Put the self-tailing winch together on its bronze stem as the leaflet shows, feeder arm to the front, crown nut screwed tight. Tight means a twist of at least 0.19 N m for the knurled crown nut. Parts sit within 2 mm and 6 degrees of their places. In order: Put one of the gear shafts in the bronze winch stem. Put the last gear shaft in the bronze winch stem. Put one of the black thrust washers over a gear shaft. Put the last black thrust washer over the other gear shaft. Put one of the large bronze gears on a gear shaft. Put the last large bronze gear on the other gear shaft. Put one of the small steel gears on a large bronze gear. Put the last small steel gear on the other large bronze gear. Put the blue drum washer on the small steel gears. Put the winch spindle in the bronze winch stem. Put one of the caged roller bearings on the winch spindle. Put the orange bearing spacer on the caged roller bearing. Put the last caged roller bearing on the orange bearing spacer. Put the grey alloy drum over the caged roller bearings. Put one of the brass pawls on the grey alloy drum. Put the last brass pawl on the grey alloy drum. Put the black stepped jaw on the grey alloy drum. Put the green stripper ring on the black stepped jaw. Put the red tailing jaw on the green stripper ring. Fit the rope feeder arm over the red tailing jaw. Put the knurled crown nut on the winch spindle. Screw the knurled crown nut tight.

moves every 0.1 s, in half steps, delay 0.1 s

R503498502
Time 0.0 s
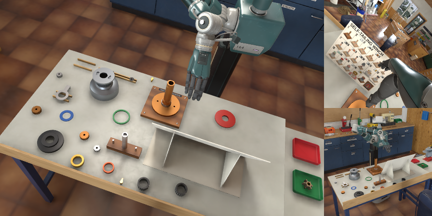C554 R562681409500600501486501401096t515488623i521606624m504606625r487607622l472604602e523623504

R503490502
R502476501
R503472502497500501500
R503478502
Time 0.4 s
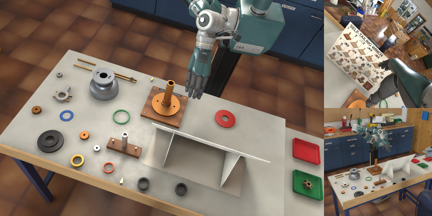C554 R562677408500600500486500401096t515488623i521606624m504606625r487607622l472604602e524623505

R503488502
hold
hold
hold
hold
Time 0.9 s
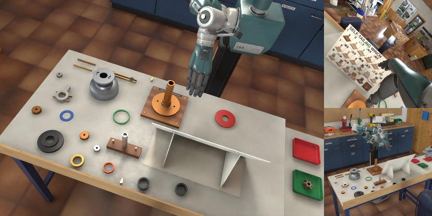C554 R562676409500600500486500401096t515488623i521606624m504606625r487607622l472604602e524623506

hold
R504498505
hold
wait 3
B500497500
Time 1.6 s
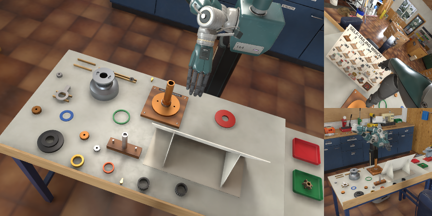C554 R562676409500600500486500401096t515488623i521606624m504606625r487607622l472604602e524623506

B500493500
B500487500
B500482500
B499477500
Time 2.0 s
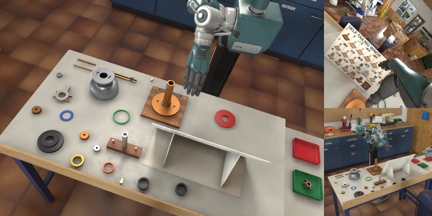C554 R558676409500600500486500401096t515488623i521606624m504606625r487607622l472604602e521623506

B499473500
B499469500
B499466500
B499462500
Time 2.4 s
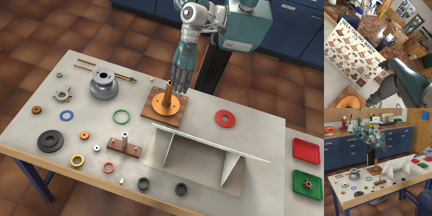C554 R546676411500600500486500401096t515488623i521606624m504606625r487607622l472604602e510623508

B499458500
B499455500
B499452501
B499450501
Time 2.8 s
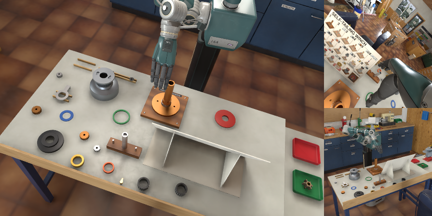C554 R525676415500600500487500401096t515488623i521606624m504606625r487607622l472604602e488623512

B499448500
B499448500
B499447500
B499446500
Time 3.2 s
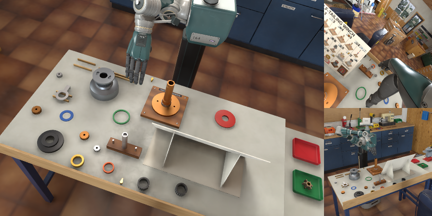C554 R503676418500600500487500401096t515488623i521606624m504606625r487607622l472604602e465623515

B499446500
B499446500
B499447500
B499449500
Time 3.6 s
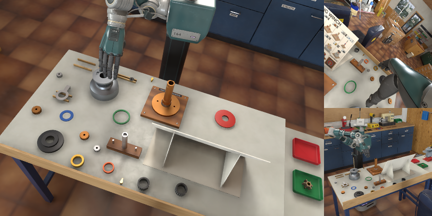C554 R480676421500600500487500401096t515488623i521606624m504606625r487607622l472604602e442623518

B499451500
B499453500
B499456501
B499460501
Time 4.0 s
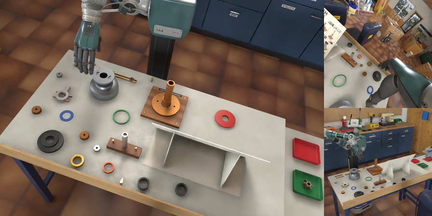C554 R460676424500600500487500401096t515488623i521606624m504606625r487607622l472604602e422622521

B499463500
B499466500
B499470500
B500475500
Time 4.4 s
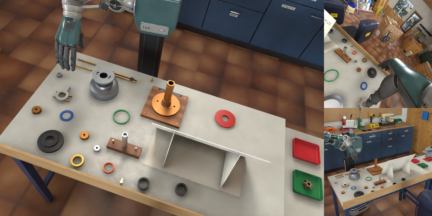C554 R446676427500600500487500401096t515488623i521606624m504606625r487607622l472604602e408622523

B500480500
B500484500
B499489500
B500494500
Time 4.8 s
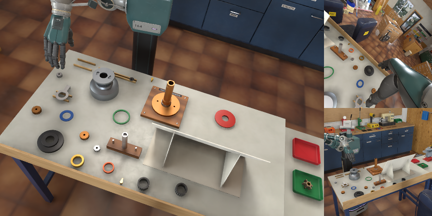C554 R439676428500600500487500401096t515488623i521606624m504606625r487607622l472604602e401622524

hold
hold
hold
hold
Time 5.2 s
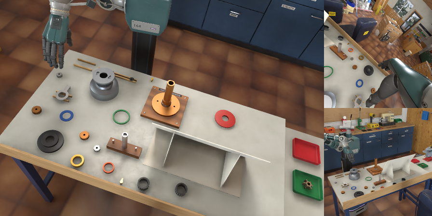C554 R439676427500600500487500401096t515488623i521606624m504606625r487607622l472604602e400622524

hold
Rm500499500
Ri498500500m500488501r500494501l500499500
Ri496500500m500457488r500467498l502482507
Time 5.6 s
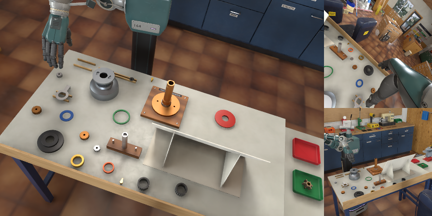C554 R438676428500600500487500401096t515488623i521606624m504606625r487607622l472604602e400623524

Ri495500500m502442464r502438474l505451500
Rm502457455r502445453l507438474
Ri498500500m502481466r503470452l505457455
Rl503485459
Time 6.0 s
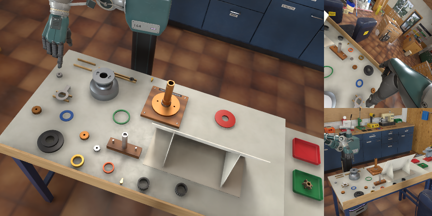C554 R438676428500600500487500401072t515488623i516604624m506545582r490540579l478539580e400623524

Rm500498493l500500480
Rm500499495
Rr501500498
R496498502498502499500m500500499l501500499
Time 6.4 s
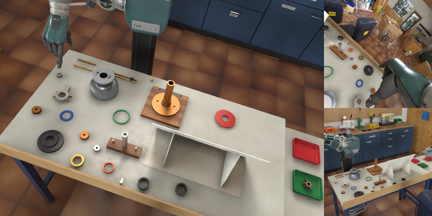C554 R438676428500600500487500401072t515488623i515605624m506543575r490539570l478539561e400623524

R484498502497506498500r500500498
R472498503496510495500r500501498
R459498503496512492500e481526524
R446498504494516491500e479534531
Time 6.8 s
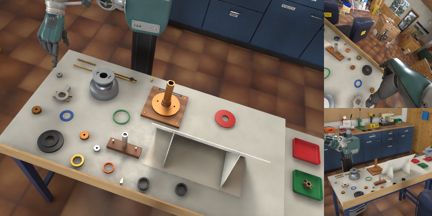C554 R434676428503600498482498402072t515488623i515605624m506543575r490540567l479539560e398625526

R438502506492520487500e475544534
R432510507491522484500e469556535
R429518508492522483500e468564534
R429528505494524481500e468574529
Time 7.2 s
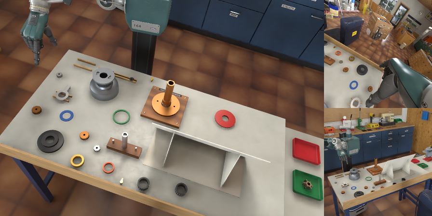C554 R420677428513599491467496406072t515488623i515606624m506543575r490540567l479539560e393634533

R433540503493524478500e470584523
R443552498494520477500e470592516
R458562491495518475500e473598501
R476572481498516474500e476604489
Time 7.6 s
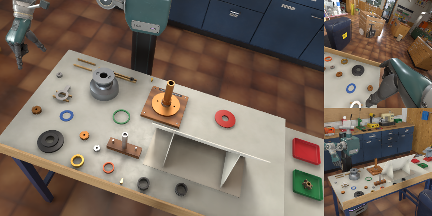C554 R405689428530594482450499413072t515488623i515606624m506543575r490540567l479539560e385656538

R496578471500512476500e480606472
R516580458501506477500e487600459
R542580446501500477500e493590442
R564578437504496481500e501578431
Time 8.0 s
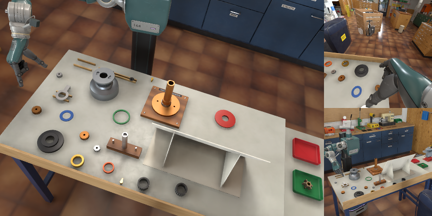C554 R409706419546587481447510416072t515488623i515606624m506543575r490540567l479539560e383678529

R586566430502492487500e509564416
R603558430503488492500e516554405
R617546432502484497500e524542398
R625534433502482501500e530522392
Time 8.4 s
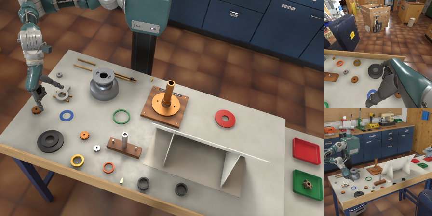C554 R430719404554583488456516412072t515488623i515606624m506543575r490540567l479539560e386691508

R629522438500480507500e536510394
R628512444498480513500e540494394
R622508452498480518500e543480401
R614500461496480519500e547474409
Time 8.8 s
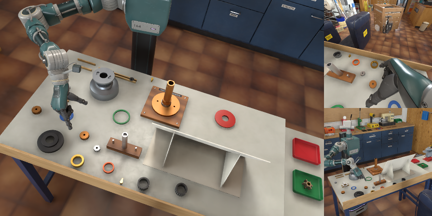C554 R456723391548588496469513406072t515488623i515606624m506543575r490540567l479539560e395690485

R602496468495482521500e548466419
R590494474491484523500e546456429
R576492477491486523500e543454440
R566490482491488523500e541462450
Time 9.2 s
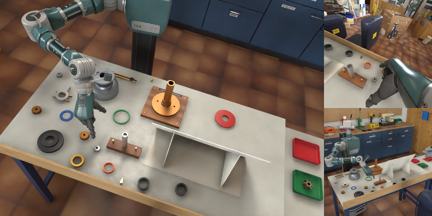C554 R475722384533594497479504402072t515488623i515606624m506543575r490540567l479539560e405681469

R553490486491490520500
R542490488492492519500e532464466
R531494490494494515500e526462476
R522492493495496511500e522470481
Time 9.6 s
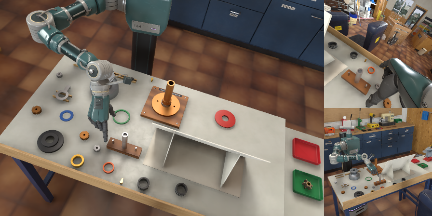C554 R483721381521598494485497401072t515488623i515606624m506543575r490540567l479539560e411676463

R514496497495498507500
hold
R503498502
hold
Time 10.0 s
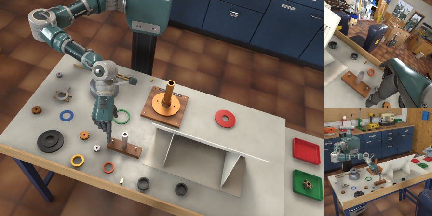C554 R485720380517598492487494401072t515488623i515606624m506543575r490540567l479539560e414672460

hold
R503518502t500503501i500498501
R503538502t500508501i500492501
R502558501501500503500t500511501i500488501
R503566499t500512500i500489500e505526496
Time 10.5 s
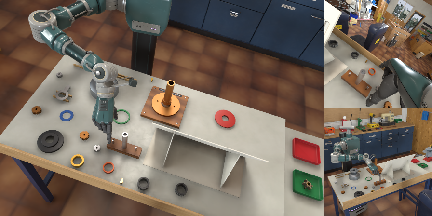C554 R485724380517598492487494401066t515491624i515602625m506543575r490540567l479539560e414674460

R503562502t500512500i500493499
R503544502t500512500i500492499
R503524502t500514500i500488500
R502506501t500513500i500488500
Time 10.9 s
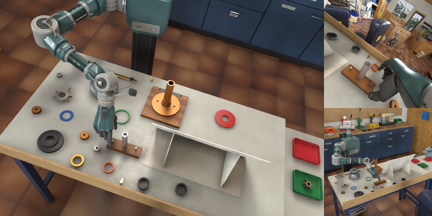C554 R485737380516598492487494401041t515508624i515587625m506543575r490540567l479539560e415680459

Rt500511500i500488500
Rt500509500i500488500
Rt500508500i500488500
Rt500508500i500495500
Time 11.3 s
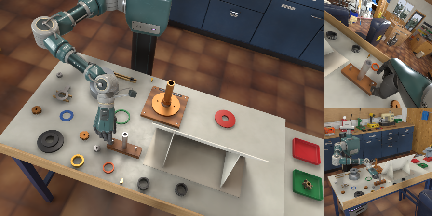C554 R485738380516598492487494401020t515522624i516571625m506543575r490540567l479539560e415680460

Rt500503500i500495500
Rt500504500
Rt500505498i500493498m500500499r500500499l500500499
Rt500501500i500499500m501500500l500500499
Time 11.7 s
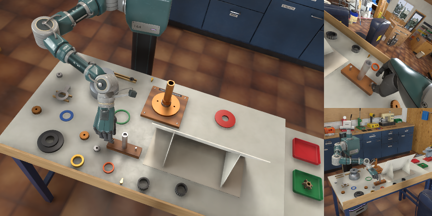C554 R485738380516598492487494401011t515528624i516565626m506543575r490540567l479539560e415680460

Rt500504499i500495499m500500499
Rt501510497i501490497m500500497r500500497l500500498
R503500502t500499500i499502500m499500500r499500500l500500501
R504512505m500500501l500500501
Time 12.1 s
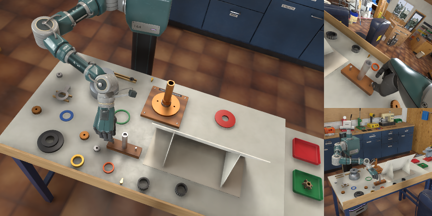C554 R485738380516598492487494401000t516536622i516556623m506543572r490540564l479539558e415680460

R504526508r500500502
R503530507
R502526504
R501524503
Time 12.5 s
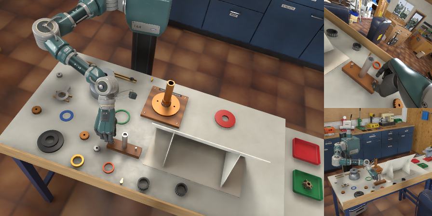C554 R485743381516598492487494401009t515529624i515564625m506543574r490540566l479539559e415683460

R502520501
R502512501
R502506501
R502502501
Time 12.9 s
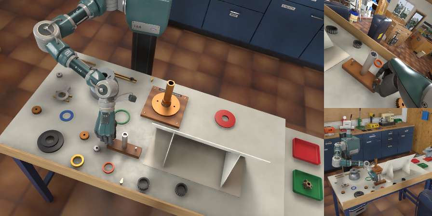C554 R485746381516598492487494401010t515529624i515564625m506543574r490540566l479539559e415685460

hold
Rt500501501i500499501
Rt500504501i500497501
Rt500504500i501496500
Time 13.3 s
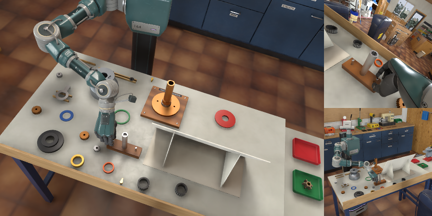C554 R485747381516598492487494401008t515530625i515564626m506543574r490540566l479539559e415685460

Rt500506500i501493500
Rt500505500i501493500
Rt500505500
Rt500505500i501493500
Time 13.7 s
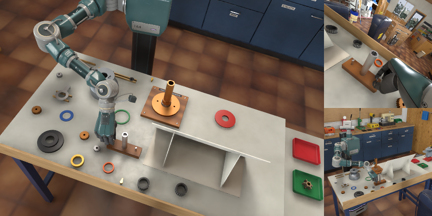C554 R485747381516598492487494401000t515536625i516557626m506543574r490540566l479539559e415685460

Rt500503499i500496499
Rt500506498i501492497m500500499r500500498l500500499
Rt501509496i502490496m500500497r500500497l501500497
hold
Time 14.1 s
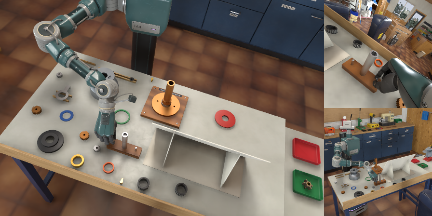C554 R485747381516598492487494401000t515536625i516555626m506543573r490540565l479539559e415685460

Rt501511497m500500497r500500497l501501497
Rt501510497m500500497r500500497
Rm500500497r500500497l500500498
Ri501490497m500500497r500500497l500500498
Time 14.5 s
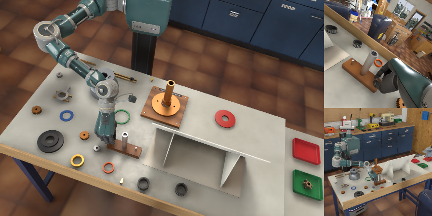C554 R485747381516598492487494401000t515537624i517555626m506544569r490540561l479540555e415685460

hold
R502496501m500500497r500501497l500501498
R502492501
R503488502m500500497l500501498
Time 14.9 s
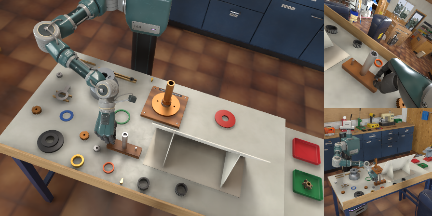C554 R485746381516598492487494401000t515537624i517555626m506544566r491541558l479541553e415685460

R502482504m500501498r499501499
R502478501
R502474501e497482501
R503472502t502509497m500501499r500501499l500501499
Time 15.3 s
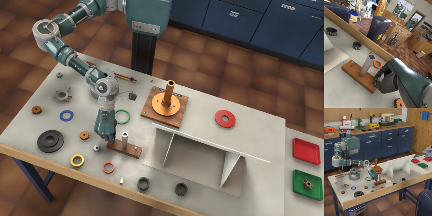C554 R485742381516598492487494401000t515537624i517555626m506545564r490541557l478541551e415683460

R503472502
R503482502
R502492501501500498500
hold
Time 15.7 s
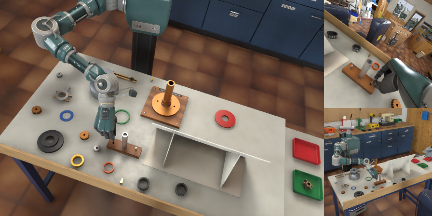C554 R485738381516598492487494401000t515537624i517555626m506545563r490542556l478542551e415680460

hold
R510484514
R520470528
R532462549
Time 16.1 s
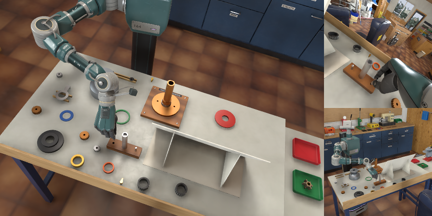C554 R487735384517598492487494401000t515537624i517555626m506545563r490542556l478542551e414679460

R546466568e501484498
R555470579499500502500e503482495
R560478582e512488489
R561484585e520496485
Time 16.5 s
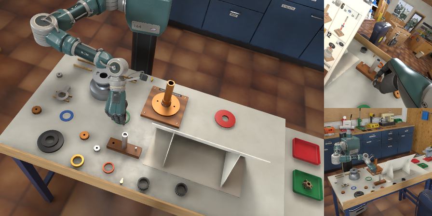C554 R496729397516598491487493401000t515537624i517555626m506545563r490542556l478542551e415677460

R562486583e529492479
R564492584
R562496586500498500500
R564498584
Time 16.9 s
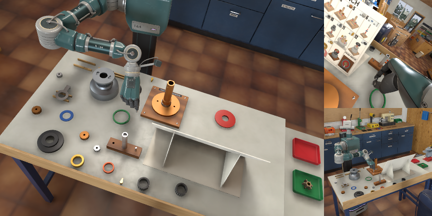C554 R510727417516598491487493401000t515537624i517555626m506545563r490542556l478542551e423676454

R565506583e561506467
R566514581e574512466
R565524578e580518467
R558534564
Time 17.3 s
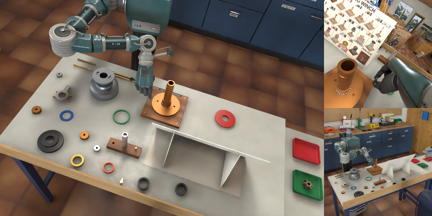C554 R522729432516598491487493401000t515537624i517555626m506545563r490542556l478542551e434677448

R549540545t503509497r500501500
R534538525
R519528511
R507514505
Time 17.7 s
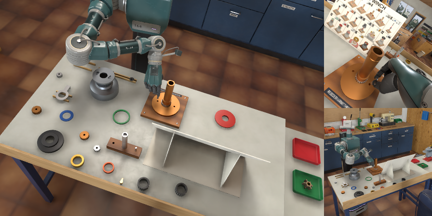C554 R531736440516598491487493401000t517537624i517555626m506545563r490543556l478542551e448684444

hold
R502500501
hold
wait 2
R502506501495500504500
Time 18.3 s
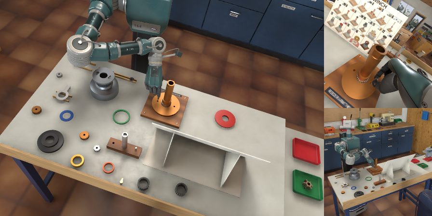C554 R531738440516598491487493401000t517537624i517555626m506545563r490543556l478542551e448685444

R503512499491500503500
R504510501493500503500
R502506501
R502504501t500509498
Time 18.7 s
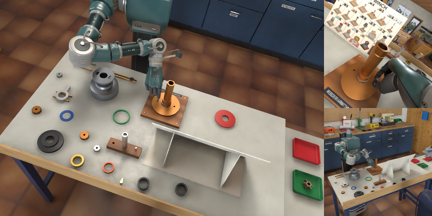C554 R532739440514598487488489401000t517537624i517555626m506545563r490543556l478542551e450686444

R502504501
R502506501
R502506501
hold
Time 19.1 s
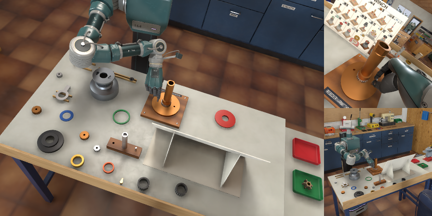C554 R532741440514598487488489401000t516536625i517555626m506545563r490543556l478542551e450687444

hold
R501500503
hold
hold
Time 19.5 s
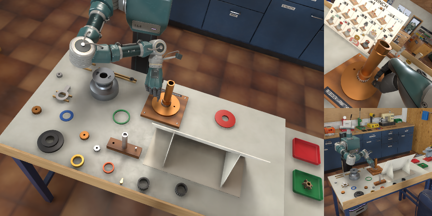C554 R531741440514598487488489401000t516536625i517555626m506545563r490543556l478542551e450687444

hold
R502504501
R502508501
R502508501
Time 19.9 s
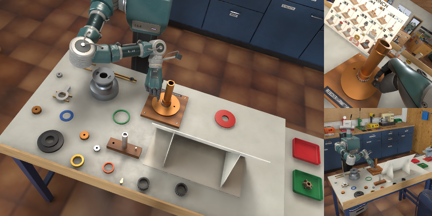C554 R531742440514598487488489401000t516536625i517555626m506545563r490543556l478542551e450687444

hold
hold
hold
Rt501505498i500495498
R503498502500498500500t501500500i500499500
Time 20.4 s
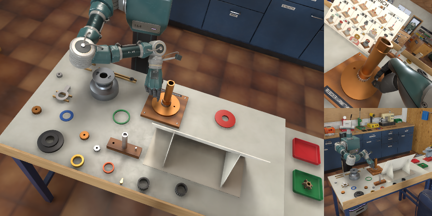C554 R531742440514598487488489401000t516536625i517555626m506545563r490543556l478542551e450688444

Rt500499500i500501500
R502498501500496500500t500498500i501502500
Rt500498500i500502500
R501496503t500497500i500503500e497486498
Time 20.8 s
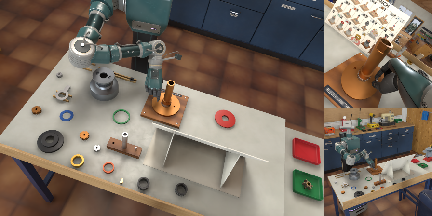C554 R531742440514598487490489401002t516534625i517556626m506545563r490543556l478542551e450687444

R497482505500502500500t500495500i499507500m500498503r500499502l500498503e497482498
R490464500499506502500t499500499i499502499m500499504r500498506
R479450481t499497499i498505499m500499507r500499505l501498506
R469442457t499498500m500500504r500499503l500500504
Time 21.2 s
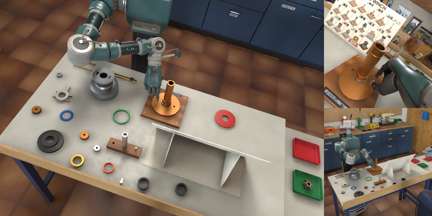C554 R530737439514598487488488401006t516531624i516561626m506544566r490541560l478540553e449684444

R464448432r500500502l500500502
R465460413m500500502r500500502l500500502e436464519
R469472404500492500500m500500502r500500502e442470521
R473480402500482500500m500500502r500500502e442478526
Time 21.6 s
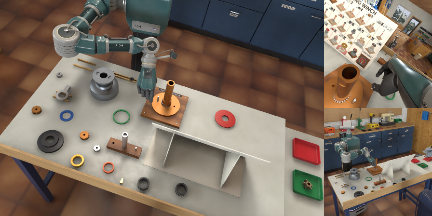C554 R521727421514598488490489401010t515529625i515564625m507544571r490541563l478540558e434675448

R474490400501468503500m500500502r500500502l501500501
R473498397501454506500m500500502
R474504395503444507500m500500502r500499501l500500501
R476508397503440507500m500500502r500499501l500499501
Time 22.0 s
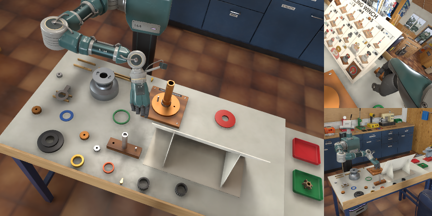C554 R515726399513599495521492403010t515529625i515564625m507544573r490541565l479540559e425673453

R479518399500442507500
R482530403498448506500
R485544419498460503500e528514483
R488550439497472501500e530522484
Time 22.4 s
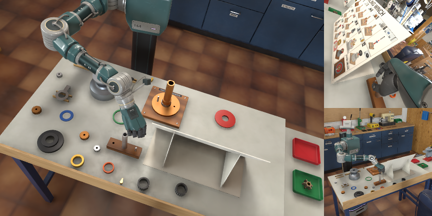C554 R511730380510599500553494415010t515529625i515564625m507543574r490540566l479539560e426674452

R495544465497486501500
R501534488
R503518499
hold
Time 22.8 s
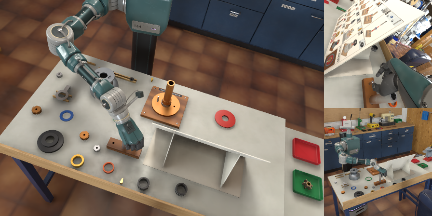C554 R509739374510599500560494421010t515529625i515564625m507543574r490540566l479539560e431678450

hold
hold
R502510501
R501522503
R501526503
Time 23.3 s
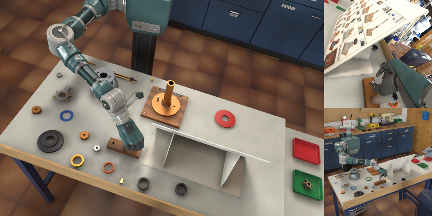C554 R509740374510599499560493421010t515529625i515564625m507543574r490540566l479539560e431679450

R503522502
R503518502
R503514502
R501510503
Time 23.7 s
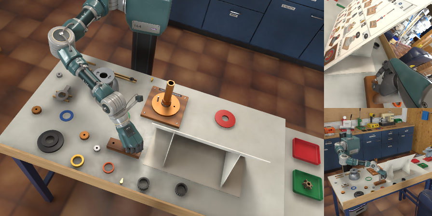C554 R509745374510599500560493420010t515529625i515564625m507543574r490540566l479539560e431682450

R501506503
hold
hold
Rt500504500i500498500
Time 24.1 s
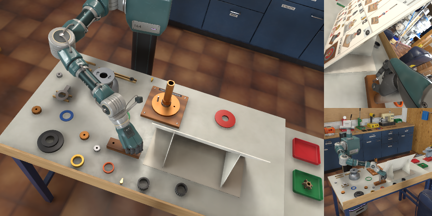C554 R509747374510599499560493421010t515529625i515564625m507543574r490540566l479539560e431683450

Rt500506500i500496500
Rt500506500i500496500
Rt500506500i501495500
Rt500505500i501495500
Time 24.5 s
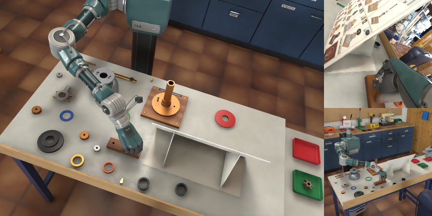C554 R509747374510599499560493420003t515534625i515561625m507544574r490540566l479539560e431683450

Rt500505499i501495500
Rt500506499i500495500
Rt500504498i500496498
Rt501508497i501492497m500500497r500500498l500501498
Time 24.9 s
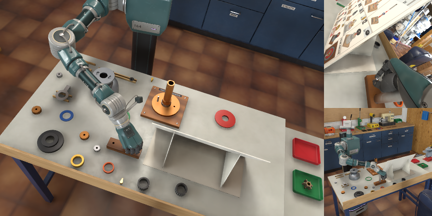C554 R509746374510599499560493420000t515538625i516557626m507544574r490540566l479539560e431683450

Rt501509497r500500497l501500497
Ri501492497m500500497l501501497
Rm500500497r500500497l501501497
Rm500500497r500500497
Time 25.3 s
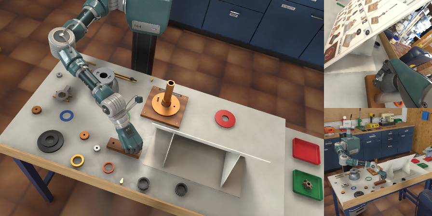C554 R509747374510599499560493420000t515539624i516557625m507544571r490540563l479540556e431683450

Rm500500497r500500497l500500498
Rm500500497r500500497l500500498
R503498502
R503496502m500500497r500501497l500501498
R503492502
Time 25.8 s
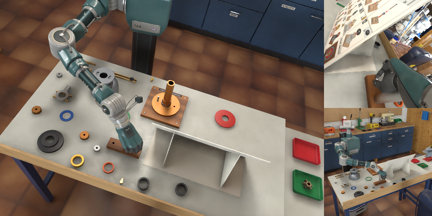C554 R509746374510599499560493420000t515539624i516557625m507544567r491540559l479540553e431683450

R503486502m500500497l500501498
R502482501m500501498r499501499
R502478501
R502474504
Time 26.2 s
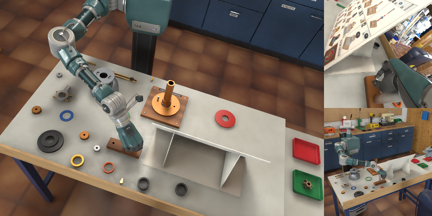C554 R509744374510599499560493420000t515539624i516557625m507545564r490541557l478541551e431681450

R502472504m500500499r500502499
R503474502
R503484502502498501500
hold
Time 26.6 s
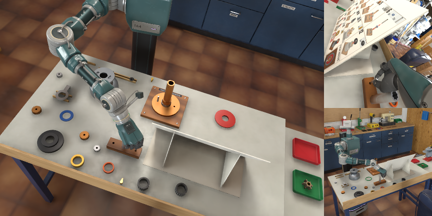C554 R509738374510599499560493421000t515539624i516557625m507545563r490543556l478541551e431679450

R502498501500500500500
hold
hold
R499486504e497490501
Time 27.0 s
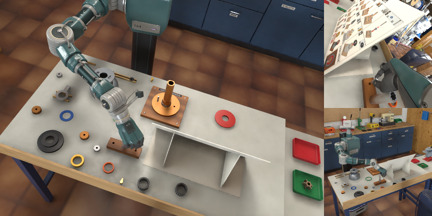C554 R509738374510599500561494421000t515539624i516557625m507545563r490543556l478541551e431679450

R497470508e493480503
R495450514e487472505
R498434521e486466507
R504420534e484458509
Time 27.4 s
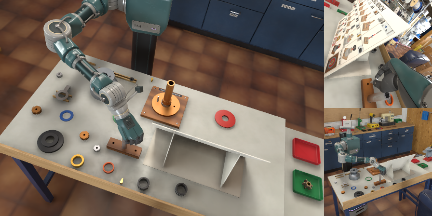C554 R508729376510599500561494421000t515539624i516557625m507545563r490543556l478541551e428673451

R513406545e481452514
R526410558e487450513
R537420566500498500500e497452508
R548436571502492501500e500460507
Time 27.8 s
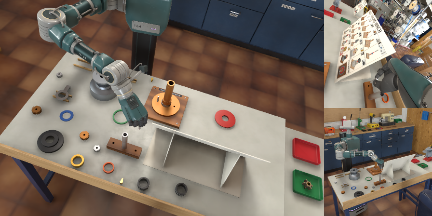C554 R512712386510599499561493421000t515539624i516557625m507545563r490543556l478541551e425665453

R556448577502480501500e509470501
R561464578502462501500
R561478573502446501500
R557490565502438501500
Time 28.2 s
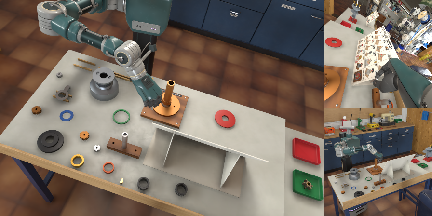C554 R525702403509600503579494439000t515539624i516557625m507545563r490543556l478541551e427659453

R553498558500436500500
R549506553500436500500
R547512549502438501500
R545516548502438501500e550530476
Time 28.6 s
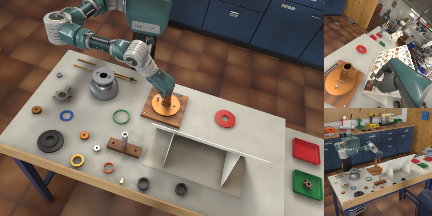C554 R535702415506600507598495481000t515539624i516557625m507545563r490543556l478541551e435666448

R545520545499436502500
R541526543499436502500
R540532541502438501500
R539538539502438501500
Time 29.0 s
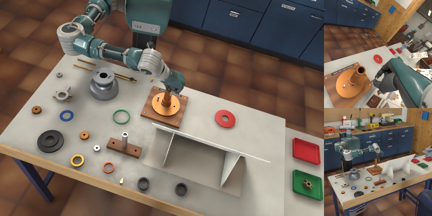C554 R543708424502600509596496528000t515539624i516557625m507545563r490543556l478541551e447673444

R537544538499438502500e575528486
R534556535499436502500
R531566533499438502500e574522495
R525578527499444502500e573518496
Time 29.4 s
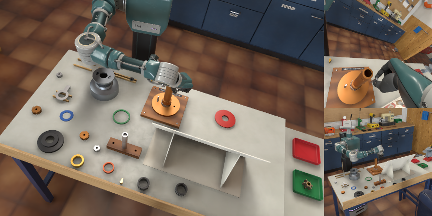C554 R550719431497600509573496568000t515539624i516557625m507545563r490543556l478541551e463679441

R518580520497452501500e563522499
R509570511500468500500
R504552505500486500500
R499536502
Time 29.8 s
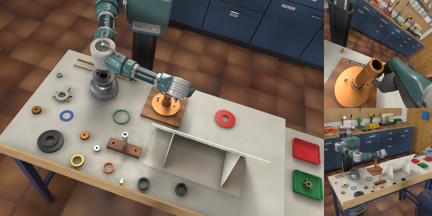C554 R553734434495600508554496584000t515539624i516557625m507545563r490543556l478541551e472685442

R499524502
R500512500
hold
R501500503
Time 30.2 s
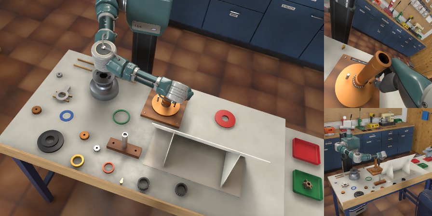C554 R553738433495600507554496584000t515539624i516557625m507545563r490543556l478541551e472687442

hold
R499500502
R497506501
R497510501
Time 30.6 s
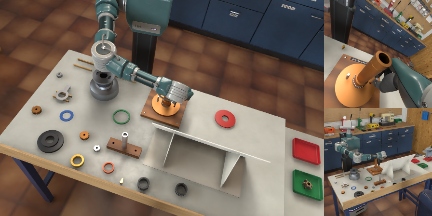C554 R552738433495600507554496584000t515539624i516557625m507545563r490543556l478541551e472687442

R500508500
R500504500
R501504503
R501506503
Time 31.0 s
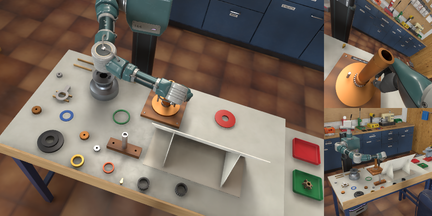C554 R552740433495600507554496584000t515539624i516557625m507545563r490543556l478541551e472688442

R501506503
R501506503
hold
hold
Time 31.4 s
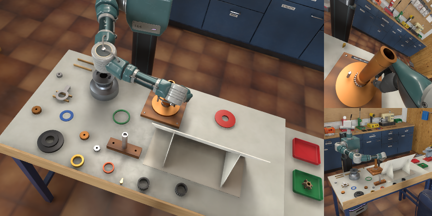C554 R552741433495600507554496584000t515539624i516557625m507545563r490543556l478541551e472689442

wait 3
R499498502
hold
hold
R499500502
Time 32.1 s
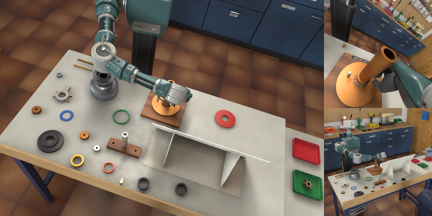C554 R552741433495600507554496584000t515539624i516557625m507545563r490543556l478541551e472689442

hold
hold
R501504503
R501508503
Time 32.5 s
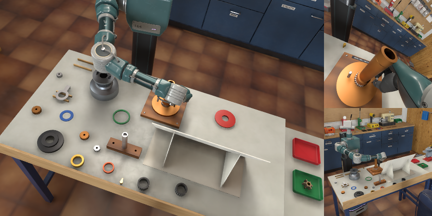C554 R552741433495600507554496584000t515539624i516557625m507545563r490543556l478541551e472689442

R500508500
hold
R501500503
hold
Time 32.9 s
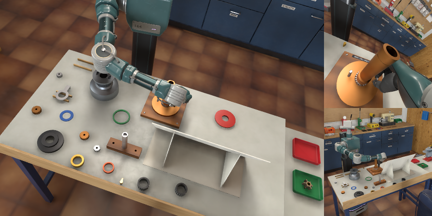C554 R552742433495600507554496584000t515539624i516557625m507545563r490543556l478541551e472690443

Rt502506498i501494498
R501498503502498501500t500502499i500498499
Rt500499500i500501500
R502500501500496500500t500499500i500501500
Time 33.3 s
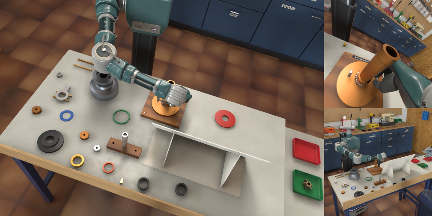C554 R552742433495600508553496585000t515537624i516558625m507545563r490543556l478541551e473690443

Rt500498500i500502500
R501498503500496500500t500498500i500502500
R501494503t500494500i499505500m500500502r500499501l500499501
R507480505500502500500i499504500r500499502l501498503e501484498
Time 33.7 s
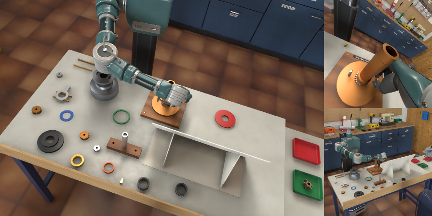C554 R552742433495600508551496586003t515535624i516561625m507545563r490543556l478541551e473689443

R510466510500506500500m500499507r500498506l500498505
R515458517500500500500m499499504r500499504
R517458521500492500500m499499507
R519460525499488502500m499500505r500498503l501500502
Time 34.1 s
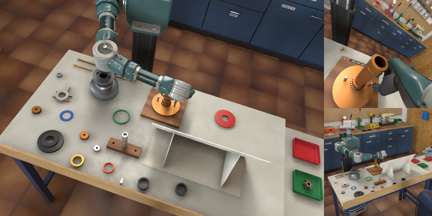C554 R554735435495600508551496586008t515531624i515564625m506544568r490541561l478539556e474686442

R518464524499488502500m500500505r500498503
R512476515500492500500r500499503l501500502
Rr500500502l500500502
hold
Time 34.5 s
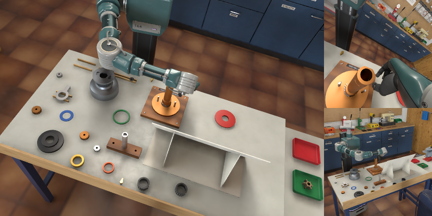C554 R557729439494600507545496589008t515531624i515564625m506543574r490539564l479539558e478683442

Rr500501501
Rr500501501l500500501
Rt500495501i499506502
Rt500482502i499520502
R501500503t500469501i499529501
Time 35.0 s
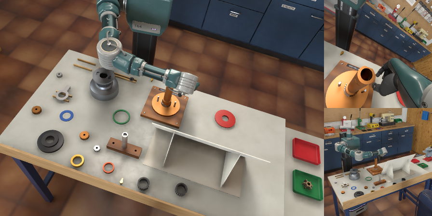C554 R557729439494600508545496589018t515525626i514571627m506543574r490540566l478539560e478683442

Rt501467499i500531498
Rt500474496i501523496
hold
Rt500494498
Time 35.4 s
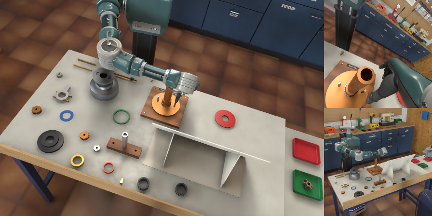C554 R557729439494600508545496589069t515490623i515604624m506543574r490540566l478539560e478683442

hold
R501498506t500506501i500498501
R504498519t500513502i500492502
R509496537500496500500t500515500i500489501e500498500
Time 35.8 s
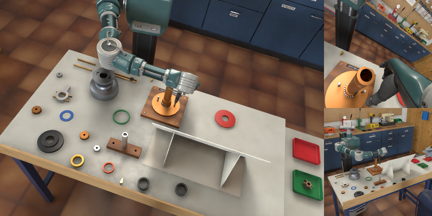C554 R558729440494600508545496589063t515494624i515601625m506543574r490540566l478539560e478683442

R501496563499486502500t500513494i500489500e498496499
R486498585501474503500t500511489e494496498
R463502593501458503500t501511484i500492490
R444504593499446504500t501510488i501488483
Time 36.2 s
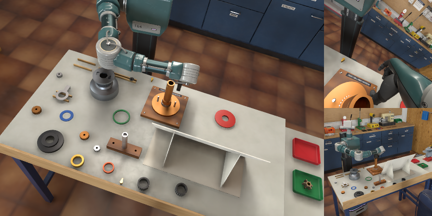C554 R554728456491599506528497596039t516512614i515588624m506543574r490540566l478539560e476682442

R431506584499440504500t501512492i501489484
R424508576501438506500t501509497i501490491e488500499
R418512570500436507500i501491498e488498499
R415514565498436506500t500501500i500496500e488498499
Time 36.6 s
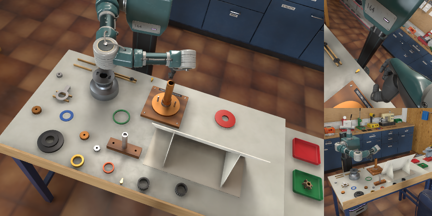C554 R538730473487599500483498598020t517523606i516573608m506543574r490540566l478539560e473682442

R409516559497438505500i501497500
R402516555497444505500i500498500
R400518551499454504500i500499500
R399522545499466504500t500501499i500497499m500500499r500500499l501500499e452486499
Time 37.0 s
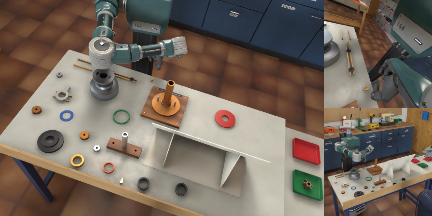C554 R518733484486599492445499584018t517523607i517570608m506543574r490540566l478539560e467683442

R396524538499482502500t500501500i500500499m500500501r499500500l501500500e434466501
R395528530e412484508
R394532520502500501500i500501500m500500501r500500501e401506517
R396536511e391512525
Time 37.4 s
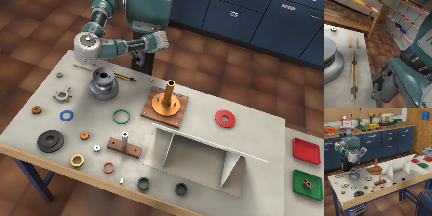C554 R496740490486599490438500579017t517524606i517570607m506543575r490540566l479539560e450680443

R400540497e387508534
R409544484
R430542472
R452536467
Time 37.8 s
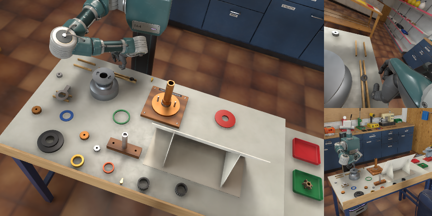C554 R476749487486599491439499579017t517524607i517570607m506543575r490540566l479539560e428682451

R473526472
R488516482
R497508491
hold
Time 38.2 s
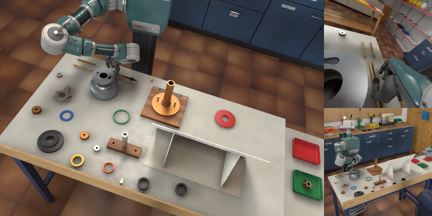C554 R472753483486599491439499579017t517524607i517570607m506543575r490540566l479539560e423683454

hold
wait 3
R504498501
hold
hold
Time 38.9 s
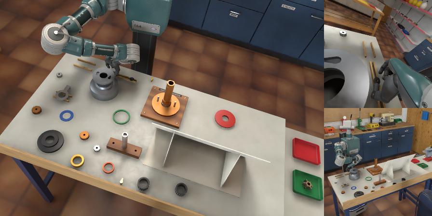C554 R472753483486599491439499579017t517524607i517570607m506543575r490540566l479539560e423683454

hold
R503508502499500502500
R506516502
R506516502
R503512502
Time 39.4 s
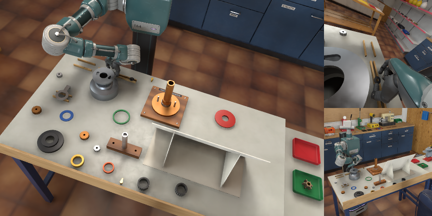C554 R473755483485598490439499579017t517524607i517570607m506543575r490540566l479539560e424684454

R501508503
R501504503
R501504503
hold
Rt501505501i501496501
hold
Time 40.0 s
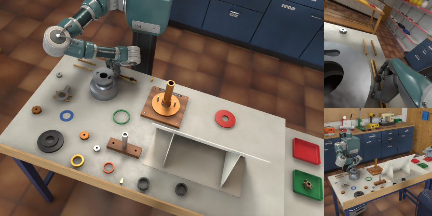C554 R473756483485598490439499579017t517524606i517570607m506543575r490540566l479539560e424685454

Ri500495500
R502504501t500503500i500495500
Ri500495500
Rt500502500i501495500
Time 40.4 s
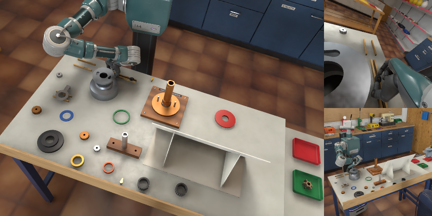C554 R473756483485598490439499579010t518528606i518563608m506543575r490540566l479539560e424685454

Rt500499500i500499500
Rt499501500i500498499m500500499r500500499l500500499
Rt499503499i500497498m500500497r500500497l500500497
Rt500503499
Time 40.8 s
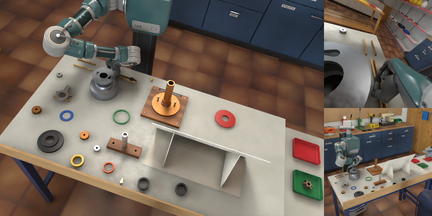C554 R473756483485598490439499579010t518528606i518562608m506543573r490540565l479539559e424685454

Rt500503499i501496499m500500497r500500497l501500497
Rm500500497r500500497l501501497
hold
Rm500500497r500500497l500500498
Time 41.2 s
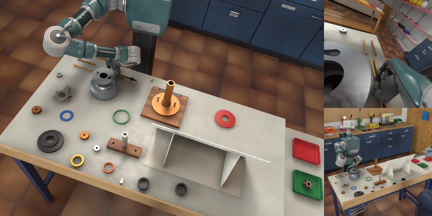C554 R473756483485598490439499579009t518529606i518563608m506543570r490540561l479540555e424685454

Rm500500497l500500498
R502494504
R507478507m500500497r500501498l500501499
R526458508502502501500m500501498
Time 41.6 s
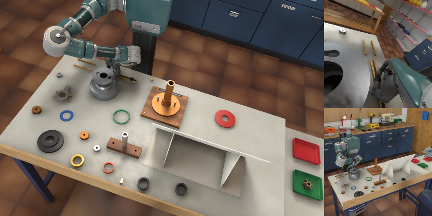C554 R473754483485598490439499579009t518529606i518563609m506543566r490540559l479540553e425684453

R554440503502508501500t499500499i500496498m500501499r499502500
R575432493499514502500m500500501l500500501
R584432483499520502500m500500502r500500502e559464470
R587432475500526500500t500502499r500500501e557462476
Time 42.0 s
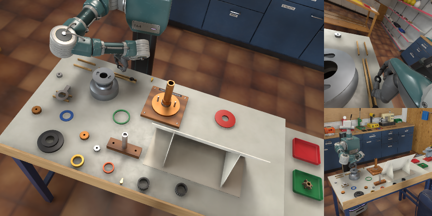C554 R487741482483598492446498584010t518528606i518563608m506544566r490542559l478541553e436678447

R589434469498530499500
R589436466498532499500t500503499i501496498r500500499
R589438461500536500500t500503498i501495498m500500499r500501499l500500499e549464488
R590440457500538500500m500500498r500501498
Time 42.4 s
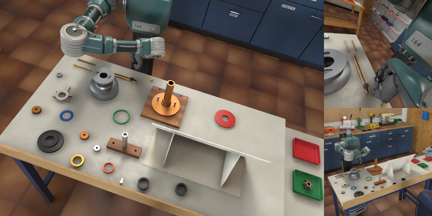C554 R503728475482598494464499593009t518529607i518563608m506544567r490541559l478540554e445673444

R591442455498540499500l500501499
R592446454498540499500
R591450451498542499500e551472496
R591454448498542499500e553474497
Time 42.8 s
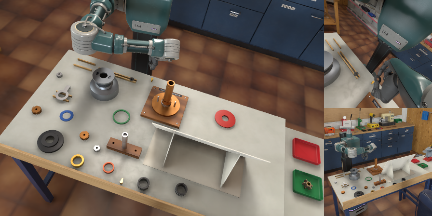C554 R522716465481598500493499600009t518529607i518563608m506544565r490542558l478541552e455666442

R590458445498540499500e556476499
R591468441500538500500e562484501
R590478435497538501500e568490503
R585496432497536501500e568506503
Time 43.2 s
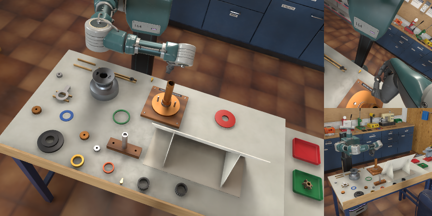C554 R542708453482598505523499597009t518529607i518563608m506544565r490542558l478541552e468661442

R577522429498534499500e568520503
R555554433498530499500
R525584445497526501500e524566497
R500596461497520501500e499574494
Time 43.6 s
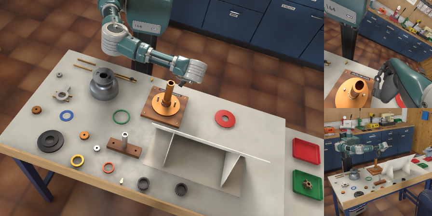C554 R556717437483598510547500588009t518529607i518563608m506544565r490542558l478541552e483669443

R486590478498514499500e483558496
R481568489
R486542495498502499500t500502499i501495498
R491528499t499501499i500496498m500500501r500500501e493526500
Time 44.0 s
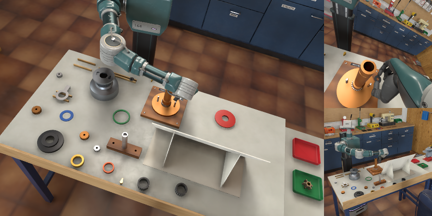C554 R553732434484598511553500585009t518529607i518563608m506544565r490542558l478541552e480678442

R493522500m500500502r500499501l501499501e492528502
R492516502r500499502l501499502e496520499
R496508502m500500502e497510501
hold
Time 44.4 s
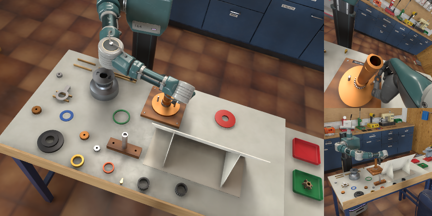C554 R552736433484598510553500585009t518529607i518563608m506544567r490541560l479540554e478682442

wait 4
R499498502
hold
hold
R499500502
hold
R499502502
R499512504
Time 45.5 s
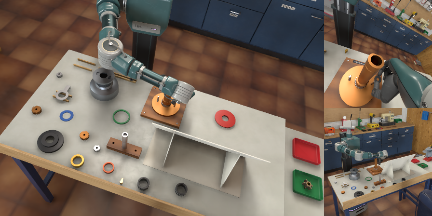C554 R552735433484598510553500585009t518529607i518563608m506544568r490541560l479540554e478682442

R501522506497500501500
R502522504
R502518501
R499514502
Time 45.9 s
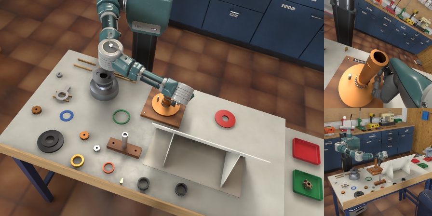C554 R552740434484598509553501585009t518529607i518563608m506544568r490541560l479540554e478684442

R499510502
R499506502
R501506503
R501506503
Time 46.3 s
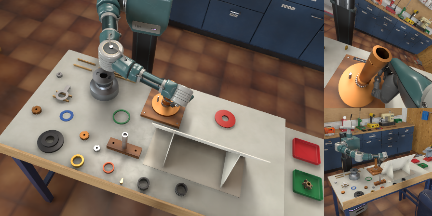C554 R552742434484598509553501585009t518529607i518563608m506544568r490541560l479540554e478686442

R501506503
R499506502
R499506502
hold
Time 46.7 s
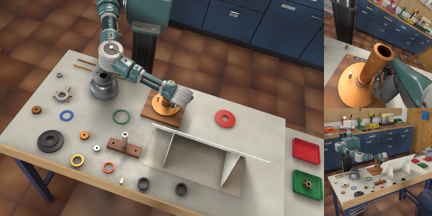C554 R552743434484598509553501585009t518529607i518563608m506544568r490541560l479540554e478687443

hold
hold
R502508501
R502516501
R501524503e503532507
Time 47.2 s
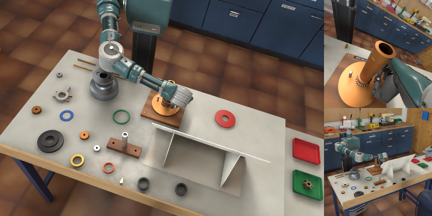C554 R552745434484598509553501585009t518529607i518563608m506544568r490541560l479540554e478687443

R499526502e503532507
R499522502
R501516503
R501514503
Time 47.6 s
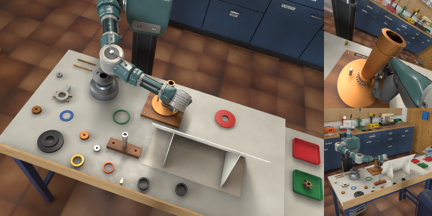C554 R552750434484598509553501585009t517529607i518563608m506544568r490541560l479540554e479693444

R499510502
R499504502
hold
R499500502
hold
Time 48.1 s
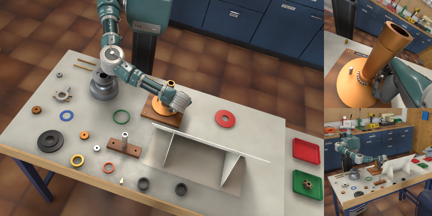C554 R552751434484598509553501585009t517529607i518563608m506544568r490541560l479540554e479693444

Rt500501499i500498499
Ri500499500
R499500502500498500500t500499500i500501500
R501498503t500498500i500501500
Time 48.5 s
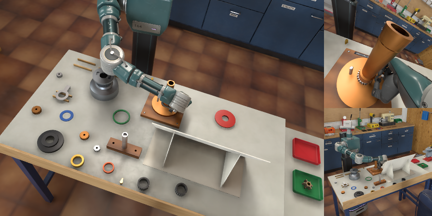C554 R552751434484598509553501585009t517529607i518563608m506544568r490541560l479540554e479693444

R501498503500496500500t500497501i500502500
R501498503500496500500t499495500i499506499m500500502r500500502l500500501
R502496501t499494500i499508500m500499504r500499503l500500502
R506480502500502500500t499496499i499506499m500499505r500498503l500500503
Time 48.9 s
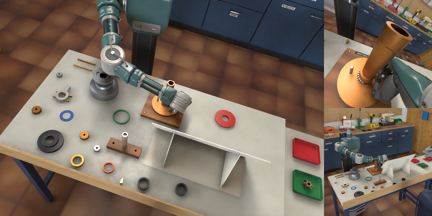C554 R552751434483598509551501586016t517525607i517567608m506544569r490541561l479540555e480693444

R513460502500506500500t500501500i500501500m500500504r500499503l500500502
R525438502l500500502
R534422506i500498500r500500502e528458497
R534408514502498501500m500500501r500500502e533448498
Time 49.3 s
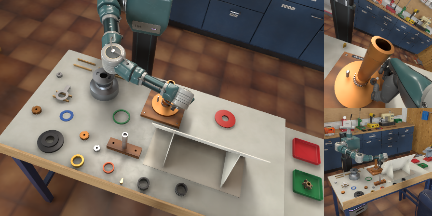C554 R554744434484598509553501585018t516524607i517571608m506544573r490540564l478540557e481690444

R528402519502496501500l500499501e527444499
R512400528501496503500e508440498
R497402539501496503500
R474414552502496501500l501500501
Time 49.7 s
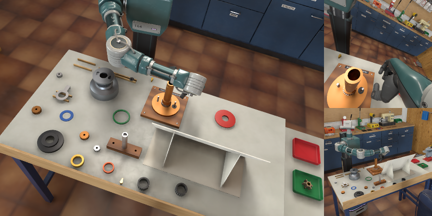C554 R560720438482598509551501586017t517525607i517570608m506544574r490540566l478539559e485675443

R453432562502496501500e438452492
R433454566503496502500e424468492
R421476570503494502500e417498494
R415498568503494502500
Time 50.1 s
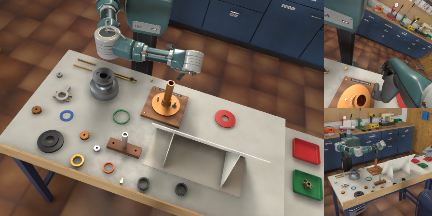C554 R549707451481598510548501588017t517525607i517570608m506544574r490540566l479539560e470669441

R411514563503494502500
R412526559503496502500
R414538555503496502500e417526511
R417550550502494504500
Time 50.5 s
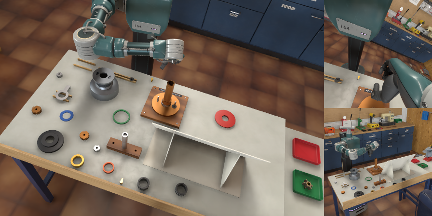C554 R530711464479597510544500590017t517525607i517570608m506544574r490540566l479539560e451674443

R419558544502494504500
R424566538503496502500e425538524
R430572532503496502500
R437580525502496504500
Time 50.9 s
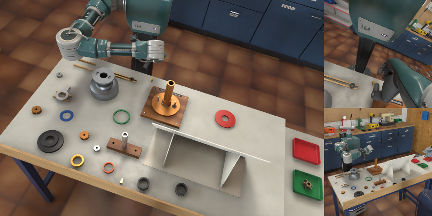C554 R515722472477597510541500591017t517525607i517570608m506544574r490540566l479539560e439680446

R444586518501496503500
R453588509e458542530
R463584504502498501500e469534525
R477568499e483530518
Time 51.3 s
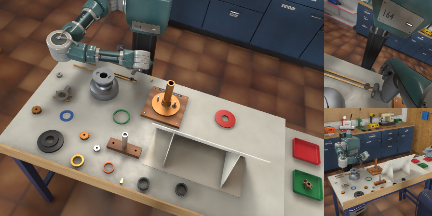C554 R502740476476596511539499592017t517525607i517570608m506544574r490540566l479539560e428689452

R489548495
R496530495
R497522498
hold
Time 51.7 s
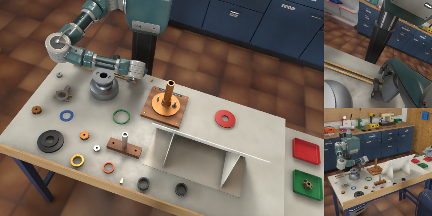C554 R498751475475596512538499592017t517525607i517570608m506544574r490540566l479539560e425695455

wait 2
R502500501
hold
R504500501
R504500501
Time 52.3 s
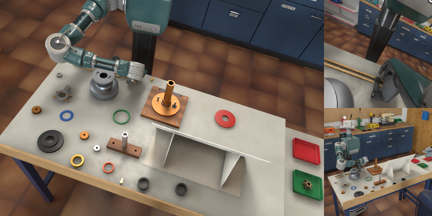C554 R498753475476596511538499592017t517525607i517570608m506544574r490540566l479539560e425695456

hold
hold
R502508501
R503516502
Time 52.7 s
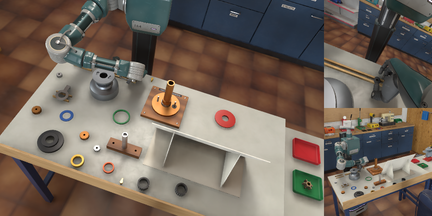C554 R498753475476596511538499592017t517525607i517570608m506544574r490540566l479539560e425695455

R503518502
R502514501
R502508501
R503504502
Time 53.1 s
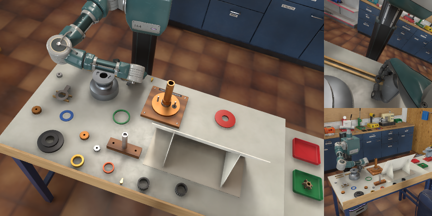C554 R498756475475596511538499592017t517525607i517570608m506544574r490540566l479539560e426697456

R503502502
hold
Rt501503500i501497500
Rt501505500i501495500
Ri501495500
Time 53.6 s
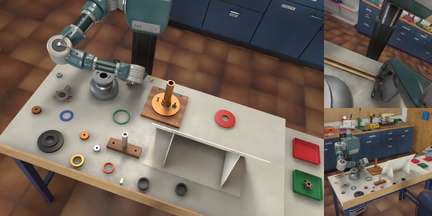C554 R498757475476596511538499592013t517527607i518567608m506544574r490540566l479539560e426698456

Ri500495500
Ri500495500
Rt500498499i500499499
Rt500500498i501498498m500500497r500500498l500500498
Rt500501498r500500497
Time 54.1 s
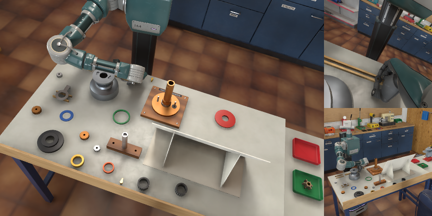C554 R498757475476596511538499592010t517528607i518563608m506544574r490540566l479539560e426698456

Rt500503499i500496499m500500497l500500497
Rm500500497r500500497
Rm500500497r500500497l501500498
Rm500500497r500500497l501501498
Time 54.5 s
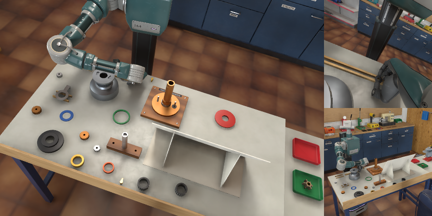C554 R498757475476596511538499592008t518530606i518563607m506544570r490540563l479540557e426698456

Rm500500497r500500497l500501498
R502498501m500500497l500500498
R503482499m500500497r500501498l500500498
R505464496500504500500
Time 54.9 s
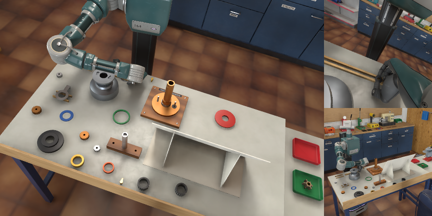C554 R498756475475596511538499592008t518530606i518563608m506544566r490540559l479540554e426697456

R517456485500524500500t500503499i501495498m500501499l500501499
R526458472500544500500r499501499l500501499e479476505
R530466467498558499500
R530474470498564499500
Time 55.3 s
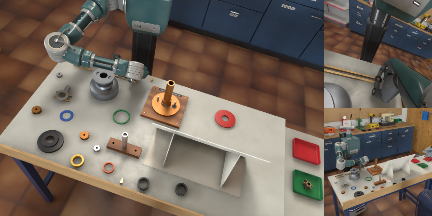C554 R501748472478596515553499585008t518530606i518562608m506544565r490541558l478541553e424693456

R527478470500564500500
R526482472500564500500
R525484474500566500500e464488524
R523486477498566499500e467482524
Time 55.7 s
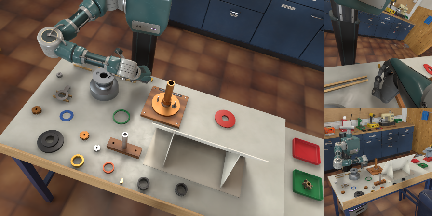C554 R508743464488596524589500546008t518530606i518562608m506545565r490541558l478541552e415691461

R523488477498564499500e471482521
R523488477500564500500
R523488477500564500500
R523488480500564500500
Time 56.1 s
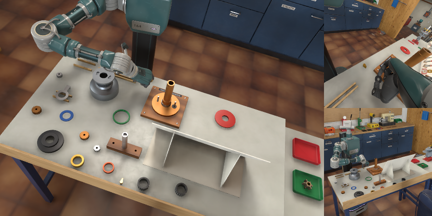C554 R513741460498596526600500505008t518530606i518562608m506545565r490541558l478541552e411688464

R523488480500566500500
R525488478500566500500
R526490479500564500500
R527490478499564502500
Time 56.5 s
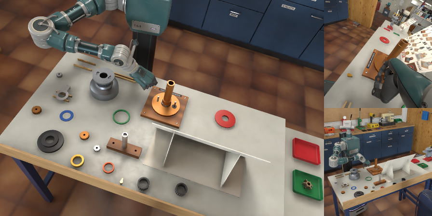C554 R518738454512596523588501453008t518530606i518562608m506545565r490541558l478541552e410686465

R530490474500566500500
R532488471500566500500
R534488468500566500500e558522462
R540490467500562500500e566514456
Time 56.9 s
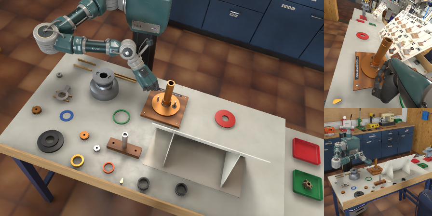C554 R524736448520597517561501421008t518530606i518562608m506545565r490541558l478541552e416690461

R540496467500544500500e564514463
R536500469499526502500
R521502483
R508500496
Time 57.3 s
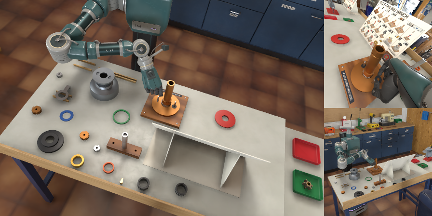C554 R532735440524597509532501405008t518530606i518562608m506545565r490541558l478541552e428693453

R502500501500500500500
hold
R503500502499500502500
R503498502495500507500
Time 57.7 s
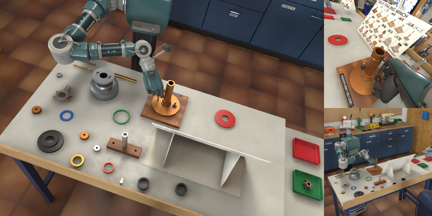C554 R532735440524597509531501405008t518530606i518562608m506545565r490541558l478541552e430693452

R503498502494500513500
R504500501493500514500
R506500502493500514500
R503500502
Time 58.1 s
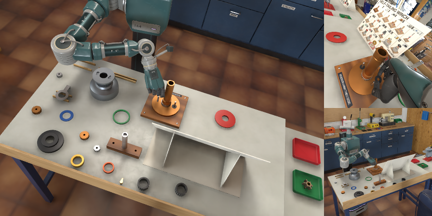C554 R532735439517598505531500405008t518530606i518562608m506545565r490541558l478541552e433691450

R501500503498500503500
R501500503
hold
R503502502
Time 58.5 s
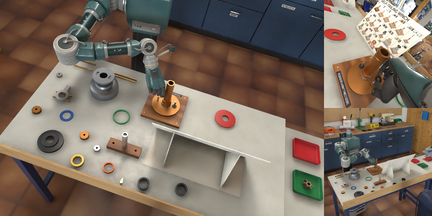C554 R532735440514599503531499405008t518530606i518562608m506545565r490541558l478541552e436690449

R504512501
R504522501501500503500
R503526502
R502524501
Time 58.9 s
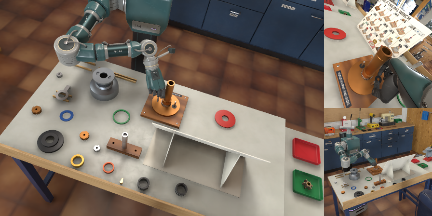C554 R533738439512599503531499405008t518530606i518562608m506545565r490541558l478541552e436692449

R502518501
R502512501
R502510501
R502508501
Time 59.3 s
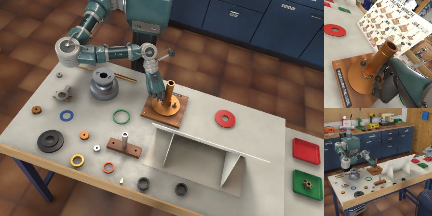C554 R533742439512599503531499405008t518530606i518562608m506545565r490541558l478541552e436694450

R502508501
R503506502e500498500
R503506502e500498500
R502506501e497500501
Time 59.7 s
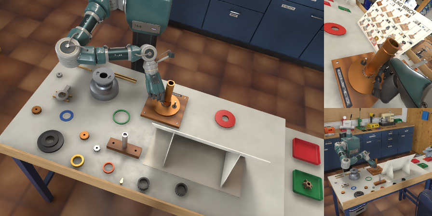C554 R532743439512599503531499405008t518530606i518562608m506545565r490541558l478541552e436695450

hold
Rt499503498r500501499
hold
hold
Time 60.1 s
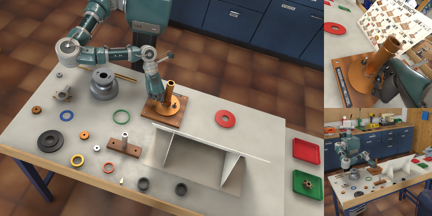C554 R532744439513599503531499405008t518530607i518562608m506545565r490542558l478541552e436695450

R503508502
R502516504
R502524504
R502528501
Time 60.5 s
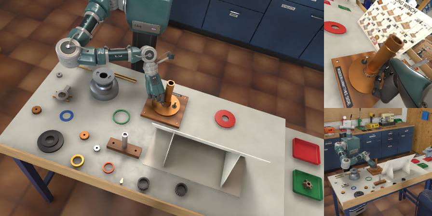C554 R532746440512599503531499405008t517530607i518562608m506545565r490542557l478541552e436697450

R502524501
R502518501
R502512501
R502510501
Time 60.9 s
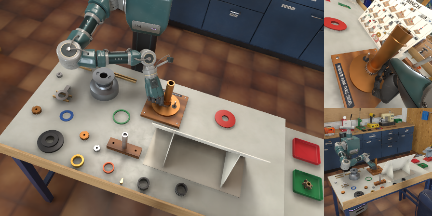C554 R532751440512599503531499405008t517530607i518562608m506545565r490542557l478541552e436699451

R502506501
hold
hold
R502502501500502500500t499501499i500497499
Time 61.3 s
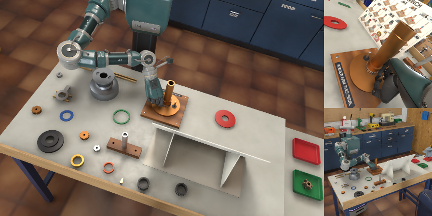C554 R532752440512599503531499405008t517531606i518562608m506545565r490542557l478541552e436700451

R502502501500504500500t500500501i500499500
Rt500499500i500501500
R502500501500502500500t500498500i500502500
R502500501500504500500t500497500i500503500
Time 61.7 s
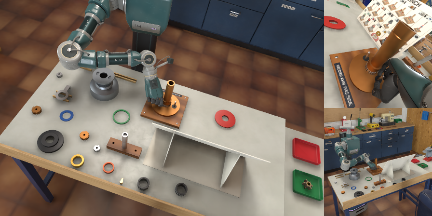C554 R532752439513599503529499404009t517530606i518563608m506545565r490542557l478541552e436700451

R502498501t500496500i500503500
R498484503500498500500t499492501i499507500m500499504r500499502l500499502
R490468500500494500500m500500506r500499504e484470499
R480466494t499497500m500499507l501498505
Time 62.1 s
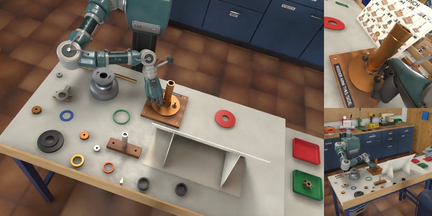C554 R531749439513599503529499404020t517522607i517570608m506544568r490541559l478540554e435698451

R473470489m500500505l501499504
R470472487m500500503r500498503l501499504
R470474487m500500502r500498503l500500502
R483486493r500499503l500500502
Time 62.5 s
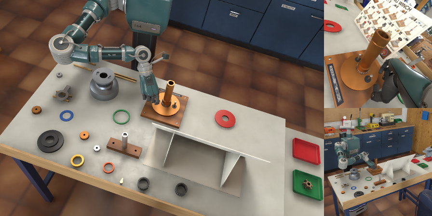C554 R525743436513599503530499405020t516522606i517571608m506544573r490539563l479539558e428693453

R497494498
Rr500501502
R502500501
hold
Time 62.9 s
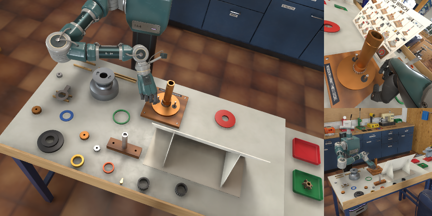C554 R524742436513599503530499405020t516522606i517571608m506544574r490540565l478539559e427692454

Rt501498504i499504506
Rt501490513i498514514
Rt502477517i498526515
Rt498470511i500528508
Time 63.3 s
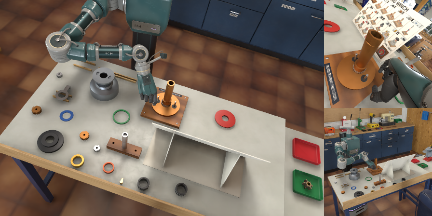C554 R524742436513599503530499405031t517516616i515582619m506544574r490540566l479539559e427692454

Rt499477504
Rt499489500
Rt499496499i500502500
hold
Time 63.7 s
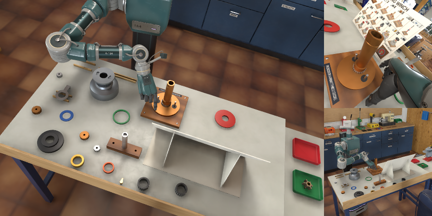C554 R524742436513599503530499405070t516489623i515606624m506544574r490540566l479539559e427692454

hold
hold
Rt500499500
R500500500t500508502i500497501
R483494489t500514502i500492502
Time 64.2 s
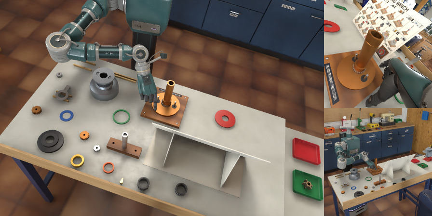C554 R524742436513599503530499405070t515489623i515605624m506544574r490540566l479539559e427692454

R462490474t500516501i500488502
R439490461t500511500i500486501e438474535
R424494451t500510500i500489500
R418494447t500505500i500490500
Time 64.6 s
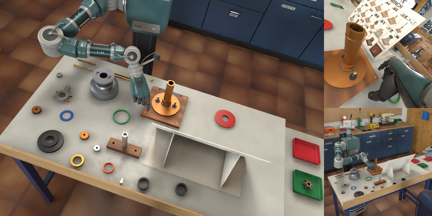C554 R512741428513599504530500405045t515506625i515589626m506544574r490540566l479539559e415688460

R416496445501500498500t500506500i500490500
R417498444i500496500
R416500443499502497500i500497500
R415500444t500503500i500498500e460482545
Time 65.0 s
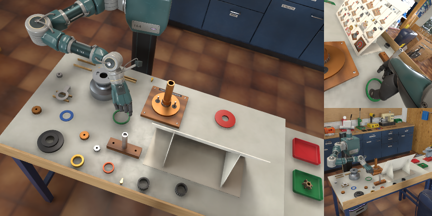C554 R493740416514599504530500405035t515512625i515581626m506544574r490540566l479539559e403685471

R415502444501502498500t500501500i500497500
R417504444t500505499i500492499m500500497r500500498l500500498
R417508444501502498500t499500500i500499500m500500501r500500501l501500500
R416508445t499500500i500502500m500500501r500500501l500500501
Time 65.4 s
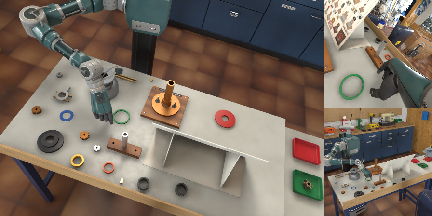C554 R475741403516599505529500404029t515516624i515575625m506544573r490540565l479539558e398682478

R415512447t500499500
R421516449
R432520454500502500500
R452522467e502502497
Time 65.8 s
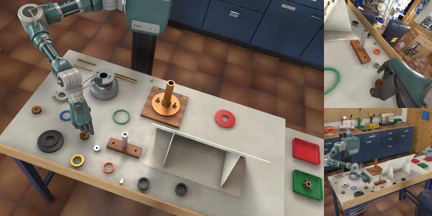C554 R458745392517598506528501404032t515515624i515579626m506544574r490540566l478539560e396683480

R472522484
R490514493
hold
hold
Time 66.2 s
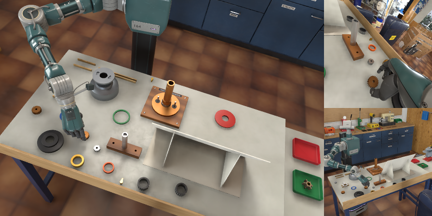C554 R454748390517598505528501404032t515515624i515579626m506544574r490540566l478539560e397683480

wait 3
R502498504
hold
R503498502
hold
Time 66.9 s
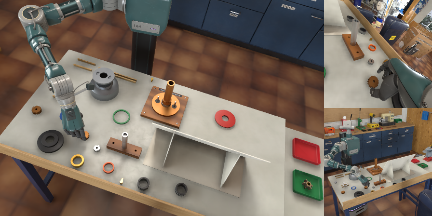C554 R454748390516598505528501404032t515515624i515579626m506544574r490540566l478539560e397683480

hold
R502510504
R504522505
R502526504
R503520502
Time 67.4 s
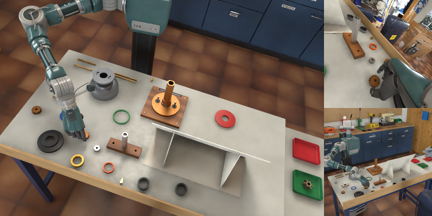C554 R454752390517598505528501404032t515515624i515579626m506544574r490540566l478539560e397685480

R502512501
R502506501
hold
R503500502
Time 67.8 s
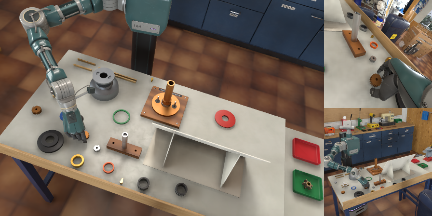C554 R454754390516598505528501404032t515515624i515579626m506544574r490540566l478539560e397686479

Rt500503500i500497500
Rt500506500i500495500
Ri500495500
Rt500504500i500495500
Rt500504500i500494500
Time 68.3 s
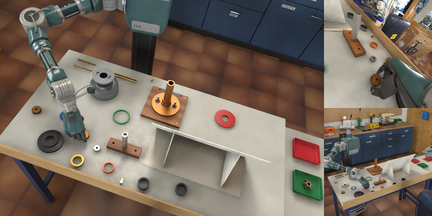C554 R454754390516598505528501404024t515520624i515574626m506544574r490540566l478539560e397686479

Ri500494500
Rt500504500i500500499
Rt500502500i500496499r500500499l501500499
Rt500507498i501491498m500500498r500500498l501500498
Rt500510498i501486498m500500497r500500497l501500497
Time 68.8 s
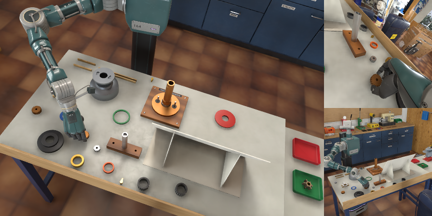C554 R454754390516598505528501404021t515522625i515572625m506544574r490540566l479539559e397686479

Rt500511498i501488498m500500497r500500497
Rt501512498m500500497r500500497l501500497
Rm500500497r500500497
Rm500500497r500500497l500500498
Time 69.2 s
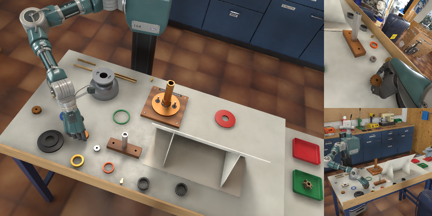C554 R454754390516598505528501404020t515522624i515570625m507544570r490540562l479539556e397686479

Rm500500497r500500497l500500498
R502496501
R505480503m500500497r500501497l500501498
R510462507
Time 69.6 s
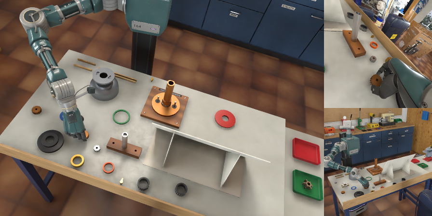C554 R454754390516598505528501404020t515522624i515570625m507544567r490540559l479539554e397686479

R533450523m500500497l500501498
R558448539
R576450552499502502500m500501498r500501499l500501499
R584456557
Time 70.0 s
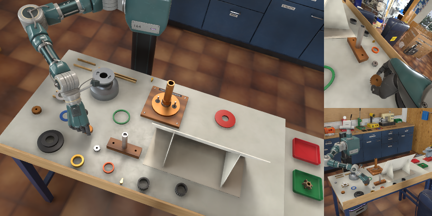C554 R462744396516599505527500404020t515522624i515570625m507544564r490541557l478541552e396682481

R589460558500504500500e507482486
R590464559501504498500r499502499
R592466560503504499500
R592468560
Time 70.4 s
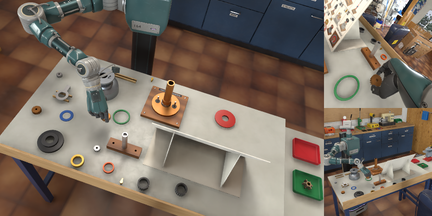C554 R478736406516599504525500403020t515522624i515570625m507545563r490542556l478541551e398680478

R592470560500504500500
R592472560500504500500
R594474561501504498500e554492445
R594476561503504499500e562488441
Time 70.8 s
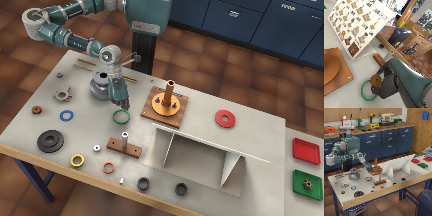C554 R500729420517599504521500402020t515522624i515570625m507545563r490543556l478541551e408678465

R594480561e573490439
R593484559500502500500
R592488557500502500500
R586494551
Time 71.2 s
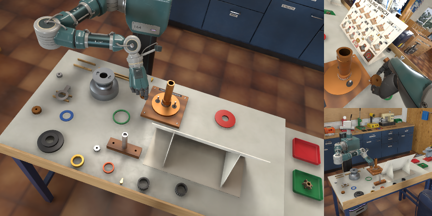C554 R520725433517598504519501402020t515522624i515570625m507545563r490543556l478541551e426677452

R566506538
R543514522
R521510512
hold
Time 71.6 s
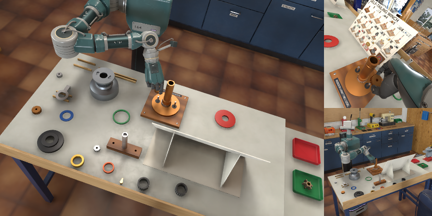C554 R532727439517599504519501402020t515522624i515570625m507545563r490543556l478541551e437679447

hold
hold
R503510499
R503522499497500501500
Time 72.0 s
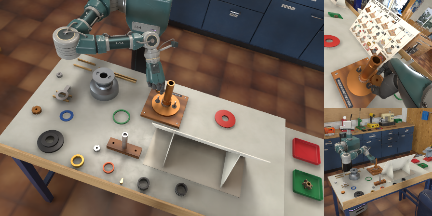C554 R532727440517598504519501402020t515522624i515570625m507545563r490543556l478541551e437680447

R502528501
R503526502e499512502
R503524502e499508502
R502520501
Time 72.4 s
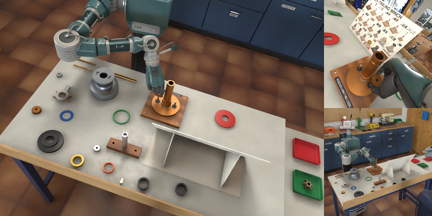C554 R532732439517599503519500402020t515522624i515570625m507545563r490543556l478541551e437682447

R502516501
R502510501
R502506501
R502506501
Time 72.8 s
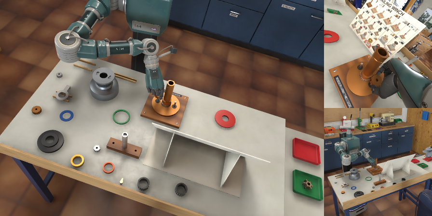C554 R532736439517599503519500402020t515522624i515570625m507545563r490543556l478541551e438684447

R502506501
R503506502
R503506502
R502506501
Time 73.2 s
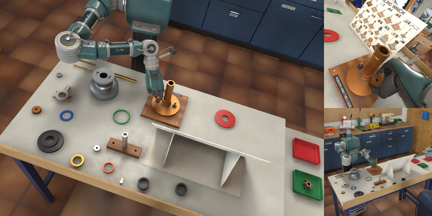C554 R532737439517599503519500402020t515522624i515570625m507545563r490543556l478541551e438685447

hold
hold
hold
R502506504
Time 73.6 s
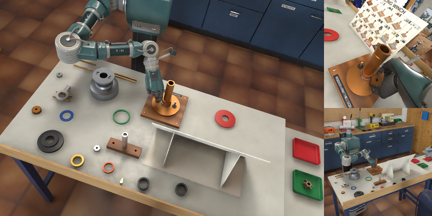C554 R532738439517599503519500402020t515522624i515570625m507545563r490543556l478541551e437686447

R502514504
R502522501
R502526501
R502522501
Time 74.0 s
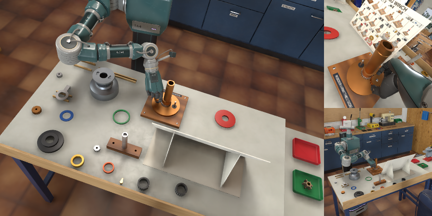C554 R532742439517599503519500402020t515522624i515570625m507545563r490543556l478541551e438688448

R502514501
R502510501
R502510501e504500501
hold
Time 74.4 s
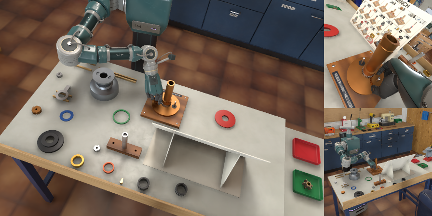C554 R532746439517599503519500402020t515522624i515570625m507545563r490543556l478541551e438690448

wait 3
Rt500509498i501492498
R502500501500498500500t500503500i500497500
Rt500499500i500501500
R502500501499496502500t500499500i500501500
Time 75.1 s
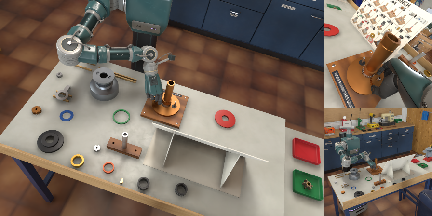C554 R532746439517599503520500402021t515521625i515571626m507545563r490543556l478541551e437690448

Rt500498500i500502500
R501496503500498500500t500498500i500502500
R493480503500502500500t500495500i500506500m500500502r500499501l500499501
R484462502500504500500t500498500i500502500m500499505r500499502l501498503
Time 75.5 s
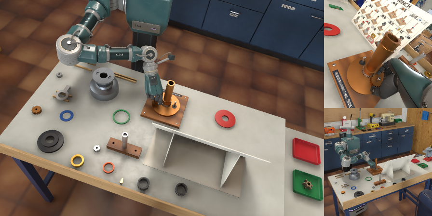C554 R531744439516599503521500402026t515518625i515574626m507545563r490543556l478541551e436689448

R460446499500500500500t500495500i500505500m500498507r500498506l501498505
R433440498500490500500t500497500m500499507e418448536
R411446492500480500500t500498500m500500506r500500502e385448562
R401458489500474500500r500500502l500500502e375456584
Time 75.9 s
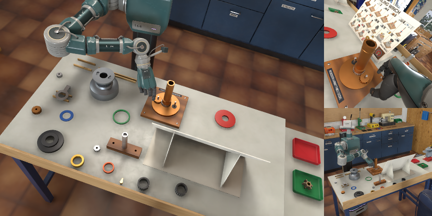C554 R518733438516599504527500404032t515514625i515579626m507543572r490541561l479539556e420679456

R396470485500470500500r500500502e378462601
R396478485500466500500m500500501l500500502
R395484484502464501500r500500502
R393488483502464501500r500500502l501500502
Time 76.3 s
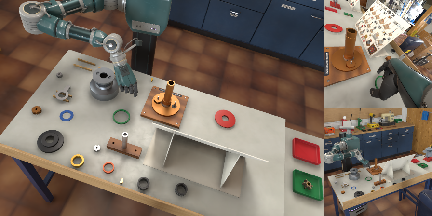C554 R498728436515599508546500411032t515514625i515579626m507543574r490541563l478539558e402674472

R394492481500462500500
R393496480498462499500r500500501
R391500482499466502500r500499501
R393502483499468502500
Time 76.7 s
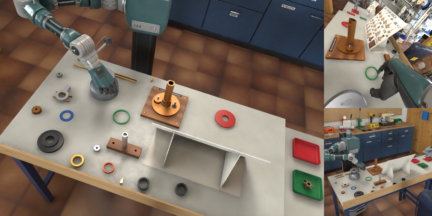C554 R471727431513598512570500428032t515514625i515579626m507543574r490541565l479539560e388673497

R395506484502472501500
R393508483502478501500
R393512483499486502500e491504528
R393514483499492502500e494502523
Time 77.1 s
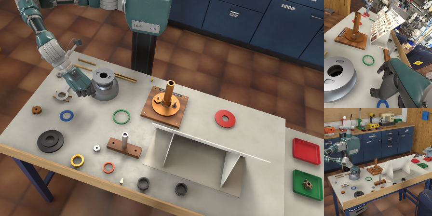C554 R448729427511598514580500441032t515514625i515579626m507543574r490540566l479539560e385675505

R394516481e495502518
R396520482
R396522482
R396526482
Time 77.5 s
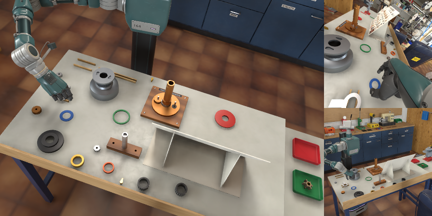C554 R425733423511598514581499442032t515514625i515579626m507543574r490540566l479539560e385676508

R398532483
R402538484
R415544486
R431550487e511512466
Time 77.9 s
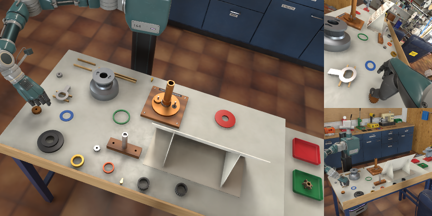C554 R403741419511598514581499442032t515514625i515579626m507543574r490540566l479539560e386679503

R457544492
R481532496
R496516502
hold
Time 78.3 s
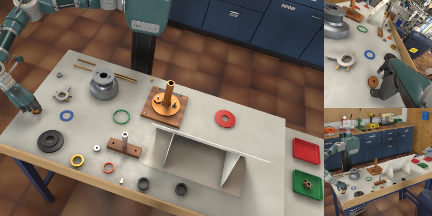C554 R397748418511598514581499442032t515514625i515579626m507543574r490540566l479539560e387681500

hold
hold
R503510502502500501500
R505522503503498499500
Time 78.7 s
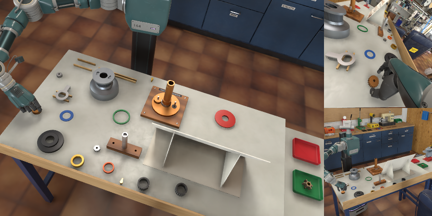C554 R397749418510598514581500442032t515514625i515579626m507543574r490540566l479539560e387681500

R505524503
R504518501
R502510501
R503506502
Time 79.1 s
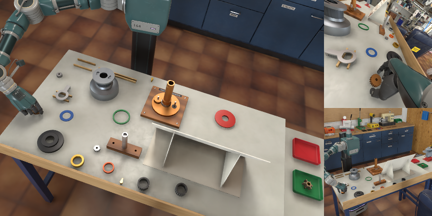C554 R397753418511598515582500443032t515514625i515579626m507543574r490540566l479539560e388683498

hold
hold
Rt500503500i500497500
Rt500505500i500495500
Rt500505500i500494500
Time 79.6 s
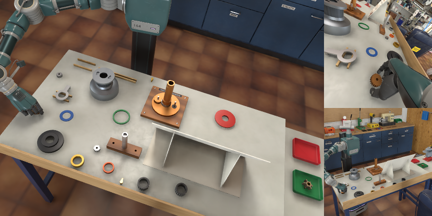C554 R397754418511598515582500443028t515516625i515576626m507543574r490540566l479539560e388683498

Rt500505500i500494500
Rt500504500i500494500
Rt500504500i500493500
Rt500505500i500499500
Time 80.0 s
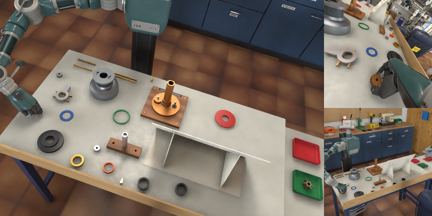C554 R397754418511598515582500443021t515521625i515570626m507543574r490540566l479539560e388683498

Rt500503499i501496499
Rt500507499i501491498m500500499r500500499l500500499
Rt501510498i502486497m500500497r500500497l500500497
Rt501512498l501500497
Rt501513497i501487497m500500497r500500497
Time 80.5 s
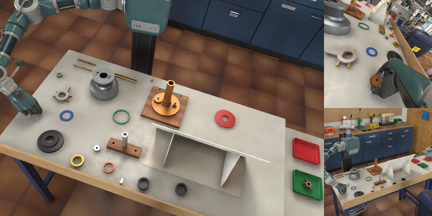C554 R397754418511598515582500443019t515522625i515569626m507543572r490540564l479539558e388683498

Rm500500497r500500497l501501497
Rm500500497
Rm500500497r500500497l500500498
R502494501m500500497r500501497l500500498
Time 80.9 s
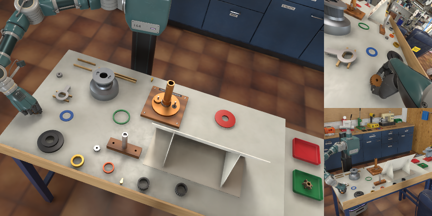C554 R397754418511598515582500443019t515522624i514569626m507543568r490540561l479540555e388683498

R503478502
R512460501m500500497r500501498l500501498
R536444498500498500500
R564436495500492500500
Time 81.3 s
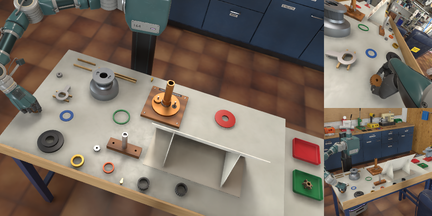C554 R399749418511598515582500443019t515522624i514569626m507543565r490541558l479540552e387681500

R587440494500486500500i502487497m500501499r500501499l500501499
R599448493500482500500e505480486
R605454494500478500500
R608456494500476500500m500501499r499501499
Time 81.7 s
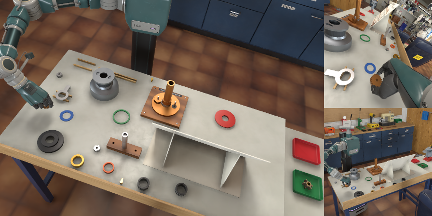C554 R414738417509598516587500450020t515522624i514569626m507544563r490542557l478541551e387678498

R608462494500474500500
R608464494500470500500e522488450
R610466495500468500500e529486440
R612468496500466500500e534490439
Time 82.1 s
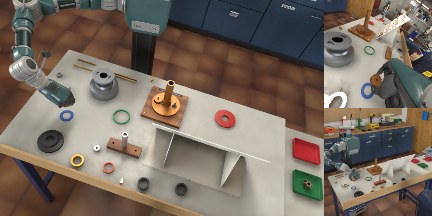C554 R440729415505598518596501471020t515522624i514569626m507545562r490542556l478541551e392675486

R612472499501466498500e539496435
R612472499501464498500e547496431
R612474499500464500500e553494429
R612476499498464499500e563490429
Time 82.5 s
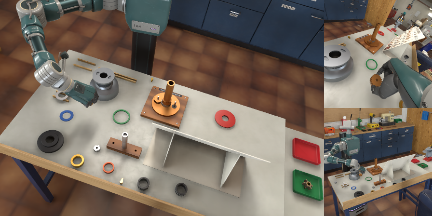C554 R463723414500598519600500497020t515522624i514569626m507545562r490542556l478541551e402673472

R612478499498462499500e567490430
R613478502500462500500e578494432
R614480503500464500500e584492434
R612484506500464500500e592494437
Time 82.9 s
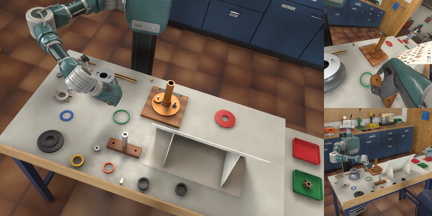C554 R487719413495598518597500525020t515522624i514569626m507545562r490542556l478541551e419671457

R612480506498464499500
R614488507500466500500
R614490510500468500500e607496457
R614492514500468500500e612498463
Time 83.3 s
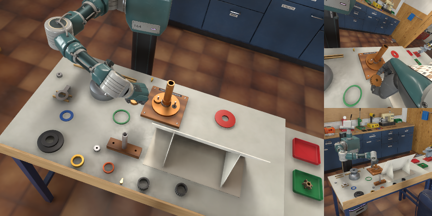C554 R508716414491598517588500547020t515522624i514569626m507545562r490542556l478541551e434670448

R611494518498470499500e611498472
R612502520498474499500e614504478
R608508525500476500500e612506489
R605516535500478500500e604506496
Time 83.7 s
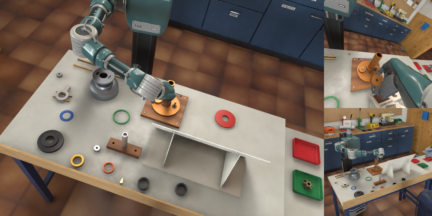C554 R534716417488598514574500567020t515522624i514569626m507545562r490542556l478541551e464670441

R591528547497482501500e579516501
R573536557498486499500e551522503
R541540554
R514534543
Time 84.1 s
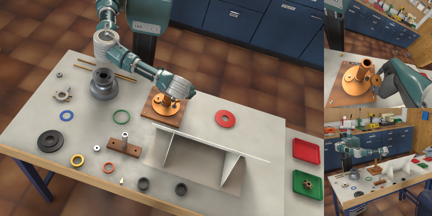C554 R551721426486598512566500575020t515522624i514569626m507545562r490542556l478541551e475673441

R499526530
R495516521
R497508512
hold
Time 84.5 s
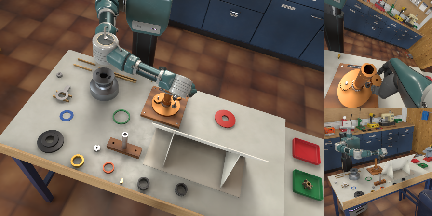C554 R553727433486598512565500576020t515522624i514569626m507545562r490542556l478541551e473676441

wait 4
R499498502
hold
hold
hold
R499512504
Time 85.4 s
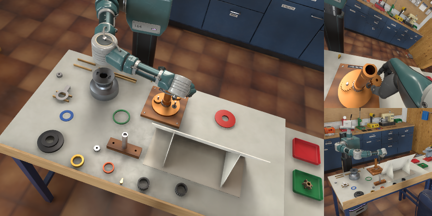C554 R552728433487598512566500576020t515522624i514569626m507545562r490542556l478541551e473677441

R500524507501500503500
R501528506
R501526503
R499522502e502524501
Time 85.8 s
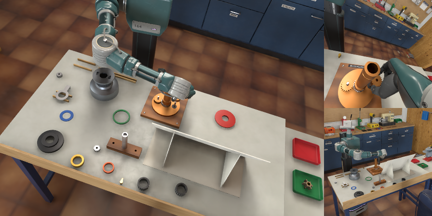C554 R552732434485598513566500576020t515522624i514569626m507545562r490542556l478541551e473680441

R499518502e498526503
R501514503
R501512503
R501508503
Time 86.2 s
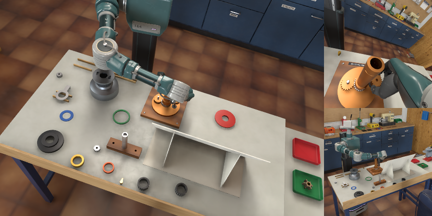C554 R552736434486598513566500576020t515522624i514569626m507545562r490542556l478541551e473683442

R499506502t499512498
R499506502
R501506503
Rt501513497
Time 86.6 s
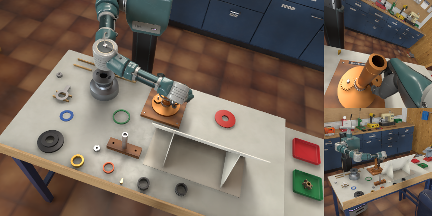C554 R552738434485598513566500576020t514522624i515569626m507545562r490542556l478541551e473684442

R501500503
hold
hold
R501506503
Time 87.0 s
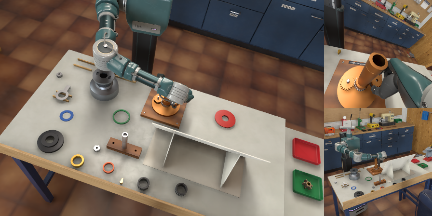C554 R552739434485598513565500576020t513522624i515569626m507545562r490542556l478541551e473685442

R501516503
R501524503t503513498
R501524503
R502520501
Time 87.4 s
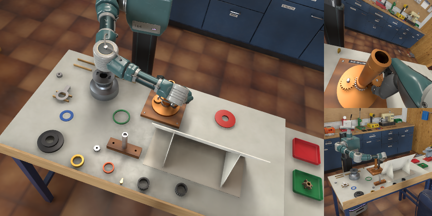C554 R552742434485598513565500576020t514522624i515569626m507545562r490542556l478541551e473687442

R500514500
R499510502
R501508503
R501506503
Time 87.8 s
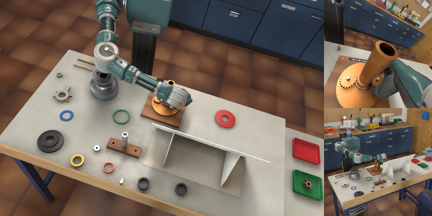C554 R552746434485598513566500576020t515522625i515569626m507545562r490542556l478541551e474689443

hold
hold
Rt500506499i501494499
R499502502500502500500t500499500i500499500
R499502502500504500500i500501500
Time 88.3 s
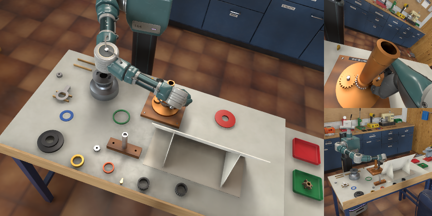C554 R552746434486598513566500575021t515521625i515569626m507545562r490542556l478541551e474689443

R499500502500504500500t500499500i500502500
Rt500498500i500502500
R502496501500502500500t501500500i500499500
R505478493500498500500t500498500i500501500
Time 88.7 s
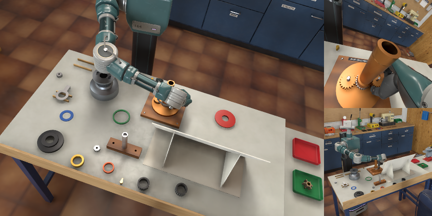C554 R552746434486598513567500574024t515519625i514571626m507545562r490542556l478541551e473689443

R507454483500494500500t500499500e524474497
R508430467i500502500e528456497
R503416453t500501500m500499504r500500503l500499501e530450499
R485410451500502500500m500498507r500499504l501498505e517452497
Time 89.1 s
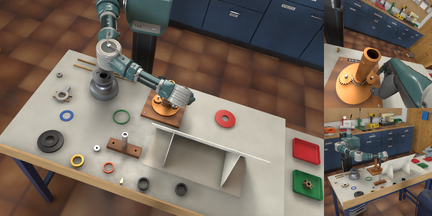C554 R553733427486598513566500575025t515518625i514573626m507545563r490542557l478541551e478681442

R465412455m500499508r501497504l500499504e498452496
R437422464501502503500t500501500i501500500m499500506r500499505l500499503
R415434476501504503500m499500505r500499505l500500502
R400452487502504501500m500500502
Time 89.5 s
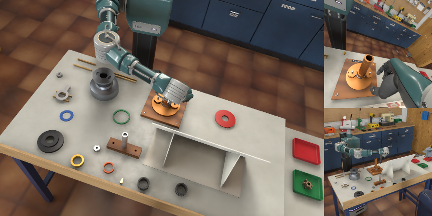C554 R541716418485598513567500574024t516520625i515573626m506543572r490540563l478540556e471673441

R395466498502504501500m500500502l501500502e406484504
R392480506r500500502e402490508
R390488512501504503500l500500502e401498515
R391498518503504502500l500500502e403504521
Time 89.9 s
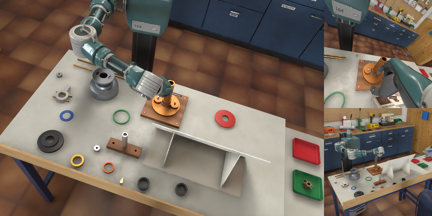C554 R521711418485598514569500573023t516520625i515573626m506543574r490540566l479539558e455670442

R392504521503504502500e406504528
R392508523503504502500
R395508526501506503500
R396514528501506503500e414512545
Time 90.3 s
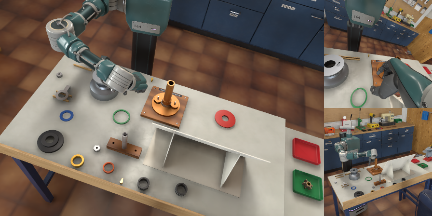C554 R497712423485598516571499570023t516520625i515573626m506543574r490540566l478539560e433671449

R397516531503504502500e416510552
R397520534503504502500e424510555
R399522535e426512559
R399524535501504503500e431510562
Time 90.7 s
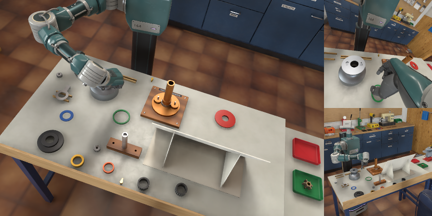C554 R471716430485597518574500568023t516520625i515573626m506543574r490540566l478539560e410674463

R400526536502506504500e437508564
R403528540
R404528541502504501500
R405532544502504501500
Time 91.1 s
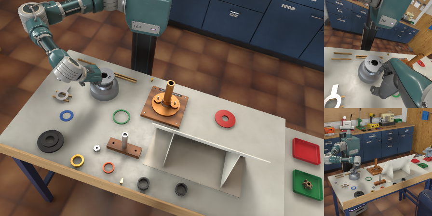C554 R449722439484597519576500565023t516520625i515573626m506543574r490540566l478539560e397677478

R408534546502504501500e457510574
R409536549e462506573
R412540551502502504500e467500570
R414544555
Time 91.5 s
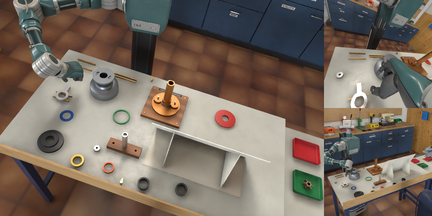C554 R429731449484596521578500563023t516520625i515573626m506543574r490540566l478539560e389678494

R419542559502502501500
R427546564502504501500
R437550568
R456546564
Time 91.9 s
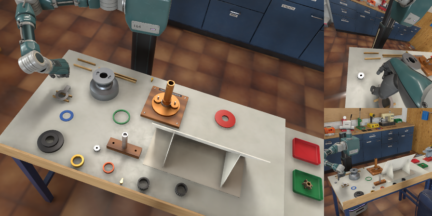C554 R414740461484596522579499561023t516520625i515573626m506543574r490540566l478539560e385679506

R477540555
R495528540
R502516526
R504506512
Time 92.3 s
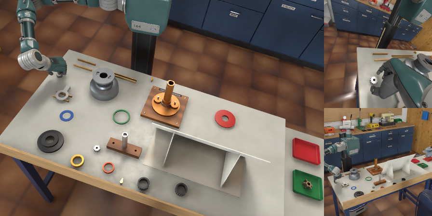C554 R409747471484596522579500561023t516520625i515573626m506543574r490540566l478539560e383680517

hold
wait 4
R504498501
hold
hold
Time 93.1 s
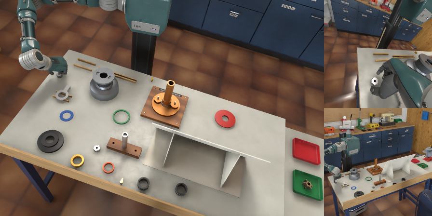C554 R410748472484596522579499561023t516520625i515573626m506543574r490540566l478539560e383680518

hold
R501510503
R502522504
R502524504498500499500
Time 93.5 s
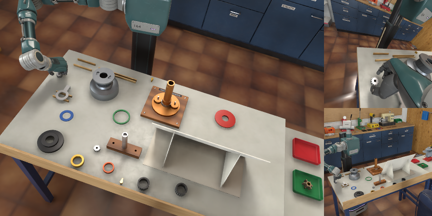C554 R410750472484596522579499561023t516520625i515573626m506543574r490540566l478539560e383680517

R502518501
R502510501
R502506501
hold
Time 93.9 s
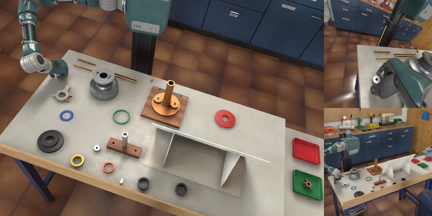C554 R410753472484596521579499561023t516520625i515573626m506543574r490540566l478539560e383681517

hold
Rt499503500i499496500
Rt499506500i499494500
Ri500493500
Rt500505500i500493500
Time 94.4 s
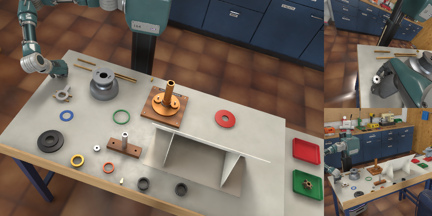C554 R410753472484596521579499561019t515522625i515571626m506543574r490540566l478539560e383681517

Rt500505500i500492500
Rt500505500i501492500
Rt500502499i501495498
Rt501507498i502492497m500500499r500500498l501500499
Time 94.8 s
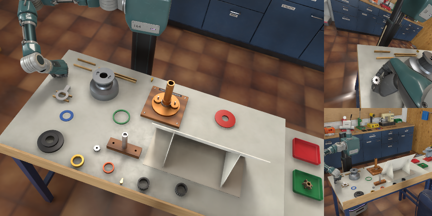C554 R410753472484596521579499561012t515527625i515564627m506543574r490540566l478539560e383681517

Rt501512497i501489496m500500497r500500497l501500497
Rt501514497i501489497
Rm500500497r500500497l501500497
Ri502488497m500500497r500500497
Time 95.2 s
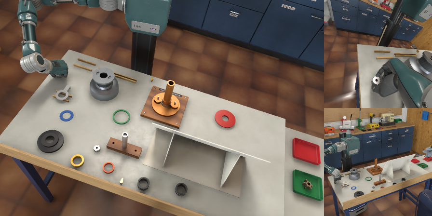C554 R410753472484596521579499561011t515527625i515563625m506544572r490540564l479540557e383681517

Rm500500497r500500497l500500498
Rm500500497r500500497l500500498
hold
R503494499m500500497r500501497l500501498
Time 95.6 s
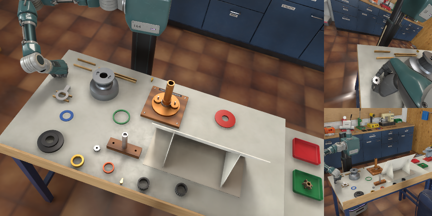C554 R410753472484596521579499561011t515527625i515563626m506544568r490540560l479540554e383681517

R502480497
R502462487m500500497r500501498l500501498
R509444465
R523432445m500501498r500501499l500501499e506490456
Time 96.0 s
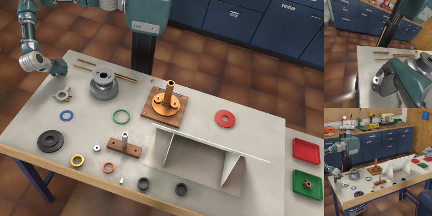C554 R410748470484596521579499561011t515527625i515563626m506544565r490541558l478541552e383680515

R543428437e511490437
R560432437e515490432
R571438442r499501499
R580442446
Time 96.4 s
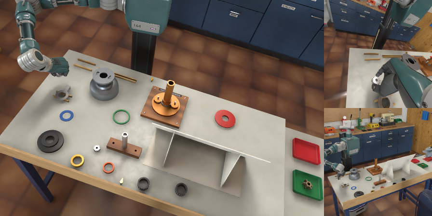C554 R419733456484596521579500561012t515527625i515563626m506545563r490541557l478542551e386678501

R587448450
R591452455
R594456458e534486429
R596458459
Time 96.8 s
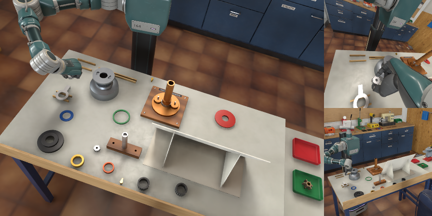C554 R438722445484596521579500561012t515527625i515563626m506545563r490542556l478542551e393676486

R599462461
R600466464
R603468466e555484433
R605470467e559480434
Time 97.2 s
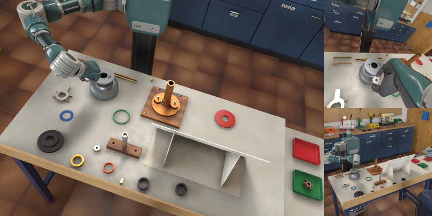C554 R458715436483596522579500562012t515527625i515563626m506545563r490542556l478542551e403673470

R605472470
R606476473
R607478474t502513496r500501499
R609480475e576486448
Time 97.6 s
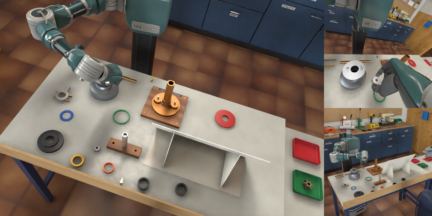C554 R481709429483596522579500562012t515527625i515563626m506545563r490542556l478542551e418671457

R609484478e581484451
R610486481e585488456
R611492483e590494460
R611496486t501511497e590500467
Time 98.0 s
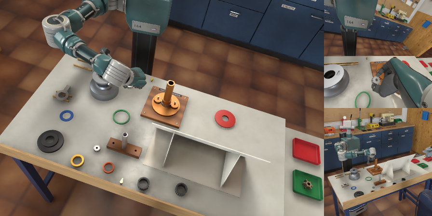C554 R504706424483596522579500562011t516528624i515564626m506545563r490543556l478542551e437668447

R612500489e594498472
R612506492e598502477
R612514499e599506483
R609524507e594510489
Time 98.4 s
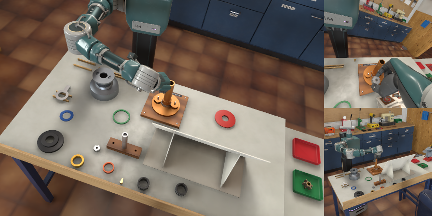C554 R528707421483596522579500561011t516528624i515563626m506545563r490543556l478542551e458668442

R600540517e581518495
R590552527
R566564538
R543568544
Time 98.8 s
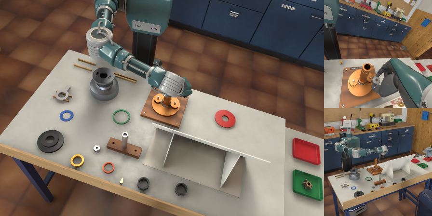C554 R549716425483596521579500562011t516528624i515563626m506545563r490543556l478542551e473674441

R519554537
R506536526e496516499
R499524519
R499518516
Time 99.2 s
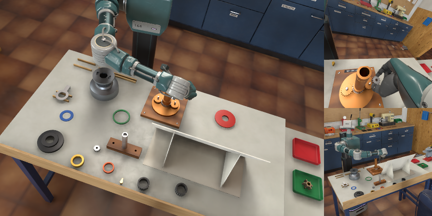C554 R553727432483596521579500561011t516528624i515563626m506545563r490543556l478542551e472678441

R499510509
hold
R501500503
hold
R501502503
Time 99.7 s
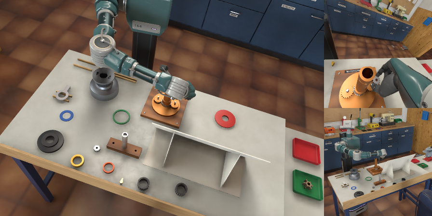C554 R553729433483596521579500561011t516528624i515563626m506545563r490543556l478542551e471679441

R499510502499500497500
R498520503499500494500
R498524503
R501524503
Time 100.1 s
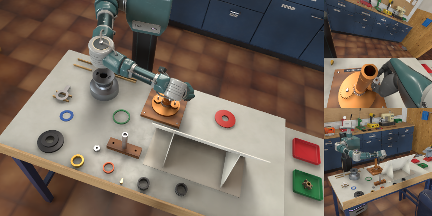C554 R552732433486597521579498561011t516528624i515563626m506545563r490543556l478542551e469682441

R501522503
R501516503
R501510503
R501508503
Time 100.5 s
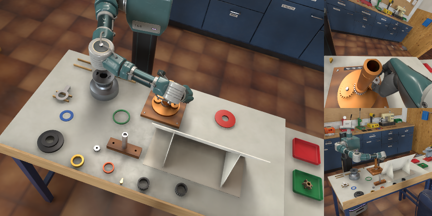C554 R552736433486597521579498561011t516528624i515563626m506545563r490543556l478542551e470684442

R502508501t500512497i502487496
R502508501
R501506503
R501506503
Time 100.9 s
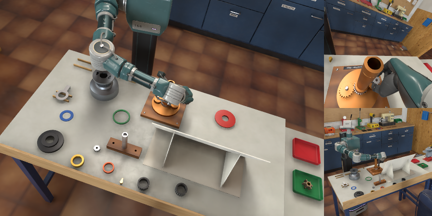C554 R552738433486597521579498561011t515528624i516563626m506545563r490543556l478542551e470685442

hold
hold
hold
R501506503
R502514501e502502501
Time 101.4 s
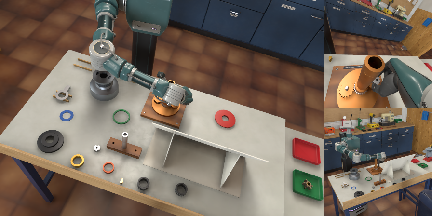C554 R552738434486597521579498561011t515528624i516563626m506545563r490543556l478542551e470686442

R502516501
R502510501
R501508503
R501506503
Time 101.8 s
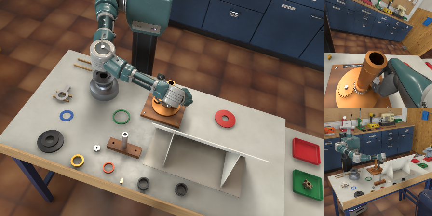C554 R553741433486597521579498561011t515528624i516563626m506545563r490543556l478542551e471687442

hold
hold
R501502503500502500500t500506499i501494498
Rt500501500i500500501
R499500502500504500500t500499500i500501500
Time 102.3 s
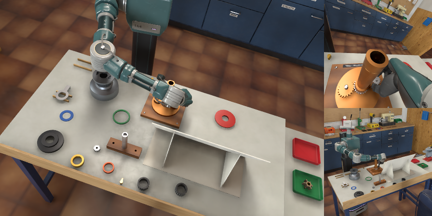C554 R553742434486597521579498561012t515527624i516563626m506545563r490543556l478542551e470687442

Rt500499500i500501500
R501500503500504500500t500498500i500502499
R502496501t500497500i500502500
R505480496500498500500t500493500i500508500m500498503r500499504l501498502
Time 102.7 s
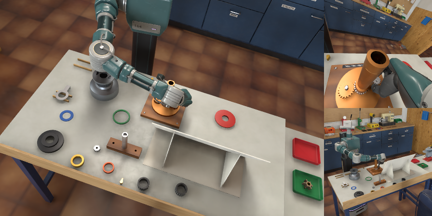C554 R553742434487597521581498559015t515525624i516565626m506545563r490543556l478542551e469687442

R505462489t500498500i500503500m500498505l500499503
R491446477497512501500t500496500i500505499m500498507r500498507l501498506
R471438468497534501500t500499500m500500506e445460496
R447448464498550499500t500499500m500501506r500500503l500500503e410464501
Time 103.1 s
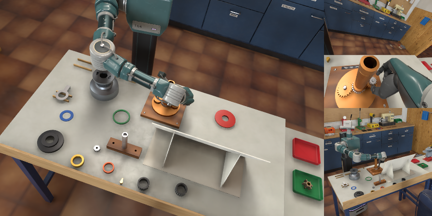C554 R553735431487597521582499557020t515521624i516571626m506543568r490541560l478540555e469683442

R436468466498558499500r500500502l500500502e394474510
R433484471498562499500r500500502l500500502e391478518
R438490474497562501500e398474522
R443496478497562501500r500500502e408472529
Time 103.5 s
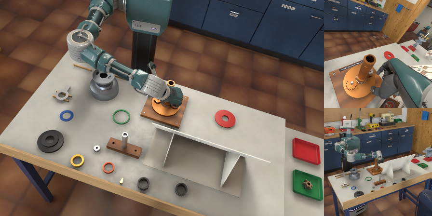C554 R538727422497597523599499513023t515520624i516573625m506544574r490541565l478539559e442675445

R446498480497562501500
R445500482497560501500
R446502480497560501500
R447504481499562502500e448450534
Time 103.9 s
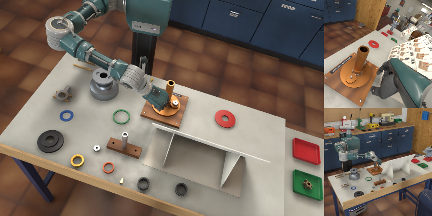C554 R526727418507598520595500468023t515520624i516573625m506544574r490541566l478539559e426667452

R447504481499562502500
R445506482499562502500
R441508479499562502500
R435510475501562503500
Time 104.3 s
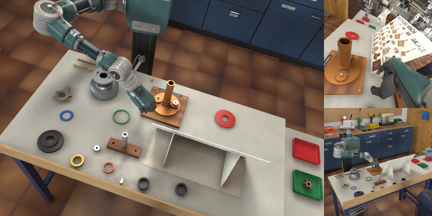C554 R516728413513598515575500434023t515520624i516573625m506544574r490541566l478539559e420659457

R430514472501560503500
R422518466501552503500e469502525
R413522460501542503500e469508525
R409524455499524502500e469514525
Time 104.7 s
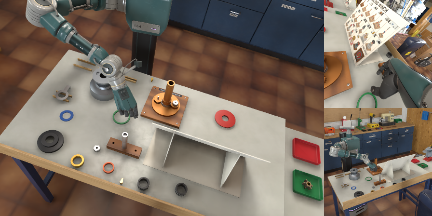C554 R500731407516598509540501409023t515520624i516573625m506544574r490541566l478539559e414656463

R411528454499508502500
R414530449
R417532444
R427536436
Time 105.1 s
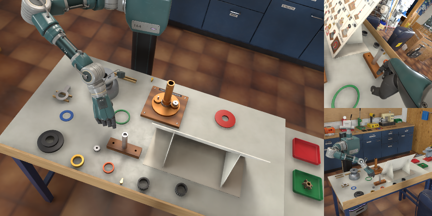C554 R478738395517598507530501405023t515520624i516573625m506544574r490541566l478539559e407661468

R442540432
R468536433
R492528441
R506518458e530522470
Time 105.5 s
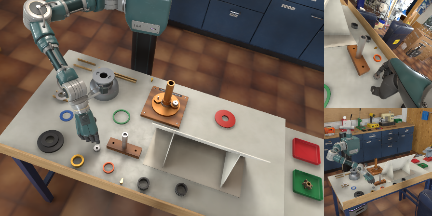C554 R468745382517598507531502405023t515520624i516573625m506544574r490541566l478539559e409667465

R510510475
hold
R504500501
hold
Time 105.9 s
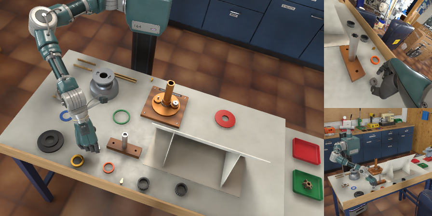C554 R469748375516598507531501405023t515520624i516573625m506544574r490541566l478539559e413670461

hold
R502512501
R501524503497502501500
R501528503
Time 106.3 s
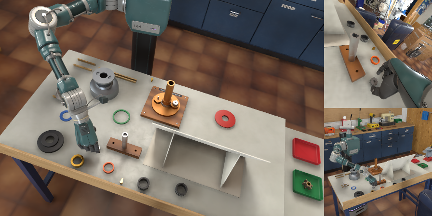C554 R469750375516598507531501405023t515520624i516573625m506544574r490541566l478539559e413671461

R502520501
R503512502
R503504502500500500500
hold
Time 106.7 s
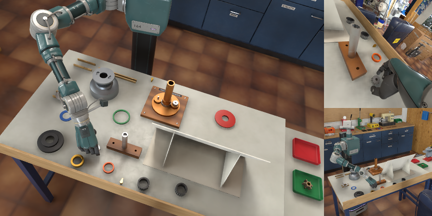C554 R469754375516598505530500405023t515520624i516573625m506544574r490541566l478539559e414673460

R501500503
Rt500503500i499498500
Rt500505500i499496500
Rt500505500
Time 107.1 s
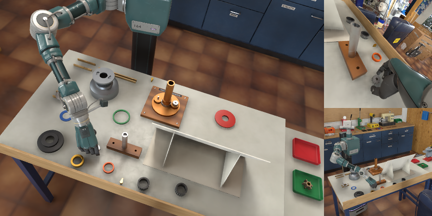C554 R469754375517598506530500405020t515522624i515572625m506544574r490541566l478539559e414673460

Rt500505500i500496500
Rt500504500i500496500
Rt500504500i500496500
Rt500504500i500495500
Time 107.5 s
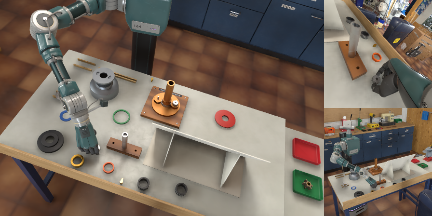C554 R469754375517598506530500405012t515528624i515567625m506544574r490541566l478539559e414673460

Rt500504500
Rt500502499i501497499
Rt500506498i501493498m500500498r500500498l501500499
Rt501511497i502489497m500500497r500500497l501500497
Rm500500497
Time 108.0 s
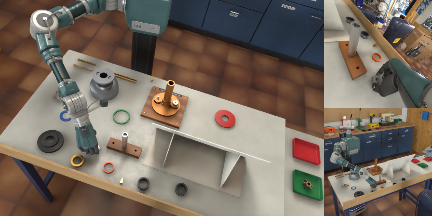C554 R469755375517598506530500405010t515529624i515565625m507544572r490541565l479539558e414673460

Rt501512497m500500497r500500497l501500497
Rm500500497r500500497
Rt501511497m500500497l500500498
Rm500500497r500500497l500500498
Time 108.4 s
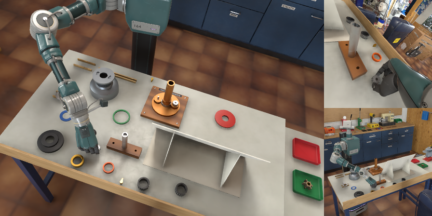C554 R469755375517598506530500405010t515530624i516565625m507544569r490540562l479539555e414673460

hold
R503494502i501489497m500500497r500501497l500501498
R503480502
R505462506m500500497r500501498l500501498
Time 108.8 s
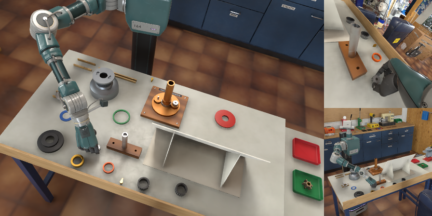C554 R469753375517598506530500405010t515530624i515565625m507544565r490541558l479540553e413672461

R521446522e495460507
R538438540
R555442557m500501499r500501499l500501499
R566454569
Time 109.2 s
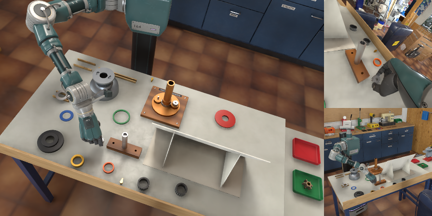C554 R476741382516599505530500405010t515530624i515565625m507544563r490541557l478541551e412662463

R573464574
R575470575t502511497r499501499
R574476577e508478498
R575478578e512482493
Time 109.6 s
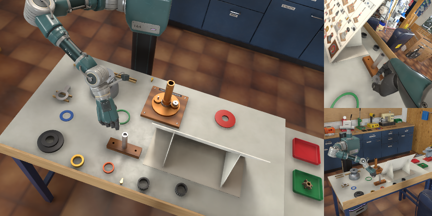C554 R491734398516599505530500404010t516530624i515565625m507545563r490543556l478542551e412656464

R577482579503500499500e518488488
R577484579e524494482
R575488578e529494479
R575490578e537494474
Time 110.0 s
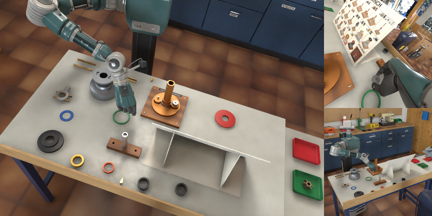C554 R507731415516598506529501404010t516530624i515565625m507545563r490543556l478542551e417654461

R578492577e545494470
R578492577
R576494576
R570498572
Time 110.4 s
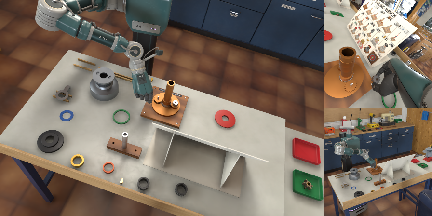C554 R521729429517598506529501404010t516530624i515565625m507545563r490543556l478542551e426653455

R557504558e558502472
R542506541
R523504520
hold
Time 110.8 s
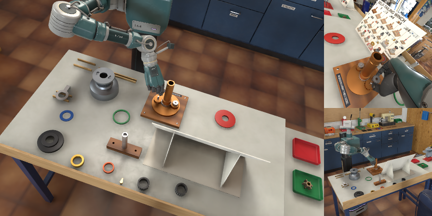C554 R532730439516598506529501404010t516530624i515565625m507545563r490543556l478542551e439654449

R502500504501498498500
hold
hold
Rt500511497
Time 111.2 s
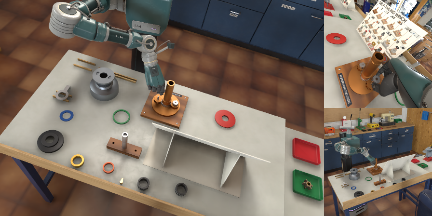C554 R532730440517598506530501405010t516530624i515565625m507545563r490543556l478542551e438655449

hold
R502500501
hold
hold
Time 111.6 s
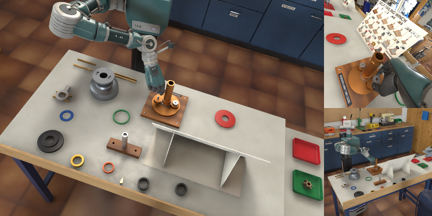C554 R532730440517598506530501405010t515530624i515565625m507545563r490543556l478542551e438655449

R502512501498500503500
R502524501496500502500
R502526501
R501520503
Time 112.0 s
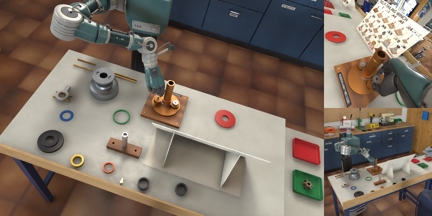C554 R532734440516599505530500405010t515530624i515565625m507545563r490543556l478542551e439656448

R501514503
R502510501
R503508499
R502508501
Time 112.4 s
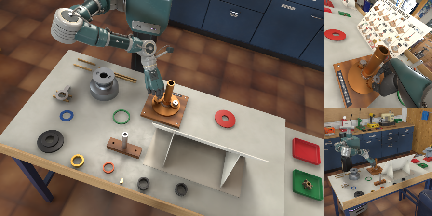C554 R532737439516599505530500405010t515530624i515565625m507545563r490543556l478542551e439660447

R502508501
R502506501
R503506502e506498499
R503506502
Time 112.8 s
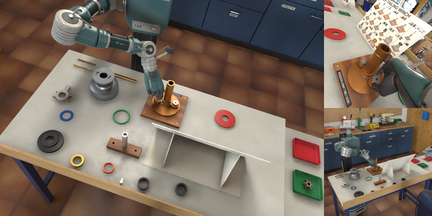C554 R532738439516599505530500405010t515530624i515565625m507545563r490543556l478542551e440660447

hold
hold
R501500503
hold
hold
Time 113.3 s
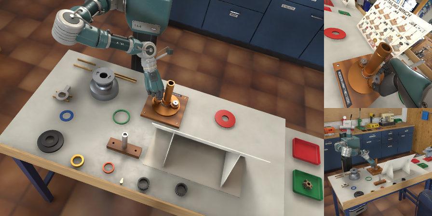C554 R532739439516599505530500405010t515530624i515565625m507545563r490543556l478542551e440661447

hold
R502506501
R503514502
R503516502
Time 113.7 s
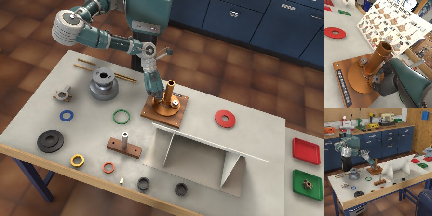C554 R531740440516599505530500405010t515530624i515565625m507545563r490543556l478542551e440661447

R502510501
R502506501
R502506501
hold
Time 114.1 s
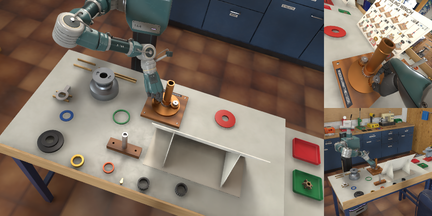C554 R532742439516599505530500405010t515530624i515565625m507545563r490543556l478542551e440663446

hold
hold
R503498502499502502500t501505499i501495499
R503498502499504502500t500499500i500499500
Ri500501500
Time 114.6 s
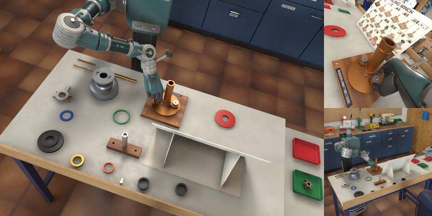C554 R532742439516599505530500404010t515530624i515566625m507545563r490543556l478542551e441664446

R501500503500502500500t500499500i500502500
R501500503500504500500t500499500i500502500
R499496502t500501500i500499500
R493484500500498500500t500494500i500504500m500500501r500500501l500500501
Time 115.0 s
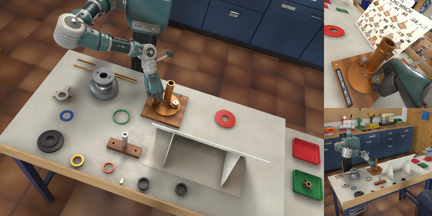C554 R532742440516599504527499404014t515528624i515568625m507545563r490543556l478542551e441664446

R481472496500494500500t500488500i500510500m500499505r500500503l500499504
R452474492499494497500t500483500i500516500m500498507r500499503l500499503e435472531
R424480484501498496500t500482500i500517500m500498507r500498506l501498505e407476548
R403488480502500494500m499500506r500499504l500500503e387490566
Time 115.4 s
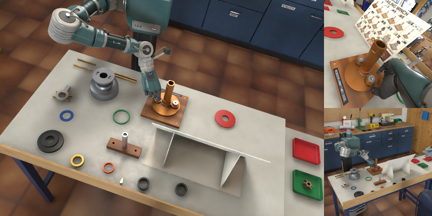C554 R526738438517599504530499405028t515517624i515577626m507543567r490542559l478541554e434660449

R398494476504500491500r500500504l500500503e383498580
R396500475505500489500m500501503r500500502l500500502e388502590
R398504476503500488500r500500502e401502595
R396506475503500488500r500500502l501500501e414506598
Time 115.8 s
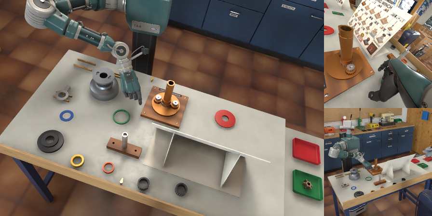C554 R502737433524597507530500404046t515505624i515589625m506543574r490541564l478540558e405659471

R397506474503500488500l501500501e422520600
R397508474505500486500r500499501e434534598
R395512472505500486500e444536593
R395512472505500486500r500499501l500499501e459538581
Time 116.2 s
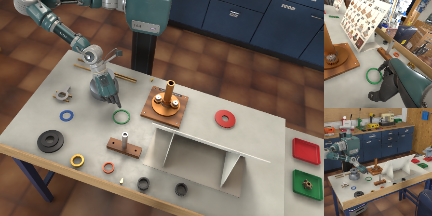C554 R479738427534593510530500404047t515504624i515589625m506544574r490541566l479540559e391665491

R397514474505500486500e470536569
R397516474503500488500e478534557
R399516475502500489500e485532543
R399520477504498491500e489530531
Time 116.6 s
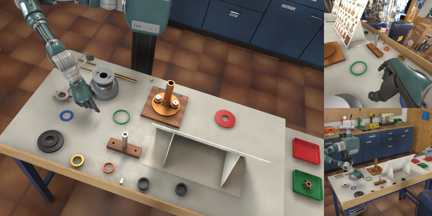C554 R457742421544589513529500404047t515504624i515589625m506544574r490540566l478539560e386672504

R399522477504498491500e498526518
R406526477503500492500
R417528480502500494500
R441530487
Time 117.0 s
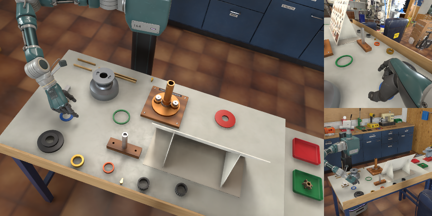C554 R438746417549586515529500404047t515504624i515589625m506544574r490540566l478539560e385676506

R467526492
R488514497
R497504501
hold
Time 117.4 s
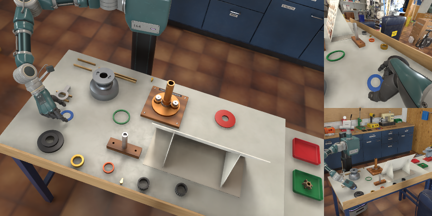C554 R429751414551585516530500405047t515504624i515589625m506544574r490540566l478539560e385679504

hold
R504506501
R506514502
R506516502
R502512501
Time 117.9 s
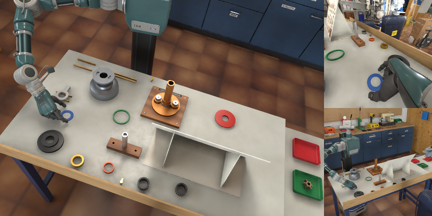C554 R429754415550585516530500405047t515504624i515589625m506544574r490540566l478539560e386680503

R502508501
R502504501
hold
Rt499501500
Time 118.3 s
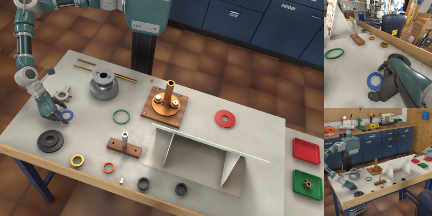C554 R429755414550585516530500404047t516504624i515589625m506544574r490540566l478539560e386681503

Rt499503500i500498500
Rt499505500i500496500
hold
Rt499505500i500495500
Rt499505500i500495500
Ri500495500
Rt499505500i500495500
Rt498505500i499495500
Ri499495500
Rt499505500i500495500
Ri500495500
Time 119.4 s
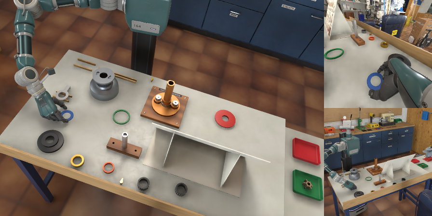C554 R429755414550585516530500404036t516510624i515580626m506544574r490540566l478539560e386681503

Rt499504500i500495500
Rt498504500i500495500
Rt498505500i500495500
Ri500494500
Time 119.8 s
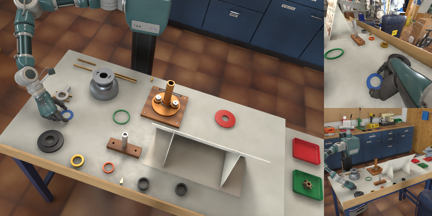C554 R429755414551585516530500404032t517513624i515577626m506544574r490540566l478539560e386681503

Ri500494500
Rt499505500i500494500
Rt499505500i500493500
Rt499505500i500493500
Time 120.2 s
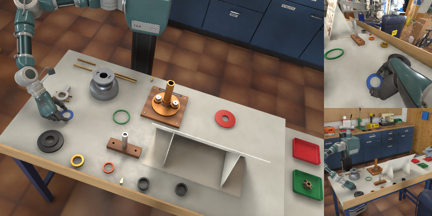C554 R429755414551585515530500404026t516516625i515572626m507544574r490540566l478539560e386681503

Rt499501500i500496499
Rt499508498i501490497m500500499r500500499l501500499
Rt500515497i502484495m500500497r500500497l501500497
Rt500519496i502480494
Rm500500497r500500497l501500497
R502502504500498500500m500500497r500500497l501501497
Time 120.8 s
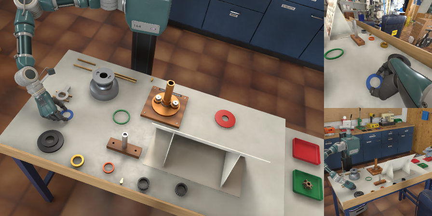C554 R429755414551585515530500404026t517516624i516571626m507544572r490540564l479539557e386681503

Rm500500497
Rm500500497r500500497l500500498
R502500504m500500497r500501497l500500498
R504484505
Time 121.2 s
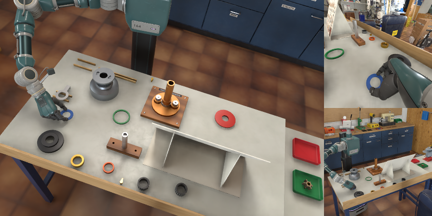C554 R429755414551585516530500405026t517516624i515571626m507544567r490540560l479540554e386681503

R507462505m500500497r500501497l500501498
R518436505t500514498i502486497m500500497
R538422509t499509499i501490498r500501498e493468517
R557418512t499510499i501489498m500501498l500501499
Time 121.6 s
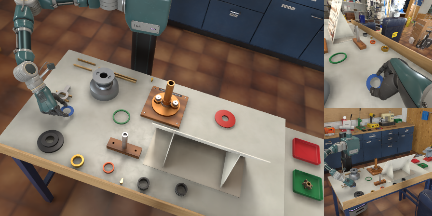C554 R431746415551585516530500405026t516516624i515571626m507544564r490541557l478541552e385678505

R575424515t500512498i502487497r500502499
R584434519t500514498i502486497
R590440517t501516497i502484496
R594444518t501518497i502483495e505476486
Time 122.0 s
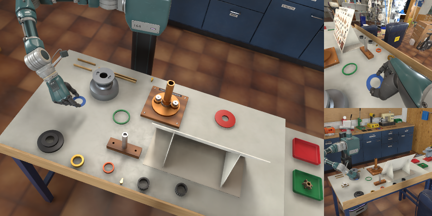C554 R447730418550585516530500405027t515515625i515570626m507545563r490543556l478541551e385672507

R597450520t501520497i503481495e506472480
R599454521499500497500t501517497i503483496e510470475
R602458521t501519497i502482495
R602462521t501520497i502481495
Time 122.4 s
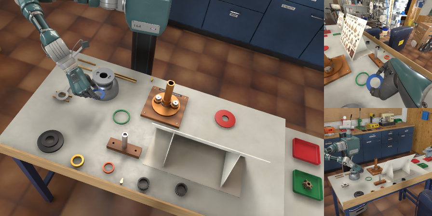C554 R470719422551585516530499405027t515516625i515570626m507545563r490543556l478541551e387665501

R604464522t500514498i501486497
R604466522t501513498i502488497
R605468520t500510499i501491498
R606472522t500511499i501490498e545454434
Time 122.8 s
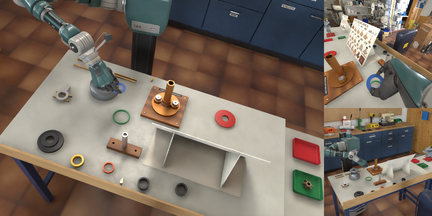C554 R489712426551585516530500405027t515516625i515570626m507545563r490543556l478541551e391658492

R606474522t500510499m500500501
R605478523
R605480523
R606482522e572476430
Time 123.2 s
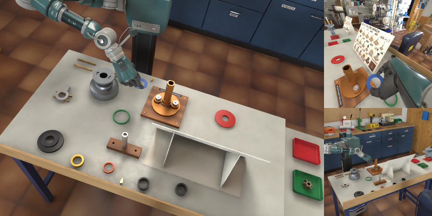C554 R514707430551585515530499405027t515516625i515570626m507545563r490543556l478541551e406649473

R606486522500500500500e579478433
R602492521e582488437
R593498520e577496444
R571506517
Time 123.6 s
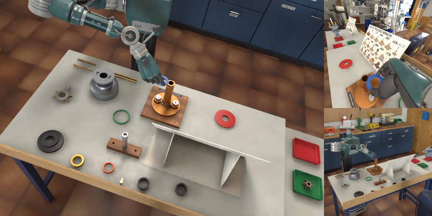C554 R535705434550585515530500405027t515516625i515570626m507545563r490543556l478541551e423645460

R545514512
R521510505
hold
hold
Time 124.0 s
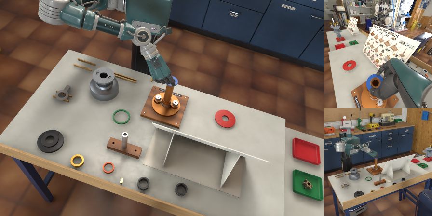C554 R541707435551585515530499405027t515516625i515570626m507545563r490543556l478541551e429647456

hold
R503508499501500496500
R504514498500500493500
R501512498
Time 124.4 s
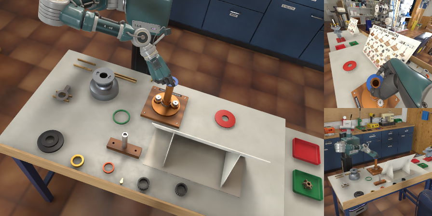C554 R542708435553583515530499405027t515516625i515570626m507545563r490543556l478541551e428650455

R502506501
R503504502
R503506502
R502506501
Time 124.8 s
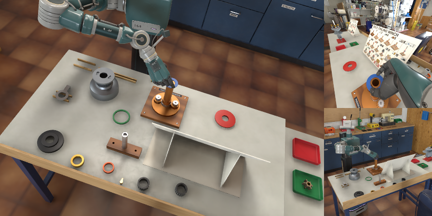C554 R542709435553583515530498405027t515516625i515570626m507545563r490543556l478541551e428651455

R502506501
hold
R502502504
hold
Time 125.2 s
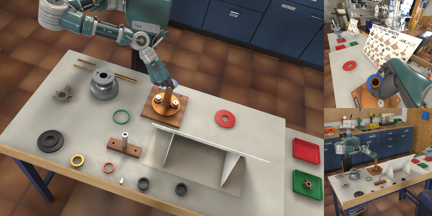C554 R541710435553583515530498405027t515516625i515570626m507545563r490543556l478541551e428652454

hold
R503508499502500501500
R503516499503500502500
R502518501503500502500
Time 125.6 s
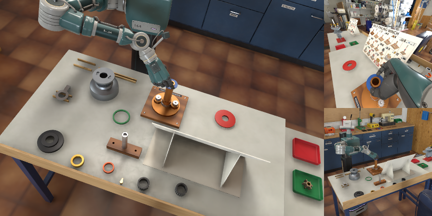C554 R541712435553583516530500405027t515516625i515570626m507545563r490543556l478541551e428653454

R502516504
R503514502e499508497
R503512502e501504498
R502506501500500500500
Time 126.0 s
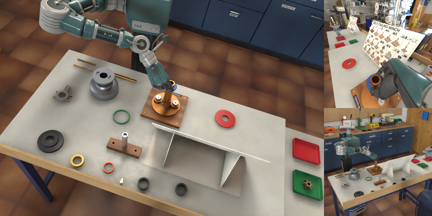C554 R541715435552583517530501405027t515516625i515570626m507545563r490543556l478541551e428655453

hold
hold
R503508502
R503518502
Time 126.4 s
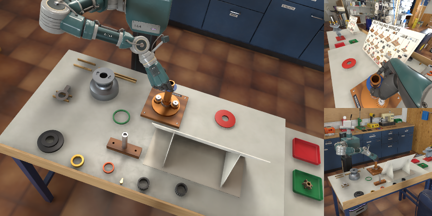C554 R541716435553583517530501405027t515516625i515570626m507545563r490543556l478541551e428655453

R502526501
R502530501
R502538501
R503544502e503536492
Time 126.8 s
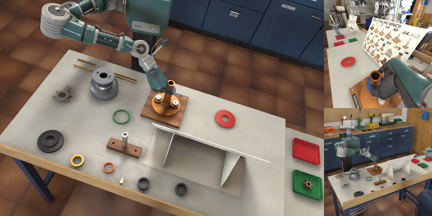C554 R541723435553583517530501405027t515516625i515570626m507545563r490543556l478541551e428661452

R503546502e500534493
R503546502
R502542501
R502534501
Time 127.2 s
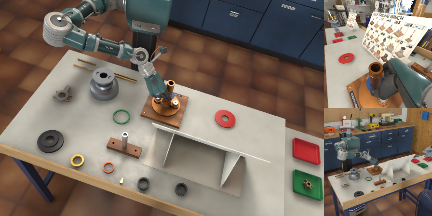C554 R542732435552583517530501405027t515516625i515570626m507545563r490543556l478541551e429669450

R502524501
R501518503
R502512501
R502510501
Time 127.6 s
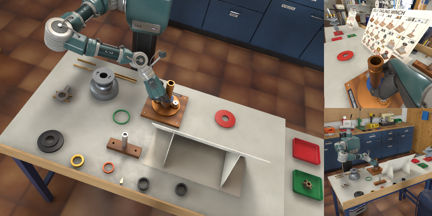C554 R541737435553583517530501405027t515516625i515570626m507545563r490543556l478541551e429674450

R502506501
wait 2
R503500502
Ri502491498r499500501l500500501
R503500502500502500500t501505499i501497499m500499503r500499502
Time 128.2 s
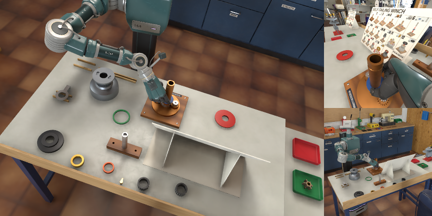C554 R542737435553583517530501405027t515516625i515570626m507545563r490543556l478541551e429674450

Rt500497500i500508500m500500506r500499503l501499503
R502498501500502500500t500492500i499516500m500500506r500498507l501499504
R502498501500504500500t500490500i500516500m500500506r500499505
R502500504500504500500t500493500m500499505
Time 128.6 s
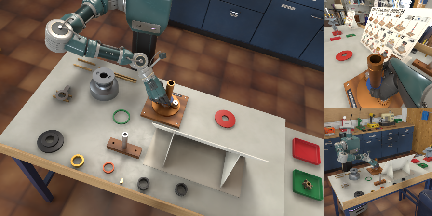C554 R541737435553583516528501404037t515511625i515581626m507544569r490541562l479540555e429675450

R501498503r500500502l500500502
R492484497500498500500r500500502
R479468488499494502500t500503500i500498500m500500501r500500503l500499504e482450512
R463456472498494506500t500509500i500492500e475426519
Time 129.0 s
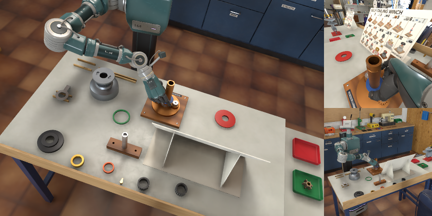C554 R539734434553583517529501404043t515507625i515587626m507543574r490541565l478540558e427671451

R452450457496498509500t500510500i500488500e472414527
R444452440497500512500t500509500i500489500
R440460428494500515500t500508500i500495500
R443466420494500520500t500498500
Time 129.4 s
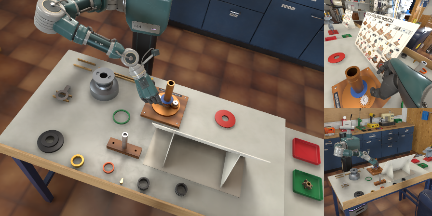C554 R527725421545588515530500405026t515518625i515574626m507543574r490541566l478539560e423653457

R443474417493500522500t500504499i500493499m500500499r500500499l501500499e518426517
R445478414491500523500t500502500i500497500m499500500r500499500l501500500e522442510
R445482414491500523500t500505499i500497499e519464504
R445488414491500523500t501510498i501492498m500500498r500500498l500500498
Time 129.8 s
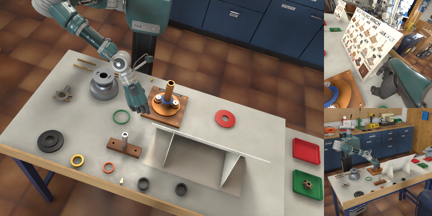C554 R514720402530595510530500405021t515521624i515571625m506543574r490540566l479539560e426641460

R446492412493500522500t500501500i500501500m500500501r500501500l500499500
R448496414493500517500m500500501
R451498419495502514500r500500501l500500501
R459502436e505526486
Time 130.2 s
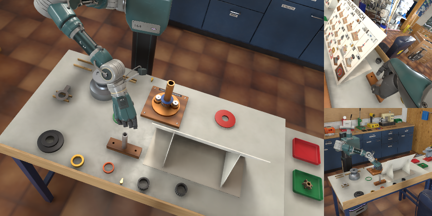C554 R503719386519598506530500405019t515523624i516571625m506543574r490541566l479538560e428642458

R474506456498500503500e502524489
R487506479e502514494
R497502493e502506497
R502498501e501502498
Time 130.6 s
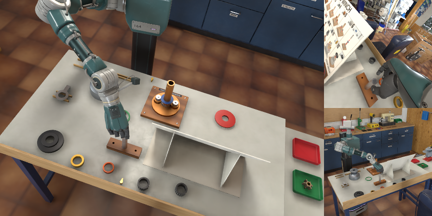C554 R497720377517598505530500405020t515522624i516571625m506543574r490540566l479539560e428646456

Re501502498
hold
hold
R503512502
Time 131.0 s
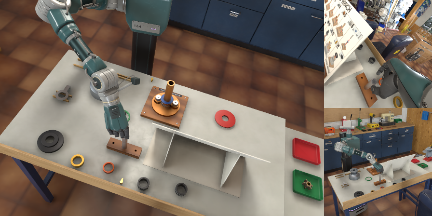C554 R497720377517598505530500404020t515522624i516571625m506543574r490540566l479539560e428646456

R503526502
R502530501
R502524501
R503514502
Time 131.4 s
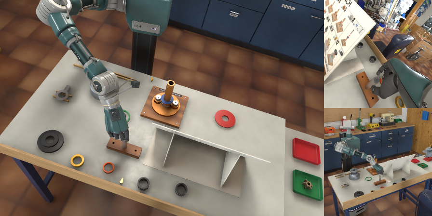C554 R497725377517598505530500404020t515522624i516571625m506543574r490540566l479539560e429648455

R503506502
R502500501499500502500
hold
hold
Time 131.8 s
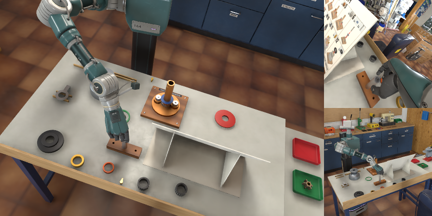C554 R497727377516599505530500405020t515522624i516571625m506543574r490540566l479539560e429649455

Rt500504500i499498500
Rt500506500i499496500
Ri500496500
R502500504t500505500i500495500
Rt500504500i500495500
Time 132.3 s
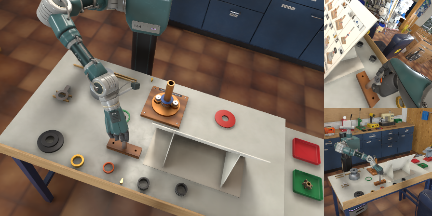C554 R497727377516599505530500404013t515527624i515568625m506543574r490540566l479539560e429649455

Rt500504500
Rt500504500i500495500
Rt500499500i500497500
Rt500508498i501492498m500500499r500500499l500500499
Rt502517494i503484494m500500497r500500497l500500497
Rt503524491i504479491l501500497
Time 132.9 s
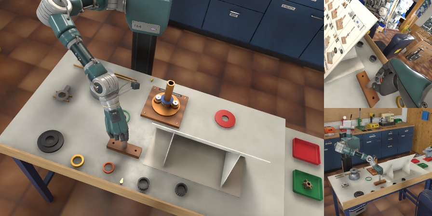C554 R497727377516599505530500404007t515531624i515563625m506543573r490540565l479539558e429649455

Rt502523492i503480492m500500497r500500497
Ri503479492m500500497r500500497l501501498
Rm500500497l501500498
Rm500500497r500500497l500500498
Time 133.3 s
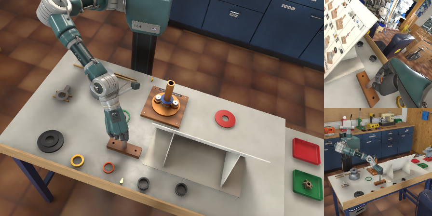C554 R497727377516599505530500404006t515532624i515563625m506544569r490540561l479540555e429649455

Rm500500497r500500497l500500498
hold
Rm500500497r500501498l500501498
R503496502
hold
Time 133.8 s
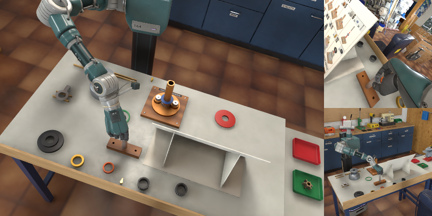C554 R497727377516599505530500404006t515532624i515563625m506544565r491541558l479540553e429649455

Rm500501498r499501498l500501499
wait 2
R501480503t503522492r500502499l500501499
R501464503
R502452504
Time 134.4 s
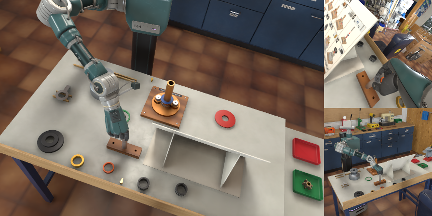C554 R497724377516599505530500404007t515532624i515563625m506545563r490543556l478542551e428647456

R505448506
R513436516e499472512
R523424530e502458518
R538422550e506448523
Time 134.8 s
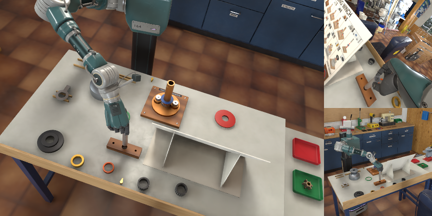C554 R498715378516599505530500404007t515532624i515563625m506545563r490543556l478542551e428644458

R552426567e509446526
R559434577e514446526
R561440580e516448526
R565448583e522448525
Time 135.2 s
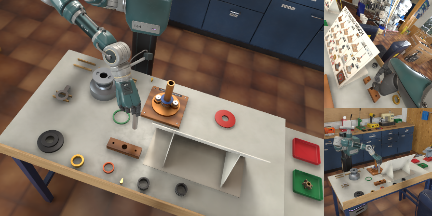C554 R509698393516599504529499404007t515532624i515563625m506545563r490543556l478542551e431628465

R564452584e526450525
R565456585502498501500e531452526
R567458587e534456525
R566460588e536458525
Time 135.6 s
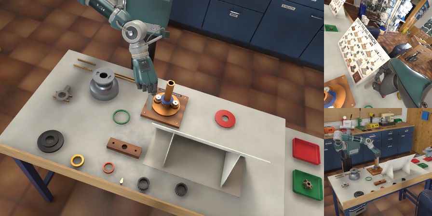C554 R523688411516599505530500405007t515532624i515563625m506545563r490543556l478542551e438617471

R566464588e540458527
R564468584e542462526
R559474577e540468523
R548482561e535476516
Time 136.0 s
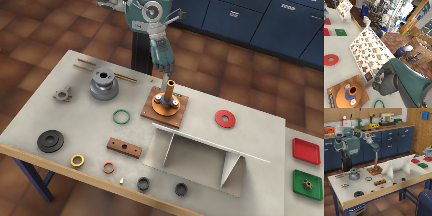C554 R535682427516599505530500405007t515532624i515563625m506545563r490543556l478542551e444610476

R536492546e528482512
R521496526
hold
hold
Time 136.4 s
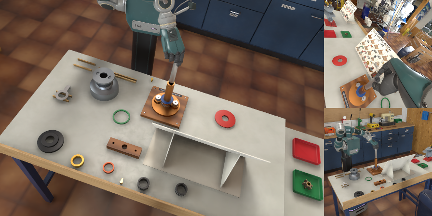C554 R542679437516599505530500405007t515532624i515563625m506545563r490543556l478542551e450606479

hold
hold
hold
R501504503499500497500
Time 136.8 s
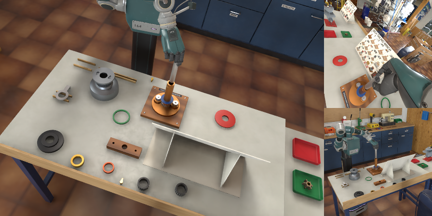C554 R542679437516599505530500405007t515532624i515563625m506545563r490543556l478542551e450606479

R497510501501500496500
R497508501
R502502501
R503502502
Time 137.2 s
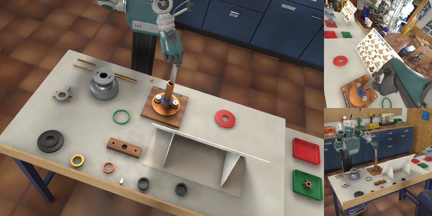C554 R542681436518598505530500405007t515532624i515563625m506545563r490543556l478542551e449606478

R503504502
R502504501
R502504501
hold
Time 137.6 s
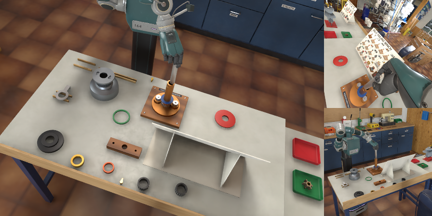C554 R542682436518598505530500405006t515532624i515563625m506545563r490543556l478542551e450607478

hold
R503498502
R503492502
R503490502498500503500
R504490505495500507500
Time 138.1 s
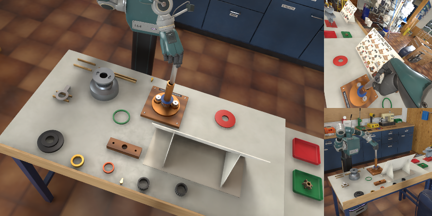C554 R542681436518598505530500405006t515532624i515563625m506545563r490543556l478542551e450607478

R504492505
hold
hold
hold
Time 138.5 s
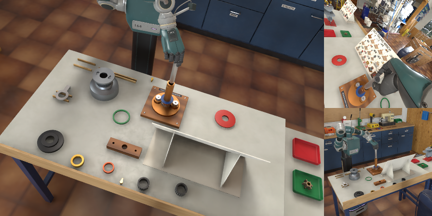C554 R542680436515599504530499405006t515532624i515563625m506545563r490543556l478542551e451606479

hold
R501500503
R501504503501500498500
hold
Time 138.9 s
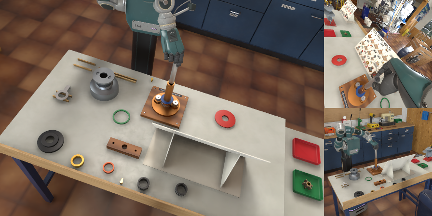C554 R542681437515599504530499405006t515532624i515563625m506545563r490543556l478542551e450606479

R502502501
R502502501
R503504502
R503504502
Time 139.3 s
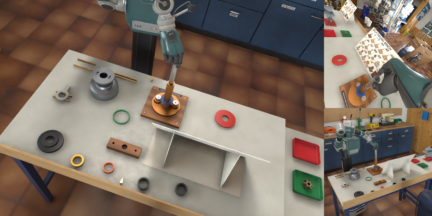C554 R542682436516599504530499405006t515532624i515563625m506545563r490543556l478542551e451606478

R502504501
hold
hold
hold
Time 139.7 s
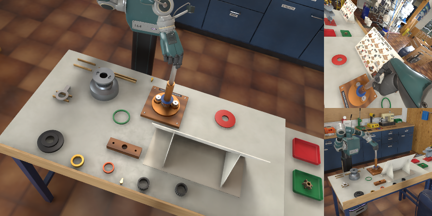C554 R542683436516599504530499405006t515532624i515563625m506545563r490543556l478542551e451606478

R502506504
R502514504
R503524502e512500496
R502528501e513502495
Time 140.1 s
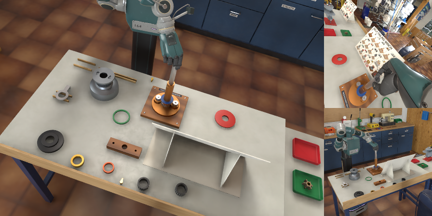C554 R542686436516599504530499405006t515532624i515563625m506545563r490543556l478542551e452606477

R501536503e514504490
R501542503e516506487
R502544501e519508486
R503544502
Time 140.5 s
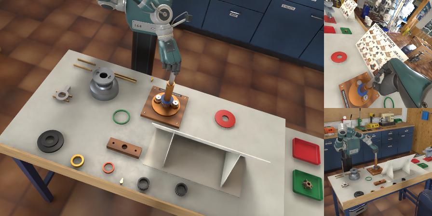C554 R542695436516599504530499405006t515532624i515563625m506545563r490543556l478542551e455607475

R503544502e509524470
R501542503e498534460
R499538502
R502530501
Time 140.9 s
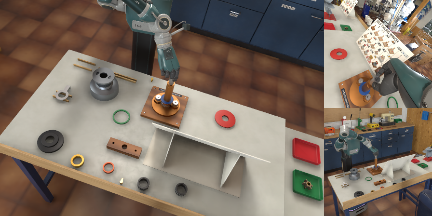C554 R542703436516599504530499405006t515532624i515563625m506545563r490543556l478542551e456612470

R503520502
R502514504
R501510503
R502508501e493518486
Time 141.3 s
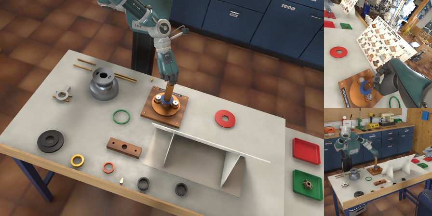C554 R542708436516599504530499405006t515532624i515563625m506545563r490543556l478542551e458615466

hold
hold
hold
hold
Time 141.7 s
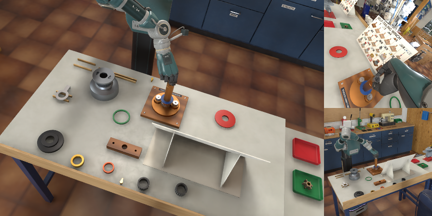C554 R542709436516599504530499405006t515532624i515563625m506545563r490543556l478542551e457617465

hold
hold
R501500503
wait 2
R501502503500502500500t502512497i502489497
Rt500499500i500499500
R501502503502504501500i500501500
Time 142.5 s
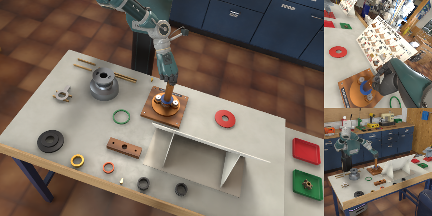C554 R542709436516599504529499404007t515531624i515563625m506545563r490543556l478542551e457617465

R502502501502504501500t500499500i500502500
R502502501500504500500t500499500i500502500
R502496501t500501500i500499500
R497480501500498500500t500494500i500505500m500500502r500499501l500499501
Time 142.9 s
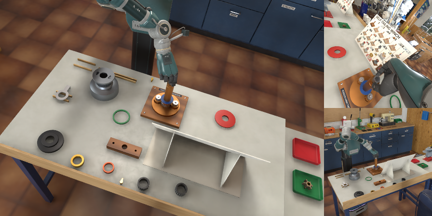C554 R542709436516599504527499404010t515530624i515566625m506545563r490543556l478542551e457617465

R491460492500494500500t500488500i500511500r500499502l501497503
R477446470501498498500t500483500i500517500m500499507r500498506l500499504
R463442444501506496500t500486500m500500506r500499504l501498504
R455448424501512496500m500500506r500499507l501499506e449504511
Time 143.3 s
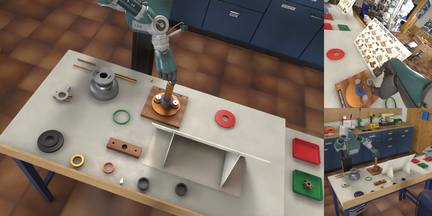C554 R537699430518598504527499404033t515514625i515581625m506544569r490541560l478540555e448615468

R453460412502516494500m500500505r500499505e456510504
R452470407501518491500r500499504l500500503e462520496
R452480404501522491500e469526489
R453490402501524491500e480528484
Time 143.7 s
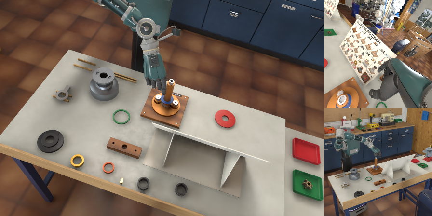C554 R526692410524597503514500401038t515511625i515583625m506544574r490540565l479539559e440619468

R457496400500526490500e487530479
R459504400499526487500e494532474
R459512400499528487500e500534471
R464520400499528487500e510538468
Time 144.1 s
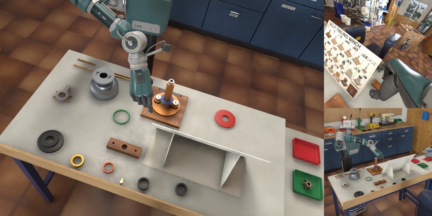C554 R518692390531595499497500400038t515510625i515583625m506544574r490540566l479539559e438624464

R468528401496528488500e516542465
R473540404496528488500e524546461
R480548409496528488500e523560455
R488560412495528489500e518586449
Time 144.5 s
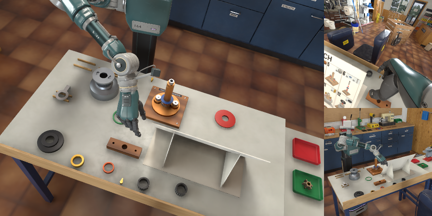C554 R510701366540591490475500403038t515510625i515583625m506544574r490540566l479539559e442636455

R495570419493528488500e516606448
R502582426493526488500e528604456
R509588436494524491500e545594463
R520592449496520492500e556582471
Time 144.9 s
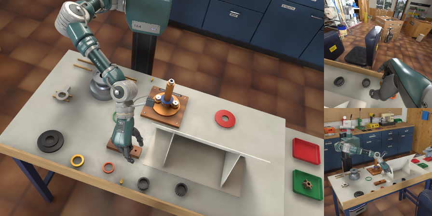C554 R509715351543588481459500409038t515511625i515583625m506544574r490540566l479539559e445652447

R527592460495518494500e562576477
R529584471495514494500e560566483
R527572482495510497500
R524556490497506498500
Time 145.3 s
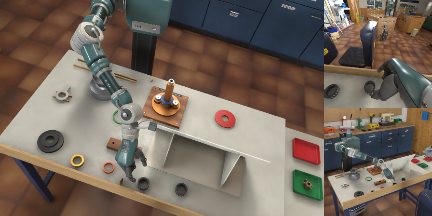C554 R514734342545585473448500414038t515511625i515583625m506544574r490540566l479539559e457667442

R522548493498504499500
R517534497e523544501
R513526499e515540503
R509520501e514532500
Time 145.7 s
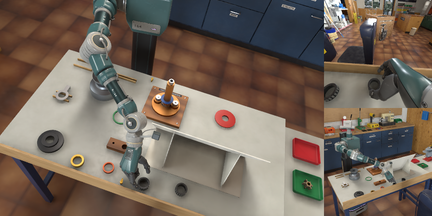C554 R517744340545585472446500416038t515511625i515583625m506544574r490540566l479539559e464679441

R509518501e517526500
R506510502e512518501
R503502502e507512500
hold
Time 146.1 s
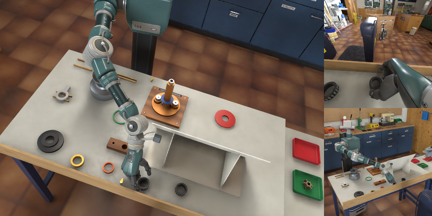C554 R519747340545585471446500416038t515511625i515583625m506544574r490540566l479539559e466682441

hold
hold
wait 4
R501512506
R501524506e501534506
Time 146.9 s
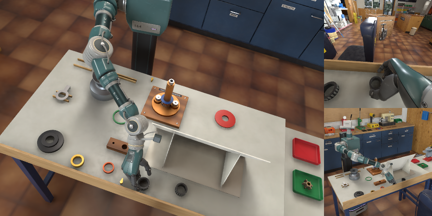C554 R518748340545585471446500416038t515511625i515583625m506544574r490540566l479539559e466682441

R502528504
R499524502
R501514503498500499500e505522503
Re501520503
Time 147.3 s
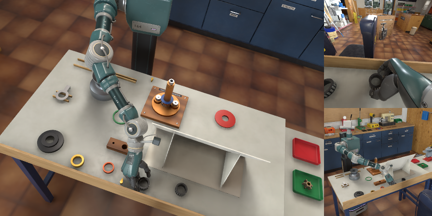C554 R519753340545585471446500416038t515511625i515583625m506544574r490540566l479539559e466688442

R501500503
hold
hold
Rt500503500i500497500
Rt500505500i500495500
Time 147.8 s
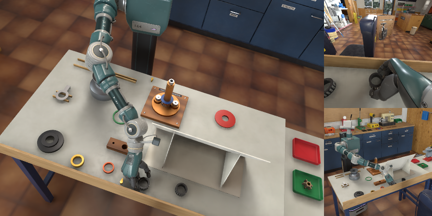C554 R518753340545584471446500416037t515511625i515582625m506544574r490540566l479539559e466689442

Ri500495500
Rt500504500i500495500
Rt500503500i500495500
Rt500504500i500495500
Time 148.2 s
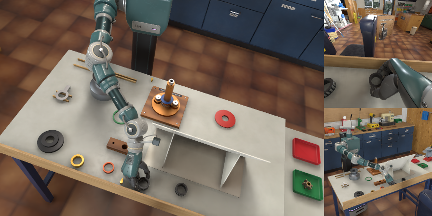C554 R518753340545584471446500416029t515516625i515576625m506544574r490540566l479539559e466689442

Rt500501500i500498500
Rt501507499i501494499m500500499r500500499l500500499
Rt501513498i501488498m500500497r500500497l501500497
Rt501514497i501486497
Rt501515497i501485497m500500497r500500497l501501497
Rm500500497r500500497l501501498
Rt501515498m500500497l500500498
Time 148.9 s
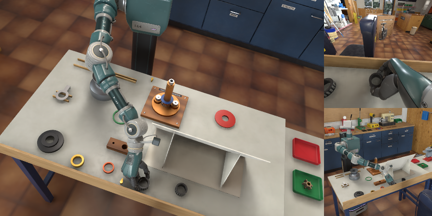C554 R518753340545584471446500416027t515517624i515575625m506544570r490540562l479540556e466689442

Rm500500497r500500497l500500498
hold
R499496504m500500497r500501497l500501498
R498480506
R494460505m500500497l500501498e478492500
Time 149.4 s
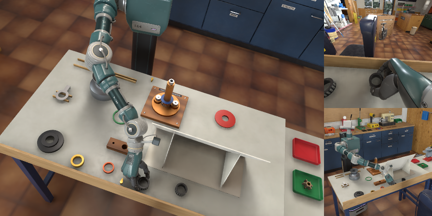C554 R518752340545585471446500416027t515517624i515575625m506544566r490541558l479540552e465688442

R488448507r499501499
R483444510
R484442513t500515497m500501499r499501499l500501499
R484444516
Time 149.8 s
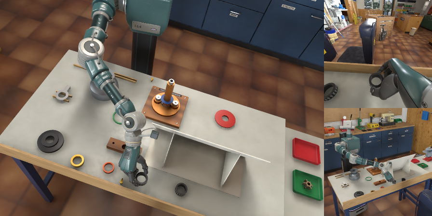C554 R515742341545584471446500416027t515517624i515575625m506544564r490541557l478541551e459685442

R484432520
R483418525i502485497r500502499e458452505
R484406535e456442508
R488402543e456444511
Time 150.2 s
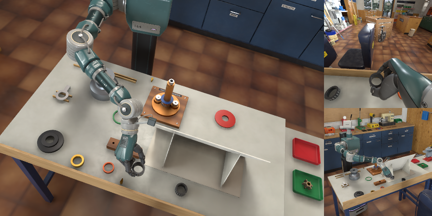C554 R511724347545584471446499416027t514518624i515575625m506545563r490543556l478542551e447673444

R492400550e459444513
R497402554e464442517
R503404560
R508410563
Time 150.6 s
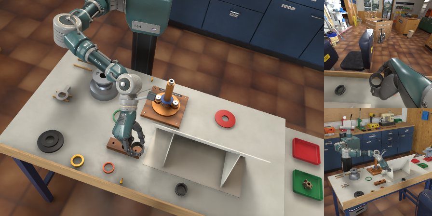C554 R509703358545584470446499416027t514518624i515575625m506545563r490543556l478542550e438661448

R512420564502496501500
R514428561502494501500
R516436559500492500500e484464516
R518442558500488500500e483466518
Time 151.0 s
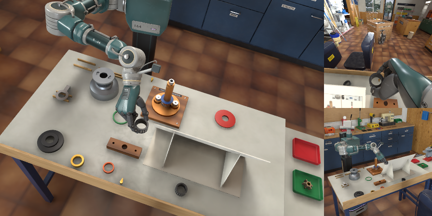C554 R511689369545585472448499414027t514518624i515575625m506545563r490543556l478542550e434655451

R523440569500484500500e482468519
R526436578502482501500e481468521
R532438587502480501500e484470520
R537446591500478500500t502515498e485474519
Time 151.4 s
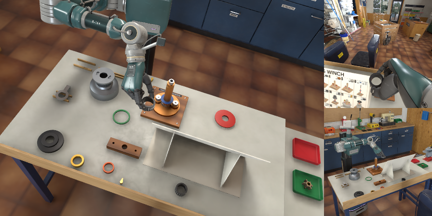C554 R516676384548585477458499409027t514518624i515575625m506545563r490543556l478542550e430647455

R541456593500476500500e489478517
R542464594500476500500e493480514
R546476596503476499500e496486509
R549488599503476499500e501488506
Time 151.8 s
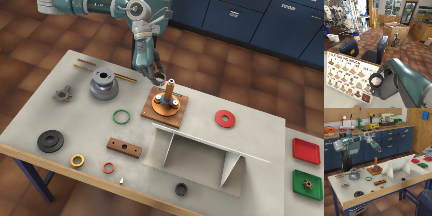C554 R524667404552584485474499403027t515517624i515575625m506545563r490543556l478542550e427641459

R550510597500476500500e504494501
R551530593500476500500e506502495
R546550582500478500500
R540570569500480500500
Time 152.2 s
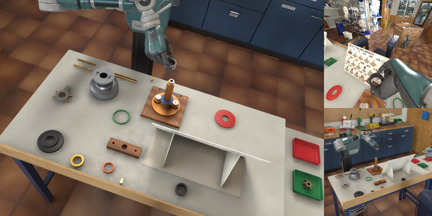C554 R536672426553584495493499400027t515517624i515575625m506545563r490543556l478542550e429640458

R533588554503484499500
R523596540503486499500e507544478
R515590525500490500500
R509574516
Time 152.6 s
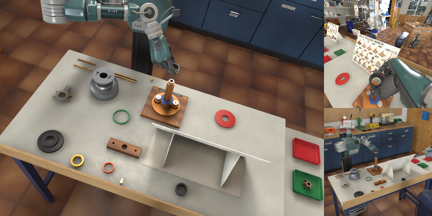C554 R541691435554584501503500400027t515517624i515575625m506545563r490543556l478542550e431649454

R506552509500498500500
R504532505
R503522502
R503520502
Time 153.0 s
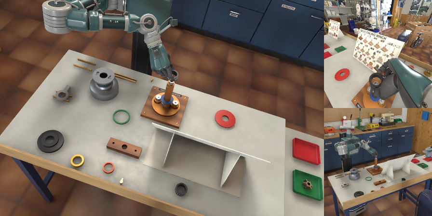C554 R541700436554584502504500400027t515517624i515575625m506545563r490543556l478542550e432655452

R503512502
R502504501
hold
hold
hold
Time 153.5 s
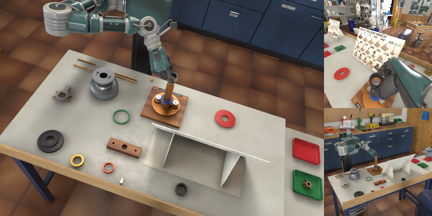C554 R541701436554584502504500400027t515517624i515575625m506545563r490543556l478542550e432656451

hold
hold
R504500501
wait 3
R502506501502500501500
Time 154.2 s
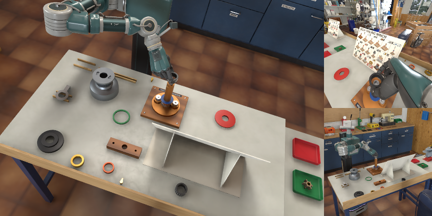C554 R541702436554584502504500400027t515517624i515575625m506545563r490543556l478542550e432656451

R502514501
R502518501
R503518502e501506498
R503514502
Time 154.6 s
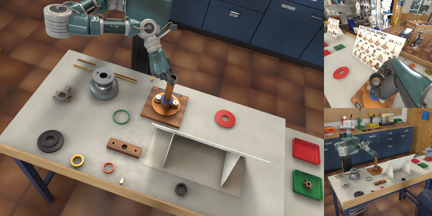C554 R541704436554584503504501400027t515517624i515575625m506545563r490543556l478542550e432658451

R503510502
R502508501
R502506501
R502506501
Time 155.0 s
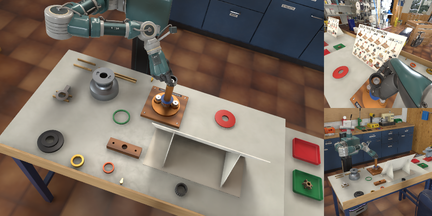C554 R541707436554584503504500400027t515517624i515575625m506545563r490543556l478542550e433659450

R502506501
R503506502
R502506504
hold
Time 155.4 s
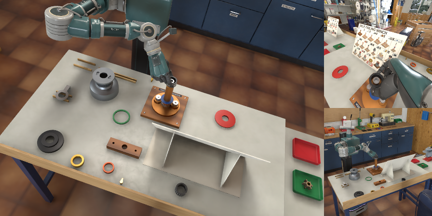C554 R542708436554584503504500400027t515517624i515575625m506545563r490543556l478542550e433660450

R502502501
hold
hold
R502506501
R502516501
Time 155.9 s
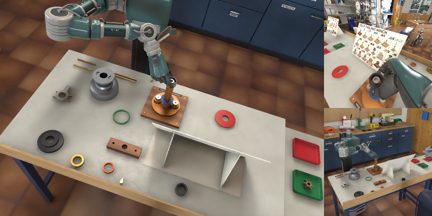C554 R541709436554584503504500400027t515517624i515575625m506545563r490543556l478542550e433660450

R503524502
R503530502
R502538504e505522496
R502544501
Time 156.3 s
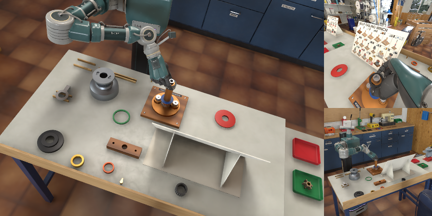C554 R541714436554584503504501400027t515517624i515574625m506545563r490543556l478542550e433665449

R502546501
R502546501
R502546501
R502544501e506530499
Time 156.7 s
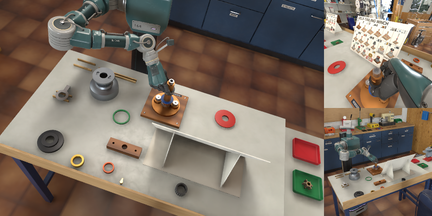C554 R541724436554584503504501400027t515517624i515574625m506545563r490543556l478542550e434673448

R502540501
R502532501
R502524501
R502516501
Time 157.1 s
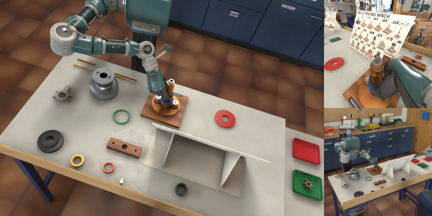C554 R541732436554584503504500400027t515517624i515574625m506545563r490543556l478542550e434677448

R502512501
R502510501
R502506501
hold
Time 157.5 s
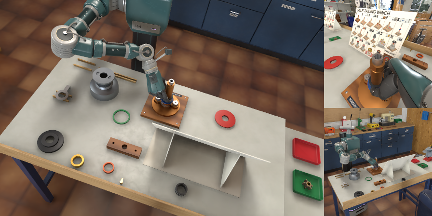C554 R541735436554584503504500400027t515517624i515574625m506545563r490543556l478542550e434679448

hold
Rt501512498i501489498
R502500501500502500500t500504500i500496500
R502498501500504500500t500499500i500501500
R503498502500504500500t500499500i500501500
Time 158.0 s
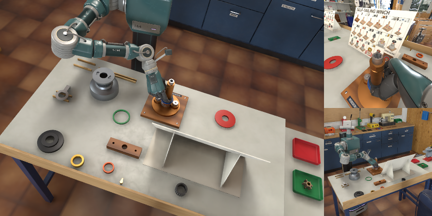C554 R541735436554584502503501400029t515516625i515575625m506545563r490543556l478542550e434680448

R503498502500504500500t500499500i500502500
R501498503t500498500i500502500
R493486500499498502500t500496500i500504500e488482504
R481474496499494502500t500498500i500502500m500500501r500499501l500500501e473464511
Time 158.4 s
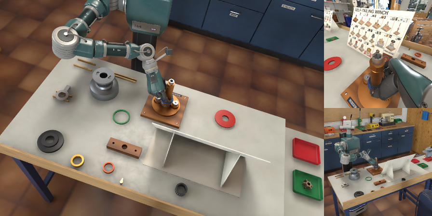C554 R541734436553585501502500400033t515513625i515578625m506545563r490543556l478542550e434679448

R470470487t500497500i500504500m500499505r500498504l500498504
R463474472500500500500m500498507l501497504
R452482453500504500500t500499500i500503500m500499507r500498506l500499504
R443490435500508500500m500500506r500500504l500500502
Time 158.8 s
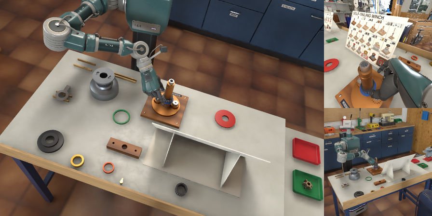C554 R532728430553585501502500400037t515511625i515582625m506543570r490541560l478539555e425673453

R438498424500512500500r500500504l500500502e453484531
R439506420500514500500r500500502l501500502
R441512416500516500500m500500501r500500502
R441516416499518502500r500500502l501500502
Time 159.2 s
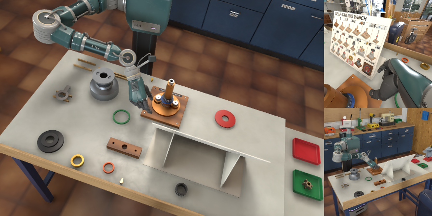C554 R520729414553585497494501400037t515511625i515582625m506544573r490541564l478540557e418671457

R443518417499518502500l500500502e489504509
R445522417500518500500r500499501e491504506
R446522415498518499500e500512500
R446524415499518502500l501499501e502516497
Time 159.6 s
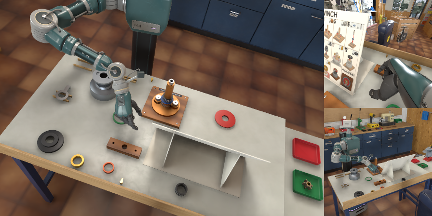C554 R508733396553585490481501402037t515511625i515582625m506543574r490540566l478540559e414672460

R445528417499518502500e509514494
R448528416497518501500e514516490
R449528415497516501500e519518486
R449530415499514502500e523514484
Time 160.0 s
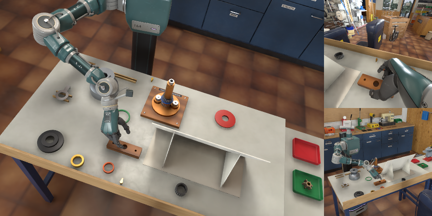C554 R494740374550585482467500405037t515511625i515582625m506543574r490540566l479539560e417676458

R451532419500512500500
R455532424500508500500
R464526439
R475522459497502501500
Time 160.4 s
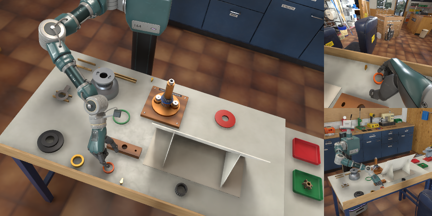C554 R485747359549585480462500407037t515511625i515582625m506543574r490540566l479539560e421679455

R489512480
hold
hold
hold
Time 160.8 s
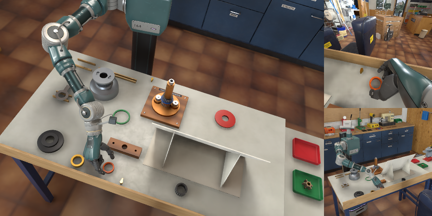C554 R482749355549585479462499408037t515511625i515582625m506543574r490540566l479539560e424681453

R502512504
R502524504502502501500
R503526502
R503520502e512506493
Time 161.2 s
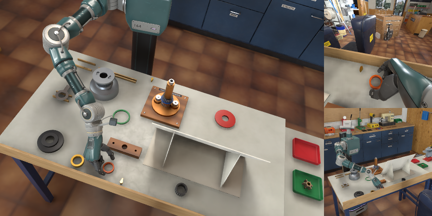C554 R483753355549585479461500408037t515511625i515582625m506543574r490540566l479539560e425683453

R502512504e504504498
R502504501e504504498
hold
hold
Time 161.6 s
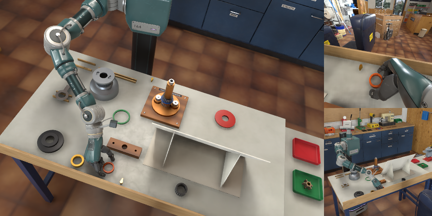C554 R482755355549585479461500408037t515511625i515582625m506543574r490540566l479539560e426684453

hold
Rt500502500i500497500
Rt500504500i500495500
Ri500495500
Rt500504500i500495500
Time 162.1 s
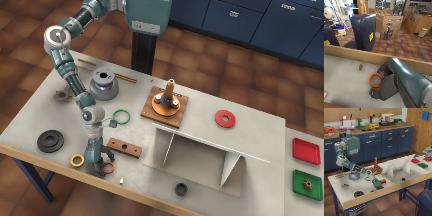C554 R482755355549585479461500408033t515513625i515578625m506543574r490540566l479539560e426684453

Rt500504500i500495500
Rt500504500i500495500
Rt499504500i500495500
Rt499501500i500499500
Rt500506499i501495499m500500499r500500499l500500499
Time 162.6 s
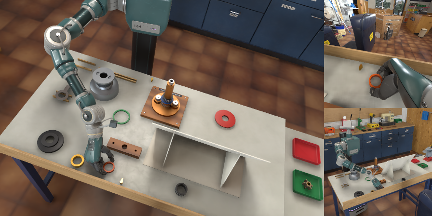C554 R482755355549585479461500408028t516515625i515573625m506543574r490540566l479539560e426684453

Rt500512498i501490498m500500497r500500497l500500497
Rt500515497i501486497l501500497
Rm500500497r500500497
Rt501515498i502485497m500500497r500500497l501501497
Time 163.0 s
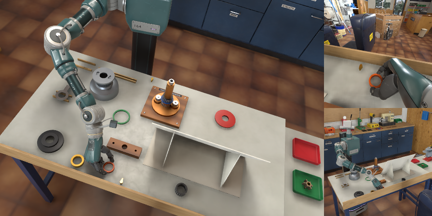C554 R482755355549585479461500408025t515518624i515573625m506543571r490540563l479539557e426684453

Rm500500497
Rm500500497r500500497l500500498
R503496502t500510498i501489498m500500497r500501497l500500498
R503482502t500506499i501493499m500500497l500500498
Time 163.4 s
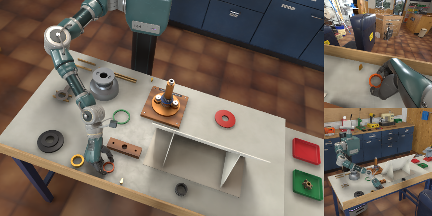C554 R482755355549585479461500408025t516518624i515572625m506544567r490540560l479539554e426684453

R505462506l500501499
R515442520t501507499i501492499m500501498r500501499l500501499
R526430537499498502500t501509499i501491499e478460511
R539428553500496500500t501511499i501489498r500501499l500501499e478456511
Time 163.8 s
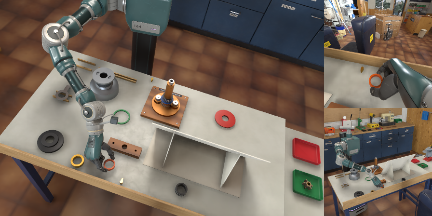C554 R484746358549585479461500408026t515517624i515573625m506544564r490541558l479540552e422678454

R547432563500496500500t501512498i501488497m500501499r499501499l500501499e478462514
R554438570500494500500t501514498i501486497r499501499e481468514
R554442573500494500500t501515498i501485497r500501499e489466509
R556446574502494501500r500501499
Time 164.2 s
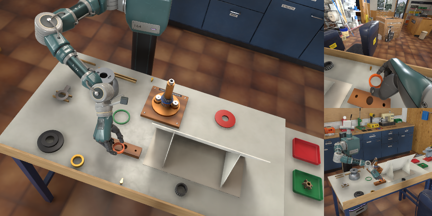C554 R494732371549585480464499407026t515517624i515572625m506545563r490542557l478541552e418670457

R558450575502494501500
R559452577501494498500
R558452578501492498500e507472500
R558454578502492501500e508468498
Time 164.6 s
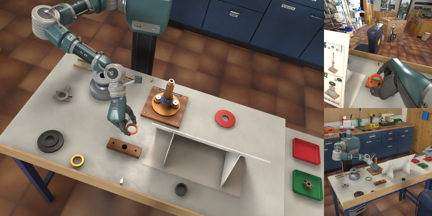C554 R506721387550585482468499405026t515517624i514572625m506545563r490543556l478542551e418664458

R558458578502492501500e516472494
R560460579500494500500e520472492
R561460580500494500500e524472490
R561462580500494500500t501514498i503487497m500500499e528472488
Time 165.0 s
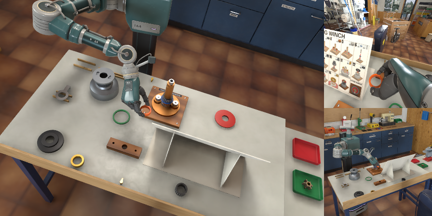C554 R516713402551585485472500404026t515517625i514572625m506545563r490543556l478542551e421659457

R560464582502494501500t501515498i503485497e536470486
R560468582502494501500t501510498i502490498e545468484
R560470582500494500500t500507499i500494499e550470483
R560476579m500499501e556472482
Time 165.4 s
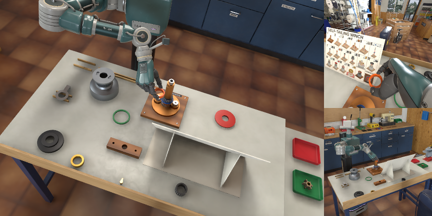C554 R530704421551585487476500403027t515517624i515572625m506545562r490543556l478542551e432651453

R556484574m500499502r500500501l500500501e558478482
R544498556502498501500i501493499e547490484
R528508536m500500502e532498488
R512508518
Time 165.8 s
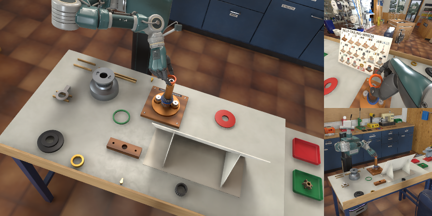C554 R540702434551585488477499403027t515517624i515572625m506544564r490543557l478542552e441648450

hold
R502500501
hold
R503502502
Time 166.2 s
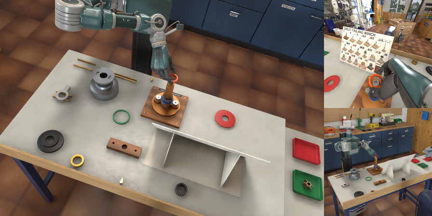C554 R541703436551585488478500403027t515517624i515573625m506545565r490543557l478542552e443648449

R503508502
R501514503498500499500
R501518503
R502518501
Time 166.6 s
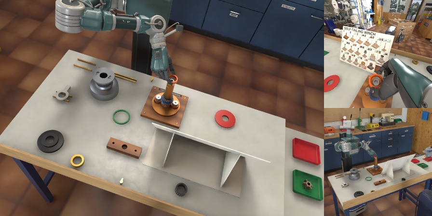C554 R541705436552585488478499403027t515517624i515573625m506545565r490543557l478542552e443649449

R503514502
R503510502
R503508502t502507500
R502508501
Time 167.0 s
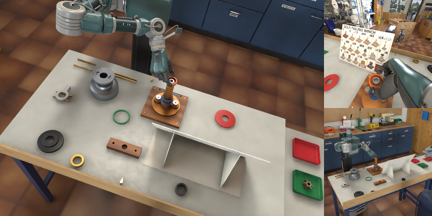C554 R541708436552585488478499403027t515517624i515573625m506545565r490543557l478542552e444651448

R502506501
R502506501
R503506502
R503506502
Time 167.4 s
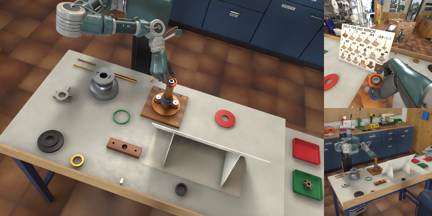C554 R541709436552585488478499403027t516517625i515572625m506545565r490543557l478542552e444653447

R502504501
Rt500507499
hold
R503500502
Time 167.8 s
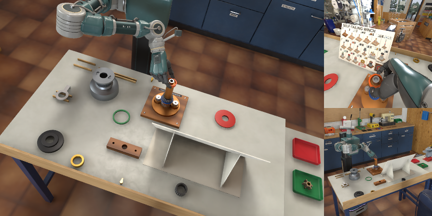C554 R541710436552585488478499403027t516517625i515572625m506545565r490543557l478542552e444653447

hold
hold
R503508502
R503516502e504504498
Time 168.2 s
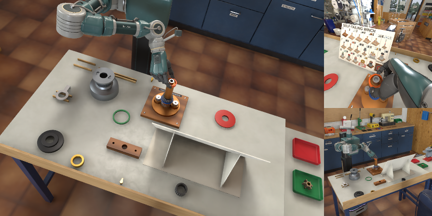C554 R541711436552585488478499403027t516517625i515572625m506545565r490543557l478542552e444653447

R503524502
R503530502
R502540501
R502544501e501544491
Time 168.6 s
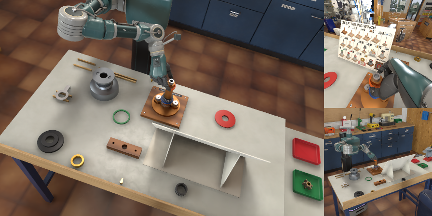C554 R541716436552585488478499403027t515517625i515573625m506545565r490543557l478542552e445655446

R503546502e495562489
R503544502e500558493
R502540501e496544495
R502532501e497538498
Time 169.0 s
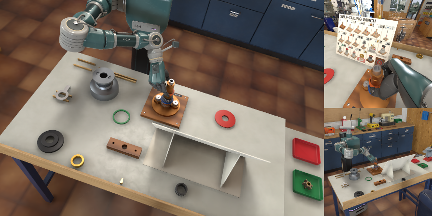C554 R541726436552585488478499403027t515517625i515572625m506545565r490543557l478542552e445666445

R502522501e497540501
R502516501e493534500
R502512501e497520501
R503508502e502512501
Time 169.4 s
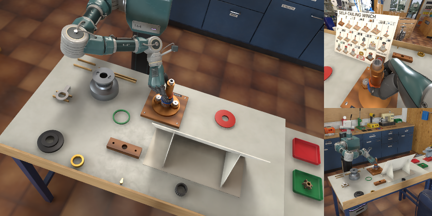C554 R541730436552585488478499403027t516517625i515572625m506545565r490543557l478542552e444674444

R503506502
hold
hold
hold
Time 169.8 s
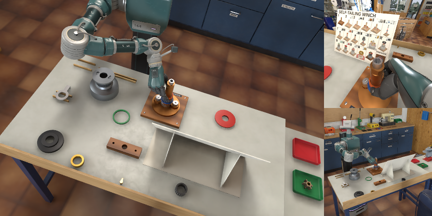C554 R541731436552585488478499403027t515517625i515572625m506545565r490543557l478542552e444676444

R502498501500498500500t500504500i500496500
Rt501500500i500499500
R502498501500498500500t500499500i500501500
R503500502500496500500t500498500i500502500
Rt500498500i500502500
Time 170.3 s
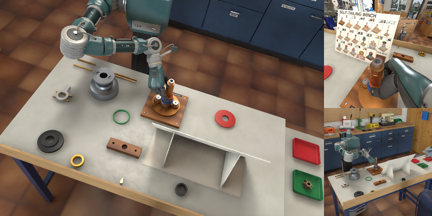C554 R541731436552585488479499402028t516515625i515573626m506545565r490543557l478542552e444675445

R501496503499498502500t500497500i500503500
R492482504499502502500t500496500i500507500m500499503r500500502l500500502
R481464506500506500500t499498500m500499506l501498505
R469440510m500500506r500497504e467458514
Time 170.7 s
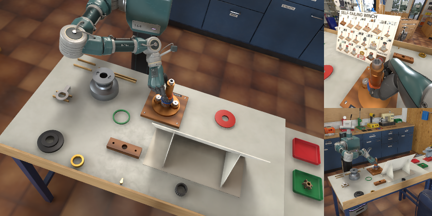C554 R540728436552585488479499402035t515512625i515579626m506544567r490543558l478541553e442673445

R461422512m500500505r500499503l500500503e452440521
R461408512m500500503l500500502e448434527
R463400511502500501500t500501500m500500502r500500502l501499502e449434533
R473400508r500500502l501499502e460438533
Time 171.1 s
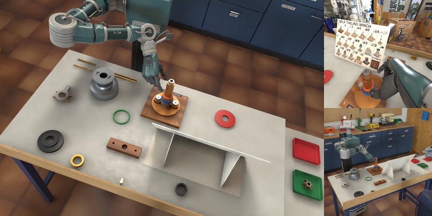C554 R532714438552585487478499403036t515511625i515581626m506544573r490541562l478540557e434663449

R484404506m500500501r500500502e470442530
R496424502r500500502e484458520
R506450502e495472511
R507476500
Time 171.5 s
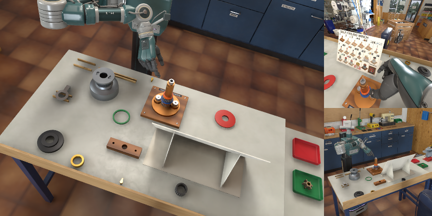C554 R528693439551585488478500403035t515512625i515581626m506544574r490541565l479539559e428650455

Rr500499501
hold
hold
B501501503
B506504513
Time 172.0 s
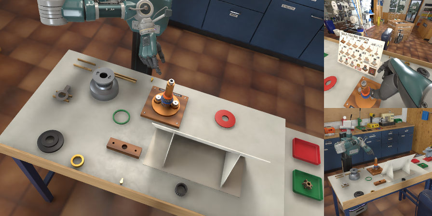C554 R528691439551585488478500402035t515512625i515581626m506544574r490540566l479539559e428649455

B512508526
B519513540
B524517552
R504500501 B528520562
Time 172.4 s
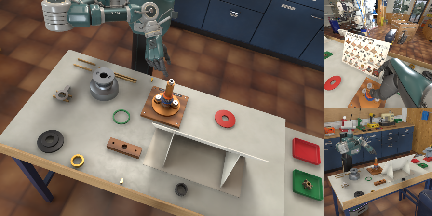C554 R540691435552585493487500401035t515512625i515581626m506544574r490540566l479539559e442649439

B531523569
B533524574
R502500504500500500500 B534525576
B533525575
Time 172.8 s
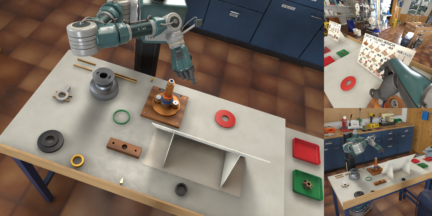C554 R569691429553585504508500400035t515512625i515581626m506544574r490540566l479539559e473649412

B532524571
B529521566
R499498504 B525518558
R498498503 B521515547
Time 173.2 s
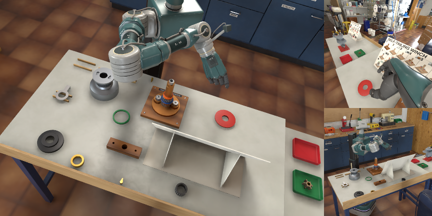C554 R599691429551585515528500404035t515512625i515581626m506544574r490540566l479539559e507649393

B516511535
B510507521
B504502508
hold
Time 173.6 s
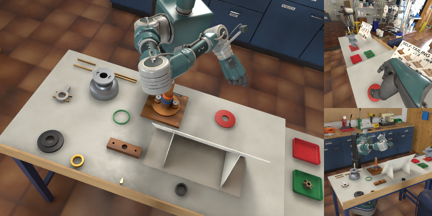C554 R612691431549585520537500407035t515512625i515581626m506544574r490540566l479539559e520649388

hold
hold
hold
hold
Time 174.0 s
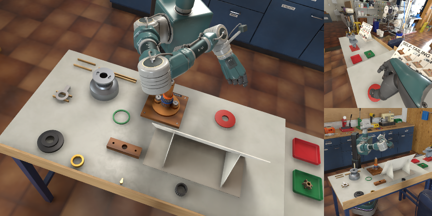C554 R611691431549585519537500407035t515512625i515581626m506544574r490540566l479539559e519649388

hold
hold
R504486501t500498500i500502500
R509474497
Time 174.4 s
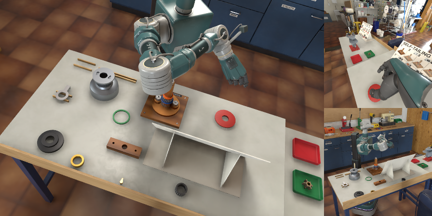C554 R611691431549585520537500407035t515512625i515581626m506544574r490540566l479539559e519649388

R514462493500498500500
R517454490499496502500
R520434477498492503500
R525416464497488505500
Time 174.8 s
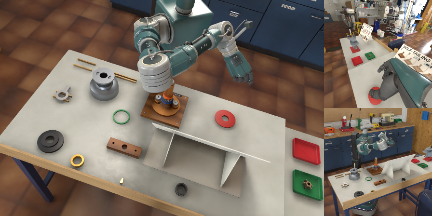C554 R614684429548585520538500407038t515511625i515583626m506544574r490540566l479539559e518646389

R523410448497482505500
R518414435495478507500e472490503
R507426418494474508500e468498500
R497440408493472507500
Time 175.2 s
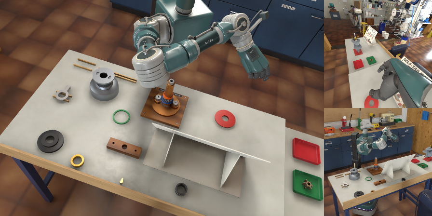C554 R618664416540588524551500414038t515511625i515583626m506544574r490540566l479539559e512643390

R485462401493472507500
R476482397492470509500
R470500398490468508500
R467514400490468508500
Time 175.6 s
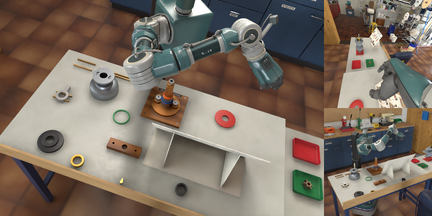C554 R615657397530591528567501425038t515511625i515583626m506544574r490540566l479539559e508647389

R460526403490470508500
R457536408488470507500
R455546414488472507500e477536494
R453552420491474506500e479534495
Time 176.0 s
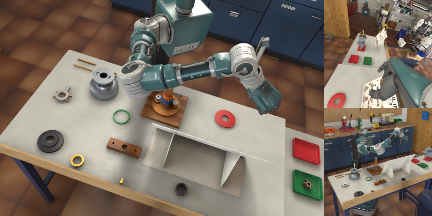C554 R605664372518595527584500445038t515511625i515583626m506544574r490540566l479539559e503657386

R452558424492478504500e479538495
R450564427492480504500e481540496
R448570433493486503500e474540499
R450572439494490501500
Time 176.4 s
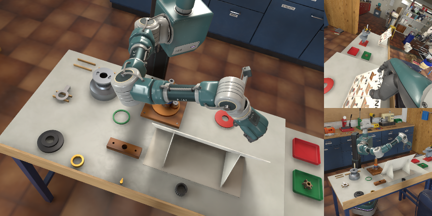C554 R593677356511596525591500459038t515511625i515583626m506544574r490540566l479539559e498665386

R451572447
R454574454
R453578456
R450586459
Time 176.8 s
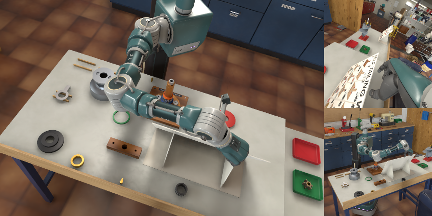C554 R584691345510597524593500462038t515511625i515583626m506544574r490540566l479539559e493672386

R452592465499500502500
R450594471e470538511
R453594477e469532513
R452598485
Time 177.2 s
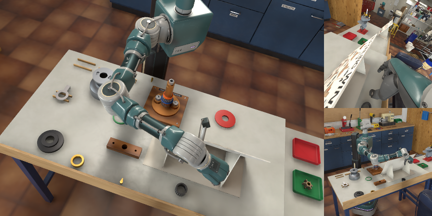C554 R572713336510597523593500462038t515511625i515583626m506544574r490540566l479539559e486682388

R454600493
R458598498
R464582502
R476562508
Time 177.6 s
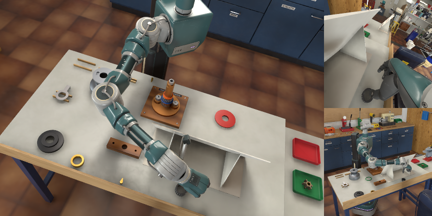C554 R562734334510597524593500462038t515511625i515583626m506544574r490540566l479539559e480691392

R484540509
R491526506
R494520505
R494518505
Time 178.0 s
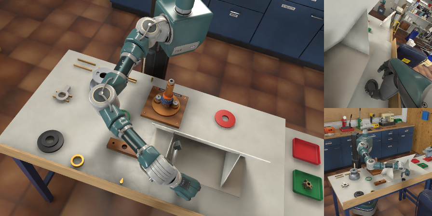C554 R559742335510597523593500462038t515511625i515583626m506544574r490540566l479539559e478693393

R497512505
R499502504
hold
hold
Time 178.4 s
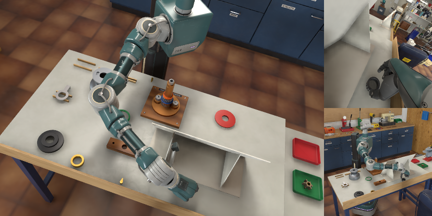C554 R558745335510597523593500462038t515511625i515583626m506544574r490540566l479539559e478694394

hold
hold
hold
R499498504
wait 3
R496510502
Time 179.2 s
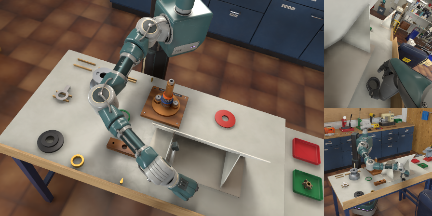C554 R558745335510597523593500462038t515511625i515583626m506544574r490540566l479539559e477694394

R492522502
R494528501
R499526502e504506501
R501520503
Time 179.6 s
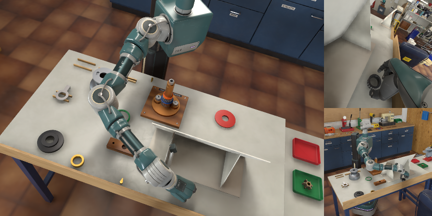C554 R557750335510597523593500462038t515511625i515583626m506544574r490540566l479539559e477696394

R501516503
R501510503
R501504503
hold
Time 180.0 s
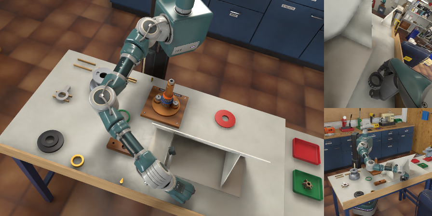C554 R556753335510597523593500462038t515511625i515583626m506544574r490540566l479539559e478697394

Rt500502500i500499500
Rt500504500i500496500
hold
Rt500503500i500496500
Rt500503500i500495500
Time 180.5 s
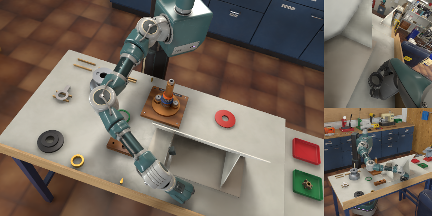C554 R556753335510597523593500462033t515514625i515580626m506544574r490540566l479539559e478697394

Rt500503500i500495500
Rt500504500i500494500
Rt500505500i500493500
Rt501503499i501496499
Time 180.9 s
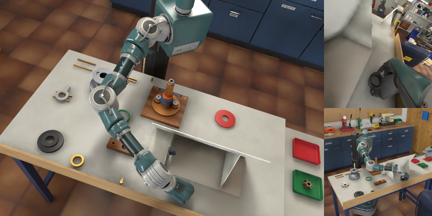C554 R556753335510597523593500462027t515517625i515574626m506544574r490540566l479539559e478697394

Rt501508498i501491498m500500498r500501499l500500499
Rt501514497i502486497m500500497r500500497l500500497
Rt501516497i502485497m500500497l501500497
Rm500500497r500500497
Rm500500497r500500497l501501498
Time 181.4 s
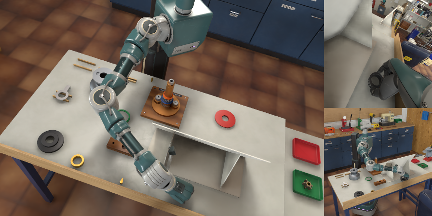C554 R556753335510597523593500462026t515518624i515573625m507544571r490540563l479539557e478697394

Ri501485497m500500497l500500498
Rm500500497r500500497l500500498
Rm500500497l500500498
R502496504m500500497r500501497l500501498
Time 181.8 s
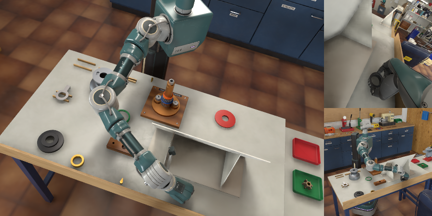C554 R556753335510597523593500462026t515518624i515573625m507544568r490540560l479540555e478697394

R502482504
R496466502m500501497l500501498
R471458507r499501498
R442456514
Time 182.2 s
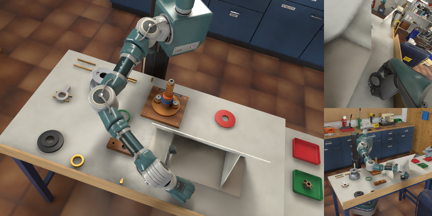C554 R556749335510597523593500462026t515518624i515573625m507544564r490541557l478541552e475695395

R418452521
R409450527r500502499l500501499
R407448534
R413446540
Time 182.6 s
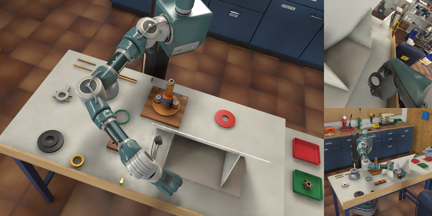C554 R540740339510597523592500462026t515518624i515573625m507545563r490542556l478541551e464690400

R415444546
R421442552
R425442560
R432440568502498501500
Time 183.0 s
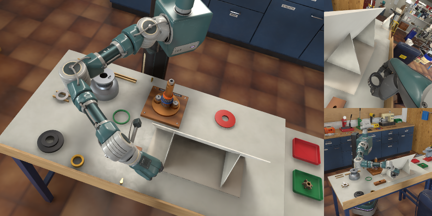C554 R520727350510597523592500462026t515518624i515573625m507545563r490543556l478542550e446681416

R442440574502488501500
R452440581502476501500
R465444587502466501500
R476444592500460500500
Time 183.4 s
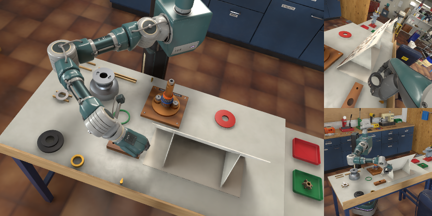C554 R508714366506597524596500473026t515518624i515573625m507545563r490543556l478542550e437673428

R487448598500452500500
R499450601502448501500
R511456602502444501500e494504505
R521460604502442501500
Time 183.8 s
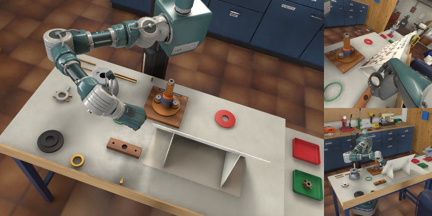C554 R505703386498597524600501507026t515518624i515573625m507545563r490543556l478542550e435670434

R531464603503440499500
R540470605503438499500
R551476603502440501500
R559482598502444501500
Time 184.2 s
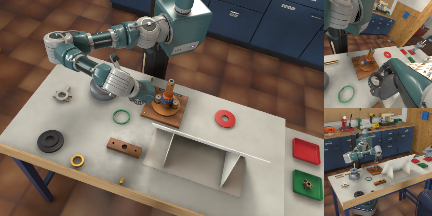C554 R511697408488597521587500549026t515518624i515573625m507545563r490543556l478542550e437672428

R567490594502448501500
R573498591501454498500
R582508582501460498500
R584516572503468499500e591520409
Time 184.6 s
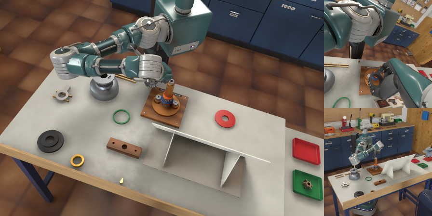C554 R523695425481597515566501575026t515518624i515573625m507545563r490543556l478542550e446676416

R578522553503480499500
R566524535501492498500
R546520522
R528514512
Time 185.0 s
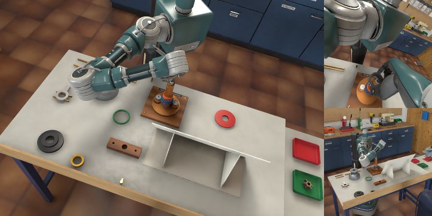C554 R540700436478597513553501585026t515518624i515573625m507545563r490543556l478542550e465681398

R514506505
hold
hold
R502498504
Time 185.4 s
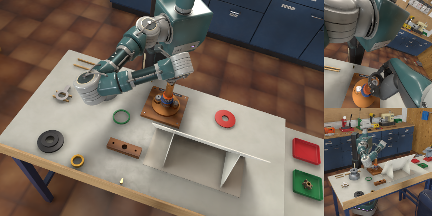C554 R542701437479597513554500584026t515518624i515573625m507545563r490543556l478542550e467682397

R502500504
R504506501
R507512497502500501500
R506516499
R503516502
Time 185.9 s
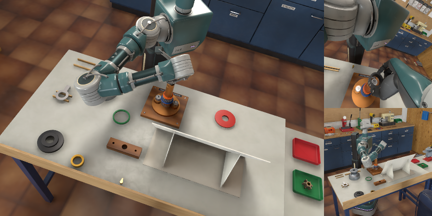C554 R543703436479597514554500584026t515518624i515573625m507545563r490543556l478542550e467682397

R501514506
R502510504
R501506503
R501506503
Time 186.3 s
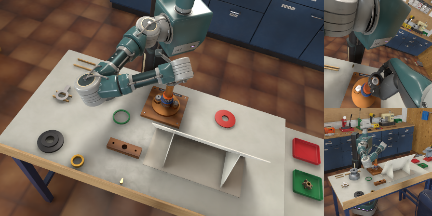C554 R543706436479597514554500584026t515518624i515573625m507545563r490543556l478542550e467684397

R501506503
R501506503
R502506504
R502506504
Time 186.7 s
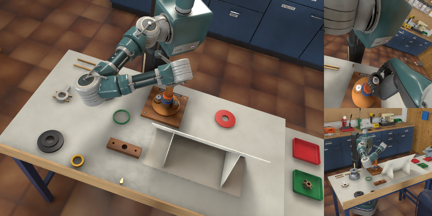C554 R543707436479597514554500584026t515518624i515573625m507545563r490543556l478542550e466684398

hold
hold
hold
R501506503
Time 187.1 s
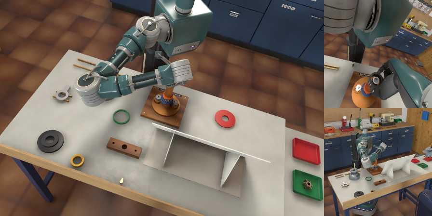C554 R543708437479597514554500584026t515518624i515573625m507545563r490543556l478542550e466685398

R501514503
R501518503502500501500
R502520501502500504500
R504518501505500511500
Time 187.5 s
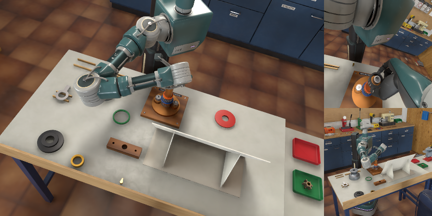C554 R543711437478596515554499584026t515518624i515573625m507545563r490543556l478542550e466686398

R504516501509500516500
R504512501512500518500
R504510501512500518500
R505510503511500520500
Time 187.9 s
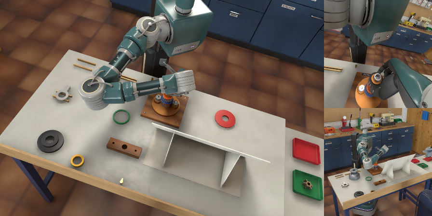C554 R543715436466591523554499584026t515518624i515573625m507545563r490543556l478542550e471689396

R503510502510500517500
R503506502507500512500
hold
hold
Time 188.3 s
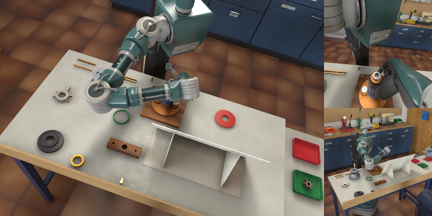C554 R543716436458587527554500584026t515517624i515573625m507545563r490543556l478542550e474691394

R499506504496500495500
R499514504494500491500
R499524504
R501530503e491504506
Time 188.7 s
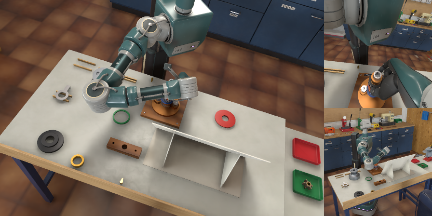C554 R543719436462589525554500584026t515517624i515573625m507545563r490543556l478542550e472692396

R501530503
R501526503
R501520503
R501514503
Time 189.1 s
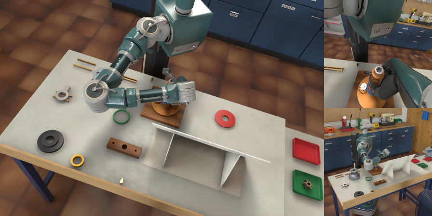C554 R543725436461589525554500584026t514518624i515573625m507545563r490543556l478542550e471693396

R502510504
R502508504
R501506503
hold
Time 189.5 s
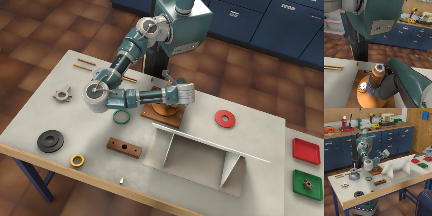C554 R543726436461589525554500584026t515517624i515573625m507545563r490543556l478542550e471694397

hold
hold
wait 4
R502502504500498500500t500508499i501492499
R502500504t500499500i500499500
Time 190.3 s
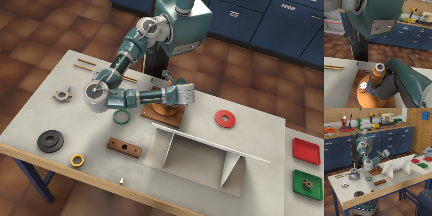C554 R543727436462589525554500584026t515517624i515573625m507545563r490543556l478542550e471694397

R501500503500496500500i500501500
R501500503500496500500t500499500i500502500
R501498503500496500500t500499500i500502500
R503496502t500498500i500503500
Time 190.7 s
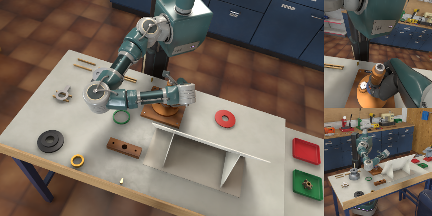C554 R543727437461589524551499586030t514515624i515576625m507545563r490543556l478542550e472694396

R508484498500502500500t500495500i500506500m500499504r500498504l500498503
R514468493500506500500t500497500m500498507l500499503
R522446489500506500500m500498507r500498507l501498506
R526428486m500500506l501499503
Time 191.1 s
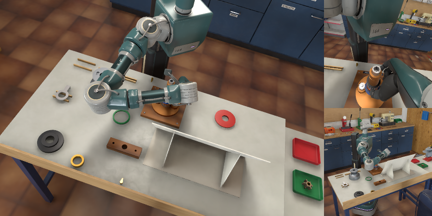C554 R546720435462589525553499585035t514512624i515581625m507543569r490541560l478540554e475692394

R526414486m500501504r500500503
R525406488t501501500m500501503r500500502l500500502e535458478
R523400491499500502500r500500502e539452478
R519398494r500500502e537450481
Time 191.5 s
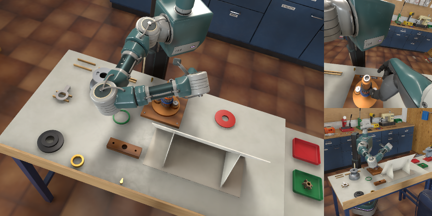C554 R551700431462589525554500584035t515512624i515581625m507544573r490541564l478540557e483684389

R513398495r500500502l500500502
R509398497m500500501
R504400501
R502406504l501500501
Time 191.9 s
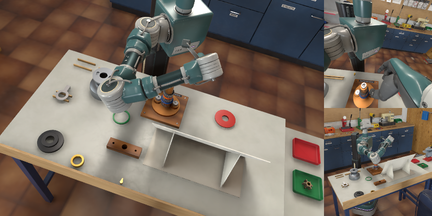C554 R553678430462589525554500584035t515512624i515581625m507544574r490541566l478539559e490674387

R499428504e516458498
R498450506
R497474505
R501492503
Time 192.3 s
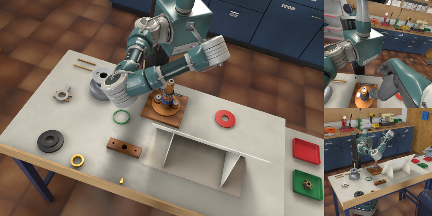C554 R552667430461589525554500584035t515512624i515581625m507544574r490541566l479539560e493667386

hold
hold
B499500499
B496498494
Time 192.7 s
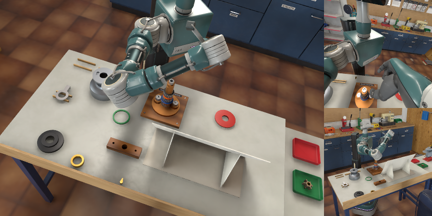C554 R553667430461589525554500584035t515512624i515581625m507544574r490541566l479539560e493667386

B491494484
B484490471
B476487459
B470484449
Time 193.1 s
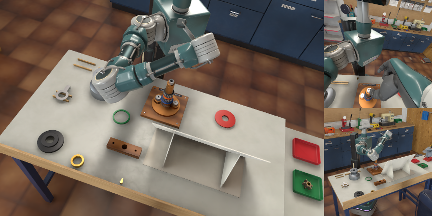C554 R544667432463589527559500581035t515512624i515581625m507544574r490541566l479539560e484667391

B465482441
B461480434
B457478428
R502500504 B455477423
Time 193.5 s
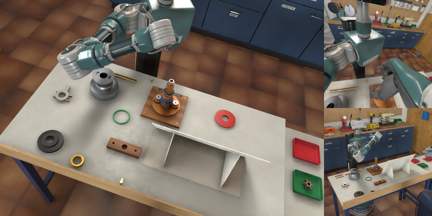C554 R517667444468589533572500569035t515512624i515581625m507544574r490541566l479539560e453667412

B454477421
B453477421
B454477423
B457478426
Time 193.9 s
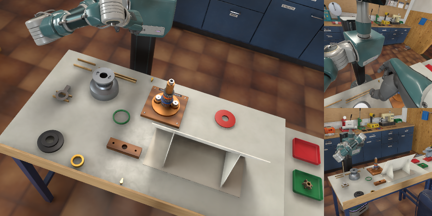C554 R487667466477589540587500550035t515512624i515581625m507544574r490541566l479539560e418667449

B460479431
B464481438
B469484447
B475487457
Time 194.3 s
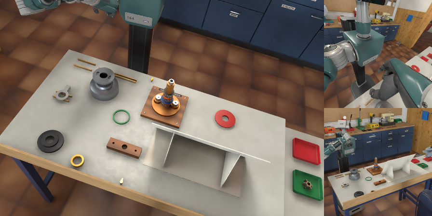C554 R465667491486589544595500530035t515512624i515581625m507544574r490541566l479539560e391667495

B481490468
B488493480
B495497491
hold
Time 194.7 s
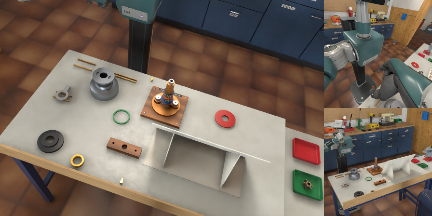C554 R459667501489589545597500524035t515512624i515581625m507544574r490541566l479539560e386667510

hold
hold
hold
hold
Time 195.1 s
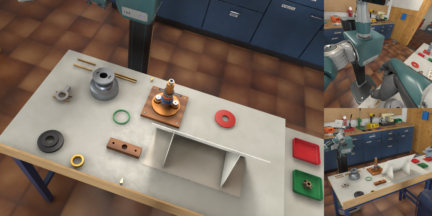C554 R459667500489589545597500524035t515512624i515581625m507544574r490541566l479539560e386667509

hold
hold
hold
Rt500495501i500507499m499501503
Rt499480499i502523495m498510521r499500512l500500502
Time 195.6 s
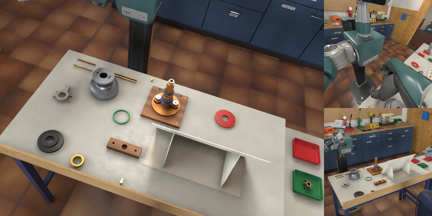C554 R459667500489589545597500524037t515511624i515583625m506544575r490541566l479539560e386667510

Rt498466493i504537488m497542539r497520539l499504525
Rt499461485i506536485m498573532r495560546l495534544
Rt500472486m499570512r497587523l490575529
Rt500484488i503513492m502543496r500564502l491579498
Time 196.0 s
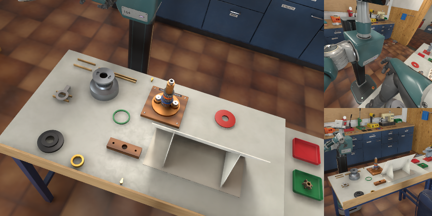C554 R459667500489589545597500524096t514470613i520624611m503610616r485595616l474573606e386667510

Rt501494494i501506496m501519494l494551479
Rt501497496m500509496r501512494l500518484
R503502499t501503502i500498502m500501501r501503500l503498502
R505512482502506501500t500510508i500492507m500492507r500495506l503492508
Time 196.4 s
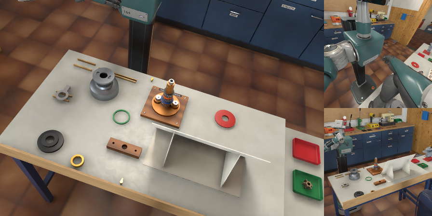C554 R459667500489589545597500524096t515464607i521629608m504629609r487629606l470623586e386667510

R508528460506514502500t500512509i500488510m500488510r500489509l502492509
R511548437513530502500t500506506i500499501m500499500r500495504l500498502
R510562425521544502500t500503502i500498501m500500499r500497502l500499501
R508566428524554500500t500497498i500496502m500497502r500498501l500499501
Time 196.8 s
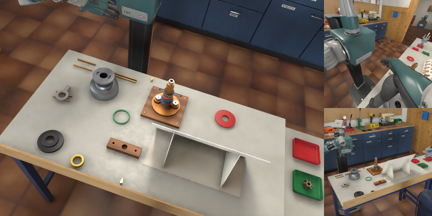C554 R461674490496585552600500508096t515474616i521622614m504622615r487620614l472615594e386670508

R505564436526560498500t500500499m500496504e483534529
R504560445525560495500t500502501m500496504e477530538
R503558449524560492500i500501500m500499500e478532543
R502558451525560488500t500504502i500498501m500498501e476538549
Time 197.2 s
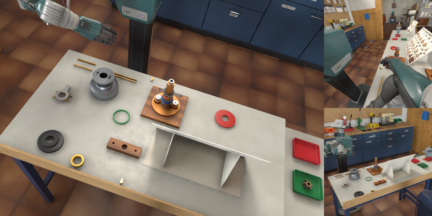C554 R462689475527571565592501461096t515476616i521617617m504618619r487618615l472614595e382680515

R503556453522560486500t500501500i500500501m500499500e478528550
R503562456520560485500t500502501i500499501
R502562458520560482500t500499500m500501500
R502572458519560479500
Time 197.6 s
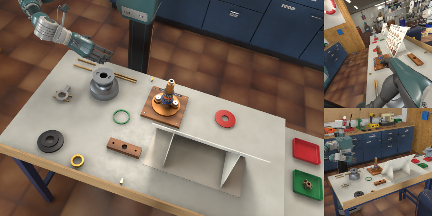C554 R464701465561556556567501426096t515478617i521617618m504617619r487618615l472614595e378687526

R503580456515560479500
R506584463511552481500
R506584470507542483500
R505568482504526491500e503528517
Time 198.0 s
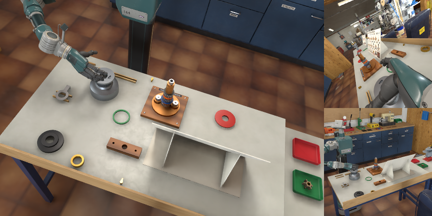C554 R465719456585541532535501406096t515477617i521617618m504618619r487618615l472614595e377696535

R504546491
R502520497
hold
R503500502
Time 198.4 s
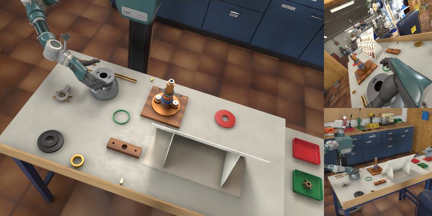C554 R465725454587540529531502405096t515477617i521617618m504618619r487618615l472614595e377698536

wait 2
R502498501
hold
R503496499
hold
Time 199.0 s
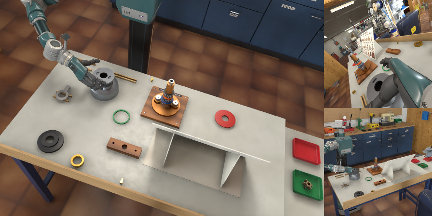C554 R465725454587540529531502405096t515477617i521617618m504618619r487618615l472614595e377698535

hold
hold
R503516509498500499500
R505532518497502498500
R505538513
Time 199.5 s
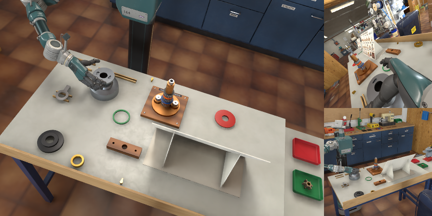C554 R466727455587539529531501405096t515477617i521617618m504618619r487618615l472614595e378700537

R504534505
R503532499
R502530501
R503524502
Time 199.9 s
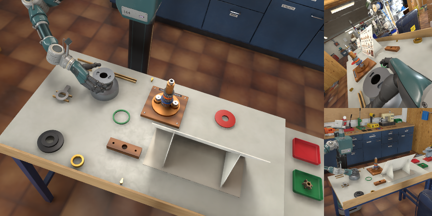C554 R466734456588539527530500405096t515477617i521617618m504618619r487618615l472614595e379704538

R503520502
R502512501
R502506501500500500500
hold
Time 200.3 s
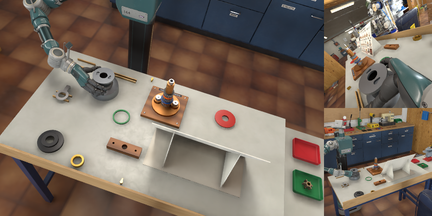C554 R466738456588539527530500405096t515477617i521617618m504618619r487618615l472614595e379706538

hold
Rt500502501i500496502m500496502r500497502l500497502
Rt500505503i500494504m500494504r500495503l500495504
Rt500505503m500494503r500495503
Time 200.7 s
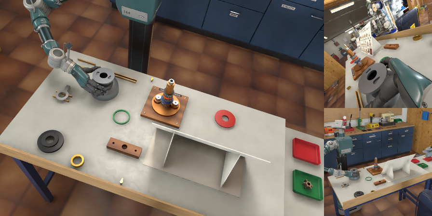C554 R466738456588539528530500405096t515478618i521613620m504615621r487615617l472612597e379706538

Ri500495503m500495503r500495503l500495504
Ri500493504m500494503r500496503l500496503
Rt500506503i500493503r500496503l500494504
Rm500495502r500495502l500494504
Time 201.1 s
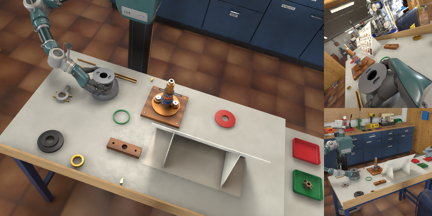C554 R466738456588539527530500405096t515483621i521608623m504608625r488610621l472606601e379706538

Rt500506502i500499500m500495500r500494501
Rt500506502m500495500r500494500l501497502
Rm500495500r500495500l501497502
Rt500502501m500494500r500495500l500496502
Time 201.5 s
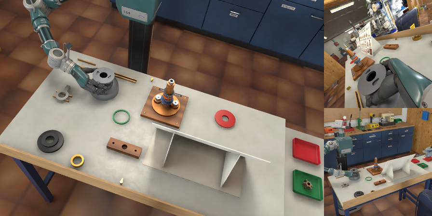C554 R466738456588539527530500405096t515489623i521605624m504602625r488602621l472600605e379706538

Rt501497499m500495500r500494500l500496502
Rm500495500r500494500l500501499
Rm500495500r500495500
Rm500495500r500494500
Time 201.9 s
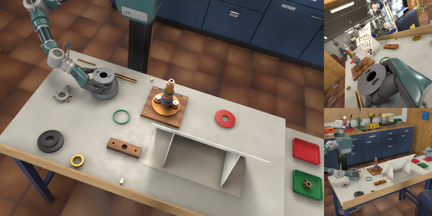C554 R466738456588539527530500405096t515487623i521605624m504595625r488595621l473598606e379706538

Rm500495500r500494500
Rm500495500r500494500
Rm500495500r500495500
Rm500495500r500495500
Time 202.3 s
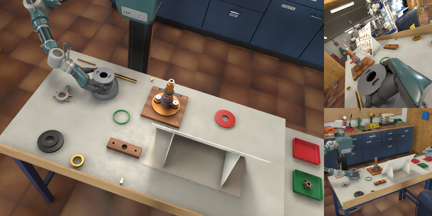C554 R466738456588539527530500405095t515487622i521605625m504588625r488589621l473597606e379706538

Rm500495500r499494500
Rm500495500
Rt500506502i500497501m500499500r499502500l499498501
Rt500520504i500490502m500496499
Rt501533505i500484504m500492499l499498501
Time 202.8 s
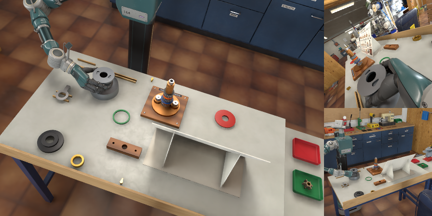C554 R466738456588539527530500404090t515488623i520602625m504586625r488588621l473596607e379706538

Rt502533503i500483503m500490499r500499500l499497501
Rt504530502i500485502m500487498r500499500l499495502
Ri500485500m500486498r500495500l498495502
Rt504528501i500488500l498495502
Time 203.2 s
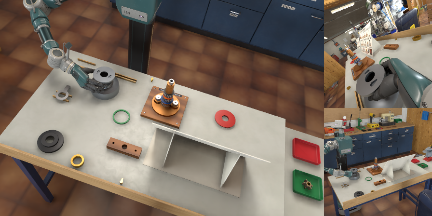C554 R466738456588539527530499405072t513501626i520592628m504582625r488589621l474593608e379706538

Ri501492500r499495500l497495502
Ri501496500m500486497
R504496501
R504490501
R504482501
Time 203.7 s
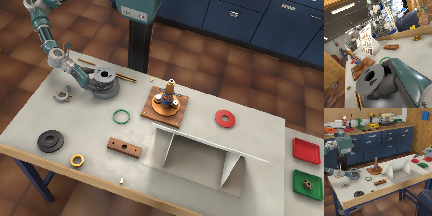C554 R466738456588539527530499404068t515501626i519587627m504582625r488587621l474592608e379706538

R503476502e494482498
Re494482498
R502488501t503528500i502494500m501486497l498495502
R500490500
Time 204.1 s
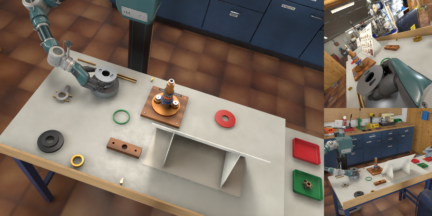C554 R466735456588539527530500405068t514502626i519588627m503581625r487584621l473592608e379703537

hold
R502496501t503521500i502496500m501489498l498496501
Rt501507501i501499500m500496500l499499500
Rt500499500i500501500m500501500r500501500l500501500
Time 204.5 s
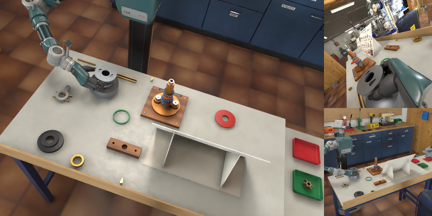C554 R466735456588539527530500405067t513501626i519586626m503581625r487584621l473591608e379703538

Ri500502500m500502500r500502500l500499500
Rt502499500i500502501m500502500r500503500l501500500
R503498502500500500500t503499500i500502501m500503500r500503500l500502499
Rt504494499i501506501m500507500r500507500l500506498
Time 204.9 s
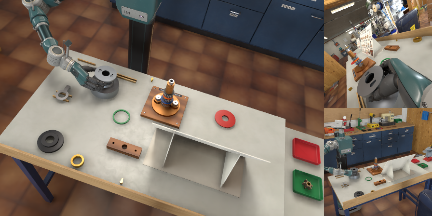C554 R466735456588539527530500405073t511499626i518591627m503583625r487586621l473591608e379703538

Rt505483494i502515497m500518500r500513500l500510495
Rt506476489i503518494m501524497r500522498l499517491
Rt507470482i502523489m501523494r501520495l499518488
Rt499483489i501513493r500519492
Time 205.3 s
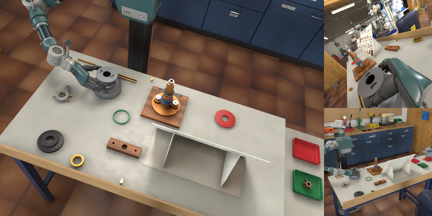C554 R466734456588538527530499405096t516478618i521608623m503605624r487605621l473604602e379703538

Rt498496497i500508495m500511494r500511495
Rt497501501r500506497l500503497
Rt499505503r500502499l500501499
Rt500505503
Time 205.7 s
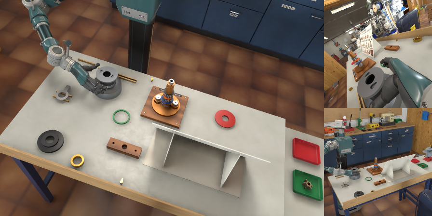C554 R466735456588539527530500405096t515470613i521619616m504619617r487619614l472615594e379703538

Rt500504502
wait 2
R502490501
R502478501
R504472501
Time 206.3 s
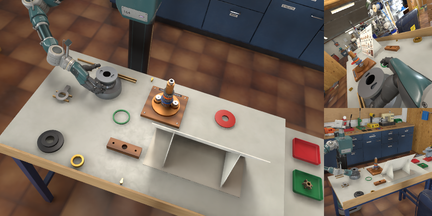C554 R466733456588539527530500405096t515475615i521619616m504619617r487620614l472615594e378702538

R504474501
R502484501
hold
hold
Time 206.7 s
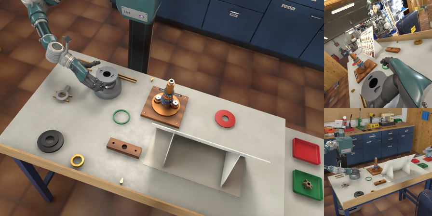C554 R466729456588539527530500405096t515475615i521619616m504619617r487620614l472615594e378701538

hold
hold
hold
R504500501
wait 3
R507488507500510500500t500501501i500497501r500498501l499500500
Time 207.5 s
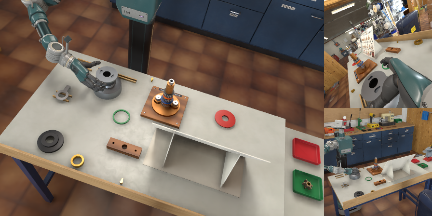C554 R466729456588539527530500405096t515475615i521619616m504619617r487620614l472615594e378701537

R513476513500522500500t500506502i500495502m500499500
R518482520500524500500t500502501i500498501m501500500
R518496520500520500500t501505502i500497501m500499500l500501499
R512502511500512500500t501509504i500495502m500497501
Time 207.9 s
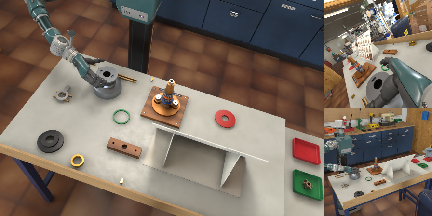C554 R469726458591539515516500401096t515478617i521616618m504619617r487618615l472613596e376698542

Rt501511504i500494502
Rt500508503i500496502
Rt500492498i500506498m500503500
Rt500488496m500501501
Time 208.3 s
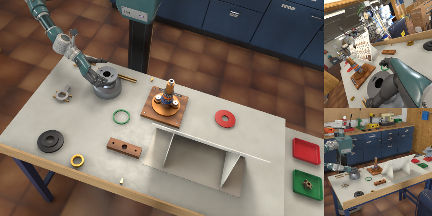C554 R469727459591539512513500401096t515488621i521610620m504616618r487618615l472613596e375696543

hold
hold
hold
R504512501500502500500
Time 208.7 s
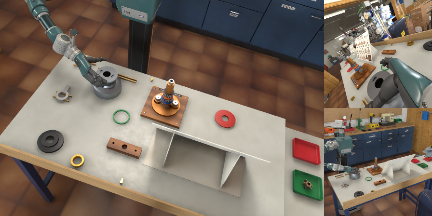C554 R469727459591539512513500401096t516477617i521617617m504617619r487618615l472613596e375696543

R504526501
R503532502
R502530501
R503528502
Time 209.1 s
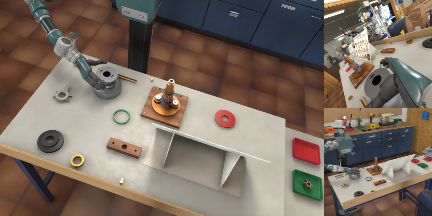C554 R469732459592538511512500401096t516477617i521617617m504617619r487618615l472613596e376699544

R504524501
R503520499
R502518501
R503512502
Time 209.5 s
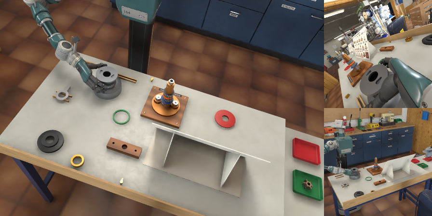C554 R469737459592538511512500401096t516477617i521617617m504617619r487618615l472613596e377703544

hold
R503500499
Rt499502501i500497502m500497502r500498502l500497502
Rt499506503i500495503m500495503r500496503l500495504
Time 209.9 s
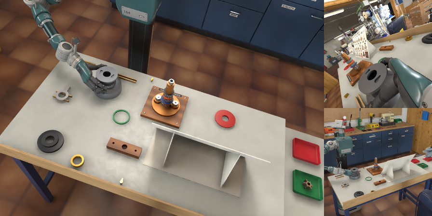C554 R469738459592538511512500401096t515477617i521617618m504617619r487618615l473612597e378704544

Ri500494503m500495503r500495503l499493505
Rt500504502i500495503m500495503r500494503l499492505
Ri500496503m500495503r500495503l500494504
Ri500496503m500495503r500496503l500498502
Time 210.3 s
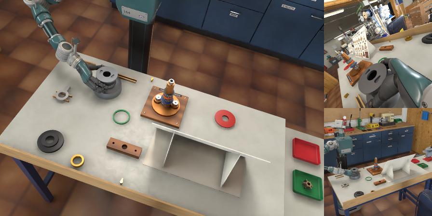C554 R469738459592538511512500401096t515482620i521610622m504610623r488611619l472602603e378704544

Rt500504502i500493503m500495502r500496502
Ri500497501m500495501r500495502l500497501
Rt500504502m500495500r500494501l500495502
Rt500504502m500495500l500495502
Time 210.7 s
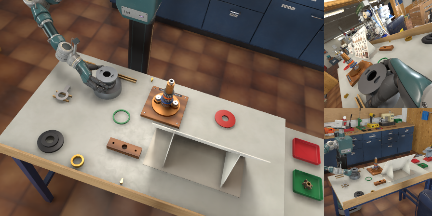C554 R469738459592538511512500401096t515486622i521607624m504604625r488606622l473599605e378704544

Rt500504502i500501500m500495500r500495500l499494503
Rm500495500r500495500l499494503
Rt500499500m500495500r500495500
Rm500495500r500495500
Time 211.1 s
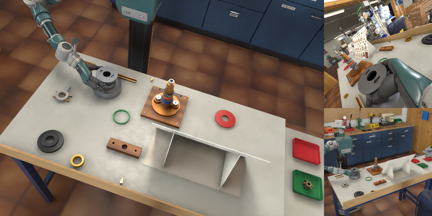C554 R469738458592539511512499401096t514488623i521609623m504597625r488599622l474595607e378704544

Rm500495500r500495500
Rm500495500r500495500
Rm500495500r500495500
Rm500495500r500495500
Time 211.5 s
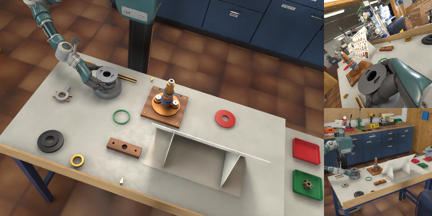C554 R469738458592539511512499401096t514487623i521608623m504592625r488593622l475595607e378704544

Rm500495500r500495500l498500500
Rm500495500r500495500
Rm500495500r500495500l498501500
Rt501512503i500492503m500497500r499502500l498499500
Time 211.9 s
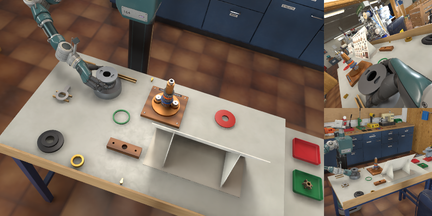C554 R469738458592539511512499401096t514487623i521608623m504587625r488589622l474596607e378704544

Rt501526504i500485504m500494499l498501500
Rt501536504i500480505m500490499l499497501
Rt502531502i500483504m500492499l498497501
Rt503531500i500481502m500486498r500496500
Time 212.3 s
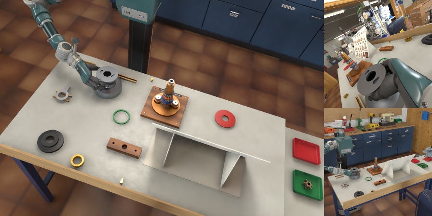C554 R469738459592539511512499401075t513502626i521600626m504584625r487591622l474593608e378704544

Rr500495500l498496501
R505500503m500489498
Rt503532499i500491501m500489498
hold
R505496503
R503492502
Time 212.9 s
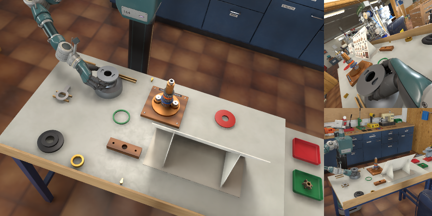C554 R469738459592539511512499401071t513501626i521592627m504583625r488588621l475591608e378704544

R503482502
R503476502t504532499m501488498l496499501e493478495
R503480499e495482497
R500486500
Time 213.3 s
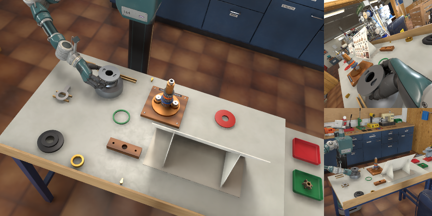C554 R470736459592538511512500401068t512504626i520592627m504583625r487586622l474589609e377701544

R500490500
hold
Rt507529499i501491501m501487498r500499500
hold
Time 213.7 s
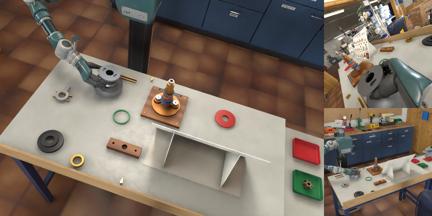C554 R469735459592539511512500401068t511505626i520592627m504583626r487586622l474590609e377701544

R503498502t504514501i501495501m500493499l498500500
Rt499500500i501500500m500500499r500501500l500501500
Rt500499500i500501500m500501500r500502500
Rt500499500i500502500m500502500r500503500l500502499
Rt502499500m500503500r500503500l500503499
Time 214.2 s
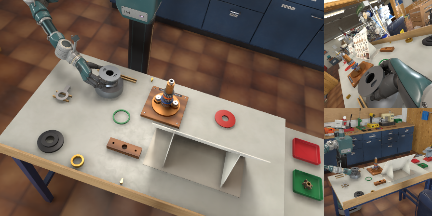C554 R469735459592538511512500401072t508502626i519595627m504584625r487587622l474591609e377701544

Rt503498500i501500500m500503500r500503500l500503499
Rt506488497i502509497m500512500r500512500l499510496
Rt509478493i502517493m500522499r500522497l499513493
Rt509473488i502525487m500527494r500521495l499517490
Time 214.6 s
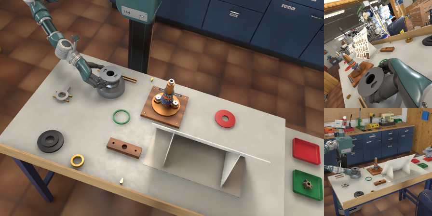C554 R470734459592538511512500401096t512490623i520605624m504597626r487601621l473599605e377701544

Rt504476486i501515491m500518494r500519492
Rt499491494i500507495m500512493
Rt498501500i500500501l499505496
Rt499506504i500499501l499505496
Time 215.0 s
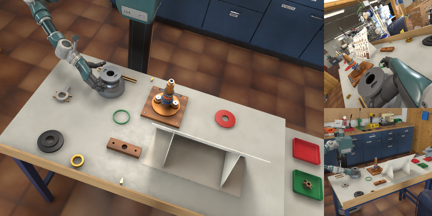C554 R470735459592538511512500401096t515469612i521620615m503617618r487619614l473612597e377701544

hold
hold
hold
R503488499
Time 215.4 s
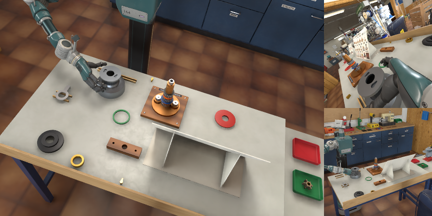C554 R469735459592538511512500401096t515475615i521619616m503619617r487620613l472616593e377701544

R503478499
R503474502
R503476502
R503484502
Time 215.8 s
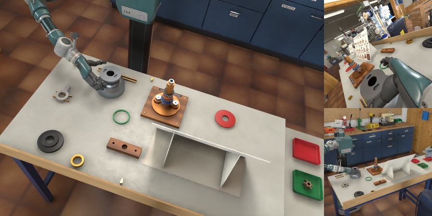C554 R469730459592538511512500401096t515475615i521619616m503619617r487620613l472616593e376698544

hold
hold
hold
R509484504t500502501r500498502l500498501
R517474507t500507503i500497501m501499500
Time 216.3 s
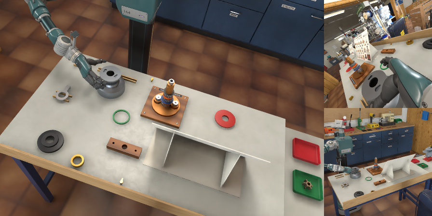C554 R470728459592538511512500401096t515475616i521619616m503619617r487619614l472616594e375697543

R522482507t500502501i499500500m501500500l500499501
R522498507t500507503i500497502m500499501
R515502506t500513505i500494503m500497502
Rt501517506i500491504m500495502
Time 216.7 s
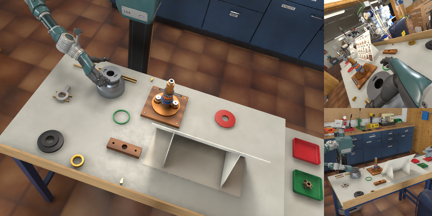C554 R473727460592539511512500401096t515481618i521617617m504618618r487618615l472615594e375695542

Rt500495498i500502499m500501500
Rt500487495i500505498m500502500
Rm500502500
hold
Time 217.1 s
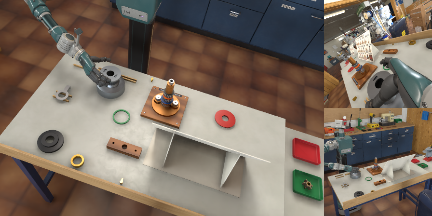C554 R473727460592538511512500401096t515479618i521616617m504618619r487618615l472615595e375695542

hold
hold
R503512502
R503526502
R502532501
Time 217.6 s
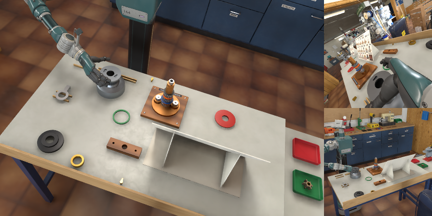C554 R473729461592539511512500401096t515477617i521617617m504617619r487618615l472615595e376697542

R503530502
R503528502
R503524499499500502500
R503520499
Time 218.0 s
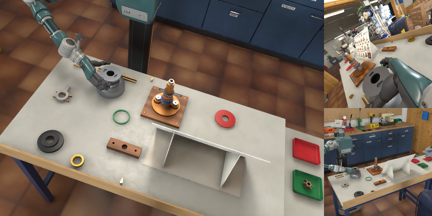C554 R473735461592538511512500401096t515477617i521617617m504617619r487618615l472615595e377701543

R503516502
R503512502
hold
hold
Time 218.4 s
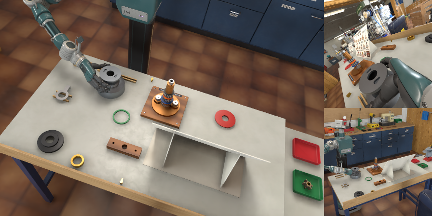C554 R473738461591539511512500401096t515477617i521617617m504617619r487618615l472615595e378703543

Rt500502501i500498501m500497502r500496502l500497502
Rt500505503i500496503m500495503r500494504l500495504
Rm500495503l500495504
Ri500496503m500495503r500495503l500495504
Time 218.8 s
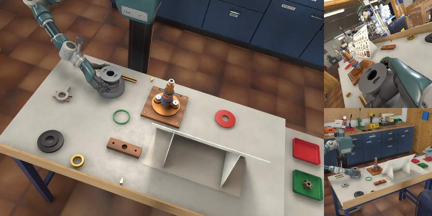C554 R473738461591539511512500401096t515481619i521614620m504613621r487613619l472610598e378703543

Ri500495503m500495503r500494503l500496503
Rt500501501i500494504m500495503r500494502l500493504
Rt500504502i500494503m500495502r500494501l500494504
Rt500505503i500494503m500495501r500495500l500496502
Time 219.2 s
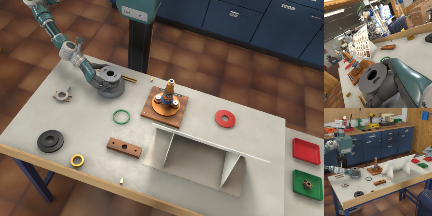C554 R473738461591539511512500401096t515483621i521608623m504607625r488606621l472603603e378703543

Rt500505502i500499500m500495500r500494500l500500501
R503500502t500505502m500495500r500494500
Rt500505502m500495500r500494500
Rt500503501m500494500r500494500l500496502
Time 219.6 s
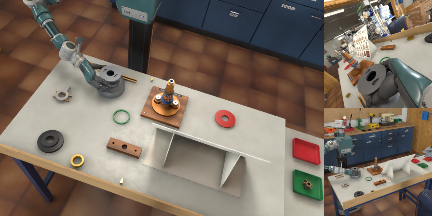C554 R473738460591539511512500401096t515489623i521606624m504601625r488598621l472601604e378703543

Rt500498499m500495500r500494500l500496502
Rm500495500r500494500l500495502
Rt501500500m500495500r500494500l499500500
Rm500495500r500494500
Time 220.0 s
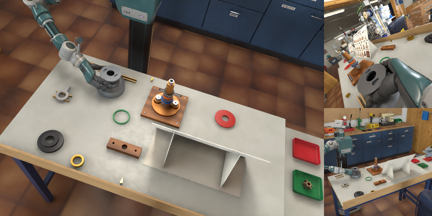C554 R473738460591539511512499401096t514486622i521605624m504594625r488591621l473596606e378703543

Rm500495500r500494500l499503499
Rm500495500r500494500
Rt500499500m500495500
Rm500495500r499495500
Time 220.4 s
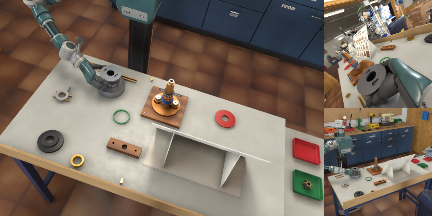C554 R473738460591539511512499401094t515487623i520604625m504588625r488587621l472599605e378703543

Ri501503499m500495500r499495500
Rm500499500
Rt500514504i500493502m500498500r499503500
Rt501528505i500485504m500494499l500499500
Rt501537504i500481504m500490499r499502500
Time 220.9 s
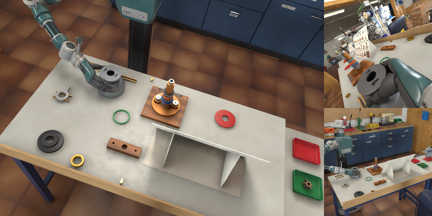C554 R473738460591539511512499401082t513496625i521600626m504585625r488589621l473598605e378703543

Rt504529502m500489498r500497500l500501500
Rt505527501i499485501m500487498r500491500l499507496
Rm500487498r500490500
Rm500487498
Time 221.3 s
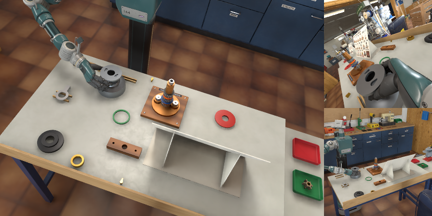C554 R473738460592539511512499401070t513502626i520590627m504583625r489588621l472603603e378704543

Ri501494501m500486498l500503499
R508494503
R508490503
R505482503t506526501r498495500l500499501
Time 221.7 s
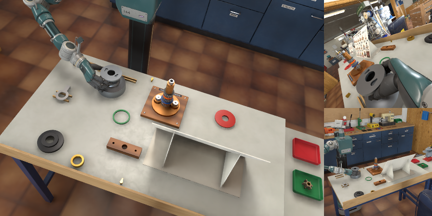C554 R473738460592539511512499401070t512502626i519591627m504583625r489586621l472606601e378704543

R504476505
R503480502
Rt507526500i501492500m501485497l500498501
R500490500
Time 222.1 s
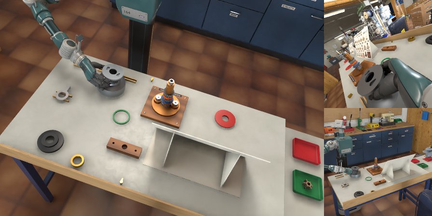C554 R474735461591539511512499401068t513503626i519589627m503583625r488584621l472604602e377701543

Ri501494500l500498501e498490496
Rt506526500m501484497r499496500l500497502
hold
R502500501t504520501i501496500m501488498r499497500
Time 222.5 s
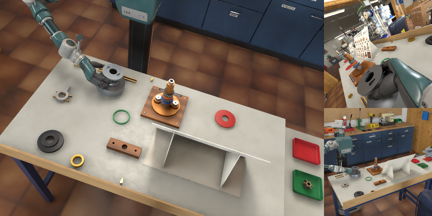C554 R473735461591539511512499401067t514503626i519588627m503583626r488584621l473599605e377700542

Rt501507501i500499500m500496500r500499500l500501500
Rt499500500i500501500m500501500r500501500l500502499
Rt500499500i500502500m500502500r500502500l500502499
Rt502499500i501502501m500502500r500503500l500503498
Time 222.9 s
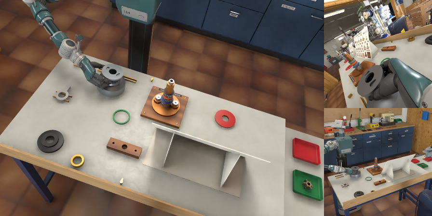C554 R473735461592539511512500401071t511501626i518590627m503584626r488584621l473600605e377701542

Rt503499500i501501501m500502500r500504500l500503498
Rt503494499i501505500m500507500r500508500l500505497
Rt505482494i502515496m501517500r500518500l499509495
Rt505473488i503525490m501526495r500521497l499513492
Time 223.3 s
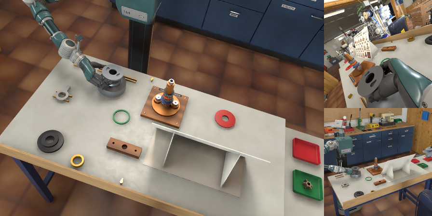C554 R473735460592539511512500401089t512493624i519600626m503593626r488595622l473604603e377701542

Rt508469482i504525487m501525492r500522493l499514489
Rt499484490i502515490r500514494
Rt499499498i500503497m500509495r500511495l500504496
Rt495507504i499497501
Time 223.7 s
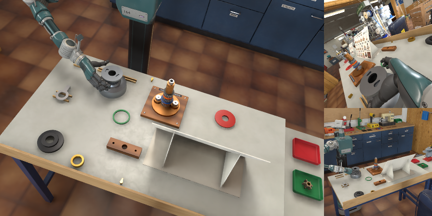C554 R473735461591539511512500401096t515467611i522622614m504618618r488617615l472617592e377700542

Rt500508505
Rt498505502l500500501
Rt501502500
Rt501500500
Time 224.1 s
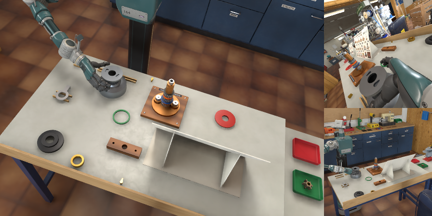C554 R473735461591539511512500401096t514475615i521619616m504620617r487620614l472617593e377700542

hold
hold
R504488501
R503476502
R503472502
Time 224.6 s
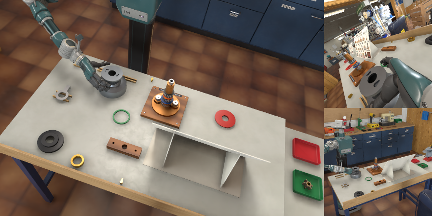C554 R473733460591539511512500401096t515475615i521619616m504620617r487620614l472616593e376699542

R503476502
R504484501
hold
hold
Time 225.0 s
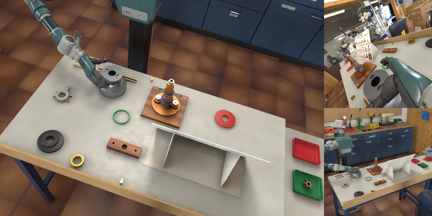C554 R473729461591539511512500401096t515475615i521619616m504620617r488620614l472616593e376697542

hold
R505486503t500502501i500501500r500498501l500498501
R509476504t500506503i500498501m500498501
R511484505t500502501i500498501m500498502l500499501
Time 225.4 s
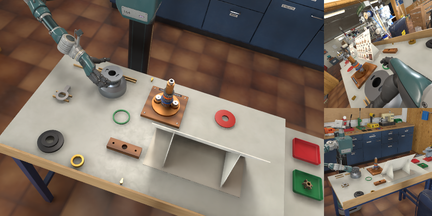C554 R474727461591539511512500401096t515476616i521619616m504620617r488619614l472614594e375695542

R512496503t500504501i500497501m500499500
R509500504t500509503i500495502m500497500
Rt500499499i500501499m500499500
Rt500502501i500499500m500498501
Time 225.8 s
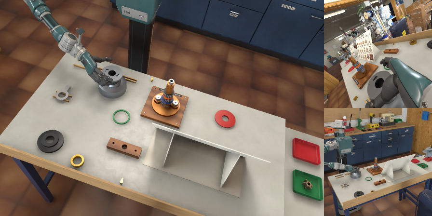C554 R475727461591539511512500401096t515483619i521615618m504617618r488618615l472615594e375694541

Rt500506503i500497502m500497502
R504502501t500510504
R503514499t500494498i500504499m500502500
R503526499i500504499
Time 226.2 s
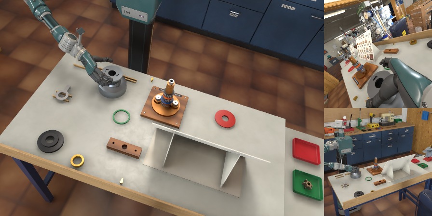C554 R475728461591539511512500401096t515487621i521614619m504615619r488618615l472615595e375695541

R502530501
R502530501t500496498
R503528502
R504524501
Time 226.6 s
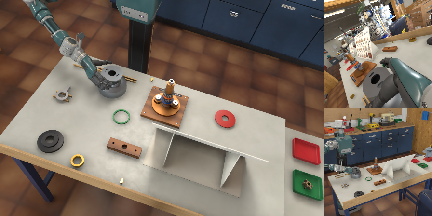C554 R475734461591539511512500401096t515477617i521617618m504617619r488618615l472615595e377700542

R504520501
R503518502
R502512501
hold
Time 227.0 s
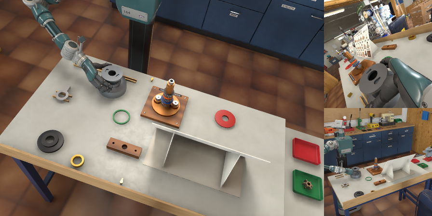C554 R475738461591539511512500401096t515477617i521617618m504617619r488618615l472615595e378703542

hold
R503500502t500501501i500496502m500497502r500497502l500498502
Rt500505503i500494504m500495503r500495503l500495504
Ri500494503m500495503r500495503
Ri500494503m500495503r500495503l500496503
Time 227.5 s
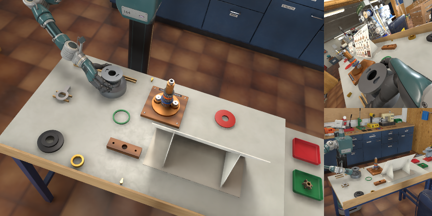C554 R475738461591539511512500401096t515480619i521613621m504614621r488615617l472611597e378703542

Ri500494503m500495503r500496503l500496503
Rm500495503r500496503l500496503
Rt500504502i500496502m500495502r500495502l500494504
Rt500504503i500501500m500495501r500494501l500495503
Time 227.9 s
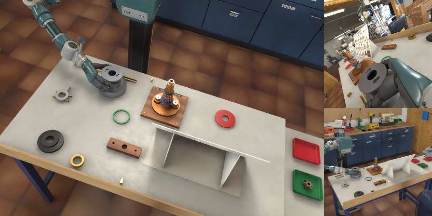C554 R475738461591539511512500401096t515482620i521607624m504608625r488609621l472606601e378703542

Rt500504503i500501500m500495501r500494501l500496502
Rt500505502m500495500r500495500l500498501
Rt500506502m500495500r500494500l499500500
Rm500496499r500495500l500501500
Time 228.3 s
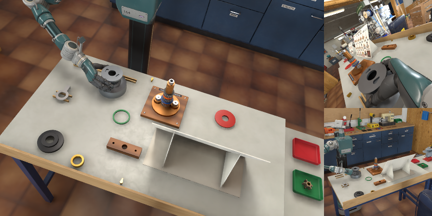C554 R475738461591539511512500401096t515488623i521609623m504601625r488602621l472602603e378703542

Rt500508501m500495500r500494500
Rm500495500r500494500l500499500
Rt500499500m500494500r500495500l500496502
Rm500495500r500494500l500495502
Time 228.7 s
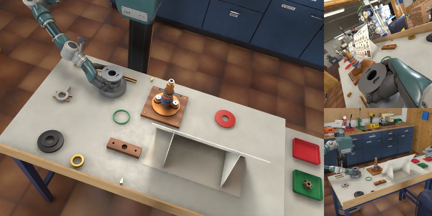C554 R475738461591539511512500401092t515496625i521609623m504596625r488596621l473602604e378703542

Rm500495500r500494500l499495503
Rm500495500r499494500l499494503
Rm500495500r499494500
Rm500495500l499496502
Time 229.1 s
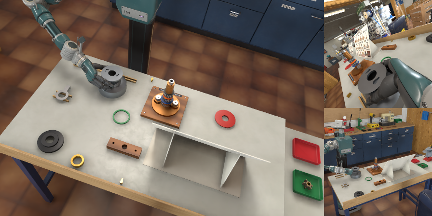C554 R475738461591539511512499401093t514491624i521608623m504589625r488589621l474596606e378703542

Rt501509502i500495502m500499500r499503500l499498501
Rt501523504i500488504m500496500
Rt502536503i500482505m500492499
Rt502532501i499480504m500489498r500498501l498497502
Rt505528499m500489499r500495501l498495502
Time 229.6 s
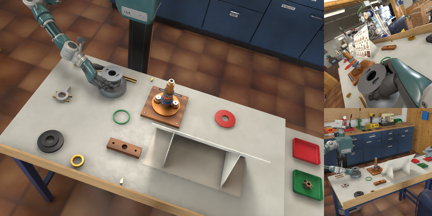C554 R475738461591539510512499401078t512503626i521604625m504587625r487592621l474596606e378703542

hold
Ri500489503r500495500
Rl497495502
hold
Rt506528499i500486503r499498500
R507496507
R507492507
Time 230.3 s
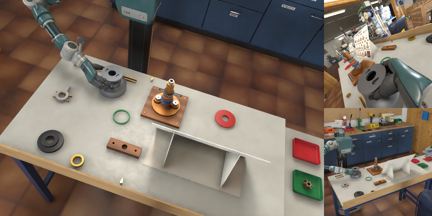C554 R475738460591539510512498401075t513503626i520601626m504586625r488589622l474595607e378704542

R507484507
R507476507
R507480505
Rt509527499m501490498r500503500l497495502
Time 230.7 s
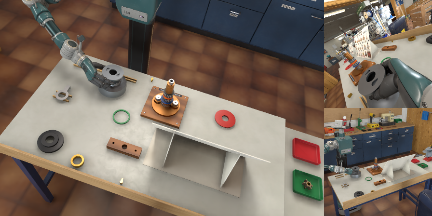C554 R475736461591539511512499401073t511504626i520599626m503586625r488588622l473595607e377701542

hold
hold
R505498503
R505502503t510527499i500489502m501490499l497495502
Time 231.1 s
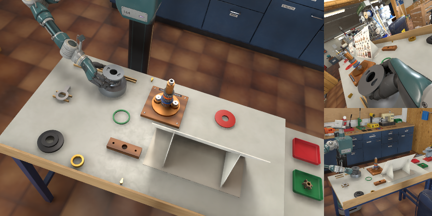C554 R475736461591539511512499401072t512504626i520598626m503585625r488591622l473595607e377701542

R507506505
R508508506e501500496
Re501498496
R510502507
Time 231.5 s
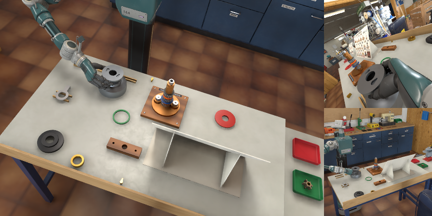C554 R474737461591539511512499401072t515505626i520598626m504586625r488591622l473593608e377702542

hold
Rt505526499i501489502l497497501
Rt504520500i501492502m500492499l498498501
Rt501507501i500498501m500497500l499499500
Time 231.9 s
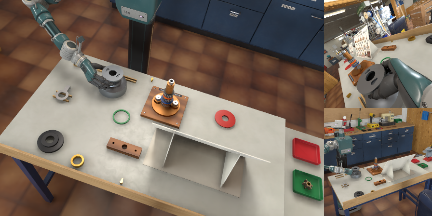C554 R474738461591539511512499401072t515505626i520599626m504586625r488591622l473593608e377702542

Rt500499500i499500500m500501500l500501500
Rt501499500i500499500m500501500r500502500
Rt501498500i500499500m500502500r500503500l499503499
Rt502498500i501500500m500502500r500503500l499503499
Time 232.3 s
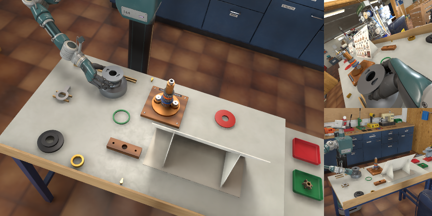C554 R474738460592539511512499401078t513502626i519603625m504588626r487593622l474593608e377702542

Rt502494499i501503498m500507500r500507500l499507497
Rt503483495i501510495m500517500r500516498l498513493
Rt503474490i502517488m500523496r500517496l500513492
Rt501475488i503521483m500520493r500517493l500514490
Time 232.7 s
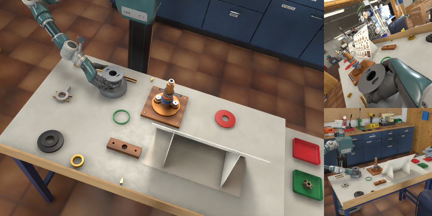C554 R475738461592539511512500401096t516486622i520612621m504604625r487608620l472606601e377702542

Rt500487493i502516487m500512494r500512494
Rt499498498i500505497m500508495
Ri499496504r500503498
R503500499i499493506l499504497
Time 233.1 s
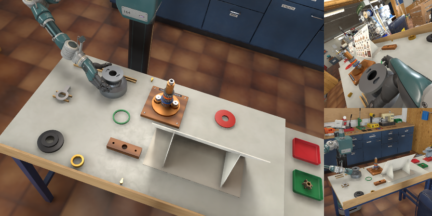C554 R475738461591539511512500401096t515474615i521625612m504618618r487620614l473613596e377702542

Ri500494505
Ri500497503
hold
hold
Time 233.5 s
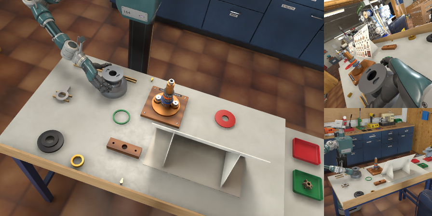C554 R475738461591539511512500401096t515475616i521619616m504619617r487620614l472616593e377702542

R503488502
R503478502
R503472502
R503474499
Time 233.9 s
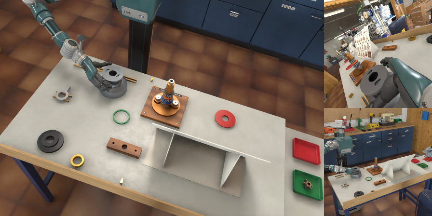C554 R475734461591539511512500401096t515475616i521619616m504619617r487620614l472616593e377699541

R503484499
R503494502
hold
hold
R504482501t500502501i500498501m500498501r500498501l500498502
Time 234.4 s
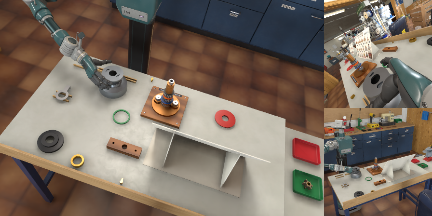C554 R475732461591539511512500401096t515475616i521619616m504619617r487620614l472616593e376698541

R504470501t500504502i500496502m500499500
R507472500t500501501i500498501m500499501
R509482501500498500500t500502501i500498501
Rt500506502i500496501m500499500
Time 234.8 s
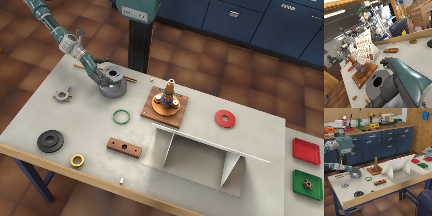C554 R475728461591539511512500401096t515477617i521616618m504618618r487618614l472615595e375695541

Rt500499500i500501500m500500501
hold
hold
R504512501
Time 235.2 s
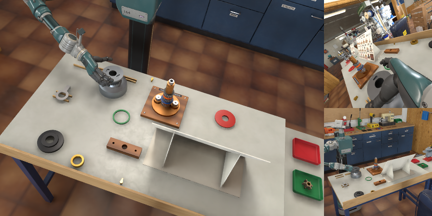C554 R476727461591539512513500401096t515478618i521617618m504618619r487618615l472614595e375695540

R503526499500502500500
R502530501
R502528501
R504526501
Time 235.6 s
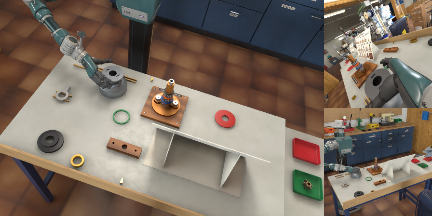C554 R476731461592539511512500401096t515477617i521617618m504618619r487618615l472614595e376698541

R504526501
R503522502
R502516501
R502510501
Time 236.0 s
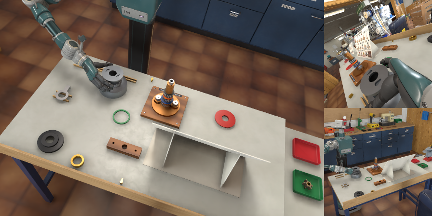C554 R476737461592539511512500401096t515477617i521617618m504618619r487618615l472614595e377702541

hold
hold
R504500501t500502501i500495503m500496502r500498502l500497502
Rt500505502i500492504m500493503r500496503l500495504
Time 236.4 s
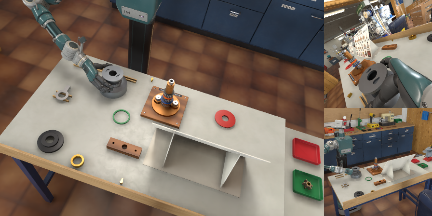C554 R476738461592539511512500401096t515477617i521617618m504618619r487618615l472614595e378703541

Ri500492504m500494503r500496503l500495504
Rt500504502i500494504m500495503r500495503l500495504
Rm500496503r500495503l500496503
Ri500496502m500495503r500495503l500493504
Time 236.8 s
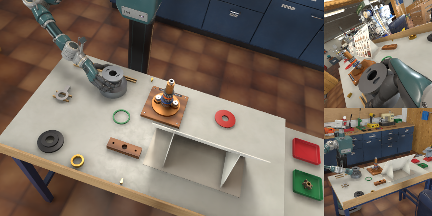C554 R476738461592539511512500401096t515482620i521608623m504610624r487612619l472607600e378703541

Rt500503502i500495502m500495502r500495503
Rt500504503i501500500m500494501r500495502
Rt500505503i500501500m500495500r500494501l500501500
Rt500507503m500496500r500495500
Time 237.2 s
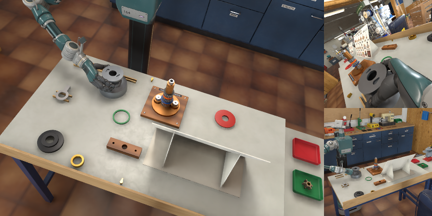C554 R476738461592539511512500401096t515486622i521607624m504603626r488605622l472602603e378703541

Rt500506502m500496500r500496500
Rt500504501m500495500r500496500l500498501
Rt501500500r500496500
Rt500499500m500495500r500496500
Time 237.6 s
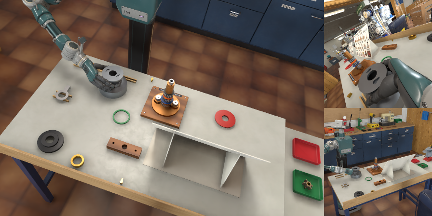C554 R476738461592539511512500401096t515491624i521609623m504598625r488600622l472602603e378703541

Rm500495500r500496500
Rm500495500r500496500l500501500
Rt500499500m500495500r500496500
Rm500495500r500495500
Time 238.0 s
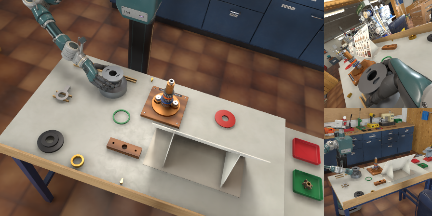C554 R476738461592539511512500401096t515489623i521609623m504592625r488595622l472602603e378703541

Rm500495500l500496502
Rt501502501i501497501m499500500r500499500l500494503
Rt501515504i500491503m500497500l500494503
Rt501529504i500485504m500494499l499498501
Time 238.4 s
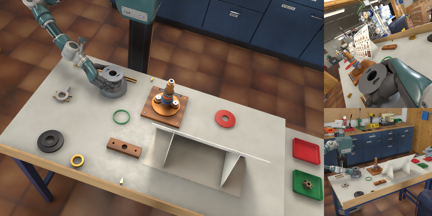C554 R476738461592539511512499401095t515489623i521606624m504590626r488593622l473598606e378703541

Rt501537503i500482504m500490498l499498501
Rt504529502i500483504m500489499r500498500l498496502
Rt506527499i500483503m500486498r499493500
Rl497496502
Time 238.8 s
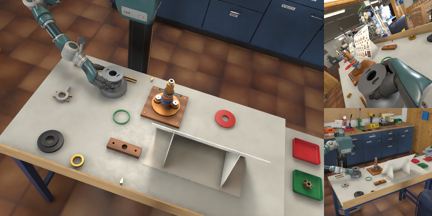C554 R476738460592539511512499401075t512503626i520601626m504587625r488591622l474596606e378704542

Ri500481503m500486498r499499500l497495502
Ri500485502l497495502
R506496509
R506490509t507528500i501487502l497492503
R507482507
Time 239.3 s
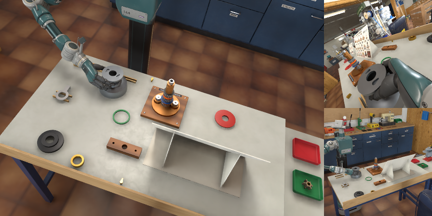C554 R476738460592539511512498401073t512503626i519595627m503586625r488590621l474595607e378703542

R505476506
R504480505t509528500i501489502r500499500l496497501
hold
Rt510528500i501492502m501489499r500499500l496493503
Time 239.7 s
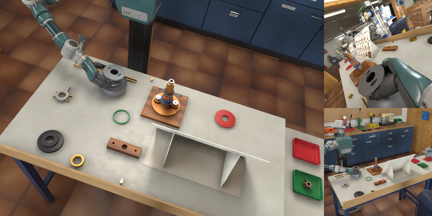C554 R476736461591539511512498401071t512503626i519594627m503585625r487590621l473595607e377702541

hold
hold
R504496505i501488502l495495502
R504502505
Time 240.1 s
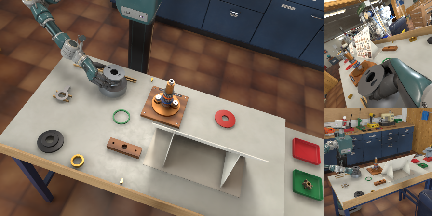C554 R476736461591539511512498401073t513503626i519597627m503585626r487589622l473594608e377702541

R505506506
R508506506
R510504507l495495502
R509502508504500501500
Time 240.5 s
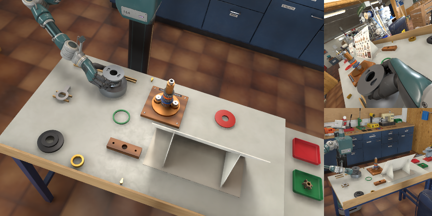C554 R475737460591539510512498401072t515503626i519596627m504585626r487589622l473593608e378703542

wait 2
Rt505520500i501492501m500492499l497497501
Rt502507501i500497501m500497500l499499501
Rt500499500i500501500m500501500r500501500l500501500
Rt500498500i500501500m500501500r500502500l499501500
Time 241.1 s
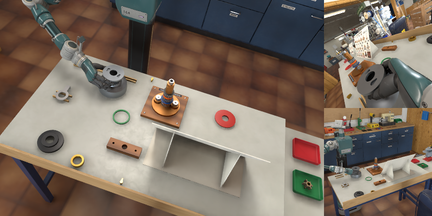C554 R475737460591539511512498401074t515503626i519598626m504586626r487589622l474594607e378703542

Rt501498500i500499500m500501500r500503500l499501500
Rt502498500i500499500m500502500r500503500l499502499
Rt503494499i501503498m500507500r500506500l498505498
Rt504484494i501512493m500518499r500513499l497514492
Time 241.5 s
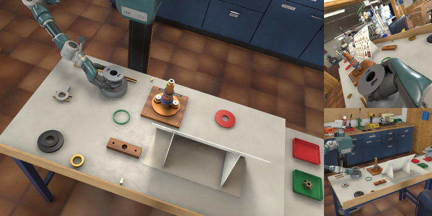C554 R475737460591539511512499401081t512498626i519601626m504588626r488593622l474595607e378703541

Rt505475489i502521486m500526494r500520495l497520487
Rt502473485i503521483m500523492r500517495l500514490
Rt497487492i501514490r500512495l501506495
Rt499500499i500503500m500506497r500508496l500504497
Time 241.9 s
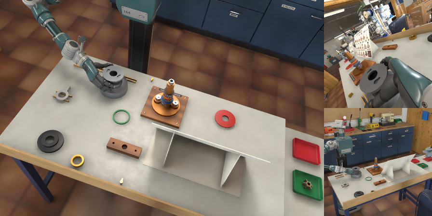C554 R476737461591539511512500401096t516471614i521623611m504615620r487613617l472614595e378702541

R503500499t500504503i500496505m500503499
Rt501503502i500494506m500501499
Rt500501500i500495503
Rt500501500i500497502
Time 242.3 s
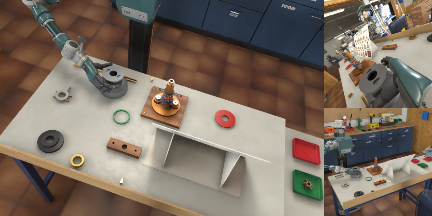C554 R476737461591539511512500401096t515474615i521621615m504619618r487619614l472616593e378702541

hold
hold
R503488502e496488499
R503478502e494480498
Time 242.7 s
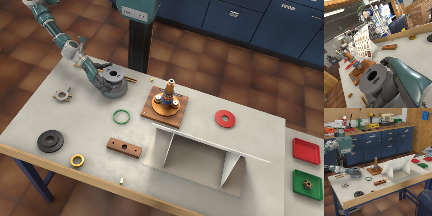C554 R476737461591539511512500401096t515475615i521619616m504619617r487619614l472617593e377701541

R502472501e494478498
R502474501
R504484501
hold
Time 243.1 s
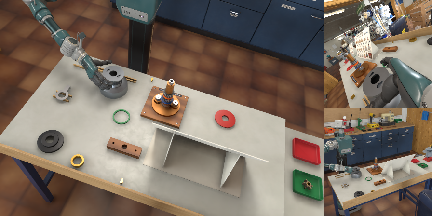C554 R476732461591539511512500401096t515475615i521619616m504619617r487619614l472617593e376698540

hold
hold
R504492501498488511500
R506486499494476523500
R508484496492468533500
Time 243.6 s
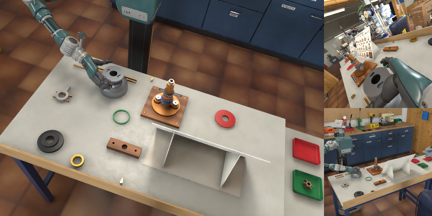C554 R476731461590541514515500401096t515475615i521619616m504619617r487619614l472617593e376696539

R509486497490462539500
R511484498485458540500
R510486500480456540500
R509486501477456540500
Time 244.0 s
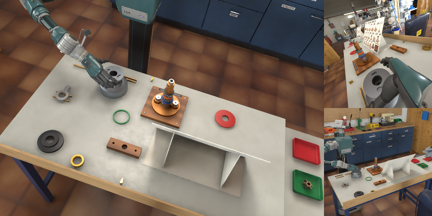C554 R477729461566568533545499411096t515475615i521619616m504619617r487619614l472617593e378687525

R511486502474456538500e519464447
R512488503472456534500
R512490503469456532500t500502502i500497502m500498502r500497502l500498502
R511490505465456530500t500505503i500495503m500496503r500495503l500496504
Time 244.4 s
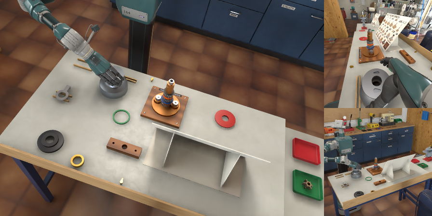C554 R477727461533588534572500431096t515475615i521618616m504619617r487619614l472617593e383681515

R510490507463456526500m500496503
R509490508463456523500t500504502i500499501m500499500l500497502
R509490508461458522500t500510504i500495502m500497500e506478487
R510492510460458516500t500499500i500500501m500499501e505482493
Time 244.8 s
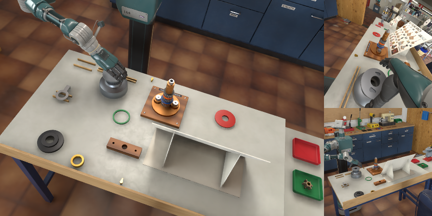C554 R477726462507599514591500458096t515480619i521614619m504615620r487615617l472612597e385677510

R509494508461460512500t500502500i500497501m500498501
R506498509468468507500t500510503i500493503m500496502
R504504508479478505500t500498499i500501499m500501500
R504504505489488502500m500502500
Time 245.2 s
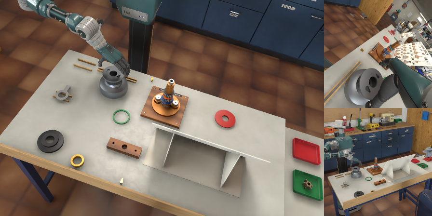C554 R478725462499599489599500483096t515488621i521608622m504612621r487615617l472612597e385676510

hold
hold
R502512501502502501500
R500524500
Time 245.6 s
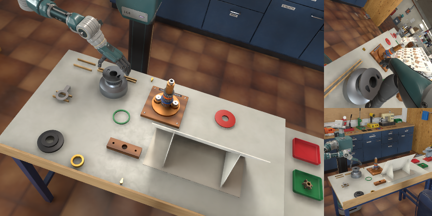C554 R478726462499599486599500487096t515480619i521614619m504615621r487615617l472612597e385676511

R500528500
R501526503
R502520504
R503516502
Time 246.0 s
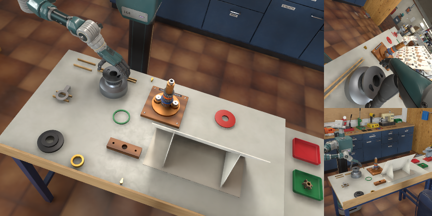C554 R478732462498599487599500486096t515480619i521614619m504615621r487615617l472612597e385679511

R503512499
hold
hold
Rt500502502i500499502m500497502r500498501l500496503
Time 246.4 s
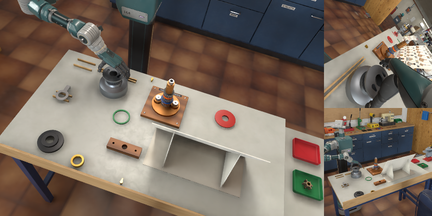C554 R478734462498599487599500486096t515480619i521614619m504615621r487615617l472612597e385680511

Rt500505503i500496503m500494503r500496503l500494505
Ri500493504m500494503
Rt500506503i500491504m500494503r500496503l500495503
Ri500493503m500495502r500495502l500495503
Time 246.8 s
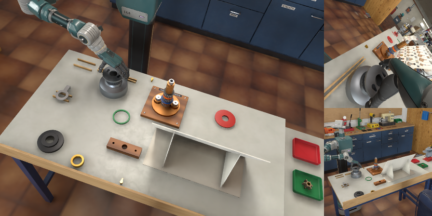C554 R478734462498599487599500486096t515484621i521609623m504609624r488611620l472606601e385680511

Rt500504502i500494502m500495501r500494502
Rt500505502i500501500m500495500r500494501l500499501
Rt500501500i500501500m500495500r500495500
Ri500502499m500495500r500495500l500499500
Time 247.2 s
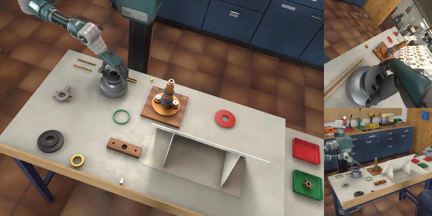C554 R478734462498599487599500486096t515488623i521605625m504603625r488605622l472603603e385680511

Rt500503501i500499500m500499500r500496500l500497502
Rt500517504i500493502m500497500l500497502
Rt500532505i500487503m500494500
Rt501540504i499482504m500490501
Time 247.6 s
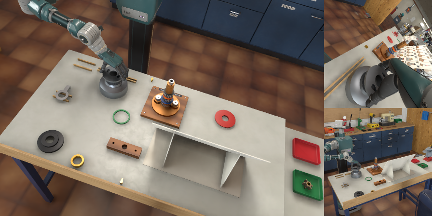C554 R478733462498599487599500486096t516490624i521605624m504601625r488599622l472600605e385680511

Rt500537503
Rm501489501
R503504499t497535502i500483504m501489500
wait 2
R503500499
R503496499
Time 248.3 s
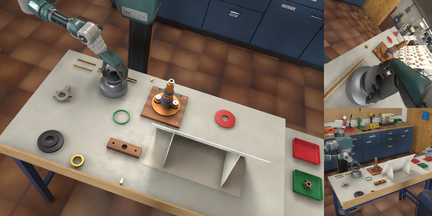C554 R478733463498599487599500485094t517493625i521603625m504601626r488599622l472598606e385680511

R503486499500498500500t495534502m500488500
R503480499
R504480501
hold
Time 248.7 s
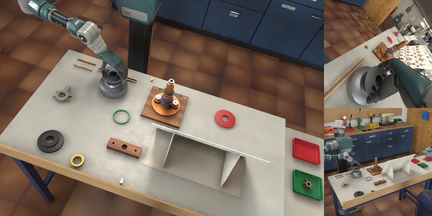C554 R478731462498599488599500486092t514494625i522601626m504601626r488599622l472598606e385679511

hold
Rt500533502i499488502m501487500r500499500
hold
R502500501
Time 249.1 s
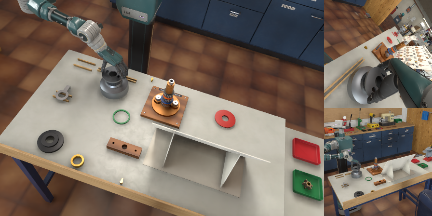C554 R478731462498599487599501486090t513495625i522599626m504602626r488599622l472598606e385679510

R500506500t501531502i499491502m501485500
R500516500t501530502r500498500l500499500
R501520498t501519502i499494501m501494500r500499500
R501522498t500506501i499498500m500498500l500501500
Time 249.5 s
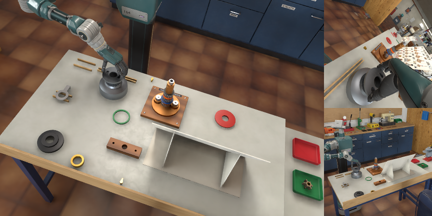C554 R478730463498599486599500486084t513498626i522597627m504597626r488598621l473597606e385679511

Rt499500500i500501500m500501500r500502500
R500520500t499500500m500502501r500503500l499504498
Rt500501500i500503499m500504501r500504500l500503498
Rt500501500i500503499m500505501r500503500l500503498
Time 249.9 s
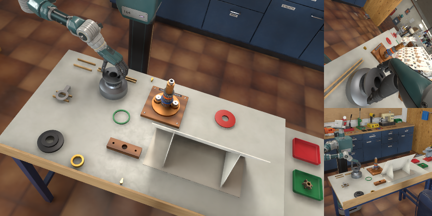C554 R478730462500599486599499487088t514494625i522598627m504596624r488599622l473598606e385679511

Rt500496498i500508497m499508501r500507500l500504498
Rt500486494i499516493m499521496r500513495l500511493
Rt501483492i499520489m499524495
Rt501490495i499509495m500518494l499508495
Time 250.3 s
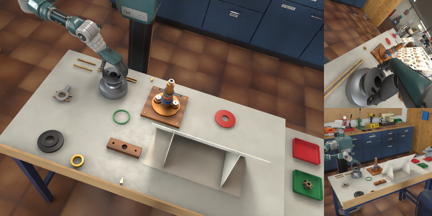C554 R478731462500599486599498487096t514489623i522603625m504604624r488608621l473604602e384680511

Rt501498498i500503497m500502498
Rt501501501m501495501r500501500
Rt500501501
Rt501500500
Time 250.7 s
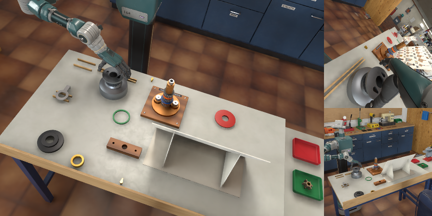C554 R478732462499599487599500487096t515479618i521614619m504616620r488615617l472612597e385680511

Rt500501500
hold
hold
R502484501t500499500
R502468501502502501500e501478498
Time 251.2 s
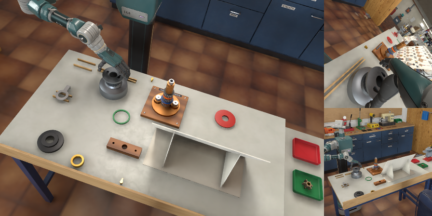C554 R478731462498599487599500486096t515480619i521614619m504615621r488615617l472612597e385679511

R503468499510508500500
R504478498521514497500
R500486493534524492500
R498492489544532489500
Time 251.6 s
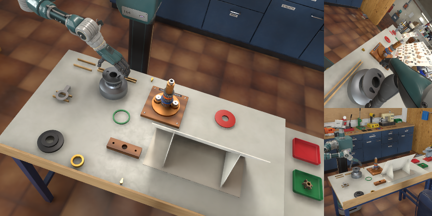C554 R478726462500600502597500476096t515479619i521614619m504615621r488615617l472612597e386676509

R498496489547534484500
R496500488548536479500t500498498i500503498m500503498r500503498l500503498
R494502491547536477500t501493496i500507495m500507495r500507495l500505495e497522508
R494504491546536475500t499493496e494524513
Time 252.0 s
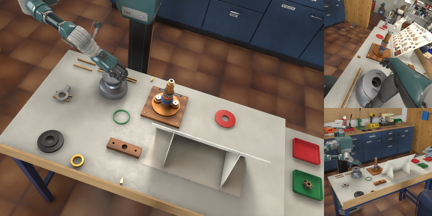C554 R477725461516594531589500454096t515478618i521615618m504616620r488617616l472613596e386679509

R493506493542536473500t497496497e491532520
R493508493540536469500t499499498e488540528
R492510494538536465500e485540536
R495512497536536464500
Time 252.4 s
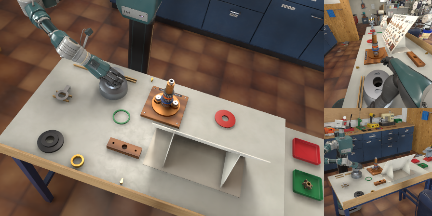C554 R476726459550570551571500430096t515475615i521621614m504622616r487622612l472614595e383688515

R494510498533538462500l499503497
R496512499531536458500
R494514501526536458500
R496514502524534458500e498568559
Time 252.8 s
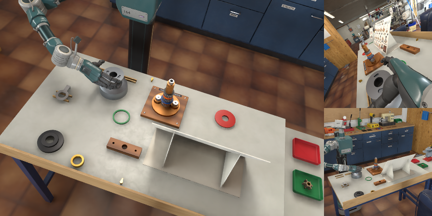C554 R476727459580539546550500413096t512473614i521621614m504622616r487622612l472614595e381698525

R498514503519528465500e506570555
R499514502514520473500l499503497e511560544
R500508500507512486500e506534526
hold
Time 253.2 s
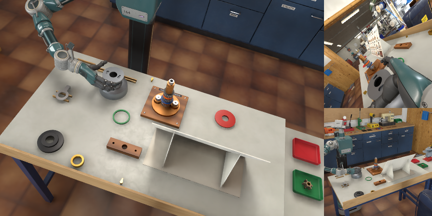C554 R475729458592517535535501406096t512473614i521621614m504622616r487622612l472614595e382710534

hold
hold
R503510502497500501500t503496498i500503498m500503498r500503498l499506495
R505520503
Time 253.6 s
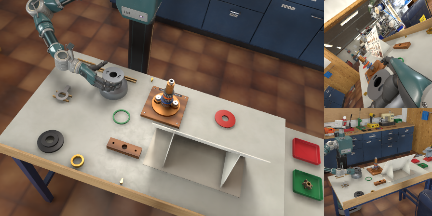C554 R476730458592518534535501406096t513472614i521621614m504622615r487623612l472615594e382711535

R505526503498500499500l499505495e512526508
R504526501e513530509
R504524501e512526508
R506522502e510520507
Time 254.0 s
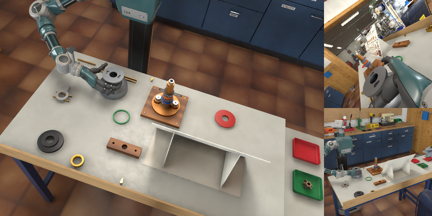C554 R476735458592517534535500406096t515469612i521624612m504625614r487625610l471619590e385716536

R508516503e510518507
R509514504e508516506
R511508505e505510503
R511504505e503506502
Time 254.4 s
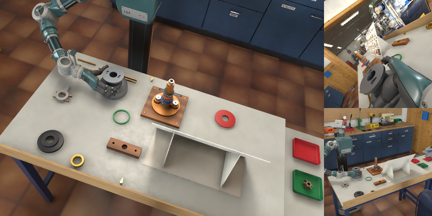C554 R478738459592517534535500406096t515469612i521624612m504625614r487625610l471619590e387719537

hold
hold
hold
Rt500505503i500495504m500494504r500494504l501494505
hold
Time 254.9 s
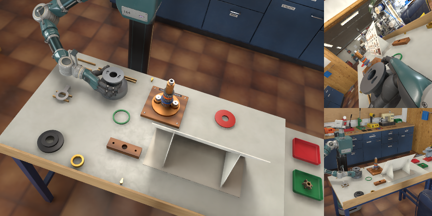C554 R478738459592517534535500406096t515469612i521624612m504625614r487625610l471619590e387720537

Ri500495504m500494504r500494504l500498502
Ri500494504m500495504r500495503l499502498
Rt500502501i500494504m500495503r500496503
Rt500502502i500494504m500495504r500496503
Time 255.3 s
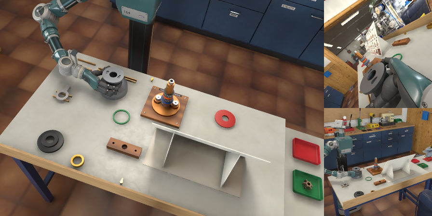C554 R478738459592517534535500406096t515475615i521615619m504616620r488616616l473615594e387719537

Rt500504502i500494503m500495503r500496503
Rt500504503i500494504m500495503r500495503
Rt500504502i500494503m500494503r500495503
Rt500504502i500495502m500494502r500495503
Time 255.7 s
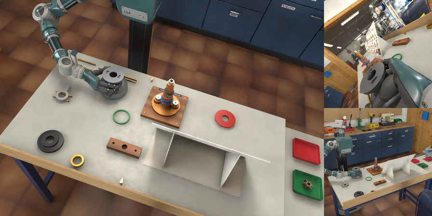C554 R478738459592518534535499406096t515479618i521609622m504610623r488611619l473615594e387719537

Rt500503502i500495502m500495501r500495502
Rt500505503m500495501r500494501
Rm500494501r500495500
Rt500506503i500502499m500495500r500495500
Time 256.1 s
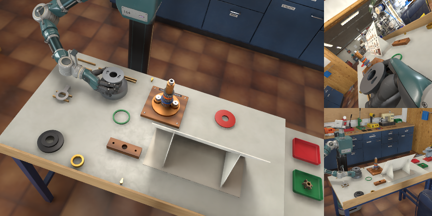C554 R478738459592518534535500406096t515484621i521605624m504604625r488604622l473615594e387719537

Rt500506502m500496500r500495500
Rt500505502m500496500r499494500
Rt500505502m500495500r499494500
Rt500507501i500501500r499494500
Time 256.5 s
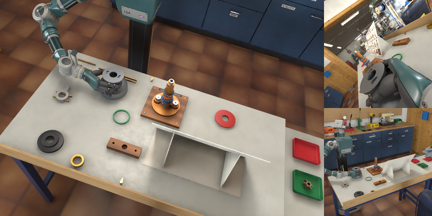C554 R478738459592518534535499406096t515491624i521607623m504597626r488599621l473615594e387719537

Rm500495500r499494501
Rt500504500m500495500r499493501
Rt499504500m500495500
Rt499504500m500495500
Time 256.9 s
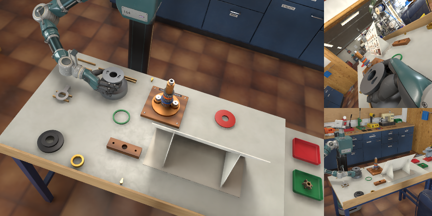C554 R478738459592517534535499406087t515498625i521609623m505591625r488596621l473615594e387720537

Rt500504500m499495500
Rt500504500m499495500r499495500
Rt500504500m499500500
Rt500504500m500501500r499495500
Rt500506500i500494502m500498499r499497500l499499501
Rt501519500i500487504m501492499
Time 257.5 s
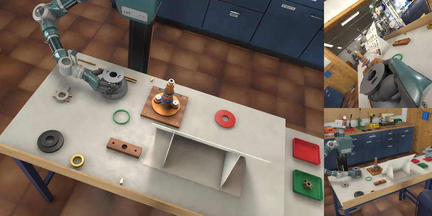C554 R478738459592517534535499406080t515503625i521607624m504588625r488595621l473614595e387720537

Rt502532497i499482505m501489499l499499501
Rt502535496i500485504m500488499r499496501l499498501
Rt502537494i500486503m500487498r499494501
Ri501488502r499493501l499497503
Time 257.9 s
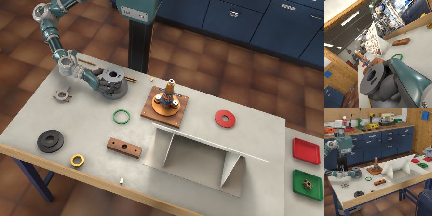C554 R478738459592517535535500406074t516504625i519599626m504586625r489594621l473612597e387720537

Rt501539494r498494500l499493505
Rt501539494i502492501
Ri503496501l498496503
R503498502i504499500l497498502
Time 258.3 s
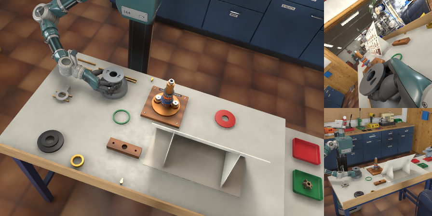C554 R478738459592517534535500406071t516503625i518593627m505585625r490593621l474610598e387720537

R503494502
R503486502
R504478501t500539494i505498501l497496503
R503476499
R502482501
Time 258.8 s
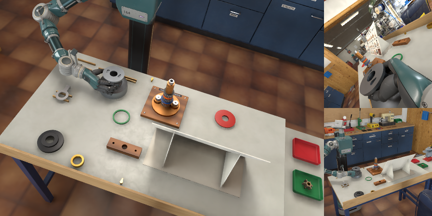C554 R478737459592517534535500406071t515503625i518594627m504585625r489593621l474611597e387719537

R502488501
R502492501i506497501m500488499r498495501l495496503
hold
hold
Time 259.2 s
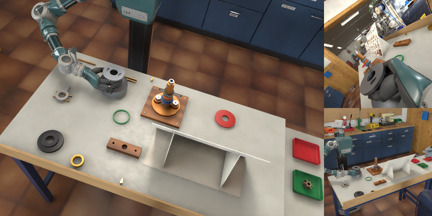C554 R478735459592517534535500406071t515504625i518595627m504586625r489593621l474611597e386718537

R506476499i507498501l495496503
R511452498
R529426493
R545412487t500539494i507498501l494497502e494466459
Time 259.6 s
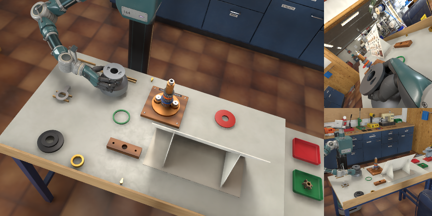C554 R480729459592517534535500406071t516503625i518595627m503585626r488592622l474611598e385715534

R560404483e501462442
R565406479498498499500e508464435
R571408478e515462428
R575412476501498498500i506496501m501489498l494498502e520454421
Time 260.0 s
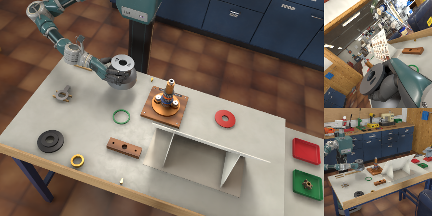C554 R492710454592517535536499407072t515503625i520597627m503585626r488592622l473611598e386707520

R579416476501498498500e526448419
R581418473e534446419
R584420473498498499500t502539494l494499501e541442419
R587426472499498497500e548440422
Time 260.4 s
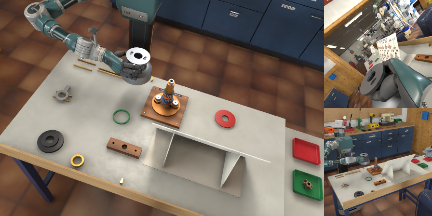C554 R509693449591516537538500407073t513504625i521597627m503586626r488592622l472612597e394696503

R591432470e555442426
R593440469500500500500e566444429
R599454468500498500500e575454432
R597472467t504539494r499497500e579468440
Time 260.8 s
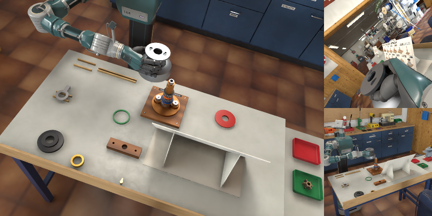C554 R526681443591515539539499408073t513504625i521598627m503586626r488591622l472613596e404686490

R577508475e567500458
R550536483498502499500e546530478
R523542491e524538492
R505530496t505539494i504495501e510528500
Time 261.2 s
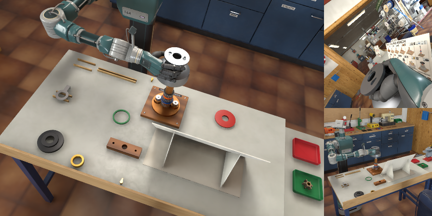C554 R543682437591515540540499409073t513504625i521598627m503586626r488592622l472613596e418685481

R499512502e501516503
Re499504502
hold
hold
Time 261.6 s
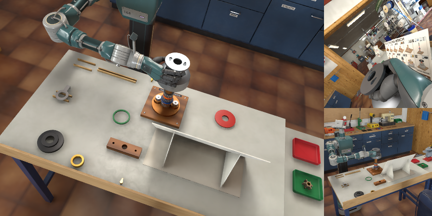C554 R543687437591515539540499408072t514505625i521598626m503587626r488592622l471613597e419689481

hold
Rr498496501l496498501
R499494502
hold
hold
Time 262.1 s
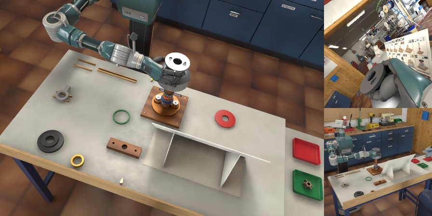C554 R543687437591515539540499408072t515505625i520598626m503586626r487591622l471612597e419689481

hold
R498504503498500499500
R496512502497500498500
R496522502
R499526502
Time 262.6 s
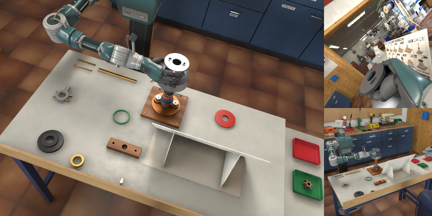C554 R542689437591514539540497408072t515505625i520598626m503586626r487591622l471612597e418693482

R501534503
R502538501e509540508
R502540501i503495502m501487499r499497500l497500500e508540510
R502538501e508538510
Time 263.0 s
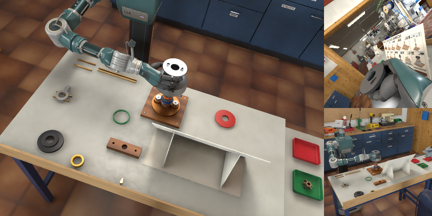C554 R542697436591514539540497408072t515505625i520598626m503586626r487591622l471612597e420701484

R502530504e507530507
R502520504e505522506
R501510503e505514503
R501506503e503510502
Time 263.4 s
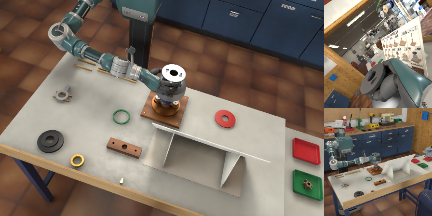C554 R542704437591514539540497408074t514505625i520600626m503586626r487591622l472612597e420706486

R501502503e503508502
R501502503e504506501
R502500501e503502499
Rm501488498l497501500e503500499
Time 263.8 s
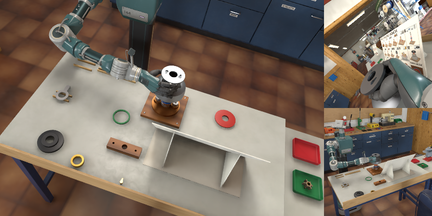C554 R542705437591514539540497408074t514505625i520600626m503586626r487591622l471612597e421707486

hold
hold
R498504503501500498500l498506494
R498512503504500498500
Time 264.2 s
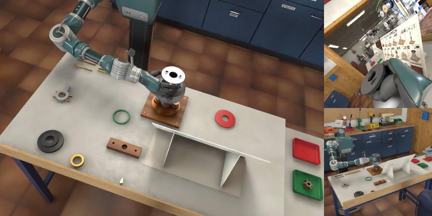C554 R542706436591514539540497408073t512505625i520600626m503587626r487592622l470614595e421708486

R499522502t507538494l500506495
R501524503i501493502m501485498l502501499
R501524503l501501499
R502518501t507536494l501499501e505518506
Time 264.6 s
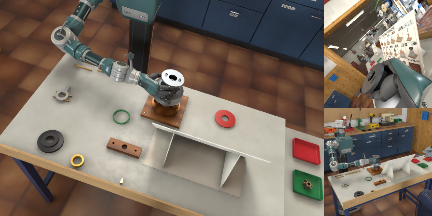C554 R542710437591512539540498408072t512507625i521599626m502588626r488592622l470621589e422712488

R502512501l500498502e505512503
R502506504t506535494m502483497l499498502e503508502
R501502503e503506502
R501502503e503504502
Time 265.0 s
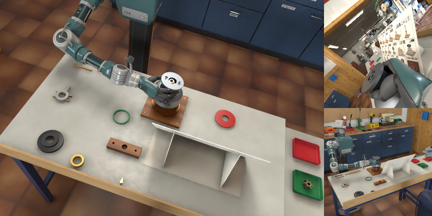C554 R542714436591512539540498408071t514508625i519599626m502589626r487592622l470619590e423716489

Re502502501
Rt506535494l498500500
hold
hold
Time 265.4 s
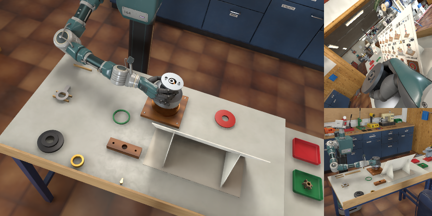C554 R542715437591512539540498408071t514508625i519599626m502589626r487592622l469619590e423716490

R499496502499500497500
R498494503501500496500
R498494503503502492500
R499492504502502489500
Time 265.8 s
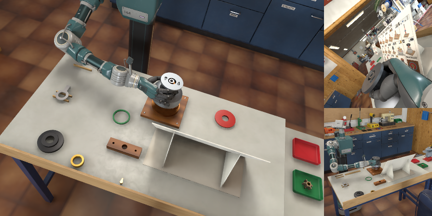C554 R542714437592509539539498408071t514508625i519599626m502589626r487592622l468619590e423719491

R501496506502500489500
R502496504502500489500
R503498502502502489500
R502498501503502492500
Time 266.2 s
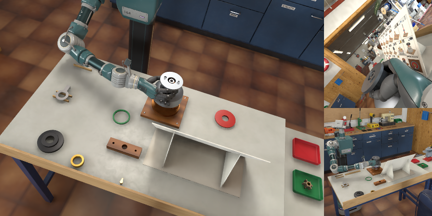C554 R542714437592501538538496408071t514508625i519599626m502589626r487592622l468619590e426725495

hold
hold
R502496504l499499501
hold
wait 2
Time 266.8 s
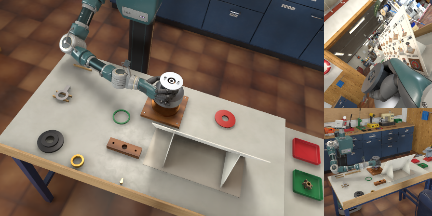C554 R542714437593499538538497407071t514508625i519599626m502589626r487592622l468619590e427726495

R502502504498500499500l500499502
R502506504e507510505
R502508504l500497503e507508505
R502506501l501495505e506504502
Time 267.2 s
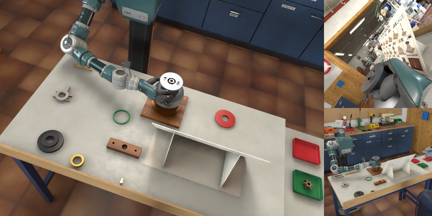C554 R542716437593499538538496408071t515507625i519598626m503589626r487591622l467619590e427727496

R502506501e504504501
R501504503t503535494l502495505e504504501
R501504503e503504502
R501502503e504504501
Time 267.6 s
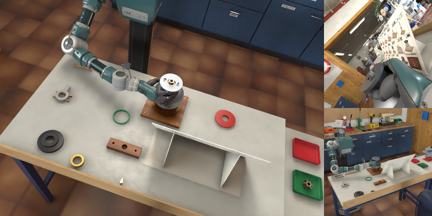C554 R542718437593499538538496408071t516507625i519598626m503588626r488591622l468617592e428729497

Re504502501
Rt501535494i503494501
R502496501
hold
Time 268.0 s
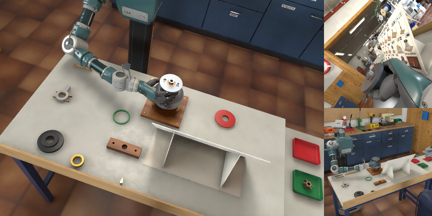C554 R542719437593499538538496408070t516507625i519596627m503588626r487591622l468617592e428729497

hold
R501500503497500501500
R501506503494498501500
R502508501
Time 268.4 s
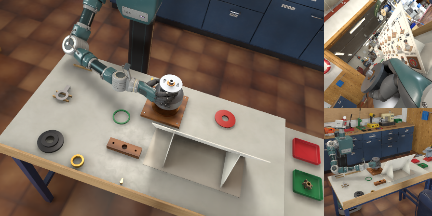C554 R542720437592500538538494408069t515507625i519595627m503588626r487591622l468617592e429730498

R502508501497500501500
R501508503
R501506503e500502500
Rt500535494m502482497l502495504e499498497
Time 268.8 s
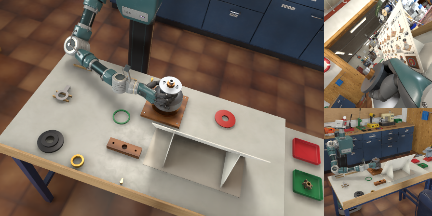C554 R542722437592500538538494408069t515507625i519595627m503588626r487591622l468617592e430732499

hold
hold
hold
R502502504r499496500l501498502
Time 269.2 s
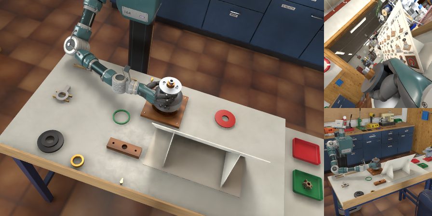C554 R542722437592501538538493408069t514507625i519595627m503588626r487591622l469616593e430731499

R501508503502500501500
R501512503
R501514503
R503518502
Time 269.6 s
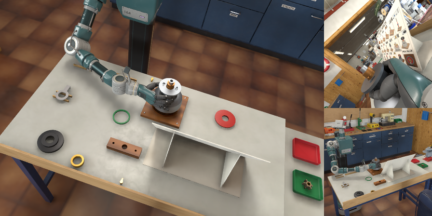C554 R542726437592501538538494408069t514507625i519595627m503588626r488591622l469618592e431733500

R502516501
R502510501
R501506503
R501506503
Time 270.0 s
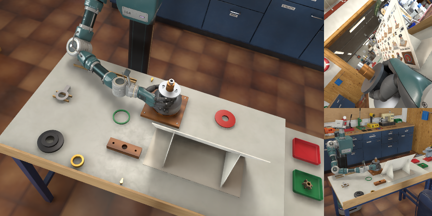C554 R542729437592501538538494408069t514507625i519595627m503588626r488591622l469618592e432735501

R501504503
hold
hold
R501500503t502526497i502497501m501487498r499498500l500497503
Rt500509500i501499500m500495500r500499500l500499501
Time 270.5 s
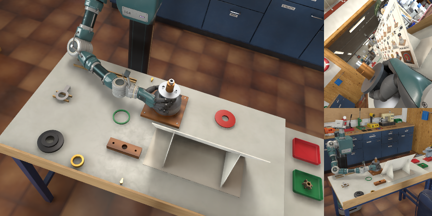C554 R542730437592501538538494408069t514507625i519595627m503589626r488591622l469618592e433735501

Rt500499500i500501500m500501500r500501500l500500499
Rt499499500r500502500l500501499
Rt499499500i501503500m500502500r500503500
Rt500499500i501502500m500503500r500503500l499503497
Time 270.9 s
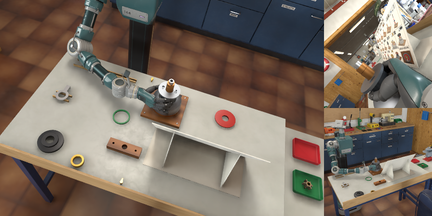C554 R542730437592500538538494408075t514504625i518598626m503590627r488593622l468619591e433735501

Rt500496499i501506498m500506500r500506500l499504496
Rt501489499i502513494m501510499r500509500l500505494
Rt501485499i503521488m501514499r500514498l501505494
Rt501484497i504529481m501516496r500514496l501503496
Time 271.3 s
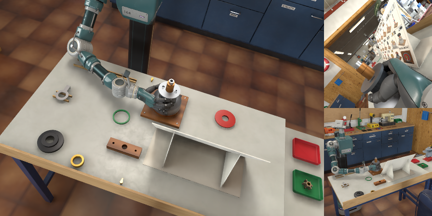C554 R542730437592500538538494408096t515494624i520610622m503601626r488603622l468623586e433735502

Rt500486495i503523481m500517493r500514493
Rt500486493i501512489m500516490r500519487
Rt500484490i499502497m500513490l501500499
Rt499489493i499498502m500510492
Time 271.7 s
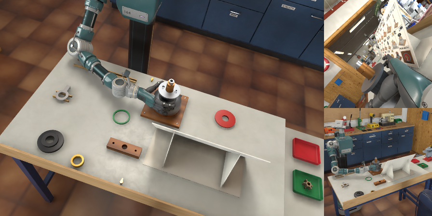C554 R542730437592501538538494408096t515475617i522631605m504621616r488624610l469625584e433735502

Rt498494496m500505497r500505496
Rt500498498m500501499r500502499
Rr500499501
Rr500497502
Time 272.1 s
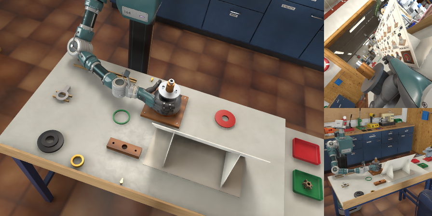C554 R542730437592501538538494408096t515468612i521629607m504625612r488628607l469625583e433735502

hold
Rr500499501
hold
R500498500i500499501
R487496494i500497503
R473490489499500502500i500496504
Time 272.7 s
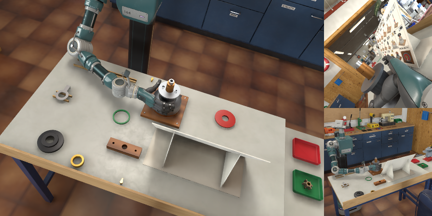C554 R542730437592501538538494408096t515468611i521629607m504625612r488626609l469625583e433735502

R464466485495500514500e450452473
R461436486491500528500e423404450
R464418485485502540500e417360437
R472412491481502550500e432340439
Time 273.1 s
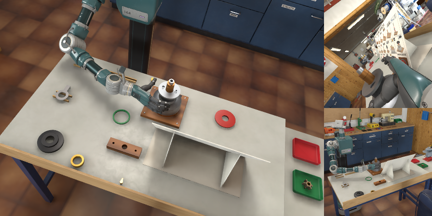C554 R533721433591515538539495408096t515469611i521625611m504625612r488626609l469625583e418717493

R478412493479502556500e454330447
R483416493481502557500e476324457
R485416494481502557500e497328469
R486414495481502557500e511340483
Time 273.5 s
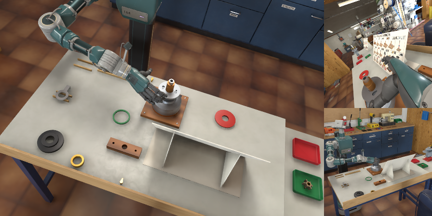C554 R528707431580550532539497408096t515469611i521625611m504625612r488626609l469625583e412689485

R486410495481500553500e526362491
R486410495483500546500e530384499
R488426497489500531500e522420503
R491448496494500515500l500500501
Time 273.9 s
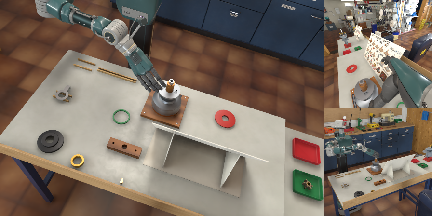C554 R523690429555580523539500408096t515469611i521625611m504625612r488626609l469625583e415659483

R494472498
R500490500499500502500l501499502
Rl501496505
hold
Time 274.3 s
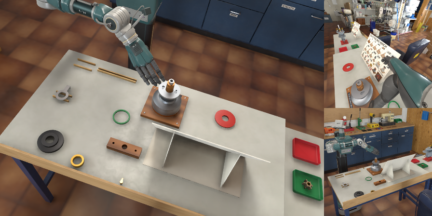C554 R521683429549585520538500408096t515469611i521625611m504625612r488626609l470624584e417653484

hold
hold
hold
R504502501
hold
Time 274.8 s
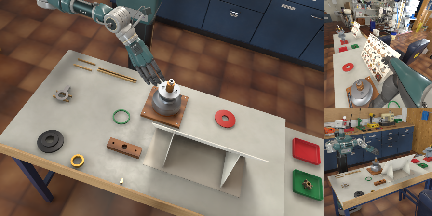C554 R521683429549585520538500408096t515469611i521625611m504625612r488626609l470621588e417653484

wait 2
Ri500499501m500499501
Rt500504503i498494505m500486503r500491504l500499502
Rt500510508i496488509m500444497r499459507l501482513
Rt498516510i495484510m502429477r501423483l505441514
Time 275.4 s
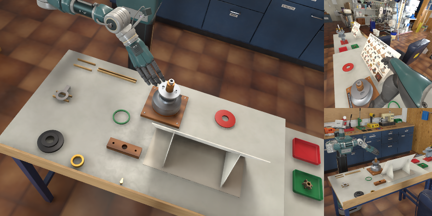C554 R521683428549585520538500408096t515473615i519620616m503603616r487611614l471617593e417653484

Rt501515508i496486508m503442463r502429460l508423486
Rt501510504m503473470r503460453l506442458
Rr501489475l504476462
Rm500498493r501499493l501497483
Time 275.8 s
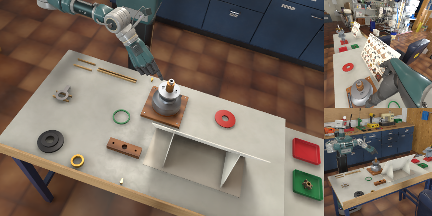C554 R521683428549585520538500408072t516488623i515605624m506545580r490540570l478539566e417653484

Rm500499494r500500498l500500494
Rt499500500l500501497
R505500503m500499498r500500498l500501497
R510502514503500502500r500500498l501500499
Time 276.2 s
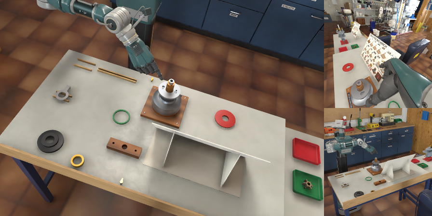C554 R521683428549585520538500408071t515488623i515604624m506544574r490540569l478539561e417653484

R517504531508502506500r500500498e508502496
R527506550512504508500e514500493
R532510567515506513500e520496492
R533512580516510518500e523492491
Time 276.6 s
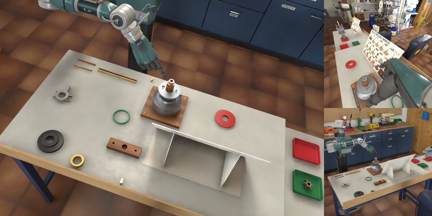C554 R526685438545585526535510407071t515488623i515604624m506544574r490540567l479539560e420652483

R530514591515514520500e530492489
R527512596513520521500e532492488
R520510596509524523500e535492488
R512508588503528521500e538492487
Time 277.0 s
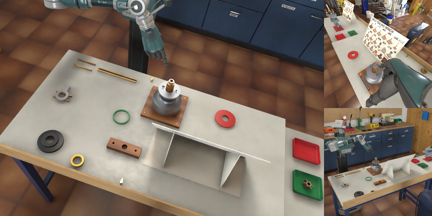C554 R530687458536589528519523405071t515488623i515604624m506544574r490540567l479539560e426650480

R504504580494532515500e536490490
R498498571488536511500e536492490
R494492562484536506500e537492491
R492488550480532501500e533492494
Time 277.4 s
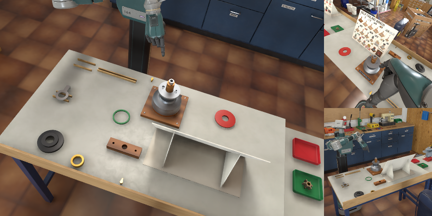C554 R530687472534593512492515401071t515488623i515604624m506544574r490540567l479539560e434648478

R492486540481528496500e528492495
R492486533483524493500e525496495
R493486524486520493500e519496496
R496490517487514494500e514498497
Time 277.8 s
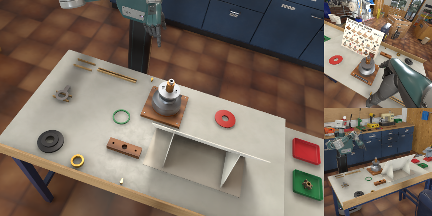C554 R528684479538592492475503403071t515488623i515604624m506544574r490540567l479539560e439646477

R498494511492508497500
hold
hold
hold
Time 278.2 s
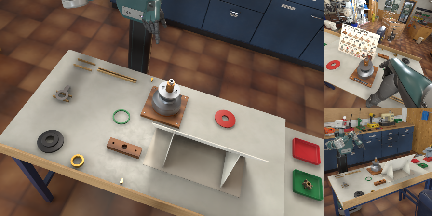C554 R527683479539591488471500404071t515488623i515604624m506544574r490540567l479539560e441645477

hold
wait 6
R503522502t500509501i500495501e492494502
R503546502t500515501i500490501e494488505
R502570501500500500500t500515499i500488501e494480508
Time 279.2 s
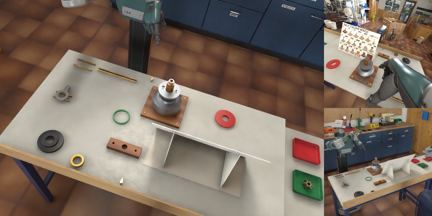C554 R528688480539591488471500404059t515496624i515598626m506544574r490540567l479539560e440644478

R502586501t500511494i500492499e504496501
R501596503t500511487i499491491e514512493
R501600503t501510485i500490485
R500600500t501510488i501490483e515582471
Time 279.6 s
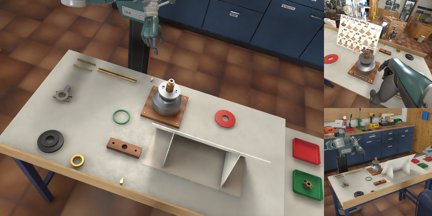C554 R527708479539591488471500404035t516513613i515582618m506544574r490540567l479539560e443646477

R502600501t501512494i501491490e506626466
R502600501i502490496e502648475
R502600501t500503499i501495498m500500499r500500499l500500499
R501600503t500498500i500499500m500500501e491648506
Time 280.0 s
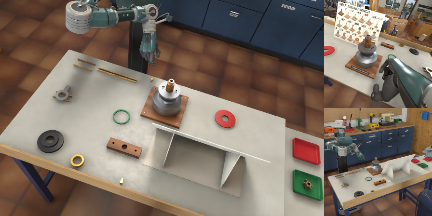C554 R527729479539591489471500404019t516524607i517571607m506544574r490540566l479539560e445673472

R502596504t500499500i500498501m500500501e478662519
R499590502t500501500i500497501e477638530
R500574500i500499500e479600531
R502554501t501508498i501492497m500500497r500500498l500500499
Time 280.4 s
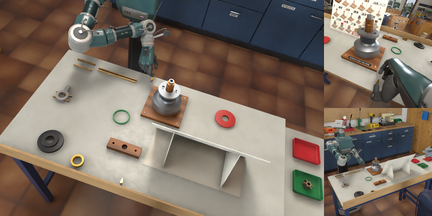C554 R527746480539591489472500404019t516523607i517570608m506544575r490540566l479539559e442697475

R502534501t501502500i500499500m500500499r500500501l500500501
R502516501t500502499i500497499r500501500l501500500
Rt500498501i499503501r500500501l500500501
Rm500500501
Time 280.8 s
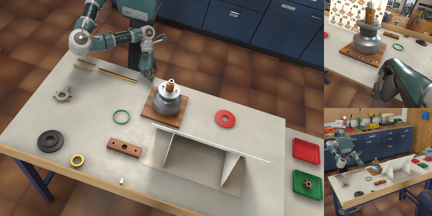C554 R528753480539591488472500404014t517526606i517567607m506544574r490540566l479539559e440705478

hold
Rt500499500i500501500
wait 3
R500500500
hold
hold
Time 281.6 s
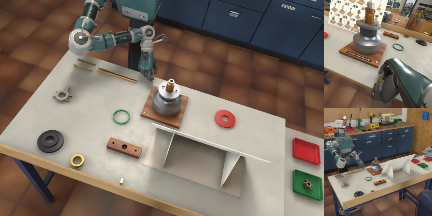C554 R527753479539591488471500404016t517525606i517569607m506543574r490540566l478539560e440705478

hold
R492506494500502500500
R485512487
R488514489
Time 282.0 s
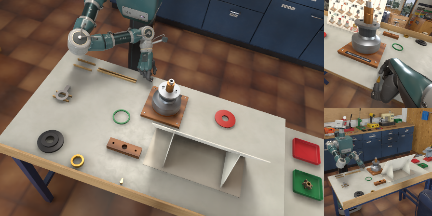C554 R526754478539591488471500404016t517525606i517569607m506543574r490540566l478539560e437705479

R498512496
R503510499
R503508502
R502506501
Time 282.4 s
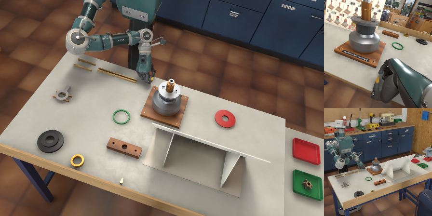C554 R525756477539591488471500404016t517525606i517569607m506543574r490540566l478539560e437706480

R502506501
hold
hold
Rt500503500i500498500
Rt500505500i500495500
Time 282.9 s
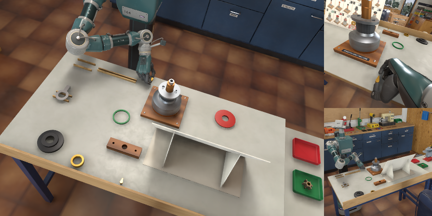C554 R525757477539591488471500404016t517525606i517569607m506543574r490540566l478539560e437707480

hold
Ri501495500
Ri501495500
Rt500501500i500495500
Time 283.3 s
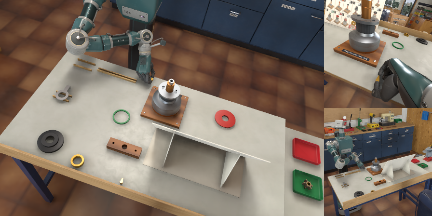C554 R525757477539591488471500404008t517530606i518563608m506543574r490540566l478539560e437707480

Rt501499500i499500500
Rt500501499i500499499m500500499r500500499l501500499
Ri500498498m500500497r500500497l501500497
Rt500503499i500496499
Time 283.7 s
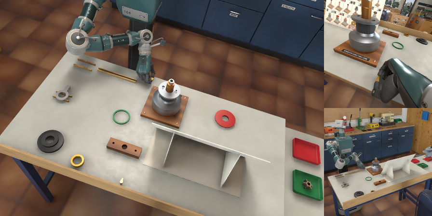C554 R525757477539591488471500404008t517530606i518562607m506544573r490540565l479539558e437707480

Rm500500497r500500497l501500497
Rt500502499m500500497r500500497l500500498
Rt500501499i500497499m500500497l500501498
R502498501t500502499m500500497r500501498
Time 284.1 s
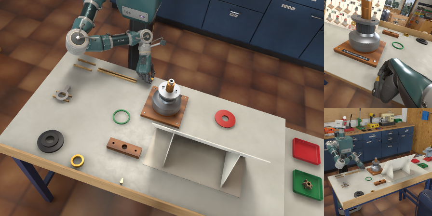C554 R525757477539591488471500404008t517530607i518562608m506544569r490540561l479539555e437707480

R502482501l500501499
R502462497t500501499r500501499e500476490
R505438482e497462486
R508422464m500500501e491452484
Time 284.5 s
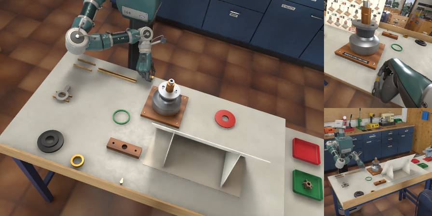C554 R525751476539591488471500404007t517530607i518562608m506544567r490541560l478540554e437704479

R510412449e488448485
R513410439e490446486
R516412431e492444487
R519416426498498499500e497448491
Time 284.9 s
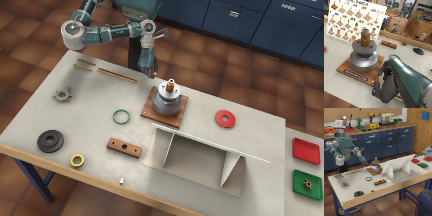C554 R527731463539591488471500404007t517530606i518562608m506543568r490541560l478541554e435691475

R520422421e503450492
R524434419
R528460423
R530488431e522476493
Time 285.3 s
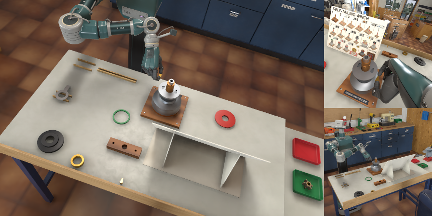C554 R532717445540591489472500404007t517530606i518562608m506543568r490541560l478541554e438682473

R525512456e513472495
R517522482e509486497
R508518498
hold
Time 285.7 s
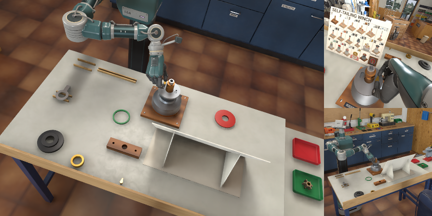C554 R536720439540591488472500404007t517530606i518562608m506543568r490541560l478541554e441679472

hold
hold
hold
R497508501499506502500
R494516498498512503500
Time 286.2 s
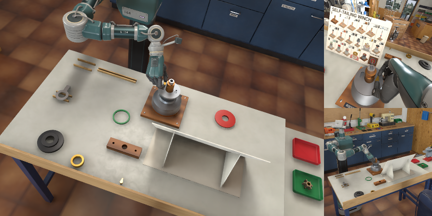C554 R536721439540591488471500404007t517530606i518562608m506543568r490541560l478541554e441679472

hold
R499506502
R501504503
R501506503
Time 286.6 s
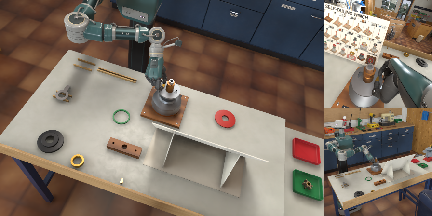C554 R535723439538591485466499406007t517530606i518562608m506543568r490541560l478541554e442680472

R502506501
R502506501
hold
hold
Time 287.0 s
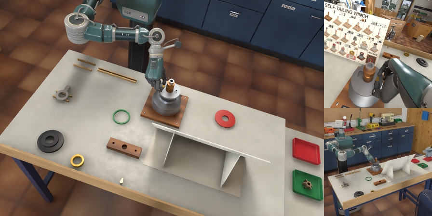C554 R535724438538591485466499406007t517530606i518562608m506543568r490541560l478541554e442681472

hold
Ri500499499
Rt500499500i500499500
Ri500501500
Rt500498500i500502500
Rt500496500i500505500m500500501r500500501l500500501
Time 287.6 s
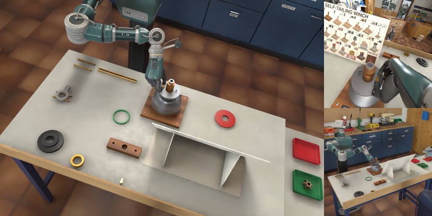C554 R535724438538591485466499406008t517529606i518562608m506544568r490541560l478541554e442681472

Ri499506500m500500503r500500502l500499502
Rm500500504l501498503
Rm500500504r500500502l501499503
Rm500500503r500500502
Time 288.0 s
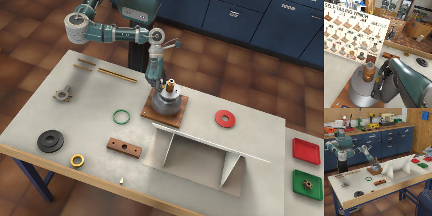C554 R535724438538591485466499406015t518526606i517568608m506543571r490541562l479539557e442681472

Rr500500502l500500502
Rm500500501r500500502
Rr500500502
Rl500500501
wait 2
R491482506
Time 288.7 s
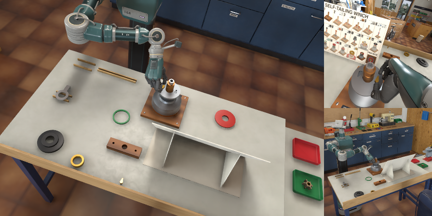C554 R535724438538591485466499406015t518526606i517569608m506543574r490541566l478539560e442681472

R480464511
R469442513502502501500e471466504
R461428515e462458506
R461418515503500499500
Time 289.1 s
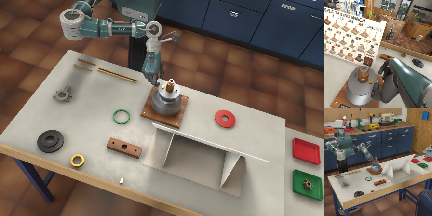C554 R530715440537592486466499406015t518526606i517569608m506543574r490541566l478539560e438677473

R463422516
R469442513
R477462509e474478509
R489482505e484484506
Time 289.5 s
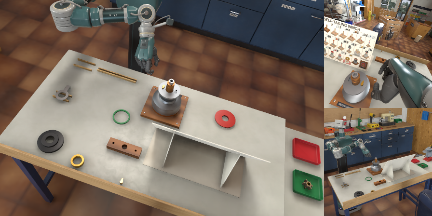C554 R522700443538591487466500406015t518526606i517569608m506543574r490541566l478539560e430668475

R498492503
hold
hold
hold
hold
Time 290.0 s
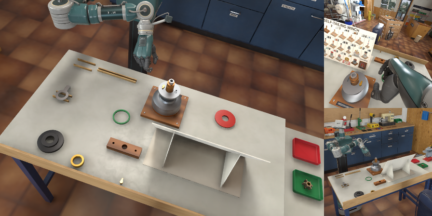C554 R521699443538592487466500406015t518526606i517569608m506543574r490541566l478539560e429667476

B501502504
B502509516
B503518532
B504527548
B504533560
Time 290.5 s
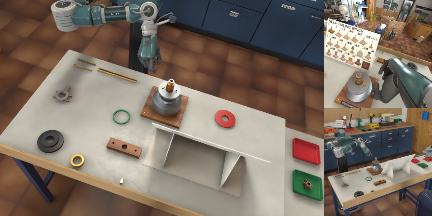C554 R532699443539591489472500404015t518526606i517569608m506543574r490541566l478539560e443667467

B504537568
B505538569
B505536566
B504532559
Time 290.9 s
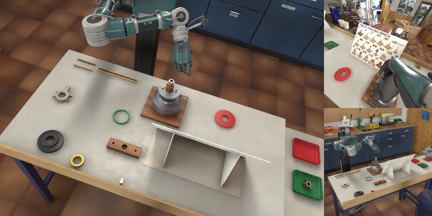C554 R570699445540592497492500400015t518526606i517569608m506543574r490541566l478539560e477667451

B503526547
B502517532
B501508515
hold
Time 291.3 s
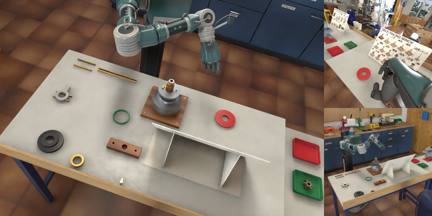C554 R593699451540592502504500400015t518526606i517569608m506543574r490541566l478539560e495667446

hold
hold
hold
hold
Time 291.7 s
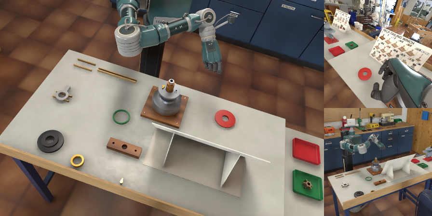C554 R592699451540592502504500400015t518526606i517569608m506543574r490541566l478539560e495667446

Ri500500501
Rt500496507i499506508
Rt501484516i498519516
Rt501473517i498531514
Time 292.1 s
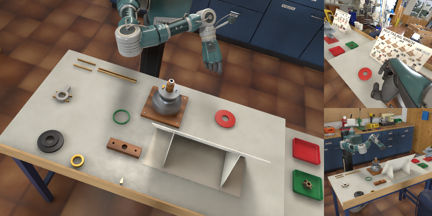C554 R592699451540592502504500400017t518525608i517570611m506543574r490541566l478539560e495667446

Rt498470509i500526507
Rt497478501
Ri500506499
Rt499495499i500503499
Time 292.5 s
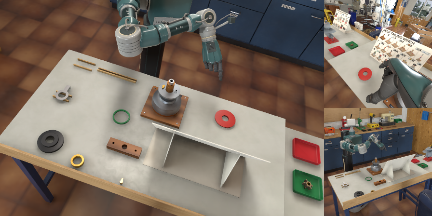C554 R593699451540592502504500400067t516491624i515603625m506543574r490541566l478539560e495667446

hold
hold
hold
R486486503t500504501i500496501
R468474500t500510501i500490501
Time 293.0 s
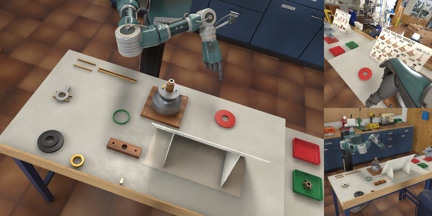C554 R593699451540592502504500400072t515488623i515605624m506543574r490541566l478539560e496667446

R442474485500504500500t500511501i500488501
R423482464499510497500t500513501i500490500
R411492449501516496500t500512500i500490500e405506508
R410502441501518496500t500512500i500489500
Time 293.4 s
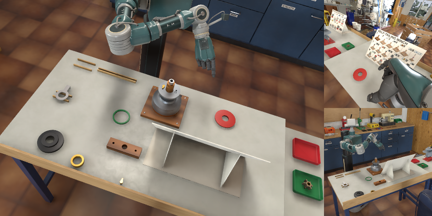C554 R579694446542591500499500400050t516502625i515591626m506543574r490541566l478539560e479667447

R412510438499520497500t500511500i500489500
R413516436498522496500t500511500i500489500
R416518435499524494500t500510500i500488500
R420522433499526494500t500509500i500489500e428522528
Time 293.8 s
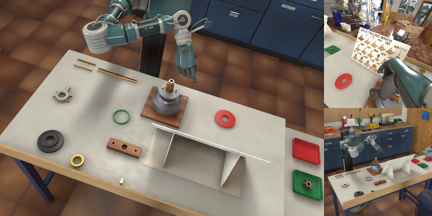C554 R559697432544589493484500401029t515516625i515576626m506543574r490541566l478539560e459672451

R421524432497530493500t500509500i500494500e432518529
R421526432497530493500t500501499i500496499
R422526430496530495500t500504499i500493499m500500497r500500498l501501498
R425530429496532495500t500499500i500499500m500500501r500499500l501500500
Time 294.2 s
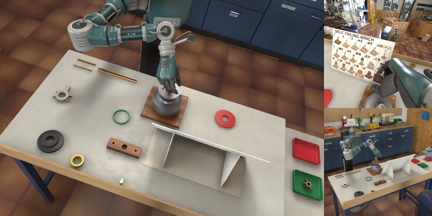C554 R544701418546587484466501406017t516524625i515568626m506543574r490541566l478539560e449675456

R427530429495534494500t500504499i500497499m500501500l500500499
R427532429495532494500t499500500i500503500m500500502l500500501e471518521
R427534429495532494500t500501500i500499500e475516519
R430536428495532494500t500504500i500496500m500500498r500501498l500500499e487518513
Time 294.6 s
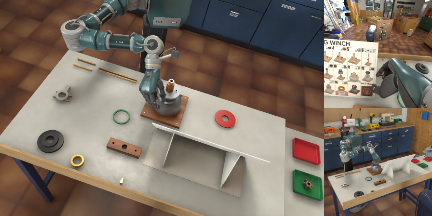C554 R527708402545585471445500417013t515526624i516565625m506544573r490540565l479539559e442680461

R434538426495532494500i500495499m500500497r500500497l500500497e492522509
R435540424493530495500t500500501i500503500m500500501r500500501l500500501e501520503
R438542424495530497500i499505501m500500502l500500502
R441542423495528497500l500500502
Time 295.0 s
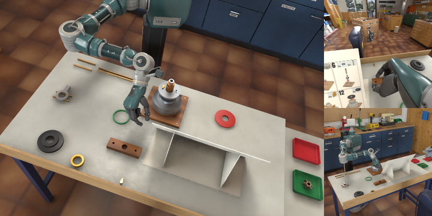C554 R510718383539581456425500433011t515528624i516564625m506543573r490540565l479539559e440685463

R446546422493526495500t500499500
R450548420492524497500
R456554419494524498500e538520480
R464556418496520499500
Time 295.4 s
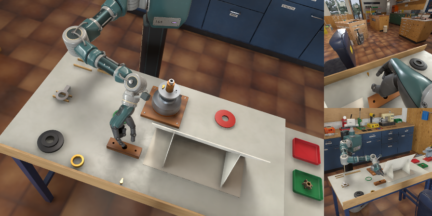C554 R498728365532578447414500449014t515526625i515567626m506543574r490540566l478539560e445691460

R480562419496516499500
R496566425497514498500
R511558442497510498500
R523544460
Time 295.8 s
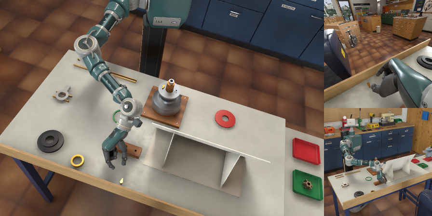C554 R493740349527577442409500458014t515526625i515567626m506543574r490540566l478539560e456695456

R525528478
R521516490
R513506499
hold
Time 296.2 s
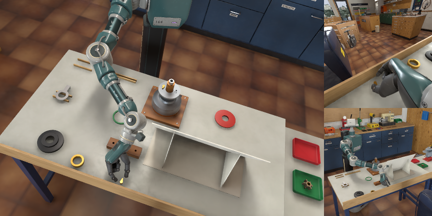C554 R497748343526577441408500460014t515526625i515567626m506543574r490540566l478539560e467699453

R503496502
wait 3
R501498503
R499496504
hold
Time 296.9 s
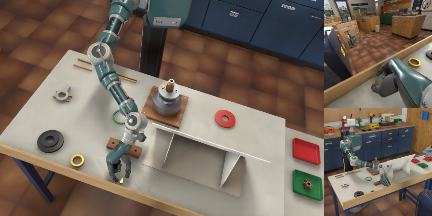C554 R497748342526576441408500460014t515526625i515567626m506543574r490540566l478539560e467699453

hold
hold
R502510497500502500500
R503520492501506503500
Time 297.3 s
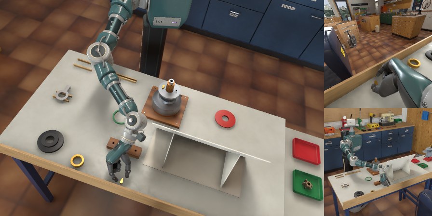C554 R497748343526576441408500460014t515526625i515567626m506543574r490540566l478539560e467699453

R503524495
R503520499e518504498
R499518504e508502498
R502514504
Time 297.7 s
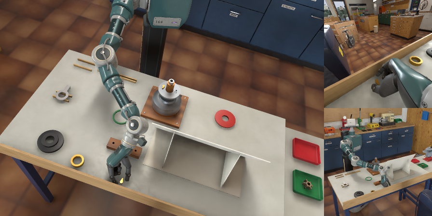C554 R497753341523577441407499462014t515526625i515567626m506543574r490540566l478539560e471700452

R502508504
R501504503
R501500503
hold
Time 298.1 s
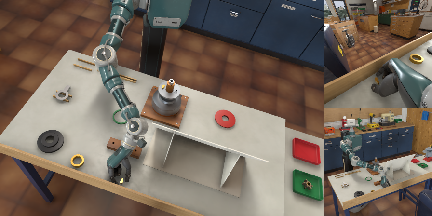C554 R497755341523577440407499462014t515526625i515567626m506543574r490540566l478539560e472701452

Rt500504500i501496500
Rt500506500i501494500
Rt500506500i501494500
Rt499505500i500494500
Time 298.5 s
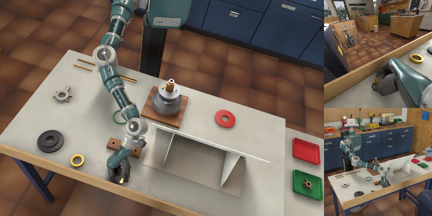C554 R497755341523577440407499462008t515530625i516563626m506543574r490540566l478539560e472701452

Rt499505500i500494500
Rt499505500i500494500
Rt500506500i501493500
Rt500504498i501495498
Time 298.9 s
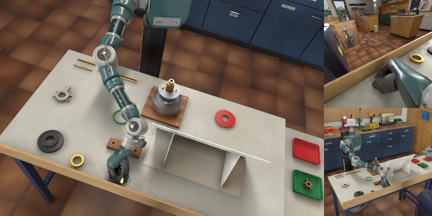C554 R497755341523577440407499462002t515534625i516558627m506543574r490540566l478539560e472701452

Rt500507498i501493497m500500497r500500497l501500497
Rt501506497i501494497
Rt501505498i501496498m500500497r500500497
Rm500500497r500501498l500501498
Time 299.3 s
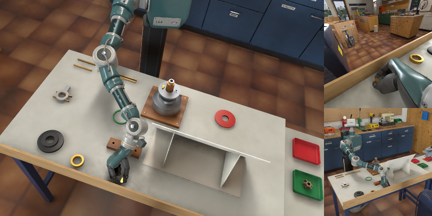C554 R497755341523577441407499462000t515535624i516557626m507544571r491540563l479539557e472701452

Rr500501498
R501494503m500500498
R497480505
R489464512500498500500
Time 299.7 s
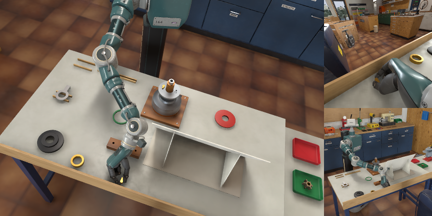C554 R497754341523577441407499462000t515535624i516557625m507544569r491541561l479540556e471700452

R473452532500484500500
R457450556500468500500
R449456574500452500500e355470564
R457464584500440500500
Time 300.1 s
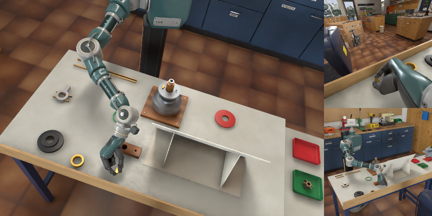C554 R489744352535577447417499444000t515535624i516557625m507544568r491541561l479540556e447696460

R465474583500436500500
R473482576501434498500
R478488565501438498500t501505499i501494499m500500499r499501499l500500499
R482488555500444500500t501506499r499501498
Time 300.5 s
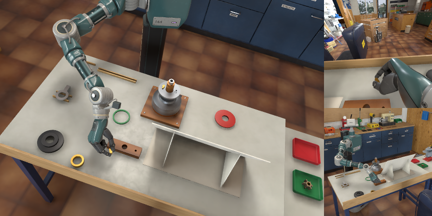C554 R483740368555577468451500413000t515535624i516557626m507544568r490541561l479540555e427689476

R485492548500450500500i500494498l500500499
R486492541500456500500m500500499l500500499
R486492539500460500500
R489494538500460500500
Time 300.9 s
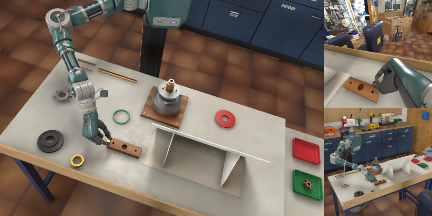C554 R481739377562577486478500402000t515535625i516557625m507544567r490542560l478540554e422684481

R487496544500454500500
R488496550500446500500t501504499i501496499
R486496556500440500500t501505499
R487496561498436499500t501505498i501495498
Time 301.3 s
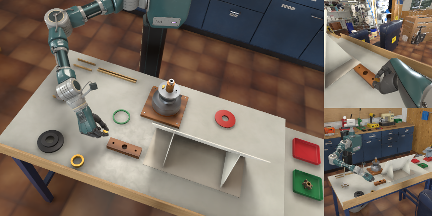C554 R477739389562577513519501402001t516535625i516557626m507544567r490542559l478540554e420689485

R488500564498434499500t501506498i501494498
R488502567500432500500
R489506570502432501500
R488508574502434501500
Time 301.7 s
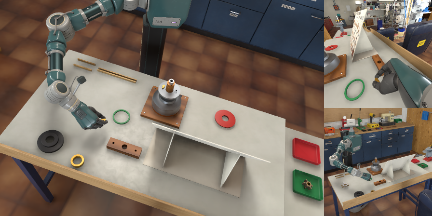C554 R474739404550577540563499422000t516535624i516557625m507544567r490542559l478540554e422692483

R487516583502434501500
R486524592501436503500
R486536588501446503500e501506503
R489544577502460501500e496506509
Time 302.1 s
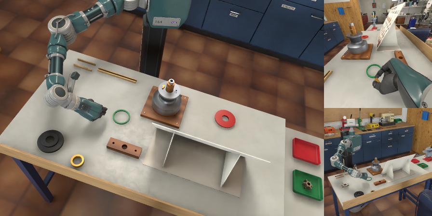C554 R470744422528578557590499457000t516535624i516557625m507544567r490542559l478540554e423693482

R493544553502476501500
R497538529t500505499i500495499
R500522510t500504499
hold
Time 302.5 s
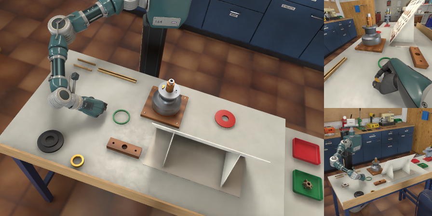C554 R468751429522577560594499466000t515535624i516557626m507544567r490542559l478540554e422695484

Rt501504499m500500501r500500501
R501498503l501500501
hold
hold
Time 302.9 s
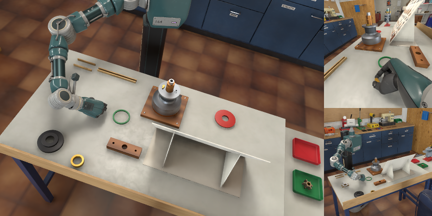C554 R468752429522577560594500466000t516535624i516557626m507544568r490542560l479540555e422695484

R502502501
R502508501
R503512502
R503510502
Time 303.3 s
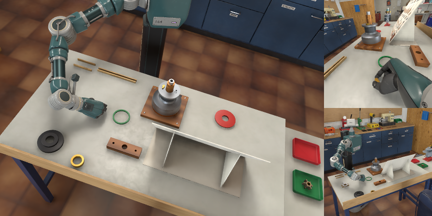C554 R468753429522577560594500466001t516535624i516557626m507544568r490542561l479540555e423696484

R501506503
R501504503t500503499i500497499
Rt500501500i500499500
Rt500499500i500501500
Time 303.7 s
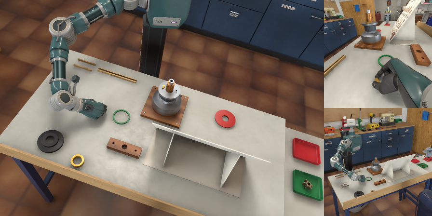C554 R468755429522577560594500466001t516534624i516557626m507544568r490542561l479540555e423697484

Rt500499500i500501500
Rt500498500i500502500
Rt500497500i499503500
Rt500494500i499507500m500500501r500500501l500500501
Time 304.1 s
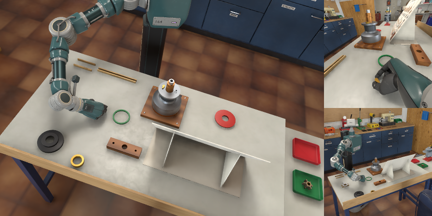C554 R468754429522577560594500466004t516532625i516559626m507544568r490542561l479540555e423697483

Rt500492500i499509500m500500502r500499503l500500502
Rr500498503
Rm500500502r500499503l500500502
Ri500501500m500500502r500500502l500500502
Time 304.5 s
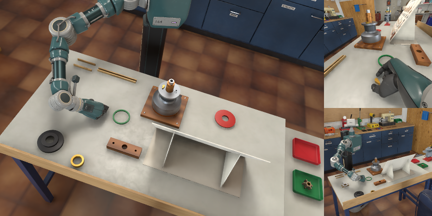C554 R468754429522577560594500466016t515525624i515568626m507544570r490540564l478540557e423697483

Rt499501500i500500499m500500502r500500502
Rm499500502
Rm499500502l501499501
Rm500500502
Rt500501500
Rt500502500m500500501
hold
R502488501499504502500
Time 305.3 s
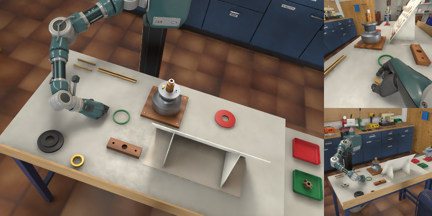C554 R468754429522577560594500466014t515526625i515568625m506544574r490540566l479539559e423697483

R500476500499510502500
R499474502494526501500t500499500
R498482503491544503500
R497486505490554508500
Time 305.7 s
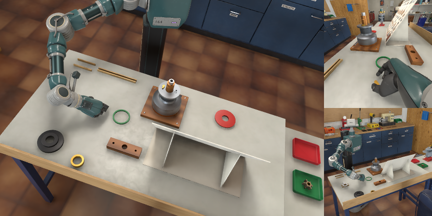C554 R468751429531580552586500450014t515527625i515568625m506544574r490540566l479539559e417693491

R497486505490556508500
R499490504492548504500
R501494506495536504500
R502494504495530504500
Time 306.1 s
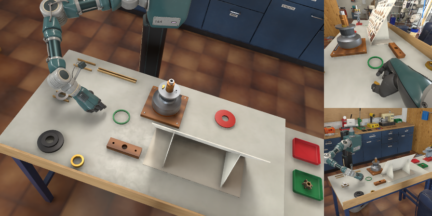C554 R468749429542584535564500423014t515526625i515568625m506544574r490540566l479539559e410686505

R502494504495528504500
R502496504498518503500
R501498503499506502500
hold
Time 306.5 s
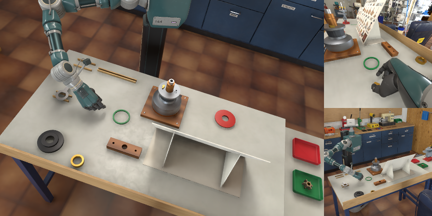C554 R468748429544585528553500415014t515526625i515568625m506544574r490540566l479539559e408683509

hold
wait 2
R502500504
hold
R503500502
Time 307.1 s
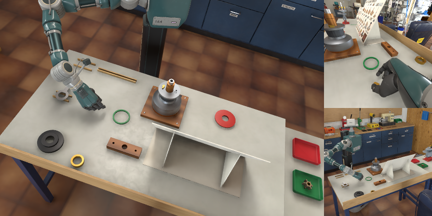C554 R467748429544585528553500415014t515526625i515568625m506544574r490540566l479539559e408683509

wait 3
Rt500499500i500502501
Rt499491501i499511502
Rt499478502i499521502
Rt500471500i500531499
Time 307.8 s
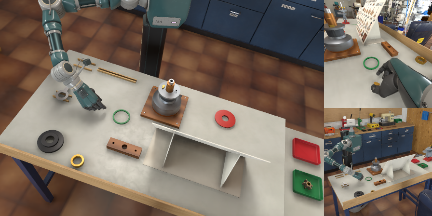C554 R468748429544585528553500415023t515521625i515575627m506544574r490540566l479539559e408683509

Rt501472497i501524497
Rt501481496i501516496
Rt500490498
hold
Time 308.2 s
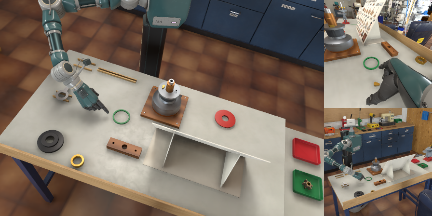C554 R468748429544585528553500415067t515490623i515601625m506544574r490540566l479539559e408683509

hold
Ri500503499
R501496503499508502500
R502494504497522505500
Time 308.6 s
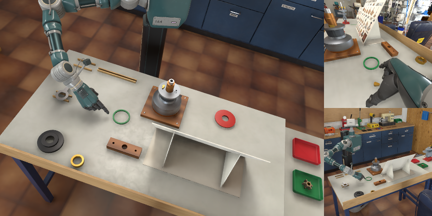C554 R468748429544585527553500415071t515488623i515604624m506544574r490540566l479539559e408683509

R503494507497534508500
R503498509496544509500
R504502508496548509500
R505502506497544508500
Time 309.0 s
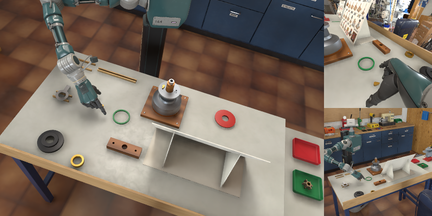C554 R468748429544589511524500403071t515488623i515605624m506544574r490540566l479539559e406677517

R507502505498540506500
R505504506500538507500t500506502i500498501
R505504506502540508500t500512501i500493501
R505502503500542510500t500515500i500488501
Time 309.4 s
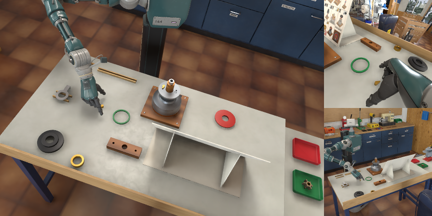C554 R468750430541591499495501400064t515494625i515601625m506544574r490540566l479539559e406676519

R505502503500546510500i500487498
R505504503500552510500t500508494i500488492
R505506503502558511500t500510488i500488484
R506506502505562511500t501511484i501489485
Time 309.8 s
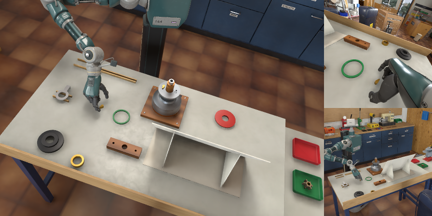C554 R468751430530594486458500409039t515509619i515583617m506544574r490540566l479539559e407680514

R506506502507560512500t501509488i501490491e518540437
R506508502506548509500t501511493i501490497
R504508501504536508500t500502498i500499499
R502508504504520505500t500504499i500498499m500500497r500501498l500500498
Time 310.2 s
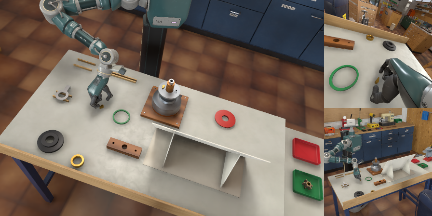C554 R469752430518596481429499430022t516521607i517571608m506544574r490540566l479539559e411688503

Ri500498500m500500501r500501500l500500501
R501500503t500503500m500500501r500500501l500500501
hold
Ri500499500
Rt501503499i501497499m500500497r500500497l500500498
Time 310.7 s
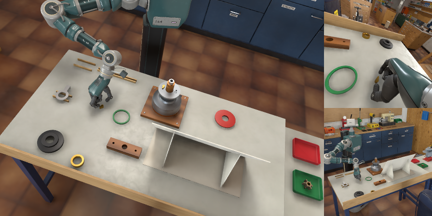C554 R468753430517597481427499432019t516523606i517570608m506544574r490540566l479539560e412689502

Rt501501500i500499500m500499500r500500499l501500500
R503500499t500501499i500498499m500500499l500500499
Rt500500501i500501500m500500502r500500502l500500501
Rr500500501
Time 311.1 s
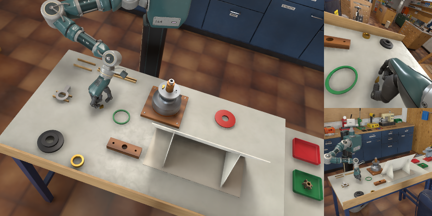C554 R469753429517597481427499432016t517525606i517568607m506543574r490540566l478539559e412689501

Ri500501501m500500501
hold
R496502502
R487508501501502498500
R486512500
R493512500
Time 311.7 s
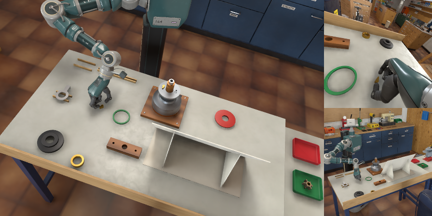C554 R467754429517597481427500432016t517525607i517569608m506543574r490540566l478539559e411688502

R499512502
R503510502
R503506502
R502504501
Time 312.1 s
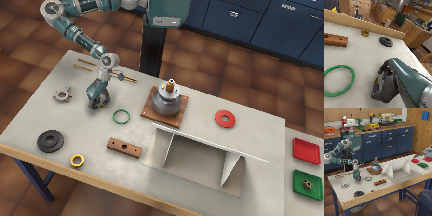C554 R466757429517597481426500432016t517525607i517569608m506543574r490540566l478539559e411689502

hold
hold
Rt500503500i500497500
Rt500505500i500495500
Ri500495500
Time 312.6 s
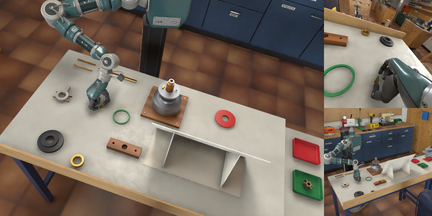C554 R466757429517597481426500432014t517526607i517567608m506543574r490540566l478539559e411689502

Ri501495500
Rt501502500i501495500
Ri501495500
Rt500499499i500499499
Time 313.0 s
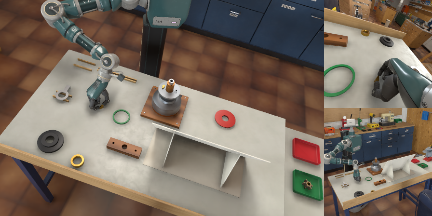C554 R466757429517597481426500432008t517530607i518562608m506543574r490540566l478539559e411689502

Rt500501498i500498498m500500497r500501498l501500498
Rr500500497
Rt500504499i500497499m500500497r500500497l501500497
Rt500503499m500500497r500500497
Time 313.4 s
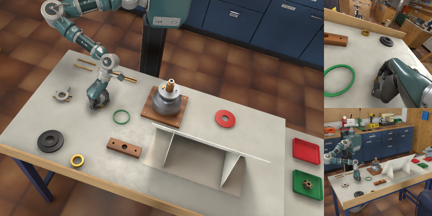C554 R466757429517597481426500432008t518529606i518561607m506543572r490540564l479539558e411689502

Rt500502499m500500497r500500497l500500498
Rm500500497l500501498
R502498501i501496499r500501498
R504482501m500501498l500501499
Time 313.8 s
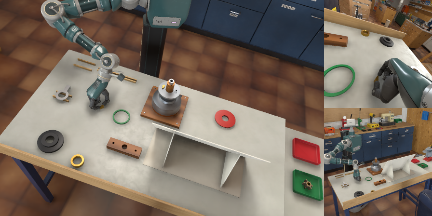C554 R466757429517597481426500432007t518530607i518561608m506543568r490540561l479540555e411689502

R512464501i501497499m500501499
R535448495
R561440486m500500501
R581438480
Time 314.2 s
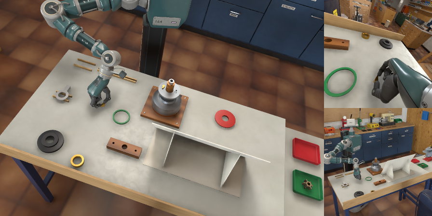C554 R469751429517597481426500432007t518530606i518561608m506544567r490541560l479541554e412689500

R590440479
R594442482e556518415
R594446482500496500500e558508418
R583454484500474500500
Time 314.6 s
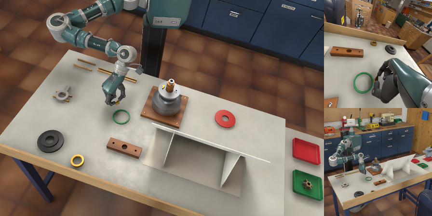C554 R490736423517597481427500432007t518530606i518561608m506544568r490541560l479541554e426694479

R568464488500450500500
R552472492500438500500
R542476495498434499500
R538480494498434499500
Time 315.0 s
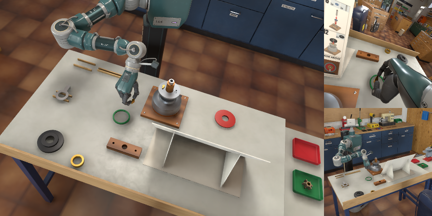C554 R504729421523597489455501410007t518530606i518561608m506544568r490541560l479541554e426692478

R533482494498434499500i500496498
R533484494498436499500e485480514
R531484494498436499500m500500499
R529486496498436499500l500500499
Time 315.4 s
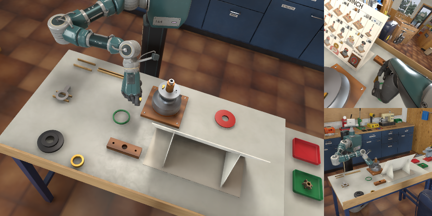C554 R511726420525597501502501400007t518530606i518561608m506544568r490541560l479541554e424688480

R529486496498436499500r500501499
R529486496498436499500
R531486497500436500500
R531488497500436500500
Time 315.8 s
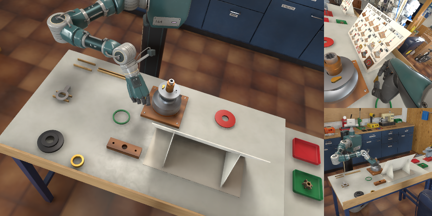C554 R517723419522597513548500412007t518530606i518561608m506544567r490542559l478541553e426687477

R531488497498436499500
R530488499498436499500m500500501r500500501l501500501
R529490500500436500500
R530490501500436500500
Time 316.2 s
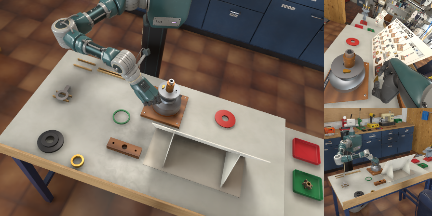C554 R523721418515597522583500444007t518530606i518561608m506544567r490542560l479541554e434689469

R533490501500436500500t499501499
R532490503499436502500m500500499r499500499
R532490503499436502500e571492452
R533488505500436500500e575488454
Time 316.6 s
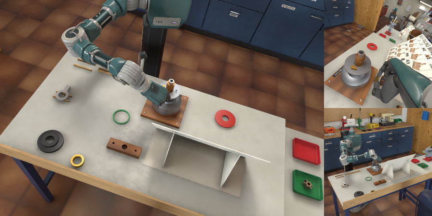C554 R529719418505596526598500482007t517530606i518561608m506544567r490542560l479541554e444690461

R534490506500436500500e580488457
R534492506499436502500
R536490508499436502500
R537490510499436502500m500500501
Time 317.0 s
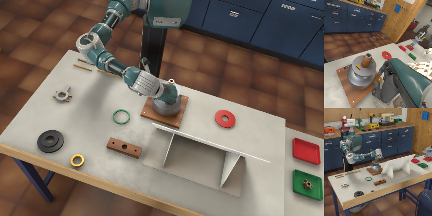C554 R536717419491596525594500535007t517530606i518561608m506544567r490542560l479541554e465687450

R537492513499436502500r500500501
R539494517499436502500e587470482
R540498523499436502500e579454486
R539500531499436502500e568446493
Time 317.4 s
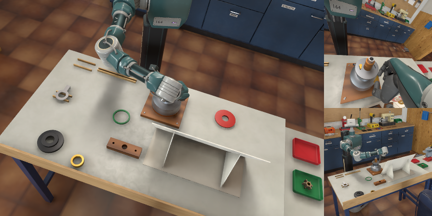C554 R544715421480596517567500574007t517530606i518561608m506544567r490542560l479541554e483680446

R535506541500440500500e557452495
R523514547500454500500
R512520549500470500500
R503520538500484500500
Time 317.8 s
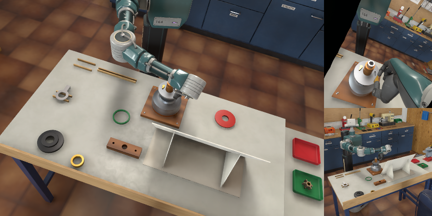C554 R549718429475596508533500594007t517530606i518561608m506544567r490542560l479541554e490675446

R499512526
R500506514
hold
hold
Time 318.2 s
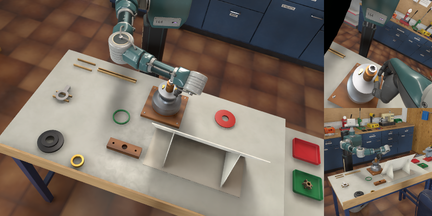C554 R549720434475597507529500596007t517530606i518561608m506544567r490542560l479541554e488677446

R505508506504510498500
R507514507506518495500e487478498
R504512505505514496500e488472499
hold
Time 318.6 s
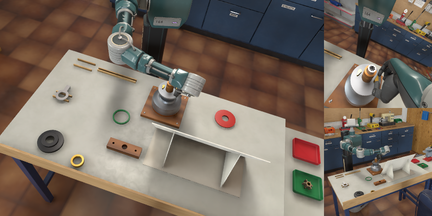C554 R550722434478597512536497593007t517530606i518561608m506544567r490542560l479541554e486674446

R503504502
R502506501
R501506503
R501506503
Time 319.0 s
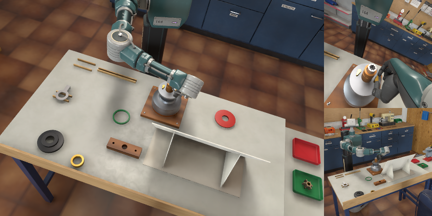C554 R550723434478597513537496593007t517530606i518561608m506544567r490542560l479541554e486675446

hold
hold
hold
Rt500501500i500498499
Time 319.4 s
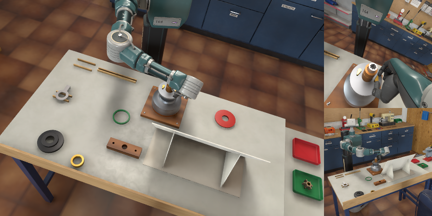C554 R550724435478597513537496593007t517530606i518561608m506544567r490542560l479541554e486675446

Rt500500501i500499500
Rt500499500i500501500
Rt500497500i500502500
Rt500496500i500505500m500500501l500500501
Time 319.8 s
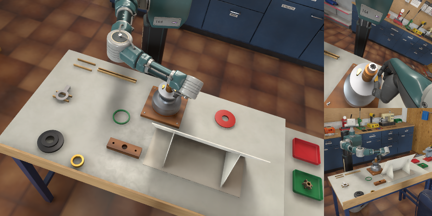C554 R550724435478597513537496593009t517529607i518562608m506544567r490542560l479541554e486675446

Rt500496500i499506500m500500503r500499503l500499502
Rt500498499m500499505r500498503l500498503
Rm500500505r500498503
Rr500500502l500500502
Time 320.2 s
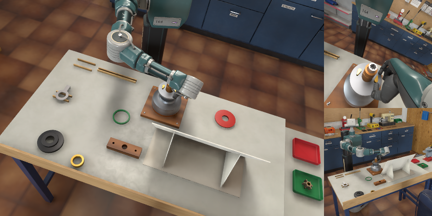C554 R550724434478597513537496593015t517526606i517568608m506543571r490540563l478539557e486675446

Rm500500502r500500502
Rl501500502
Ri500500499r500500501
Rr500500501
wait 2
R506488495
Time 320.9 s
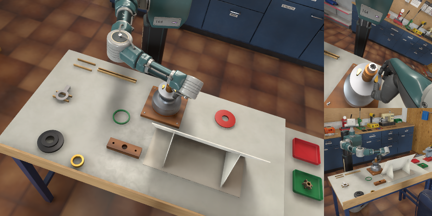C554 R550724435478597513537496593015t517526606i517568607m506543574r490540566l479539560e486675446

R512476486498502499500
R507472478498508499500
R498474474498514499500
R490474472498516499500
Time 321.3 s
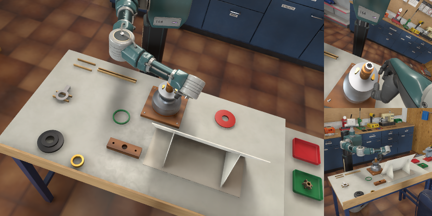C554 R551719430480597513542497591015t517526606i517568607m506543574r490540566l479539560e488673446

R491476474498516499500
R496484485500510500500
R499494497500504500500
hold
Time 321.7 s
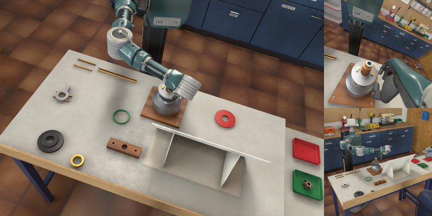C554 R549715426481597514549497587015t517526606i517568607m506543574r490540566l479539560e487671446

hold
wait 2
Rt500499502i500503502m500500501
Rt501489511i499515506m499504512r500500506l500500501
Rt500469515i500539507m498527534r499508526l500500515
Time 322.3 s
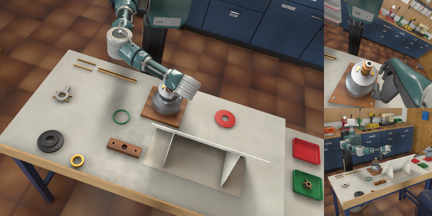C554 R549715426481597514549497587017t517525607i517570609m506543575r490540566l479539560e487671446

Rt498450505i502549501m498565538r495545547l497520540
Rt497451490i505540494m499578520r494580535l492561539
Rt497469486i504521492m500556500r496575512l490581510
Rt499487489i502511494m500524493r503543493l491564485
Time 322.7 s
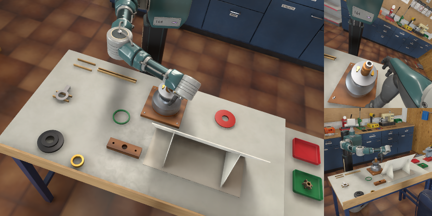C554 R549715426481597514549497587096t515471614i520622611m504613615r483599616l473577606e487671446

Rt501495495i501506497m500510495r504516493l498530480
Rr503510495l500509490
R501490503
R497476501l500502498
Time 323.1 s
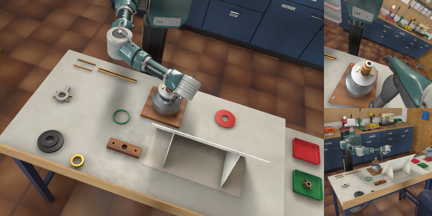C554 R549715426481597514549497587096t515464606i521630607m504630608r487630605l469623586e487671446

R480460494500506500500e487476501
R454450486498516499500e455472506
R426454477497526498500t500505505i500494505m500495505r500494505l503493507e428480509
R408470469498536496500t500511509i500489510m500489510r500488510l503491510e413488514
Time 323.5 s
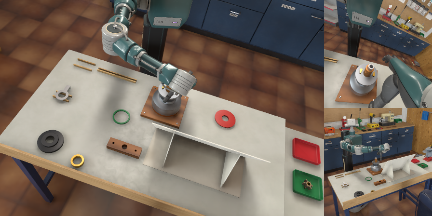C554 R543707423483597515556497583096t515464606i521630607m504630608r487631605l469625584e482667446

R398486465498544496500t500512509i500489509m500489509r500487510l502492509
R397496464497550498500t500509507i500488509m500488509r500487509l501492508
R395504465497556498500t500506504i500488508m500489508r500494504l500490508
R397510466495560497500t500504502i500494503m500495503r500494503l500495504e398508547
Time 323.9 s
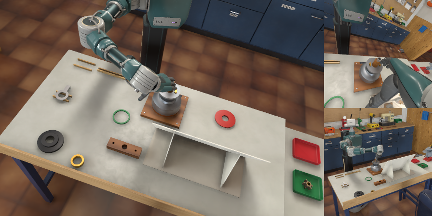C554 R518704414492598518584497555096t515477618i521614620m504614621r487614618l472611597e455667454

R400514466494562498500t500504502i500495503m500495503r500496502l500496503e406504552
R403516468494562498500t500505503i500498501e415510554
R408520469493564500500t500502501i500497501m500498501e422510558
R411520471493564500500t500501499i500496501m500497500
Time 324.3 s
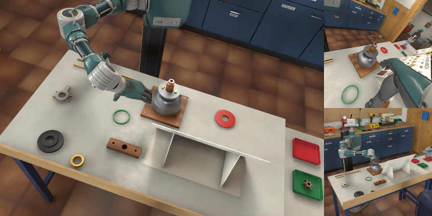C554 R497708407501599515599497511096t515483621i521609623m504610624r487610619l472608600e436668465

R413520472494564501500t500502501i500500499m500499500
R415520471494562501500i500501500
R415524471493562503500m500501500
R414528473493564503500e457502553
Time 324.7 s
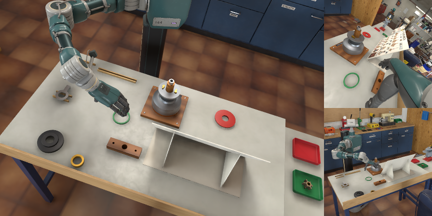C554 R478714400505599509593498464096t515484621i521609623m504609624r487610620l472607600e424671478

R413530472495564504500
R411532471494562505500
R409536470494562505500
R409538470495562507500
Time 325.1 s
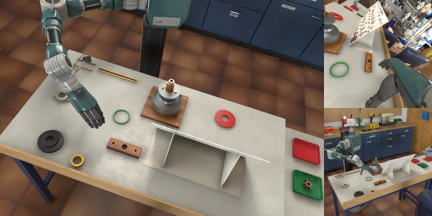C554 R461720394505600504571499430096t515485622i521608623m504609624r487610620l472607600e418671485

R408540469497560505500
R409544467497554505500
R410548468498548506500e505506493
R412554469498542506500e507508486
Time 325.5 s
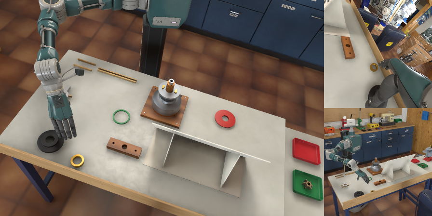C554 R438731386502600500532499405096t515485622i521608623m504609624r487610620l472607600e416673489

R420556472498534506500e512512479
R431562477499524504500
R452554482501512503500
R475542490499504502500
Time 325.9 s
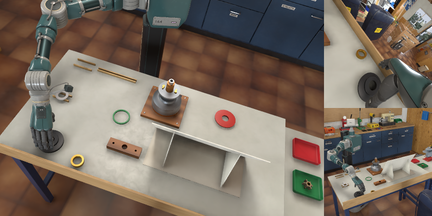C554 R423743380500600500513500401096t515485622i521608623m504609624r487610620l472607600e419677485

R492524497
hold
R502500504
hold
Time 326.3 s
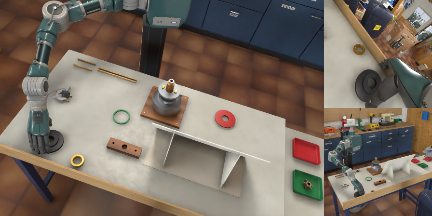C554 R421747380500600499513499401096t515485622i521608623m504609624r487610620l472607600e419678484

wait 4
R502496504
hold
hold
hold
R503512509
R503528517
R503534514
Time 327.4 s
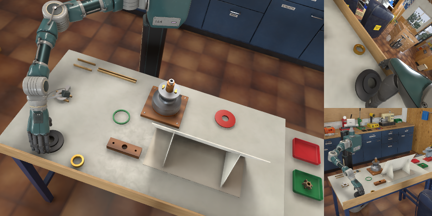C554 R421747380500600499513499401096t515485622i521608623m504609624r487610620l472607600e419678484

R503530507
R503524502
R502520504
R502510504
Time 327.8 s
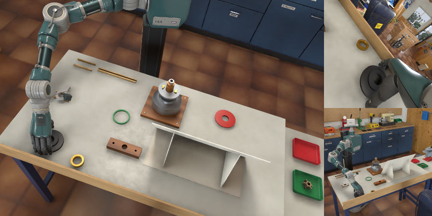C554 R421755382500600499513499401096t515485622i521608623m504609624r487610620l472607600e419681484

R503504502
hold
hold
Rt500504501i500497501m500498501r500498501l500496503
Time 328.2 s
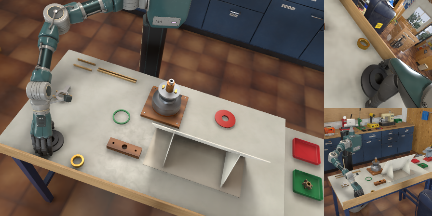C554 R421756381500600499513499401096t515485622i521608623m504609624r487610620l472606601e419682484

Rt500506502i500495502m500496502r500496502l500494503
Rt500505502r500496502
Rm500495501r500496501l500499501
Rt500503501i500502499r500495500l500502500
Rt500499500m500495501r500495500
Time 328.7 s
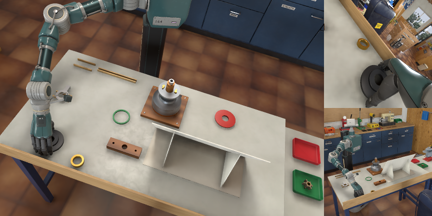C554 R421756381500600498513498401096t515487623i521605624m504607625r488604622l472603603e419682484

Rr500495500l500498501
Ri500502500r500495500l500496502
Rr500495500l500495502
Rm500494501r500495500l500495502
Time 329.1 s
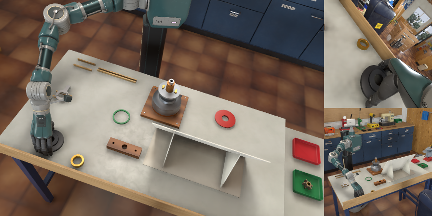C554 R421755381500600498513498401096t515486622i521608623m504606625r488598621l472598606e419682484

Rr500495500l500495502
Rr500499500l500494502
Rm500494500l500495501
hold
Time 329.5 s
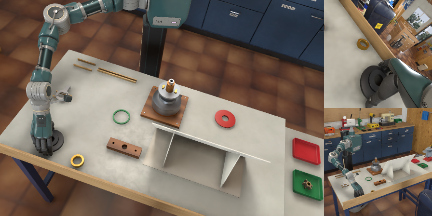C554 R421755381500600498513498401096t515486622i521608623m504604625r487596621l473585610e419682484

Rm500494500
Rm500493501
Rm500493501l499503498
Rm500498501l499503498
Rt500515504i500493502m500495501r500502500l498516495
Rt500529505i500486504m500492501
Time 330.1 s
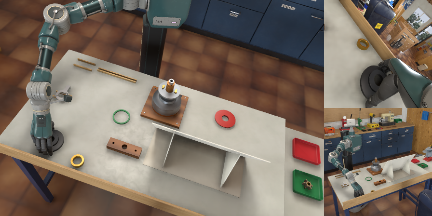C554 R421755381500600498513498401096t515487623i521606624m504602625r487596621l473585610e419682484

Rt501539504i499481504m500487501
Rm500486501r500499500
R502504504t501538503i499479504m500481500r500494501l500499500
hold
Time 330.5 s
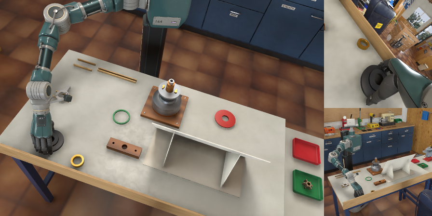C554 R421755382500600499513499401096t515491624i521603625m504602625r487597621l472596607e419682484

hold
R502502504
R502498504
R502494504
R502490504
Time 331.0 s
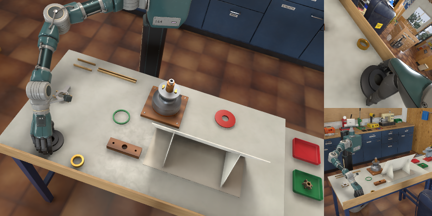C554 R421755381500600499513499401096t515490624i521603625m503601625r487596622l473592608e419681484

R502482504
R504476505t499539503
R503482502
R503490502
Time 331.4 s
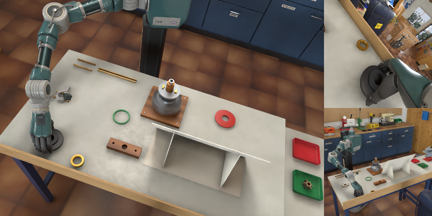C554 R421752382500600499513499401096t516490624i521602625m503601625r487596622l473592608e419680485

R503496502
hold
R502494504
R508480506
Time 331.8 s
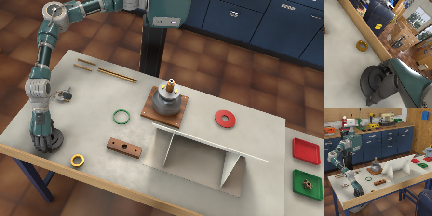C554 R421752382500600499513499401096t515490624i521602625m503601625r487596622l473592608e418680485

R519460511e493482507
R543444519e488470518
R562434530
R577432536t498538503i500481504m501483500
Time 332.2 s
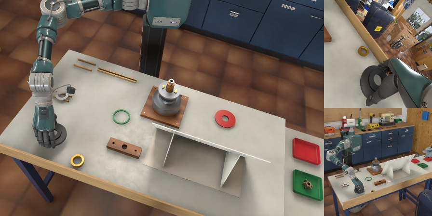C554 R429741385500600499513499401096t515490624i521602625m503601625r487596622l473592608e416674490

R584436540
R590442542
R593446541501498498500
R593448541
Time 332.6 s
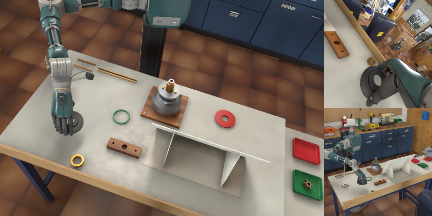C554 R445730392499600499513499401096t513490623i521601626m504601625r487596622l473592608e413672494

R593450544t501539503i499483503e501484503
R596452544e503480495
R596452544
R596456544501500498500
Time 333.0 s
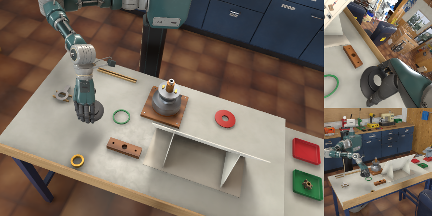C554 R467718402500600499513499401096t513489623i521600626m504600625r487595622l473592608e414668493

R596460544
R596460544t502539504
R598460545
R598462545e530468460
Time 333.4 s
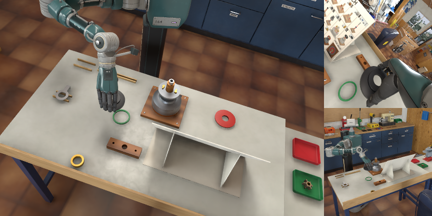C554 R488710411500600499513499401096t514488623i521600626m504599626r487595622l473592608e418664487

R599464546501500498500t503541504i500486503
R599466546
R599468546
R599472546e558464447
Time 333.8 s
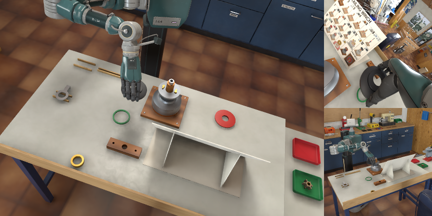C554 R509703420501600499513499401096t516489623i521601626m504600626r487595622l473593608e427657476

R601474547e564458449
R601478547501498498500e573462450
R601484547e577468451
R593496544e579476455
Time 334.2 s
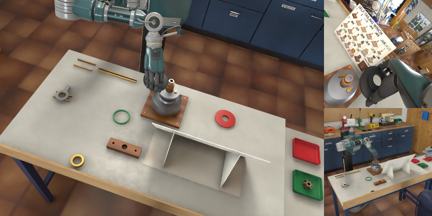C554 R530698430501600499514499401096t516489623i521601626m504600626r487595622l473593608e443649465

R582510539t500540503i499484503m500485499e573484460
R554520527
R527524514
R508516506
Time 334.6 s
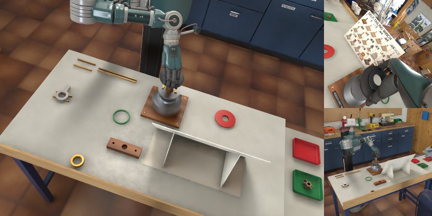C554 R542702435501600499514499401096t516490624i521602625m503601625r487596622l473593608e455647458

hold
Rt499538503m501483499r501496500
hold
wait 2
R502500501
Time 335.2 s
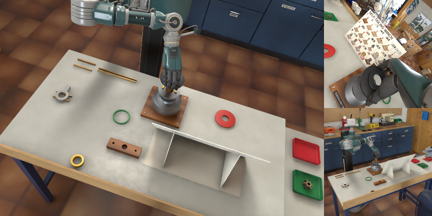C554 R542703435502600499514499401096t516490624i521602625m504601625r487596622l473593608e455647458

Rt498538503i500482503r501495501
R502500501
hold
Rm500483500r500496500
hold
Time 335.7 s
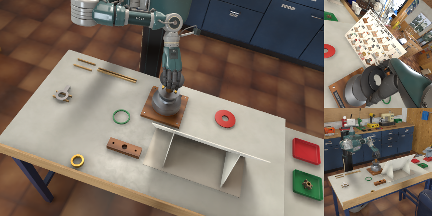C554 R542703435502600499514499401096t515490624i521602625m504601625r487596622l473594608e455648458

R502504501502500501500
R503514502504500501500
R502520504510500500500
R502522504510500500500
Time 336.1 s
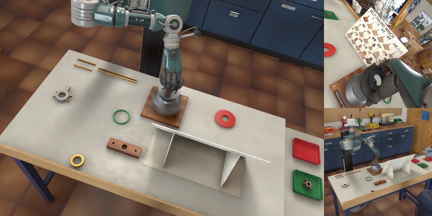C554 R542706435502600503514503401096t515490624i521602625m504601625r487596622l473594608e455649457

R502522504510500500500
R503522502510500500500
R502518501507500500500
R502514501
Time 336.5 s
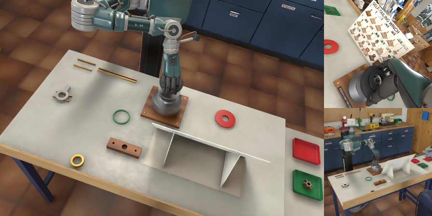C554 R542710436502599510514510401096t515490624i521602625m504601625r487596622l473594608e455652456

R502508504
R503504507
R502502508497500501500
R501502506494500498500
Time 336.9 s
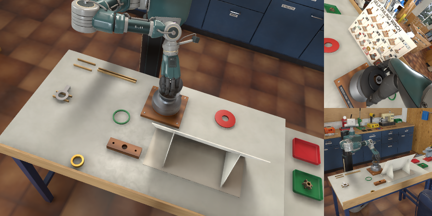C554 R542712436502600510514509401096t515490624i521602625m504601625r487596622l473594608e455653456

R501504506488500499500
R501506506482500498500
R502504504482500498500
Re501494503
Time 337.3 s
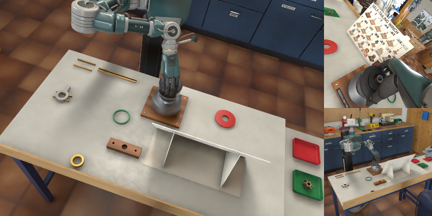C554 R542713436503600500514500401096t515490624i521602625m504601625r487596622l473594608e455653456

R502500504
hold
hold
R502506501
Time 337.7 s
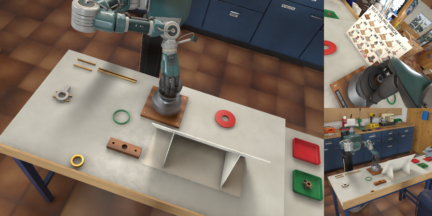C554 R542713436503600498514498401096t515490624i521602625m504601625r487596622l473594608e455653456

R502516501
R502522501
R502524504
R502522504t499537503i500483503r501495501
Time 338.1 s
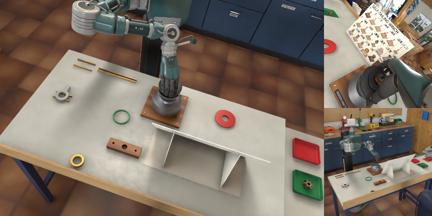C554 R542717436503600498514498401096t515490624i521602625m504601625r487596622l473594608e455654456

R502516504
R502510501
R502508501
hold
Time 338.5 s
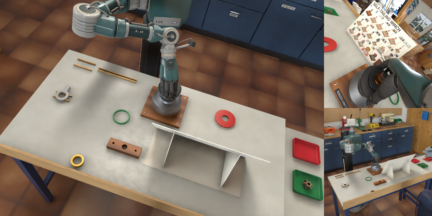C554 R542720436503600498514498401096t515490624i521602625m504601625r487596622l473594608e455657455

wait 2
R502500504t500518503i500492502m500491500r500498500l500501500
Rt500501500i500499500m500499500r500500501l500501500
Rt500499500i500501500m500501500r500501500
R502498501t500499500i500501500m500502500r500502500l500501499
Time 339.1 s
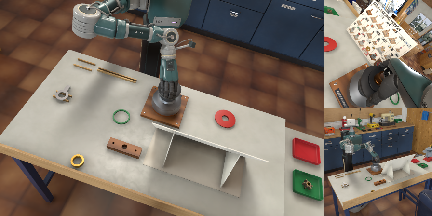C554 R542721436503600498514498401096t515488623i521603625m504602625r487596622l472594607e456657455

Rt500499500i500502500m500502500r500503500l500503499
Rt500499499i500502499m500503500r500503500l500504498
Rt500493497i500507497m500508498r500512498l500507497
Rt500495498i500509496r500512497l499513493
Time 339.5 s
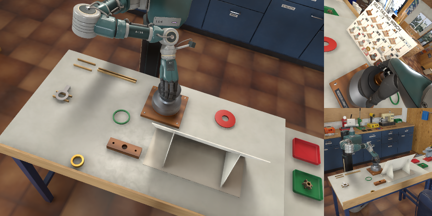C554 R542720436503600498514498401096t514486622i521603625m504604625r487599622l473595607e455657455

Rt500497499
Rm500501499
Rl500504497
hold
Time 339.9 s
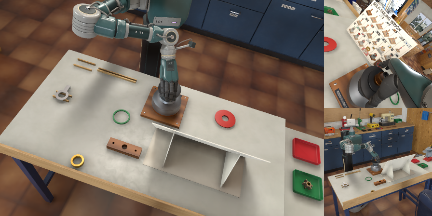C554 R542720436503600498514498401096t514482621i521608623m504611623r487611619l472607600e455657455

Rt501501500
Rl499501499
hold
hold
Rl500502499
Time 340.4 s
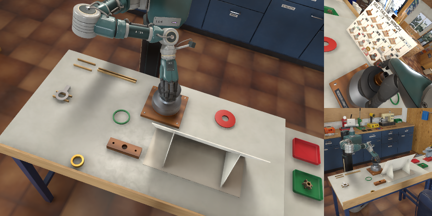C554 R542720436503600498514498401096t515483621i521608623m504611623r487611619l472605602e455657455

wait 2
Rl499503498
R502498504
Rl500501499
R501490503
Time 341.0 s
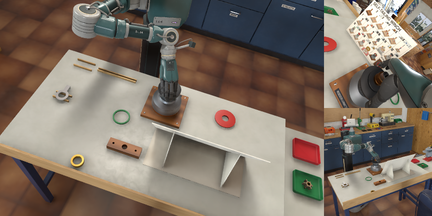C554 R542720436503600498514498401096t515483621i521608623m504611623r487611619l472609599e455657455

R497476501l500501499
R485472497501500498500l499503498
R472480491501498496500
R462488489502498494500
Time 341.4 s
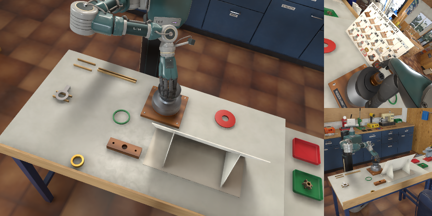C554 R540716436504600499514498401096t515483621i521608623m504611623r487611619l472608600e453656456

R460490487500496493500e443508534
R470494491e456502528
R488496497
hold
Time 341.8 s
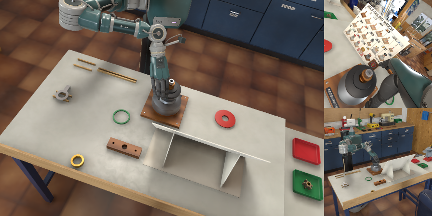C554 R533715433508600499516498401096t515483621i521608623m504611623r487611619l472609599e442657463

R504500501500500500500
hold
hold
R501498503
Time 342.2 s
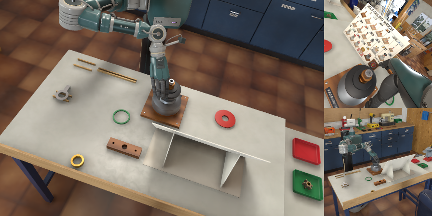C554 R533715433509600499516498401096t515483621i521608623m504611623r487611619l472609599e442657463

Ri500502499
Rt500501500i499501499m500493501r500499500
Rt500502501i497500500m500468497r500478502l501492504
Rt500503502i496500500m501444478r501445489l503465508
Rt500504502i496500500m502447459r503434459l506436488
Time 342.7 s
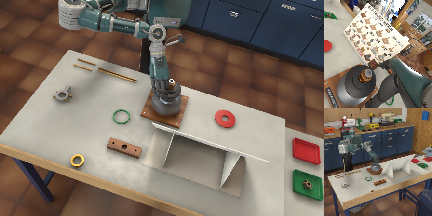C554 R533714433509600499516498401096t515484621i519606624m504589622r487597621l473603603e442657463

Ri497499500m502467458r503456448l506442461
Rr501485464l501469455
Rm501497490r501499488l502494473
Rm500499496r500500494l502500492
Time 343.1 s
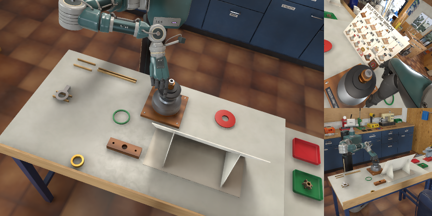C554 R533714433509600499516498401071t516488623i515604624m506544578r490540572l477538571e442657463

Rm500500498l501501496
Rr500500498l501500498
Rr500500499l500500498
Rt500502501i500499500l500500499
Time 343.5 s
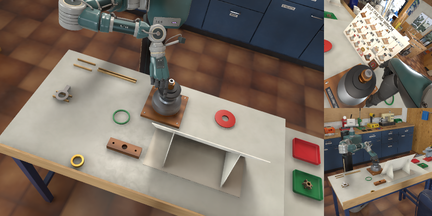C554 R533714433509600499516498401071t516488623i515604624m506544574r490540567l479539561e442657463

R488506497501500498500t500509501i500495501
R465514488501498496500i500495501
R437530479502494489500t500506501i500498500
R418546471504490481500
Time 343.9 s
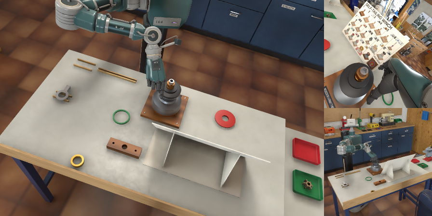C554 R526718430512599501518498402058t516496624i515594627m506544574r490540566l479539560e433661469

R409558467506486473500
R409564467510482468500e420546600
R415564469510484468500t499500499
R422560469509486470500t500499499i500506498
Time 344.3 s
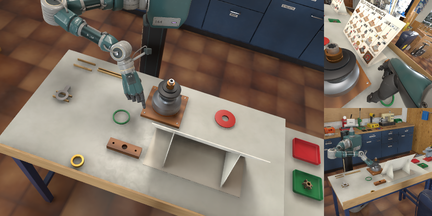C554 R509730424530595509528500404057t515496625i516593627m506544574r490540566l479539560e419670484

R428562470508486474500t500508501i500498500m500500499r500500499l500500499
R428566470507488478500t500500499i500505498m501500500r500501500
R438566474505492482500t500499500i500505498m501500500r500500501
R458556484502496489500m500500501r500500501l501500500
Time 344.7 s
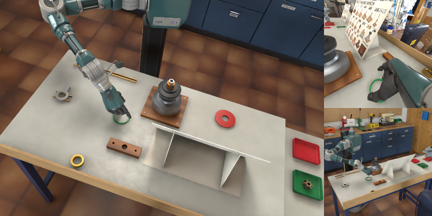C554 R492745417547586519537500407054t515499624i516593627m507544574r490540566l478539559e414678494

R480540494501498496500m499500500
R496518499i499504498
hold
Rt500507501i500502500r500500499
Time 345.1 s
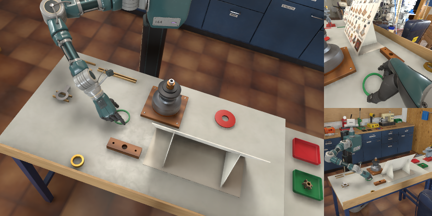C554 R489750416549585520538499407056t515497625i515593627m506544574r490540566l479539559e414680493

Rt500518501i500490501m500500497r500500497l500501498
Rt501529500i501478501l500500497
Rt500493499i500507498m500500501r500500501l500500501
R504498505t500485499i500514497r500500502l500500502
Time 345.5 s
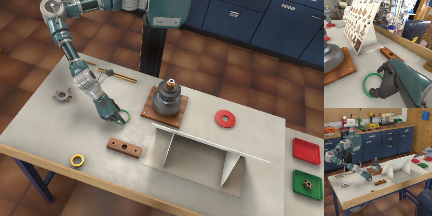C554 R489750416549585520538499407030t516517626i516581628m506543572r490540564l479539557e414680493

Rt499480499l500500502
hold
hold
hold
R503506507
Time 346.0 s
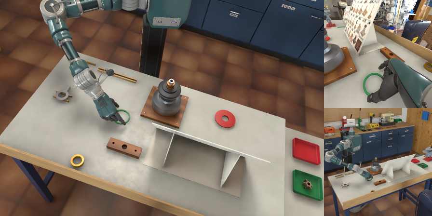C554 R490750417549585520538499407058t515497625i515597625m506544574r490540566l479539559e414680493

R505516511
R505518511
R504514505
R502508501
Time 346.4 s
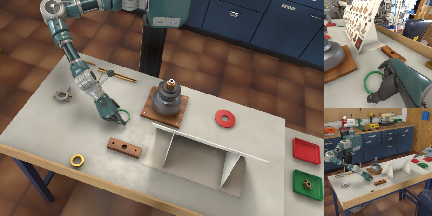C554 R490753418549585520538500407059t515496625i515597625m506544574r490540566l479539559e414681493

R502504501
R503502502
hold
hold
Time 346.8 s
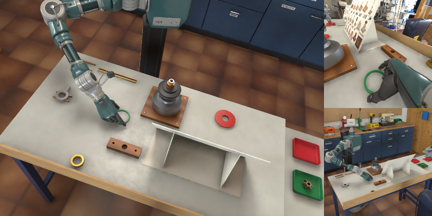C554 R490755418549585520538499407059t515496625i515597625m506544574r490540566l479539559e414682493

Rt501501500i500497500
Rt501503500i500495500
Rt500503500i500495500
Rt500503500i500495500
Rt500503500i500495500
Rt500503500i500495500
hold
Rt500506501i500493501m500500498r500500498l500500499
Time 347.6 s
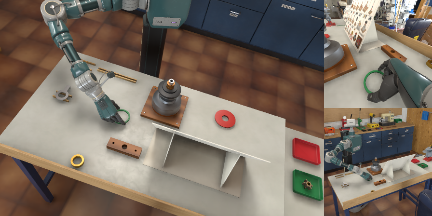C554 R490755418549585520538499407051t515500625i515589625m506544574r490540566l479539559e414682493

Rt500508501i500492501m500500497r500500497l500500498
Ri500492500l501500497
Rm501500497r500501498
Rr500501498l500501499
R502500504502500501500i500494500
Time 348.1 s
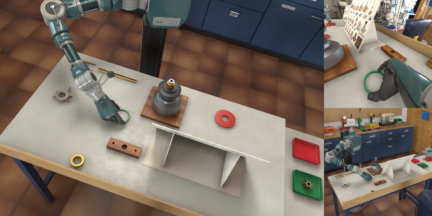C554 R490754418549585519538499407048t516502625i516586625m506544571r490541563l479539556e414682493

Rt500507500i500494500m500500499
Rt500507500i500495500
Ri500494500
Rt499507500l501500499
R503500502t499507500i500492500m500500499r500500499
Rt499508500i500491500
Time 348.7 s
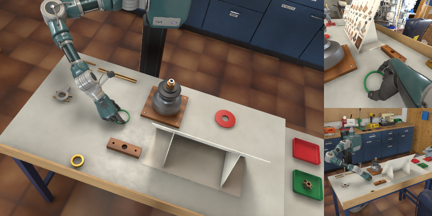C554 R490754418549585520538500407041t517507625i516583625m507544569r490541562l479540556e414682493

Rt498507500i500492500m500500498r500500498l500500499
Rt499509499i501491499l500500498
Rt499510499i501489499m500500498r500501498
Rt499511500i501488499l500501499
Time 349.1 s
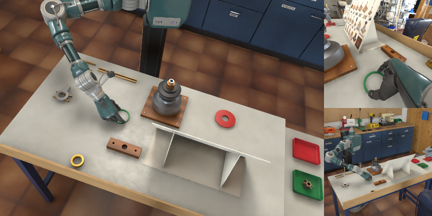C554 R490754418549585520538500407040t517508625i516581626m507544567r490541560l479540554e414682493

Rt499513500i500487499m500501498r499501498l500501499
R502500504t499514499i500486498l500501499
R502498504t500515499i501485498m500501498
R502496504t500516499i501483498r500501499l500500499
R503492502
R502488501
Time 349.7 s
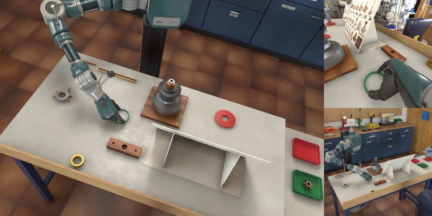C554 R490753418549585520538500407040t516508625i515581626m507545564r490543557l478541552e414681493

R502482501
R503478502
R503484502t500517499m500500499r500500498l500501499
hold
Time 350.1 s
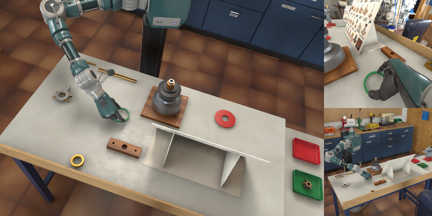C554 R490750418549585520538500407040t516508625i515581626m507545564r490543557l478541552e414680494

hold
R503482502e499492502
R505462503e497484505
R513436506e494476508
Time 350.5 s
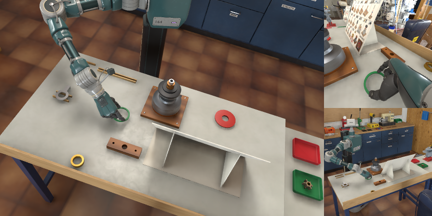C554 R490747418549585520538500407040t515508625i515581626m507545563r490543556l478542551e413678494

R524420511
R538406516
R548404518
R559406521
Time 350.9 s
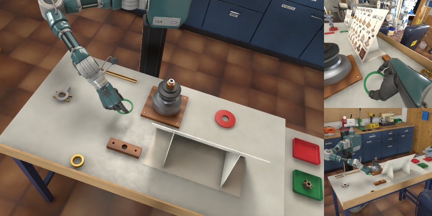C554 R496730420549585520538500407040t515508625i515581626m507545563r490543556l478542551e413673496

R566412523
R572416525
R577422528e519468469
R583426530502498501500e523460462
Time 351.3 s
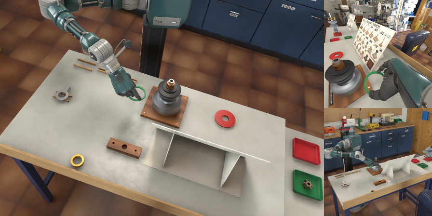C554 R510712424549585520537500407040t515508625i515581626m507545563r490543556l478542551e415668491

R586434530
R592442531
R596454534
R588480534
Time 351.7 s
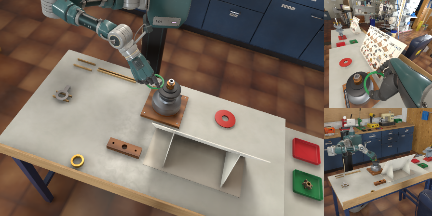C554 R526699429548585521538501408040t515508625i515581626m507545563r490543556l478542551e421661483

R576504527e541480458
R548522518e525492474
R522526510e511504488
R505518506
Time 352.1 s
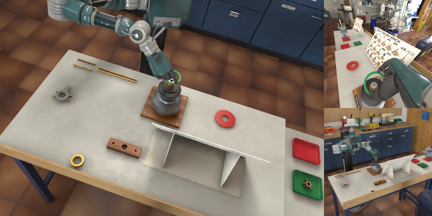C554 R541699434548585521538501408040t515508625i515581626m507545563r490543556l478542551e430656474

hold
hold
hold
R503510502
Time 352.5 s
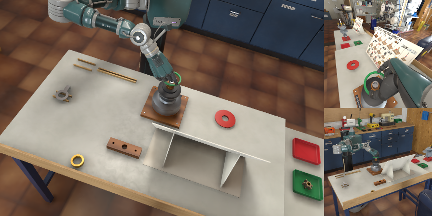C554 R542701435548585521538501408040t515508625i515581626m507545563r490543556l478542551e430657473

R504520505
R504526505
R503528502
R503530502
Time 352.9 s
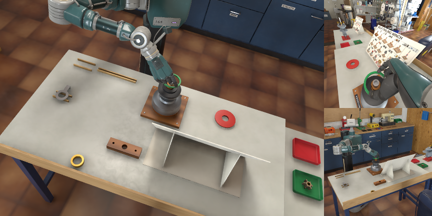C554 R542706435548585521538501408040t515508625i515581626m507545563r490543556l478542551e430660472

R502530504
R502526504
R501520503
R502514501
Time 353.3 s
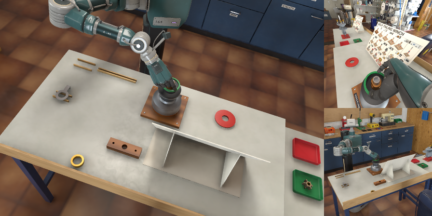C554 R542712435548585521538501408040t515508625i515581626m507545563r490543556l478542551e430663472

R502510501
R503506502
R502506504
R502506504
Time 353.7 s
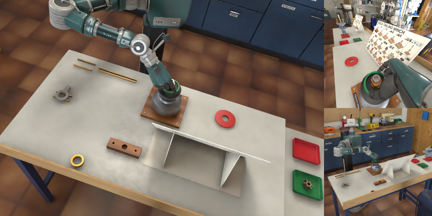C554 R542714435548585521538501408040t515508625i515581626m507545563r490543556l478542551e430664471

R501506503
R502506501
R503506502
Re500494500
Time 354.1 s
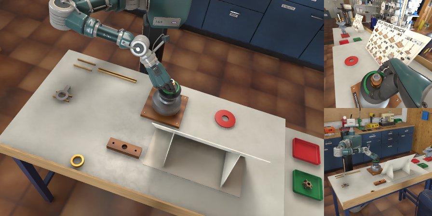C554 R542715435548585521538501408040t515508625i515581626m507545563r490543556l478542551e430664471

hold
hold
hold
hold
hold
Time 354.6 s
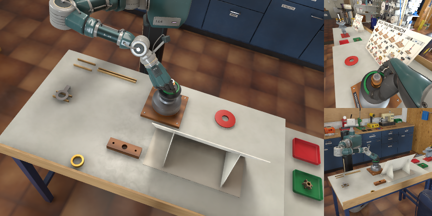C554 R542716435548585521538501408040t515508625i515581626m507545563r490543556l478542551e430663471

R502500501
hold
R501500503
R501500503
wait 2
R503504502
R503506502
hold
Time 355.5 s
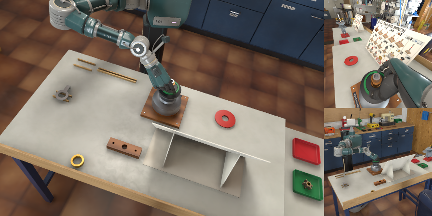C554 R542716435548585521538501408040t515508625i515581626m507545563r490543556l478542551e430664471

hold
hold
R502500501499498502500t501511499i501490499m500499502r500499502l501499501
R502500501499496502500t501500500i500504500m500500506r500498507l501498505
R503500502500496500500t500492500i500513500m500499510r500498506
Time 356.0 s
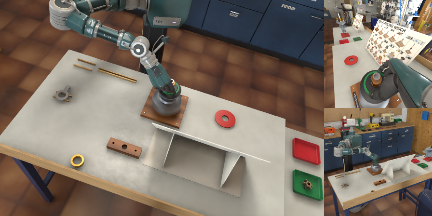C554 R542716435547586521539501408040t515508625i515581626m507544566r490542558l478541553e431664471

R503500502500496500500t500490500i500515500m500499508r500499507
R501496503t499490499i500513499m500499505r500499505l500500502
R493482503500502500500t499494499i500503499r500499503
R488466504500506500500t500499500r500500502l500500502
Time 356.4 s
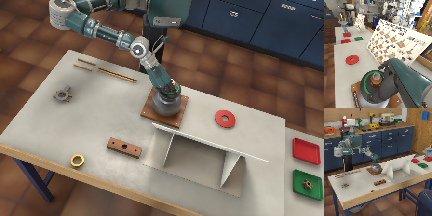C554 R542716435547586522541501409057t515498625i515596625m507543574r490540565l478540556e430664471

R500462507498504503500t500501500
R517466511497500508500t500502500
R527468514496498509500l500500501
R527470511494496508500
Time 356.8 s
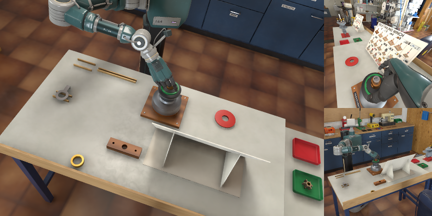C554 R543708436544588519539501408055t515499624i515595625m507543574r490540566l478540558e432659471

R516482508497498505500
R507492505l501499501
R502498504
hold
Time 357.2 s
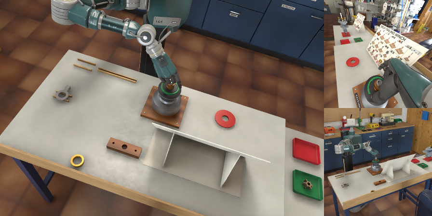C554 R545705437542589519540500408055t515499624i515595625m507543574r490540567l479539559e434657470

hold
Rt500496500i500506499m499501505
Rt499484497i502518494m498512523r499502514l500499504
Rt499475490i504525488m497546540r497524541l499506529
Rt502472483i505524486m498577529r496565545l494540545
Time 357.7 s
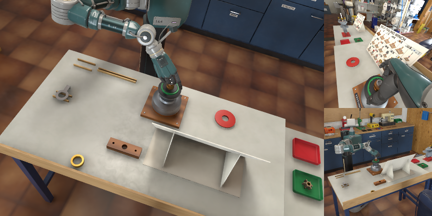C554 R545705437542589519540500408075t514488623i516607622m505549590r490540575l479538563e434657470

Rt503481486m499574508r498581524l488578525
Rt499490491i502510493r501560500l490575498
Rt499496496r502527492l496544481
Rr500513493l501515486
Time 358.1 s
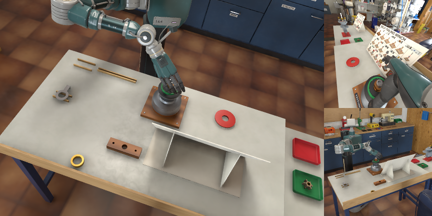C554 R545705437542589519540500408096t515464607i521629608m503629608r488622609l468619591e434657470

R506500502t500502502i500497503m501498503r500502501l504495504
R526504498t500508507i500491507m501492507r500493506l503489509
R551510496498498503500t500512509i500487510m500488510r500488509l502488510e545488465
R578520492497496508500t500512508i500487509m500488509r500488509l500496503e574484449
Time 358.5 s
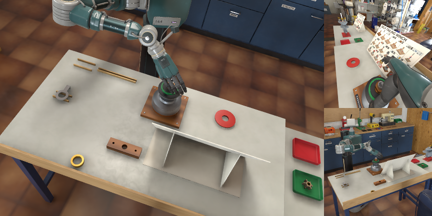C554 R550706437541589519541500409096t515471612i521621614m504623615r488620613l473608600e439656466

R594528489495496511500t500509505i500488508m500488508r500490507l499499501e597490440
R600536488493496514500t500505503i500495503m500495503r500495503e613494441
R602538489490496515500t500504502i501495503m500495503r500496502
R602540489489494517500t500504503m500496502
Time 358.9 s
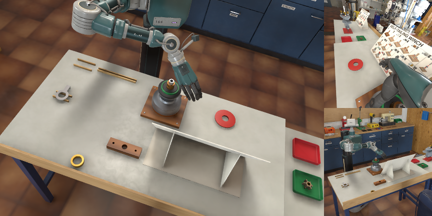C554 R570714433531594516544500410096t515480619i521611621m504613622r488611619l472607601e462654453

R600544488488494518500t500502502i500499501m500499501
R600546488486494520500t500503501i500495502m500497501e627506477
R598548492486494520500t500500499i500499501m500499501e629506488
R596552490486494520500t500503501i500498501m500499500e623516497
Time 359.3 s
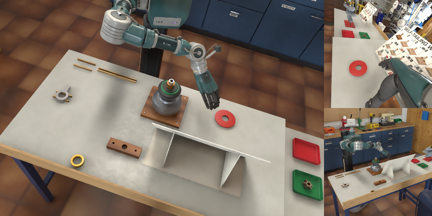C554 R588723430518598510548500412096t515484621i521607623m504610623r488609620l472607601e483655448

R592556490486494517500t500508503i500497501m500499500
R590562489487494515500t500501501i500500499m500499500e605566506
R583566489489494512500t500503500i500499500m500498501e591594509
R566568492492496509500t500497500i500503499m500500501
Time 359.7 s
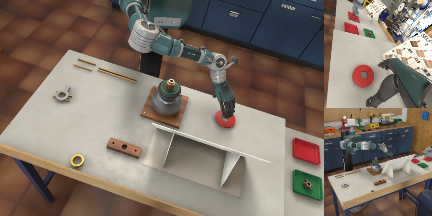C554 R609737427504600501553499415096t515487622i521606623m504608624r488609620l472607601e513668449

R548564494494498505500t500498500m500501500
R528552497e524594511
R511536498497500501500e503594507
R498520496e499550504
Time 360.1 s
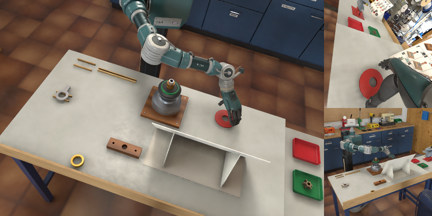C554 R617749427501600499554499416096t515486622i521608623m504609624r488609620l472607601e520685452

hold
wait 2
R499500502
hold
hold
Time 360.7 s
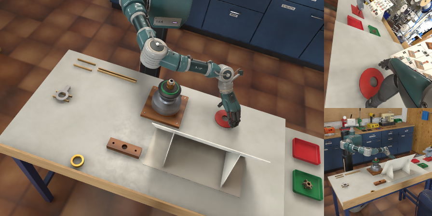C554 R617749426501600498554498416096t515485622i521608623m504609624r488609620l472607601e520686452

R496500502
hold
hold
hold
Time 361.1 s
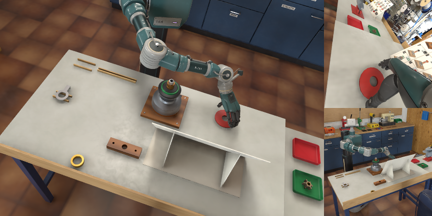C554 R616749426501600498554498416096t515485622i521608623m504609624r488609620l472607601e520686452

R499512497e498522503
R498526496e498542506
R498530499e497542508
R500524500e500530507
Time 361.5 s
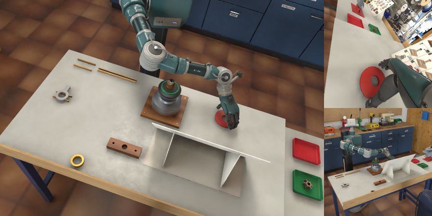C554 R616753426501600499554498416096t515485622i521608623m504609624r488609620l472607601e519690452

R499514502e498526506
R501506503e501522506
hold
R499502502500500500500
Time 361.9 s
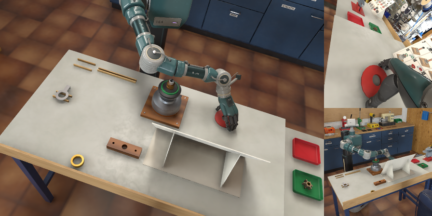C554 R616756425501600498554498416096t515485622i521608623m504609624r488609620l472607601e519696454

hold
Rt500505502i500495502m500495501r500495501l501495503
hold
hold
Rt500505502r500494501l500497502
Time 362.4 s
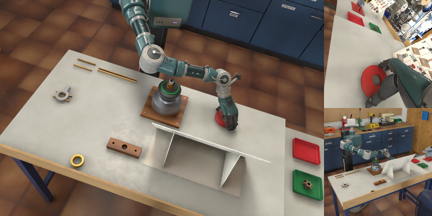C554 R616755425501600499554498416096t515487623i521604625m504607624r488605621l472602603e519696454

Ri500493501m500497501r500494500l500497502
Rm500501500r500495500l500497502
Ri500499500r500499500l500499501
Rt500517504i500495502m500498501
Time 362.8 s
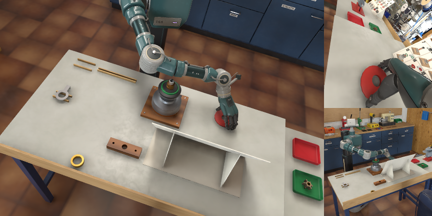C554 R616755425501600499553498416096t515487623i521601625m504607624r488599621l472599605e519696454

Rt501531505i499487503m500494501
Rt501540504i499480503m500490501
Rt502537503i499478503
Rt502538502i499475502m500490501r500498500l499500500
Rt502537502i499474502
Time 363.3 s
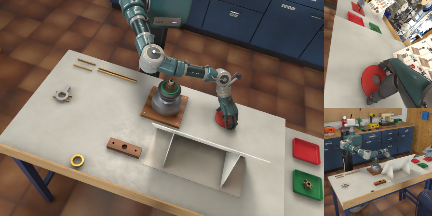C554 R616755426501600499554499416096t514492624i521603625m504604625r488599622l473598606e519696454

hold
hold
R502500501
R500498500e498514503
R499494502e495518504
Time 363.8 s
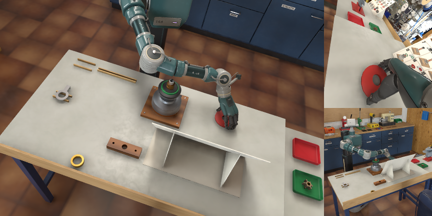C554 R616755425501600499554499416096t514492624i521602625m504604625r488598622l472596607e519697454

R499490502e498512503
R501482503e500500500
R501478503
hold
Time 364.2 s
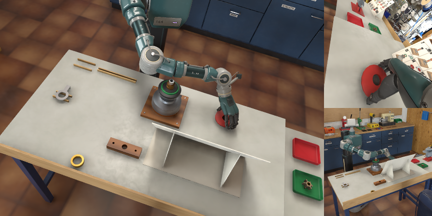C554 R616753425501600499553498416095t515493624i521602625m504604625r488598622l472596607e519698454

R499492502
hold
hold
R499482502
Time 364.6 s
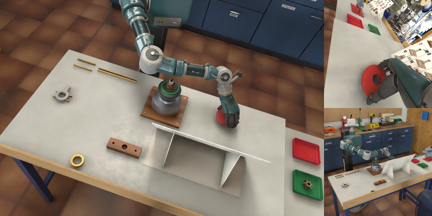C554 R616751425501600499553498416095t515493624i521602625m504604625r488598622l472596606e519697454

R495462504
R482436505
R467418506500498500500
R451408508499494502500e449450475
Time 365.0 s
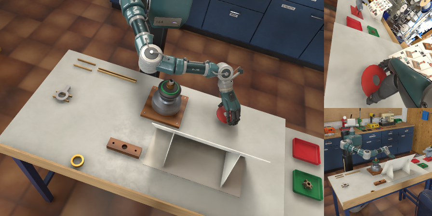C554 R614742426501600499554498416095t515493624i521602625m504604625r488598622l472596606e514692451

R437408510501494503500e438438474
R426412513501494503500t502536503i499474503e428442478
R418418514501494503500e422454483
R412426515501492503500e416462489
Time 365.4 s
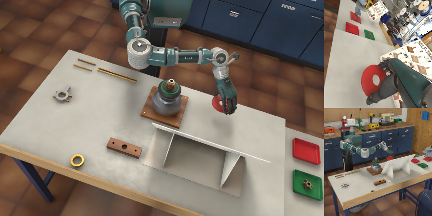C554 R600723428500600498557498418096t515492624i521602625m504604625r488598622l472596606e499680446

R409430516501492503500
R407436516501492503500
R404442517501492503500
R401448517501492503500
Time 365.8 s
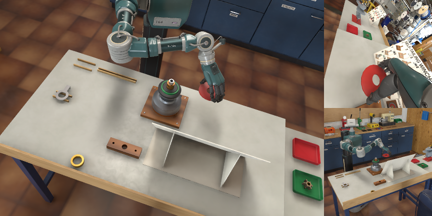C554 R583710430500600498561498421096t515493624i521602625m504604625r488598622l472596606e485675446

R398452518501492503500
R394460517501494503500t502535503i499473503m500490502e394482527
R394472517501494503500
R401492517501496503500
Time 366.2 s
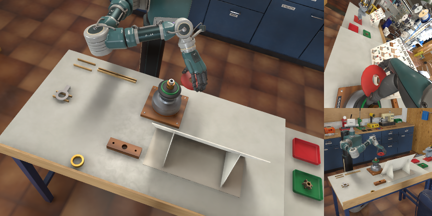C554 R557699434499600497566499425096t515492624i521602625m504604625r488598622l472596606e458671452

R417512516501498503500
R447524510
R478528504
R496520502t500535503m500491501
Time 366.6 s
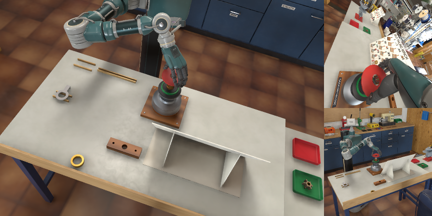C554 R542702437498600497567499426096t516492624i521602625m504604626r488598622l472596606e446675458

hold
hold
hold
hold
hold
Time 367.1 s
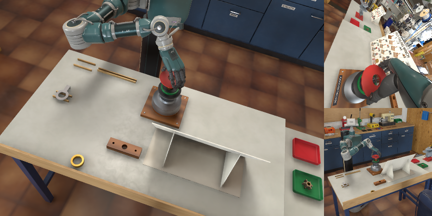C554 R542703436497600497567500426096t515492624i521602625m504604626r488598622l472596606e446675458

R503498502
R505498503
hold
Rt501534503i499472503
hold
R502500501
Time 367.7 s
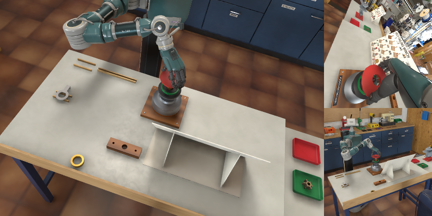C554 R542703437497600497567500426096t515492624i521602625m504604626r488598622l472596606e446675458

R504508501504498505500
R506518499509498511500
R508522498510500514500
R506522499508500513500
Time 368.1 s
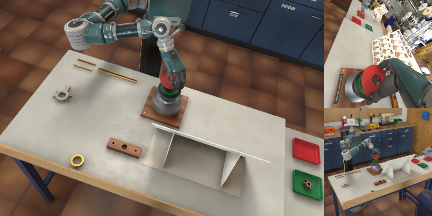C554 R542706436492600502567506426096t515492624i521602625m504604626r488598622l472596606e449675456

R504516501504500508500
R502512501
R499506504
R498502506
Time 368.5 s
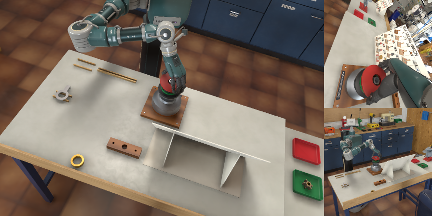C554 R543709436488599505567512427096t515492624i521602625m504604626r488598622l472596606e451676455

R500502507498500496500
R501504506495500494500
R498506506490500490500
R498504506486500488500
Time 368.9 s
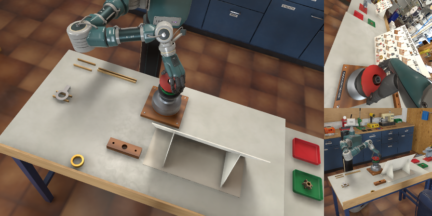C554 R542710437491600502567507426096t515492624i521602625m504604626r488598622l472596606e448678457

R499502504490500490500i499471502
hold
hold
hold
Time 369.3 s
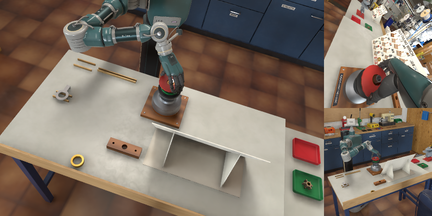C554 R542711437496600496567499426096t515492624i521601625m504603626r488598622l472596606e446679458

R503506502
R502514501
R502516501
R502514501
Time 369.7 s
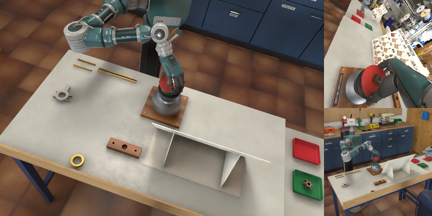C554 R542713437496600496567500426096t515492624i521601625m504603626r488598622l472596606e446681459

R502512504
R502510504
R501506503
R502502501
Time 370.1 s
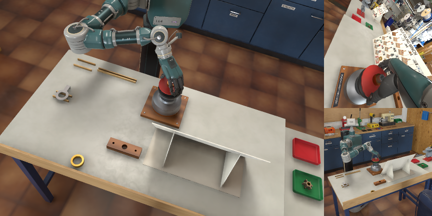C554 R542716437496600496567500426096t515492624i521601625m504603626r488598622l472596606e445682459

hold
Rt500534503m500493500
Rt500526503i499479502m500494500l500501500
Rt500509502i500493501m500498500
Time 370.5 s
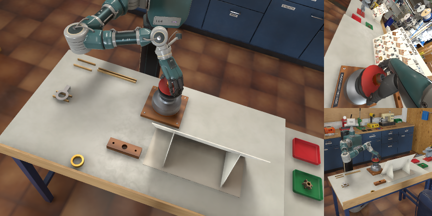C554 R542716437496600496567500426096t514491624i521601625m504603626r488598622l472597606e446682459

Rt501500500i500501500m500501500r500501500
Rt501500500i500502500m500502500r500502500
Rt500499500i500500501m500502500r500503500l500502499
Ri500501500m500503499r500503500
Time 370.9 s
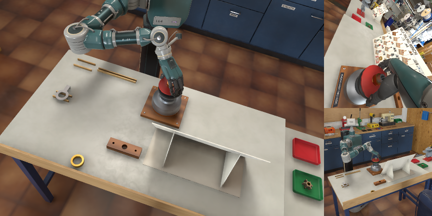C554 R542716437496600496567500426096t515489623i521604625m504605625r488600622l472598606e446682459

Rt500495498i500506498m500506498r500506500l500505497
Rt500494497i500509496m500506497r500511498l500509495
Rt500495498m500503499l500509494
Ri500504498r500505498
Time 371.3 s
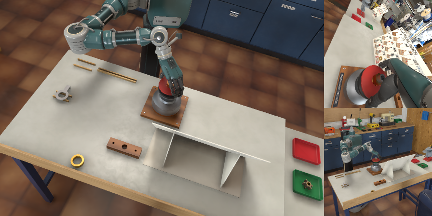C554 R542716437496600496567500426096t515484621i521609623m504611623r488610620l472607601e446682459

Ri500502499l500502498
Ri500501499l499504498
hold
Ri500503498m500500499
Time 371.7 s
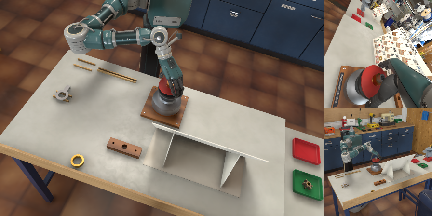C554 R542716437496600496567500426096t515483621i521607624m504611623r488611619l472608600e446682459

Ri500504498l501500500
Rl501499501
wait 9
R501498503
R501494503
R501478503e496482499
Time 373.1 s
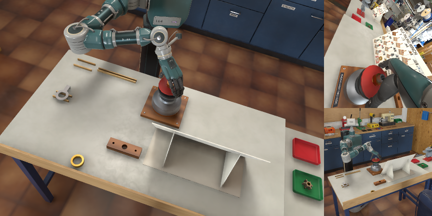C554 R542716437496600496567500426096t515483621i521606624m504611623r488611619l472608600e445682459

R495464504
R479466505
R465474505
R458480505
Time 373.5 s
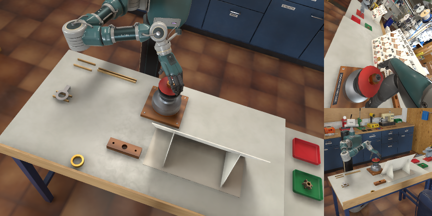C554 R539709437496600496567499426096t515483621i521606624m504611623r488611619l472608600e442678461

R461482505
R477488501
R494496501
hold
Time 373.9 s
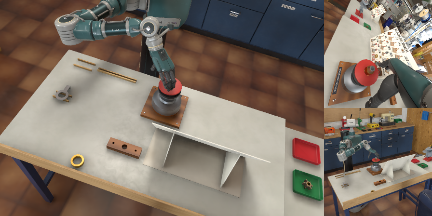C554 R532706437497600496567499426096t515483621i521606624m504611623r488611619l472608600e437677465

hold
Ri500506497l500501499
Rt500501500i499505498m500493501r500499500
Rt500502501i497503499m500472497r499480502l500492504
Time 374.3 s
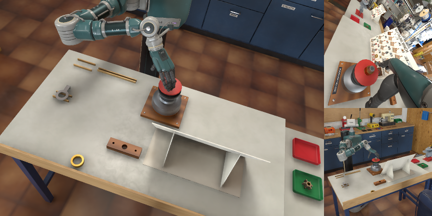C554 R532706437496600496567500426096t515483621i521607624m504610623r488611619l472608600e437677465

Rt500503501i496499500m501442476r500443487l502463506
Rt500504502i496496501m502445461r502435462l506438486
Rm501467458r503456447l506444460
Rm500489475r502485461l506473454
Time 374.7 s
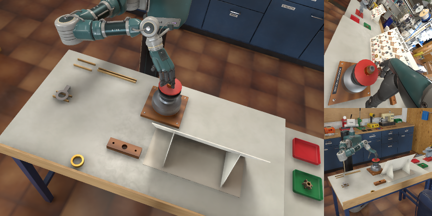C554 R532706437496600496567500426080t515486622i517607623m505555601r488555606l472566606e437677465

Rm500497493l501496474
Rm500499496r500500496l500500490
Rr500500498
Rl500500498
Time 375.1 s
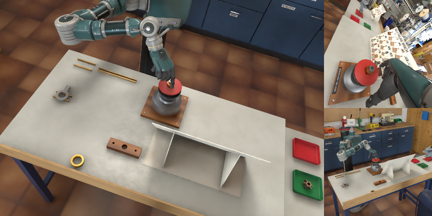C554 R532706437496600496567500426072t515488623i516606624m506544576r490540567l479539561e437677465

Rl500500499
R498500503t500503501i499491502
R476500503t500508502i499485502
R450502502500498500500t500511501i499484501
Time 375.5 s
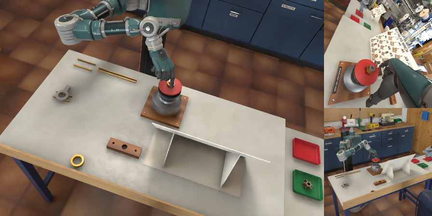C554 R530707437496600496567500426065t515491624i515597625m506544574r490540566l478539560e435677466

R423508503502496497500t500512500i500495500
R405516501506492495500t500510500i500496500e415508597
R398520501507488493500t500503500i501494500e417500611
R396520500507486493500t500512501i501482500m500500497r500500498l500500498
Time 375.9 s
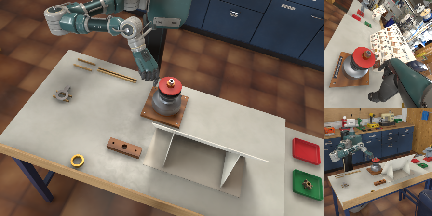C554 R511710437500600500572500430047t515503625i515587625m506544574r490540566l478539560e418678485

R396522500510486492500t500503500i500498500m501500500r500500501l501500500
R396524500511484491500t500501500i500506500m500500501r500500501
R396526500512482489500m500500502l500500501
R396526500512482489500
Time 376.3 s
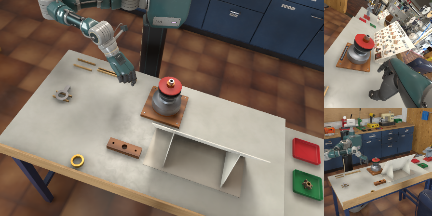C554 R488715438507599508579499439044t515507625i515587626m506544574r490540566l479539560e409677506

R398528501513482492500
R399530499514480493500
R399532499516480491500
R399534499516480491500
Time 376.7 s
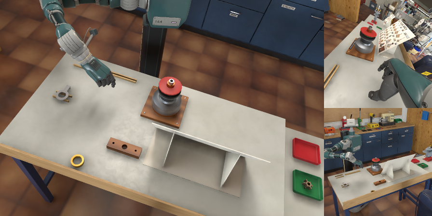C554 R466721438513597520587499450045t515506625i515588626m506544574r490540566l478539560e407676513

R401534500514480493500
R402536501513482495500
R402540501514484497500
R405542501514484497500
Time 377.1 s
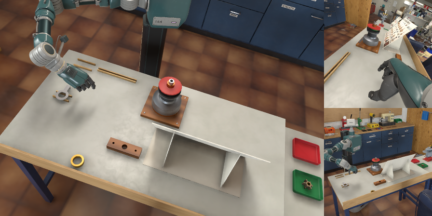C554 R444729438515594531592498462045t515506625i515588626m506544574r490540566l478539560e408679510

R408546500511484498500e514516459
R412552501508488498500
R424554501507492500500
R440556503506494502500
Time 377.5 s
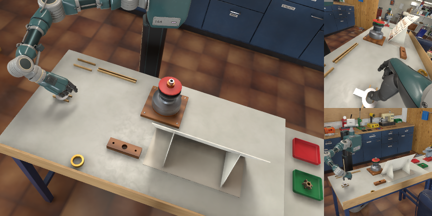C554 R427738438515591538595497469045t515506625i515588626m506544574r490540566l478539560e410681503

R464546500503496502500
R484532502
R498516503
hold
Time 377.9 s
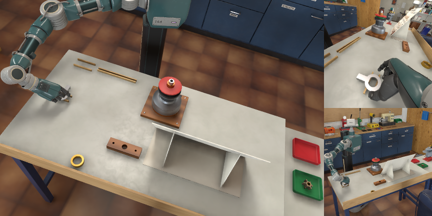C554 R420747438514590541596498471045t515506625i515588626m506544574r490540566l478539560e413686497

hold
hold
hold
R504510508
R507522514
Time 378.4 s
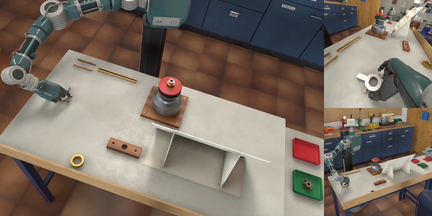C554 R420748438514590541596499471045t515506625i515588626m506544574r490540566l478539560e413686497

R505524513
R503518507
R503512502
R502506501
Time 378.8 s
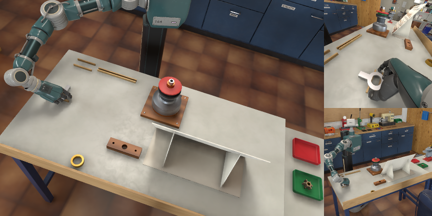C554 R420753440514590541596499471045t515506625i515588626m506544574r490540566l478539560e413688498

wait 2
Ri500498500
R503498502t500503500i500496500
Ri500496500
Ri500496500
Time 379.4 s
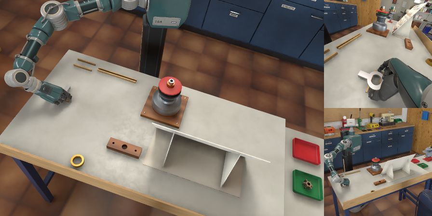C554 R420753440514590541596499471041t515508625i515585626m506544574r490540566l478539560e413688498

Rt500502500i500495500
Rt500502500i500495500
Rt500502500i500495500
Rt500502500i499500500
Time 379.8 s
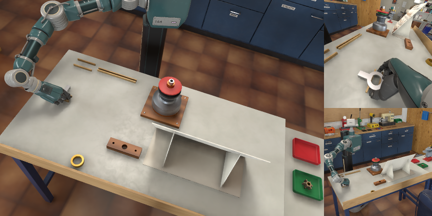C554 R420753440514590541596499471037t515510625i515580626m506544574r490540566l478539560e413688498

Rt500503500i500501500
Ri500495500
Rt500510499i501487498m500500497r500500497l501500498
Rt501518498i502480497
Rt501520497i502480496m500500497r500500497l501500497
Rt501522497i502479496m500500497r500500497l501500497
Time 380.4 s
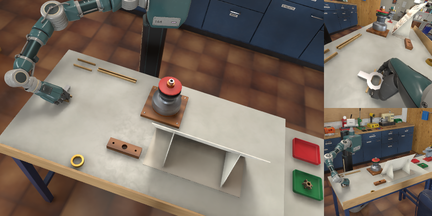C554 R420753440514590541596499471034t515512625i515577625m506544572r490540563l479539558e413688498

Rm500500497r500500497
Rm500500497r500500497l501500498
Rm500500497r500500497l500500498
hold
Rm500500497r500501497l500500498
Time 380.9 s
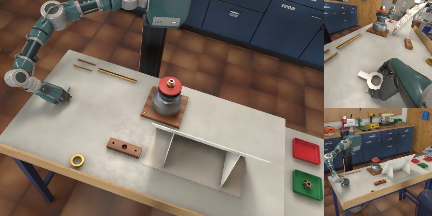C554 R420753440514590541596499471034t515512625i515577625m506544567r490540559l479539554e413688498

hold
R502496504m500500497l500501498
hold
Rm500501498r500501499l500501499
hold
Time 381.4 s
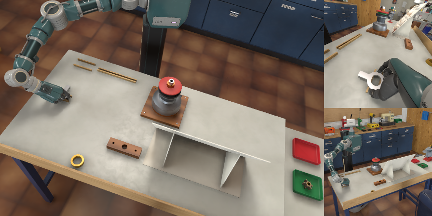C554 R420753440514590541596499471034t515512625i515577625m506545563r490541557l478540552e413688498

hold
R503494502r499502499l500501499
R503490502
R503482502
R502478501
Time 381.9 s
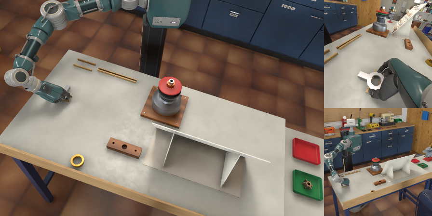C554 R421752440514590541596499471034t515512625i515577625m506545563r490543556l478541551e413687498

R502484501
R502492504
hold
hold
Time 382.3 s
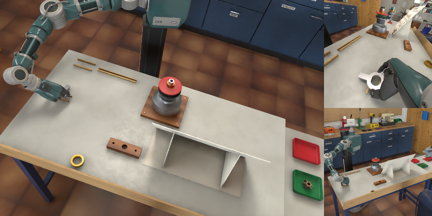C554 R421749440513590541596499471034t514512625i515577625m506545563r490543556l478542551e412686499

Rt502526495i503475494
Rt503534492i504467491
Rt503535491i504466489
R502496501t503536491i505465489
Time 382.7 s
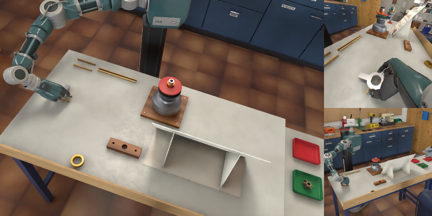C554 R420749440514590541596499471033t515513625i514577625m506545563r490543556l478542551e412686499

R502492501i506464489
R503488502
R502486504
R502488504
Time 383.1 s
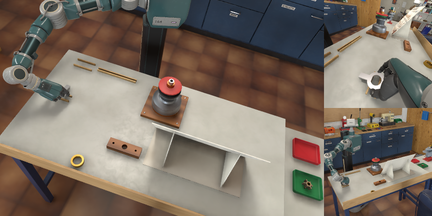C554 R421748440514590541596499471033t515513625i513577625m506545563r490543556l478541551e412686499

R502492501
hold
hold
hold
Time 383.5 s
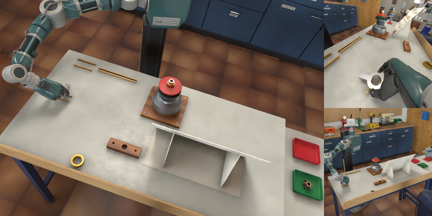C554 R420747440514590541596499471033t515513625i513577625m506545563r490543556l478542551e412686499

R511478502
R522458503
R545442502
R568434500501500498500
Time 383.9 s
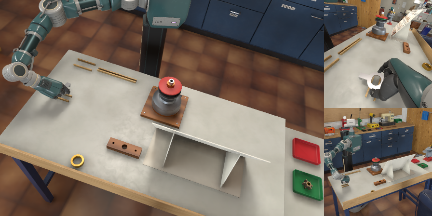C554 R423742440513590541596499471033t515513625i513577625m506545563r490543556l478541551e411683502

R585434500504498498500
R592436500504500498500
R598442499506500499500
R600446498507500497500t502536491e505492486
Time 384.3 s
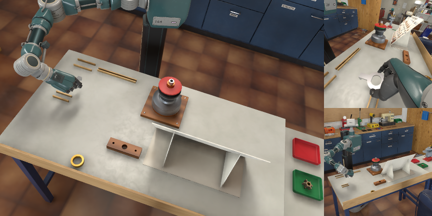C554 R441728439514589543596499472033t515513625i513577625m506545563r490543556l478541551e410681503

R603452498507500497500
R603452498505500496500
R603454498507498497500
R603456498508500496500
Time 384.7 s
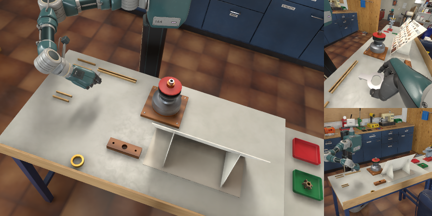C554 R460719438515587546596499472033t514513625i513577625m506545563r490543556l478541551e412680499

R605460499508500496500
R607462500507500497500e524498454
R608462498507498497500
R608464498507500497500
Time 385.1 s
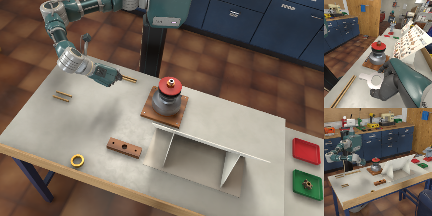C554 R485709437516584552596499473033t514513625i513577625m506545563r490543556l478541551e418681486

R608468498507500497500
R608470498507500497500
R610472498e545494444
R610476498504500498500e550490444
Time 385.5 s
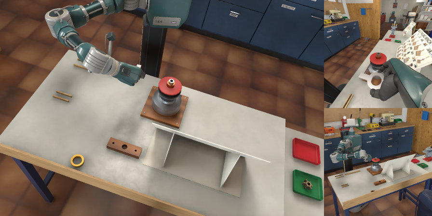C554 R505703437516581556596499473033t514513625i513577625m506545563r490543556l478541551e425682477

R611480501504500498500
R609488499504500498500
R602500499
R588512499501500498500
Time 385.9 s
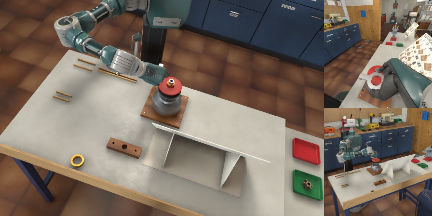C554 R529700436517579559597499474033t514513625i513577625m506545563r490543556l478541551e437681464

R558522501
R528526502
R509516501
R503504502
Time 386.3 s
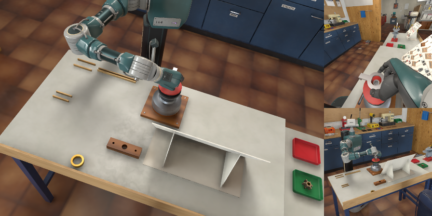C554 R542704435517579559597498474033t514513625i513577625m506545563r490543556l478541551e446683459

hold
hold
R503508502503502507500e505490496
R505518503504502515500
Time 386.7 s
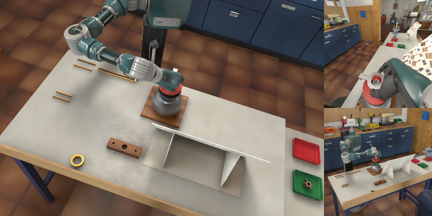C554 R542705435517579559597499474033t514513625i513577625m506545563r490543556l478542551e446683459

R508522503505502518500
R508520503506502516500t502536491
R503516502505502511500
R502510501
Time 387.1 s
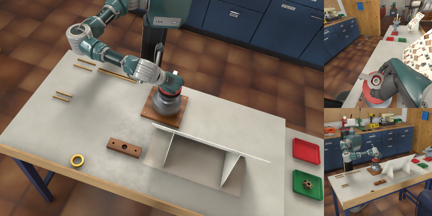C554 R543709436510578562596510473033t513513625i513577625m506545563r490543556l478541551e448681457

R499506504
R499502504498500499500
R498502503498500496500
R498502503498500492500
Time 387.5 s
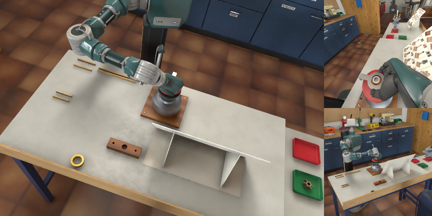C554 R543711436509578562595512472033t512513624i513577625m506545563r490543556l478541551e448682457

R498504503496500485500
R499504502495500482500
R501504503496500488500
hold
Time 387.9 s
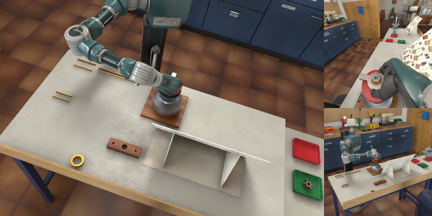C554 R542712436516578560596502472033t512513624i513577625m506545563r490543556l478541551e445685459

hold
hold
R501502503
R501504503
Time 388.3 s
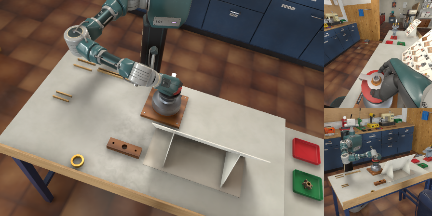C554 R542712436518578560596499472033t512513624i513577625m506545563r490543556l478541551e445686460

hold
R503500502
hold
hold
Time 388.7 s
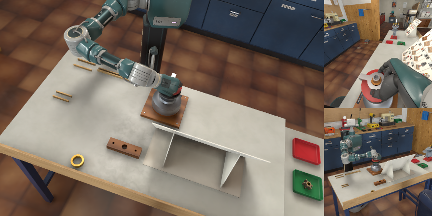C554 R542713436518578560596500472033t512513624i513577625m506545563r490543556l478541551e445686460

Rt503527495i505472494
Rt501509499i502490499
Rt500499500i499500500
Rt500499500i499501500
Rt500499500i499502500
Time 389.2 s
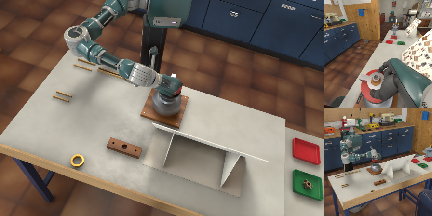C554 R542713436518578560596500472036t513511624i514579625m506545563r490543556l478541551e445686460

Rt500498500i500502500
Rt500495500i500505500m500499502r500499501l500499501
Rt501492500i501508500m500499506r500499502
Rt502494500i501506500m500498507r500498506l501498505
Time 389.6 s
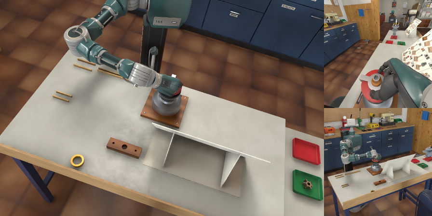C554 R542713436518578560596500472041t513508624i513583626m506544564r490542556l478541551e445686460

Rt502499500m500499507r500499504l501499504
Rt501502500m500500506r500497504
Ri501500500r500498503l500500502
Rr500499503
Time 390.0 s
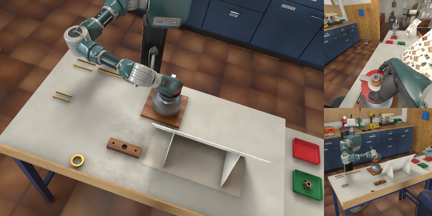C554 R542713436518578560596500472045t515505624i514587626m506543573r490540562l478540555e445686460

Rl500500502
Rr500500502
Rr500500502l501500502
Rr500501501
R500498500r500501501
R493488488l500500501
R484480474500504500500t500502500i500499500
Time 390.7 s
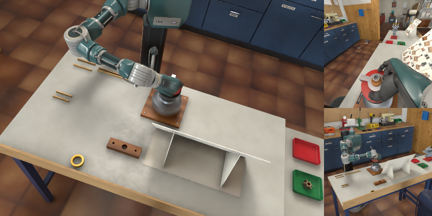C554 R542713436518578560596500472045t515506624i515587626m506543574r490540565l479539559e445686460

R463478455497516501500t500504500i500496500
R440484442493528503500t500501500i500499500e464480521
R426492435492540504500t500504500i500495500e451482532
R421500434491550506500t500499500i500502500e446484541
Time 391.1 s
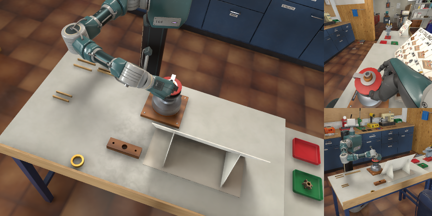C554 R532709424525580554591500458041t515508624i515585626m506543574r490540566l478539559e438683464

R420506436490556508500i500502500e443486548
R422510440490558508500e447488549
R428514446492560509500e453486548
R433516449490562510500
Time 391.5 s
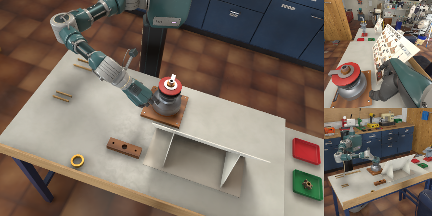C554 R518710411538584538570500429042t515508624i515586626m506543574r490540566l478539559e429680472

R436514452492562512500
R438516456494562513500
R440518457495560514500
R443520456498560513500
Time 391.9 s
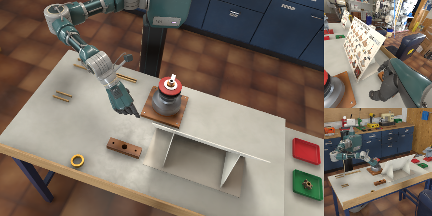C554 R501715398543590512526500403042t515507624i515586626m506543574r490540566l478539559e421677481

R443522456500562514500
R443524456500562514500
R443526456503562514500e515494479
R442528453504562512500
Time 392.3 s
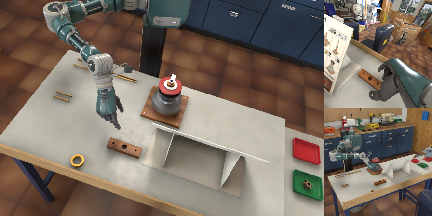C554 R490719389536593496487501401042t515507624i515586626m506543574r490540566l478539559e422676480

R442528451505562513500
R437534450507562514500
R434540448508562513500
R431546446509560511500
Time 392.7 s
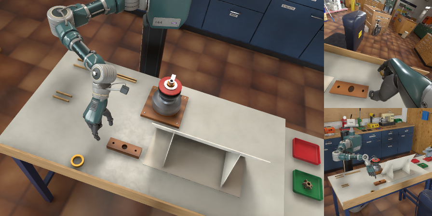C554 R474727376521596485440501420042t515507624i515586626m506543574r490540566l478539559e430677470

R429552444509554508500
R432556447509546508500e563518453
R440560457508534506500e560520458
R455558467505522503500
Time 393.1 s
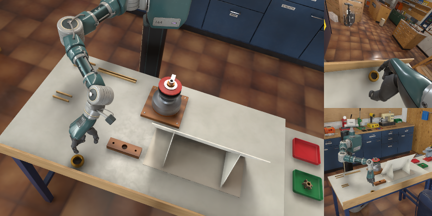C554 R460736365511598485417501445042t515507624i515586626m506543574r490540566l478539559e439680463

R472550481
R490534493499504502500
R499518502
R503506502
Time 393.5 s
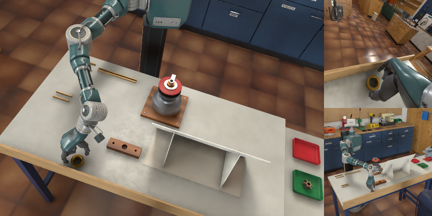C554 R452747360508599485411501454042t515507624i515586626m506543574r490540566l478539559e446685459

hold
hold
R501514506
R500526507
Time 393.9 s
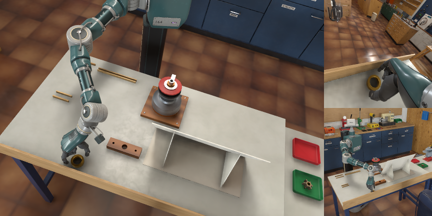C554 R452748360508599485411500454042t515507624i515586626m506543574r490540566l478539559e447685458

R500530507
R502522504
R502514504500498500500
R502506504
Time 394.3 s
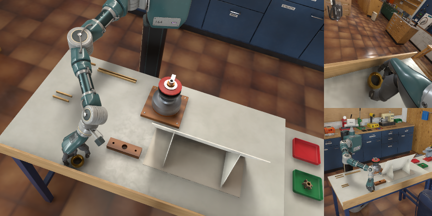C554 R452754360508599485411501454042t515507624i515586626m506543574r490540566l478539559e447688459

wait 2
Rt500504500i500496500
hold
Rt500504500i500496500
Rt501504500i500495500
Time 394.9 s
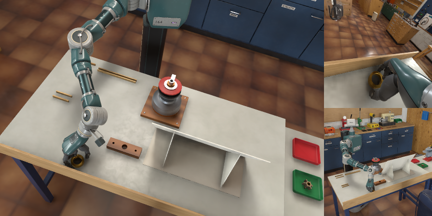C554 R452754361508599486412501453036t515512624i515581626m506543574r490540566l478539559e447688459

Rt500503500
Rt500503500i500495500
Rt500503500i500501500
Rt500504500i500501500
Rt500504500
Ri500494499
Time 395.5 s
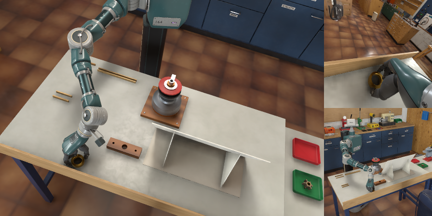C554 R452754361508599486412501453031t515515625i515580626m506543574r490540566l478539559e447688459

Rt501511498i501486498m500500498r500500498l501500498
Rt502518496i502479496m500500497r500500497
Rt502520496m500500497l501500497
Rt501521496i502479496m500500497r500500497
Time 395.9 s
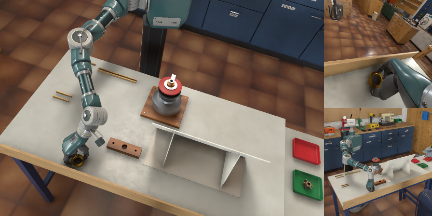C554 R452755361508599486412501453028t515517624i515577625m506543572r490540564l479539558e447688459

Rm500500497r500500497l501500498
Rm500500497r500500497l500500498
Rm500500497r500500497l500500498
hold
Rm500500497r500501497l500501498
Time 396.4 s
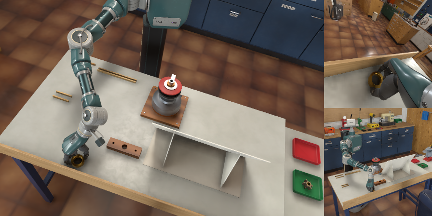C554 R452755361508599486412501453028t515517624i515577625m506544567r490540560l479540554e447688459

R501496503
hold
Rm500501498r500501499l500501498
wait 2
R502478504r499501499
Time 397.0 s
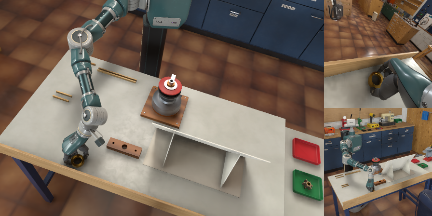C554 R452754361508599486412501453029t515517624i515577625m506545563r490541557l478541551e447688459

R507456507
R524436521e483470508
R542428538e477464509
R557426551e476466510
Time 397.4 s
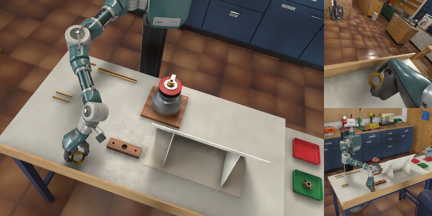C554 R454747362508599485412501453029t515517624i515577625m506545563r490542556l478541551e444684460

R568432561e482474509
R577438565e487476508
R579444566e493474503
R578452567503494499500
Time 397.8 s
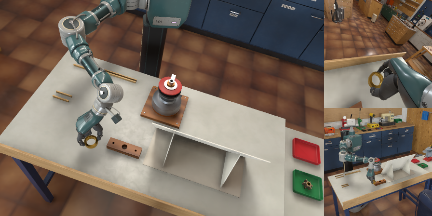C554 R470731376508598485412500453029t515517624i515577625m506545563r490542556l478541551e439676463

R573452564503484499500
R559462552503464499500
R546472539500446500500
R536480532500436500500
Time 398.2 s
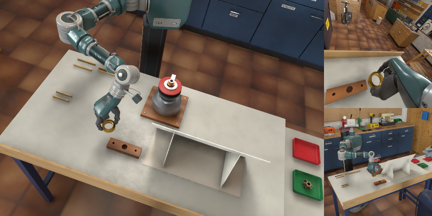C554 R483722387511599487422500438029t515517624i515577625m506545563r490542556l478541551e435674466

R531482529500434500500e461492536
R529482525500434500500
R529484522500434500500
R527486521500436500500
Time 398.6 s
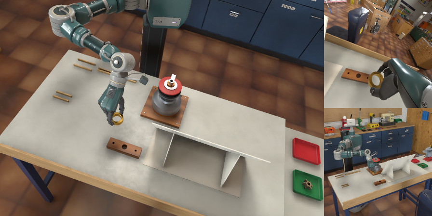C554 R490719393515599494460500408029t515517624i515577625m506545563r490542556l478541551e427673473

R525486520500436500500
R524486521500436500500
R523486520500436500500
R522486517500436500500
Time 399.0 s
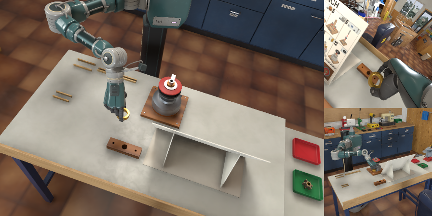C554 R495717397516599502507501400029t515517624i515577625m506545563r490542556l478541551e424673478

R522488517500434500500
R522488517500434500500
R522488517500436500500
R522490517500436500500
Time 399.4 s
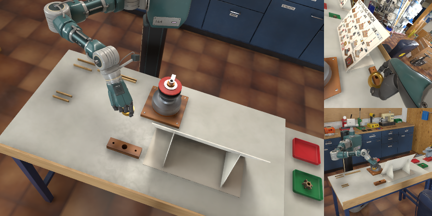C554 R499714401513599510552501415029t515517624i515577625m506545563r490542556l478541551e424674477

R522490517500434500500e520500475
R522490517500434500500e525498471
R521488515500440500500
R515492510498462499500
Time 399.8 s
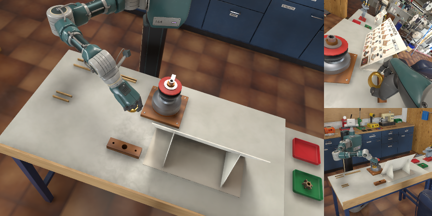C554 R503712404508599515586501449029t515517624i515577625m506545563r490542556l478541551e430675471

hold
hold
hold
hold
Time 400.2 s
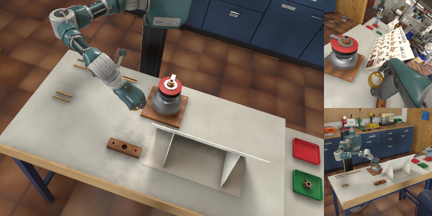C554 R504712405507599515591500459029t515517624i515577625m506545563r490542556l478541551e430675470

hold
R503500502
hold
R502500501
hold
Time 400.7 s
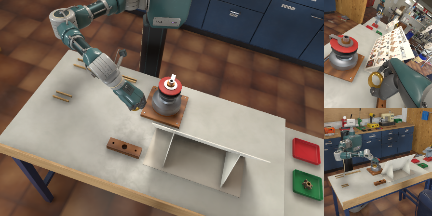C554 R504712405507599515591500458029t515517624i515577625m506545563r490542556l478541551e430675470

hold
R502498504
R507496507500486500500
R514492512501460503500
R520490516501442503500
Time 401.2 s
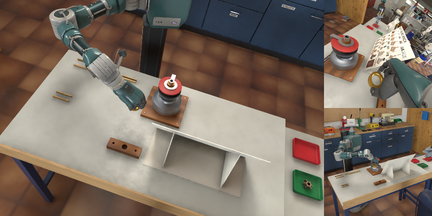C554 R505712405506599516594500465029t515517624i515577625m506545563r490542556l478541551e433676468

R525490517500436500500
R524490519500434500500e550496462
R523490520500434500500
R523488520500436500500
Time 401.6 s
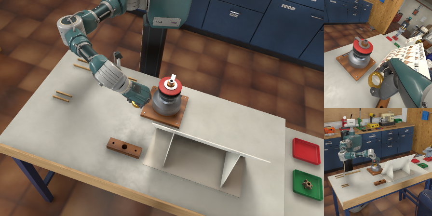C554 R509711408498599517600501506029t515517624i515577625m506545563r490542556l478541551e441676462

R523490520500436500500
R523492520499436502500
R523490520499436502500e563490468
R523490520501436503500
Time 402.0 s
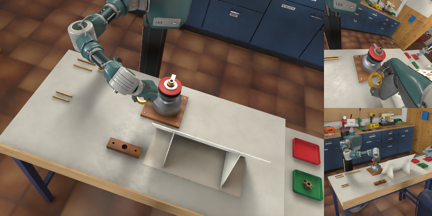C554 R513709412491599513582500557029t515517624i515577625m506545563r490542556l478541551e456675453

R523490520502436501500
R524492521500434500500
R524490521499434502500e547430491
R523490523499436502500e546406497
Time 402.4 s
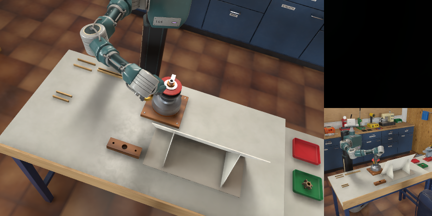C554 R517707415486599508551500586029t515517624i515577625m506545563r490542556l478541551e465673450

R521488522500438500500e550414500
R523492523500436500500e554430503
R524490521500436500500e554436506
R525490524500434500500e550446508
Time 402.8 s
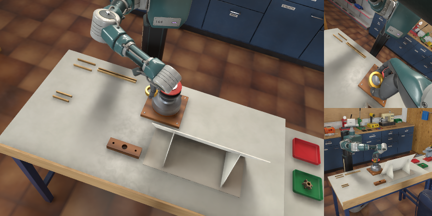C554 R522705419484599501506500600029t515517624i515577625m506545563r490542556l478541551e475654450

R526490525500434500500t500521496r500501499e545456509
R528490526500436500500e538466509
R528490526500436500500e533470508
R529490529499436502500e529476507
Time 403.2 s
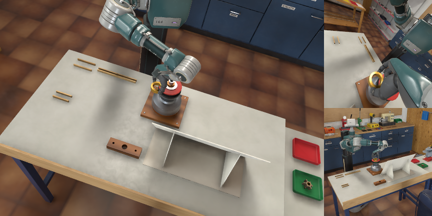C554 R528703424486599492454500589029t514517624i515577625m506545563r490543556l478541551e485642452

R532488531499436502500e523480509
R538488536500438500500e526480508
R547490541500442500500e533472513
R547496541500458500500e534478511
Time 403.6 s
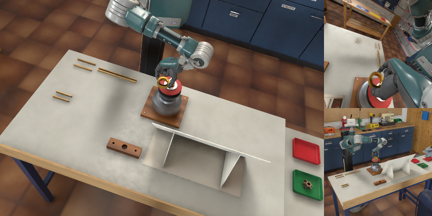C554 R535701430491599487418500558029t514517624i515577625m506545563r490543556l478541551e490636455

R540506537500480500500e531494504
R528508524
R512504511
hold
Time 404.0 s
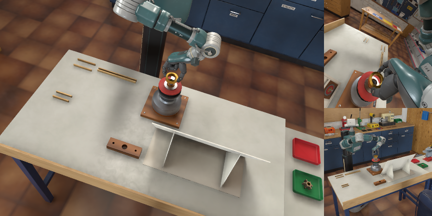C554 R542702436493599486411500545029t514517624i515577625m506545563r490543556l478541551e495636455

hold
hold
R502506504499500502500
R503514502495500504500t502521496
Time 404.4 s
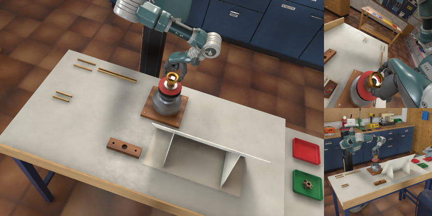C554 R542702437493599486411500546029t514517624i515577625m506545563r490543556l478541551e495636455

R503516502
R502514501
R501514503
R501512503
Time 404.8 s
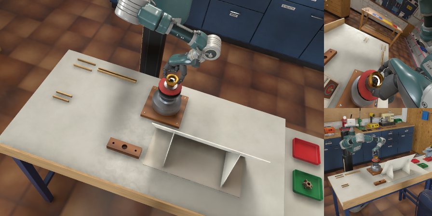C554 R542706436492598483411500546029t514517624i515577625m506545563r490543556l478541551e496638454

R501506503
hold
hold
R501500503
R502502504t503521496
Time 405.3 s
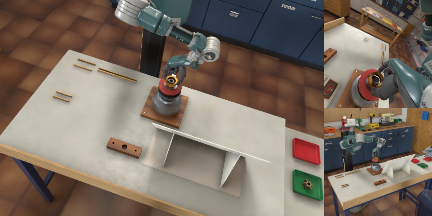C554 R542708436491598484411500546029t514517624i515577625m506545563r490543556l478541551e496638454

R502504504
R502504504
R502504501
R502504501
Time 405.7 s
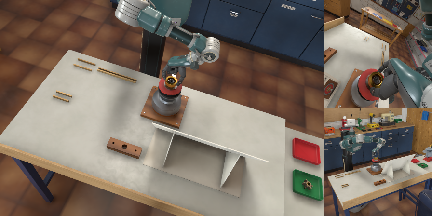C554 R542709437491598484411500546029t515517624i515577625m506545563r490543556l478541551e496639454

hold
hold
hold
R502502504500504500500
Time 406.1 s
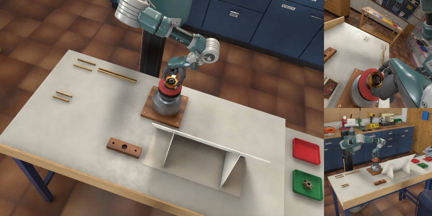C554 R542709437491598484411500546029t515517624i515577625m506545563r490543556l478541551e496639454

R502504504500510500500e504500501
R503502502499524502500e506502499
R503500502497538501500
R503500502498556499500e499514494
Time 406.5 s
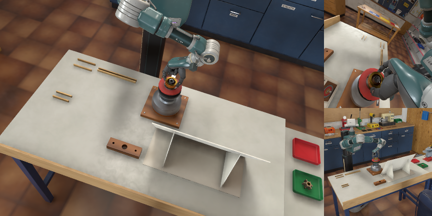C554 R542710437490598484415500553029t515517624i515577625m506545563r490543556l478541551e497639454

R503500502500574500500
R504500501500594500500e484518492
R503500499498610499500
R503500499497616498500e435534485
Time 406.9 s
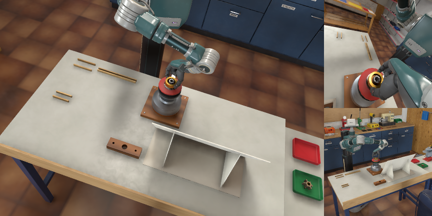C554 R542710437481598492464500593029t515517624i515577625m506545563r490543556l478541551e493643452

R502500497498618499500e414542488
R501500498498618499500e400544495
R501500498497618501500e386542507
R499500497497618501500
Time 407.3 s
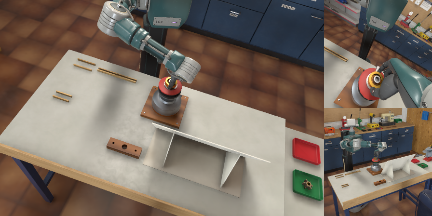C554 R542710436481598506538502592029t515517624i515576625m506545563r490543556l478541551e478649450

R498500499498618499500e392490538
R498498499498618499500
R498498499497616501500e417450557
R500498500497610501500
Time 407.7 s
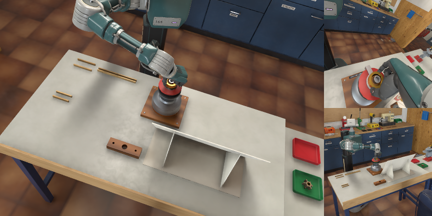C554 R542710436491598518595503530029t515517624i515577625m506545563r490543556l478541551e455649457

R501498503497602501500e476410561
R501498503498582499500
R501498503498556499500
R502498501499540502500
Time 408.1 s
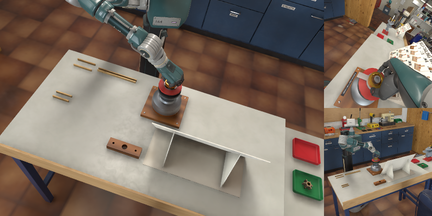C554 R542710436506598518589503454029t514516624i515576625m506545563r490543556l478541551e450629471

R503498502499536502500e551424532
R503498502499536502500
R501498503499536502500e554442532
R501498503499534502500e530468520
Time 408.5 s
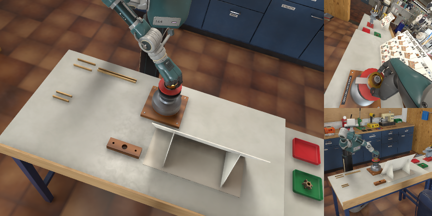C554 R542710436510598516575503434029t514516624i515576625m506545563r490543556l478541551e459616477

R502500504500536500500e518482512
R502500504500538500500e518486510
R501500506500538500500e509496501
R502500504500540500500e495510489
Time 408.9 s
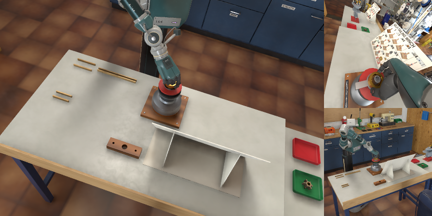C554 R542710436513598512556503417029t514516624i515576625m506545563r490543556l478541551e464611481

R502498504500540500500e486522481
R502498504500542500500e487526477
R502500504500562500500e515516474
R501500506500588500500
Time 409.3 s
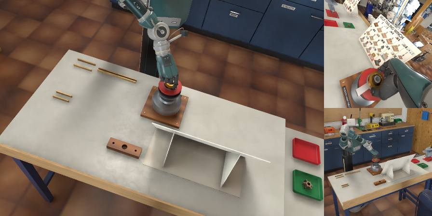C554 R542710436517598506524502403029t514516624i515576625m506545563r490543556l478541551e464614476

R503500507499598502500e576498474
R504500505499594502500
R502500504500578500500t504522495i502481496e569508477
R502500504500560500500e542522470
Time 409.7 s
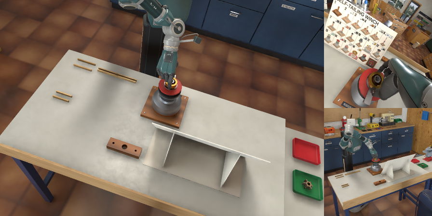C554 R542710436517598495465501406029t513516624i515576625m506545563r490543556l478541551e476614473

R502500504502538501500e517526471
R502500504502518501500t504521496i502480496
hold
hold
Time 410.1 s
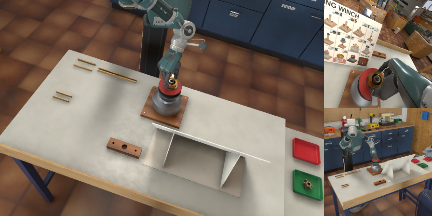C554 R542710436514599490438501422029t515517624i515577625m506545563r490543556l478541551e482617468

Rt502515498i501486498
Rt500504500i500496500
Rt500499500i500501500
R502500501t500499500i500501500
R502500501t500498500i500501500
Rt500498500i500502500
Rt500493500i500506500m500499502r500499502l500499501
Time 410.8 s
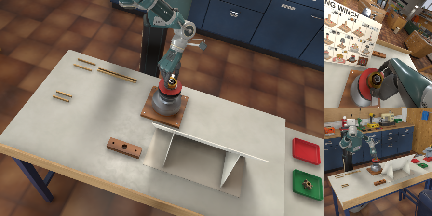C554 R542710436514599490438501422033t515514624i515579625m506545563r490543556l478541551e482617468

Rm500499506r500499504l500499504
Rt500496500r500497504l501498504
Rm500500506r500499505l501499505
R502498504500496500500m500500506l501500502
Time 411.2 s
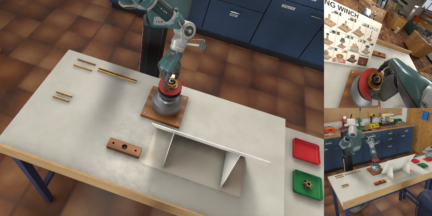C554 R542710436514599490438501422040t515509624i515585625m506543568r490541559l478540554e482617468

R502498504499482502500r500500502l500500502
R502496504496466502500r500500502l500500502
R501498503497444501500r500500502
R500498500500424500500r500500502e415518508
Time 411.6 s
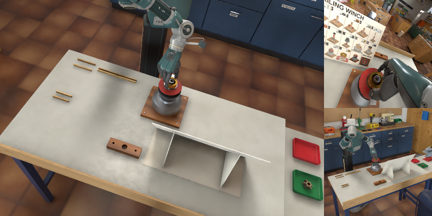C554 R542710437515599492453499412041t515508624i515585625m506543574r490540563l478539558e475618469

R498500499502406501500r500500502l501500501
R501498498500398500500r500500502l501500501e389538517
R503498499498408499500
R503498499498422499500l500500501e443518519
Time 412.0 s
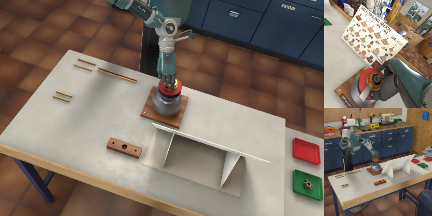C554 R542710436516599504519501402041t515508624i515585625m506543574r490540566l479539559e454624472

R504500501500430500500
R506498499500434500500e463528501
R504498498498438499500e451568483
R502498497498440499500e446598473
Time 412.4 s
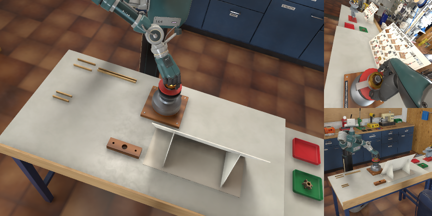C554 R542710436512599511565501424041t515508624i515585625m506543574r490540566l479539560e446631472

R500500500500440500500e456610468
R502500501500432500500e474620463
R504500501499422502500e495626458
R504500501501414503500e522612454
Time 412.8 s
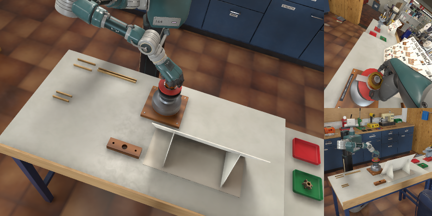C554 R542710436505599516593501463041t515509624i515585625m506543574r490540566l479539560e441656464

R504500501502400501500
R506500502502388501500
R507500505500382500500e598524448
R508500506500382500500e609512453
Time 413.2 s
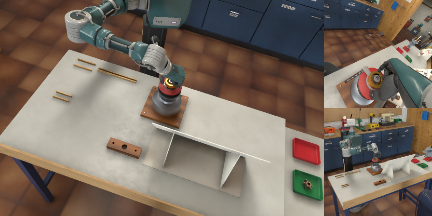C554 R542710436494598517596501526041t515509624i515585625m506543574r490540566l479539560e451667456

R507500507502382501500e612496463
R505500506501380503500e617488471
R504500505498380503500e609472482
R503500507498380503500e600436495
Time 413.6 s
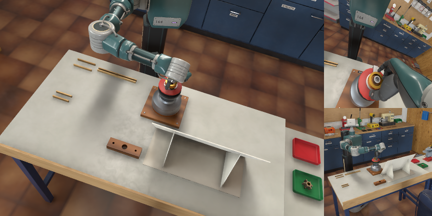C554 R542710436484598508542499591041t515509624i515585625m506543574r490540566l479539560e473668448

R501498506498382503500e588410509
R501498506498384503500t500501500i500498500e577408518
R499498504499390502500t500507500i500495500e559418523
R498498503499402502500t500509500e535444519
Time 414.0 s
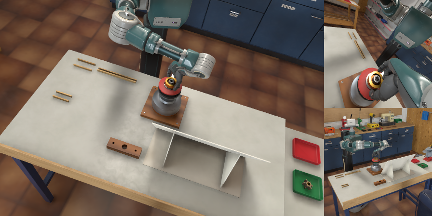C554 R543710437484598492448499586040t515509624i515584625m506543574r490540566l479539560e494648450

R499498502499422502500t500504500i500495500
R499500502501442503500t500503500i500495500
R499500502500468500500t500503500i500495500
R501500503500488500500t501516497i502483497m500500498r500500498l500500498
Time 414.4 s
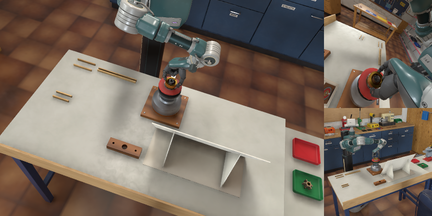C554 R542710437490598485412498548031t515515625i515579626m506543574r490540566l479539560e495645451

R502498501t502528493i504472493m500500497r500500497
Rt502528493m500500497l501500497
Rt502525494i503474494m500500497r500500497
Rt502520496i502478495m500500497r500500497l501501498
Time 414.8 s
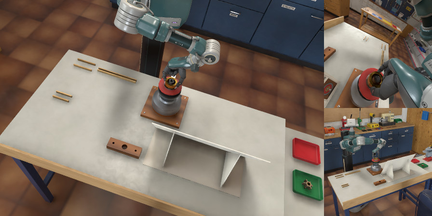C554 R542710437491598485411498546027t515518624i516577625m506543571r490540563l479539557e495645451

R502498501500508500500t501515497i501483497m500500497l501501498e503496502
R502498501500524500500t502511498i501487498m500500497r500500497l500500498e504500501
R503498502498544499500t502509499i501490499m500500497l500500498
R504500501498564499500t502508499i500491499m500500497r500501497l500500498e499512494
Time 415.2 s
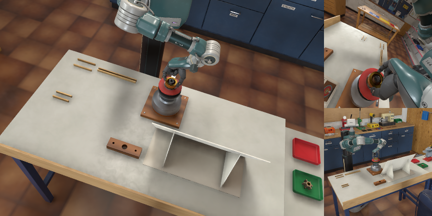C554 R542710437489598486417498556028t514517624i515577625m506544567r490540560l479540554e495645451

R503500499500584500500m500500497l500501498
R503500499499602502500t502509499i501489499m500501498r500501498l500501498e476516493
R503500499497612501500t502510499r500501498e457512495
R501498498498616499500m500501499l500501499e438506499
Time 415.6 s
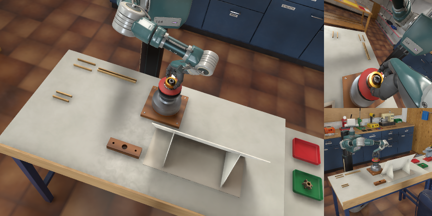C554 R542710436482598495469499595029t515517624i515578626m506544564r490541557l478541552e490647450

R501498498498618499500r500501499
R499500497498618499500i500489498r499501499e391536503
R498500499497618498500e375550509
R497498501497618498500i500490499
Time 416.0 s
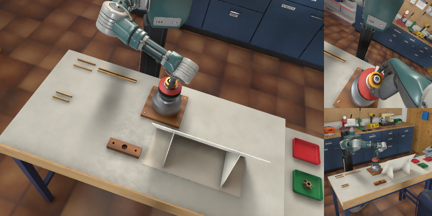C554 R542710436483598510553500585029t515517624i515577625m506545563r490542556l478542551e469653451

R497498501498618499500e389490543
R499498502498618499500
R499498502497614498500e421448560
R498498503497604498500t501509499r500501500
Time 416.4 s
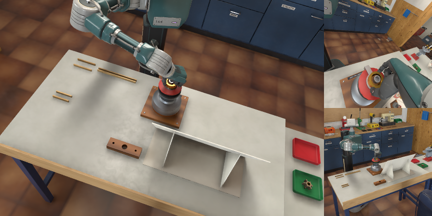C554 R542710436496598518599502514029t515517625i515577626m506545563r489542556l478542551e449647461

R499498504496594499500t501508499i500492499e479412559
R501498506498572499500t501507499i500493499m500500501r500500501
R502496504500548500500t501506499i500494499m500500502l501499501
R502498504500534500500m500499503r500499502l501499502e530434527
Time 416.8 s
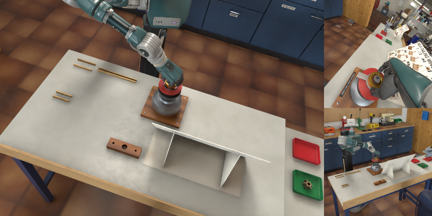C554 R542710436507598516589501454030t514516624i514577626m506545563r490543557l478542551e448631471

R502498504499532502500
R501498506499532502500t503510499i501493499
R501498506499532502500t503512499i501490499m500501499r500500499l500500499e557432534
R501498506500534500500t503513498i501489498m500501498r500501498e544452525
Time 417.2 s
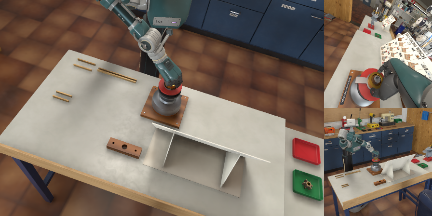C554 R542710436510599514578501437030t514516624i515577625m506544566r490542558l479541553e456619476

R501498506500534500500l500501498e526474515
R501500506500536500500t503511499m500500498e518484510
R504498505499536502500e504500501
R504498505499536502500e487516487
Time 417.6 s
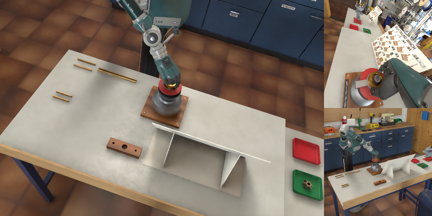C554 R542710436513599511559501419029t515517624i514578625m506545564r490543556l478542551e463611481

R502498504500538500500e480526479
R502498504498538499500e486524478
R504498505500550500500t502509499i501489499
R504500505500578500500e559486487
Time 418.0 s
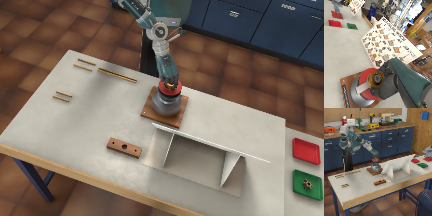C554 R542710436516599505531500405029t515517625i514578625m506545563r490543556l478542551e462615477

R504500505500600500500e589482483
R505498506499602502500i501490499e590496474
R504500505499592502500t502508499e572518465
R504500505499574502500t503507499i502490499e548534458
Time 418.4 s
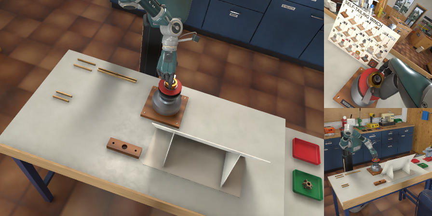C554 R542710437516599494464500407029t514518625i514578625m506545563r490543556l478542551e479614472

R502500504500552500500i502491499e526536462
R502500504500526500500m500500501
Rt503509499i501489499
Rt503511498i501488498
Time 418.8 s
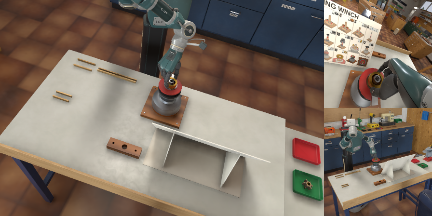C554 R542710437513598488437499422029t515517624i515578626m506545563r490543556l478542551e483618468

Ri501487498m500500499
Rt501507499i500491499m500500499
R503498502t500501500i500498500m501500500
Rt500499500i500501500m500500501
R502498504500502500500t500498500i500502500
Rt500498500
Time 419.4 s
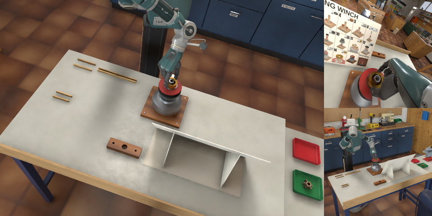C554 R542710437513598489437499422031t514516624i515580626m506545564r490543556l478542551e483618468

Rt500497500i500502500
Rt501493500i501506500m500499502r500499502l500499501
Rm500499505r500498504l500500503
Ri500503500m500500506r500499503l500499504
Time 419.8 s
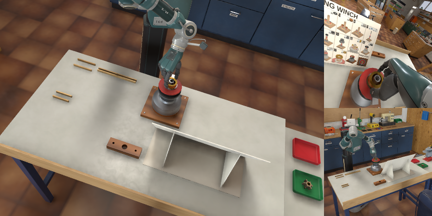C554 R542710437513598489437499422036t515513624i515583626m506544564r490543557l478542551e483618468

Rm500500506r500499507l501497504
R502500501500494500500i500499500m500500505l501498505
R502500501502480501500m500500504
R500500500502464501500r500500502
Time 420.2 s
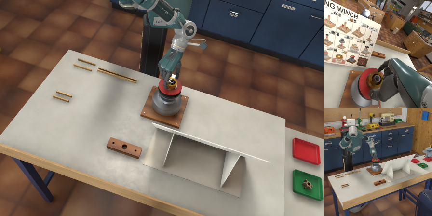C554 R542710437513599489440500420041t516508624i515585626m506544572r490541565l478539557e481618468

R500500500500442500500m500500501l500500501
R500498500500422500500
R500498500500402500500e389532514
R502498501500394500500
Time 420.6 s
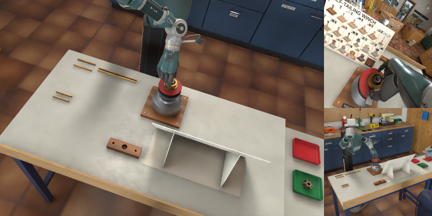C554 R542710436516599496474500403041t516508624i515585626m506544574r490541566l478539559e469621468

R502498501498406499500l501500501e412536520
R503498499498422499500e445516521
R506498499500430500500
R506498499500434500500
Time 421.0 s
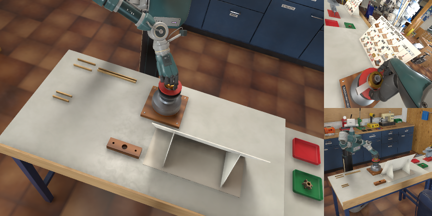C554 R542710437514599508547501412041t516508624i515585626m506544574r490541566l479539560e450627473

R504498498498438499500e454564486
R501498498498440499500e449598472
R500500500500438500500e459614467
R503500499502430501500e477620463
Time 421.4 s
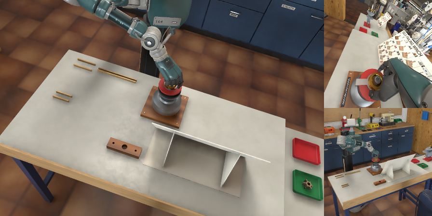C554 R542710436509599514581501442041t516508624i515585626m506544574r490541566l479539560e441644468

R504502501500422500500e500626457
R504502501500414500500e527614453
R503502502499400502500
R507500505502388501500
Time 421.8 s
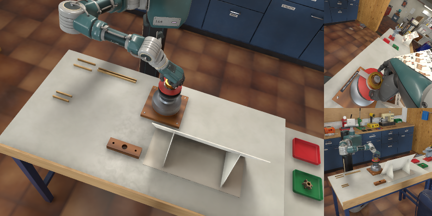C554 R542710436501598518599501489041t516508624i515585626m506544574r490541566l479539560e443663461

R509498504502382501500
R508500506502380501500e611510454
R505500506499380502500e614488464
R504500505499382502500e613484473
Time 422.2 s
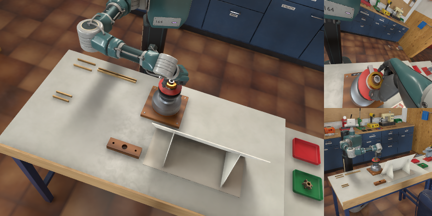C554 R542710436487598512566500575041t516508624i515585626m506544574r490541566l479539560e468669449

R504500505499382502500e605464484
R503500507498382503500e599424497
R501498506498380503500e590404510
R501496506498382503500t500504500i500497500e576406520
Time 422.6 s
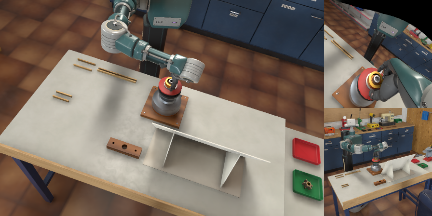C554 R543710437483598498485499599041t516508624i515585626m506544574r490541566l479539560e488656448

R499498504499392502500t500505500i500492500e556420524
R496498502499404502500t500505500i500496500e534442521
R496498502499424502500t500504500i500495500
R499498502499446502500t500504500i500496500
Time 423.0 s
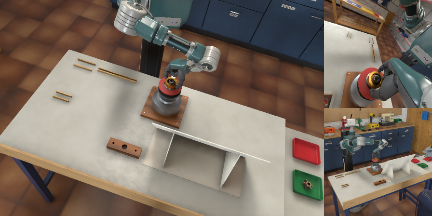C554 R542710437488598487421499562034t516513624i515580626m506544574r490541566l479539560e496644452

R502500501499472502500
R502500501500490500500t499500500i500498500
Rt500513499i502485498m500500498r500500499l500500498
Rt501525495i503474494m500500497r500500497l500500497
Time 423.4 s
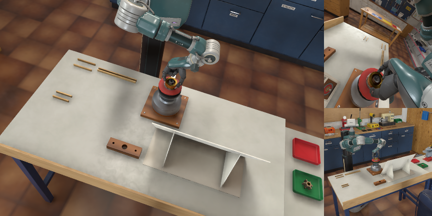C554 R542710437491598485411499546031t516515624i515579626m506544574r490541566l479539560e495644452

R503500502499504502500t502528493i504470492m500500497
R503500502499520502500t501526494i503472493m500500497r500500497l501501497e507500500
R503498499500538500500t501522496i502476495m500500497r500500497
R503498499498558499500t502518497i501479496m500500497l501501498
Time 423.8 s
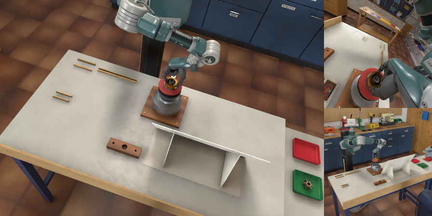C554 R542710437489598486416498554028t514518624i516577626m506544570r490540562l479540556e496644451

R504500501498578499500t502514498i501483497m500500497r500500497l500500498e492514494
R504500501500596500500t502510499i501486498m500500497l500500498
R503500499500610500500t502508499i501489499m500500497r500501497l500500498e463512494
R503500499498616499500t501507499i501491499m500500497l500501498
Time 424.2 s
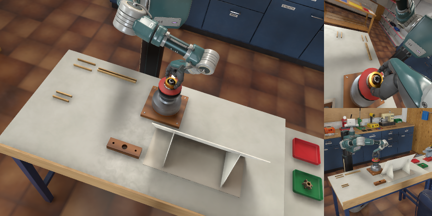C554 R542710437482598494463499593029t515516625i515577626m506544566r490540559l479540553e491647450

R501500498498618499500t501507499m500501498
R501500498498618499500r500501499l500501499e400530502
R498500499498618499500t501510499i500488498e383544508
R498498499498618499500t501512499i500486498r499501499
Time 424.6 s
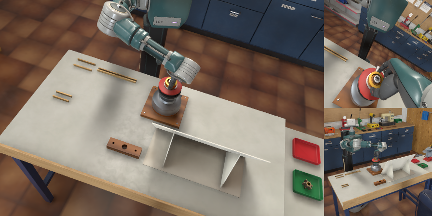C554 R542710436483598508547501588030t515516624i515577626m506545564r490542557l478541552e471652451

R498498499498618499500t502513498i501486498m500500499r499501499
R497498501498618499500e397472551
R497498501497616498500t501512498i501487498r500501499
R498498503496608499500t501511498i501488498e440434560
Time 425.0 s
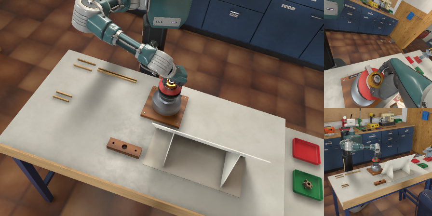C554 R542710436495598518598501520029t516516624i515577626m506545563r490543557l478541552e450648461

R499498504496600499500t501510499
R501498506498578499500i501489499l500501499e501408552
R501496506498552499500t501511499
R502498504500538500500
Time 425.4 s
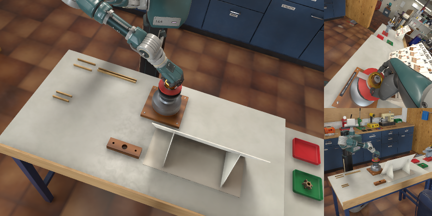C554 R542710436507598516590501456030t514516624i515577626m506545563r490543556l478542551e449630471

R502498504499532502500
R501498506499532502500t503509499i501492499
R501498506499532502500t503508499i500493499l500499501e557432534
R501498506500532500500t503507499i500494499m500500501r500500501l501499501e541454525
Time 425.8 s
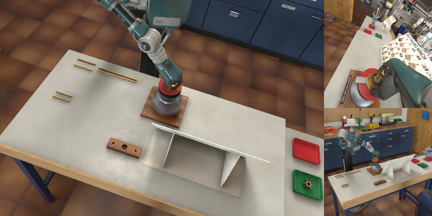C554 R542710436510599514576501435030t514515624i515577626m506545563r490543556l478542551e459615478

R501500506500534500500m500500502r500499502l501499502e524476514
R499500504500536500500i501493499e518484510
R501500506500536500500t502507499i501490498e508496503
R504500505499538502500t502511499i502486498e491514489
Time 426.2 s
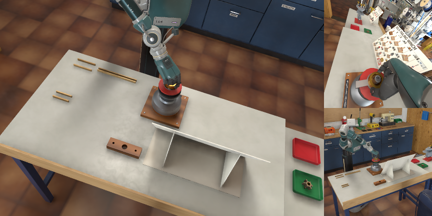C554 R542710436513599510558501418030t515517624i515578626m506545564r490542558l478541553e463611480

R502498504500538500500t502512498i502484497m500500499r500501499l500500499e480526479
R501498503498538499500t502514498i502483497r500501498e483526479
R502498504500544500500l500501499
R503498507500572500500i501484497m500500499
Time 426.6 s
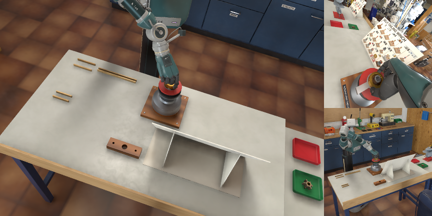C554 R542710436516599506533500406029t516517624i515577625m506545564r490543557l478541552e461615477

R503500507500598500500t501513498
R503500507499602502500e593492476
R503500507499594502500t501512499i501485498e581508470
R503500507500578500500e555526462
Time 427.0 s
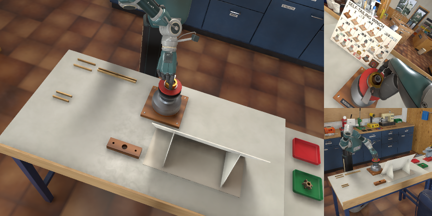C554 R542710436516599494468500405029t515517624i515577625m506545563r490543556l478542551e478614472

R501500506500558500500t502511499i502486498e530536460
R501500506500532500500t502510498i502486498
Rt501509498i501488498
Rt501508499
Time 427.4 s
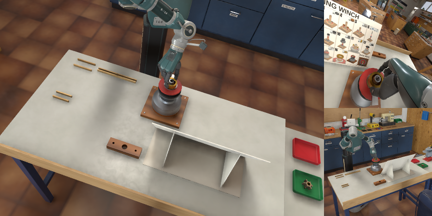C554 R542710437513598489437500422029t516518624i515578626m506545563r490543556l478542551e483618467

Rt500509499
Rt500507499i501489499
R502498504t500503500i500497500
Rt500499500i500501500
Ri500501500
Rt500498500i500501500
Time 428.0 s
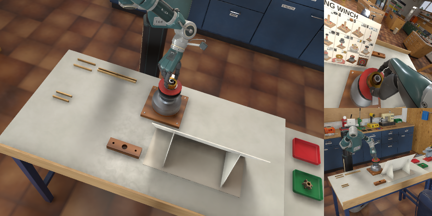C554 R542710437513599489437499422032t516516624i515581626m506545563r490543556l478542551e483618467

Rt500497500i500502500
Rt500493500i500505500m500500502r500499501l500499501
Rt499494500i500505500m500499505r500500503l500500503
Ri500503500m500500506r500500504l500499504
Rt499498500m500500506r500499503
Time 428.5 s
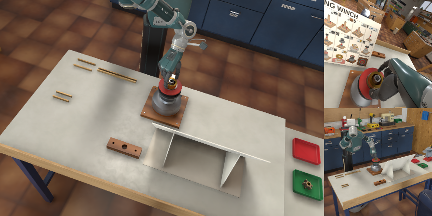C554 R542710437513599489437499422040t516510624i515585626m506544567r490543559l478541554e483618467

R502500501500498500500i500499500m500500506r500497504l501497504
R502500501500484500500m500499505r500498504l501498503
R502500501500466500500r500499505l501499503
R499500502499446502500r500500502
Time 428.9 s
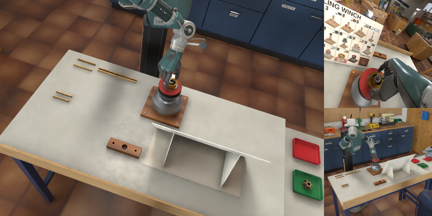C554 R542710437514599491447500415040t515509624i515585626m506543574r490540564l479539558e479619467

R500498500499428502500r500500502l500500502
R500498500502406501500l500500501e392530513
R500498500502394501500
R501498498500404500500e403538518
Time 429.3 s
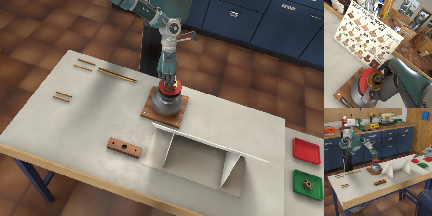C554 R542710437516599502509501400040t515509624i515585626m506543574r490540566l478539560e458625470

R503498499498420499500e440518520
R506498499500428500500
R504498501501432498500
R504498498499438497500e458556491
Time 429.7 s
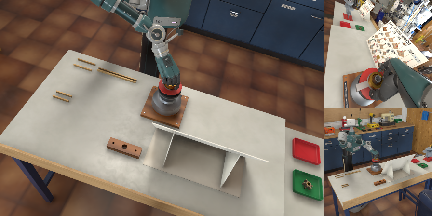C554 R542710437512599511561501421040t515509624i515585626m506543574r490540566l478539560e448628472

R502498497498440499500e454588476
R501500498500440500500e459608467
R502500501500432500500e474620463
R503500502500422500500e497622459
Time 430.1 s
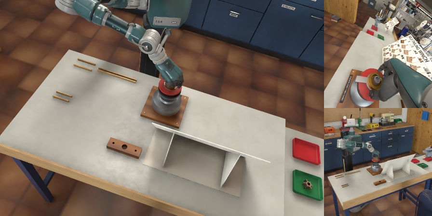C554 R542710436507599516590501456040t515509624i515585626m506543574r490540566l478539560e441649466

R504500501500416500500e522620454
R504502501499404502500
R505502503499390502500
R508500506502382501500
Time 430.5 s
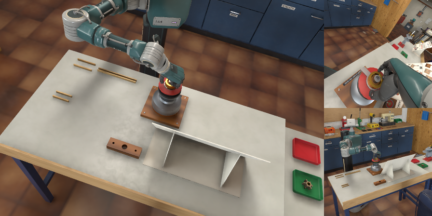C554 R542710436494598516597501525040t515509624i515585626m506543574r490540566l478539560e450668456

R508500506502380501500e613514451
R507500505502382501500e616492461
R504498505499382502500e611484472
R503498507498380503500e610470481
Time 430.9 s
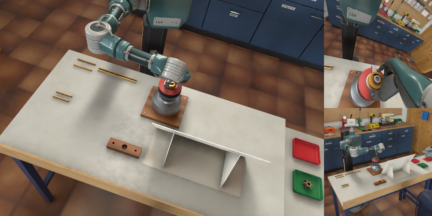C554 R542710436484598508543499590040t515509624i515585626m506543574r490540566l478539560e473669448

R503500507498380503500e601436494
R504498505498382503500e591406509
R501498506498384503500t500502500i500499500e579400520
R499498504499390502500t500505500i500493500e559418523
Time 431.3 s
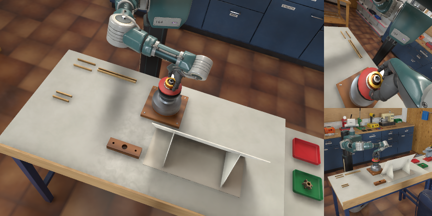C554 R543710437484598493458499591040t515509624i515584626m506543574r490540566l478539560e491652449

R498498503499400502500i500491500e537440520
R496498502502420501500t500504500i500496500
R499498502502440501500t500504500e505484506
R500500500500466500500
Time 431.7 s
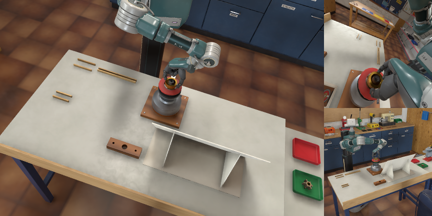C554 R542710437490599486414498551032t515514624i514579626m506543574r490540566l478539560e496644452

Rt500504500
Rt500509499i501488498m500500499r500500499l500500499
Rt501522496i503475495m500500497r500500497l501500497
R502500504499502502500t502531492i504466491
R503500502499516502500t502528493i504470492m500500497r500500497l501501497
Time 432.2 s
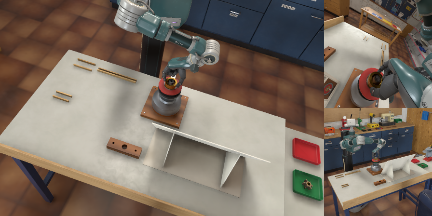C554 R542710437491598485411499546029t515517624i515578625m506543572r490540564l479539558e496643452

R504498501500534500500t502526494i504473493m500500497r500500497l501501497
R504500501500556500500t501522496i503477495m500500497e502510497
R504500501498574499500t502517497i502480496m500500497r500500497l500500498
R503500499498592499500t502514498i501483497m500500497l500500498e483514493
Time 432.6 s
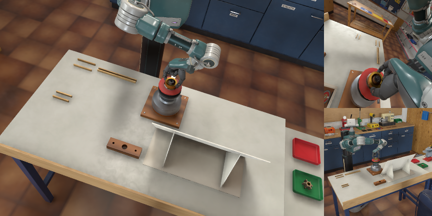C554 R542710437487598488425498566029t515517624i516578625m506544569r490540561l479540555e496645451

R503500499498608499500t501512498i501486498m500500497r500501497l500500498
R504500498498616499500t501511498i501487498m500500497l500501498e447512496
R502500497498618499500m500500497r500501498e425518497
R501498498498618499500t501512498i501486498m500501498r499501498l500501499
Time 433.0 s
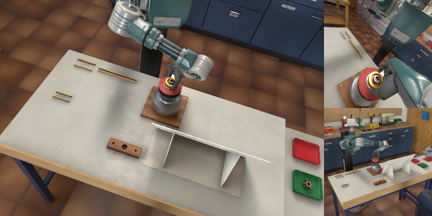C554 R542710436481598500501500600029t515516624i515578625m506544565r490541558l479540552e484648450

R501500498498618499500t501516498i501482497l500501499e385542506
R498498499498618499500t501518497i501481497m500501499r500501499
R498498499499618497500r500502499
R497498501497618498500t502517497i502482497e396474550
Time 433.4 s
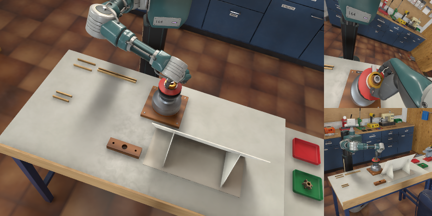C554 R542710436487598514578501563030t515516624i515578625m506545563r490542556l478542551e460653454

R497498501496618499500t502516497i502484497
R499498502498610499500t502514498i502485498e435438560
R499498504498602499500i501486498
R499498504498584499500
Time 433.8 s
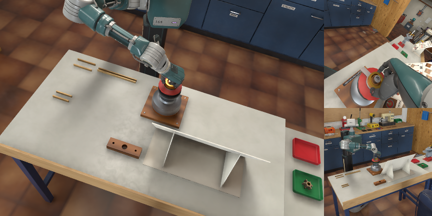C554 R542711436501598518599502485030t515516624i516577626m506545563r490543556l478542551e447639466

R501496506498558499500e515420542
R502498504498540499500
R502498504500532500500
R504498505500532500500
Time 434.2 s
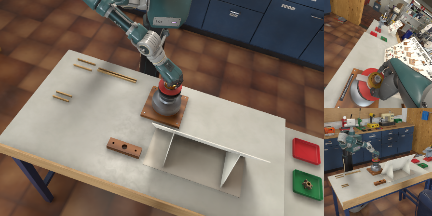C554 R542711436509598515584500446030t515515624i515577626m506545563r490543556l478542551e452624474

R502498504499532502500
R502498504499532502500e549448528
R501498506499532502500t503513498i501487498e523474516
R501498506500534500500e514486507
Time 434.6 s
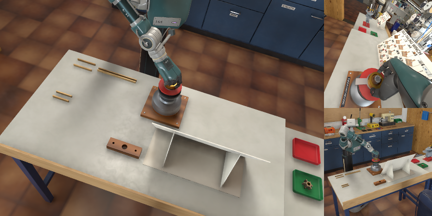C554 R542711436512599512569501428030t514516624i515577626m506545563r490543556l478542551e461613480

R503500507500536500500e507494500
R504500505499536502500e490512490
R502498504499538502500t504513499i502485498e481526482
R502498504500538500500e481530478
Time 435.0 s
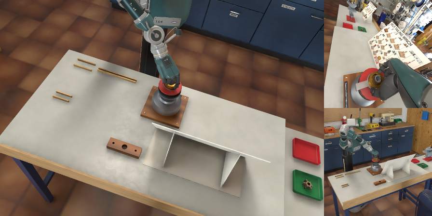C554 R542711436514599509551500414030t514516624i514578625m506545563r490543556l478542551e462613479

R504498505500538500500e488530475
R504500505499556502500e503534463
R504500505499578502500e529532454
R502498504499578502500t503510498i500486498
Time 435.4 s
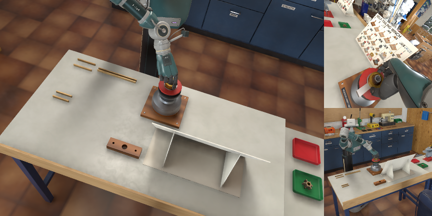C554 R542710436517599503513500401029t515517625i515578626m506545563r490543556l478542551e462620471

R501500506499562502500t504511498i501485498
R501500506499540502500t505522495i502476494m500500501r500499501l500500501
R501500503500522500500t507533490i504465489
R501500503500520500500
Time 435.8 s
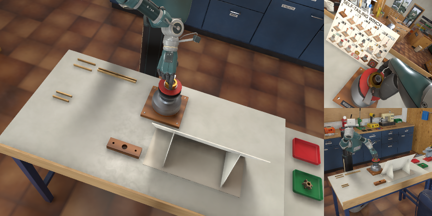C554 R542710436516599495475499403028t513518624i516577626m506545563r490543556l478542551e470619469

R499500504500526500500t508534490i504464489r500501500
R499500504501530503500m500500499r500501499l500500499
R501500503501530503500
R502500504500528500500
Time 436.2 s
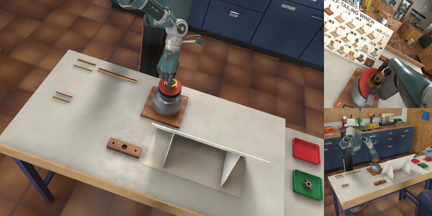C554 R542710437516599493461499408027t513519624i518577626m506545563r490543556l478542552e475619468

R502500504500526500500t510533490i500465488
R501500503500518500500t512532490
Ri501466489
R498500506t514531491i503468491
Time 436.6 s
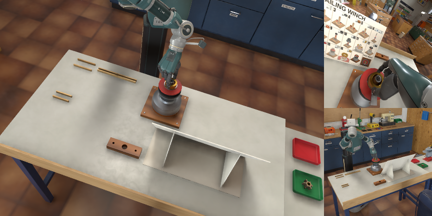C554 R543710436514598490446500416028t510518624i515577625m506545563r490543556l478542551e479618468

Rt515530492i504470492
Rt515528493i503471493
R499500504499510502500i502472493
R501500506499518502500t513529492i501470491
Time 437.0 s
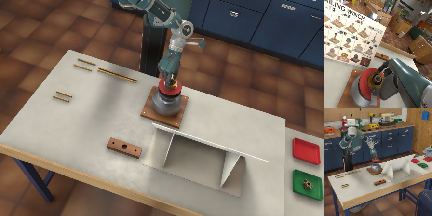C554 R542710436514598490446500416028t512518624i517577626m506545563r490543556l478542551e480618468

R502500504502516501500e511508491
Rt515530492i502468491
Rt516531491i502468490
hold
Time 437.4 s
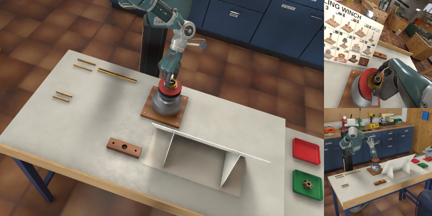C554 R542710436513599490441500419028t511518624i517577626m506545563r490543556l478542551e481619467

Rt513527493i501471492
Rt507511498i500488498
Rt500499500i500501500
Ri500501500
Rt501498500i500501500
Rt501498500i500501500
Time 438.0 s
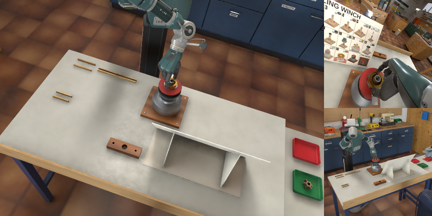C554 R542710437513599490440500420031t510516624i517580626m506545563r490543556l478542551e481619467

Rt501495500i500503500m500500501
Rt502490500i499510499m500499505r500499502l500499501
Rt503491500i498510499m500498507r500498506l501498505
Ri498505500m500498508r500498504l501499504
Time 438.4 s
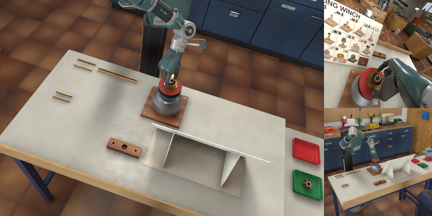C554 R542710437513599490440500420041t512509624i517587625m506544566r490542557l478541551e482619467

Ri499499500m500500506r500497504l501499506
Rt501500500i499497500m500501504r500499505
Rl501499504
Rr500501503l500500502
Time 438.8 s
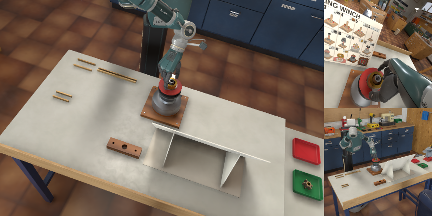C554 R542710437513599490440500420045t514506624i515588625m506543573r490539563l479539558e482619467

Rm500500501l500500501
Rr500500501
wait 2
R501480506
R500460510
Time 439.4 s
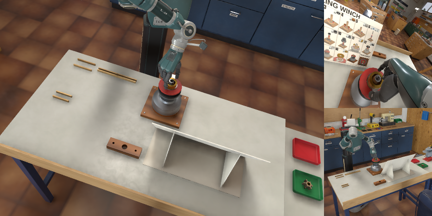C554 R542710437513599490440500420044t515506624i515587625m506544574r490540566l479539559e482619466

R506438516
R514424522
R522418527
R524424529e504468534
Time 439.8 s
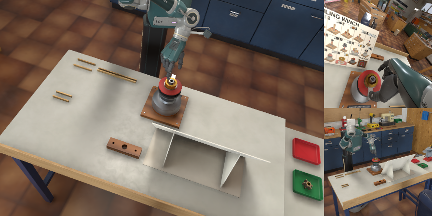C554 R544694441513599489440500420044t515506624i515587625m506544574r490540566l479539559e478613473

R524444526
R521464519
R512484511
hold
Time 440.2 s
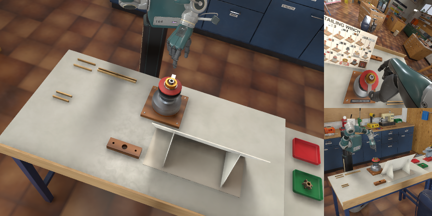C554 R548685445513599490439500420044t515506624i515587625m506544574r490540566l479539559e480609477

hold
hold
hold
hold
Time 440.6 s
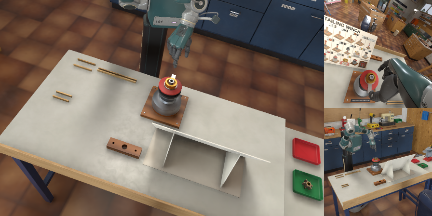C554 R548685445513599490440500420044t515506624i515587625m506544574r490540566l479539559e480609477

hold
hold
hold
hold
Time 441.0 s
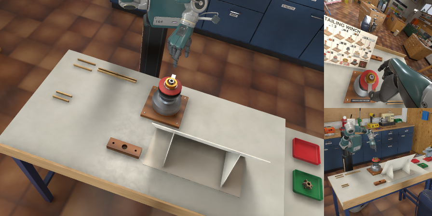C554 R548685445513599490440500420044t515506624i515587625m506544574r490540566l479539559e480609477

done
